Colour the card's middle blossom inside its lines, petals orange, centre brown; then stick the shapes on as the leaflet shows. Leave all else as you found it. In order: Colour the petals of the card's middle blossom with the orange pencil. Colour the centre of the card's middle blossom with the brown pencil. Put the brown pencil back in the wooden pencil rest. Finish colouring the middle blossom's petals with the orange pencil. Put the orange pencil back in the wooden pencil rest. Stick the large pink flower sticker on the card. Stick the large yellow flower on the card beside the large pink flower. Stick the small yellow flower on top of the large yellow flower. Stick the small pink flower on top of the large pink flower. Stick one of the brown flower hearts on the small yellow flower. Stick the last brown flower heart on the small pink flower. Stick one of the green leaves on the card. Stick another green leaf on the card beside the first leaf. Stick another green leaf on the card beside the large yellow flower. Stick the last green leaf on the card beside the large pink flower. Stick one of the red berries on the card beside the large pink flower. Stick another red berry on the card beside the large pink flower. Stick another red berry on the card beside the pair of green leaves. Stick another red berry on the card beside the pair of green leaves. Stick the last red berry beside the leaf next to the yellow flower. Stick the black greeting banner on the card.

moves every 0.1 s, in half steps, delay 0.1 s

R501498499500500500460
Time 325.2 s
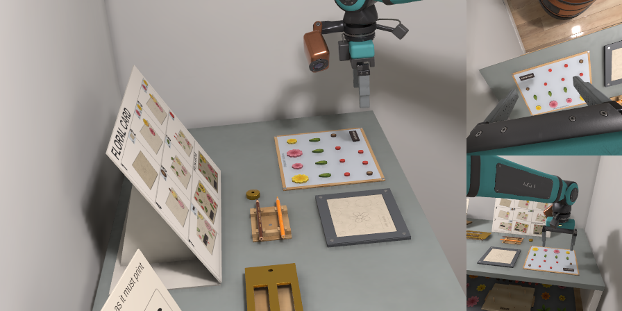C525 R553652630500600500496500400110

R496492487500492500460
R490484468500480497460
R473480432502458493460
R456480393502432490461
R442490363505412487500
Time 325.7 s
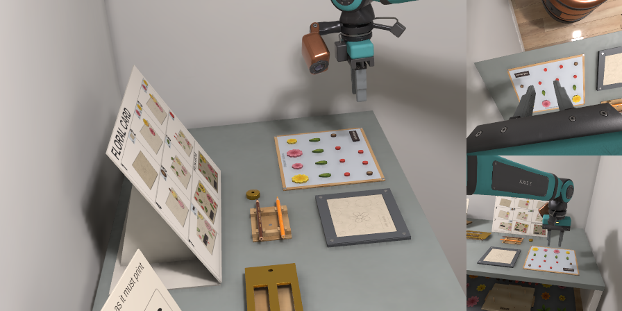C525 R550650624502600500510500400026

R436500350505402487500
R434514346506398486500
R432526346508398488500
R430540347509398489500
R429552348510398491500
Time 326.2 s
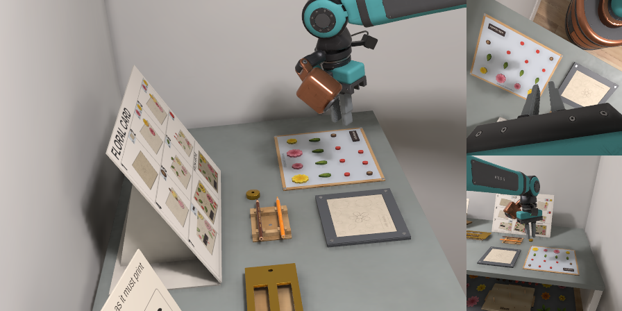C525 R537652594509599510571501430018

R429566348512398492500
R427580350514400495500
R438580370511414498500
R453570402507436499500
R473546441503462500500
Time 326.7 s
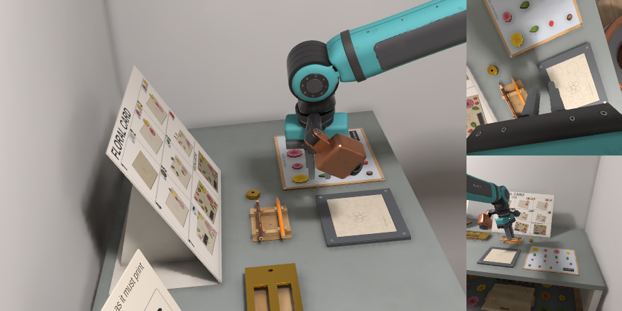C525 R523667565502597524600500491018

hold
hold
R500500497500498500500
hold
hold
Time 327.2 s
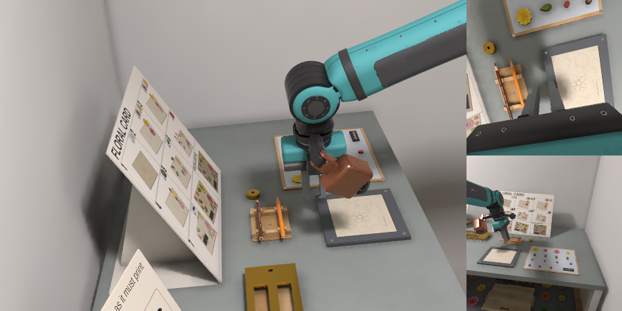C525 R520671560500597524600500503018

R465512527517500501500
R430524554532500503500
R401534572545500502500
R404534569545500502500
R434530550532500503500
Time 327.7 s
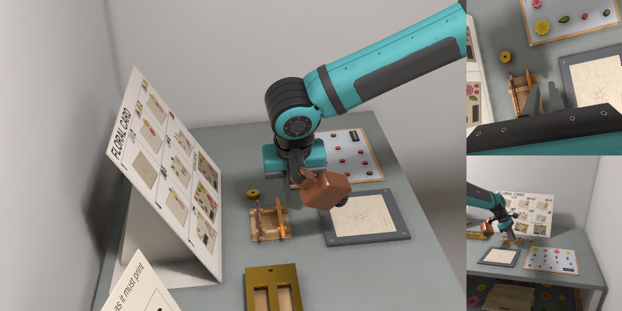C525 R509675567499592540600500503018

R466530525
R490524509
R500518503
R501512501
hold
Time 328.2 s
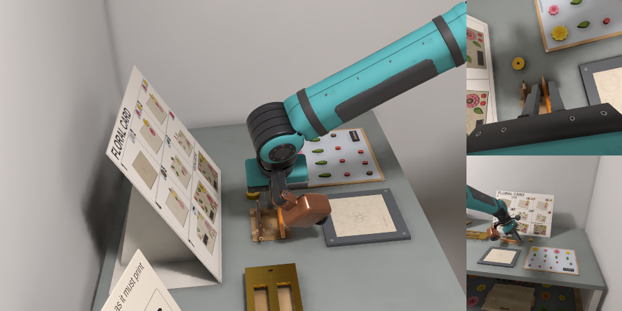C525 R503681572498587550600501503018

R503500500
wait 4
R503496500
hold
hold
R503496500500500500481
hold
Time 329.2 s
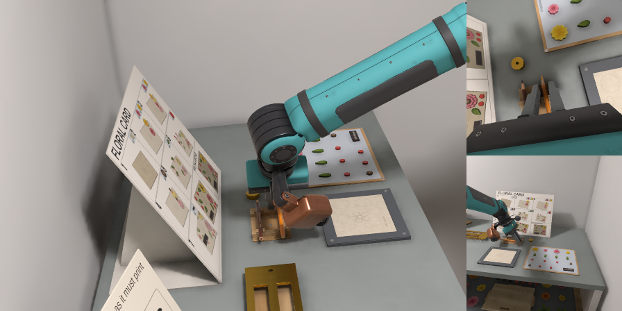C525 R503681572498587550600501503018

hold
hold
R501488499
R501468499
R507456496494500500500
R519456488485500498500
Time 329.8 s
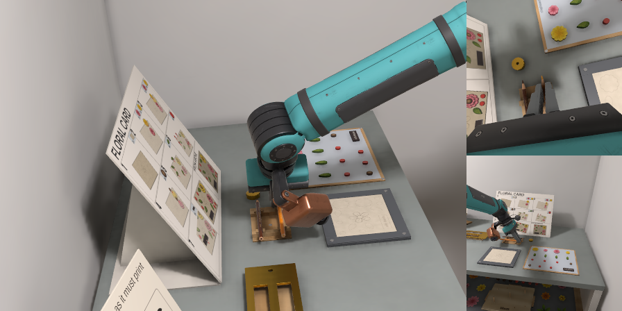C525 R503680572498587550600500503006

R539462475463500498500
R564464457439500496500
R586466446419500498500
R596470439408500497500
R598480438404500499500
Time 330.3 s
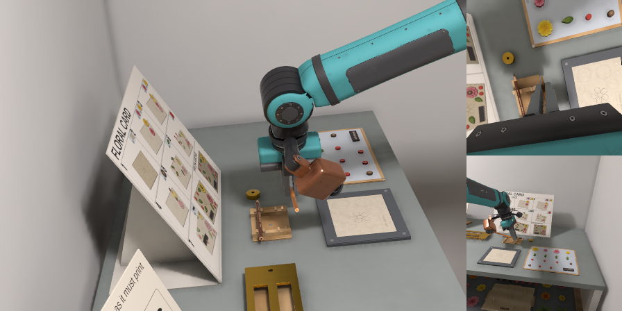C525 R512672567500597524600499503006

R596488439402500497500
R596500442402500497500
R596512445402500497500
R584518453415500499500
R564518466435500500500
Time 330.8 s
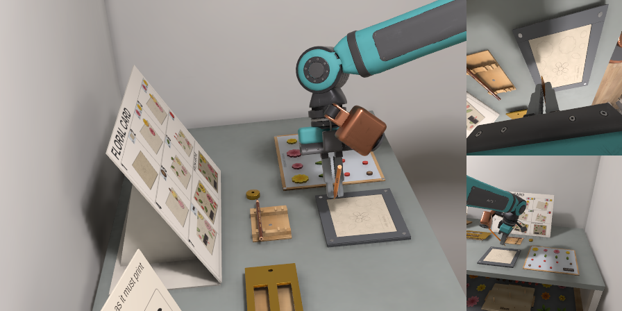C525 R531671555502591459600500503006

R539514478459500500500
R520508490479500498500
R509504495
hold
hold
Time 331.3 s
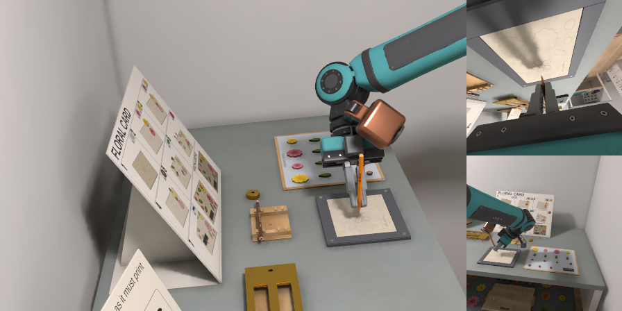C525 R540674550502574433600500503006

hold
R501506499
R502516496
R502520496
R502516496
R501508499
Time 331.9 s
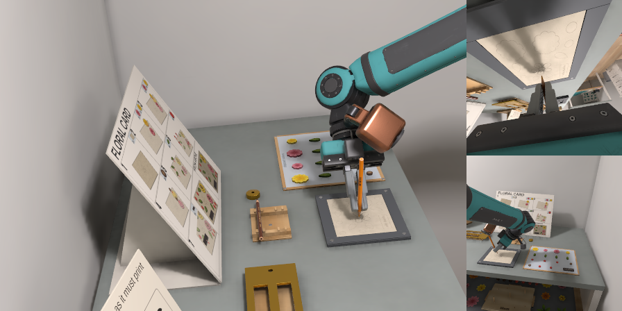C525 R540676550502574433600500503006

hold
hold
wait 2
R502498496
R500498492
R499498490
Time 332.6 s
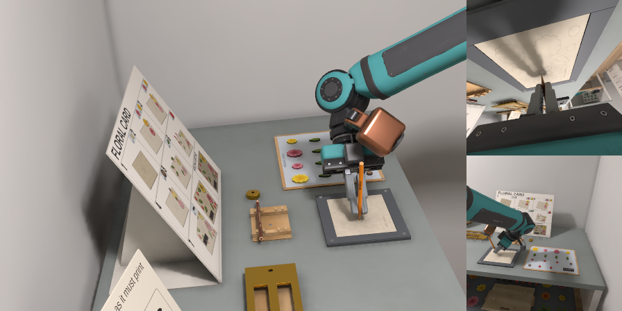C525 R540677549502574433600500503006

R503498494
R504498502
R505498509
R502498509
R498498504
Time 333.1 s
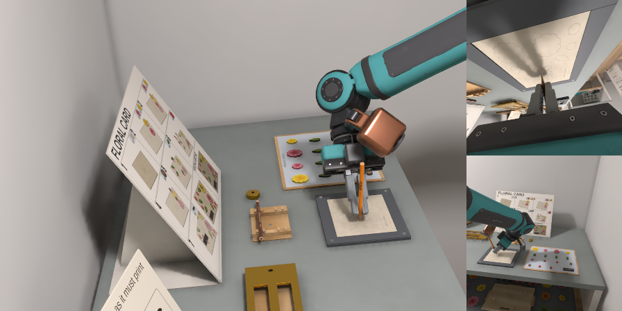C525 R540677549502574433600500503006

R497498497
R498498491
R499498490
R502498490
R507498493
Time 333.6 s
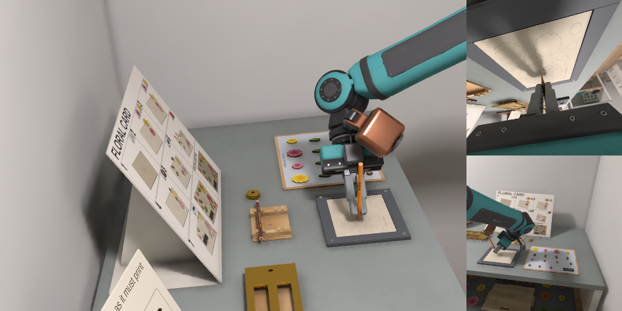C525 R539677549502574433600500503006

R508498500
R508498506
R504498510
R501498510
R498498507
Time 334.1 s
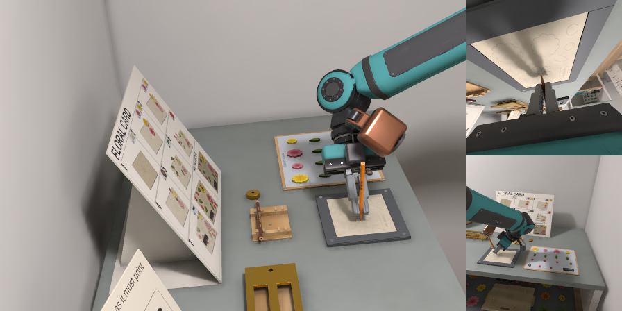C525 R540677550502574433600500503006

R496498501
R496498496
R496498490
R498498489
R499498490
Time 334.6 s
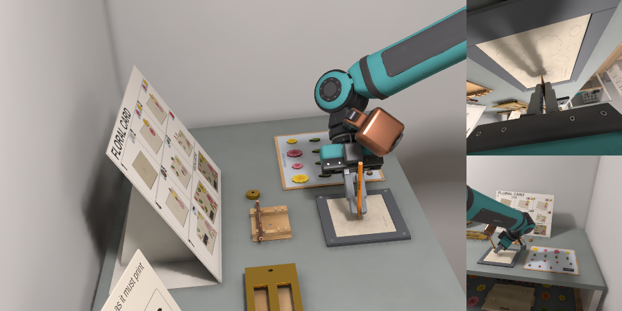C525 R539677549502574433600500503006

R503498492
R507498493
R510498496
R511498500
R508498506
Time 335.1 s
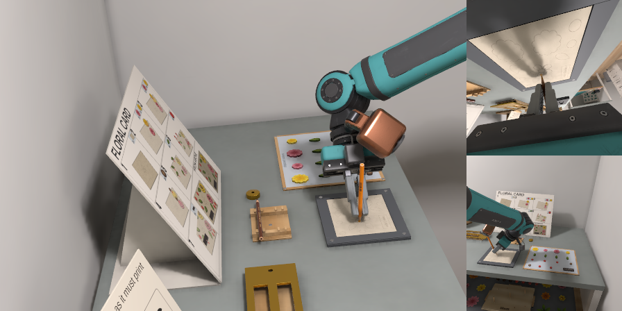C525 R540677548502574433600500503006

R505498512
R501498513
R498498510
R497498506
R494498500
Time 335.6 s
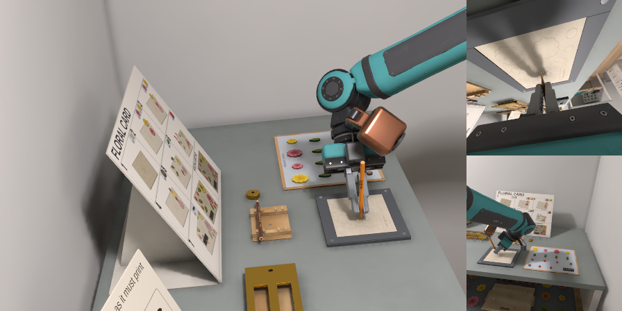C525 R540677550502574433600500503006

R494498497
R495498491
R496498490
R498498489
R499498490
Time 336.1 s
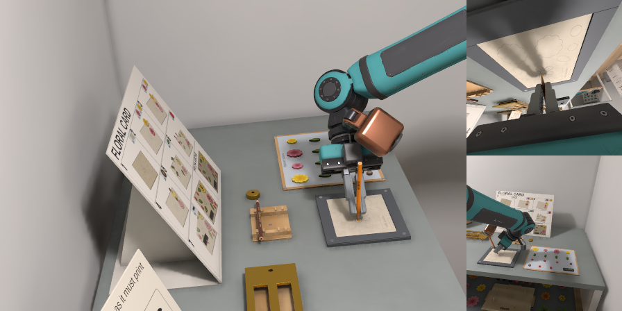C525 R539677550502574433600500503006

R502498490
R506498492
R509498492
R510498496
R511498500
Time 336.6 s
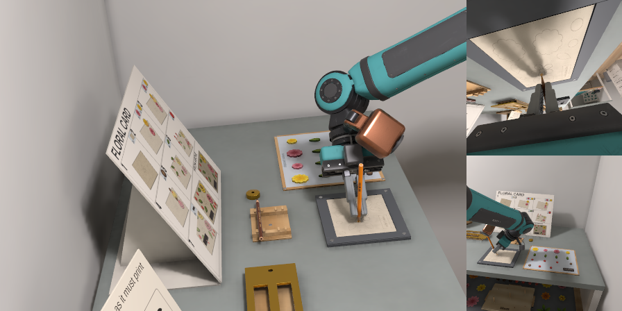C525 R539677548502574433600500503006

R511498506
R508498509
R505498512
R501498513
R498498510
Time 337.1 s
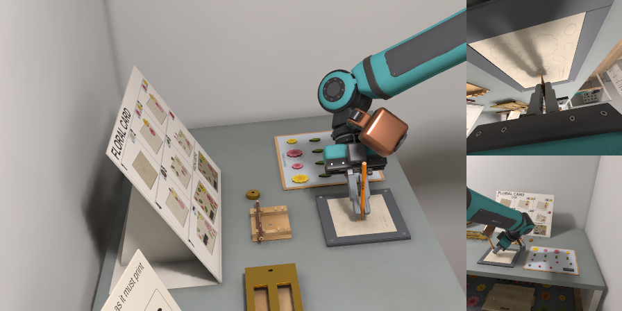C525 R541677549502574433600500503006

R497498506
R494498503
R494498500
R494498497
R496498493
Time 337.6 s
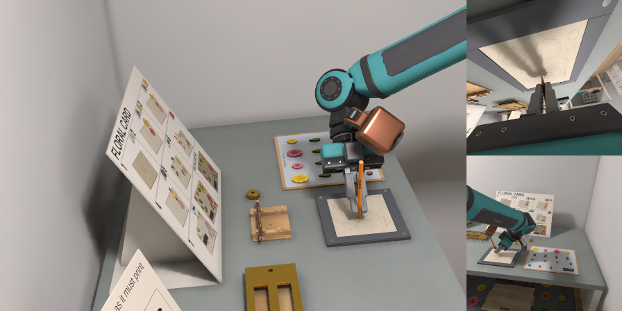C525 R540677551502574433600500503006

R496498490
R496498490
R498498491
R499498493
hold
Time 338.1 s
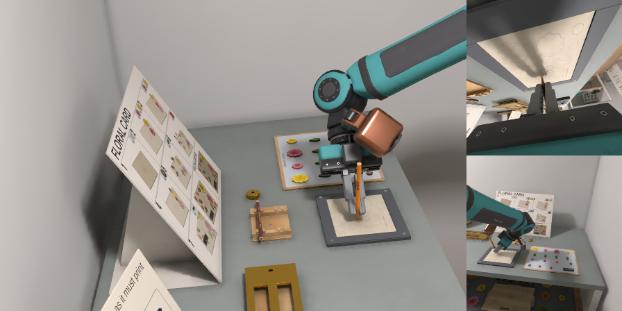C525 R539677549502574433600500503006

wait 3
R503498497
R505498493
R507498490
R509498492
R512498495
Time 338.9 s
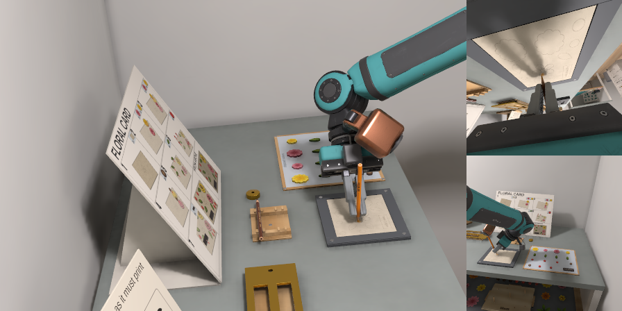C525 R539677548502574433600500503006

R511498500
R513498505
R508498509
R507498510
R502498511
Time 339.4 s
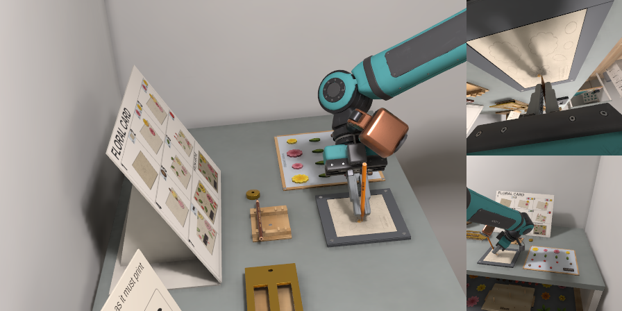C525 R541677549502574433600500503006

R501498513
hold
R498498507
R496498501
R492498500
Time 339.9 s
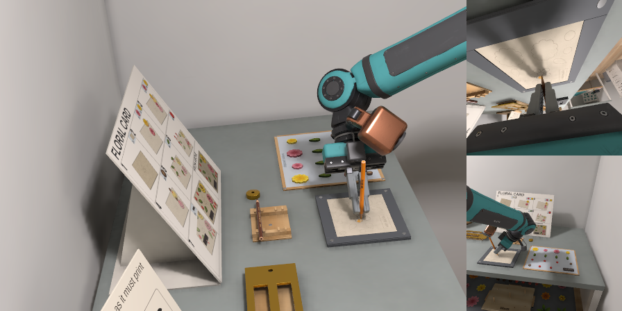C525 R541677551502574433600500503006

R492498500
R494498497
R496498496
R496498490
R496498490
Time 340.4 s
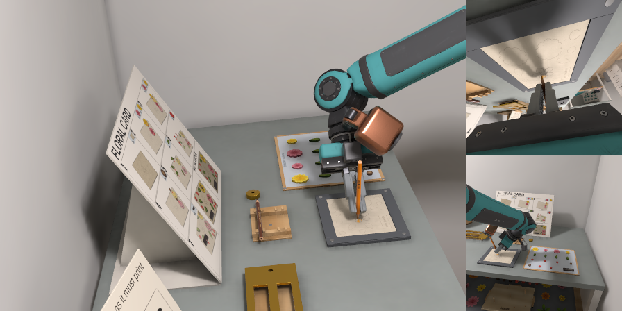C525 R539677551502574433600500503006

R498498491
R498498491
R500498492
R502498490
R505498490
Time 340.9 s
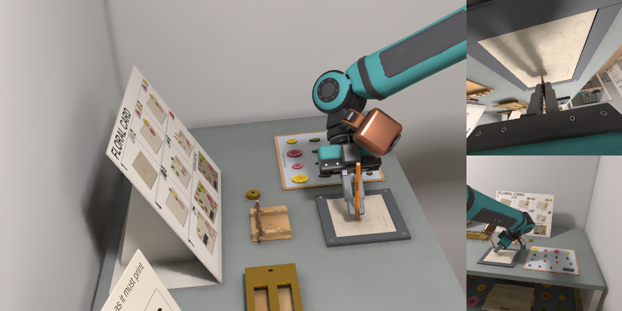C525 R538677549502574433600500503006

R507498490
R509498492
R510498493
R511498498
R511498500
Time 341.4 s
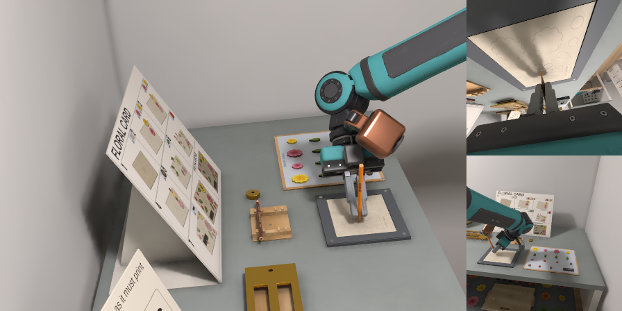C525 R539677548502574433600500503006

R513498505
R510498507
R507498510
R502498511
R501498510
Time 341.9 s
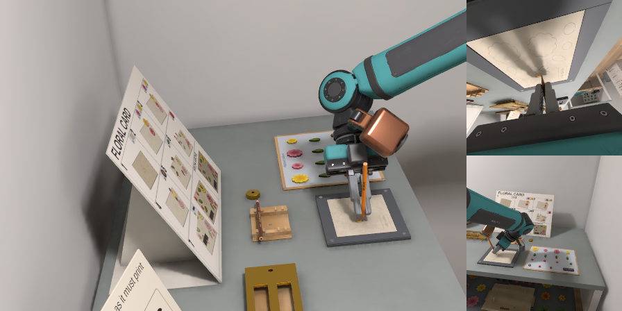C525 R541677549502574433600500503006

R501498510
R501498510
R498498507
R497498503
R493498501
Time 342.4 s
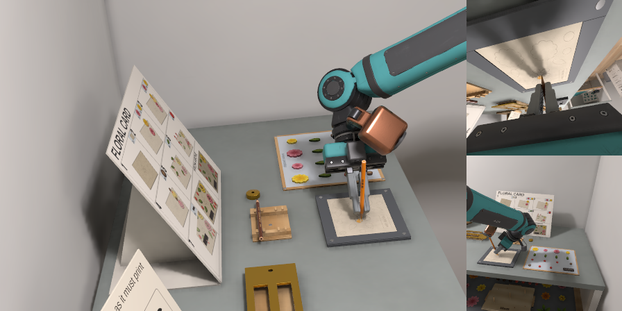C525 R541677551502574433600500503006

R491498502
R493498501
R496498498
R496498493
R496498490
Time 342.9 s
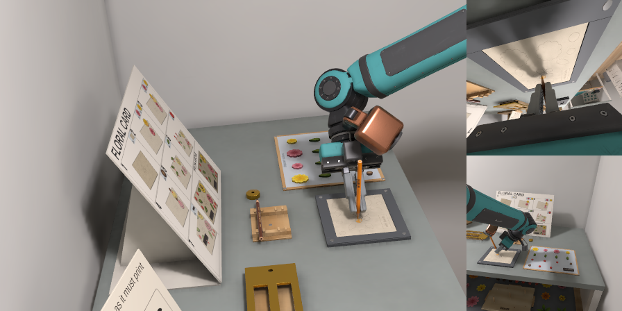C525 R539677551502574433600500503006

R496498490
R496498490
R498498491
R498498491
R500498492
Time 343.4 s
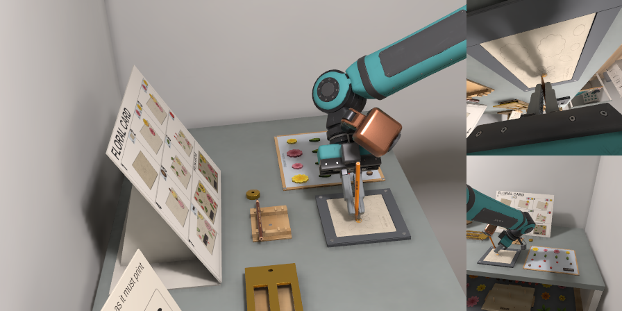C525 R538677550502574433600500503006

R502498490
R505498490
R506498489
R509498492
R512498495
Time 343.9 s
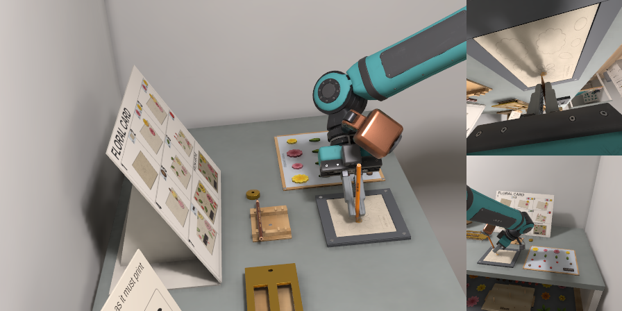C525 R538677548502574433600500503006

R511498498
R508498500
R506498500
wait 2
R503494500
R504490502
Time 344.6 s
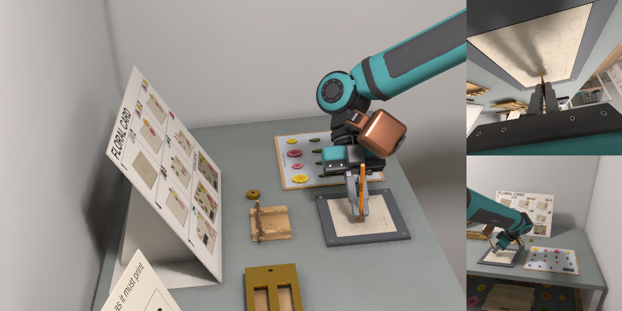C525 R540677548502574433600500503006

R512490510
R522494521
R520500519
R514506512
R507506502
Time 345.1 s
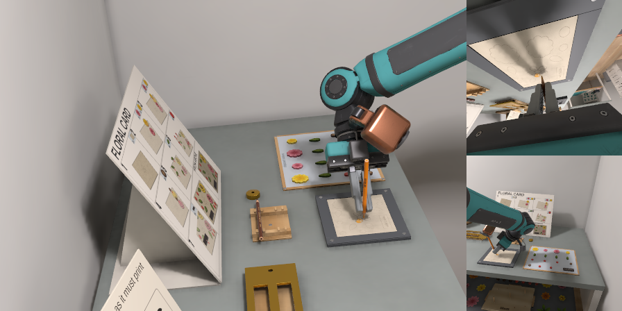C525 R543677551502574433600500503006

R506502497
R507498496
R509498495
R504498499
R500498503
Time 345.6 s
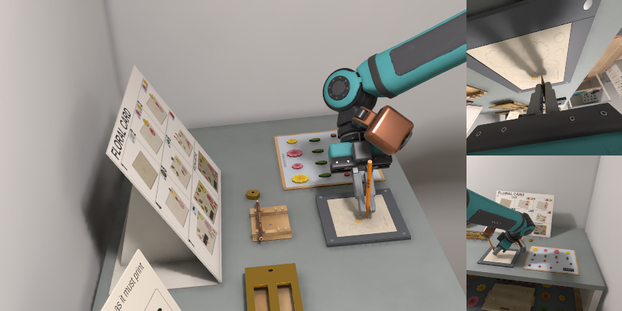C525 R544677550502574433600500503006

R494498505
R493498504
R497498497
R502498493
R507498490
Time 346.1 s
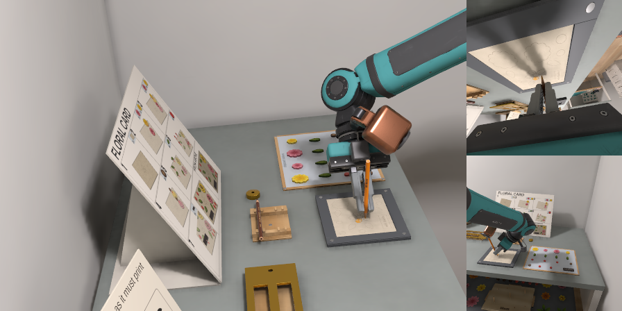C525 R543677551502574433600500503006

R510498493
R509498498
R508498503
R503498506
R498498507
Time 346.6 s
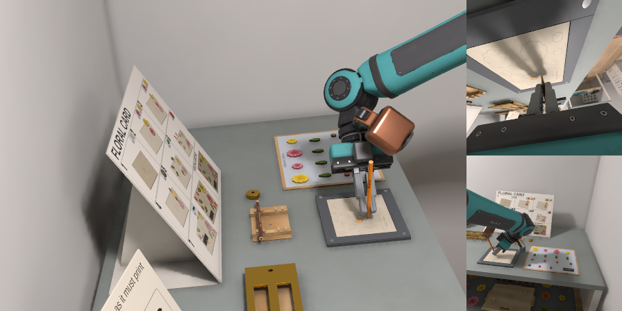C525 R544677550502574433600500503006

R491498505
R489498502
R493498498
R499498493
R505498490
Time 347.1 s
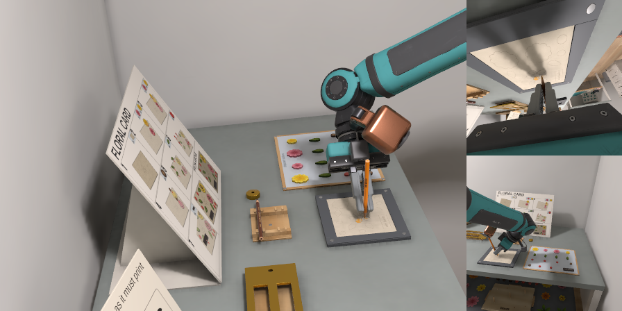C525 R542677551502574433600500503006

R507498490
R509498492
R510498493
R510498499
R508498503
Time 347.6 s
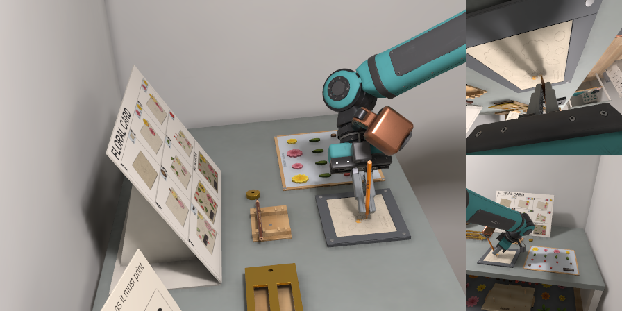C525 R543677550502574433600500503006

R505498509
R500498508
R495498507
R491498505
R491498502
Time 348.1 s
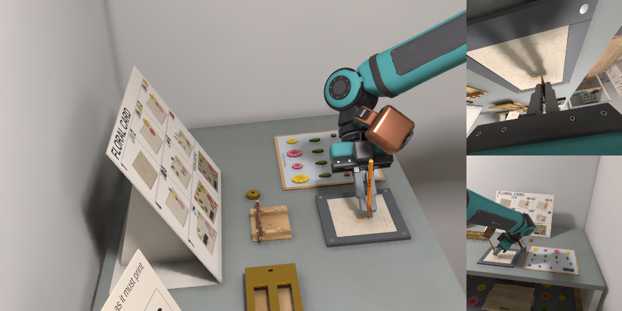C525 R544677551502574433600500503006

R492498500
R495498494
R498498491
R502498490
R506498492
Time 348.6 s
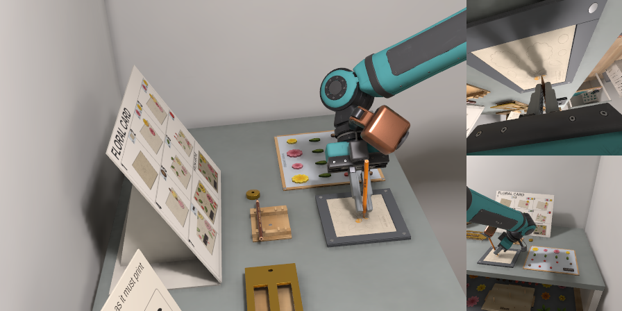C525 R542677551502574433600500503006

R509498492
R509498492
R510498493
R510498496
R511498500
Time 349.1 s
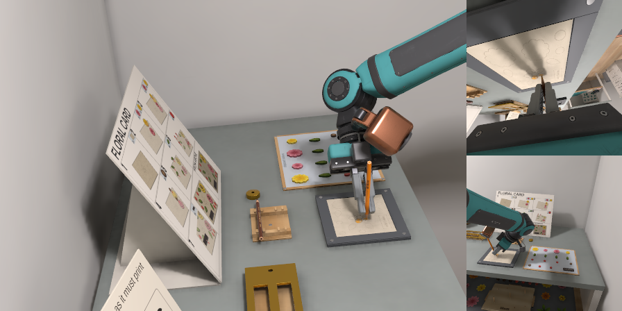C525 R543677550502574433600500503006

R510498505
R505498509
R500498511
R495498510
R493498507
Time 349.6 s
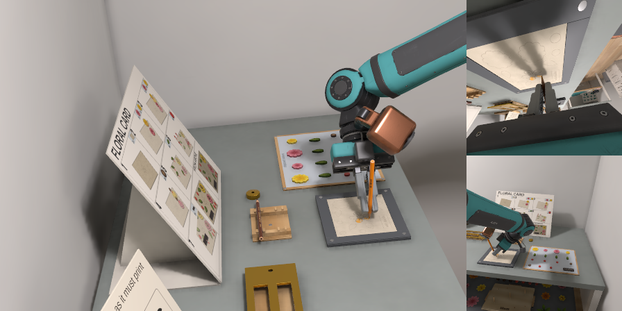C525 R544677551502574433600500503006

R491498502
R490498501
R492498500
R494498497
R498498491
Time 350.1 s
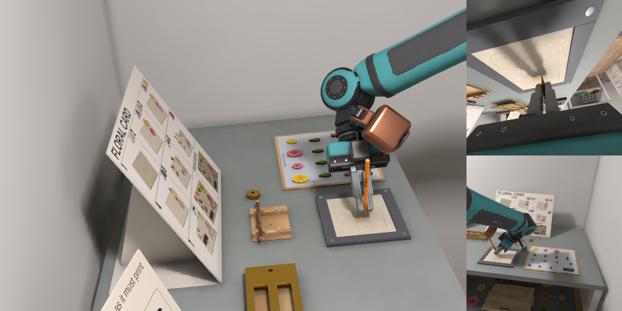C525 R542677552502574433600500503006

R499498490
R502498490
hold
R504498496
hold
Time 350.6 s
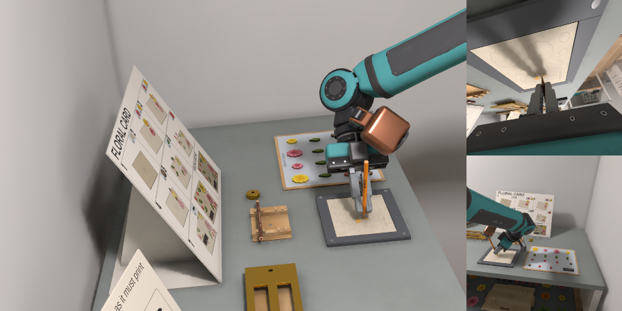C525 R542677550502574433600500503006

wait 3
R503498497
R506498495
R509498492
R512498492
R513498496
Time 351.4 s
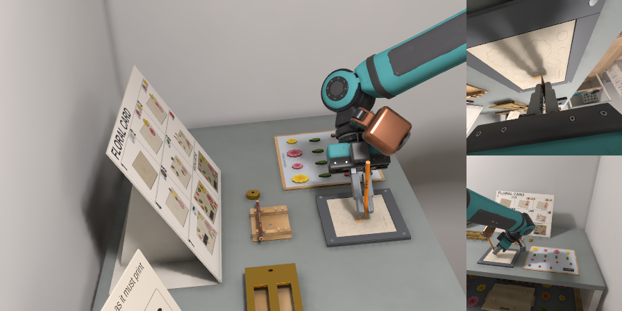C525 R543677550502574433600500503006

R511498500
R511498503
R507498507
R504498510
R500498511
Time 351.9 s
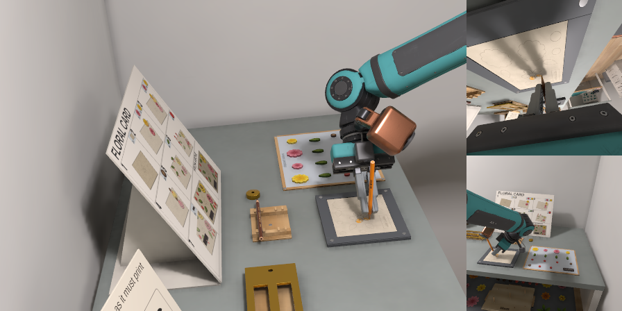C525 R545677550502574433600500503006

R495498510
R493498507
R491498502
R490498501
R490498501
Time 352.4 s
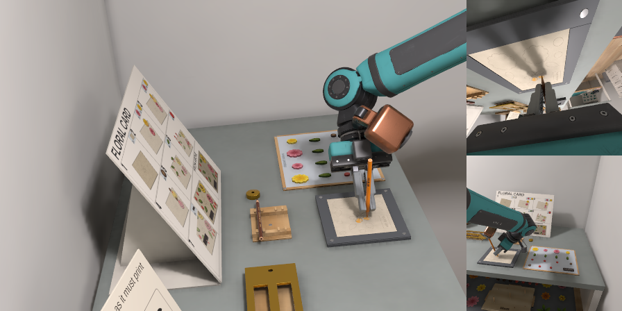C525 R543677552502574433600500503006

R493498498
R496498496
R498498491
R496498490
R499498490
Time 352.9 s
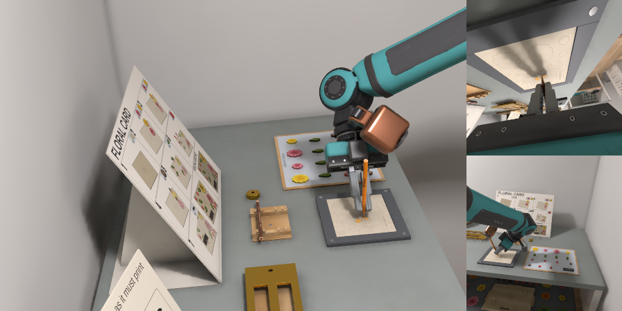C525 R542677552502574433600500503006

R503498492
R507498490
R509498492
R509498492
R507498493
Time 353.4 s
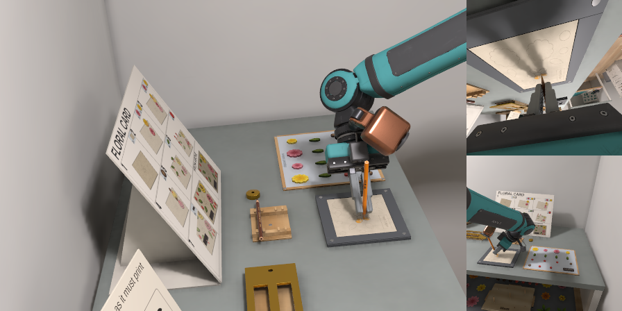C525 R542677550502574433600500503006

R509498495
R510498496
R513498499
R513498502
R513498505
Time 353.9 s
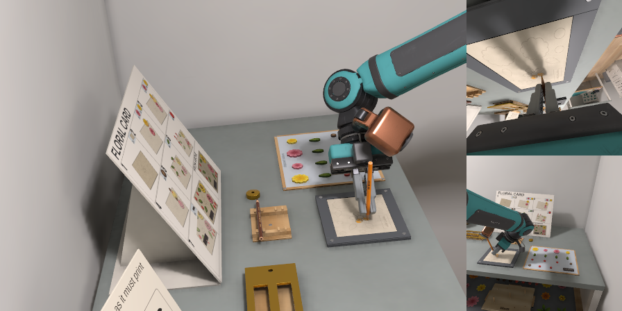C525 R544677549502574433600500503006

R508498506
R504498510
R500498511
R497498511
R494498508
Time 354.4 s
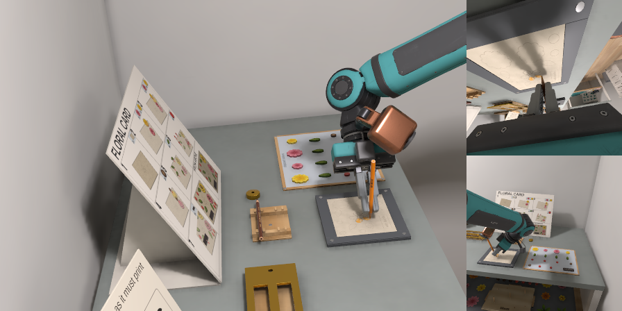C525 R545677551502574433600500503006

R493498504
R491498502
R490498501
R490498501
R492498500
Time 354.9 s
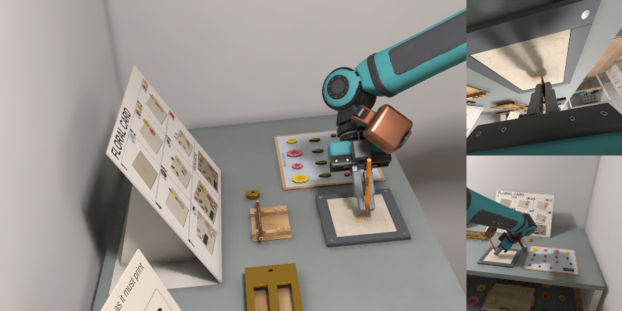C525 R543677552502574433600500503006

hold
R497498494
R499498490
R496498490
R498498491
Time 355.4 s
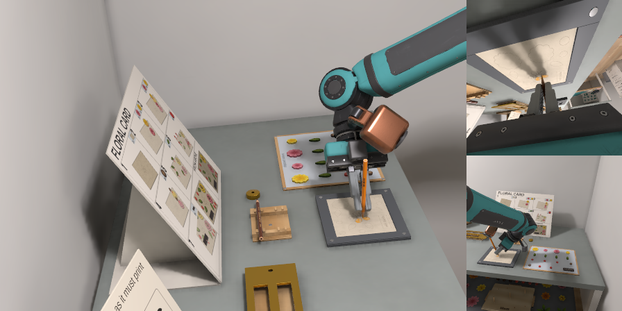C525 R542677552502574433600500503006

R500498492
R506498492
R507498490
R507498490
R506498492
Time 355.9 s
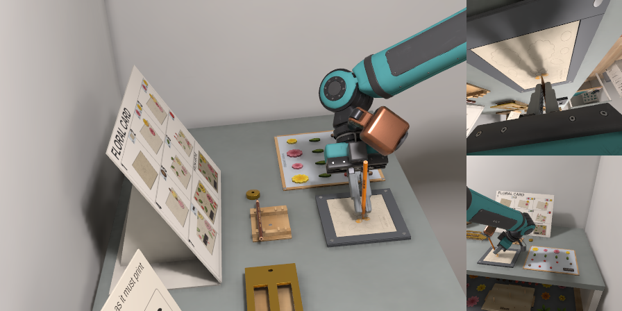C525 R542677550502574433600500503006

R507498493
R509498495
R510498496
R511498498
R513498499
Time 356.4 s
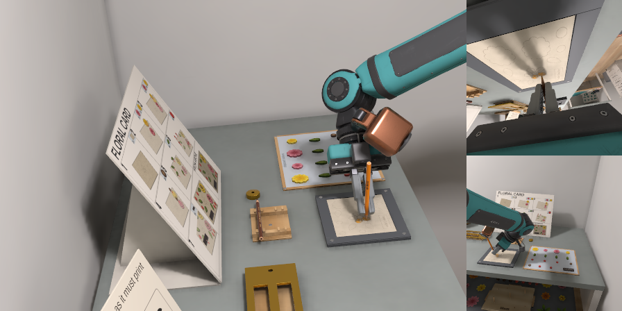C525 R543677549502574433600500503006

R511498503
R511498506
R507498507
R504498507
hold
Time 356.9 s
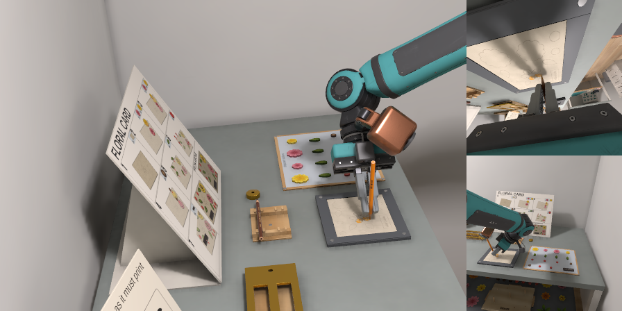C525 R545677550502574433600500503006

hold
hold
hold
R501494499
R500490500
R494490514
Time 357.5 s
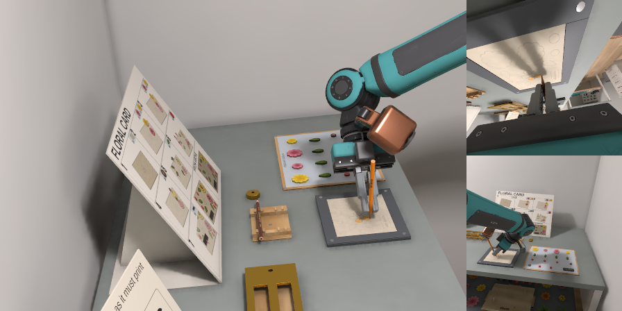C525 R545677551502574433600500503006

R488494525
R488500525
R492504515
R500504506
R504502502
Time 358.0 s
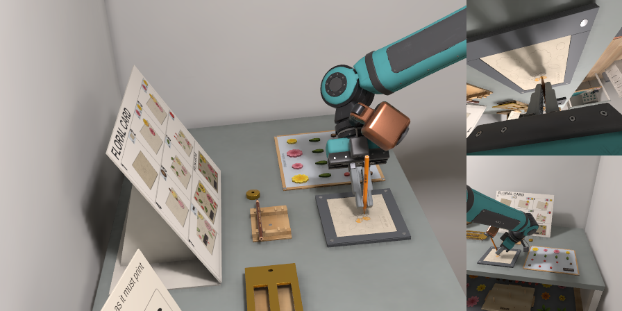C525 R543677554502574433600500503006

R507500502
R507498505
R503498503
R496498498
R493498493
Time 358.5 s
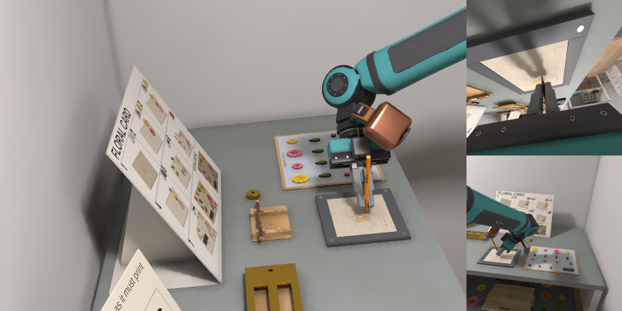C525 R543677555502574433600500503006

R496498490
R502498493
R509498498
R510498502
R510498505
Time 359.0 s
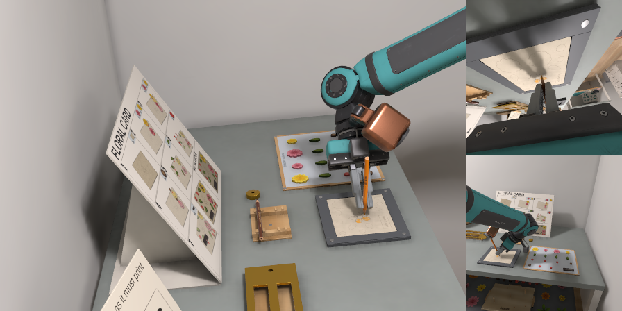C525 R543677554502574433600500503006

R504498507
R500498506
R494498503
R493498495
R493498493
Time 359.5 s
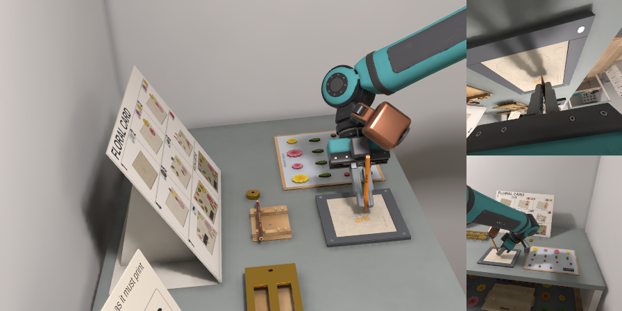C525 R543677555502574433600500503006

R496498490
R499498490
R503498492
R509498495
R511498500
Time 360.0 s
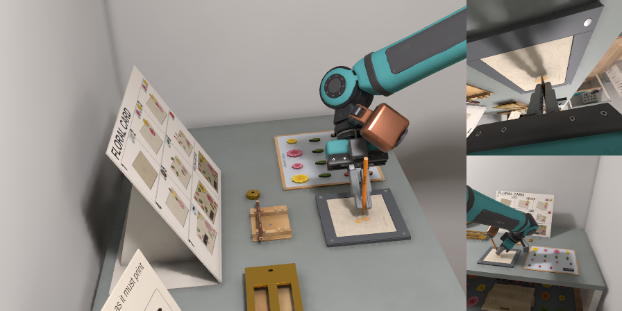C525 R542677554502574433600500503006

R513498505
R510498507
R505498509
R500498508
R494498505
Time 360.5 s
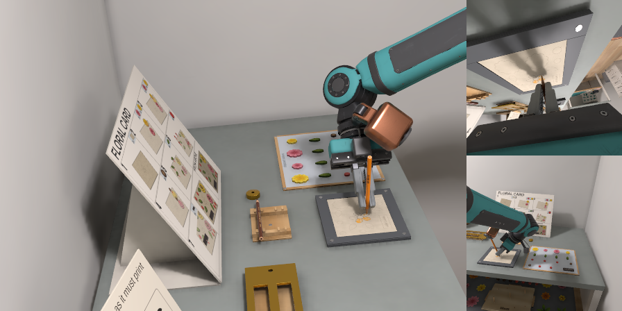C525 R544677555502574433600500503006

R492498500
R492498494
R495498491
R496498490
R498498491
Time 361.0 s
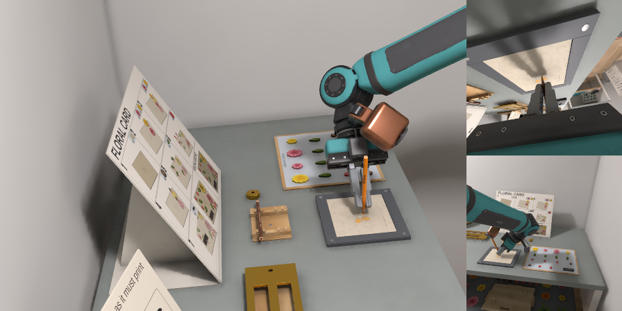C525 R542677555502574433600500503006

R502498490
R505498490
R507498493
R510498499
R511498503
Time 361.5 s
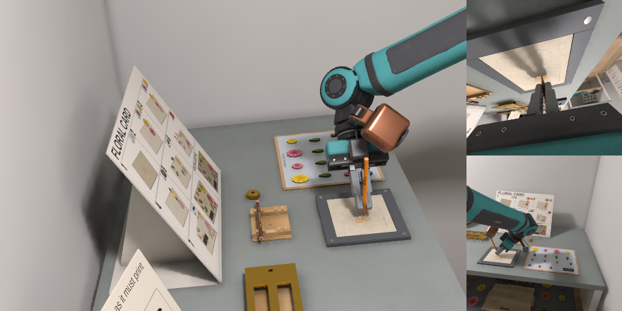C525 R542677553502574433600500503006

R513498505
R511498506
R507498507
R501498510
R497498508
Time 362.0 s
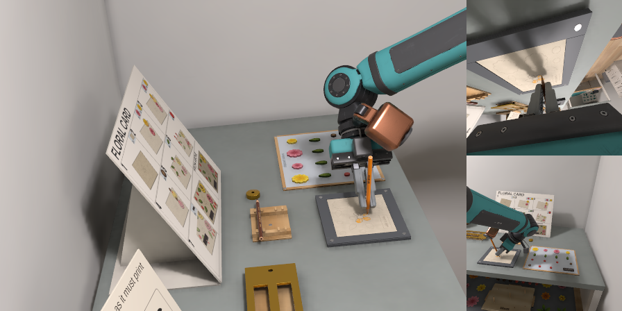C525 R544677555502574433600500503006

R493498504
R492498500
R490498495
R493498493
R495498491
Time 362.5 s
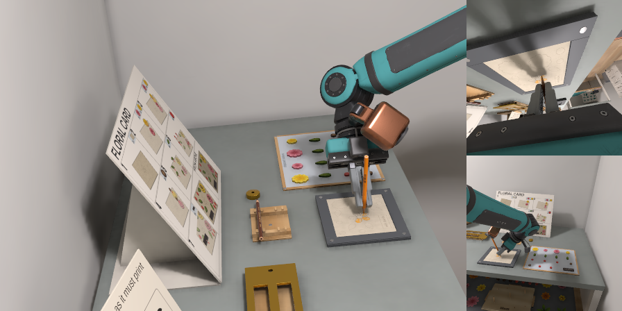C525 R542677555502574433600500503006

R496498490
R499498490
R500498492
R505498490
R509498492
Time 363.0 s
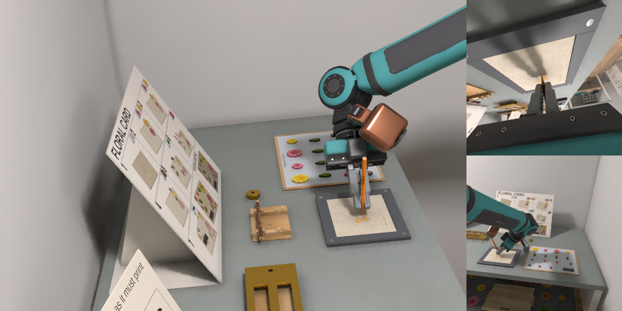C525 R542677554502574433600500503006

hold
R507498499
hold
R503498500
hold
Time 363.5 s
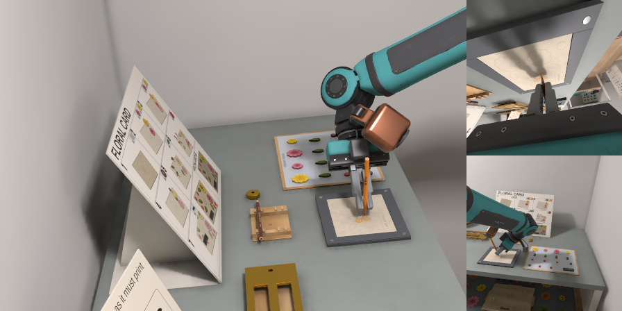C525 R543677553502574433600500503006

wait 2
R503498500
R506498500
R510498502
R511498503
R511498506
R507498507
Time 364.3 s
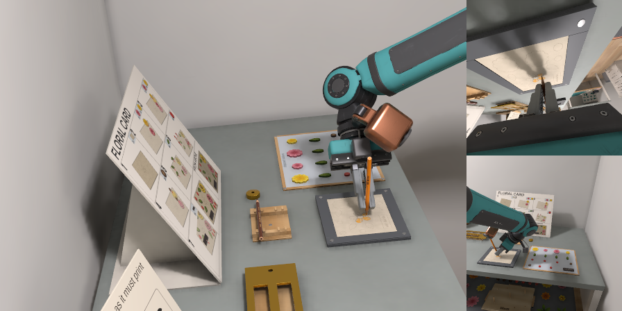C525 R544677554502574433600500503006

R504498510
R498498510
R494498508
R491498505
R492498500
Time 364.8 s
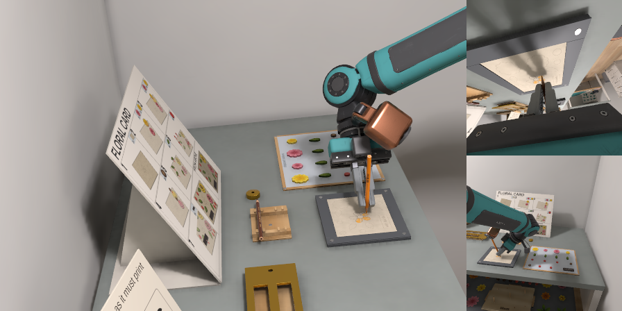C525 R544677556502574433600500503006

R493498495
R493498493
R495498491
R495498491
R496498490
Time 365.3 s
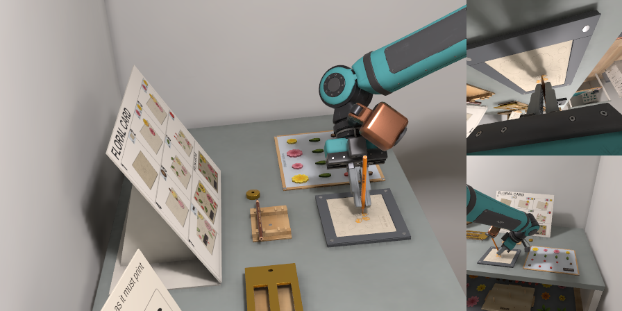C525 R542677555502574433600500503006

R498498491
R499498490
R503498492
R507498490
R509498492
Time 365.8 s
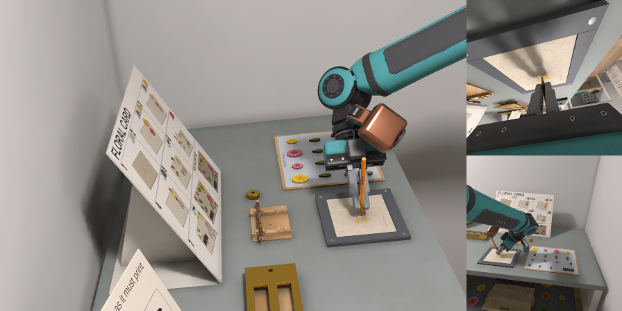C525 R541677554502574433600500503006

R507498493
R509498498
R513498502
R514498503
R513498505
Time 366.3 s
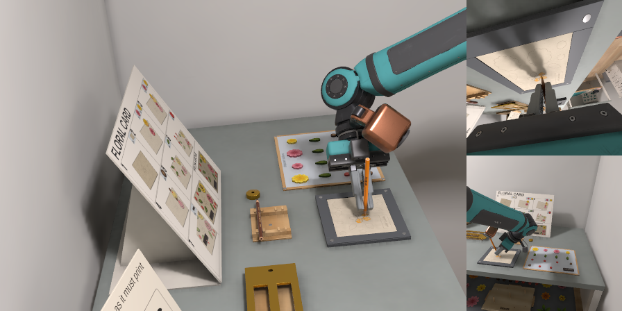C525 R543677553502574433600500503006

R510498505
R507498507
R504498510
R502498511
R498498510
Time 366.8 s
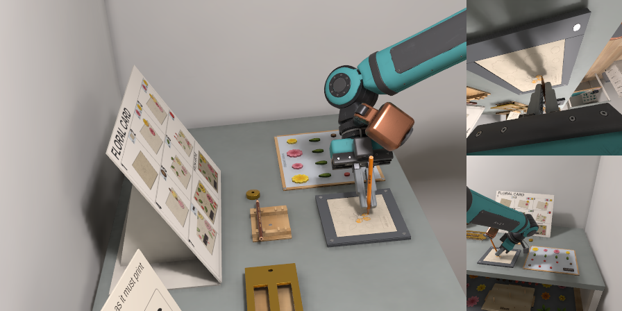C525 R544677555502574433600500503006

R495498507
R491498505
R491498502
R490498498
R493498495
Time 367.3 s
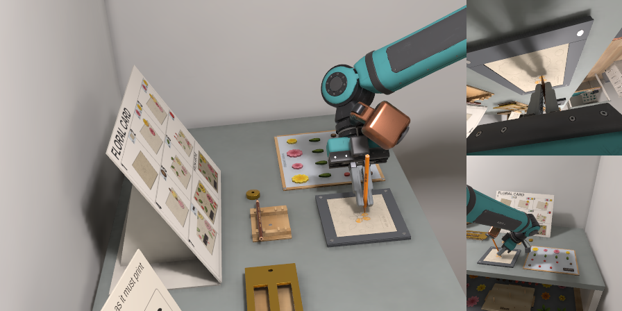C525 R543677556502574433600500503006

R493498493
R495498491
R496498490
R498498489
R499498490
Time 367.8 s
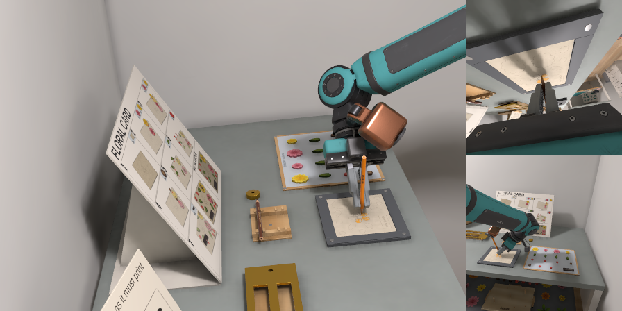C525 R541677555502574433600500503006

R498498491
R500498492
R505498493
R509498492
R509498492
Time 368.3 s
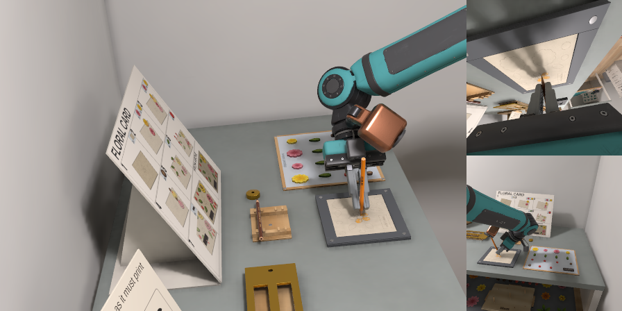C525 R541677553502574433600500503006

R507498493
R506498495
R507498499
R511498500
R514498503
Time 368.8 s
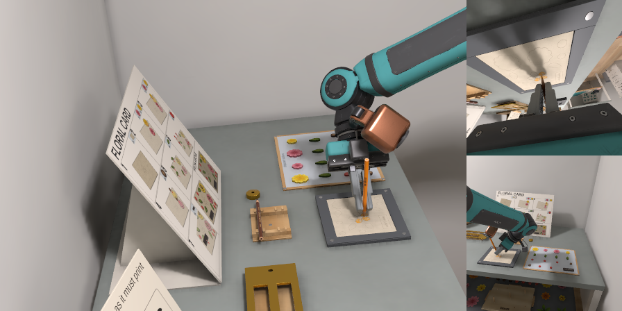C525 R542677553502574433600500503006

R513498505
R511498506
R508498506
R507498507
R504498510
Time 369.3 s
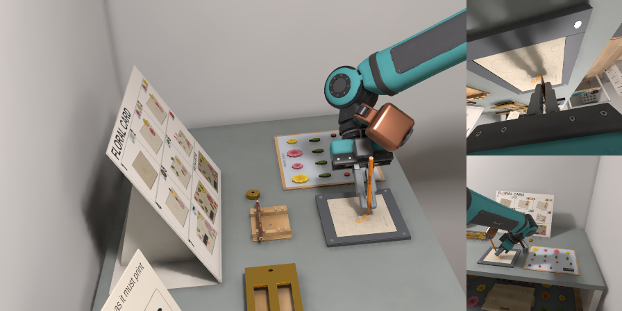C525 R545677554502574433600500503006

R500498511
R495498510
R494498505
hold
R497498500
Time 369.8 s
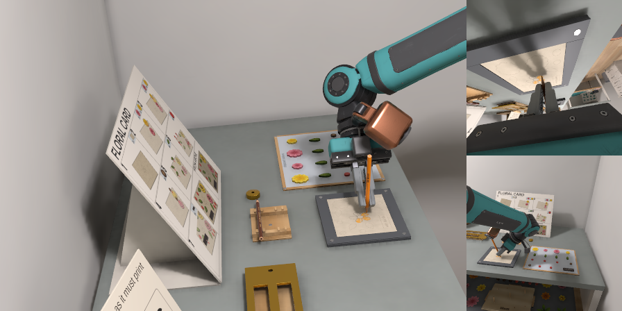C525 R544677556502574433600500503006

hold
hold
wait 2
R501494499
R500490497
R487490495
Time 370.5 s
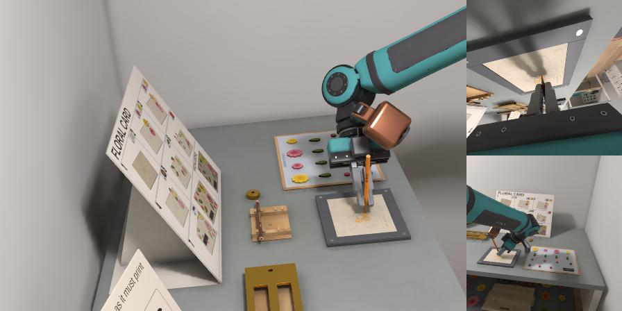C525 R543677556502574433600500503006

R475494493
R473502495
R482504495
R493504498
R499500501
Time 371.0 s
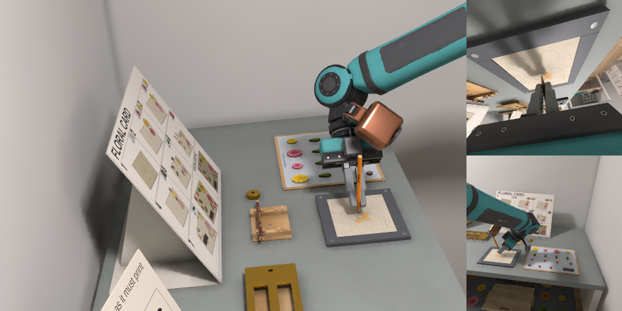C525 R540677555503574433600499503006

R500500506
R498498507
R499498501
R500498494
R506498489
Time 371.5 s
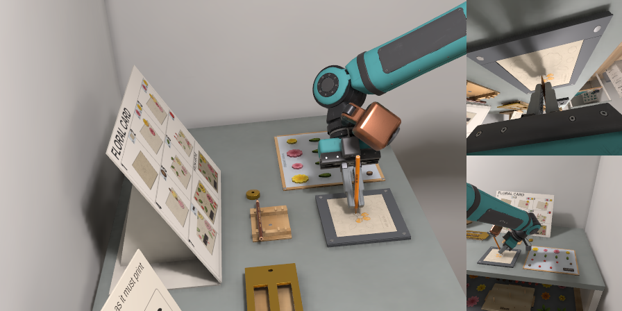C525 R539677556502574433600500503006

R507498490
R507498496
R504498504
R500498508
R497498508
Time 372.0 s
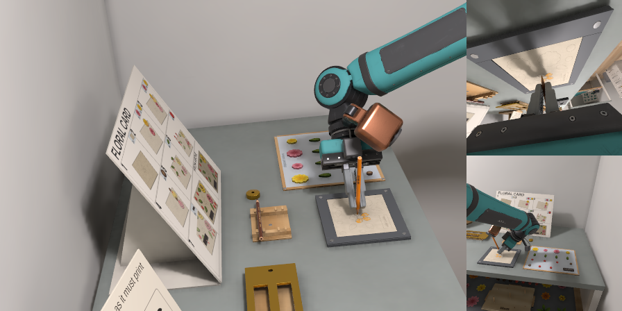C525 R540677555502574433600500503006

R494498503
R494498497
R499498493
R503498489
R506498489
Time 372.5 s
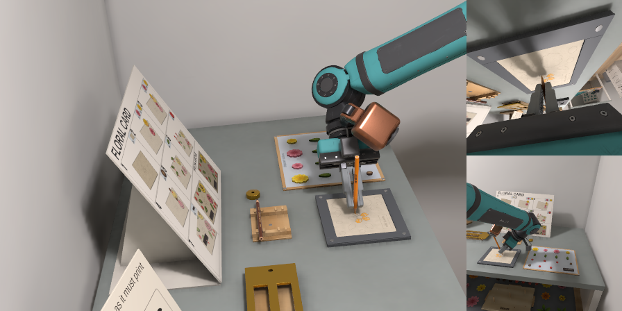C525 R539677556502574433600500503006

R509498489
R509498495
R508498500
R504498507
R502498511
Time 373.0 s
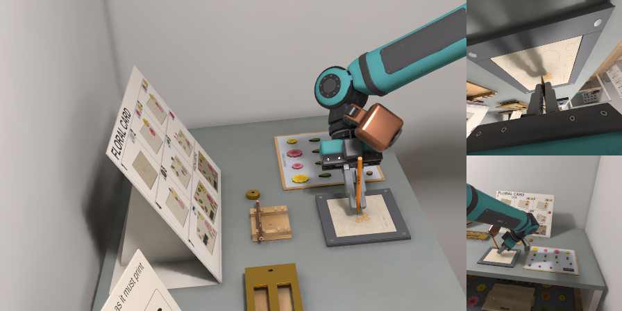C525 R540677555502574433600500503006

R497498511
R494498508
R493498501
R493498495
R498498491
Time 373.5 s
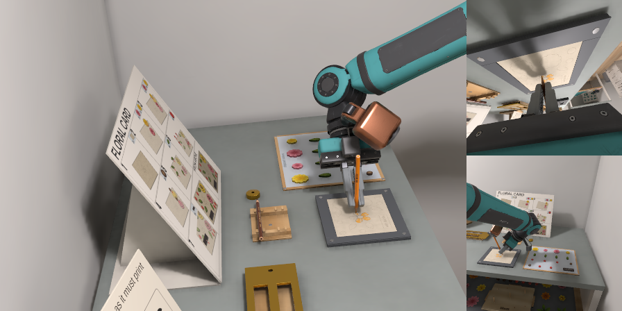C525 R539677557502574433600500503006

R500498489
R503498489
R506498489
R509498492
R510498493
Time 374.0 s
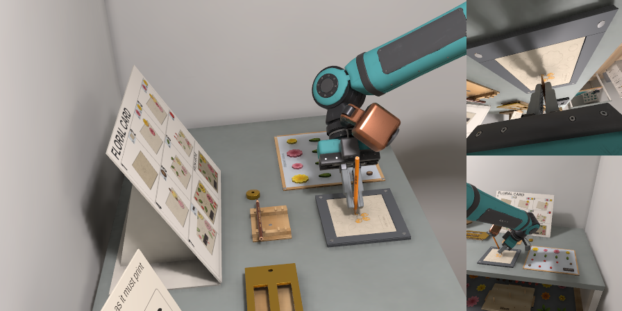C525 R539677555502574433600500503006

R509498498
R508498500
R505498506
R504498510
R500498511
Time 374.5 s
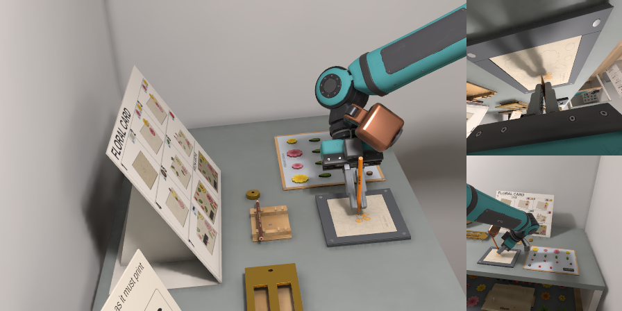C525 R540677555502574433600500503006

R497498511
R494498508
R493498504
R493498498
R493498493
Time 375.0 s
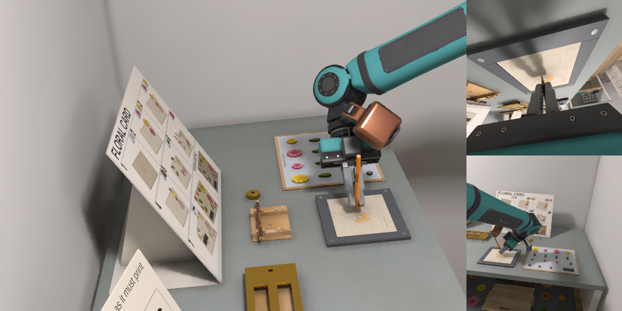C525 R539677557502574433600500503006

R496498490
R500498489
R503498489
R506498489
R507498490
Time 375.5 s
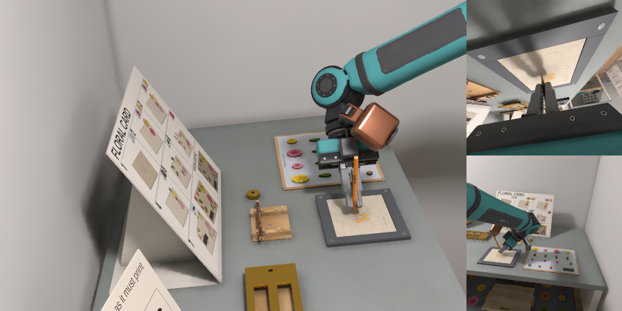C525 R538677555502574433600500503006

R507498490
R507498493
R507498496
R510498502
R510498505
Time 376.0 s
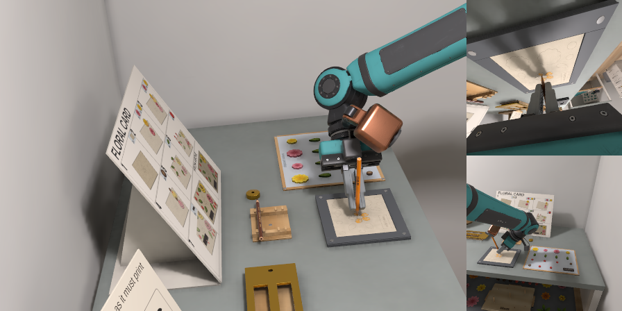C525 R539677554502574433600500503006

R508498506
R504498504
hold
hold
hold
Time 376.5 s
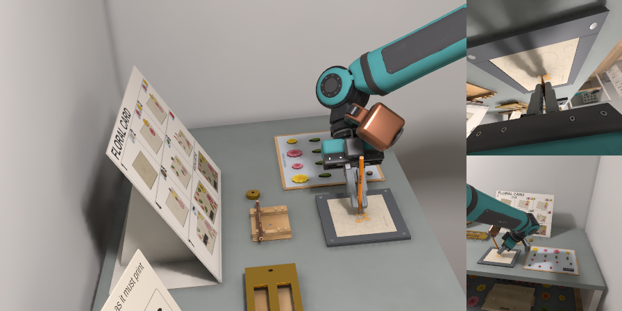C525 R540678555502574433600500503006

R500498500
R500498503
R501498507
R500498511
R495498510
R491498505
R490498501
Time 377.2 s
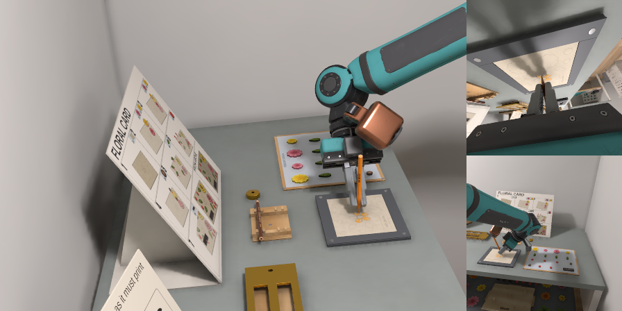C525 R540677557502574433600500503006

R492498497
R495498494
R496498490
R499498490
R500498489
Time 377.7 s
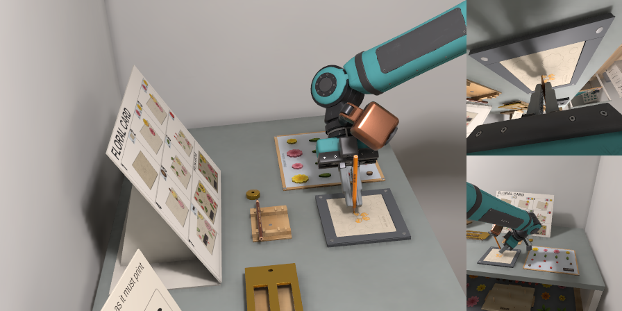C525 R538677557502574433600500503006

R505498490
R506498489
R507498490
R507498490
R507498493
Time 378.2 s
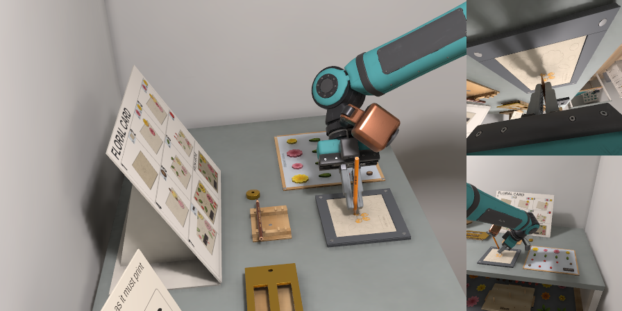C525 R538677555502574433600500503006

R507498493
R509498498
R510498502
R511498503
R510498505
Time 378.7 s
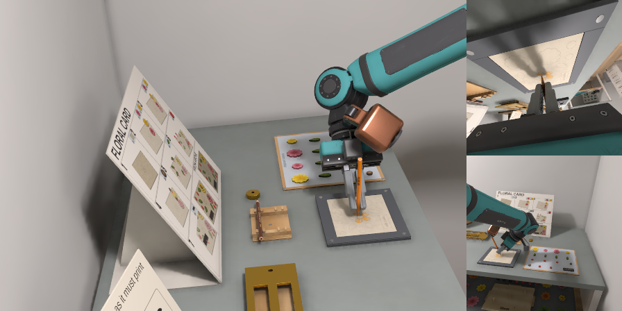C525 R540677554502574433600500503006

R505498506
R501498510
R500498511
R500498511
R497498508
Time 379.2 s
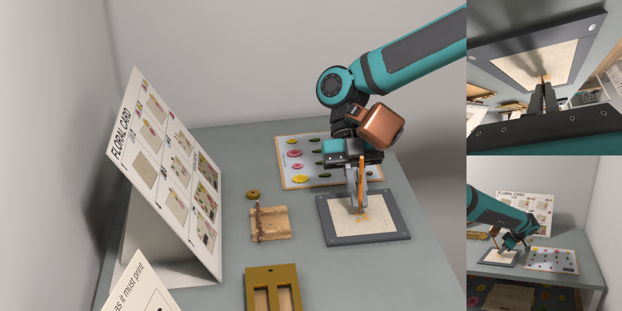C525 R540677556502574433600500503006

R494498508
R491498505
R491498502
R492498497
R492498494
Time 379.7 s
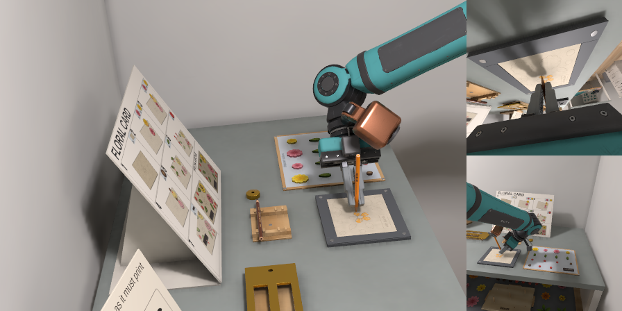C525 R539677557502574433600500503006

R495498491
R496498490
R500498489
R502498490
R505498490
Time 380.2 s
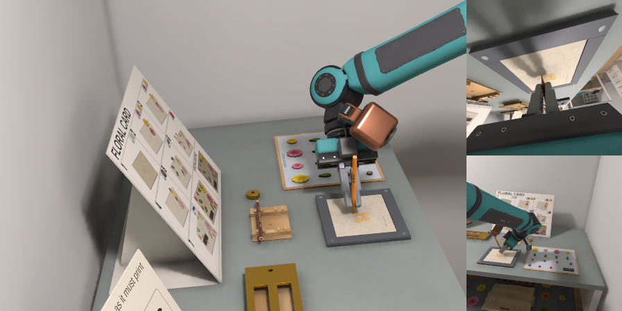C525 R538677556502574433600500503006

R505498490
R507498490
R507498490
R507498490
R507498490
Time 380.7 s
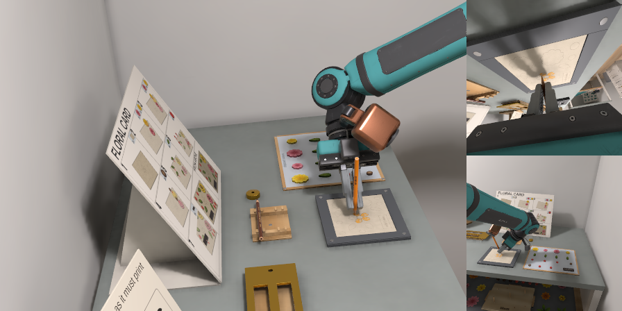C525 R538677554502574433600500503006

R507498493
R507498499
R510498502
R513498505
hold
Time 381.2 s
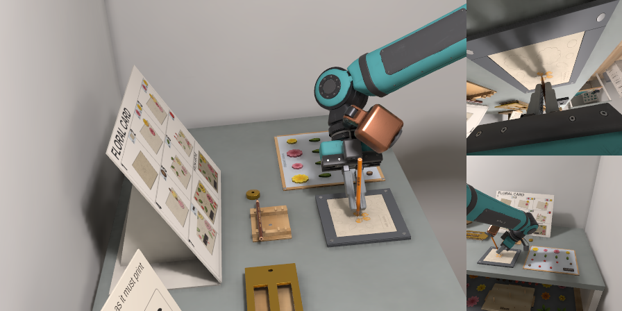C525 R540677554502574433600500503006

R508498503
R503498506
R501498510
R501498513
R500498511
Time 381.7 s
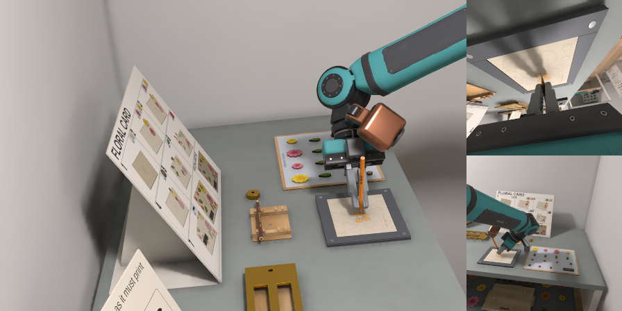C525 R541677555502574433600500503006

R498498510
R495498507
R493498507
R493498504
R492498500
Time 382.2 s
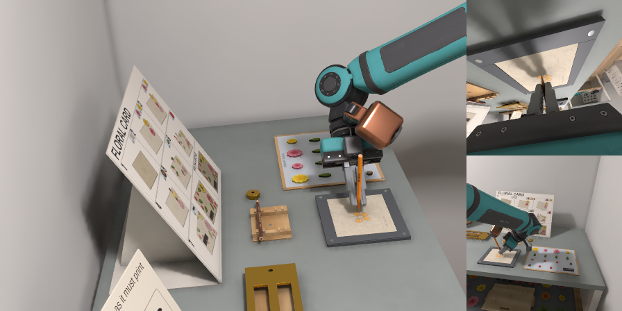C525 R540677557502574433600500503006

R490498495
R493498493
hold
R500498494
hold
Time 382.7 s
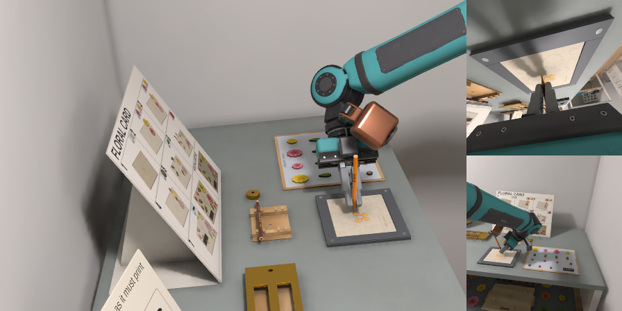C525 R538677557502574433600500503006

hold
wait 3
R501494499
R502490496
R501490483
R497494470
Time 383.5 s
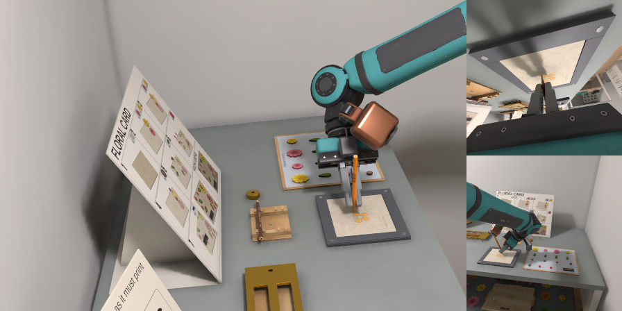C525 R538677557502574433600500503006

R497500470
R499504482
R500504494
R499502499
R496500498
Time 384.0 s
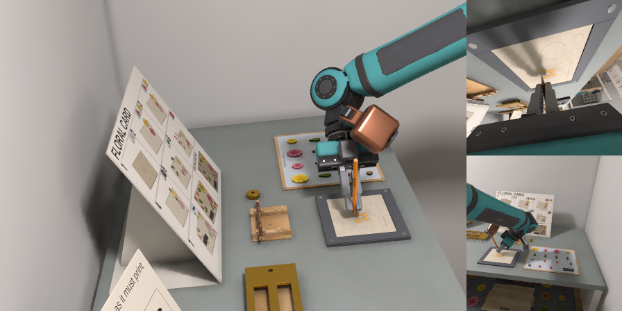C525 R538677552502574433600500503006

R494498497
R499498496
R506498497
R510498499
R511498500
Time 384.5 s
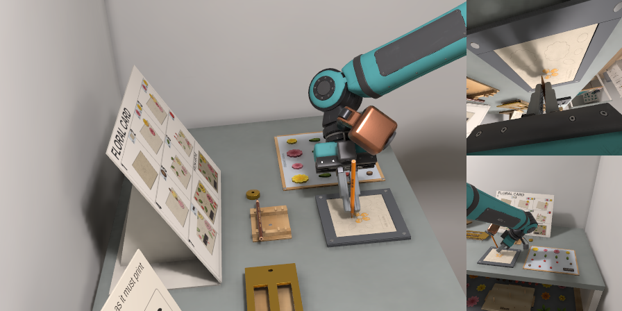C525 R537677552502574433600500503006

R503498503
R497498503
R491498502
R492498497
R496498493
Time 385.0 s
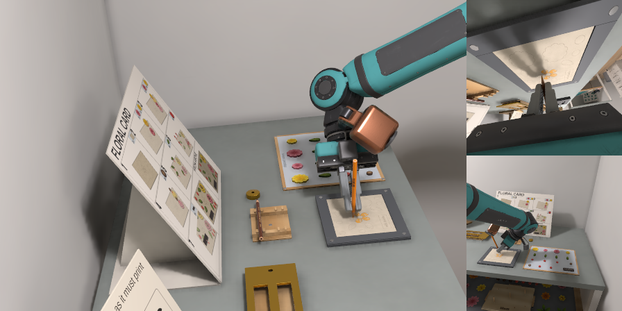C525 R537677553502574433600500503006

R502498490
R507498493
R513498496
R513498502
R513498505
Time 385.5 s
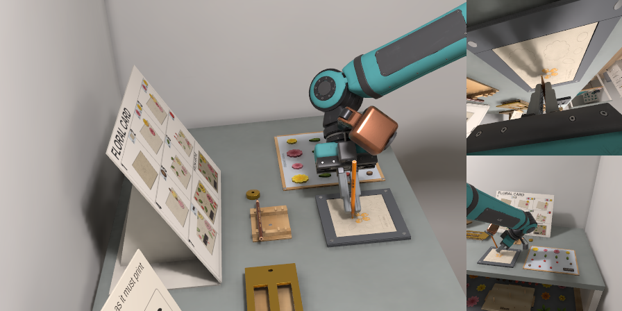C525 R537677552502574433600500503006

R505498506
R500498506
R493498504
R490498501
R490498498
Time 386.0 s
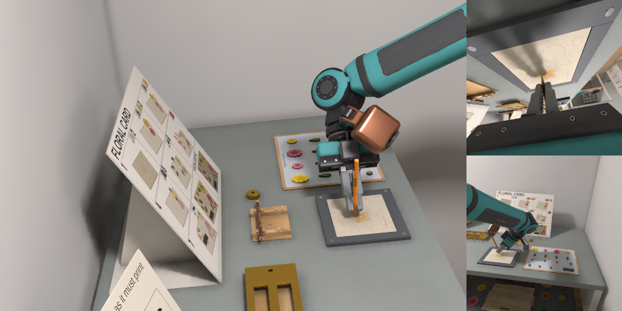C525 R538677553502574433600500503006

R492498494
R498498491
R503498489
R507498490
R510498493
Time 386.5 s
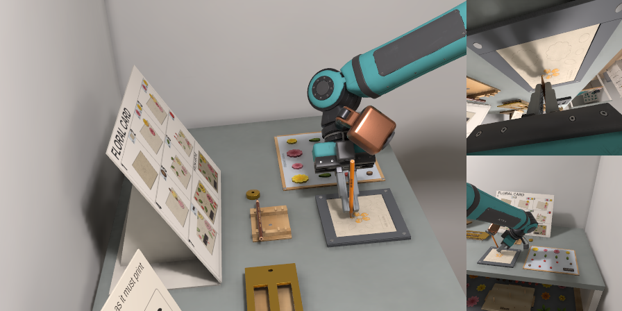C525 R536677552502574433600500503006

R513498499
R513498502
R511498503
R507498505
R501498507
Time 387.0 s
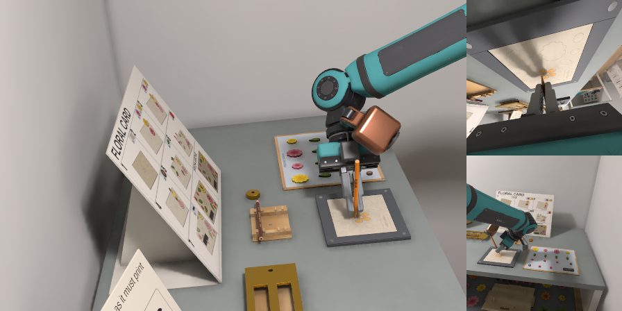C525 R538677552502574433600500503006

R498498507
R494498505
R491498502
R489498500
R492498497
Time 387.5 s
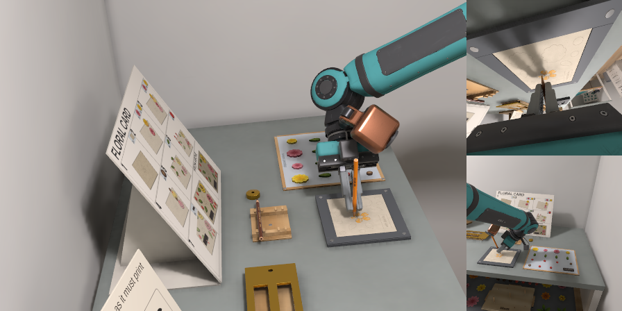C525 R538677553502574433600500503006

R493498493
R496498490
R500498489
R505498490
R509498492
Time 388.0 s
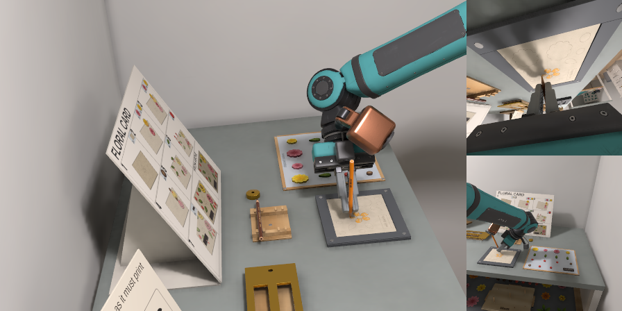C525 R536677552502574433600500503006

R512498495
R511498498
R513498502
R511498503
R511498503
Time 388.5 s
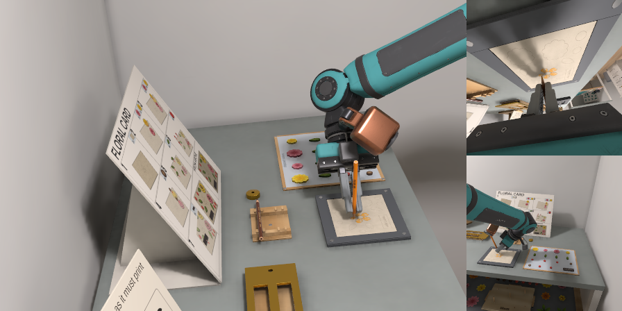C525 R538677551502574433600500503006

R507498505
R504498507
R498498507
R495498507
R494498503
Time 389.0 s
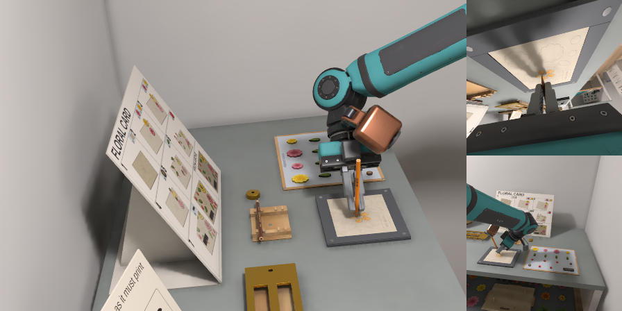C525 R539677553502574433600500503006

R496498501
R497498500
hold
hold
hold
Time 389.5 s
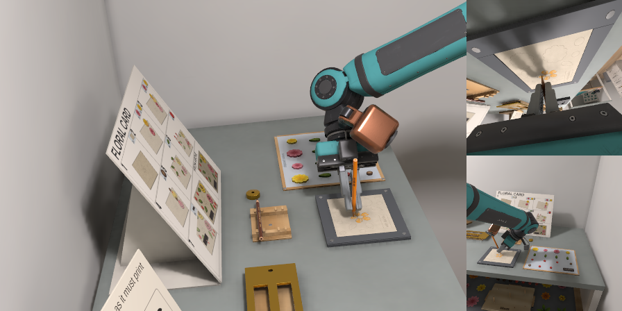C525 R537678553502574433600500503006

hold
R499498499
R496498498
R492498497
R492498494
R495498491
R496498490
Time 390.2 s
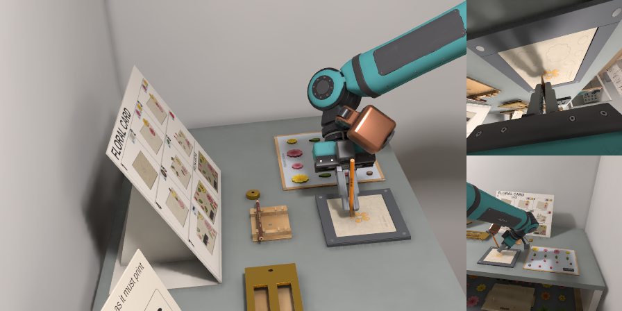C525 R536677553502574433600500503006

R500498489
R505498490
R507498490
R510498493
R512498495
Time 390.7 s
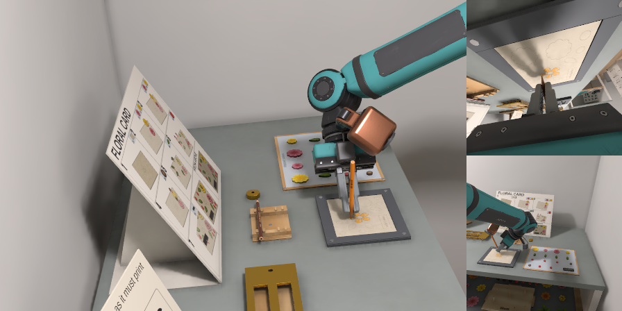C525 R536677551502574433600500503006

R513498499
R513498502
R511498503
R511498503
R507498505
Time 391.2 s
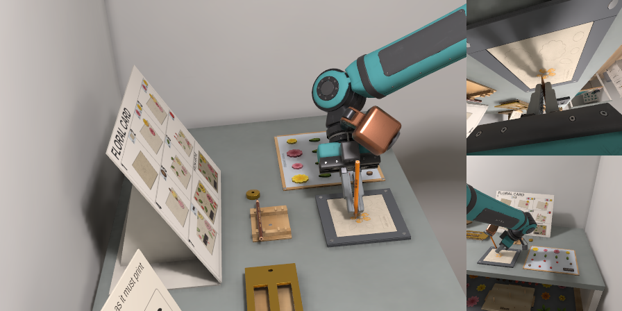C525 R538677552502574433600500503006

R504498507
R502498509
R501498510
R498498507
R493498504
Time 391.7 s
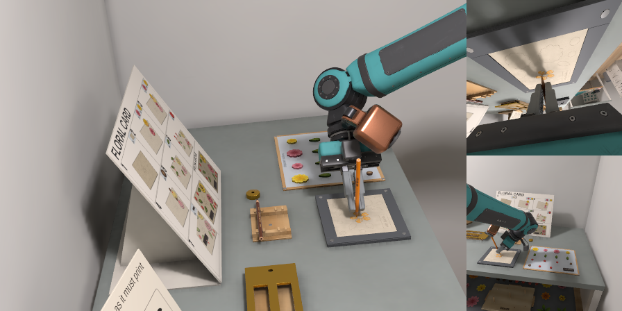C525 R539677553502574433600500503006

R490498501
R490498501
R492498500
R492498497
R493498495
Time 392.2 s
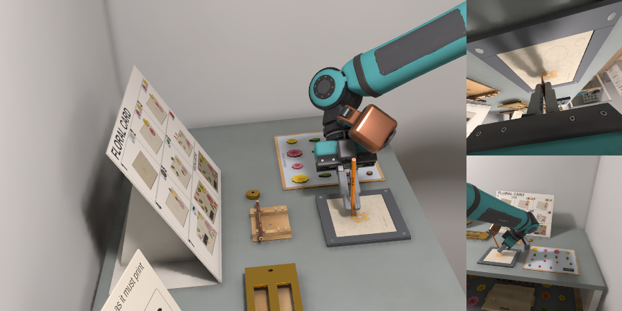C525 R537677554502574433600500503006

R495498491
R496498490
R498498489
R499498490
R502498490
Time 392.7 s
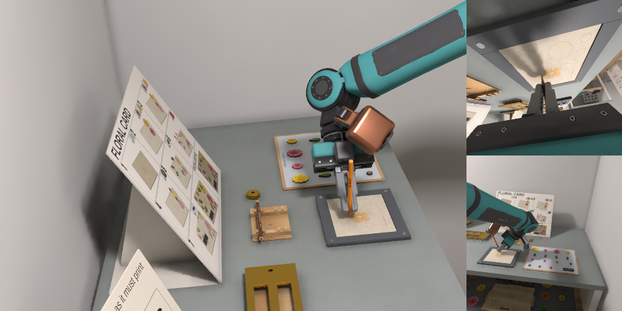C525 R535677552502574433600500503006

R506498492
R509498492
R510498493
R512498495
R511498498
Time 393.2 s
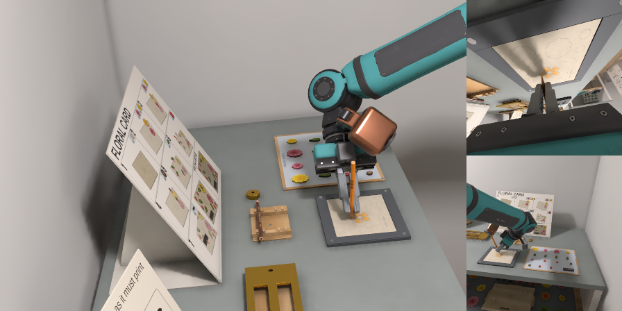C525 R536677551502574433600500503006

R511498500
R513498502
R513498505
R511498503
R508498503
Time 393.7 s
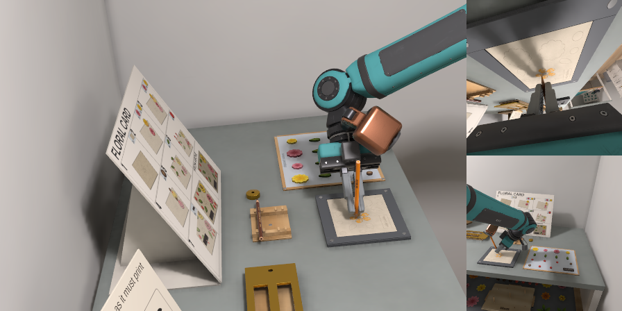C525 R539677551502574433600500503006

R504498504
R501498510
R501498510
R501498510
R498498504
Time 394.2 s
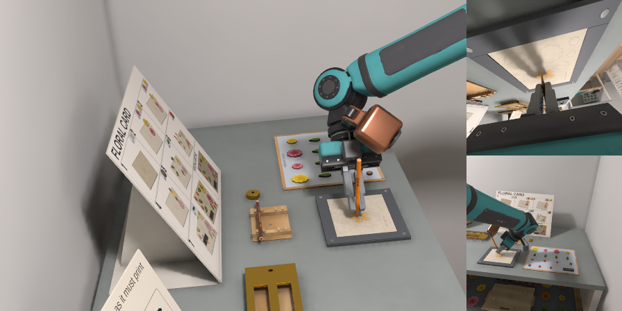C525 R539677553502574433600500503006

R494498503
R490498501
R490498501
R490498501
R492498500
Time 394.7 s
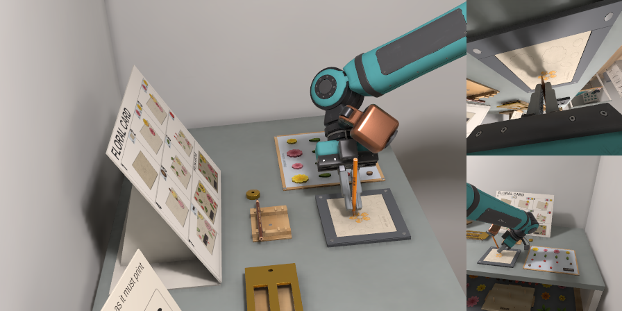C525 R537677554502574433600500503006

R492498497
R493498495
R495498491
R498498491
R499498490
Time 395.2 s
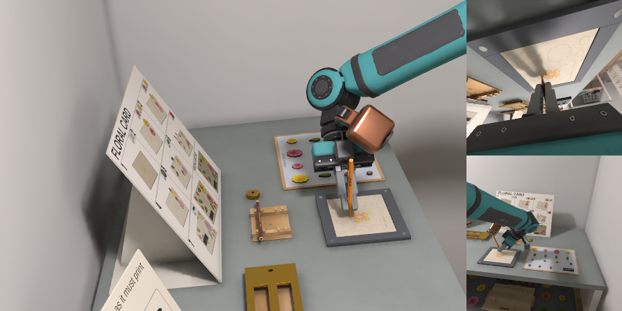C525 R536677553502574433600500503006

R500498489
R503498489
hold
R504498496
hold
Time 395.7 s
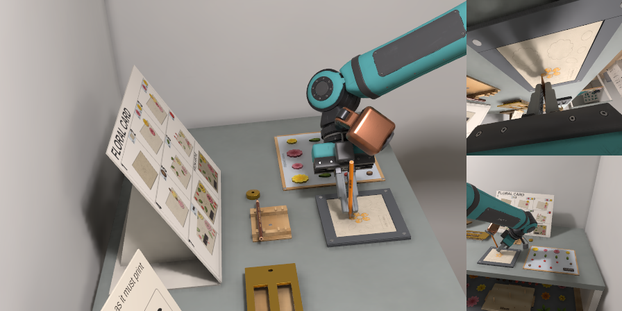C525 R536677552502574433600500503006

hold
R504488499
R501478499501500501500
R493472504511500500500
R478472512525500501500
R457474524550500501500
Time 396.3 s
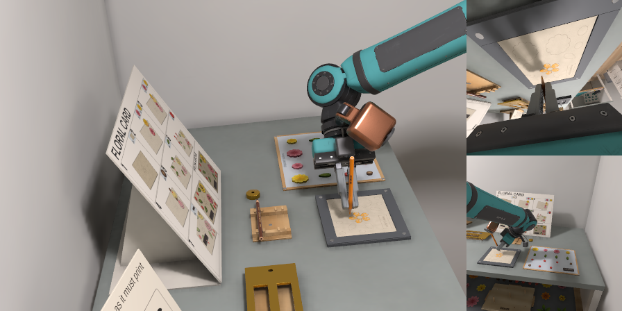C525 R535675552502576435600500503006

R436474534572500502500
R422478542588500504500
R414484549593500504500
R413496553596500504500
R413506556596500504500
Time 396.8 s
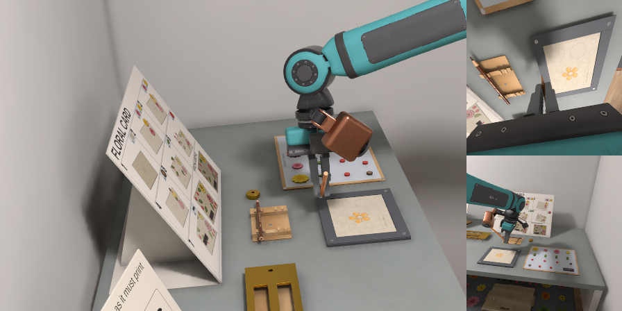C525 R522671560502598481600499503006

R414516557596500504500
R417524554592498505500
R433524545575498505500
R452524530554498505500
R475526517530500503500
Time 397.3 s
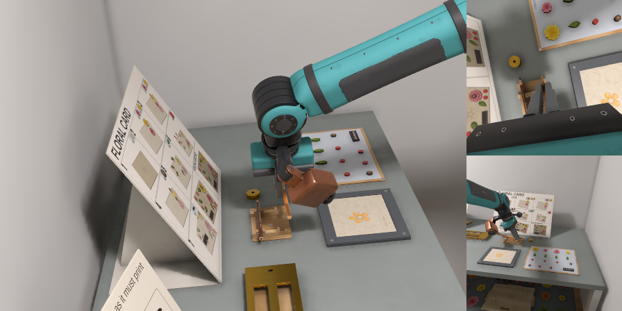C525 R505675571499591541600499503006

R491530508
R500528503
R501522501
hold
hold
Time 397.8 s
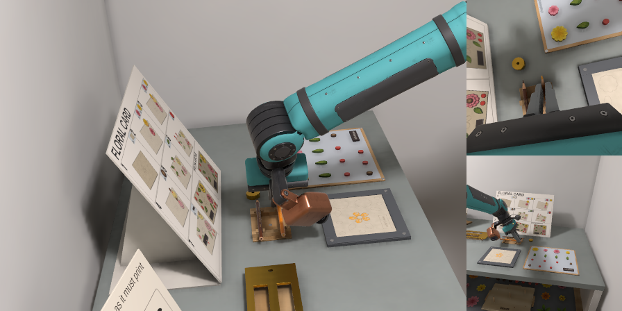C525 R503681572498587550600500503006

R503500500
hold
hold
R501498501500500500513
hold
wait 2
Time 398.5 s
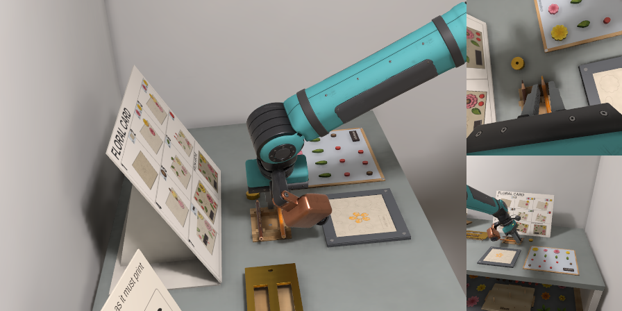C525 R503681572499587549600500503019

R501486499
R501466499
R490458498
R470466500
R453484499
R445498499501500499500
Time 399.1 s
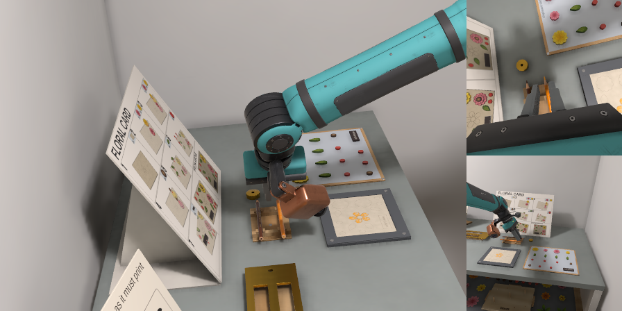C525 R501676572498587549600500503019

R453506499
R472520499
R489528500
R500528500
R501518499
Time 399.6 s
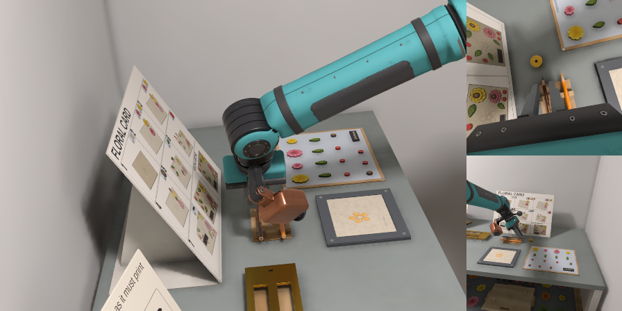C525 R493679572499587550600499503019

R503508500
hold
hold
hold
R501498499501500501481
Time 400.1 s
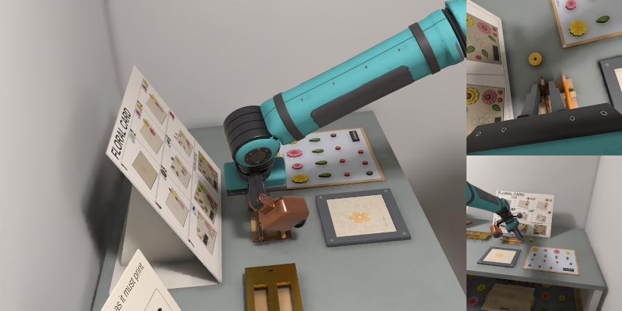C525 R493681572499587550600500503019

hold
hold
hold
R501488501
R501468501
R509456498494500500500
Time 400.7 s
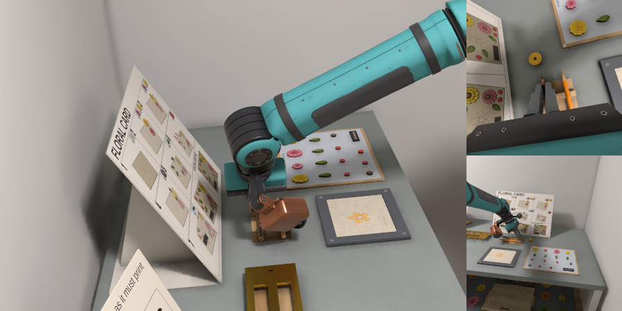C525 R493681572499586550600500503006

R523456490483500499500
R552462477462500500500
R584464464439500499500
R610464454419500498500
R623468447408500497500
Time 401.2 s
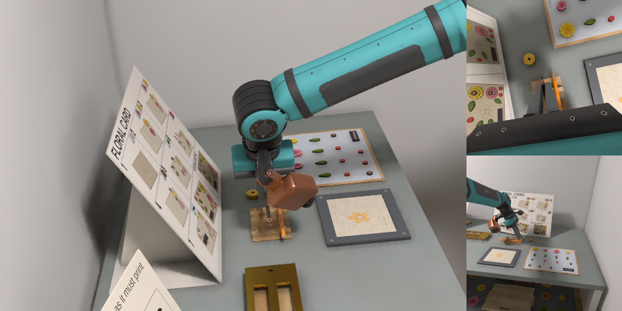C525 R499674569499593536600500503006

R625478447402500497500
R627490449402500497500
R625502450402500497500
R625512453402500497500
R608518461414500498500
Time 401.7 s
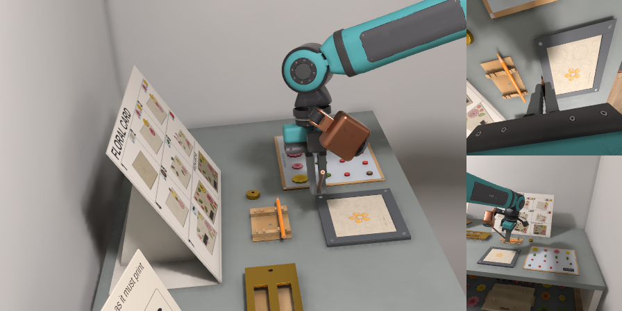C525 R527671558501594465600500503006

R582520471435500497500
R550514481460500498500
R526508490
R512502495
R504500499497500500500
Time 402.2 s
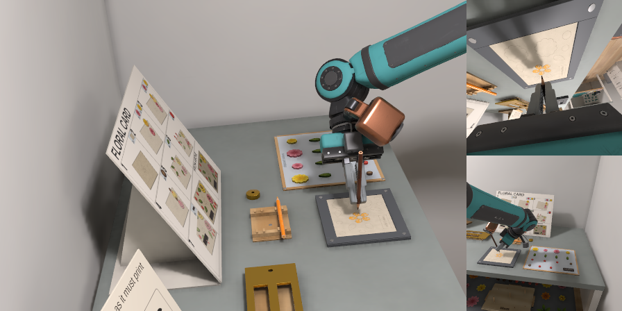C525 R540674553502575434600500503006

hold
hold
R503506497
R502514496
R502518496
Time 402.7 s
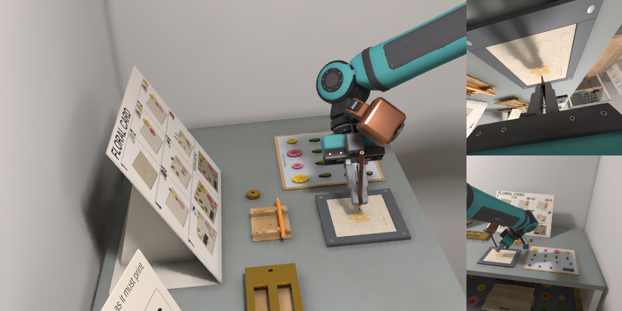C525 R540674553502574433600500503006

R501516499
hold
R503504500
R501500499
hold
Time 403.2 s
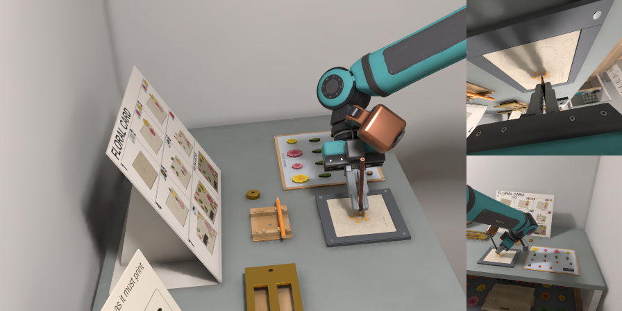C525 R540677553502574433600500503006

hold
R502498496
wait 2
R504498499
R503498503
R501498504
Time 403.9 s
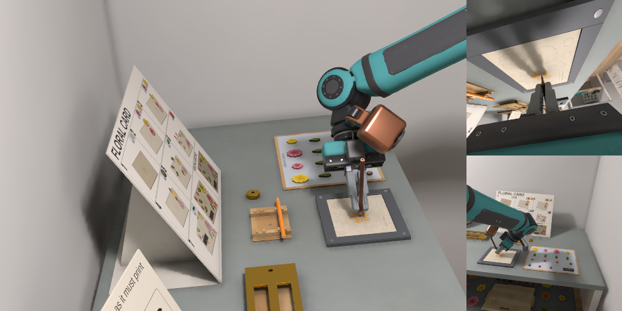C525 R541677553502574433600500503006

R497500500
R497500494
R502500490
R506500492
R509500498
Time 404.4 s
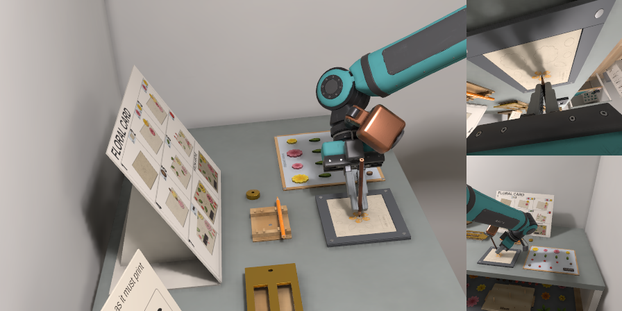C525 R540677553502574433600500503006

R507500505
R503500506
R497500506
R494500500
R494500497
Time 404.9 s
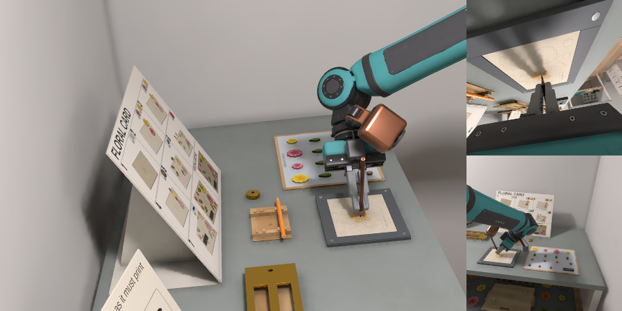C525 R540677553502574433600500503006

R498500491
R502500490
R505500490
R510500493
R510500499
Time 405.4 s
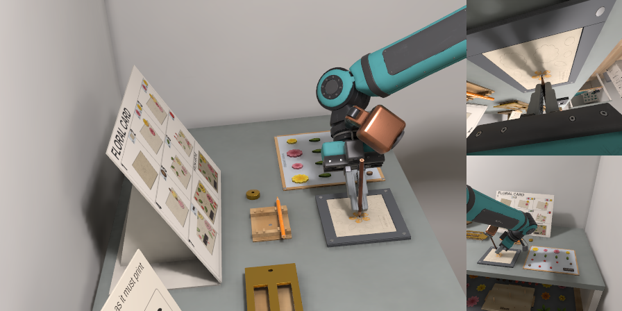C525 R540677552502574433600500503006

R510500505
R502500509
R498500510
R494500505
R492500500
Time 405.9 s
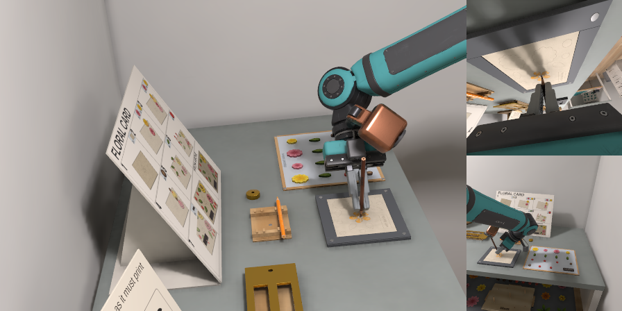C525 R541677553502574433600500503006

R492500494
R496500490
R500500489
R506500489
R507500490
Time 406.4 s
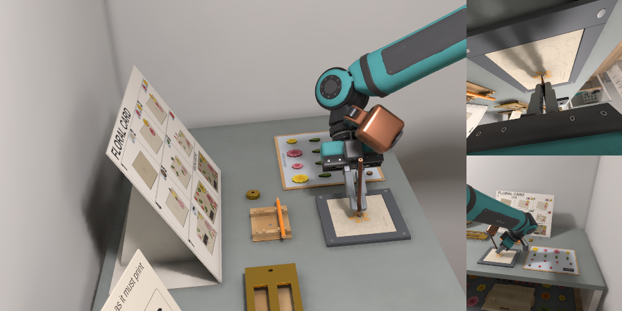C525 R540677553502574433600500503006

R510500493
R511500498
R511500503
R508500509
R502500511
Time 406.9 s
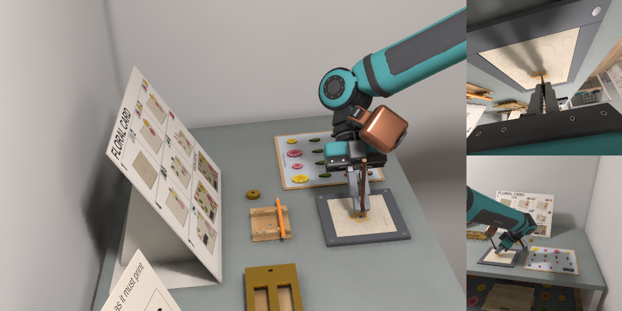C525 R541677552502574433600500503006

R495500510
R491500505
R490500501
R490500495
R495500491
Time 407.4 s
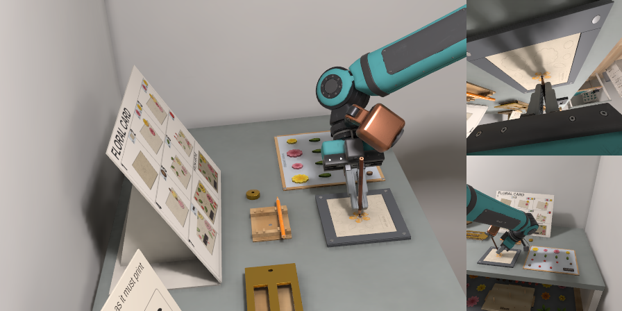C525 R540677554502574433600500503006

R498500489
R502500487
hold
hold
hold
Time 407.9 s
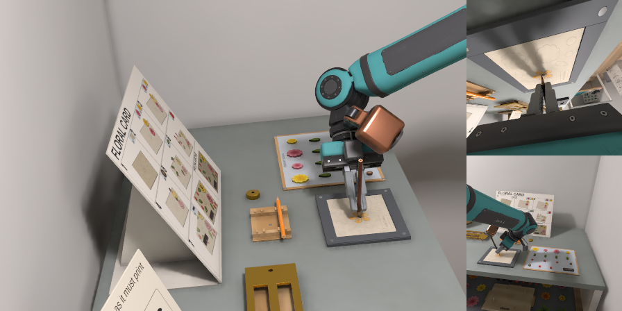C525 R540677552502574433600500503006

hold
R504498496
R505498493
R509498492
R510500493
R513500499
R511500506
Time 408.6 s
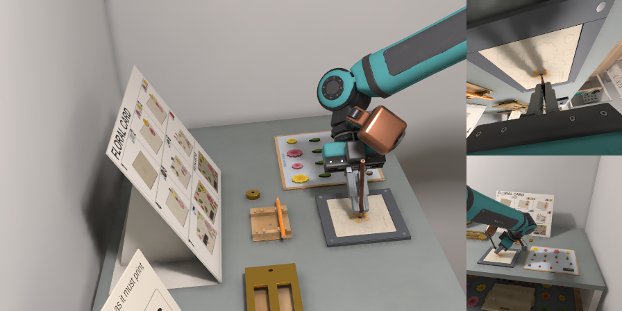C525 R541677551502574433600500503006

R508500509
R504500513
R500500511
R495500510
R491500505
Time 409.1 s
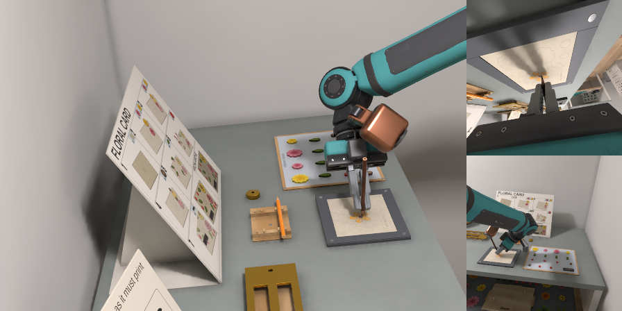C525 R541677553502574433600500503006

R489500500
R490500495
R492500491
R495500491
R498500489
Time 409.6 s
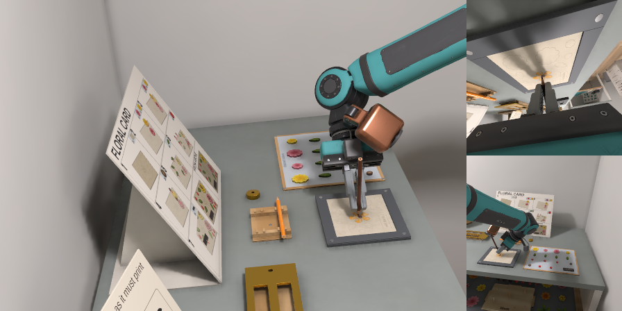C525 R540677553502574433600500503006

R500498489
R503498489
R506500489
R509500492
R510500493
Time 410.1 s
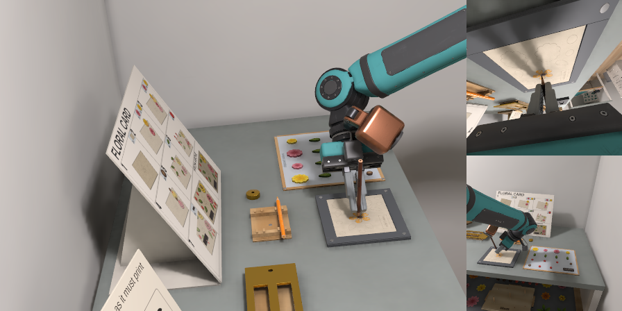C525 R540677552502574433600500503006

R512500495
R513500499
R513500505
R510500507
R507500510
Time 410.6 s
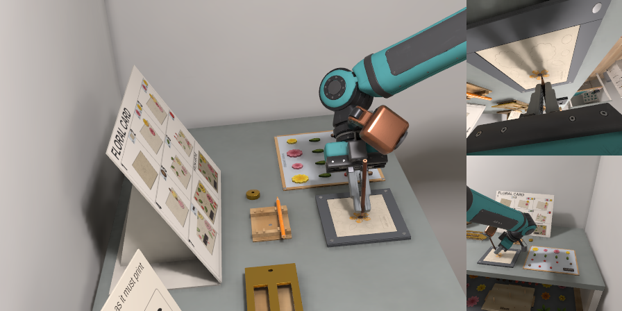C525 R541677552502574433600500503006

R502500511
R498500513
R493500510
R491500505
R490500501
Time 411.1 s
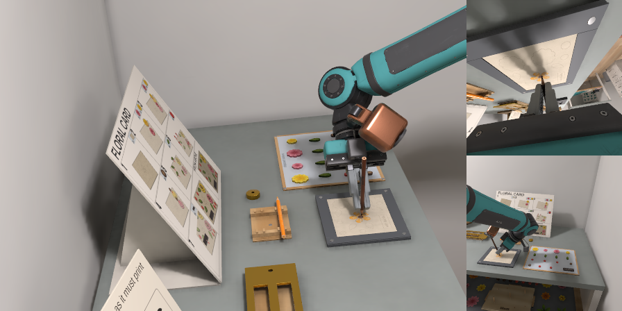C525 R541677554502574433600500503006

R490500498
R492498494
R492498491
R495498488
R498498489
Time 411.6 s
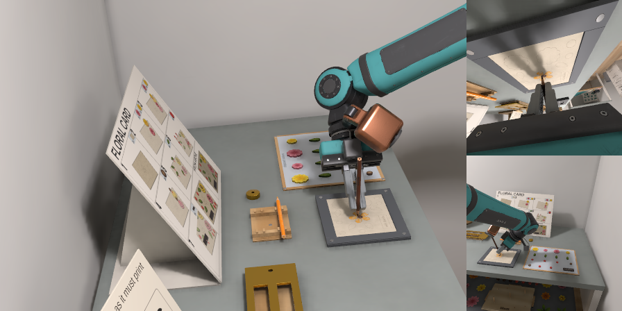C525 R539677553502574433600500503006

R502498490
R505500490
R505500490
R507500490
R510498493
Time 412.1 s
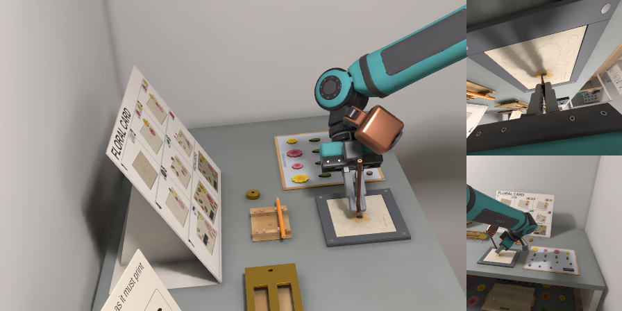C525 R539677552502574433600500503006

R514498495
hold
R508500500
hold
hold
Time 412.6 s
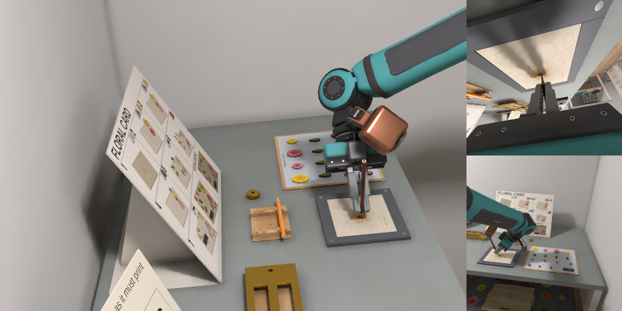C525 R541677551502574433600500503006

hold
R503490500
R500480500503498500500
R488472505511500500500
R470470511525500501500
R435472524550500501500
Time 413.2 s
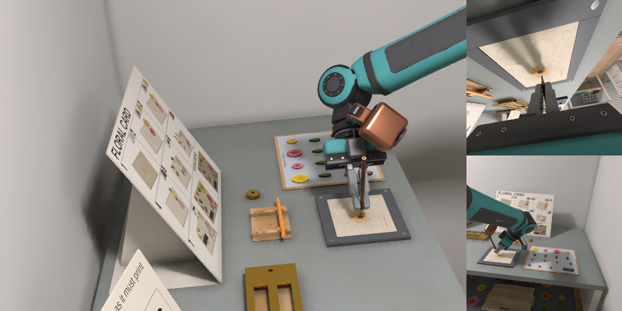C525 R540675552502576435600500503006

R407472534572500502500
R385478543588500504500
R376484548595500506500
R373496551597500506500
R372506552596500504500
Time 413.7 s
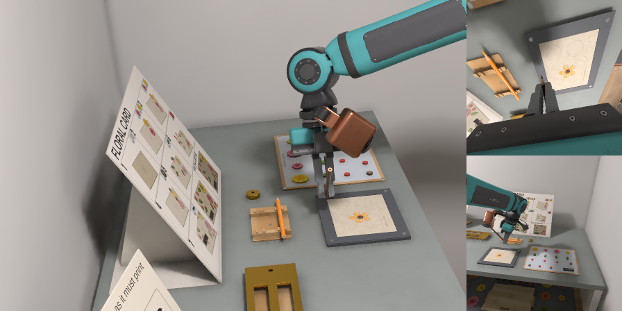C525 R523671559502597475600499503006

R373516554596500504500
R379524554592500505500
R402526544575498505500
R432524532554498505500
R465526518530498503500
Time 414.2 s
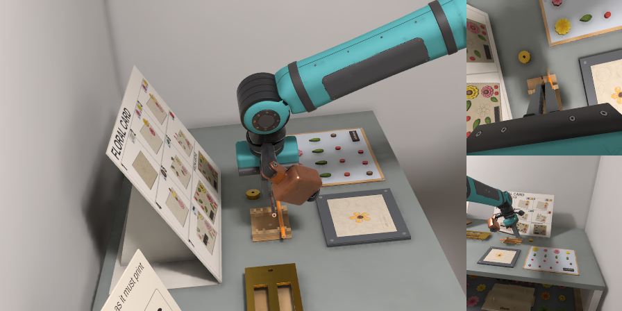C525 R498675570500592538600499503006

R487528509
R497528503
R501522501
R503512500
hold
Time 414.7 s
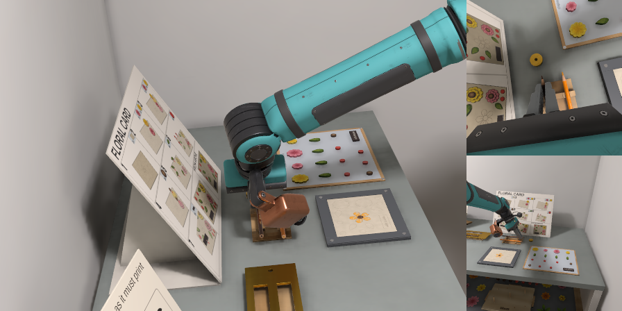C525 R493681572498587550600500504006

hold
hold
R503498500500500500513
hold
hold
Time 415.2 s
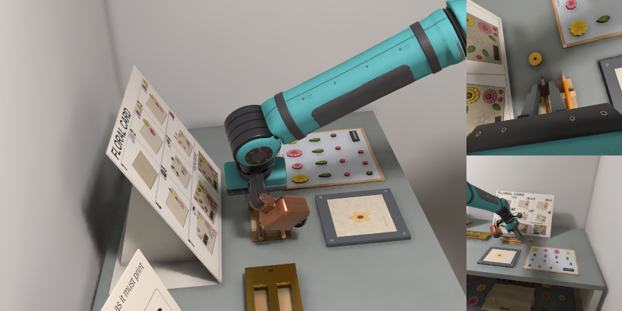C525 R493681572498587550600500503019

hold
R500486500
R500466500
R513458499
R535468500
R552486501
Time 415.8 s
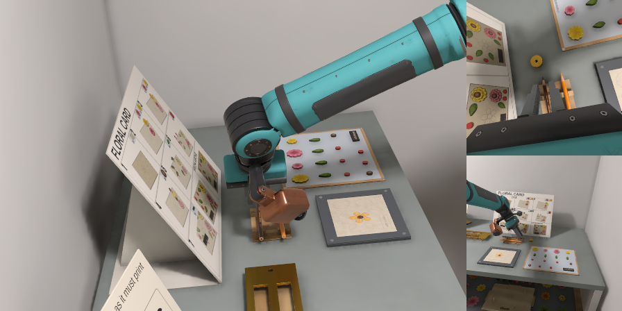C525 R494677572498587550600500503019

R559496503
R550506501
R531522501
R514530501
R503530500
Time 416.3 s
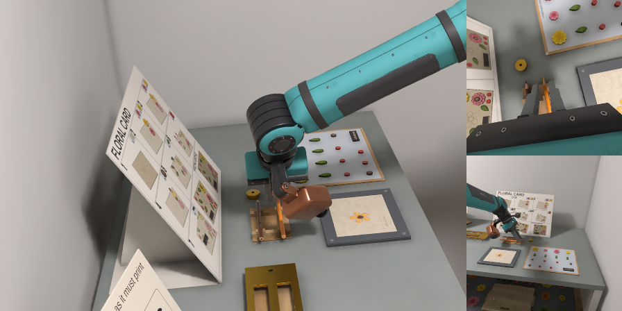C525 R503678572498587550600500503019

R501518499
R503508500
hold
hold
hold
R501498499500500500481
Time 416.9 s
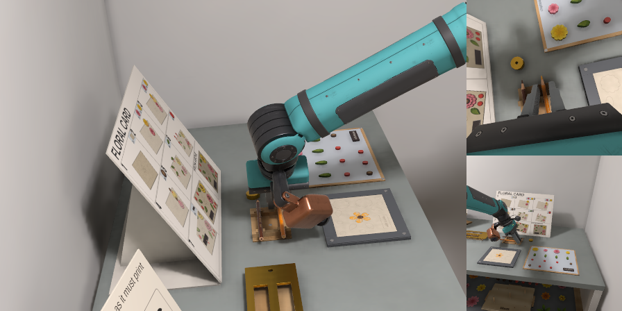C525 R503682572498587550600500503019

hold
hold
hold
R503494500
R503478500
R504460499
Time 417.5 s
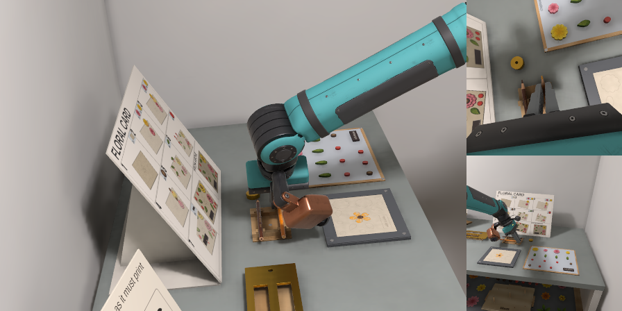C525 R503682572498587550600500503006

R513454491490500501500
R526458481476500500500
R552464465450500499500
R577464451428500498500
R593468439412500496500
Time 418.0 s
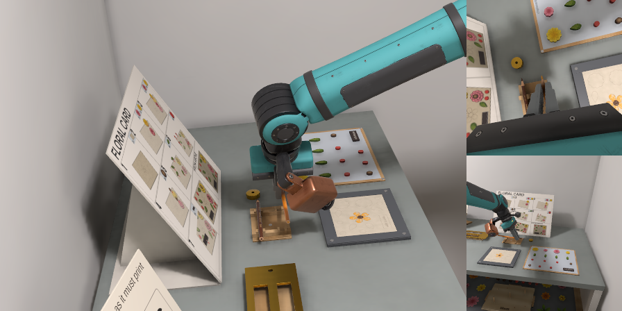C525 R508674569499593536600500503006

R598472435405500497500
R598486435402500497500
R598496438402500497500
R597508441402500497500
R593514445408500497500
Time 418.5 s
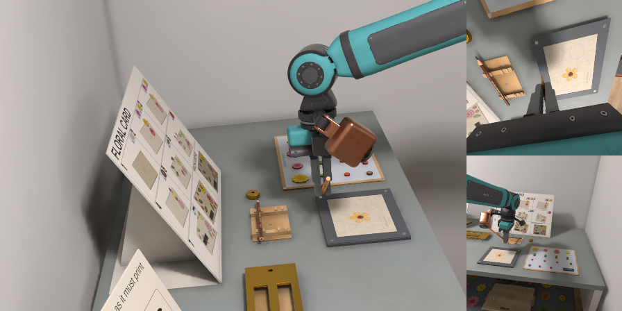C525 R526671557501598478600500503006

R575518458425500498500
R554518470446500498500
R529512484
R514506492486500499500
R506500497
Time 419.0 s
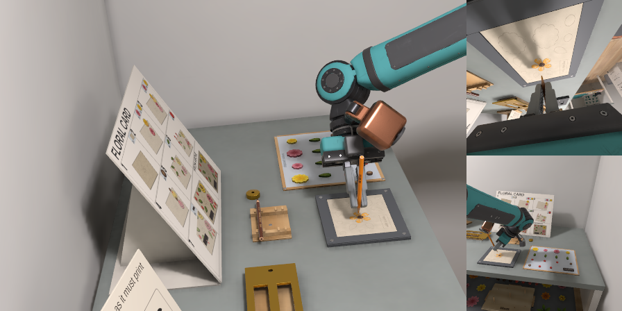C525 R540674549502576435600500503006

hold
hold
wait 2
R500508497
R502516496
R502520496
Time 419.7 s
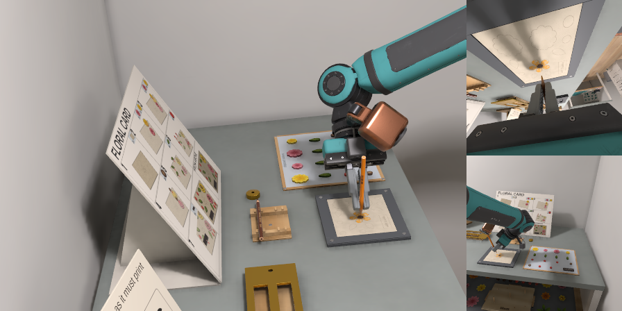C525 R540675549502574433600500503006

R500516497
R501508499
hold
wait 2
R501500501
R503500506
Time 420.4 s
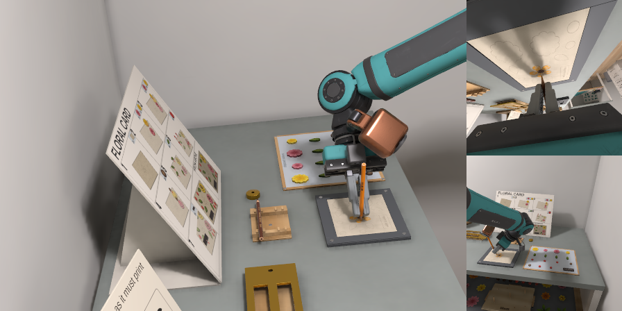C525 R540678548501574433600500503006

R504500513
R504500513
R502500511
R503500503
R503500497
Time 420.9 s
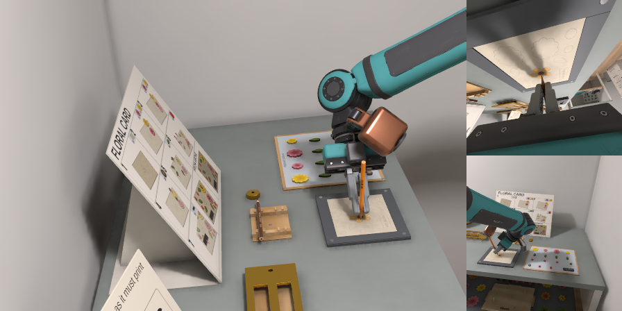C525 R540678550502574433600500503006

R503500492
R503500489
R502500487
R502500487
R499500487
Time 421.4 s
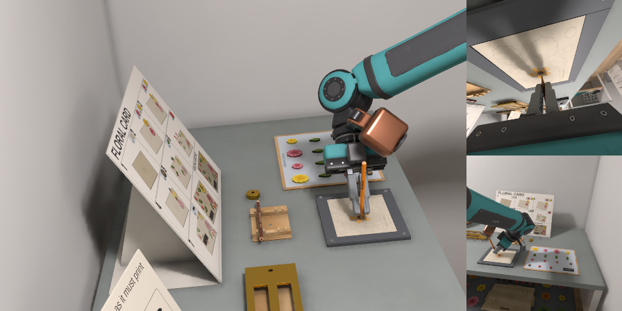C525 R541678549502574433600500503006

R498500489
R497500497
R498500504
R501500510500500500500
R501500513
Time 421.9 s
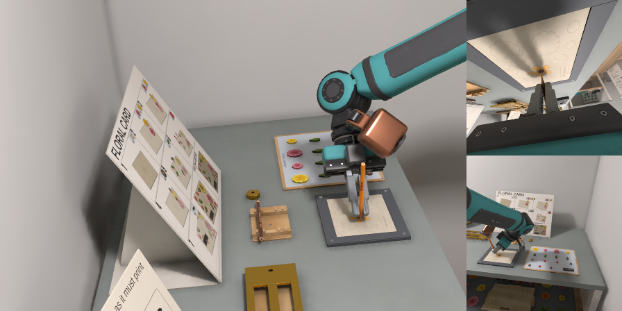C525 R540678549502574433600500503006

R502500511
R501500510
R505500506
R508500500
R509500495
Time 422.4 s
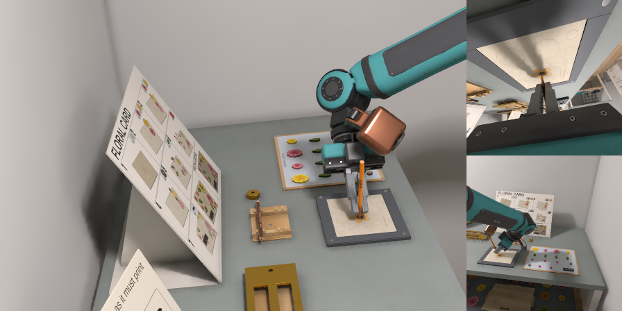C525 R540678551502574433600500503006

R507500490
R505500487
R502500487
R502500487
R499500487
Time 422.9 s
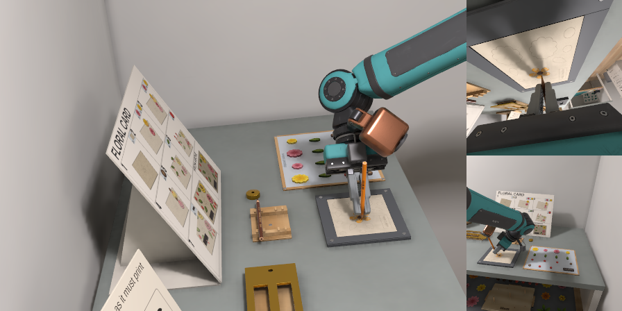C525 R541678549502575433600500503006

R498500489
R496500490
R495500494
R494500500
R497500506
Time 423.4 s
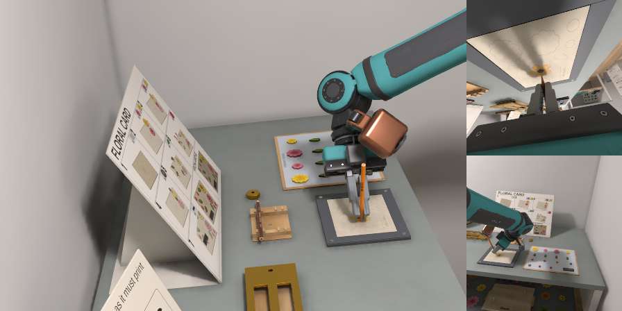C525 R540678548502574433600500503006

R501500510
R504500513
R504500513
R502500511
R504500510
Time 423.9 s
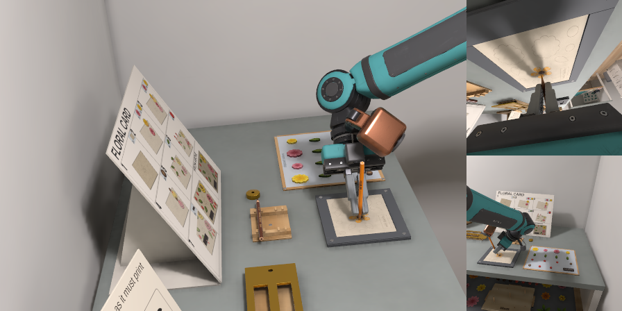C525 R540678550502574433600500503006

R507500502
R510500496
R509500492
R506500492
R502500493
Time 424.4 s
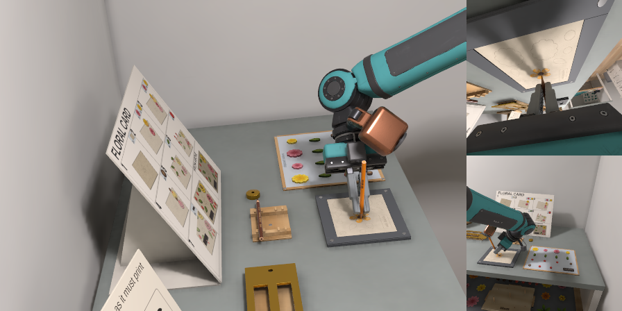C525 R541678550502574433600500503006

hold
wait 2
R500496497
R503492497
R514492498
R525492501
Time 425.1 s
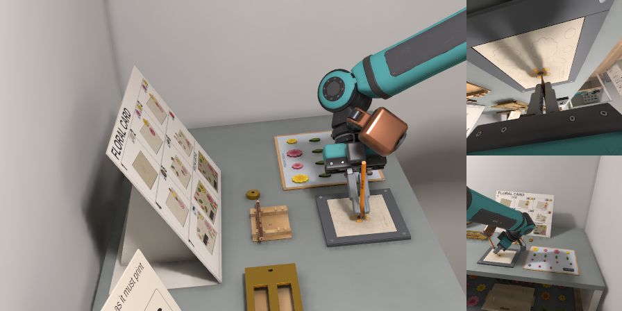C525 R541677550502574433600500503006

R524498502
R515504502
hold
R503502503
R501500504
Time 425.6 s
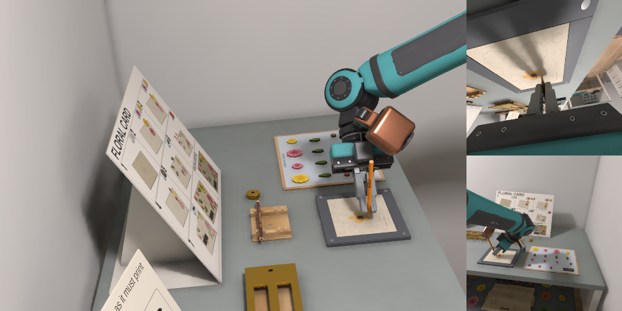C525 R544678550502574433600500503006

hold
R503500497
R505500490
R502500490
R499500493
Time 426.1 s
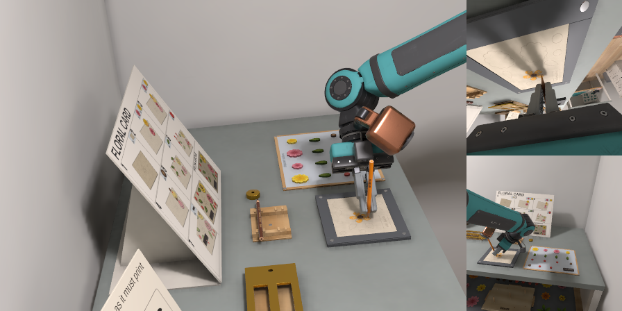C525 R544678550502574433600500503006

R497500503
R497500508
R501500510
R505500506
R509500498
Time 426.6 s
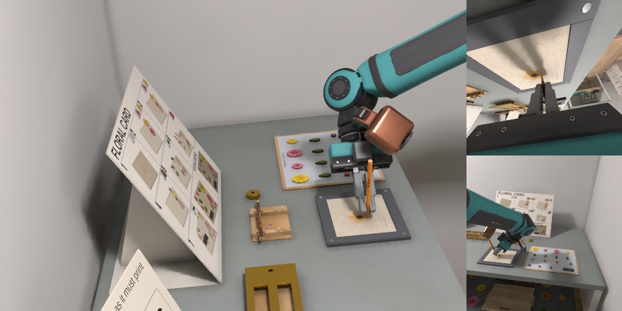C525 R544678551502574433600500503006

R509500492
R505500487
R502500487
R498500491
R494500497
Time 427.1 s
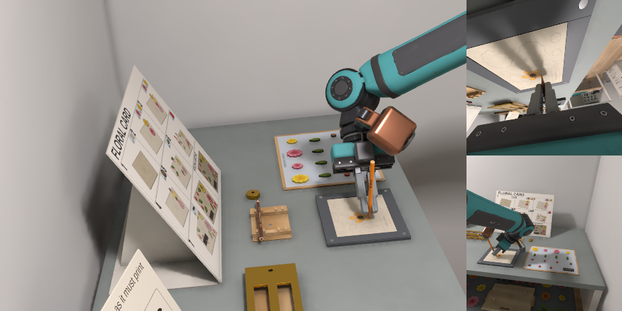C525 R544678550502575433600500503006

R496500504
R497500508
R500500511
R501500510
R504500504
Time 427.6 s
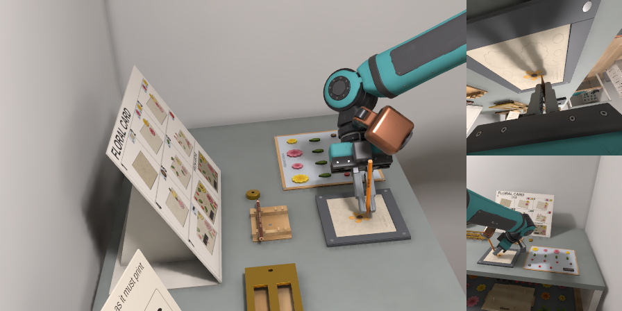C525 R543678551502574433600500503006

R509500498
R510500493
R510500491
R505500487
R502500487
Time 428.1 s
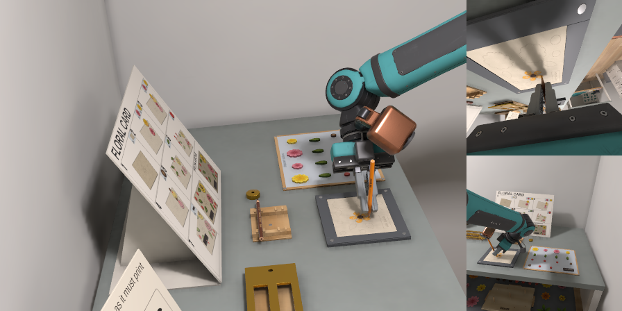C525 R545678551502574433600500503006

R498500489
R495500494
R493500498
R494500505
R495500510
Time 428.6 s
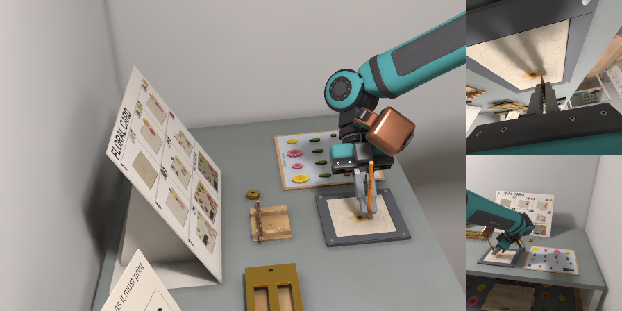C525 R544678550502574433600500503006

R500500511
R502500511
hold
R508500503
R510500496
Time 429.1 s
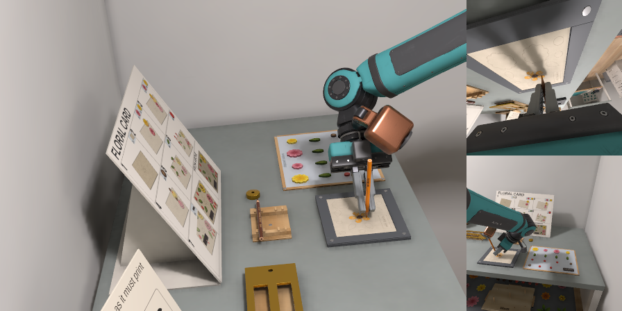C525 R543678552502574433600500503006

R512500492
R509500489
R506500489
R503500489
R500500489
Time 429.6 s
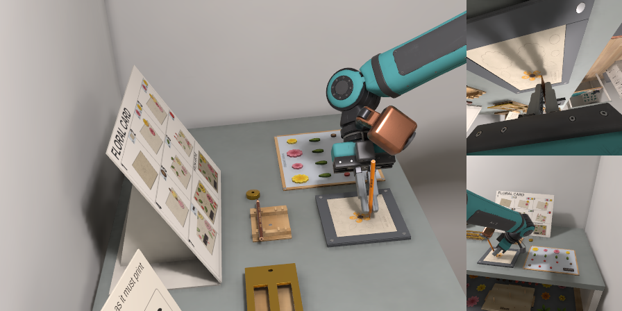C525 R545678551502575433600500503006

R498500489
R493500493
R490500498
R491500505
R494500508
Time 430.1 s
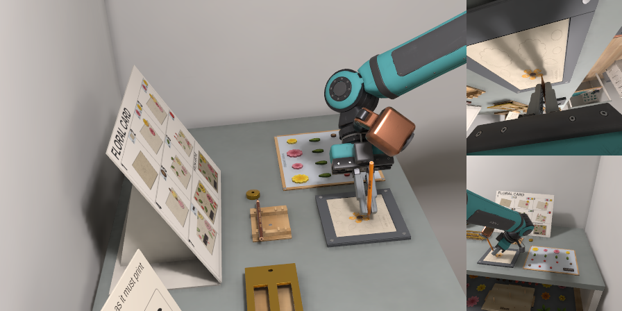C525 R544678550502574433600500503006

R498500513
R501500513
R505500509
R508500503
R510500499
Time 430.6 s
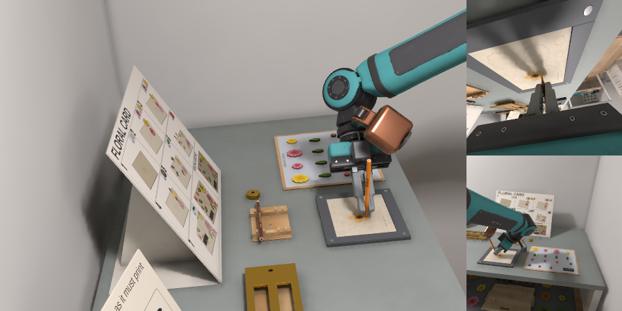C525 R543678552502574433600500503006

R507500496
hold
R504500496
hold
hold
R503496497
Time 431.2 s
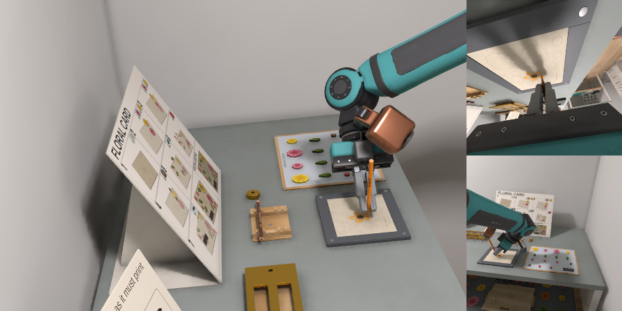C525 R544678551502574433600500503006

R501492499
R500492508
R499494520
R499500520
R500504511
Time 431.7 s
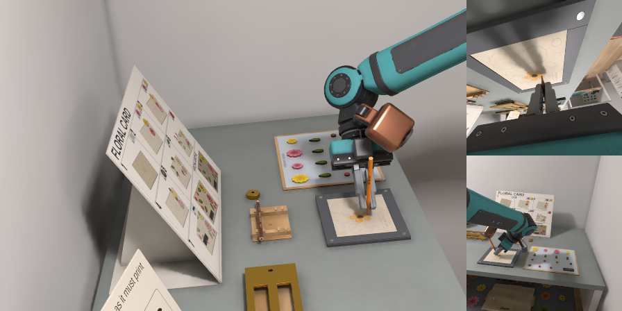C525 R544677553502574433600500503006

R499504501
hold
R497500500
R497500503
R501500507
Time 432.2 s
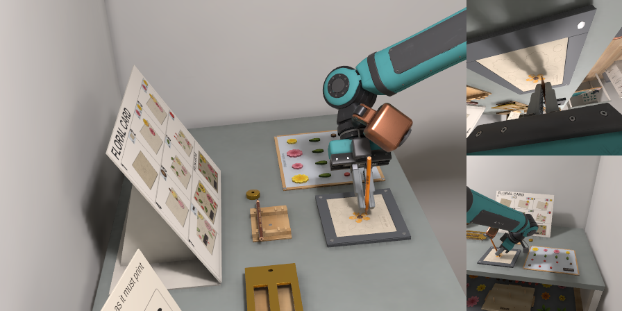C525 R544678554502574433600500503006

R507500507
R508500503
R509500495
R503500489
R499500487
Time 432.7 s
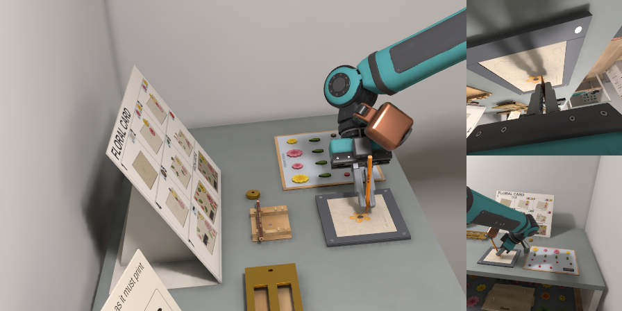C525 R544678555502574433600500503006

R495500488
R493500493
R494500497
R497500506
R501500507
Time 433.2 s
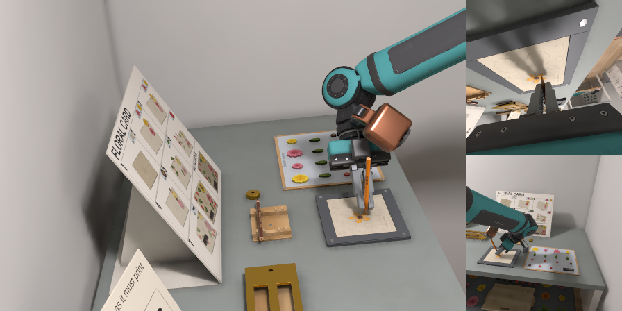C525 R543678554502574433600500503006

R504500510
R507500507
R510500505
R510500499
R510500493
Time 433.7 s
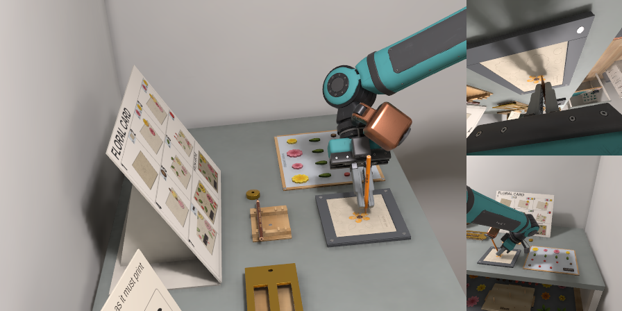C525 R544678555502574433600500503006

R506500489
R502500487
R498500489
R493500490
R492500491
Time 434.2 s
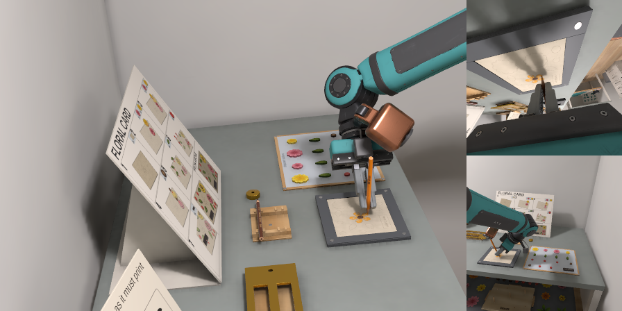C525 R544678554502575433600500503006

R492500491
R496500498
R498500504
R501500510
R502500511
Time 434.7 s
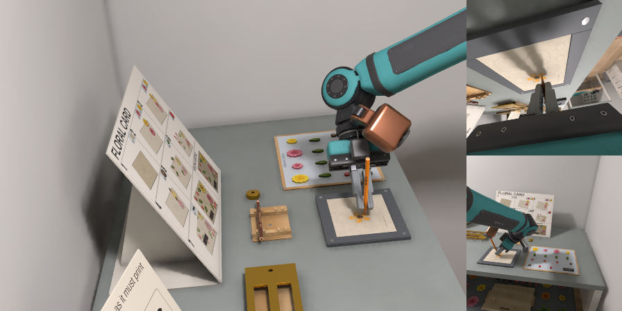C525 R543678554502574433600500503006

R505500512
R508500509
R510500505
R511500500
R510500496
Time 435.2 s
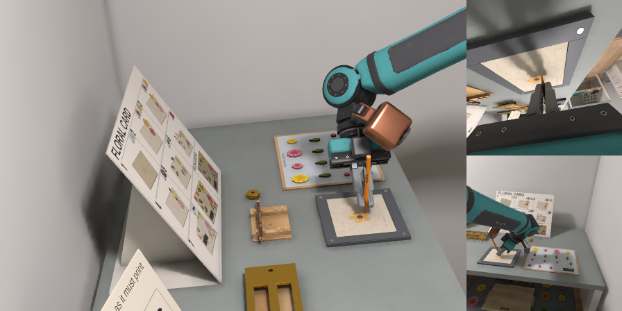C525 R544678556502574433600500503006

R509500492
R506500489
R502500487
R499500487
R498500489
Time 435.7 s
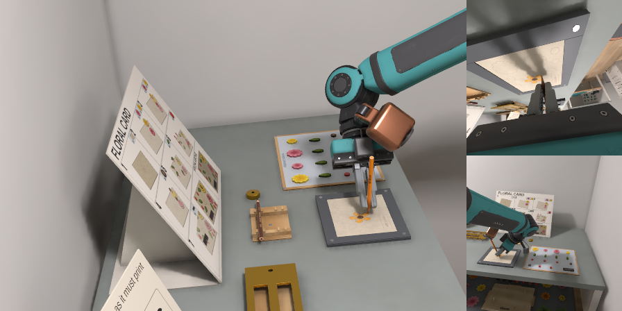C525 R545678554502575433600500503006

R495500488
R492500491
R490500493
R492500497
R494500503
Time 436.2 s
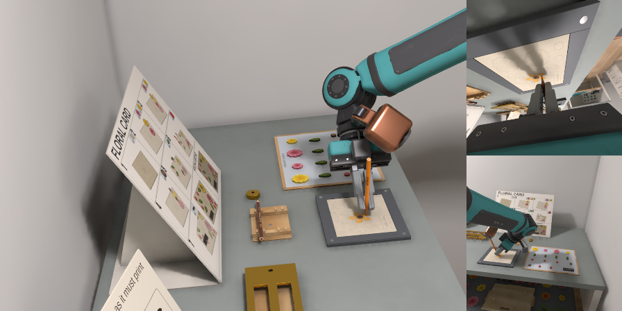C525 R543678553502574433600500503006

R498500510
R500500511
R502500511
R505500509
R509500510
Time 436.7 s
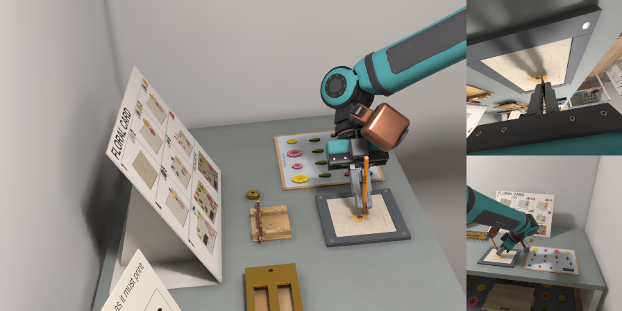C525 R543678555502574433600500503006

R513500505
R513500502
R510500496
R507500493
hold
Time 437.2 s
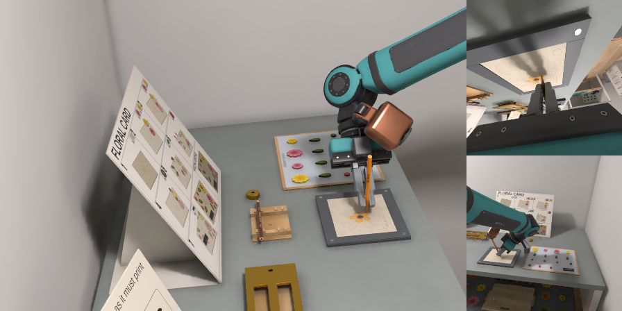C525 R544678556502574433600500503006

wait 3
R501496499
R499492499
R483492502
R469494504
R469500504
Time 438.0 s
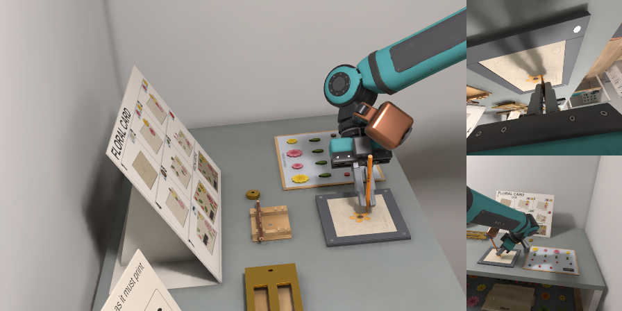C525 R544677555502574433600500503006

R483504502
R496502501
R501500501
R503500500
R504500496
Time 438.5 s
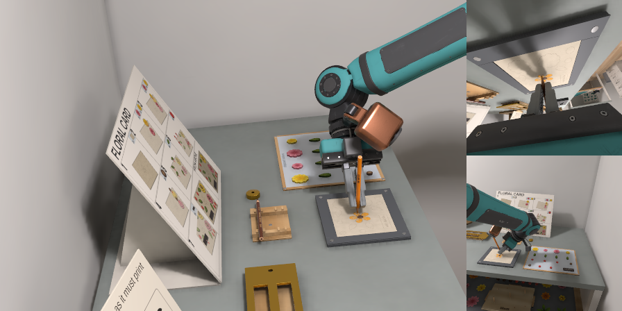C525 R540678556502574433600500503006

R502500493
R500500492
R497500497
R496500501
R500500506
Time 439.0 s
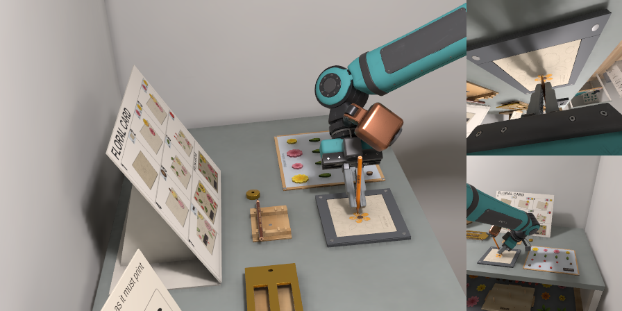C525 R540678556502574433600500503006

R503500506
R507500502
R509500498
R509500492
R506500489
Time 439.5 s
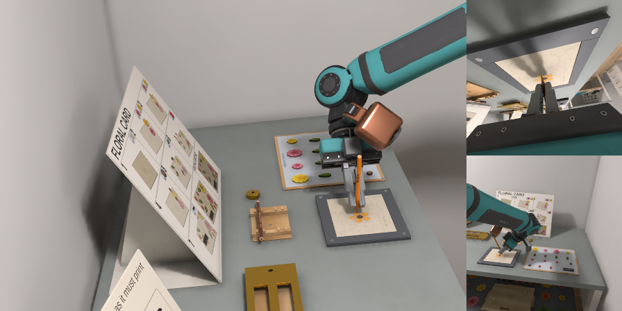C525 R540678556502574433600500503006

R499500490
R495500494
R493500498
R496500501
R498500507
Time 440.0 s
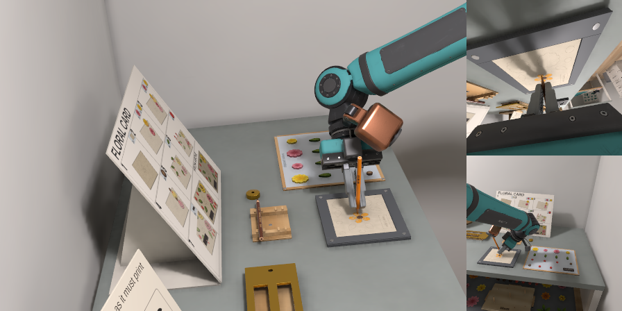C525 R539678555502574433600500503006

R501500510
R505500509
R508500503
R510500496
R512500492
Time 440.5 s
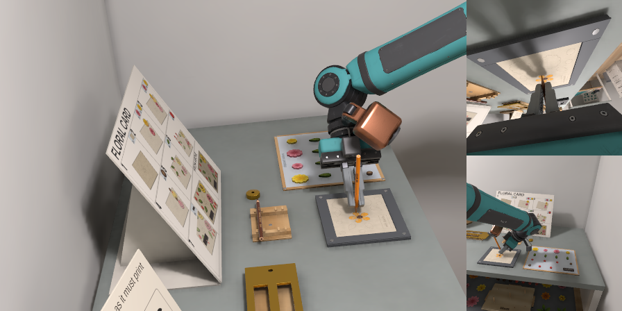C525 R540678557502574433600500503006

R508500488
R505500487
R500500489
R496500493
R493500495
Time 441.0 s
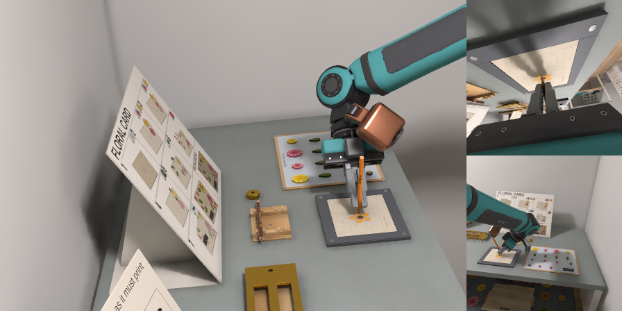C525 R540678555502575433600500503006

R490500498
R493500501
R497500506
R501500510
R502500511
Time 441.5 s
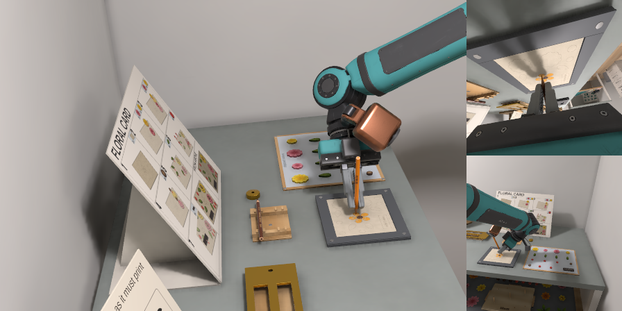C525 R539678555502574433600500503006

R505500509
R508500503
R511500498
R513500493
R510500491
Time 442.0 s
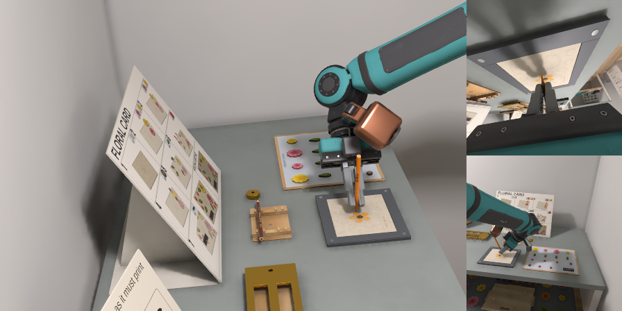C525 R540678557502574433600500503006

R507500490
R503500489
R502500487
R499500490
R495500491
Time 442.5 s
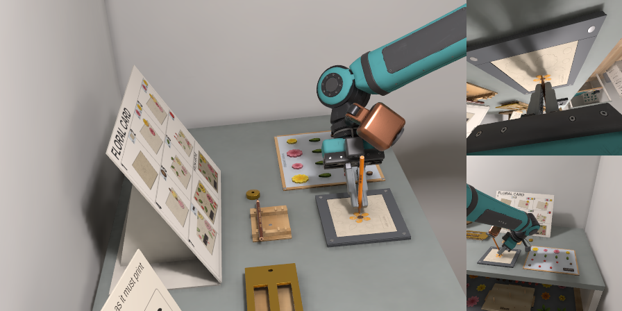C525 R541678556502575433600500503006

R490500495
R489500497
R493500501
R497500506
R498500510
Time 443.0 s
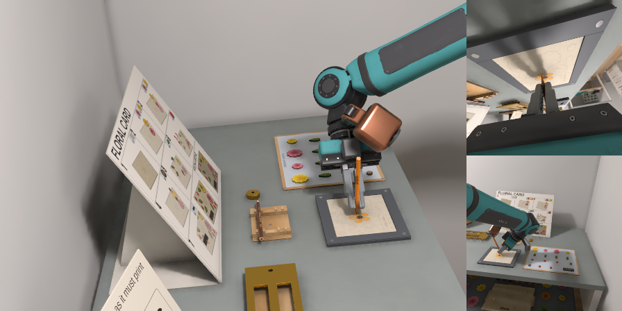C525 R539678555502574433600500503006

R499500514
R505500512
R508500506
R511500500
R510500496
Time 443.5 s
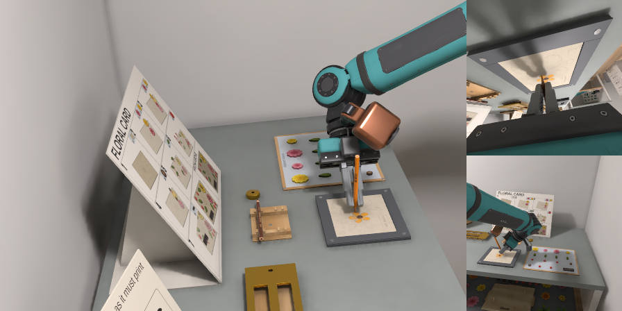C525 R539678557502574433600500503006

hold
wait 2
R503496497
R500492494
R494492479
R485494463
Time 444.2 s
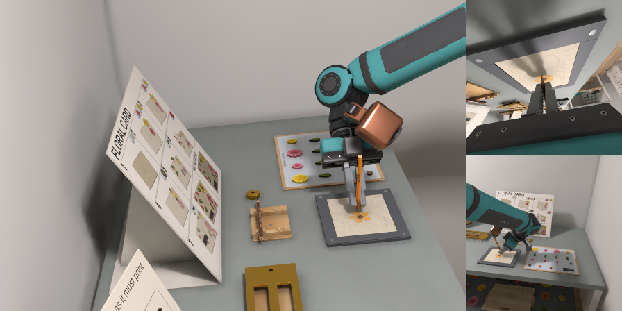C525 R540678557502574433600500503006

R486500464
R491504478
hold
R501500501
R505500506
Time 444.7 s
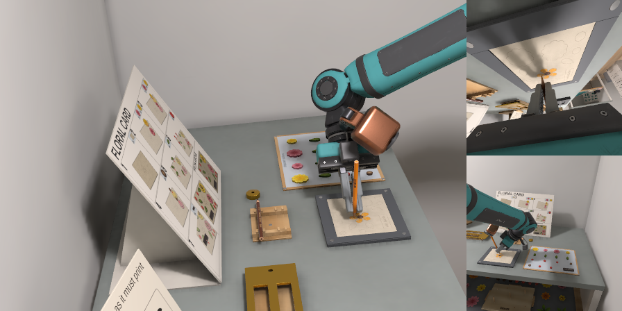C525 R538678552502574433600500503006

R508500509
R507500505
R504500499
R499500493
R499500490
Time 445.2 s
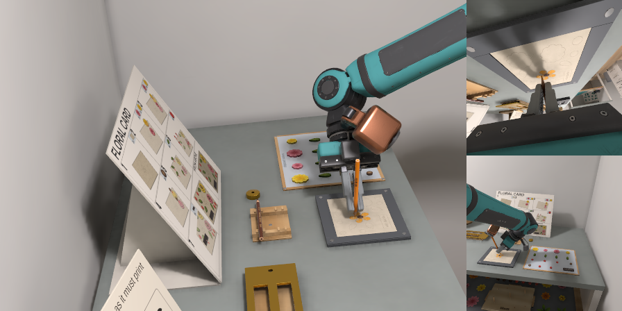C525 R538678553502574433600500503006

R496500490
R496500493
R497500497
R501500504
R504500507
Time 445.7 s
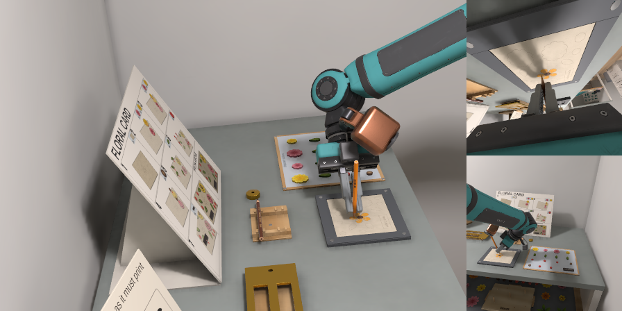C525 R537678552502574433600500503006

R507500510
R508500506
R510500502
R507500496
R503500492
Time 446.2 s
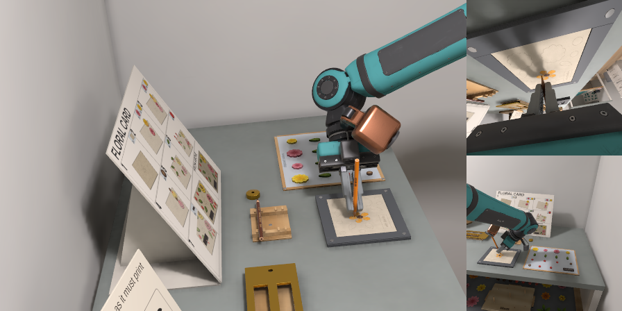C525 R538678553502574433600500503006

R499500490
R496500490
R496500490
R496500490
R496500493
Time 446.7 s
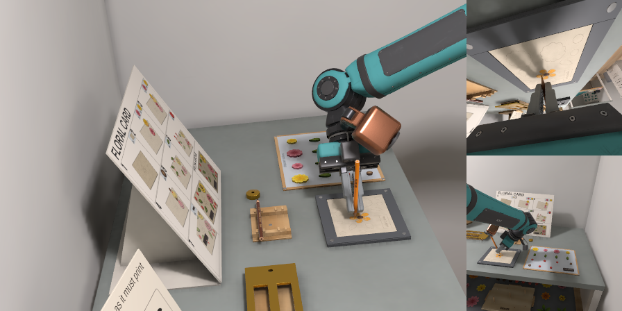C525 R538678552502574433600500503006

R494500497
R498500504
R502500509
R505500512
R507500510
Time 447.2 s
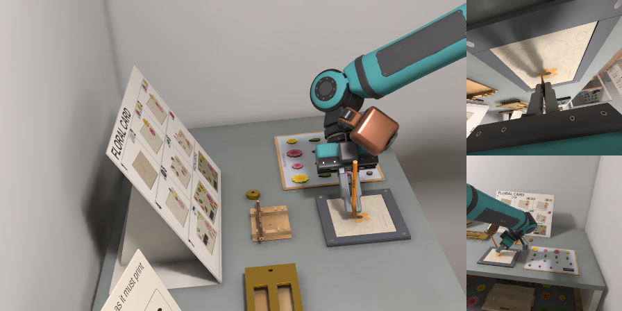C525 R537678552502574433600500503006

R507500507
R508500503
R510500499
R512500495
R506500492
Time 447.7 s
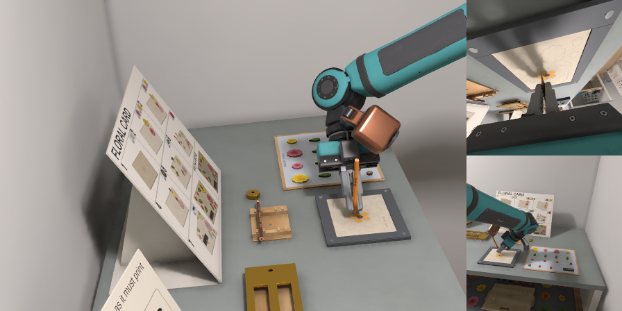C525 R538678553502574433600500503006

R502500490
R498500489
R496500490
R496500490
R496500490
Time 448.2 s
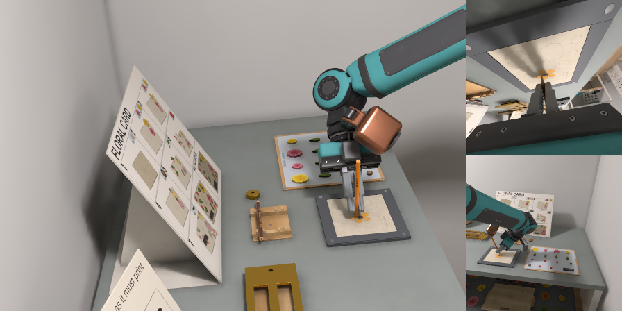C525 R538678552502574433600500503006

R495500491
R492500494
R493500501
R497500506
R501500510
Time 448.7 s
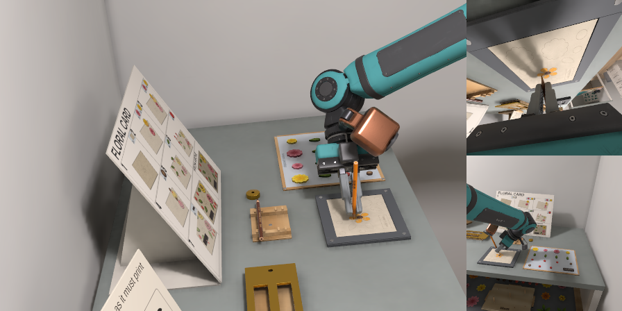C525 R537678551502574433600500503006

R505500512
R505500512
R507500510
R510500505
R513500499
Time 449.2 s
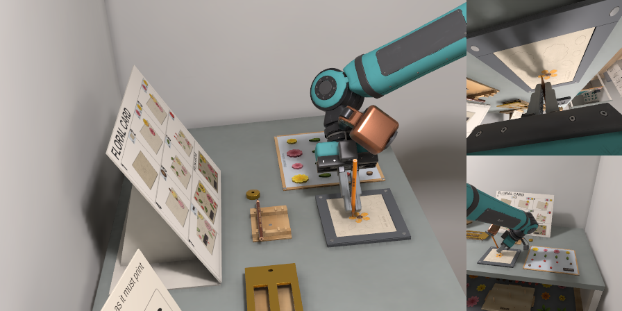C525 R537678553502574433600500503006

R512500495
hold
hold
hold
R503490497
R500480497503500500500
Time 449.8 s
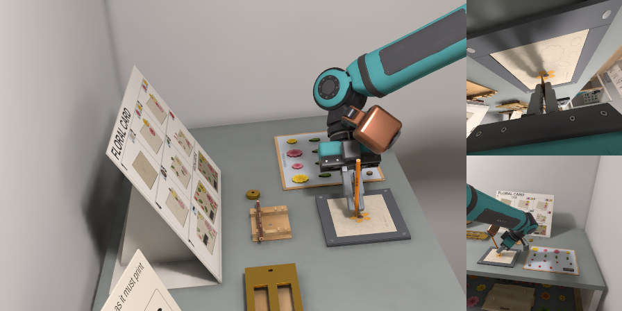C525 R539678553502574433600500503006

R491472502511500500500
R477470510525500501500
R454472521548500502500
R431474531571500503500
R416478539586500502500
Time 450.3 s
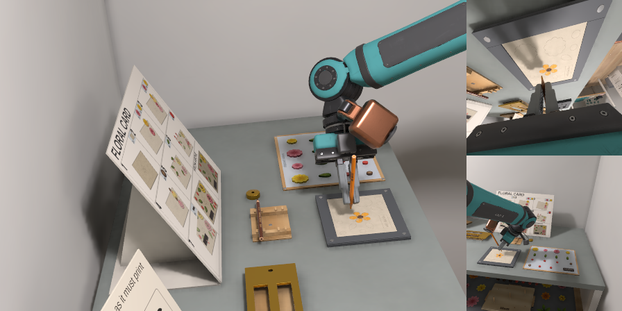C525 R535674554502582442600500503006

R409484546593500504500
R407494550596500504500
R407506553596500504500
R407518553596500504500
R411524551590500504500
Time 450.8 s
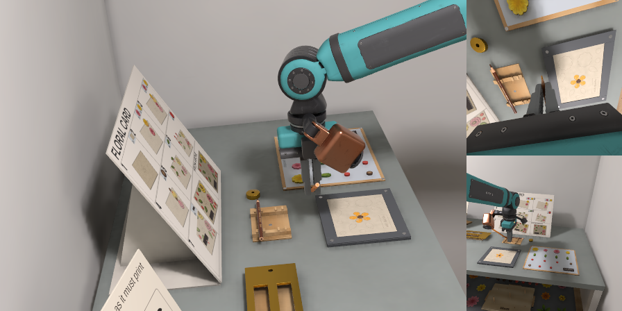C525 R518672564501600501600499503006

R427526542573498503500
R449524530552498504500
R474526516530498503500
R491528508
R500528503
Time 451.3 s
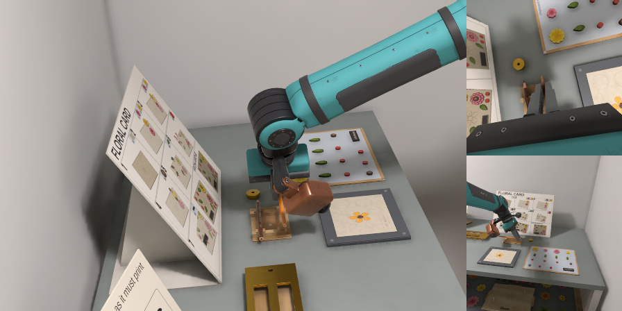C525 R504677572499588547600500503006

R501522501
hold
hold
hold
hold
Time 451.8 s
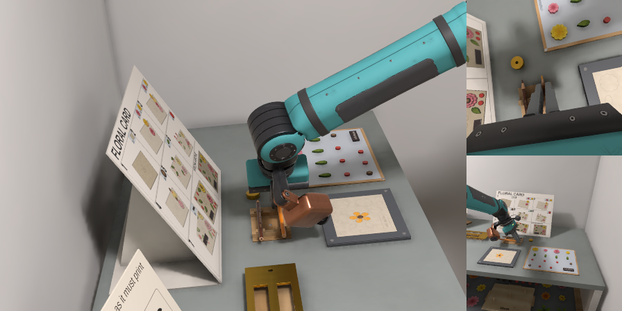C525 R503681572498587549600500503006

R501500501500500500513
hold
hold
hold
R503484500
R503464500
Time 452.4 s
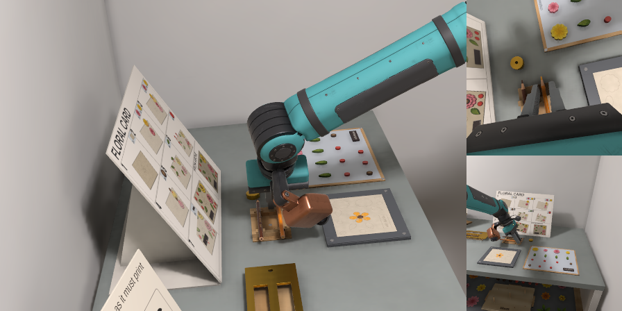C525 R503682572498587549600500503019

R512454516
R528462545
R541478571497500500500
R549488583
R541490568
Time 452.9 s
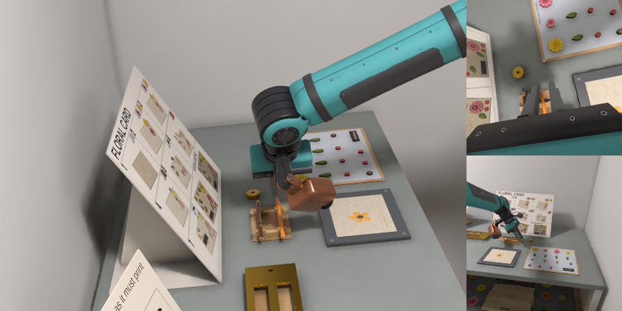C525 R506676578498588548600500503019

R527494541
hold
R504498504500500500500
R503498500
hold
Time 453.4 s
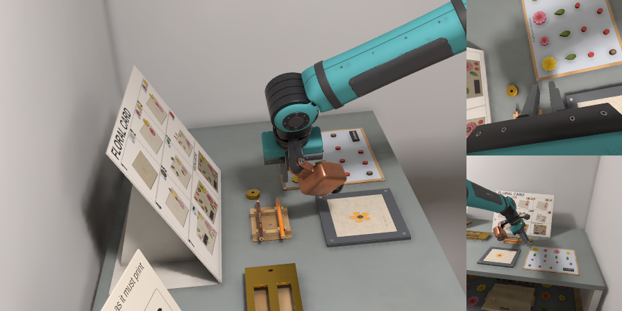C525 R511675586498588547600500503019

R501496501499502501522
R504498516494508500500
R507502540487516501500
R512508578476532500500
R514512612466546504500
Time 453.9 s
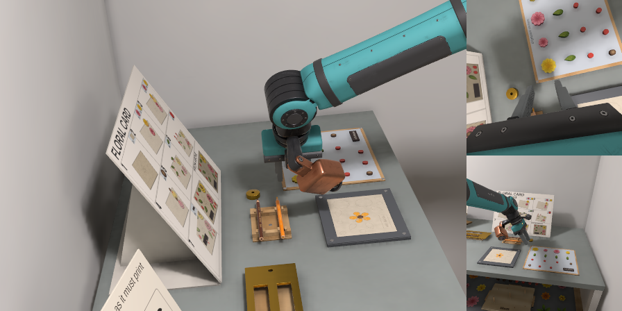C525 R512675589500589545600500500041

R517514637457556507500
R515514646454560512500
R515510646455560516500
R511510639460558518500
R509506611470546517500
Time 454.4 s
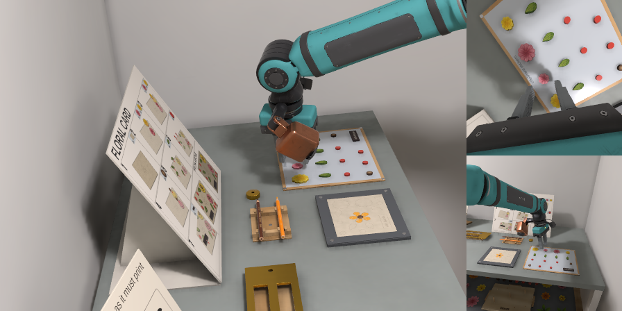C525 R514678614506598516593500464041

R507506578480532513500
R504510540490518507500
R504518516
R501522501500502500500
R501518499
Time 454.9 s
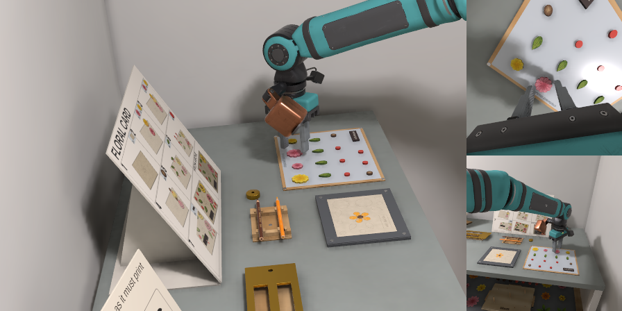C525 R515681631500600500582500443041

R501510499
R501504499
hold
hold
R501500499500500500491
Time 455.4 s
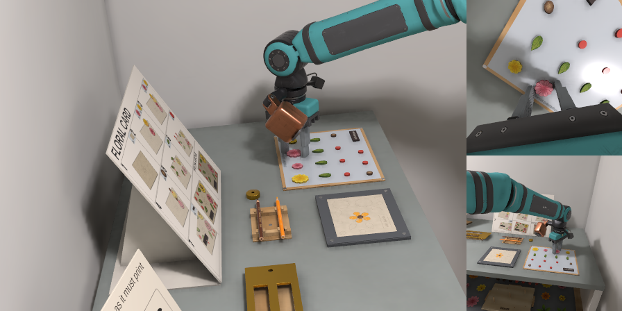C525 R515683631500600500582500443041

hold
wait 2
R503494497500500500497
R503482497
R508472488
R515466470
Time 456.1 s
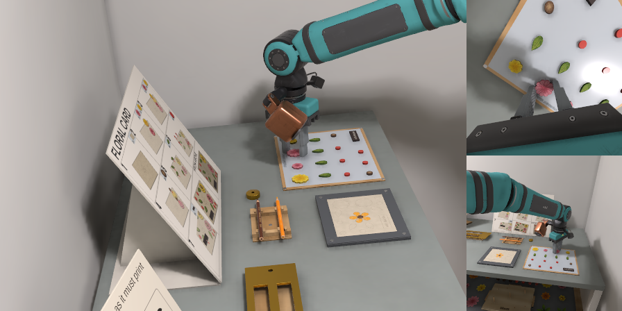C525 R515682631500600500582500443034

R531466433
R550464392
R566464358
R575470342
R578482336
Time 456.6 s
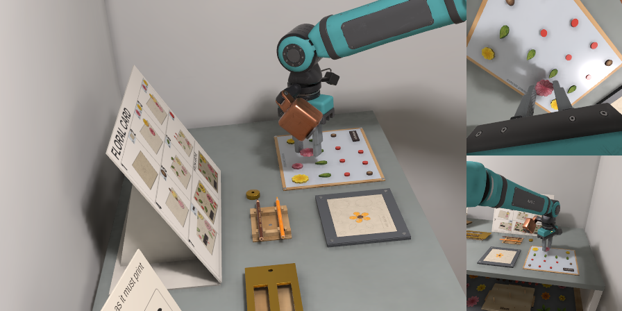C525 R523676613500600500582500443034

R578494336
R578506336
R575516339
R567522360
R551524393
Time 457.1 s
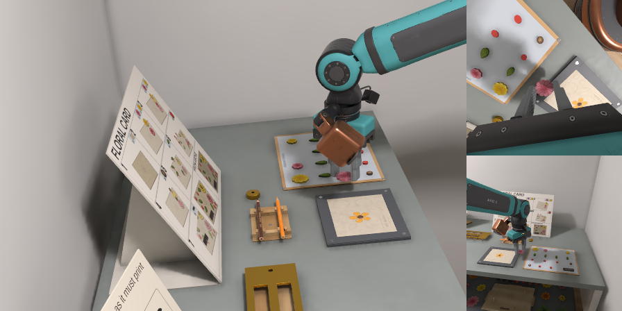C525 R539676580500600501582501443034

R533518435
R516510467
hold
hold
hold
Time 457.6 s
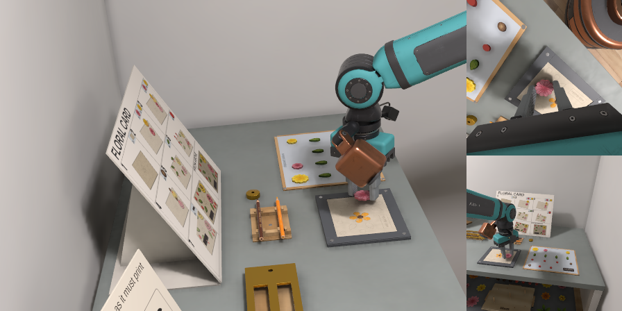C525 R544679569500600500582500443034

hold
R503508500500498500500
R503518500
R503520500
R501516499
hold
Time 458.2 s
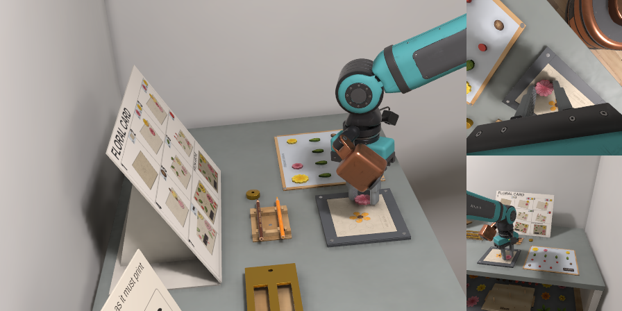C525 R544682569500600500583500444034

hold
hold
R501498499500500500507
hold
hold
hold
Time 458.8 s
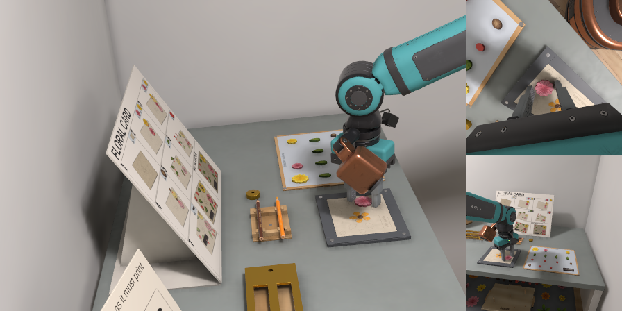C525 R544682569500600500583500444041

hold
R503490500
R499482501
R481480515
R461488525
R462498524
R478506515
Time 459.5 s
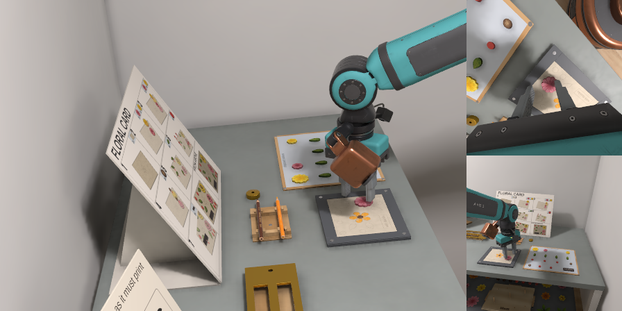C525 R541680571500600500583500444041

R496508504
R503510500
hold
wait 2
R501490499
R501476501501502501500
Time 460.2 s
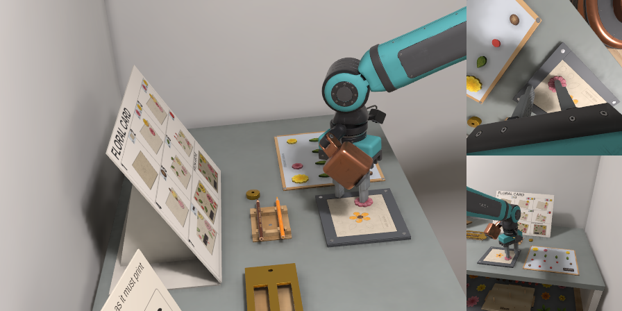C525 R539682572500600500583500444041

R491466514501510501500
R475466531501522501500
R446474566500544500500
R419482596500562500500
R403496616500576500500
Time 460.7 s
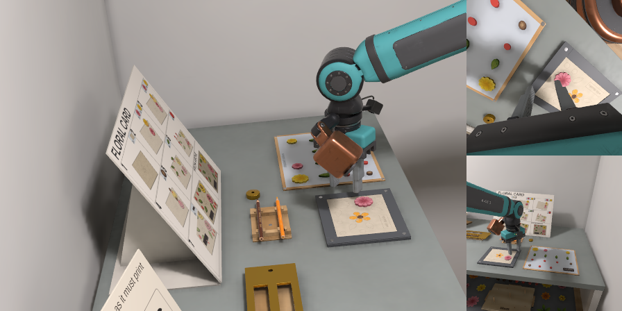C525 R535677577500600500576500435041

R401510617500578500500
R419520596501564501500
R445522567501544501500
R472522534501524501500
R490522512
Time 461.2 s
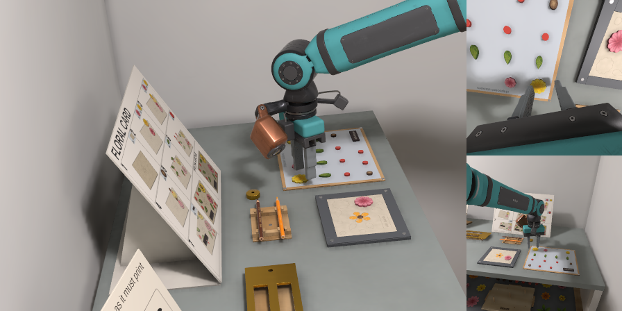C525 R517679598501600500538499407041

R497522503
R501516499
hold
hold
R501498499
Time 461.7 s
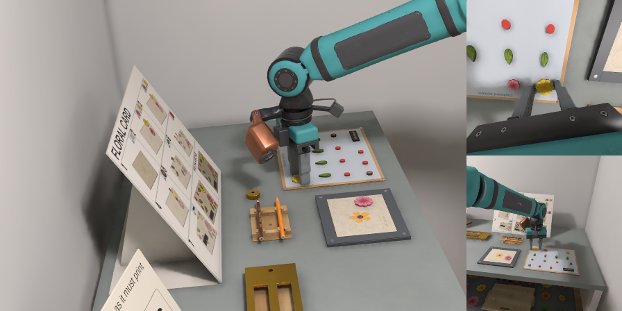C525 R516683600500600500533500406041

hold
hold
R501498499500500500491
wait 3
R500492500
R501480499501500501497
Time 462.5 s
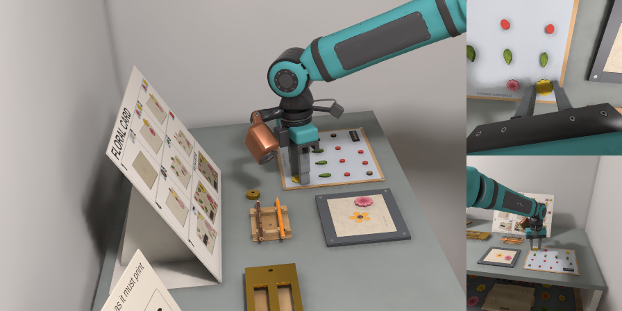C525 R516683599500600500534500406034

R507468490
R517460474
R534458442
R552460406
R569472377
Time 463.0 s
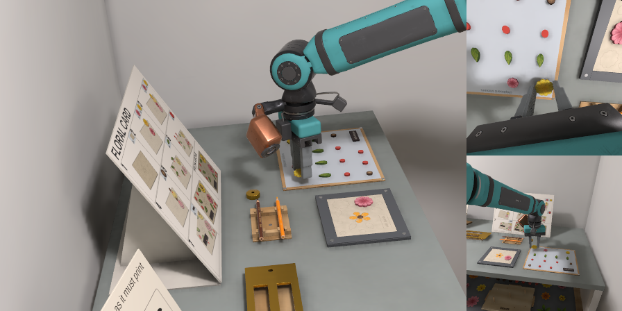C525 R518678596500600500533500406034

R578492363
R572512377
R555526406
R534524442
hold
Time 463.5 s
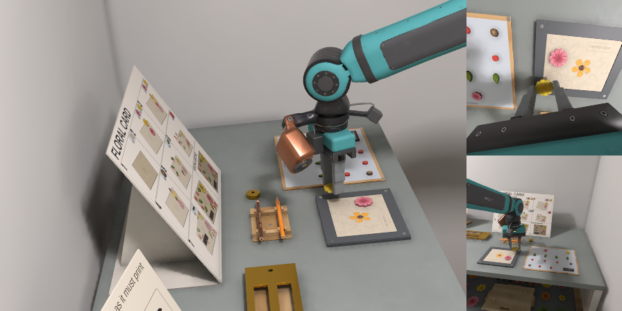C525 R531677572500600501534501406034

R507504490
hold
hold
hold
R501508499
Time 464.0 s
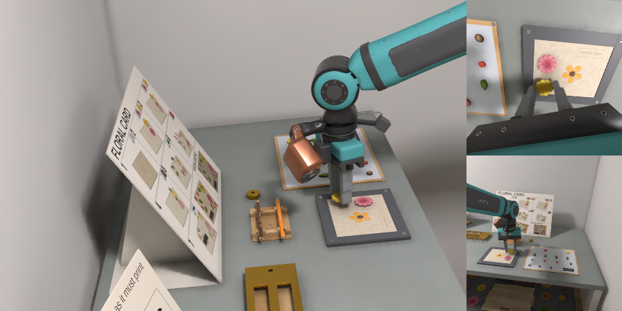C525 R533679569500600500534500406034

R501516499
R501520499
R500516500
hold
hold
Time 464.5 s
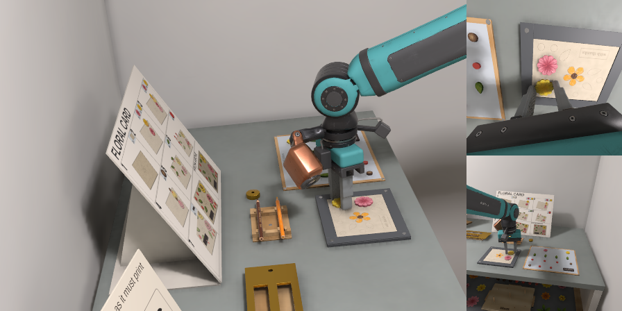C525 R533682569500600500534500406034

hold
R501498499500500500505
hold
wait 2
R501496499
R501490499
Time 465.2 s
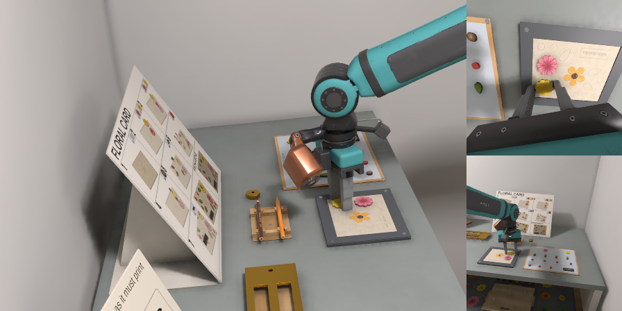C525 R533682569500600500534500406039

R500482503
R493484525
R487490545
R487500542
R493506522
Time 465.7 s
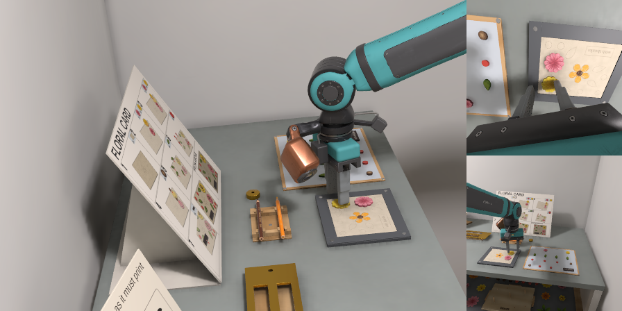C525 R532680573500600500534500406039

R498508504
R501510499
R501508499
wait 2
R501490499
R501476501
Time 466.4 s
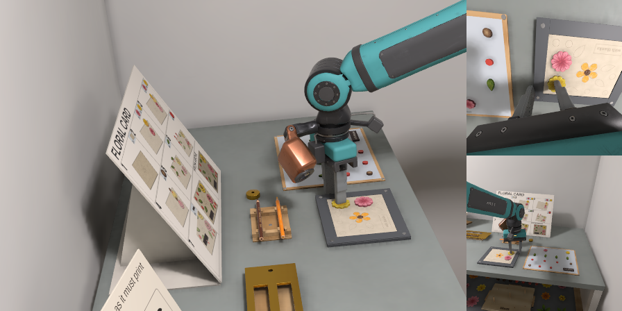C525 R531682575500600500534500406039

R498470518
R494470541501498501500
R484478583
R475482618500496500500
R467484644500496500500
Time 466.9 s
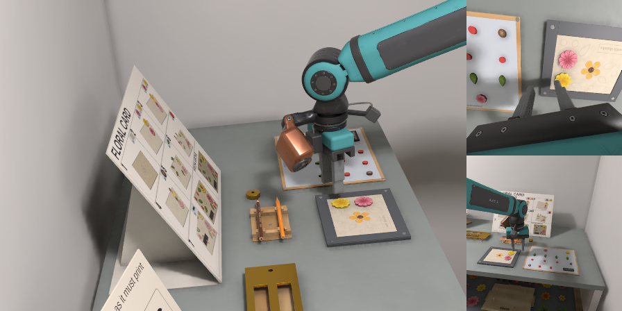C525 R530677580500600500534500406039

R466488653500494500500
R466494656
R466498656501496499500
R468502657503496500500
R466506656503494500500
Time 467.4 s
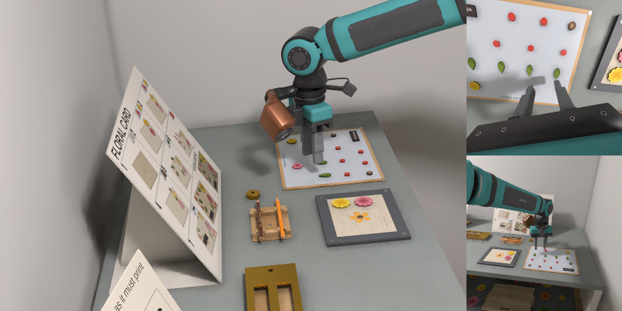C525 R523676610500600499537499407039

R468512654
R467516647503494500500
R474516619
R482514581
R493516542
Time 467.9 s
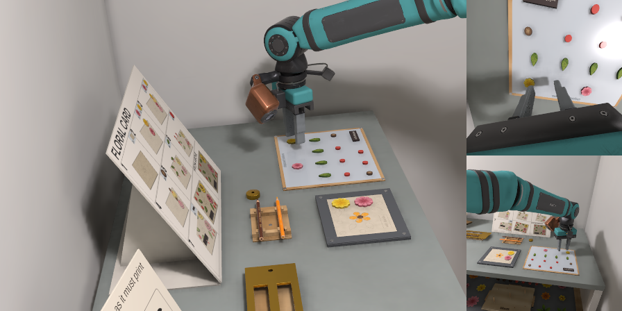C525 R516678641500600500540500409039

R498520515
R500520506500500500500
R500516500
hold
hold
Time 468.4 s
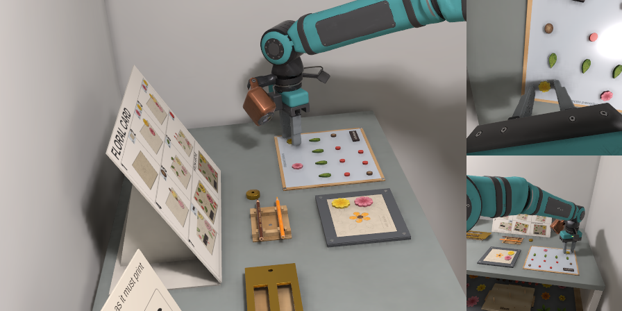C525 R514683647500600500541500409039

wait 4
R503496497
hold
hold
R500496497500500500481
hold
hold
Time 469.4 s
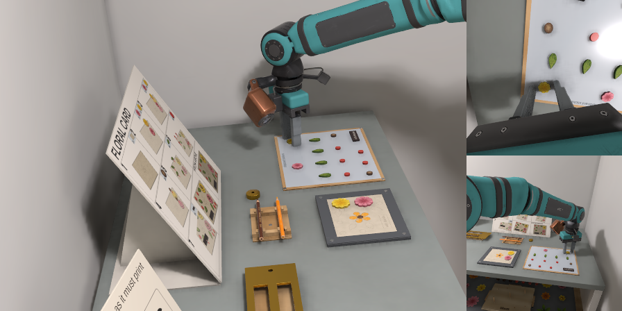C525 R514683647500600500541500409022

hold
R501490499
R503480497501500501497
R505470487
R510468469
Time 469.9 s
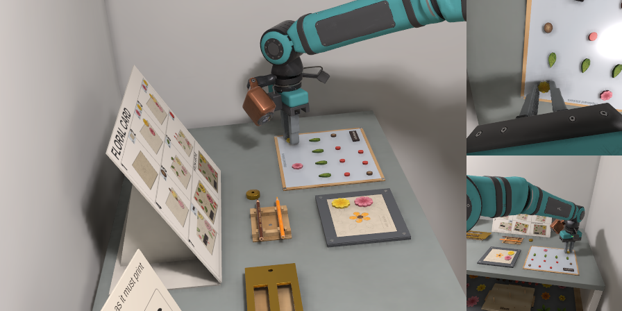C525 R514681646500600500541500409022

R517466433500500500500
R528466388
R535466351
R541468335
R543476331
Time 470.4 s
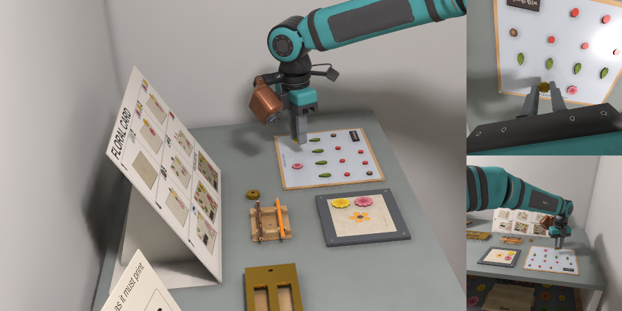C525 R519675628500600500541500409022

R541484329
R541494329
R541502329
R541510329
R541518332
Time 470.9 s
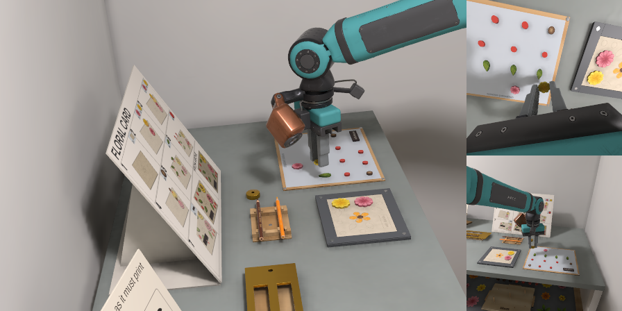C525 R527674594500600501541501409022

R538522352
R528522388
R517516430
R509510465
hold
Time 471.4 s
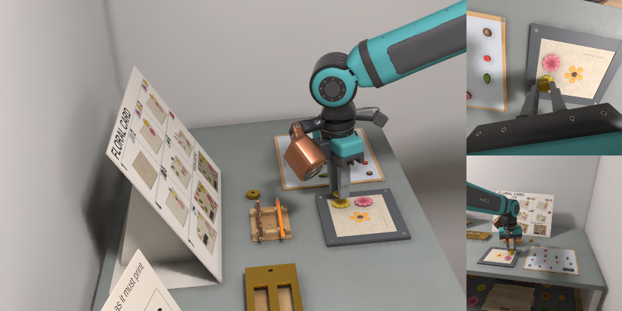C525 R533678569500600501541501409022

hold
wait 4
R501498501
hold
hold
hold
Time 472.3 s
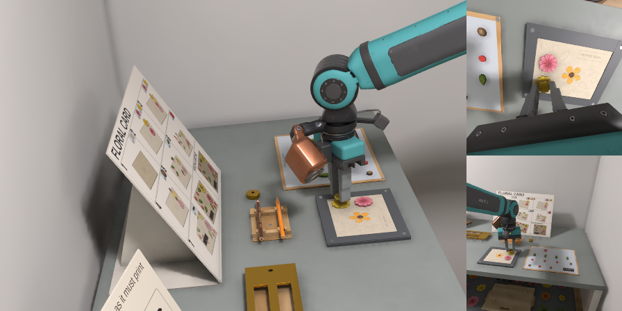C525 R533678569500600500541500409022

R500508500
R500516500
R500520500
R503514500
hold
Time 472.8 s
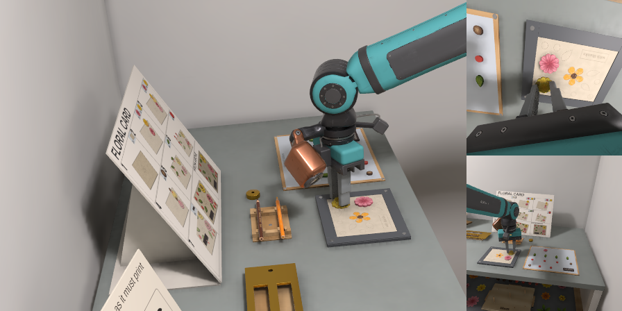C525 R533681569500600500541500409022

hold
R501500499
hold
hold
R501500499500500500507
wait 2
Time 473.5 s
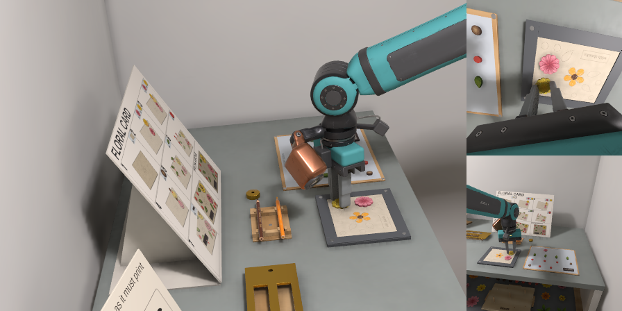C525 R533682569500600500541500409029

hold
R501494499
R501484499
R498480510
R492484529
R489494535
R492504527
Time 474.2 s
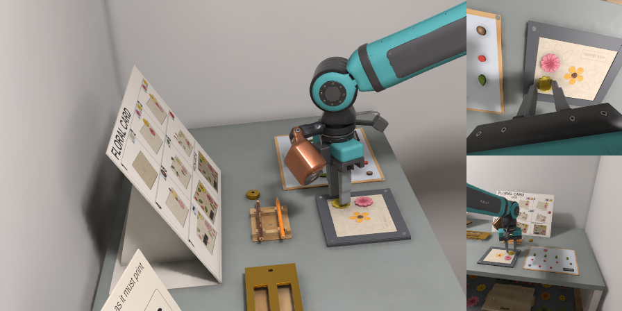C525 R532679570500600500541500409029

R498508510
R501510501
R501510499
hold
hold
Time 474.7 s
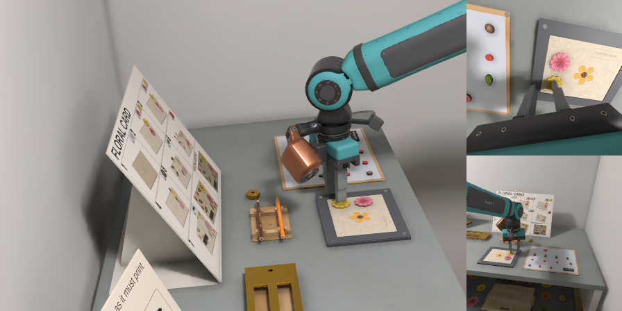C525 R531681573500600500541500409029

R501490499
R500476500
R495468515
R489468535
R474474572500498500500
R462480603
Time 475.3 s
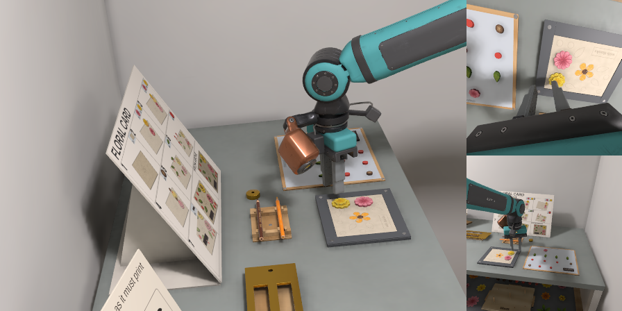C525 R530676576500600500541500409029

R453488627
R450498635
R449510637501498501500
R451520629
R462524603
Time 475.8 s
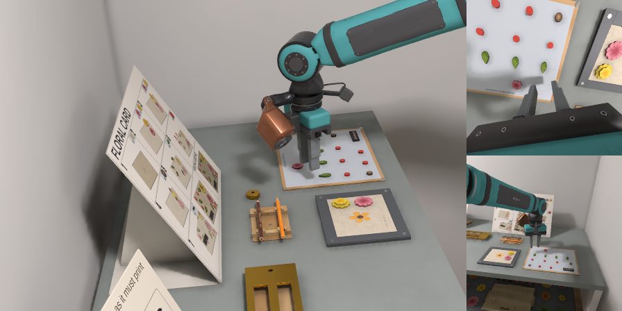C525 R520676602500600499542499409029

R474524572
R488522538
R495522515
R500520503
R501516499
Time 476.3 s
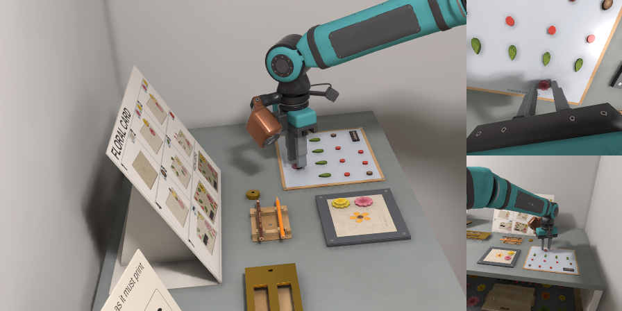C525 R515681614500600500542500409029

hold
R501502499
hold
hold
R501498499500500500491
hold
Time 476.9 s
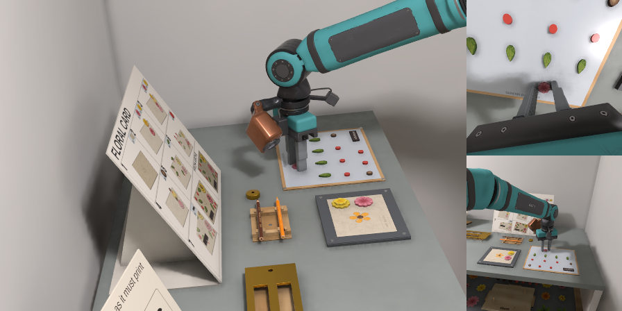C525 R515683614500600500542500409029

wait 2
R501490499500500500497
R503480497
R508468488
R520462471
R538460438
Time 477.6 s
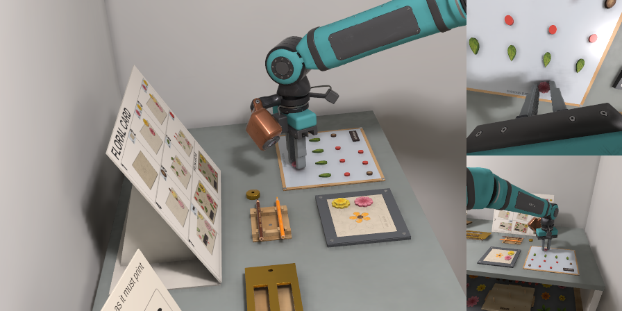C525 R516680614500600500542500409022

R564456398
R584462366
R596472350500502500500
R597490349
R597508349
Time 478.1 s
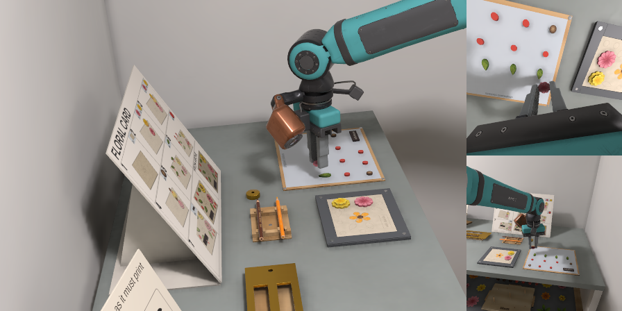C525 R530674592500600500542501409022

R584520366
R564526398
R541522438499502499500
R521514470
hold
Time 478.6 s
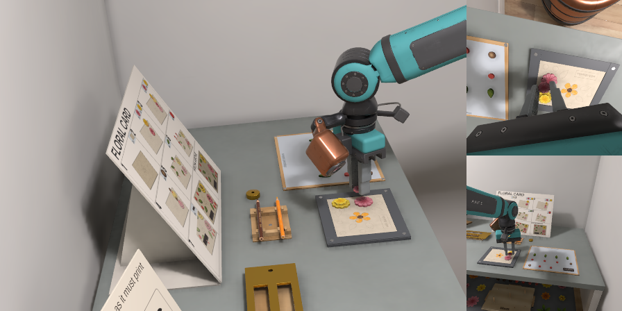C525 R544677569500600501541501409022

hold
hold
R501508499
R501518499
R501520499
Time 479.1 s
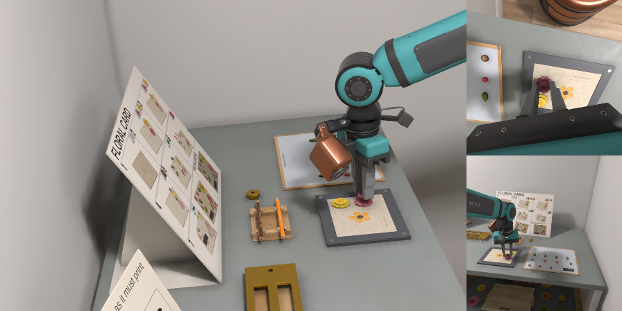C525 R544679569500600500541500409022

R501516499
hold
hold
hold
R500498500500500500505
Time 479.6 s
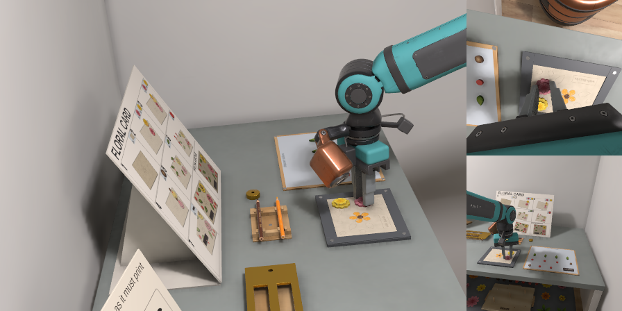C525 R544681568500600500541500409022

hold
hold
R503490500
R501482501
R494482517
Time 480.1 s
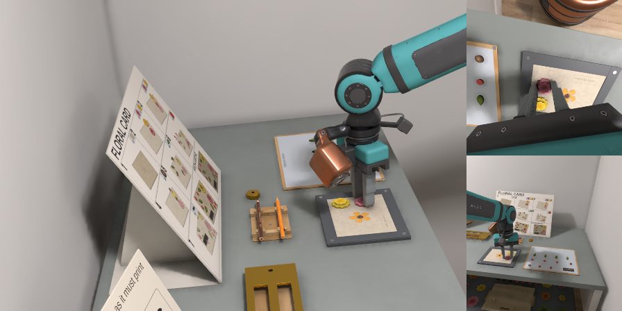C525 R544681569500600500541500409027

R487488531
R487500531
R495506518
R501510504
R504510499
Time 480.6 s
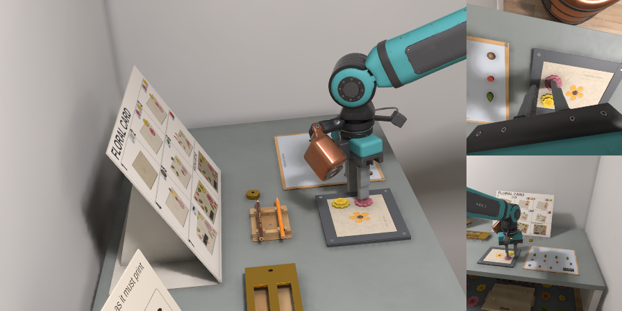C525 R542680573500600500541500409027

R501508499
hold
hold
R501490499
R503476500
R507466513501506501500
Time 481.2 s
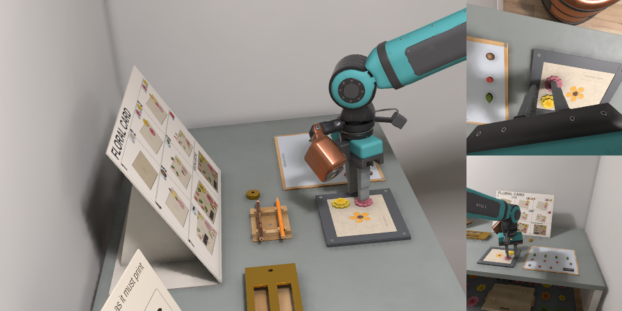C525 R542680573501600500541499409027

R514466530501514501500
R526472563501528501500
R534482591500540500500
R542498611500548500500
R543516612500548500500
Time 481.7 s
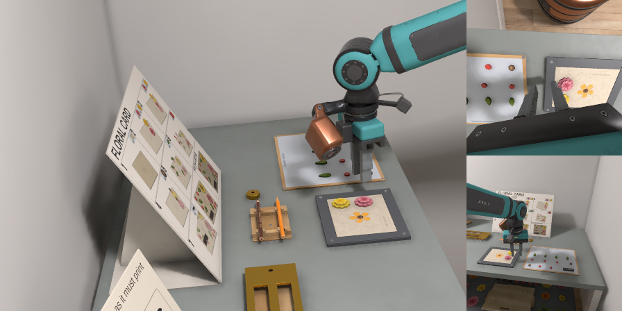C525 R546675583500600500526500403027

R536526592500540500500
R527528565503528500500
R514526536
R508526514503506500500
R503522503
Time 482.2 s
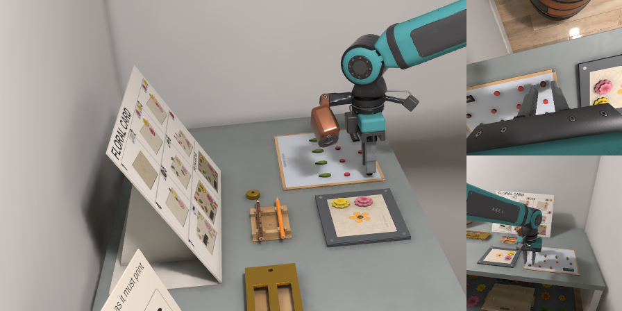C525 R552680599500600500503500400027

R501516499
R501508499
hold
hold
hold
R501498499500500500483
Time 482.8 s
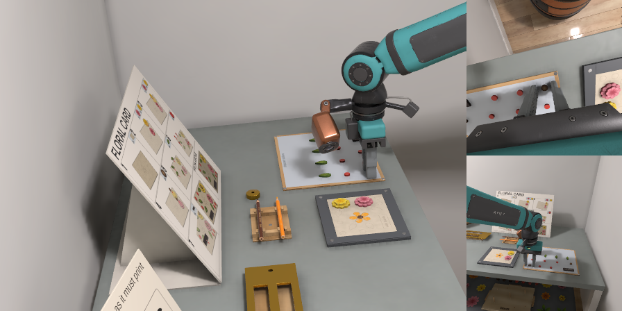C525 R552683599500600500503500400027

hold
hold
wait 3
R501496499
R501486499
R499474496
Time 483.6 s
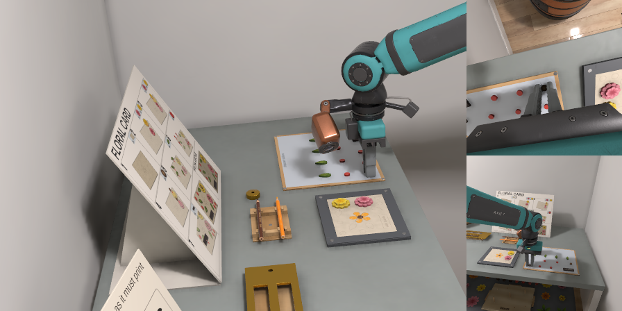C525 R552683599500600500503500400012

R492460483
R479454462
R456450426
R437452393
R422472371
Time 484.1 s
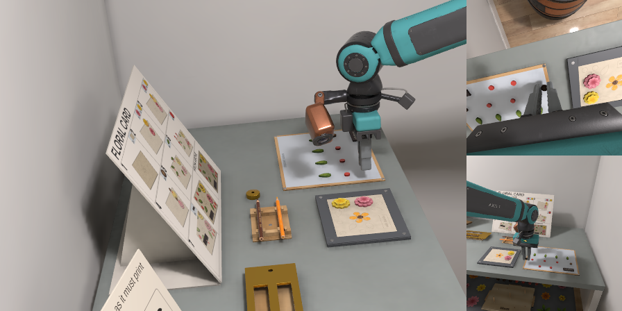C525 R546674590500600500503500400012

R422498368
R435520391
R455528422
R478520458
R491510481
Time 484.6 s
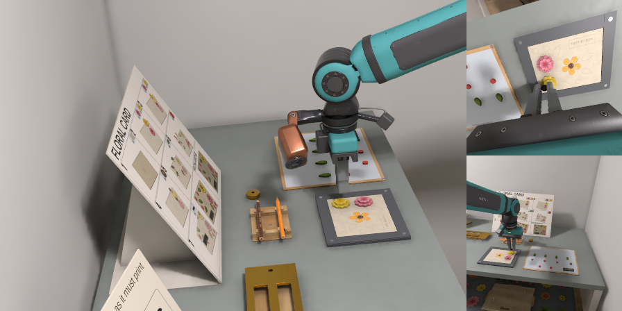C525 R534676570500600501503501400012

hold
hold
hold
R503508500
R503516500
R503520500
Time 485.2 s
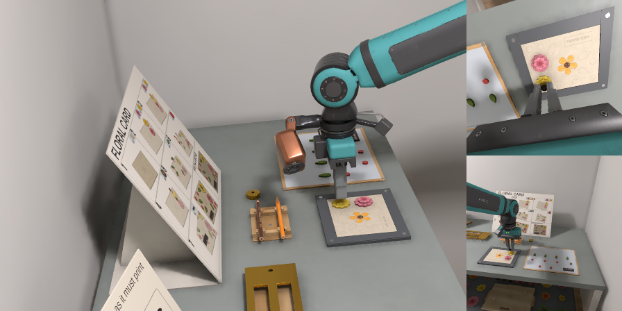C525 R533678569500600500503500400012

R500516500
hold
hold
hold
R501498499500500500506
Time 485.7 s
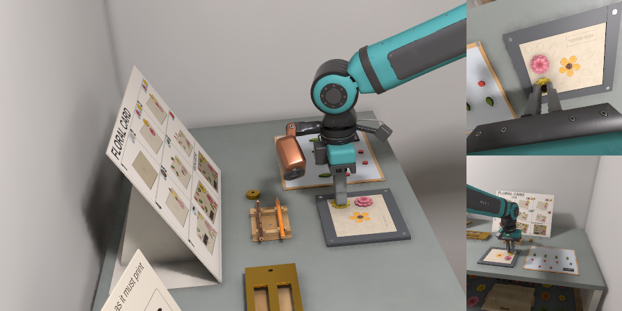C525 R533680569500600500503500400012

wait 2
R503498500
R503496500
R503490500
R501482501
R501482513
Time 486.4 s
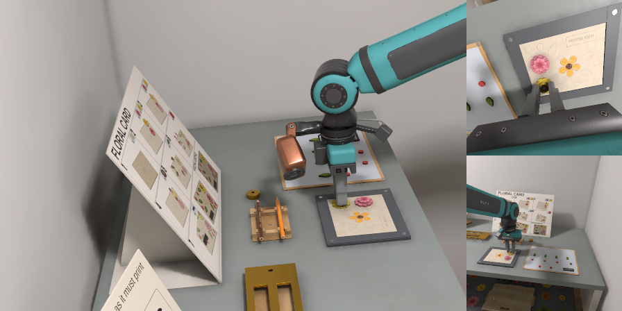C525 R533680569500600500503500400018

R502488526
R502498526
R501506516
R500510503
R501510499
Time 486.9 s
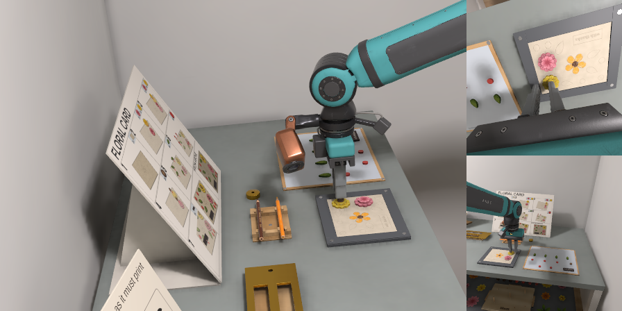C525 R533679572500600500503500400018

R501508499
hold
hold
R503490497
R503476500
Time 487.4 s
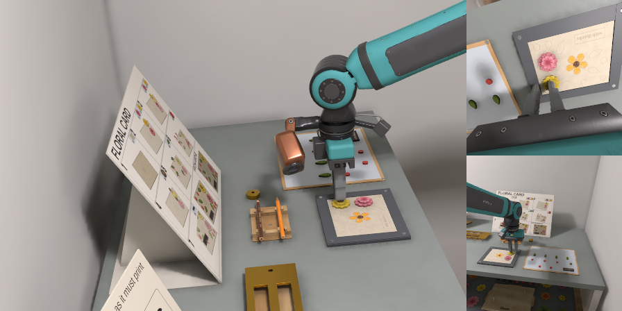C525 R533680572500600500503500400018

R505468517
R505468544
R508476588
R511482628
R515486655
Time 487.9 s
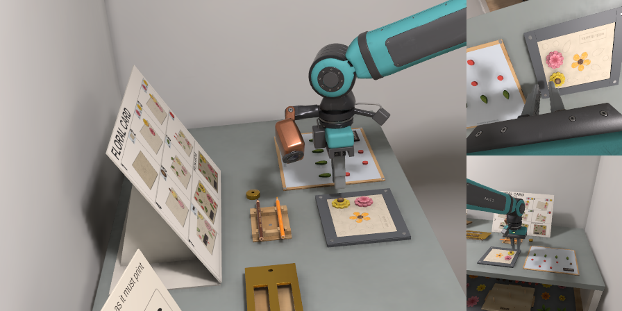C525 R534675581500600500503500400018

R515488665
R515496668
R514500669
R514508669
R514514669
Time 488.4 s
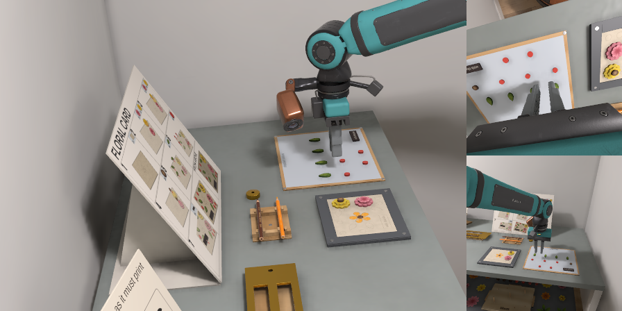C525 R536674611500600499503499400018

R515520665
R516524659
R513524627
R509522590
R505522547
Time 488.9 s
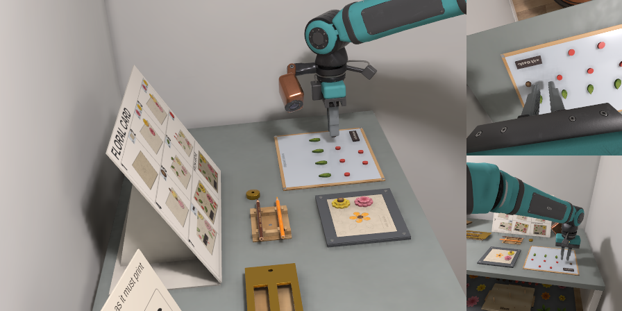C525 R538678644500600499503499400018

R502522520
R501520504
R501514499
hold
R501502499
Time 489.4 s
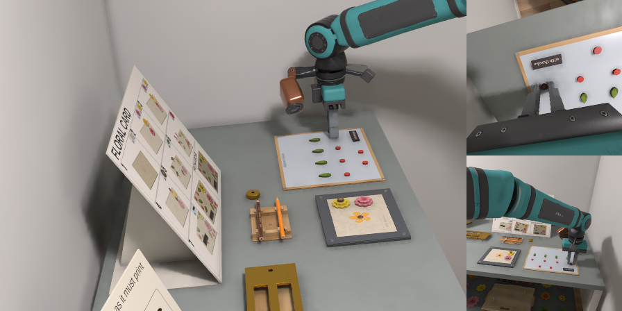C525 R539683650500600500503500400018

hold
hold
hold
R501496499500500500492
hold
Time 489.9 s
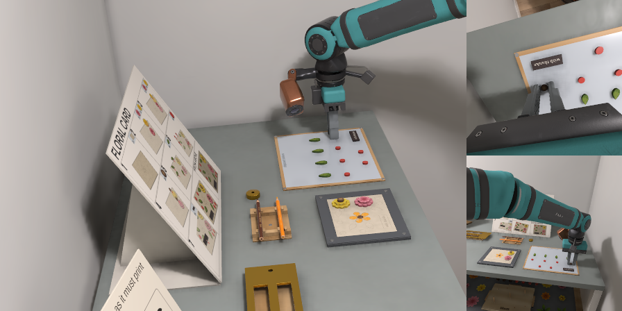C525 R539683650500600500503500400016

hold
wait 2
R501486499
R503474494
R504466478
R505466452
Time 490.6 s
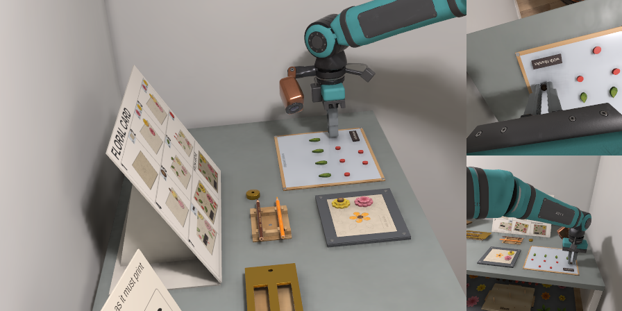C525 R539681650500600500503500400012

R506464405
R509460364
R511462335
R513468325
R513478322
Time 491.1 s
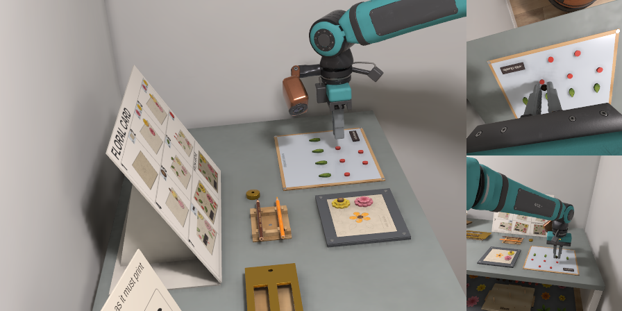C525 R540674627500600501503501400012

R513488322
R512496321
R512504321
R512514324
R513520331
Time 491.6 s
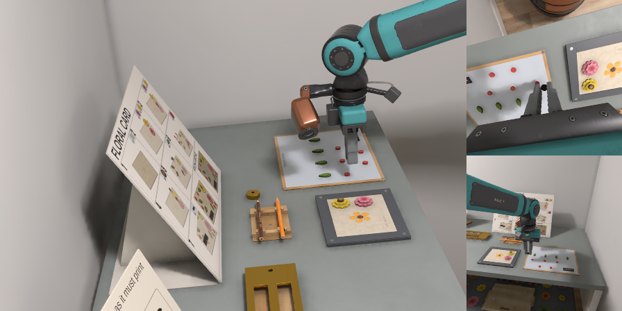C525 R542673591500600501503501400012

R512522365
R507520404
R505514449
R501506477
hold
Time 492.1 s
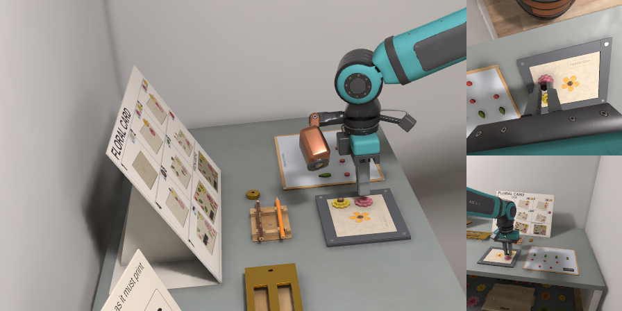C525 R544677569500600501503501400012

hold
hold
R501508499
R501516499
R501520499
R503516500
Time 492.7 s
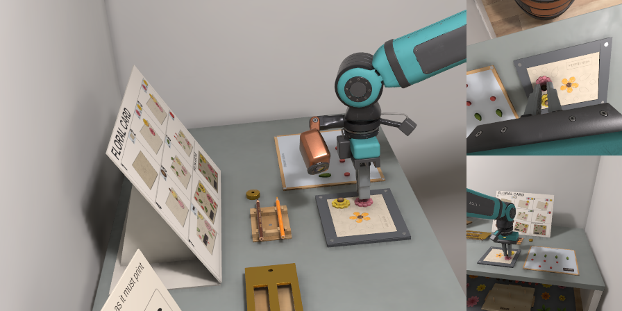C525 R544679568500600500503500400012

hold
hold
hold
R500498500500500500506
hold
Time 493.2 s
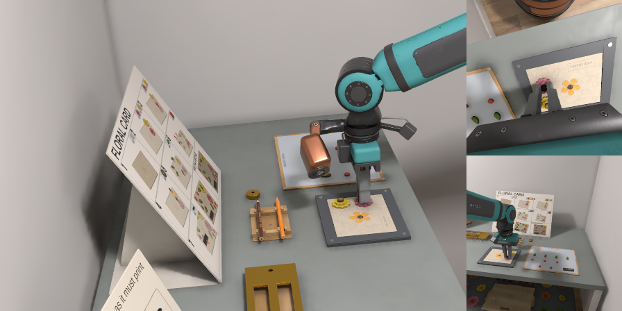C525 R544680568500600500503500400014

hold
R501490499
R501482501
R502482514
R503488527
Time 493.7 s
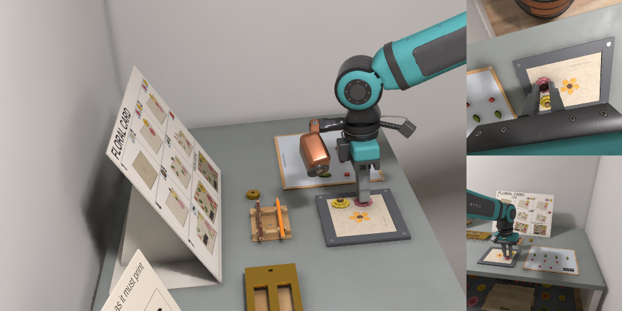C525 R544679569500600500503500400018

R503498524
R502506514
R503510503
R501512499
hold
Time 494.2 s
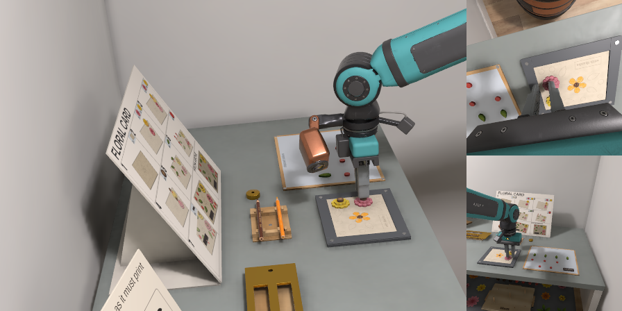C525 R544680572500600500503500400018

hold
hold
R501490499
R501476501
R495466515
R486464535
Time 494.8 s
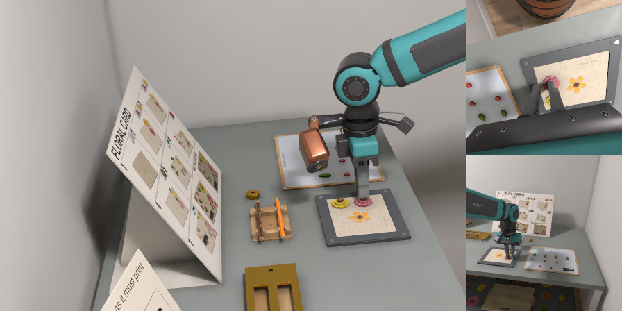C525 R544679572500600500503500400018

R466474569500498500500
R448484600
R438504622500496500500
R438520625
R452530601
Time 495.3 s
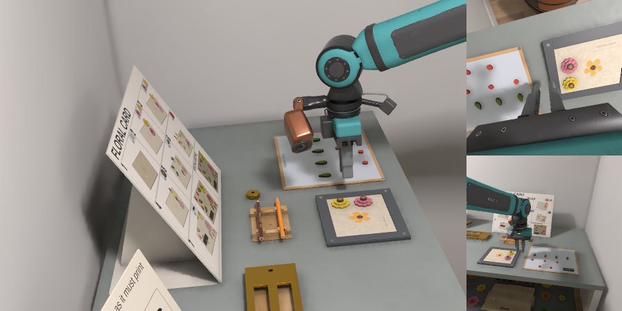C525 R537674586500600499504499400018

R467532571501498501500
R483530537
R494528514
R498522504
R501516499
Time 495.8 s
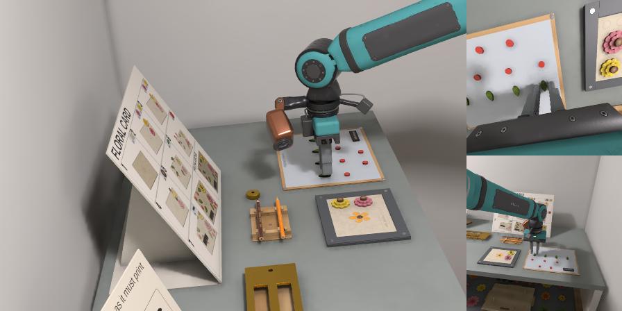C525 R529681601500600499505499400018

hold
R501502499
hold
hold
R501496499500500500492
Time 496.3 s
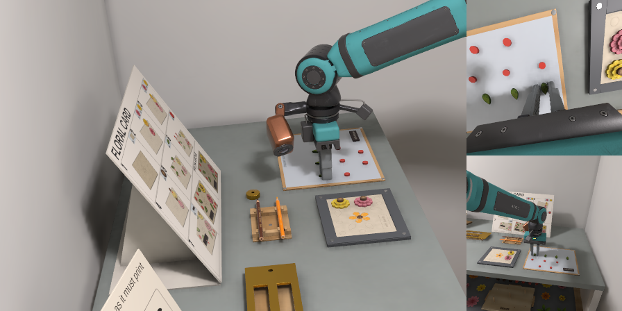C525 R529683601500600500505500400018

hold
hold
hold
R501492499500500500497
R501480499
R503472492501492501500
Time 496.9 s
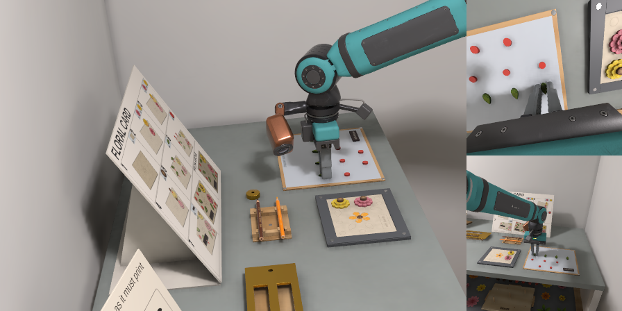C525 R529683601500600500505500400012

R507470478501480501500
R515470451501454501500
R522470423500424500500
R528470398500400500500
R532472387500386500500
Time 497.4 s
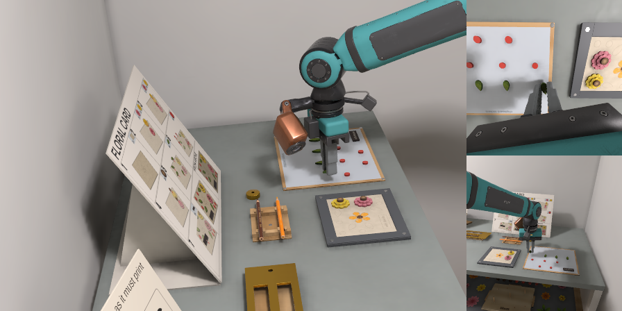C525 R531677593500600500533500406012

R532482381500382500500
R532488381499382499500
R532496381499382499500
R533504383499382499500
R532510384499382499500
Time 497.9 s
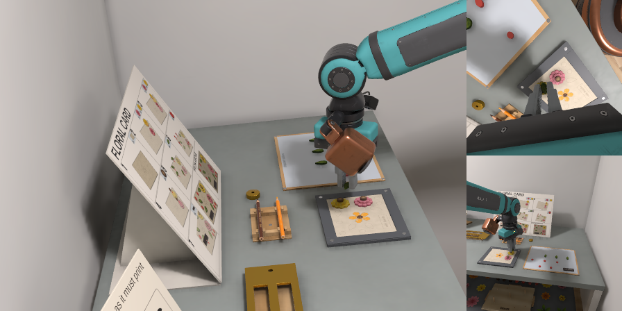C525 R538674569500600500592501461012

R532518384499384499500
R528520398499398499500
R522522423500422500500
R513516452500452500500
R507508478
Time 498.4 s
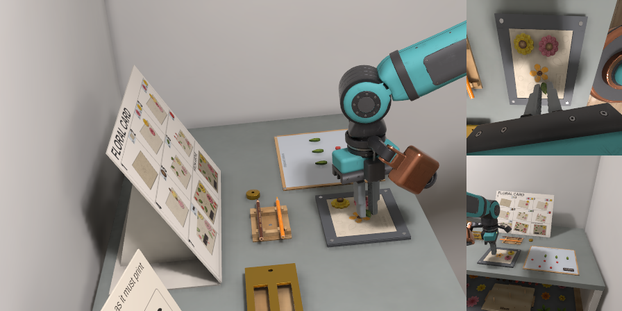C525 R543678549500600501595500531012

R505502490
R503500497497498500500
hold
hold
hold
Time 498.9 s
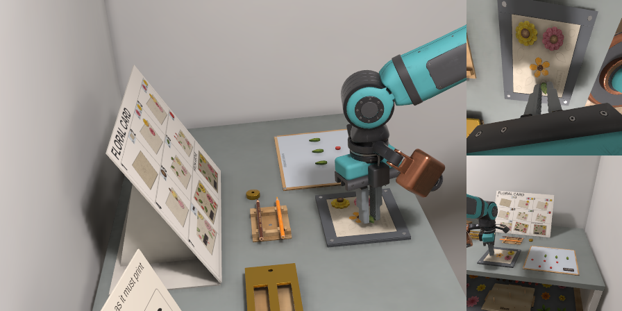C525 R544679547500600500593500538012

R501506501500502500500
R500516503
R500518503
R500514500
R500506500
R501502499
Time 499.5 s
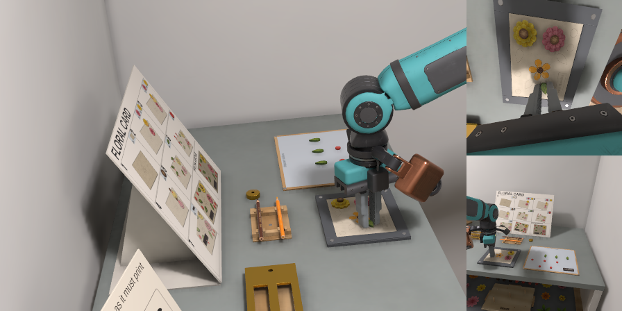C525 R543682548500600500593500537012

hold
hold
R503498500500500500506
hold
hold
hold
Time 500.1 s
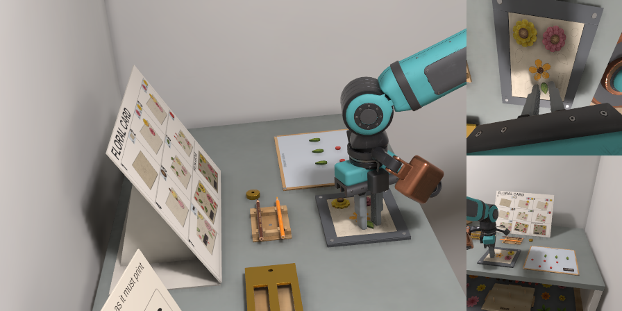C525 R543682547500600500593500537018

hold
R500490500
R503482500
R515482502
R527488505
R527498505
R517504504
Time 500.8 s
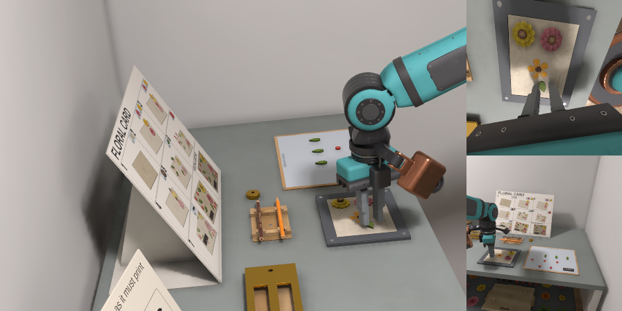C525 R546680548500600500593500537018

R506510500
R501512499
R500508500
hold
hold
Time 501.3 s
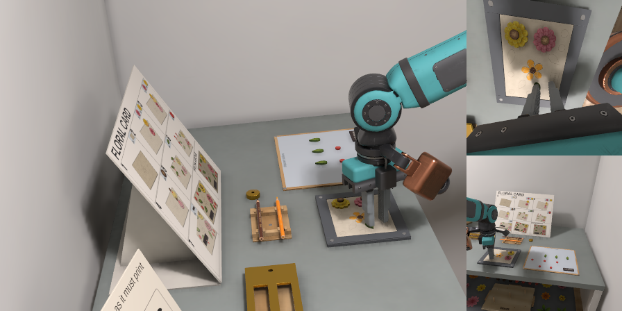C525 R547682548500600500593500537018

R501490499
R501476501501502499500
R496470517500514500500
R493472539501532501500
R481478577500562500500
R471482611500588500500
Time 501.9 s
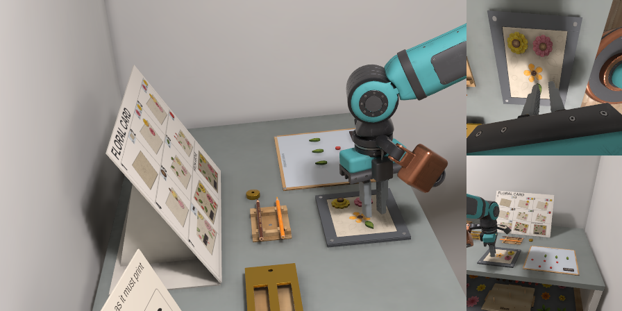C525 R546678552500600500596500527018

R464486636500608500500
R461488647501616501500
R462492648501618501500
R461496647503618500500
R461502647501618499500
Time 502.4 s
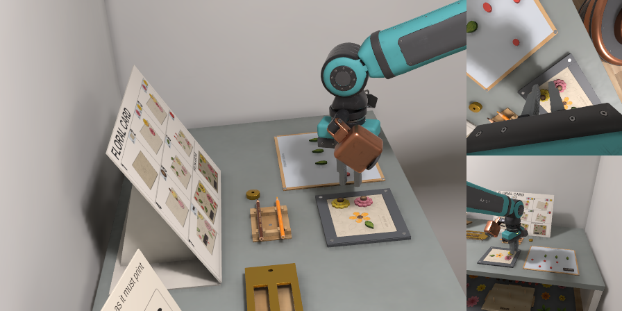C525 R538676579500600499589500453018

R461508647501618499500
R463512646501616501500
R464516639501612501500
R471516611503590500500
R480514578503562500500
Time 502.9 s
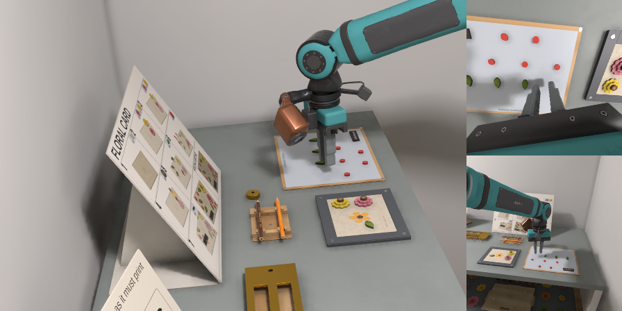C525 R530678608500600499526499403018

R490516542503532500500
R496518517
R500520503501504501500
R501516499
hold
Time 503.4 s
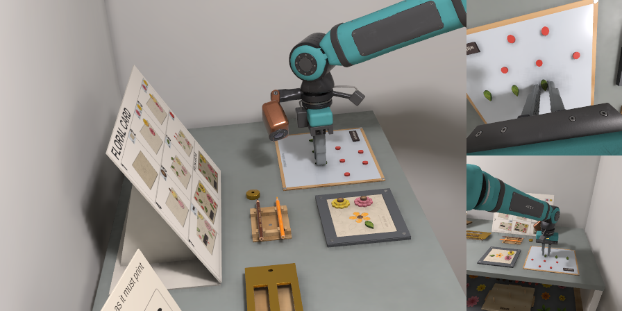C525 R528682616500600499505499400018

R501502499
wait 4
R502496496
hold
hold
hold
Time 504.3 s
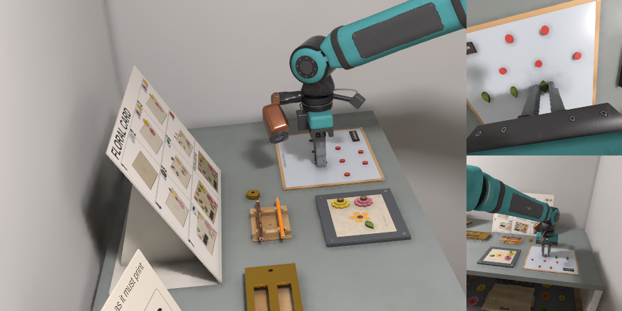C525 R528683616500600500505500400018

hold
R501496499500500500492
hold
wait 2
R501492499501500501497
R501480499
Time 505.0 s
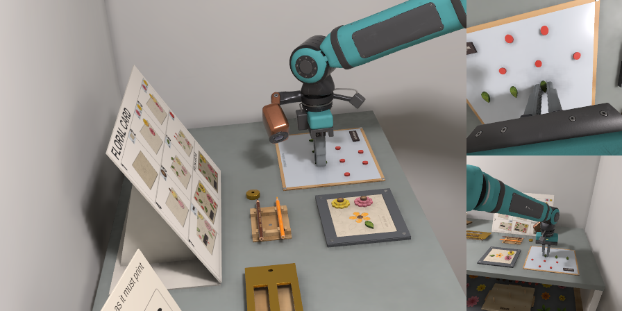C525 R528683616500600500505500400012

R503472486500496500500
R504468466500486500500
R509468427500470500500
R514466382500450500500
R520466344500434500500
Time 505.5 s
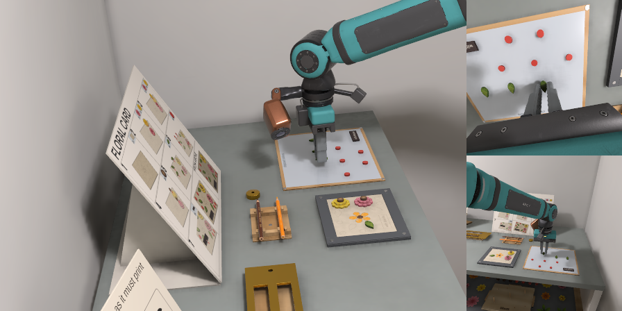C525 R529678609500600500515500401012

R520472324500426500500
R521484318500424500500
R521496315500422500500
R519506317499422499500
R521516318499424499500
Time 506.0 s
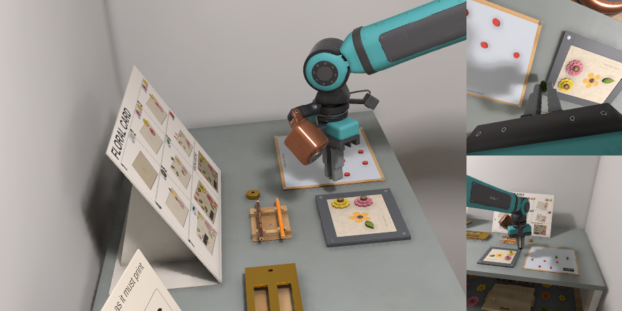C525 R532674578500600501558501418012

R518522342497434500500
R515524380497450500500
R512518427497468500500
R506510465
R503504486
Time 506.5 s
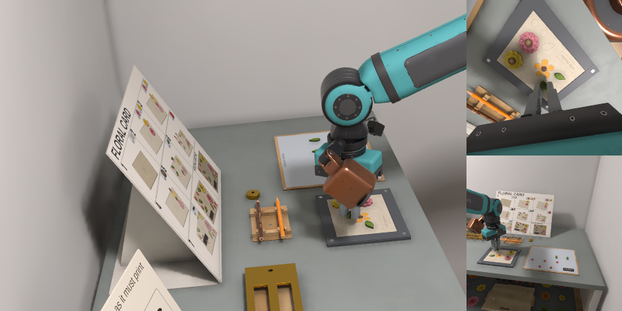C525 R535678549500600501587501450012

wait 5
R501498501
hold
hold
R503508503500498500500
R503516503500496500500
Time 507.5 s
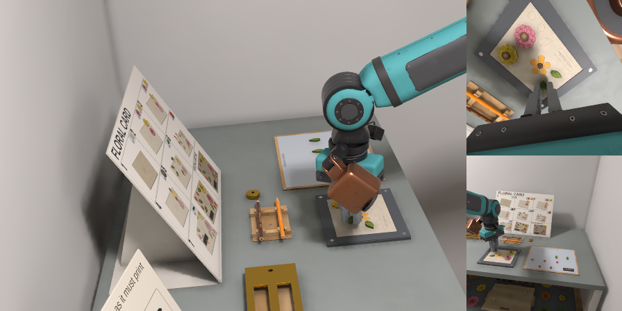C525 R535679547500600500588500452012

R503520503
R501514501
hold
hold
hold
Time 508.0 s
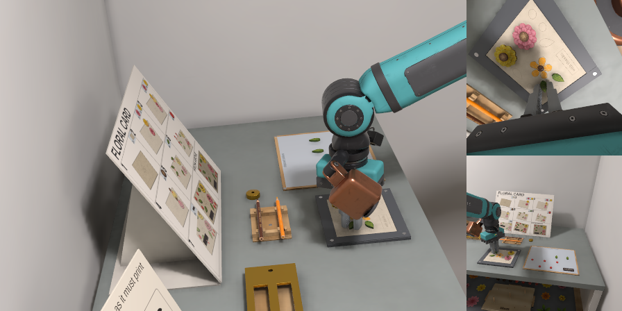C525 R535682547500600500589500454012

R501498499500500500506
hold
hold
R501498501
hold
R501490501
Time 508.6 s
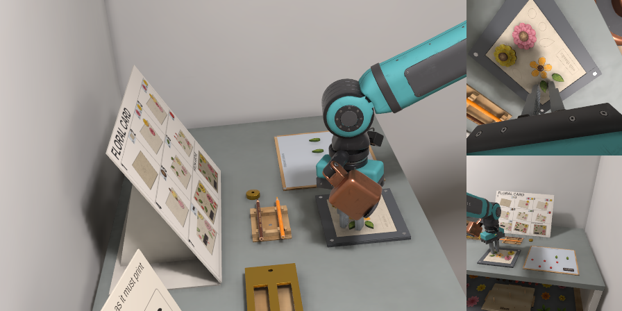C525 R535682547500600500589500454018

R500482500
R490482507
R480488513
R481500515
R490506509
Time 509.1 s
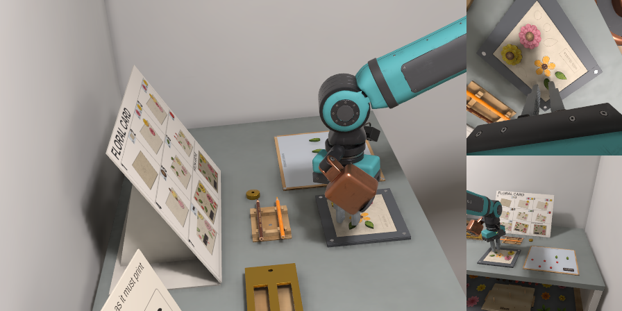C525 R533680549500600500589500454018

R499510501
R501510499
R501508499
hold
hold
R501490499
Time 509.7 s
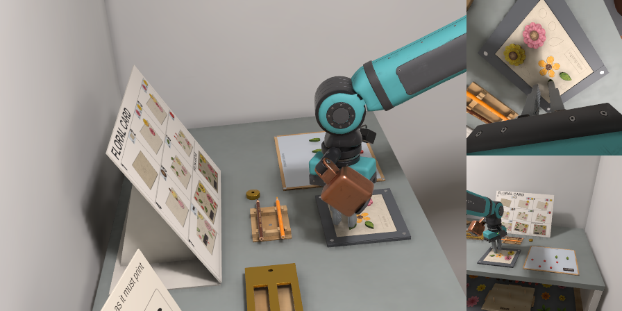C525 R533682549500600500589500454018

R503476503
R502470520501508501500
R499470547501516501500
R496478593500534500500
R494482636500548500500
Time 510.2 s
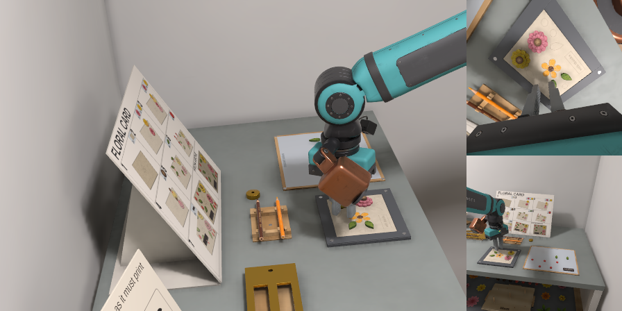C525 R532678553500600500586500450018

R494486665500560500500
R495488675501564501500
R495492678501564501500
R494496677501564501500
R494502677501564499500
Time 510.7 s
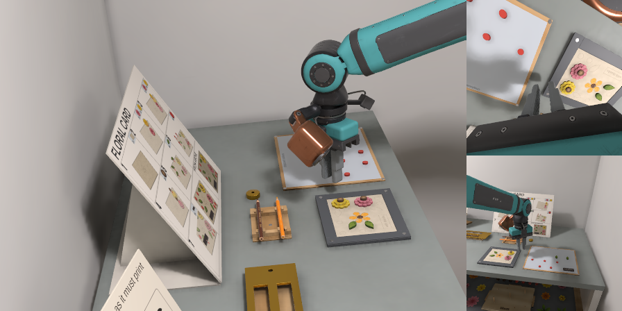C525 R531676586500600499559500419018

R494506677501564499500
R494512677503564500500
R494516668503560500500
R497516636503548500500
R497514595503534500500
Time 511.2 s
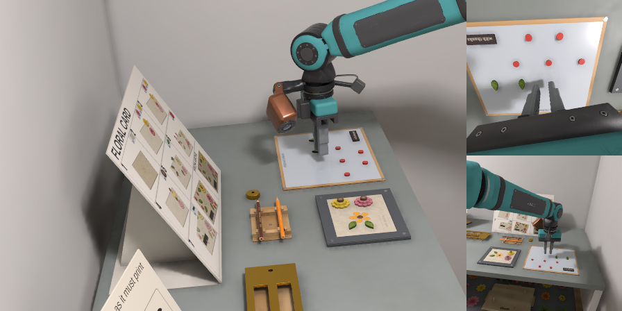C525 R529678622500600499518499402018

R499516550503518500500
R499518520
R501520504
R503516500
R501508499
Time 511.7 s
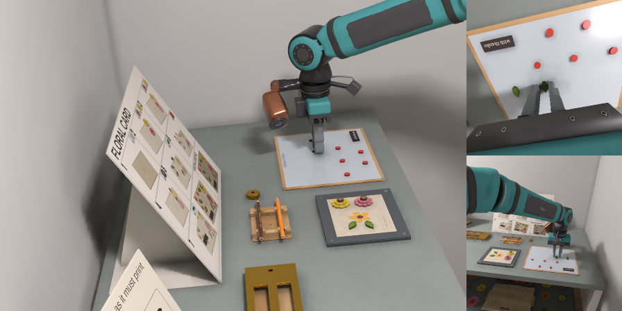C525 R528682631500600500506500400018

R501502499
hold
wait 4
R502496496
hold
hold
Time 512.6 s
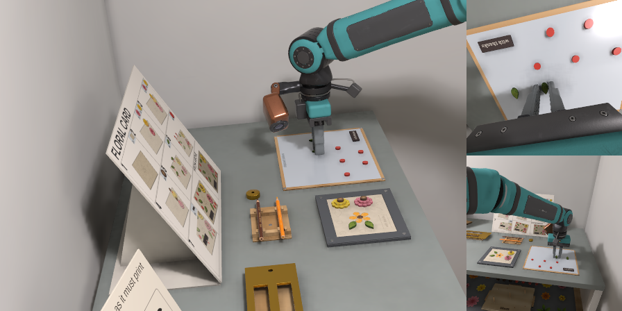C525 R529683631500600500507500400018

hold
R501496499
hold
hold
R501496499500500500492
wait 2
R501498499
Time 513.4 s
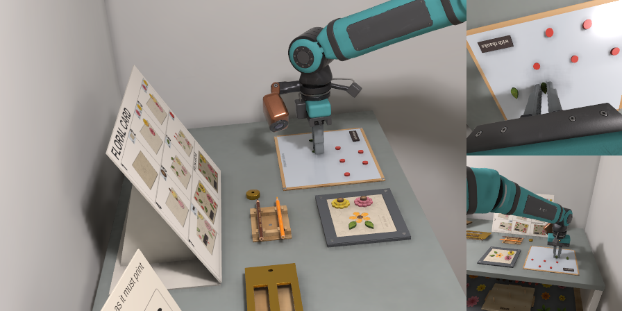C525 R529683631500600500507500400012

R501492499
R501480499500500500497
R503470489500496500500
R504468472500486500500
R503470438500468500500
R503470400501444501500
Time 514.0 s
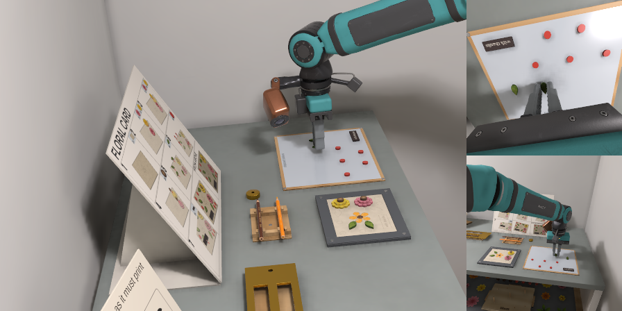C525 R529679629500600500510500401012

R503470367501428501500
R508472352500418500500
R508480346500416500500
R507490347499414499500
R505496346497414500500
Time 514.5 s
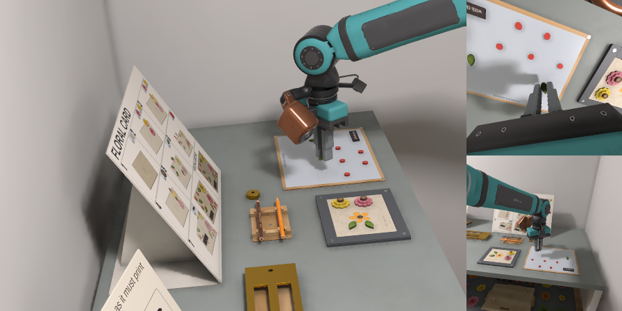C525 R529674602500600501558501419012

R505504346499414499500
R505510346497416500500
R507518347499416499500
R506520367497426500500
R506522400499444499500
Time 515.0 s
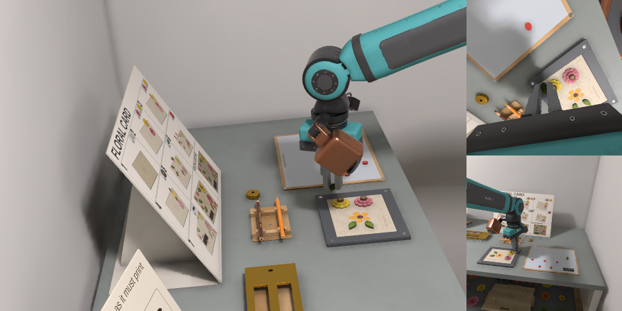C525 R530676571500600501594500467012

R504516436499466501500
hold
R502502487499494501500
hold
hold
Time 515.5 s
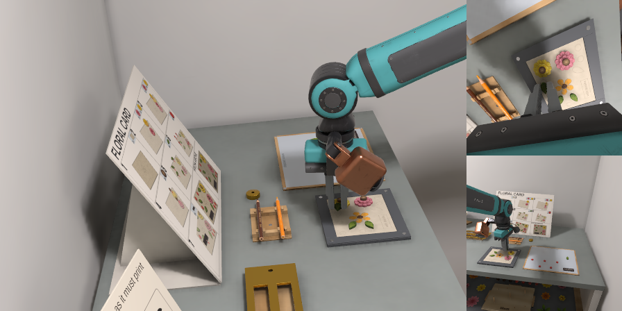C525 R531679561500600500599500487012

hold
hold
hold
R501498501
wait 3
R503508500
R503516500500502500500
R501520501
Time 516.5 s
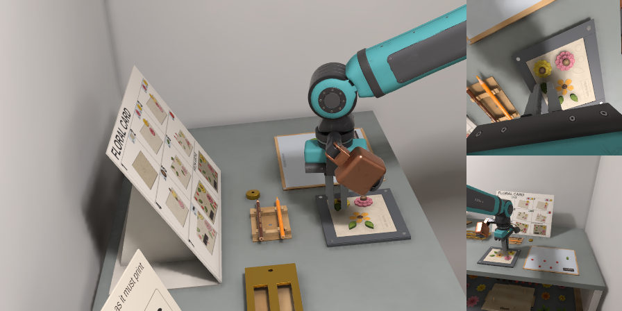C525 R531679561500600500599500487012

R501514501
hold
R501502499
R501500499
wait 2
R501500499500500500506
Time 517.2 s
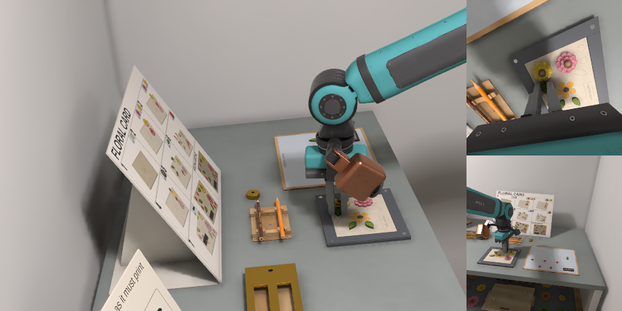C525 R531682561500600500599500486012

hold
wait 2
R501494499
R501486499
R494482500
R479484500
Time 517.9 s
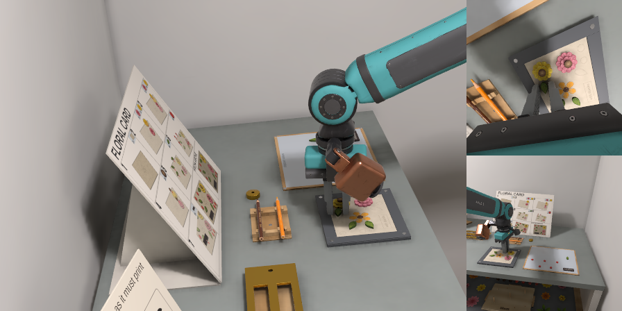C525 R531682561500600500599500486018

R474494502
R482504501
R494508500
R501510499
R501508499
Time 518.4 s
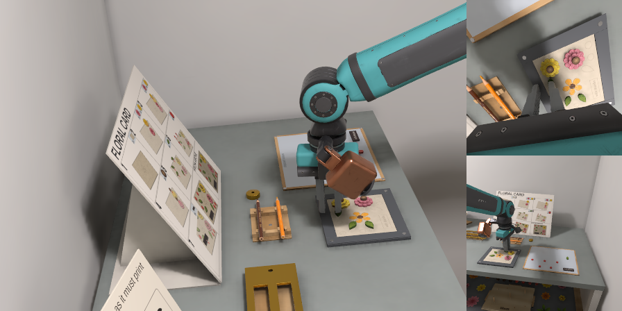C525 R527681561500600500599500486018

hold
hold
R501490499
R501476501500502500500
R502470517500508500500
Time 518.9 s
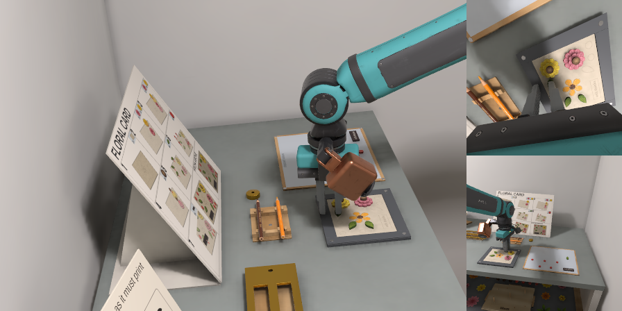C525 R527681561500600500599500486018

R502472541500520500500
R502480582500538500500
R501484619500554500500
R502484644501566501500
R503488654501572501500
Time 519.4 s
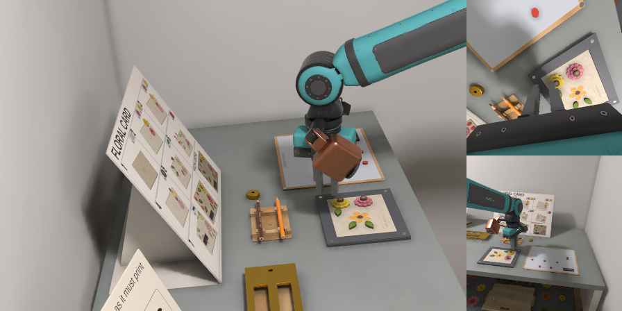C525 R527677575500600500593500464018

R505490656501572501500
R503494657500572500500
R503498657500572500500
R503502657503572500500
R503506657503572500500
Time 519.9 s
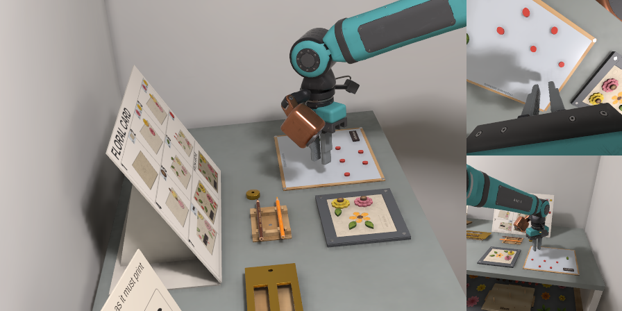C525 R527676607500600499564499423018

R505508656503572500500
R503512654503572500500
R502514647501570499500
R502514618501556499500
R502512582503538500500
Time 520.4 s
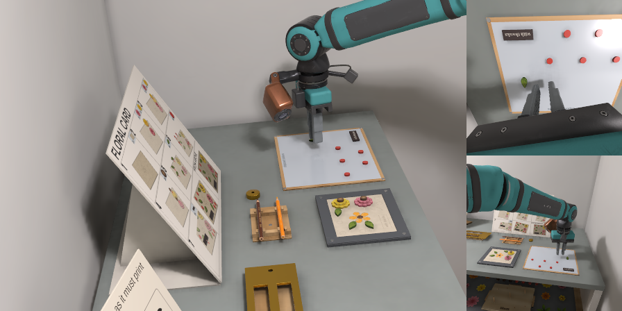C525 R528678638500600499518499402018

R502516544503520500500
R502518517
R501520504
R500516500
R501508499
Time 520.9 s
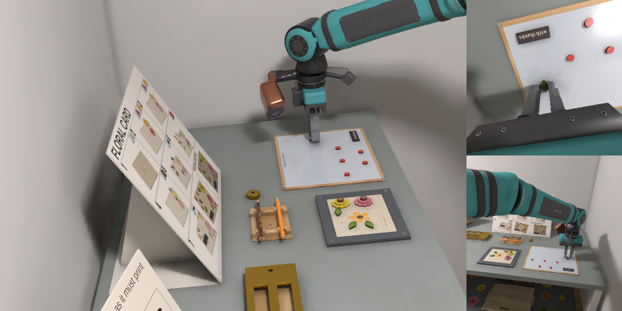C525 R528682646500600500506500400018

hold
hold
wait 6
R500496497500500500492
hold
hold
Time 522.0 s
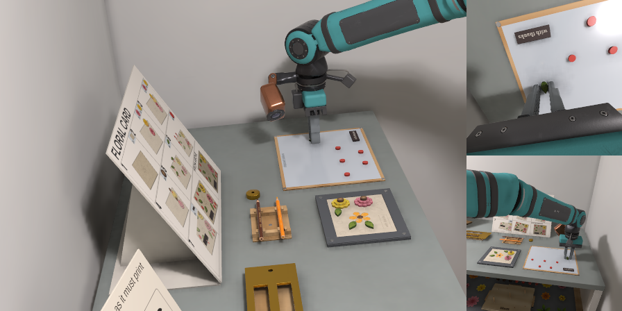C525 R528683646500600500506500400013

hold
R503490497
R503480497501500501497
R506472489501492501500
R510470472500478500500
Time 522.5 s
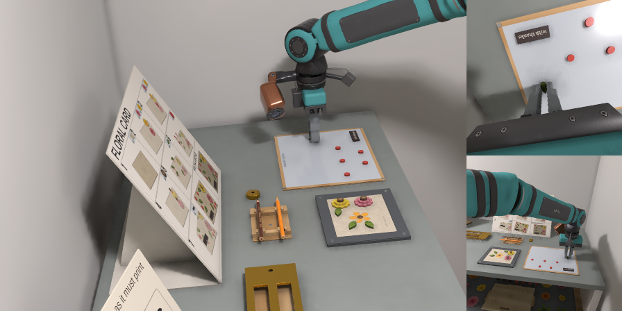C525 R528682646500600500506500400012

R517472438500450500500
R526470398500418500500
R534470366500392500500
R539472347500378500500
R539480345500372500500
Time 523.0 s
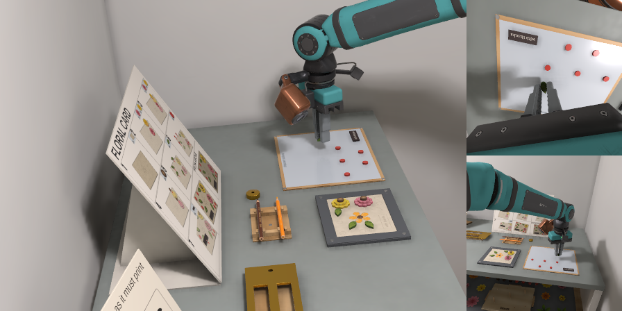C525 R532676629500600501551501414012

R541486343499370499500
R541490343499370499500
R541496343499372499500
R541500343499372499500
R541506343499372499500
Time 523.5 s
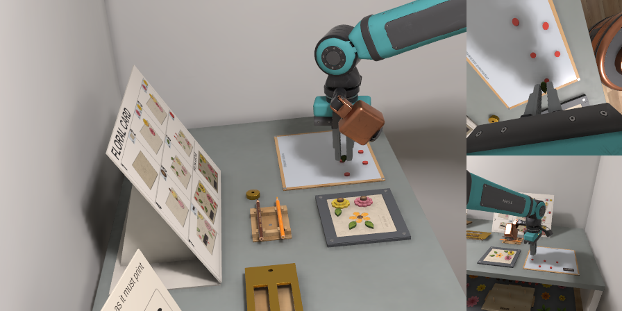C525 R540674598500600501599501488012

R541512343499372499500
R541518346499374499500
R536520364499388499500
R528518398499416499500
R517514436497448500500
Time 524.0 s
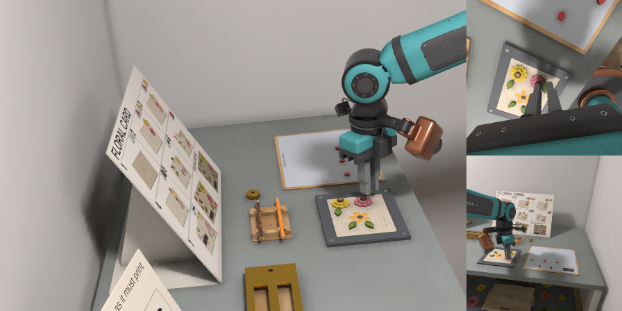C525 R548677568500600501573499568012

R510508469497474500500
hold
hold
hold
hold
hold
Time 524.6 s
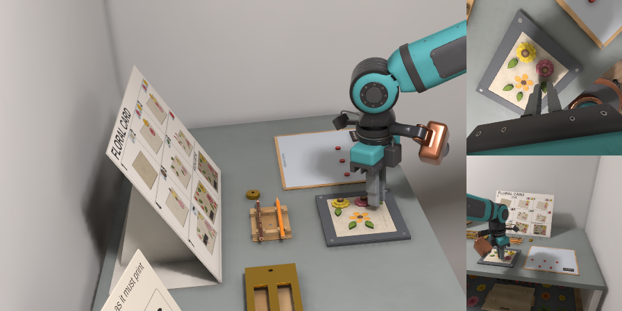C525 R549679562500600500560500580012

R500498500
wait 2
R501508501500498500500
R501518501500496500500
R503520500
R501516499
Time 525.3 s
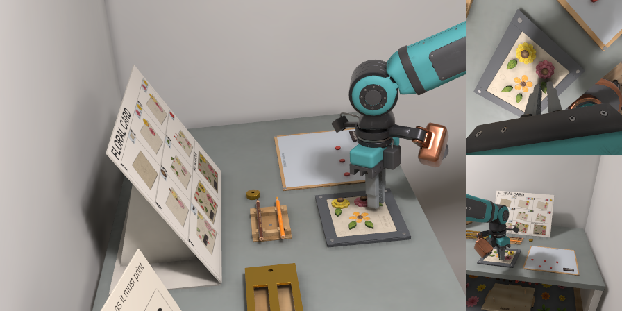C525 R549681562500600500559500581012

hold
hold
hold
R500500500500500500505
hold
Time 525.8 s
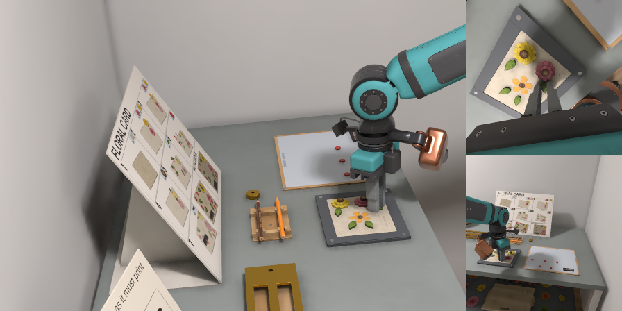C525 R549682562500600500559500581014

R503498500
R503490500
R504482502
R509482510
R518488519
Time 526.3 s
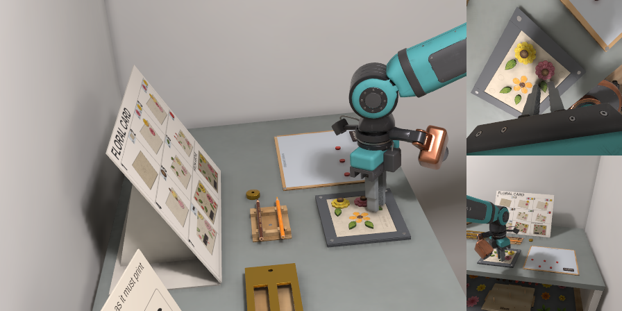C525 R549681562500600500559500581017

R518498519
R509504510
R503510503
R500512500
hold
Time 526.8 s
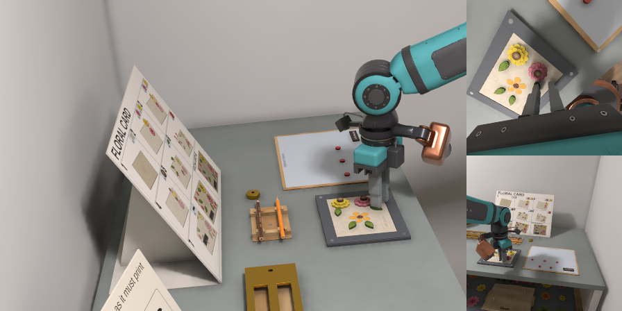C525 R551682565500600500559500581017

hold
hold
R501490499
R503476500501502499500
R501470507503514500500
R499472517501530501500
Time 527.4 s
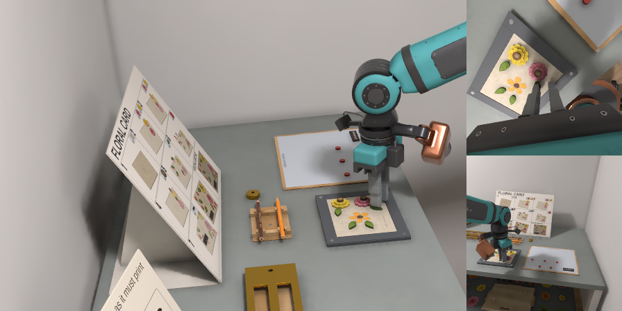C525 R551680565500600500559500580017

R493480534500560500500
R488484549500588500500
R485486560500608500500
R483488564500616500500
R484492566500616500500
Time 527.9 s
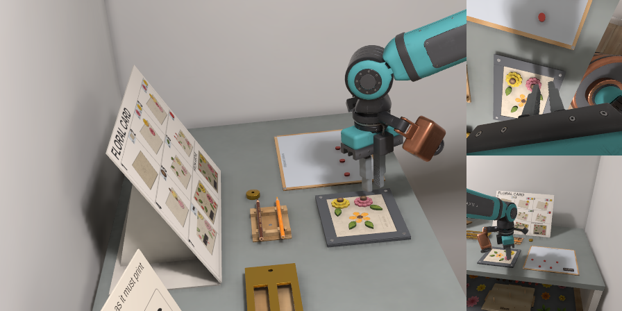C525 R549676573500600500591500541017

R484494566500616500500
R486498565501616501500
R486500565501618501500
R483504564501618501500
R483508564500618500500
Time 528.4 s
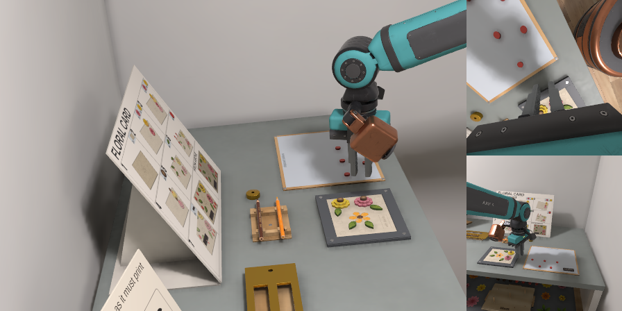C525 R545676587500600500591500459017

R485512563500616500500
R486514562501610501500
R489514548501588501500
R493514534501562501500
R496516517501534501500
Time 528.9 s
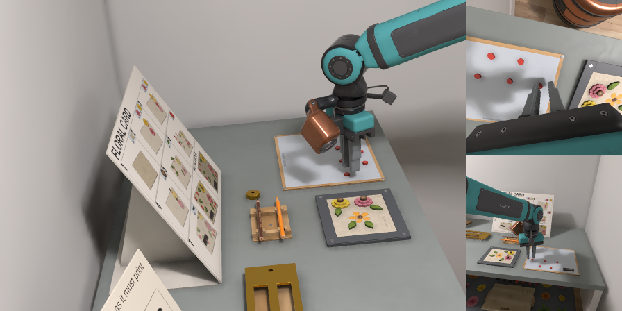C525 R542679599500600500538499407017

R500518506
R501518501
R501516499
hold
hold
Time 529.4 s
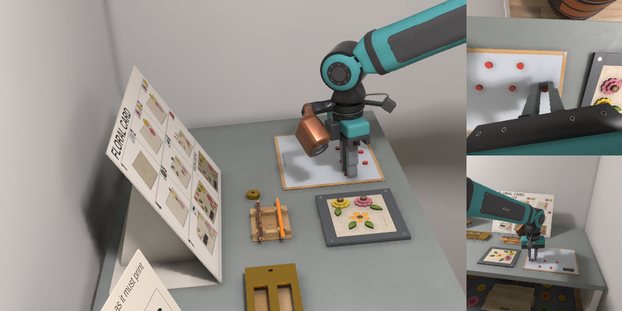C525 R542683600500600500528500404017

hold
hold
R501498499500500500492
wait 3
R501492499
R501480499
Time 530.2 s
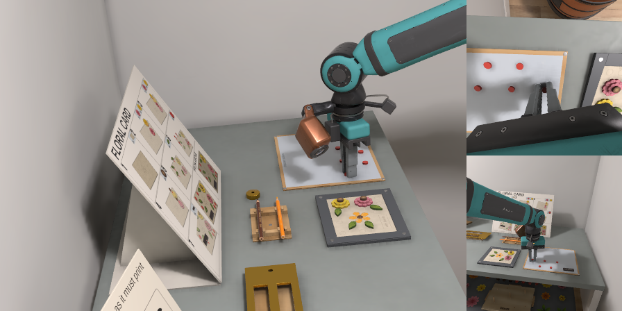C525 R542683600500600500528500404011

R505468490
R510462472
R521460437
R534460398
R544472367
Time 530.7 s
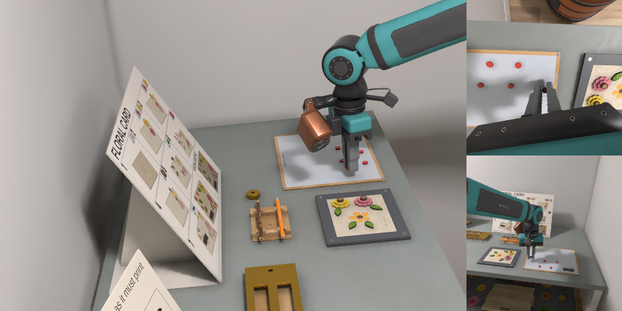C525 R543678597500600500528500404011

R550492354
R544514367
R534526398
R521524437
hold
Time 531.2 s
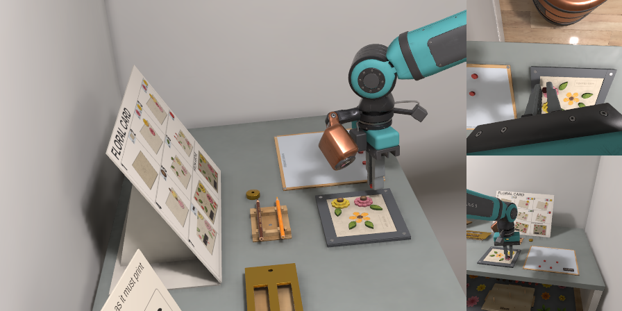C525 R551677571500600501528501404011

hold
R503500497
hold
hold
R501508499
R503516497
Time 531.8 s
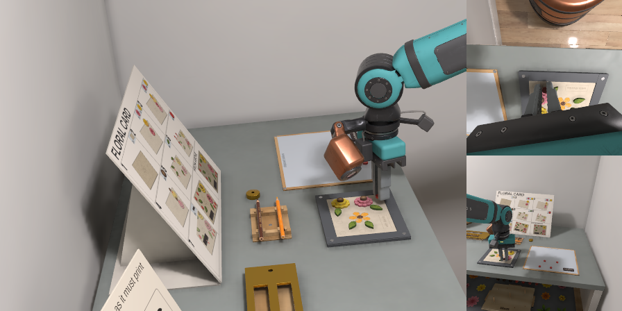C525 R552679567500600500528500404011

R503520497
R501514499
hold
hold
hold
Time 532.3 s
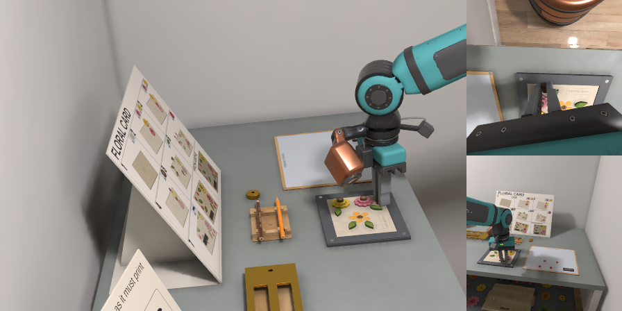C525 R553682567500600500528500404011

R503500500500500500506
hold
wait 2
R501496499
R501486499
R497482506
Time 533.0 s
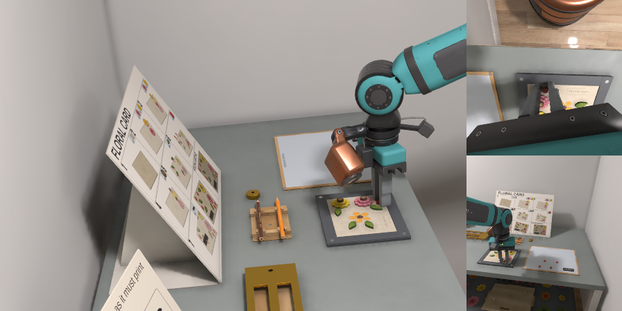C525 R553682567500600500528500404017

R488484516
R485494522
R488504516
R495508507
R501510501
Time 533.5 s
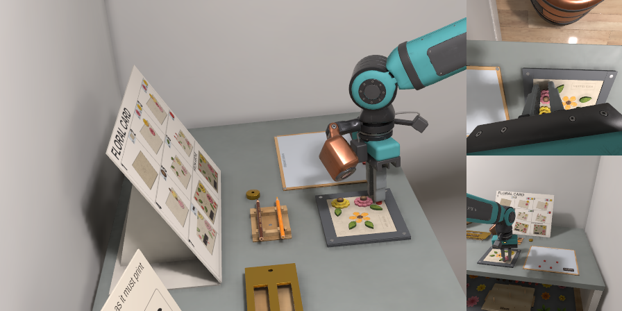C525 R550681570500600500528500404017

R501510499
hold
hold
hold
R501490499
R503476503
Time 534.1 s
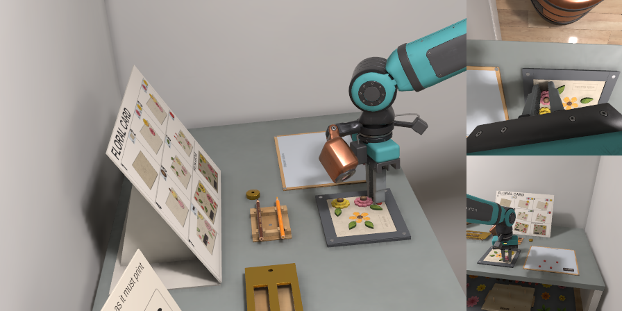C525 R550682570500600500528500404017

R504468516
R504468537
R505476574500504500500
R505480606500506500500
R508488631500508500500
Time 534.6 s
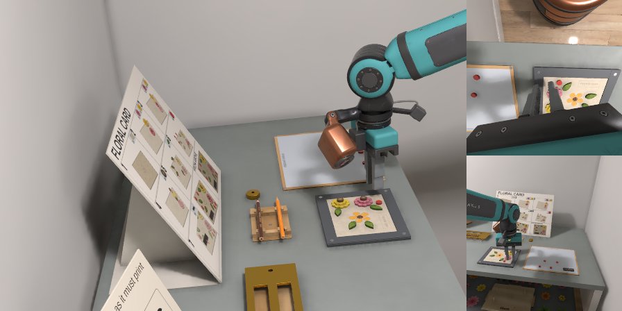C525 R551676580500600500527500404017

R510496638500508500500
R510506638501508499500
R510516632503508500500
R507518608503506500500
R507520575503506500500
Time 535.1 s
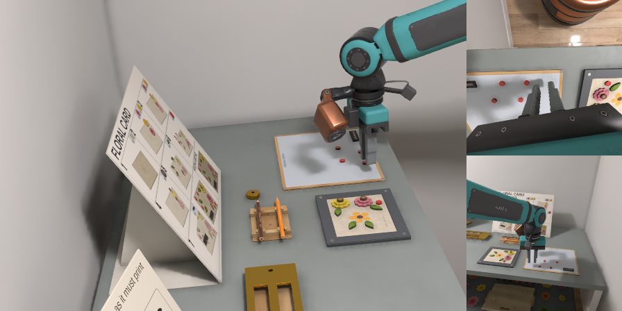C525 R552677604500600499522499402017

R504520540
R504522516
R503520503
R501516499
hold
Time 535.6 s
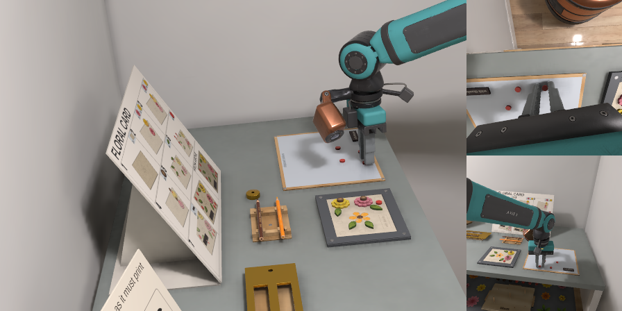C525 R553682612500600500520500402017

R501502499
hold
hold
R501498499500500500492
hold
hold
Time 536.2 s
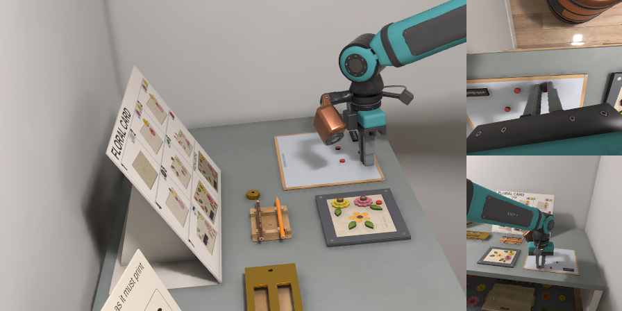C525 R553683612500600500520500402011

hold
R501492499
R501480499
R502468487500494500500
R500462467500484500500
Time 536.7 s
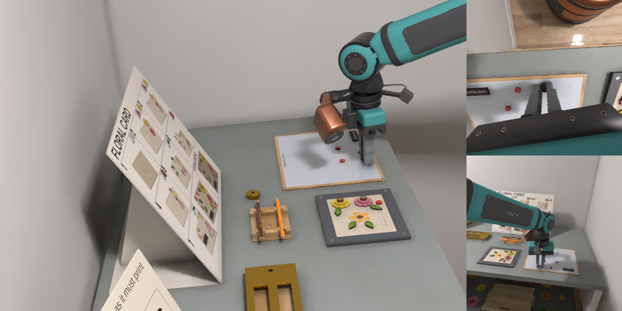C525 R552682612500600500520500402011

R499460428500464500500
R499460381500440500500
R498472344500420500500
R499494324500412500500
R500514343499420501500
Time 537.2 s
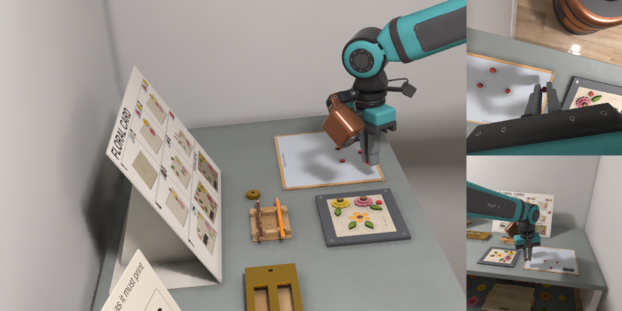C525 R552675593500600501552500415011

R501524380499440501500
R500522426497462500500
hold
R501506486
hold
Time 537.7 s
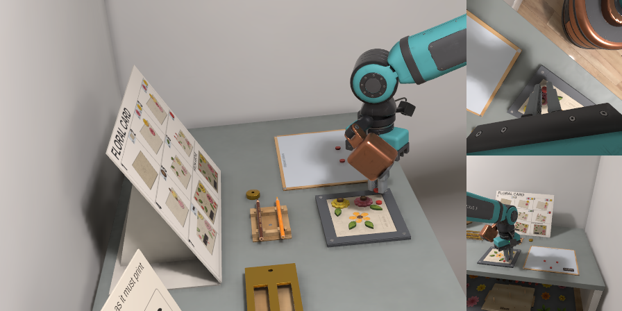C525 R552679573500600500578500438011

hold
hold
R501508499
R503516500
R503520500
R503514500
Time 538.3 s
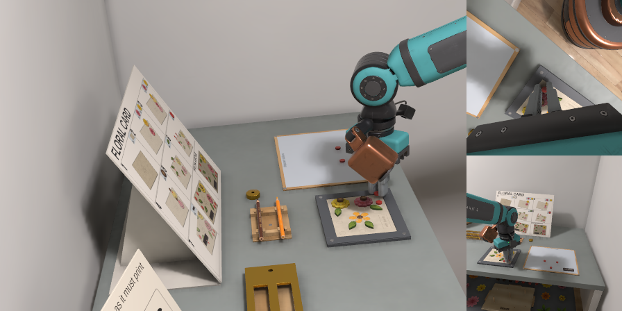C525 R552681573500600500578500438011

R500508500
hold
hold
R501500499501500501506
hold
hold
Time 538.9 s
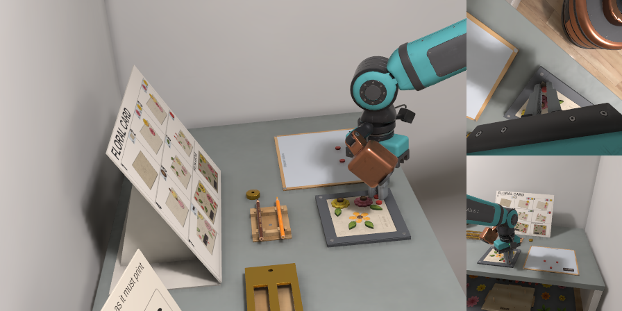C525 R552682573500600500578500438017

hold
R501498499
R501492499
R499484501
R488482505
R477488510
R478498509
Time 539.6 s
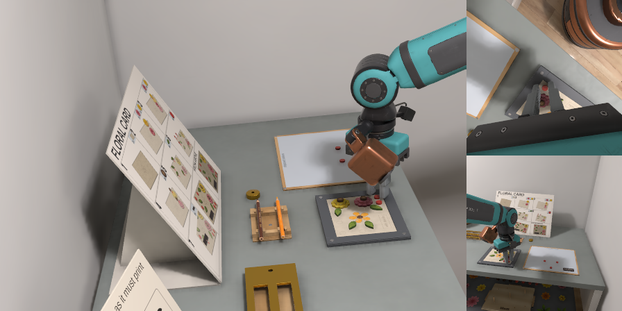C525 R551681573500600500578500438017

R487506504
R499508501
R501510499
hold
R501506499
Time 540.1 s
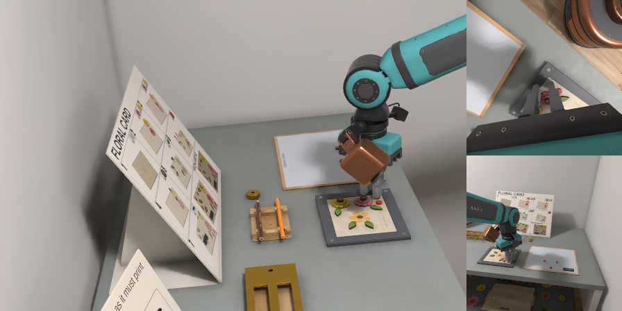C525 R548682574500600500578500438017

hold
hold
R501490499
R501476501
R498468515500498500500
R496468537
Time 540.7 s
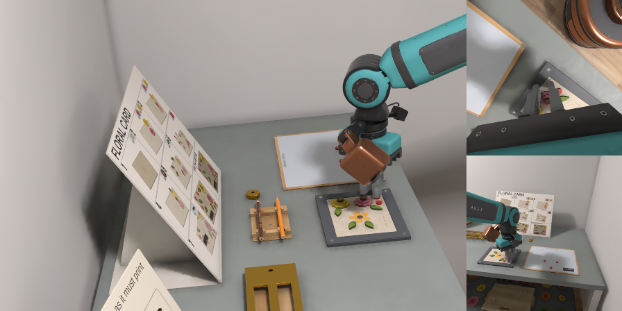C525 R548681574500600500578500438017

R487476574500496500500
R480480608500494500500
R474488632500492500500
R473496639500490500500
R474508640500492500500
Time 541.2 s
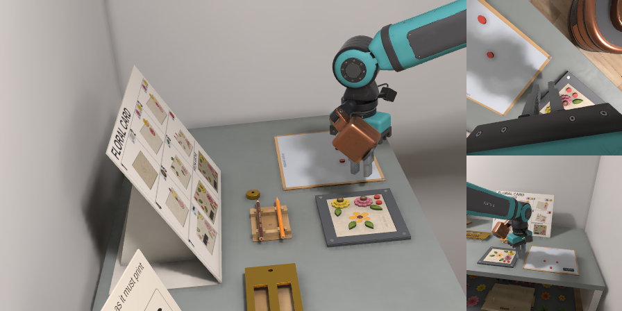C525 R545676589500600500580500440017

R476516633501492501500
R480520608503494500500
R487518574
R493520539
R498522515
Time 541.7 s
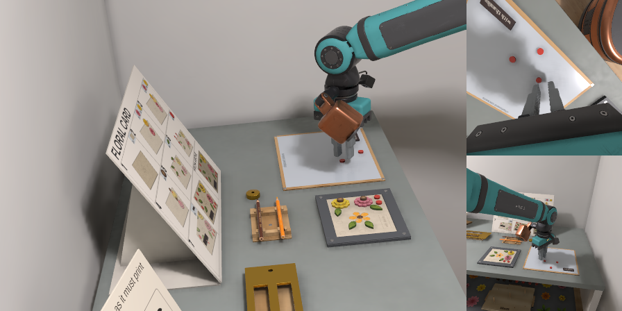C525 R540679614500600499583500445017

R500520503
R501514499
R501508499
hold
hold
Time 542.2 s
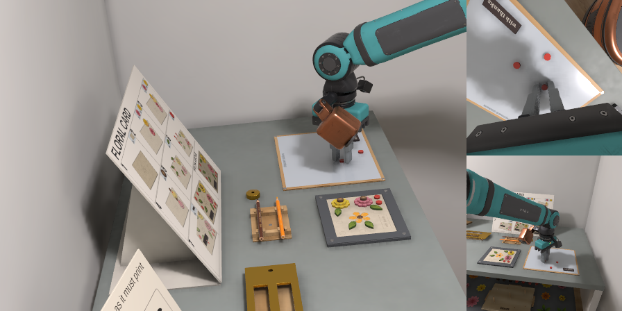C525 R540683616500600500583500445017

hold
hold
R501498499500500500492
hold
hold
hold
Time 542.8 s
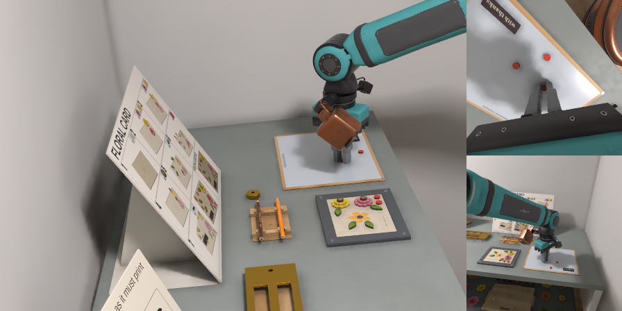C525 R540683616500600500583500445011

R501490499
R501480499
R500470489
R497468470
R493470436
R488470395
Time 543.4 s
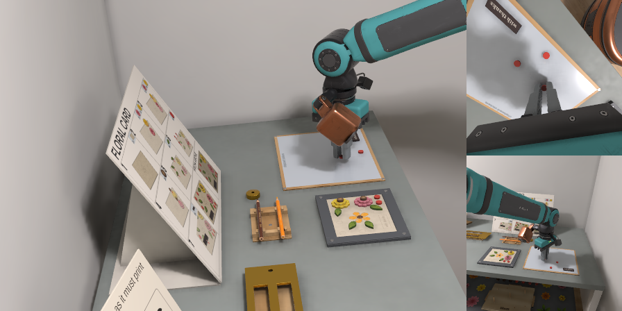C525 R540679614500600500583500445011

R485470362
R483474345
R483480339
R483488339
R483494339
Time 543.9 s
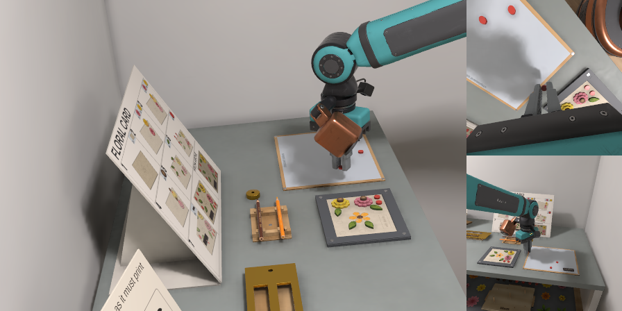C525 R536675590500600501583500445011

R483502339
R483512339
R481518341
R485522362
R489520393
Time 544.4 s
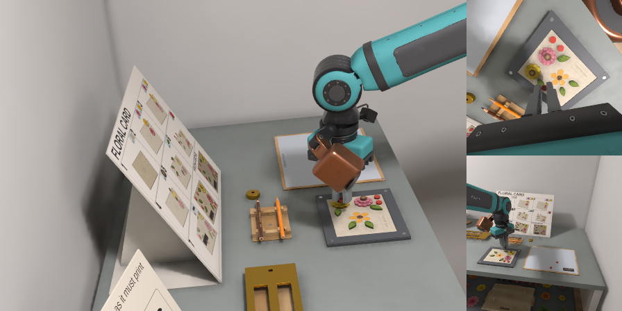C525 R533676557500600501583501445011

R494516435
hold
R500504489
hold
hold
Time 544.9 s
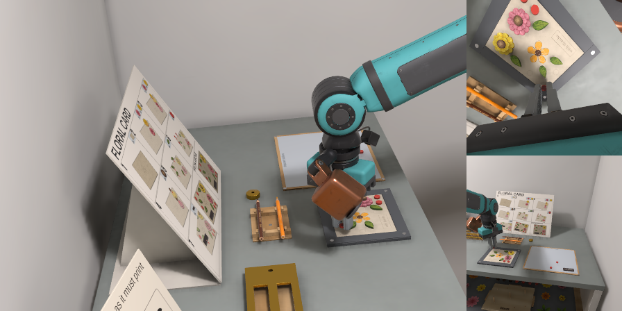C525 R531679543500600501583500445011

hold
R501508501
R501516501
R501520501
R501514501
R501506501499500501500
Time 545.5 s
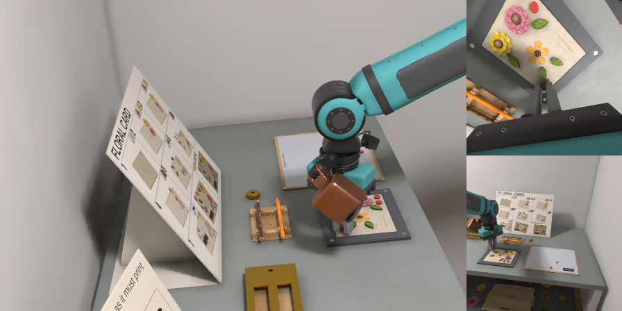C525 R531681543500600500583500445011

hold
hold
hold
R501500501500500500506
hold
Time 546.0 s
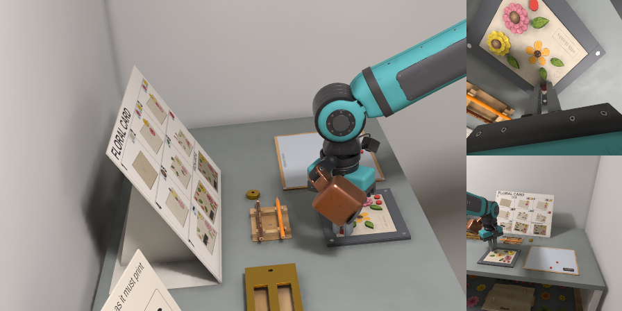C525 R531682543500600500583500445014

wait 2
R500494500
R500486500
R496482504
R485484511
R480494513
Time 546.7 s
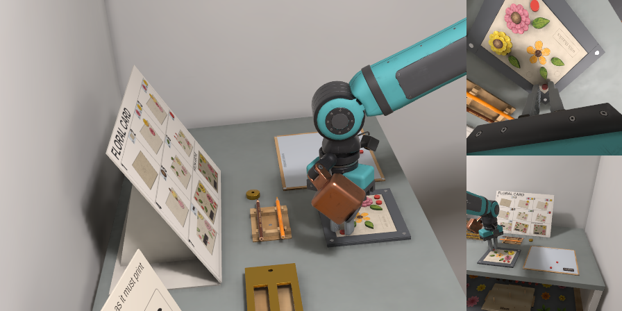C525 R531681543500600499583500445017

R484504509
R496508504
R501510501
R503508500
hold
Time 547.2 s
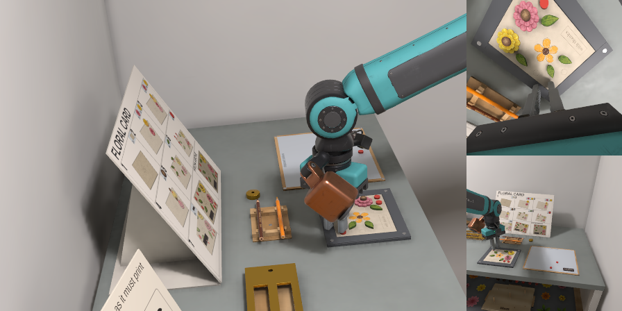C525 R528681545500600499583500445017

hold
R501490499
R503476503
R508470520501496501500
R515472546500492500500
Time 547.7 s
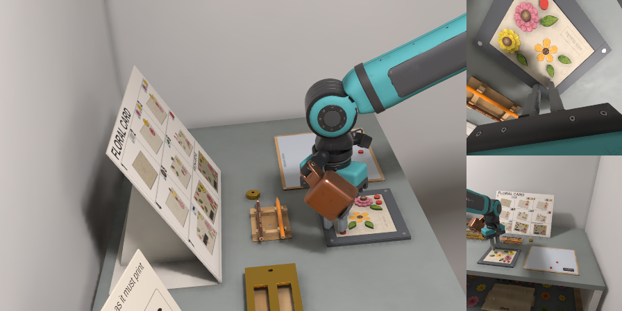C525 R528680545500600500583500445017

R527478589500486500500
R538480630500480500500
R547484658500476500500
R552488669501472499500
R552494672501472499500
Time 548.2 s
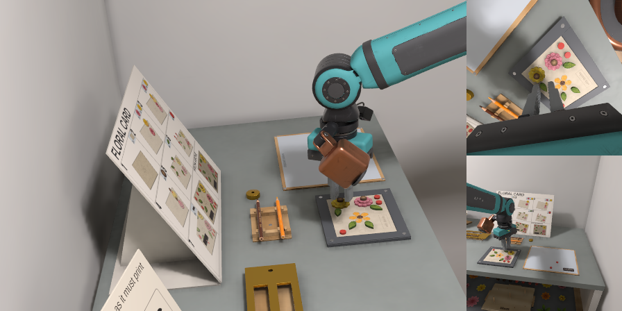C525 R534676566499600499589500455017

R553498674503472500500
R553502674503474500500
R555508672503474500500
R552514669501474499500
R550516664501474499500
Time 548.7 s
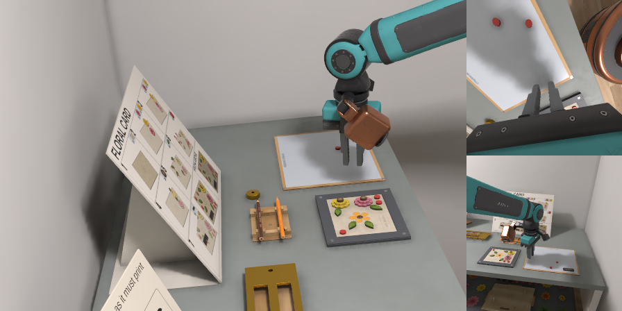C525 R544676602499600499596500474017

R540516632504480499500
R530514592504486499500
R516518547
R508522520
R503522506
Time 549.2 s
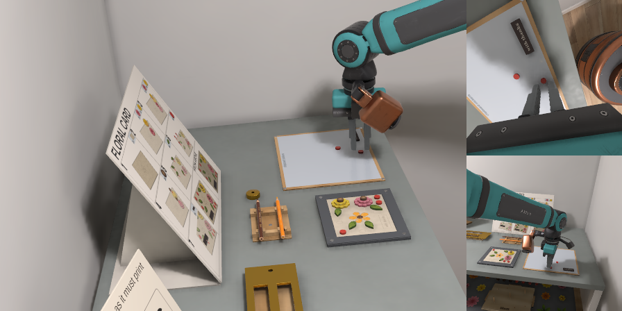C525 R551680624500600499599500485017

R501516499
hold
R501502499
hold
hold
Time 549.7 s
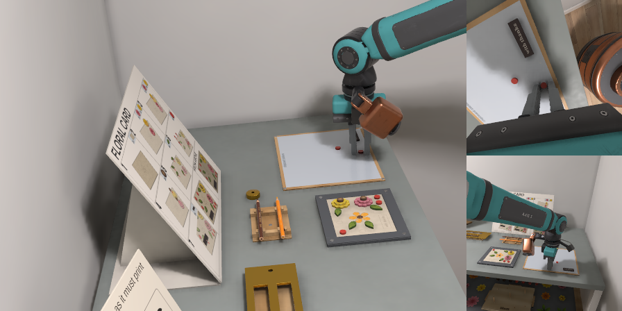C525 R551683624500600500599500485017

R501498499500500500492
hold
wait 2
R501490499
R501480499
R499470487
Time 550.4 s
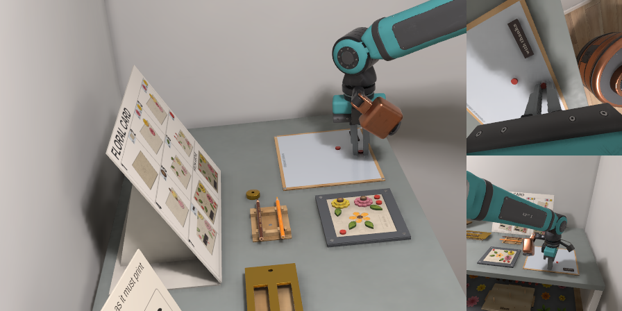C525 R551683624500600500599500485011

R497470467
R493470428
R487470382
R480470345
R476472326
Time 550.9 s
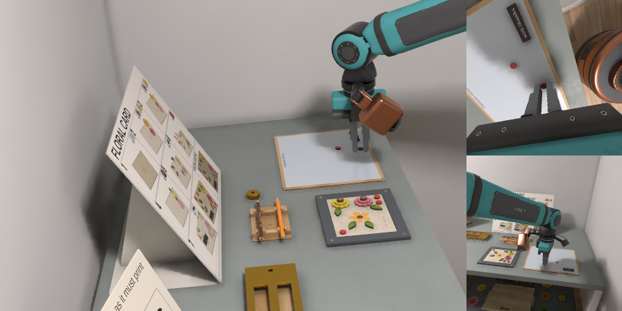C525 R550678615500600500599500485011

R477480321
R478488319
R478496319
R478502319
R477510321
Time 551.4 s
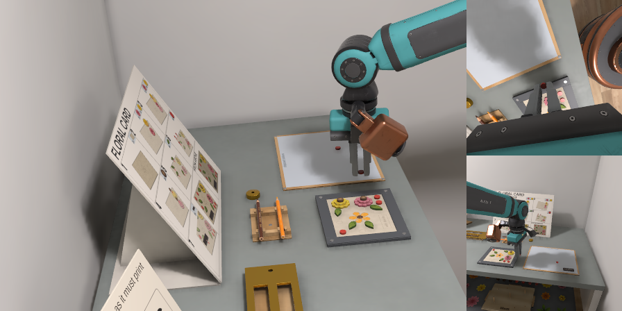C525 R545674580500600501599500485011

R477518323
R480520345
R487520382
R492516426
R496510463
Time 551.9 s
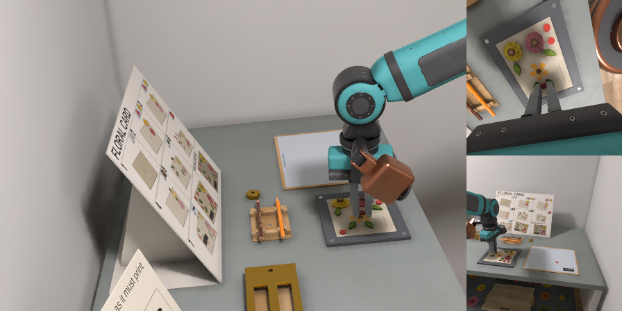C525 R540678546501600501599500485011

hold
hold
hold
R503498500499498501500
hold
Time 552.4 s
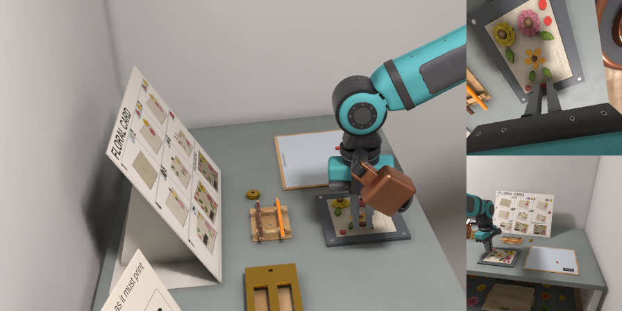C525 R540679542500600500599500485011

hold
hold
R500506503
R500516503
R500520503
R500516500
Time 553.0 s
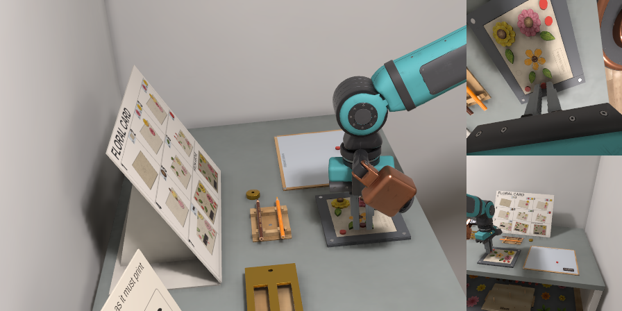C525 R540680542500600500599500486011

hold
hold
hold
R503500500500502500506
hold
hold
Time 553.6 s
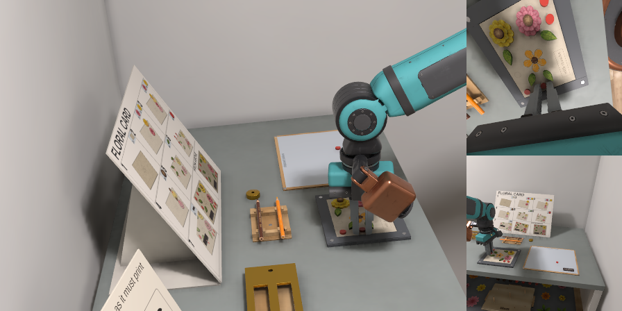C525 R539682542500600500599500486014

hold
R500494500
R500486500
R508482500
R524484502
R531494504
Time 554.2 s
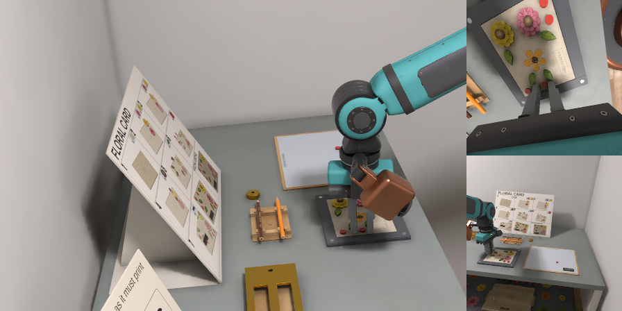C525 R539681542500600500599500485017

R522502504
R510508502
R501512501
R500510500
hold
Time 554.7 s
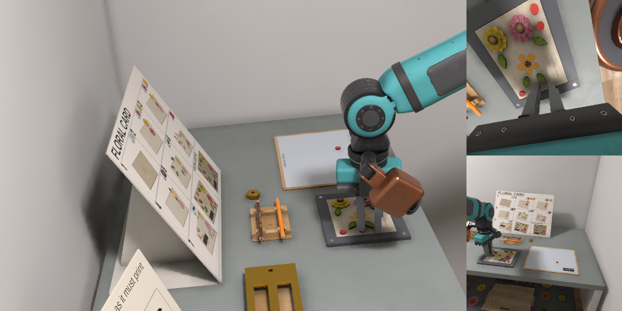C525 R543681543500600500599500485017

hold
R501490501
R501476504500498500500
R502470520500496500500
R501472543500494500500
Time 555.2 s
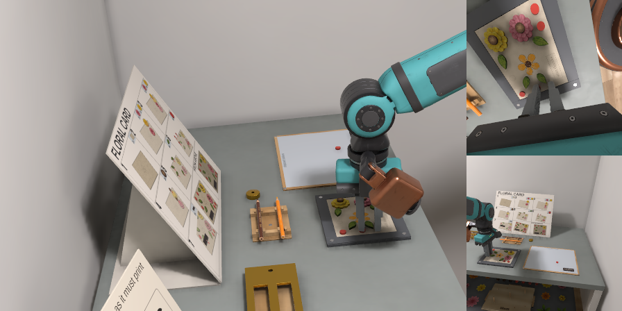C525 R543681543500600500599500485017

R499480585500488500500
R497482624500484500500
R496484653500478500500
R496488664501478499500
R496492667503476500500
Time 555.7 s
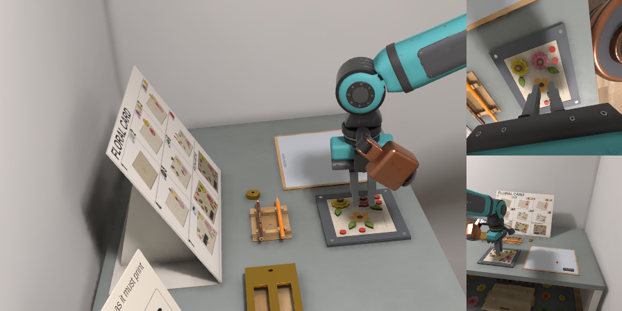C525 R542676560500600499600500494017

R494496668503478500500
R496498667503476500500
R496502667503478500500
R496506667503476500500
R496508667503478500500
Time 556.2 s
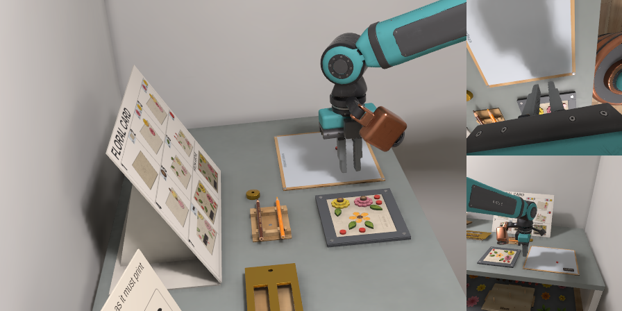C525 R541676594500600499599500511017

R496512664503478500500
R497514657503478500500
R499514626503482500500
R499514588503488500500
R499516547
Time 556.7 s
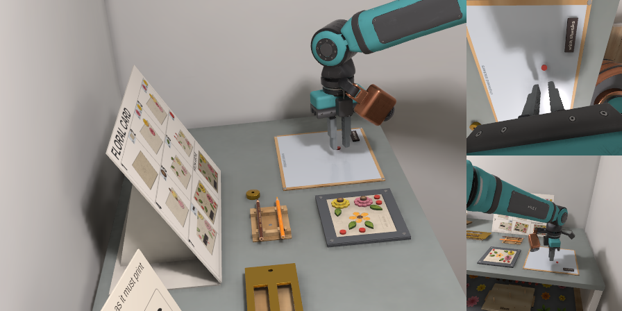C525 R540678627499600499597501526017

R499520520
R500520506
R501516499
hold
hold
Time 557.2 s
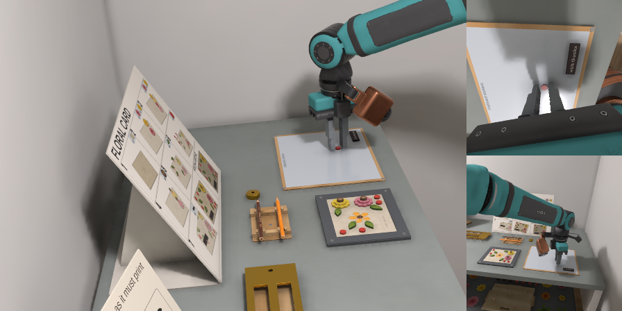C525 R539683633500600500596500528017

R501498499
hold
hold
R501498499500498500492
hold
hold
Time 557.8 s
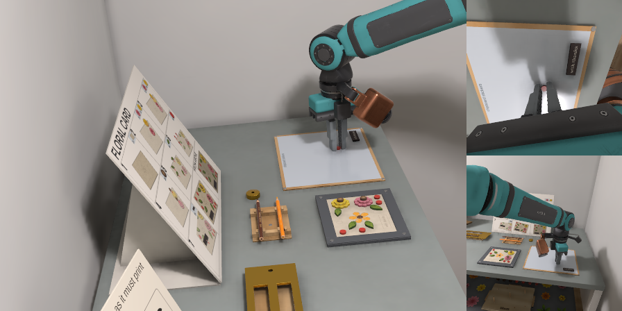C525 R539683633500600500596500529011

R501496499500500500500
R501490499
R501480499
R501472486
R499468469
R493468430
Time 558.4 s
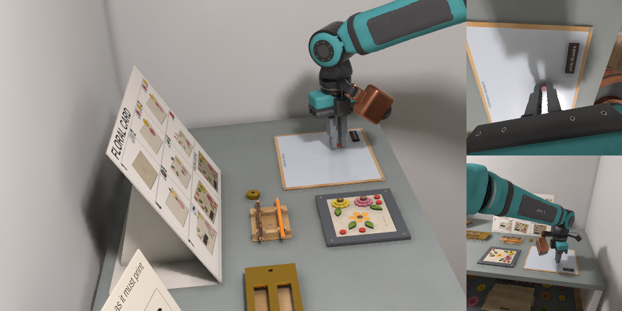C525 R539681632500600500596500529011

R488468386
R484470349
R483474331
R484482325
R484488325
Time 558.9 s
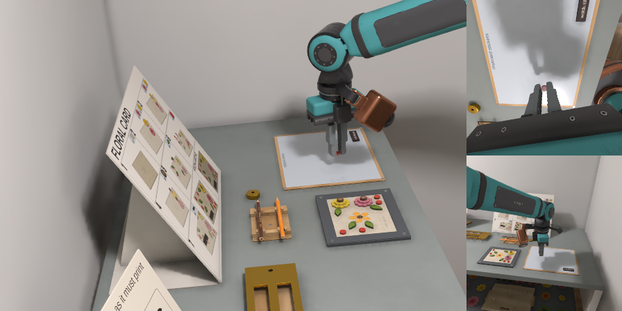C525 R536675607500600501596500529011

R482496324
R482502324
R482512324
R482518327
R485522348
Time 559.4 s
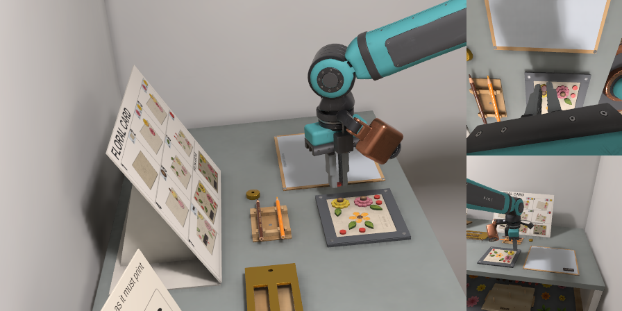C525 R532675571500600501596500529011

R489520385
R495516429497500500500
R497508464
hold
hold
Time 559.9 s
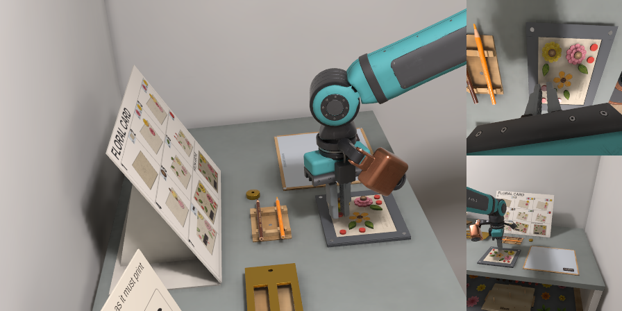C525 R531679552500600500596500529011

hold
hold
R501508501
R501516501
R501520501
R501514501
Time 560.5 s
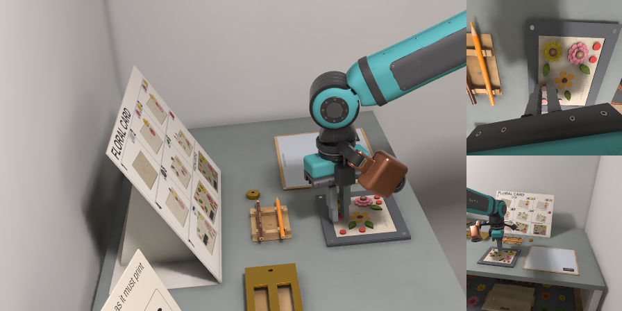C525 R530681552500600500596500529011

R501506501
hold
hold
R503500500500500500510
hold
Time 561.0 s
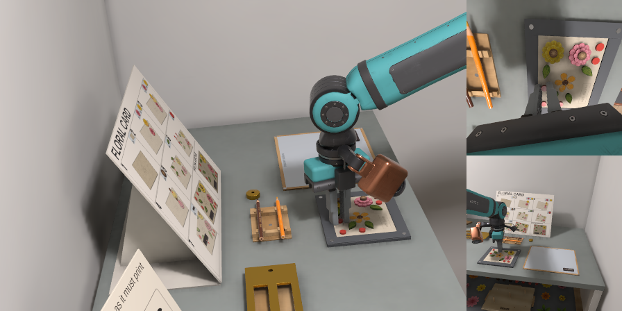C525 R530682553500600500596500529011

hold
R500500500
R500494500
R500486500
R510482502
R527484505
R532494506
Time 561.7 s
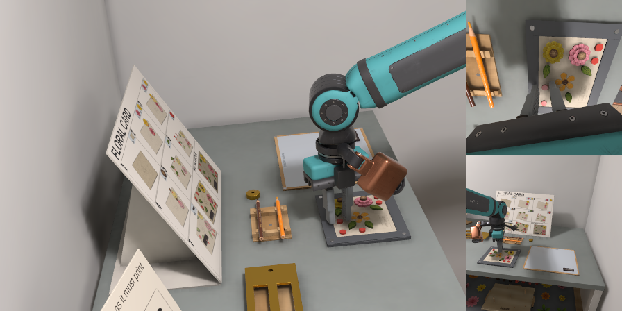C525 R530681553500600500596500529021

R524502505
R510508502
R503512500
R501510499
hold
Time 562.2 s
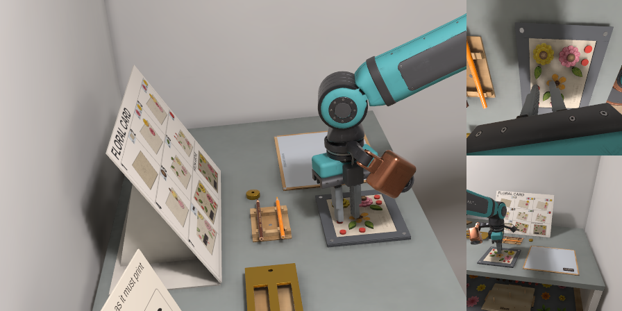C525 R534681554500600500596500529021

hold
R501490499
R503476503
R505470520500502500500
R511472544500504500500
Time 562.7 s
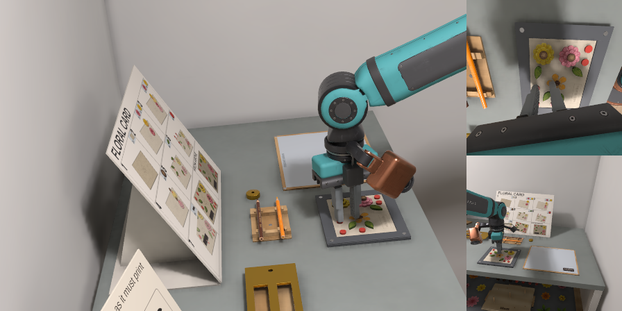C525 R534681554500600500596500529021

R517480590500508500500
R524482630500510500500
R529484658500512500500
R532486668501514501500
R534492673503514500500
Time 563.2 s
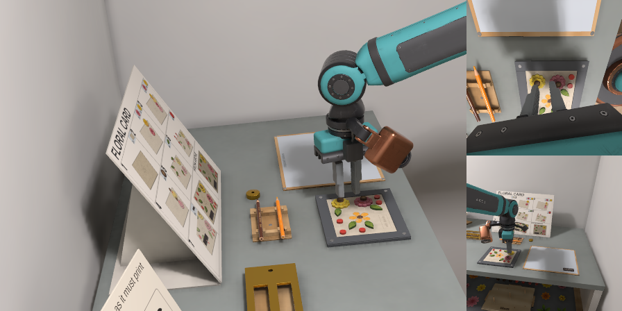C525 R537676572500600499597500524021

R534496673503516500500
R534498673501514499500
R532502671501514499500
R534506673501514499500
R534508673503514500500
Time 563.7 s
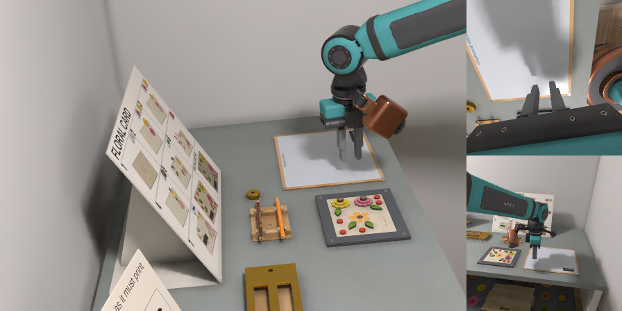C525 R543676607500600499599500514021

R534512670503514500500
R531514661503514500500
R526516629504512499500
R519514591
R511516547501504499500
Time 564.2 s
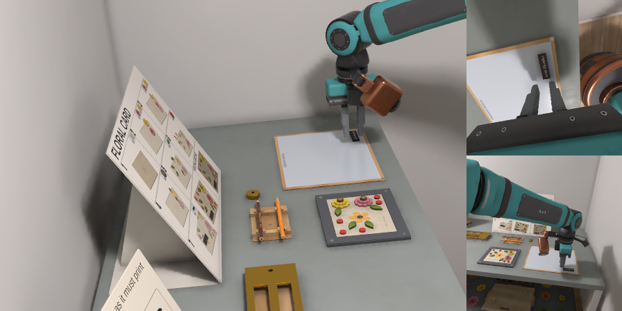C525 R549679640499600499600501505021

R505520520501502499500
R501520504
R501516501
hold
hold
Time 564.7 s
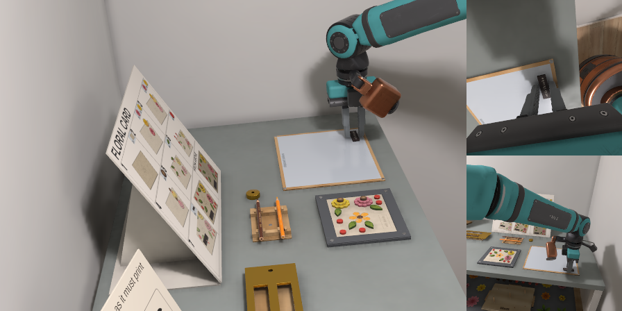C525 R551683647500600500600500503021

hold
hold
hold
hold
R502496496
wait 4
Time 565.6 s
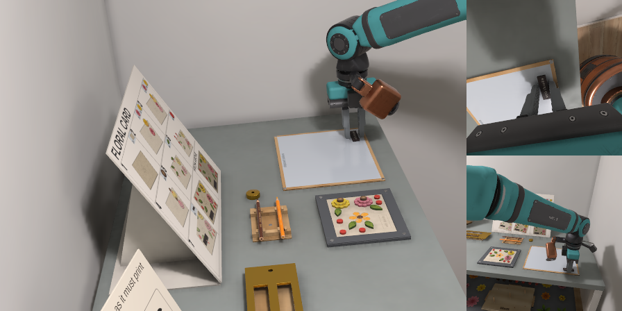C525 R551683647500600500600500503021

R501498499500500500492
hold
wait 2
R501492499
R501480499501500501497
R502472487
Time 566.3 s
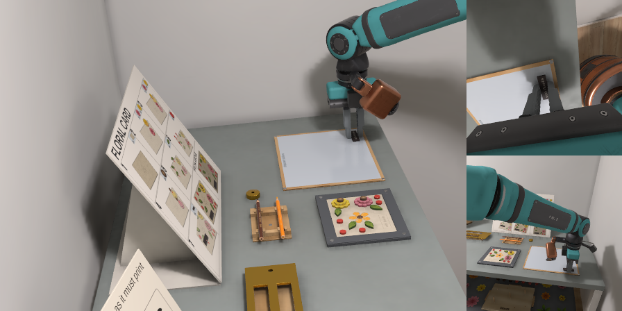C525 R551683647501600500600499503015

R503468468
R502470428
R501470383
R501472344
R503474326
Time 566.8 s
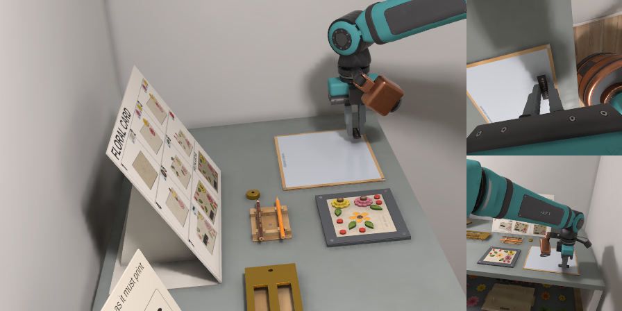C525 R551677634500600500600500503015

R504480320
R504486320
R502490322
R502496322
R502500319
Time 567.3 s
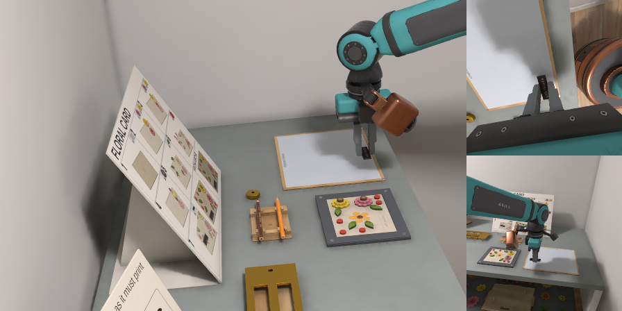C525 R551674602500600501600500502015

R502506319
R502512319
R503518323
R502520346
R502518384
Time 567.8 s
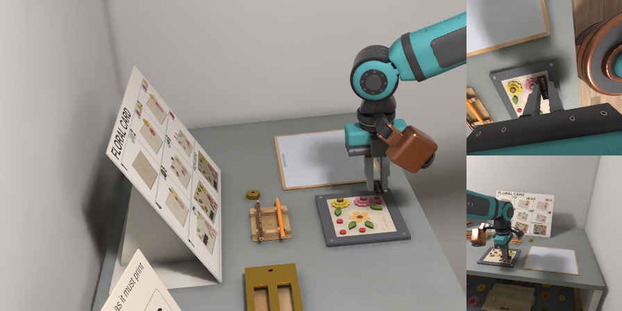C525 R551676566500600501600500502015

R502514428
R502508463
hold
hold
R500498500497500500500
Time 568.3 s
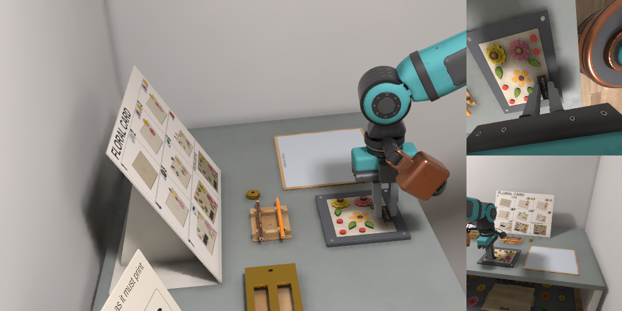C525 R551679550500600501600500503015

hold
hold
R501508501
R501518501
R501520501
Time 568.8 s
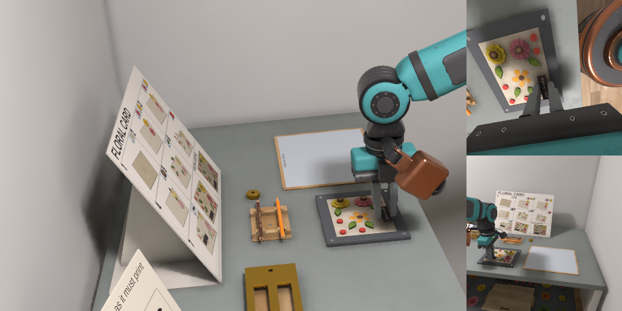C525 R551679550500600500600500503015

R501516501
hold
hold
hold
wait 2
R501498499500500500505
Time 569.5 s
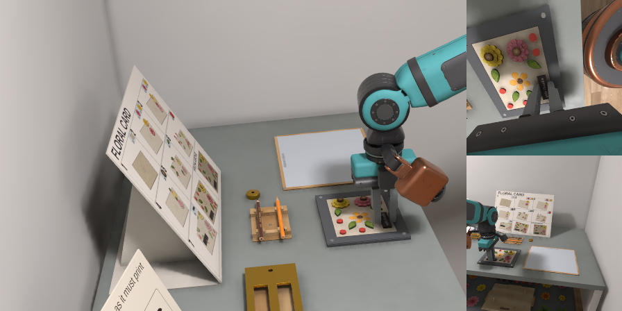C525 R551682550500600500600500503015

hold
hold
hold
R503494500
R503486500
R511482500
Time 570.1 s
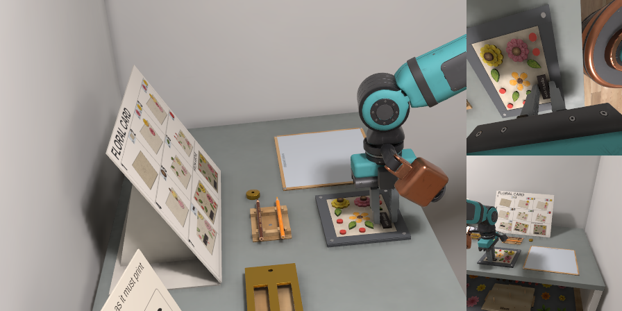C525 R551682550500600500600500503020

R524486500
R530494500
R524502500
R511508500
R503510500
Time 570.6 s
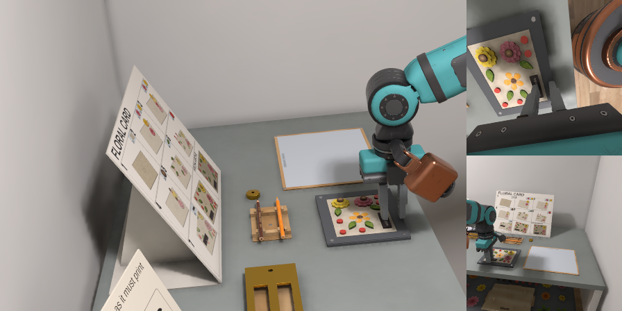C525 R555681550500600499600500503020

R500510500
hold
hold
R501490499
R499472501
R488446505
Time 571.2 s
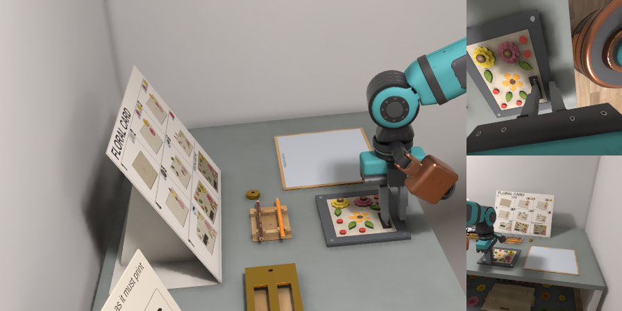C525 R555681550500600500600500503020

R475424512
R467418514
R467422514
R477446510
R488470505
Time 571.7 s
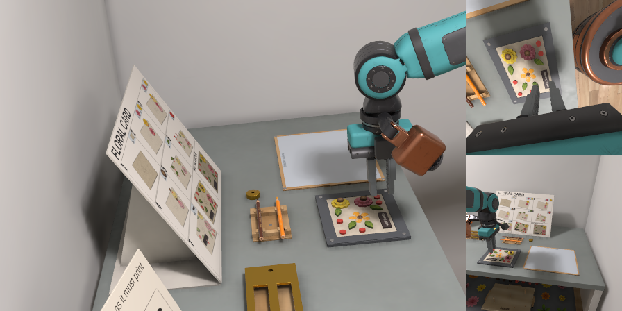C525 R549667552500600499600500503020

hold
R500496500
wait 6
R501498501500500500540
R501498501500500500540
R503498500501500501540
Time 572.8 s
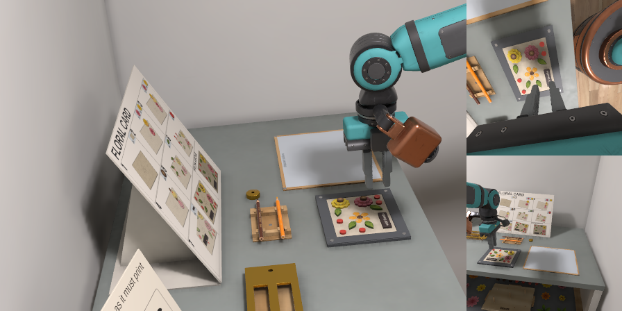C525 R548665553500600500600500503020

R503498500501500501540
R503498500500500500540
R501498499500500500529
hold
R501498499
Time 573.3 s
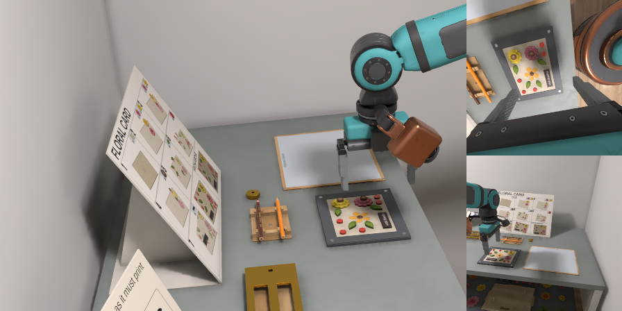C525 R549665553500600500600500503110

hold
hold
hold
hold
hold
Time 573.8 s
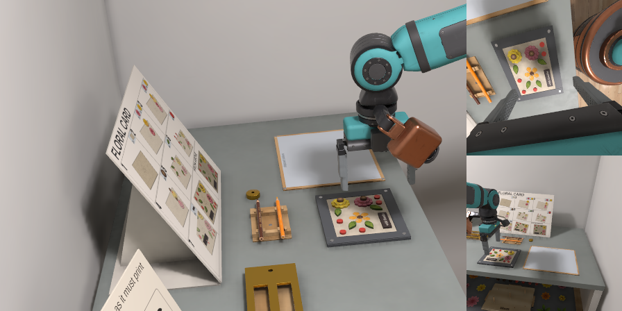C525 R548665553500600500600500503110

hold
hold
hold
hold
hold
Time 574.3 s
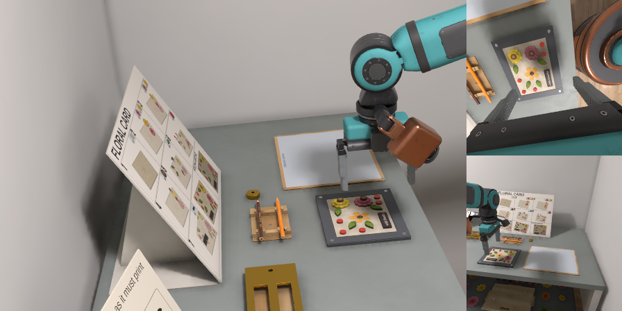C525 R548665553500600500600500503110

done
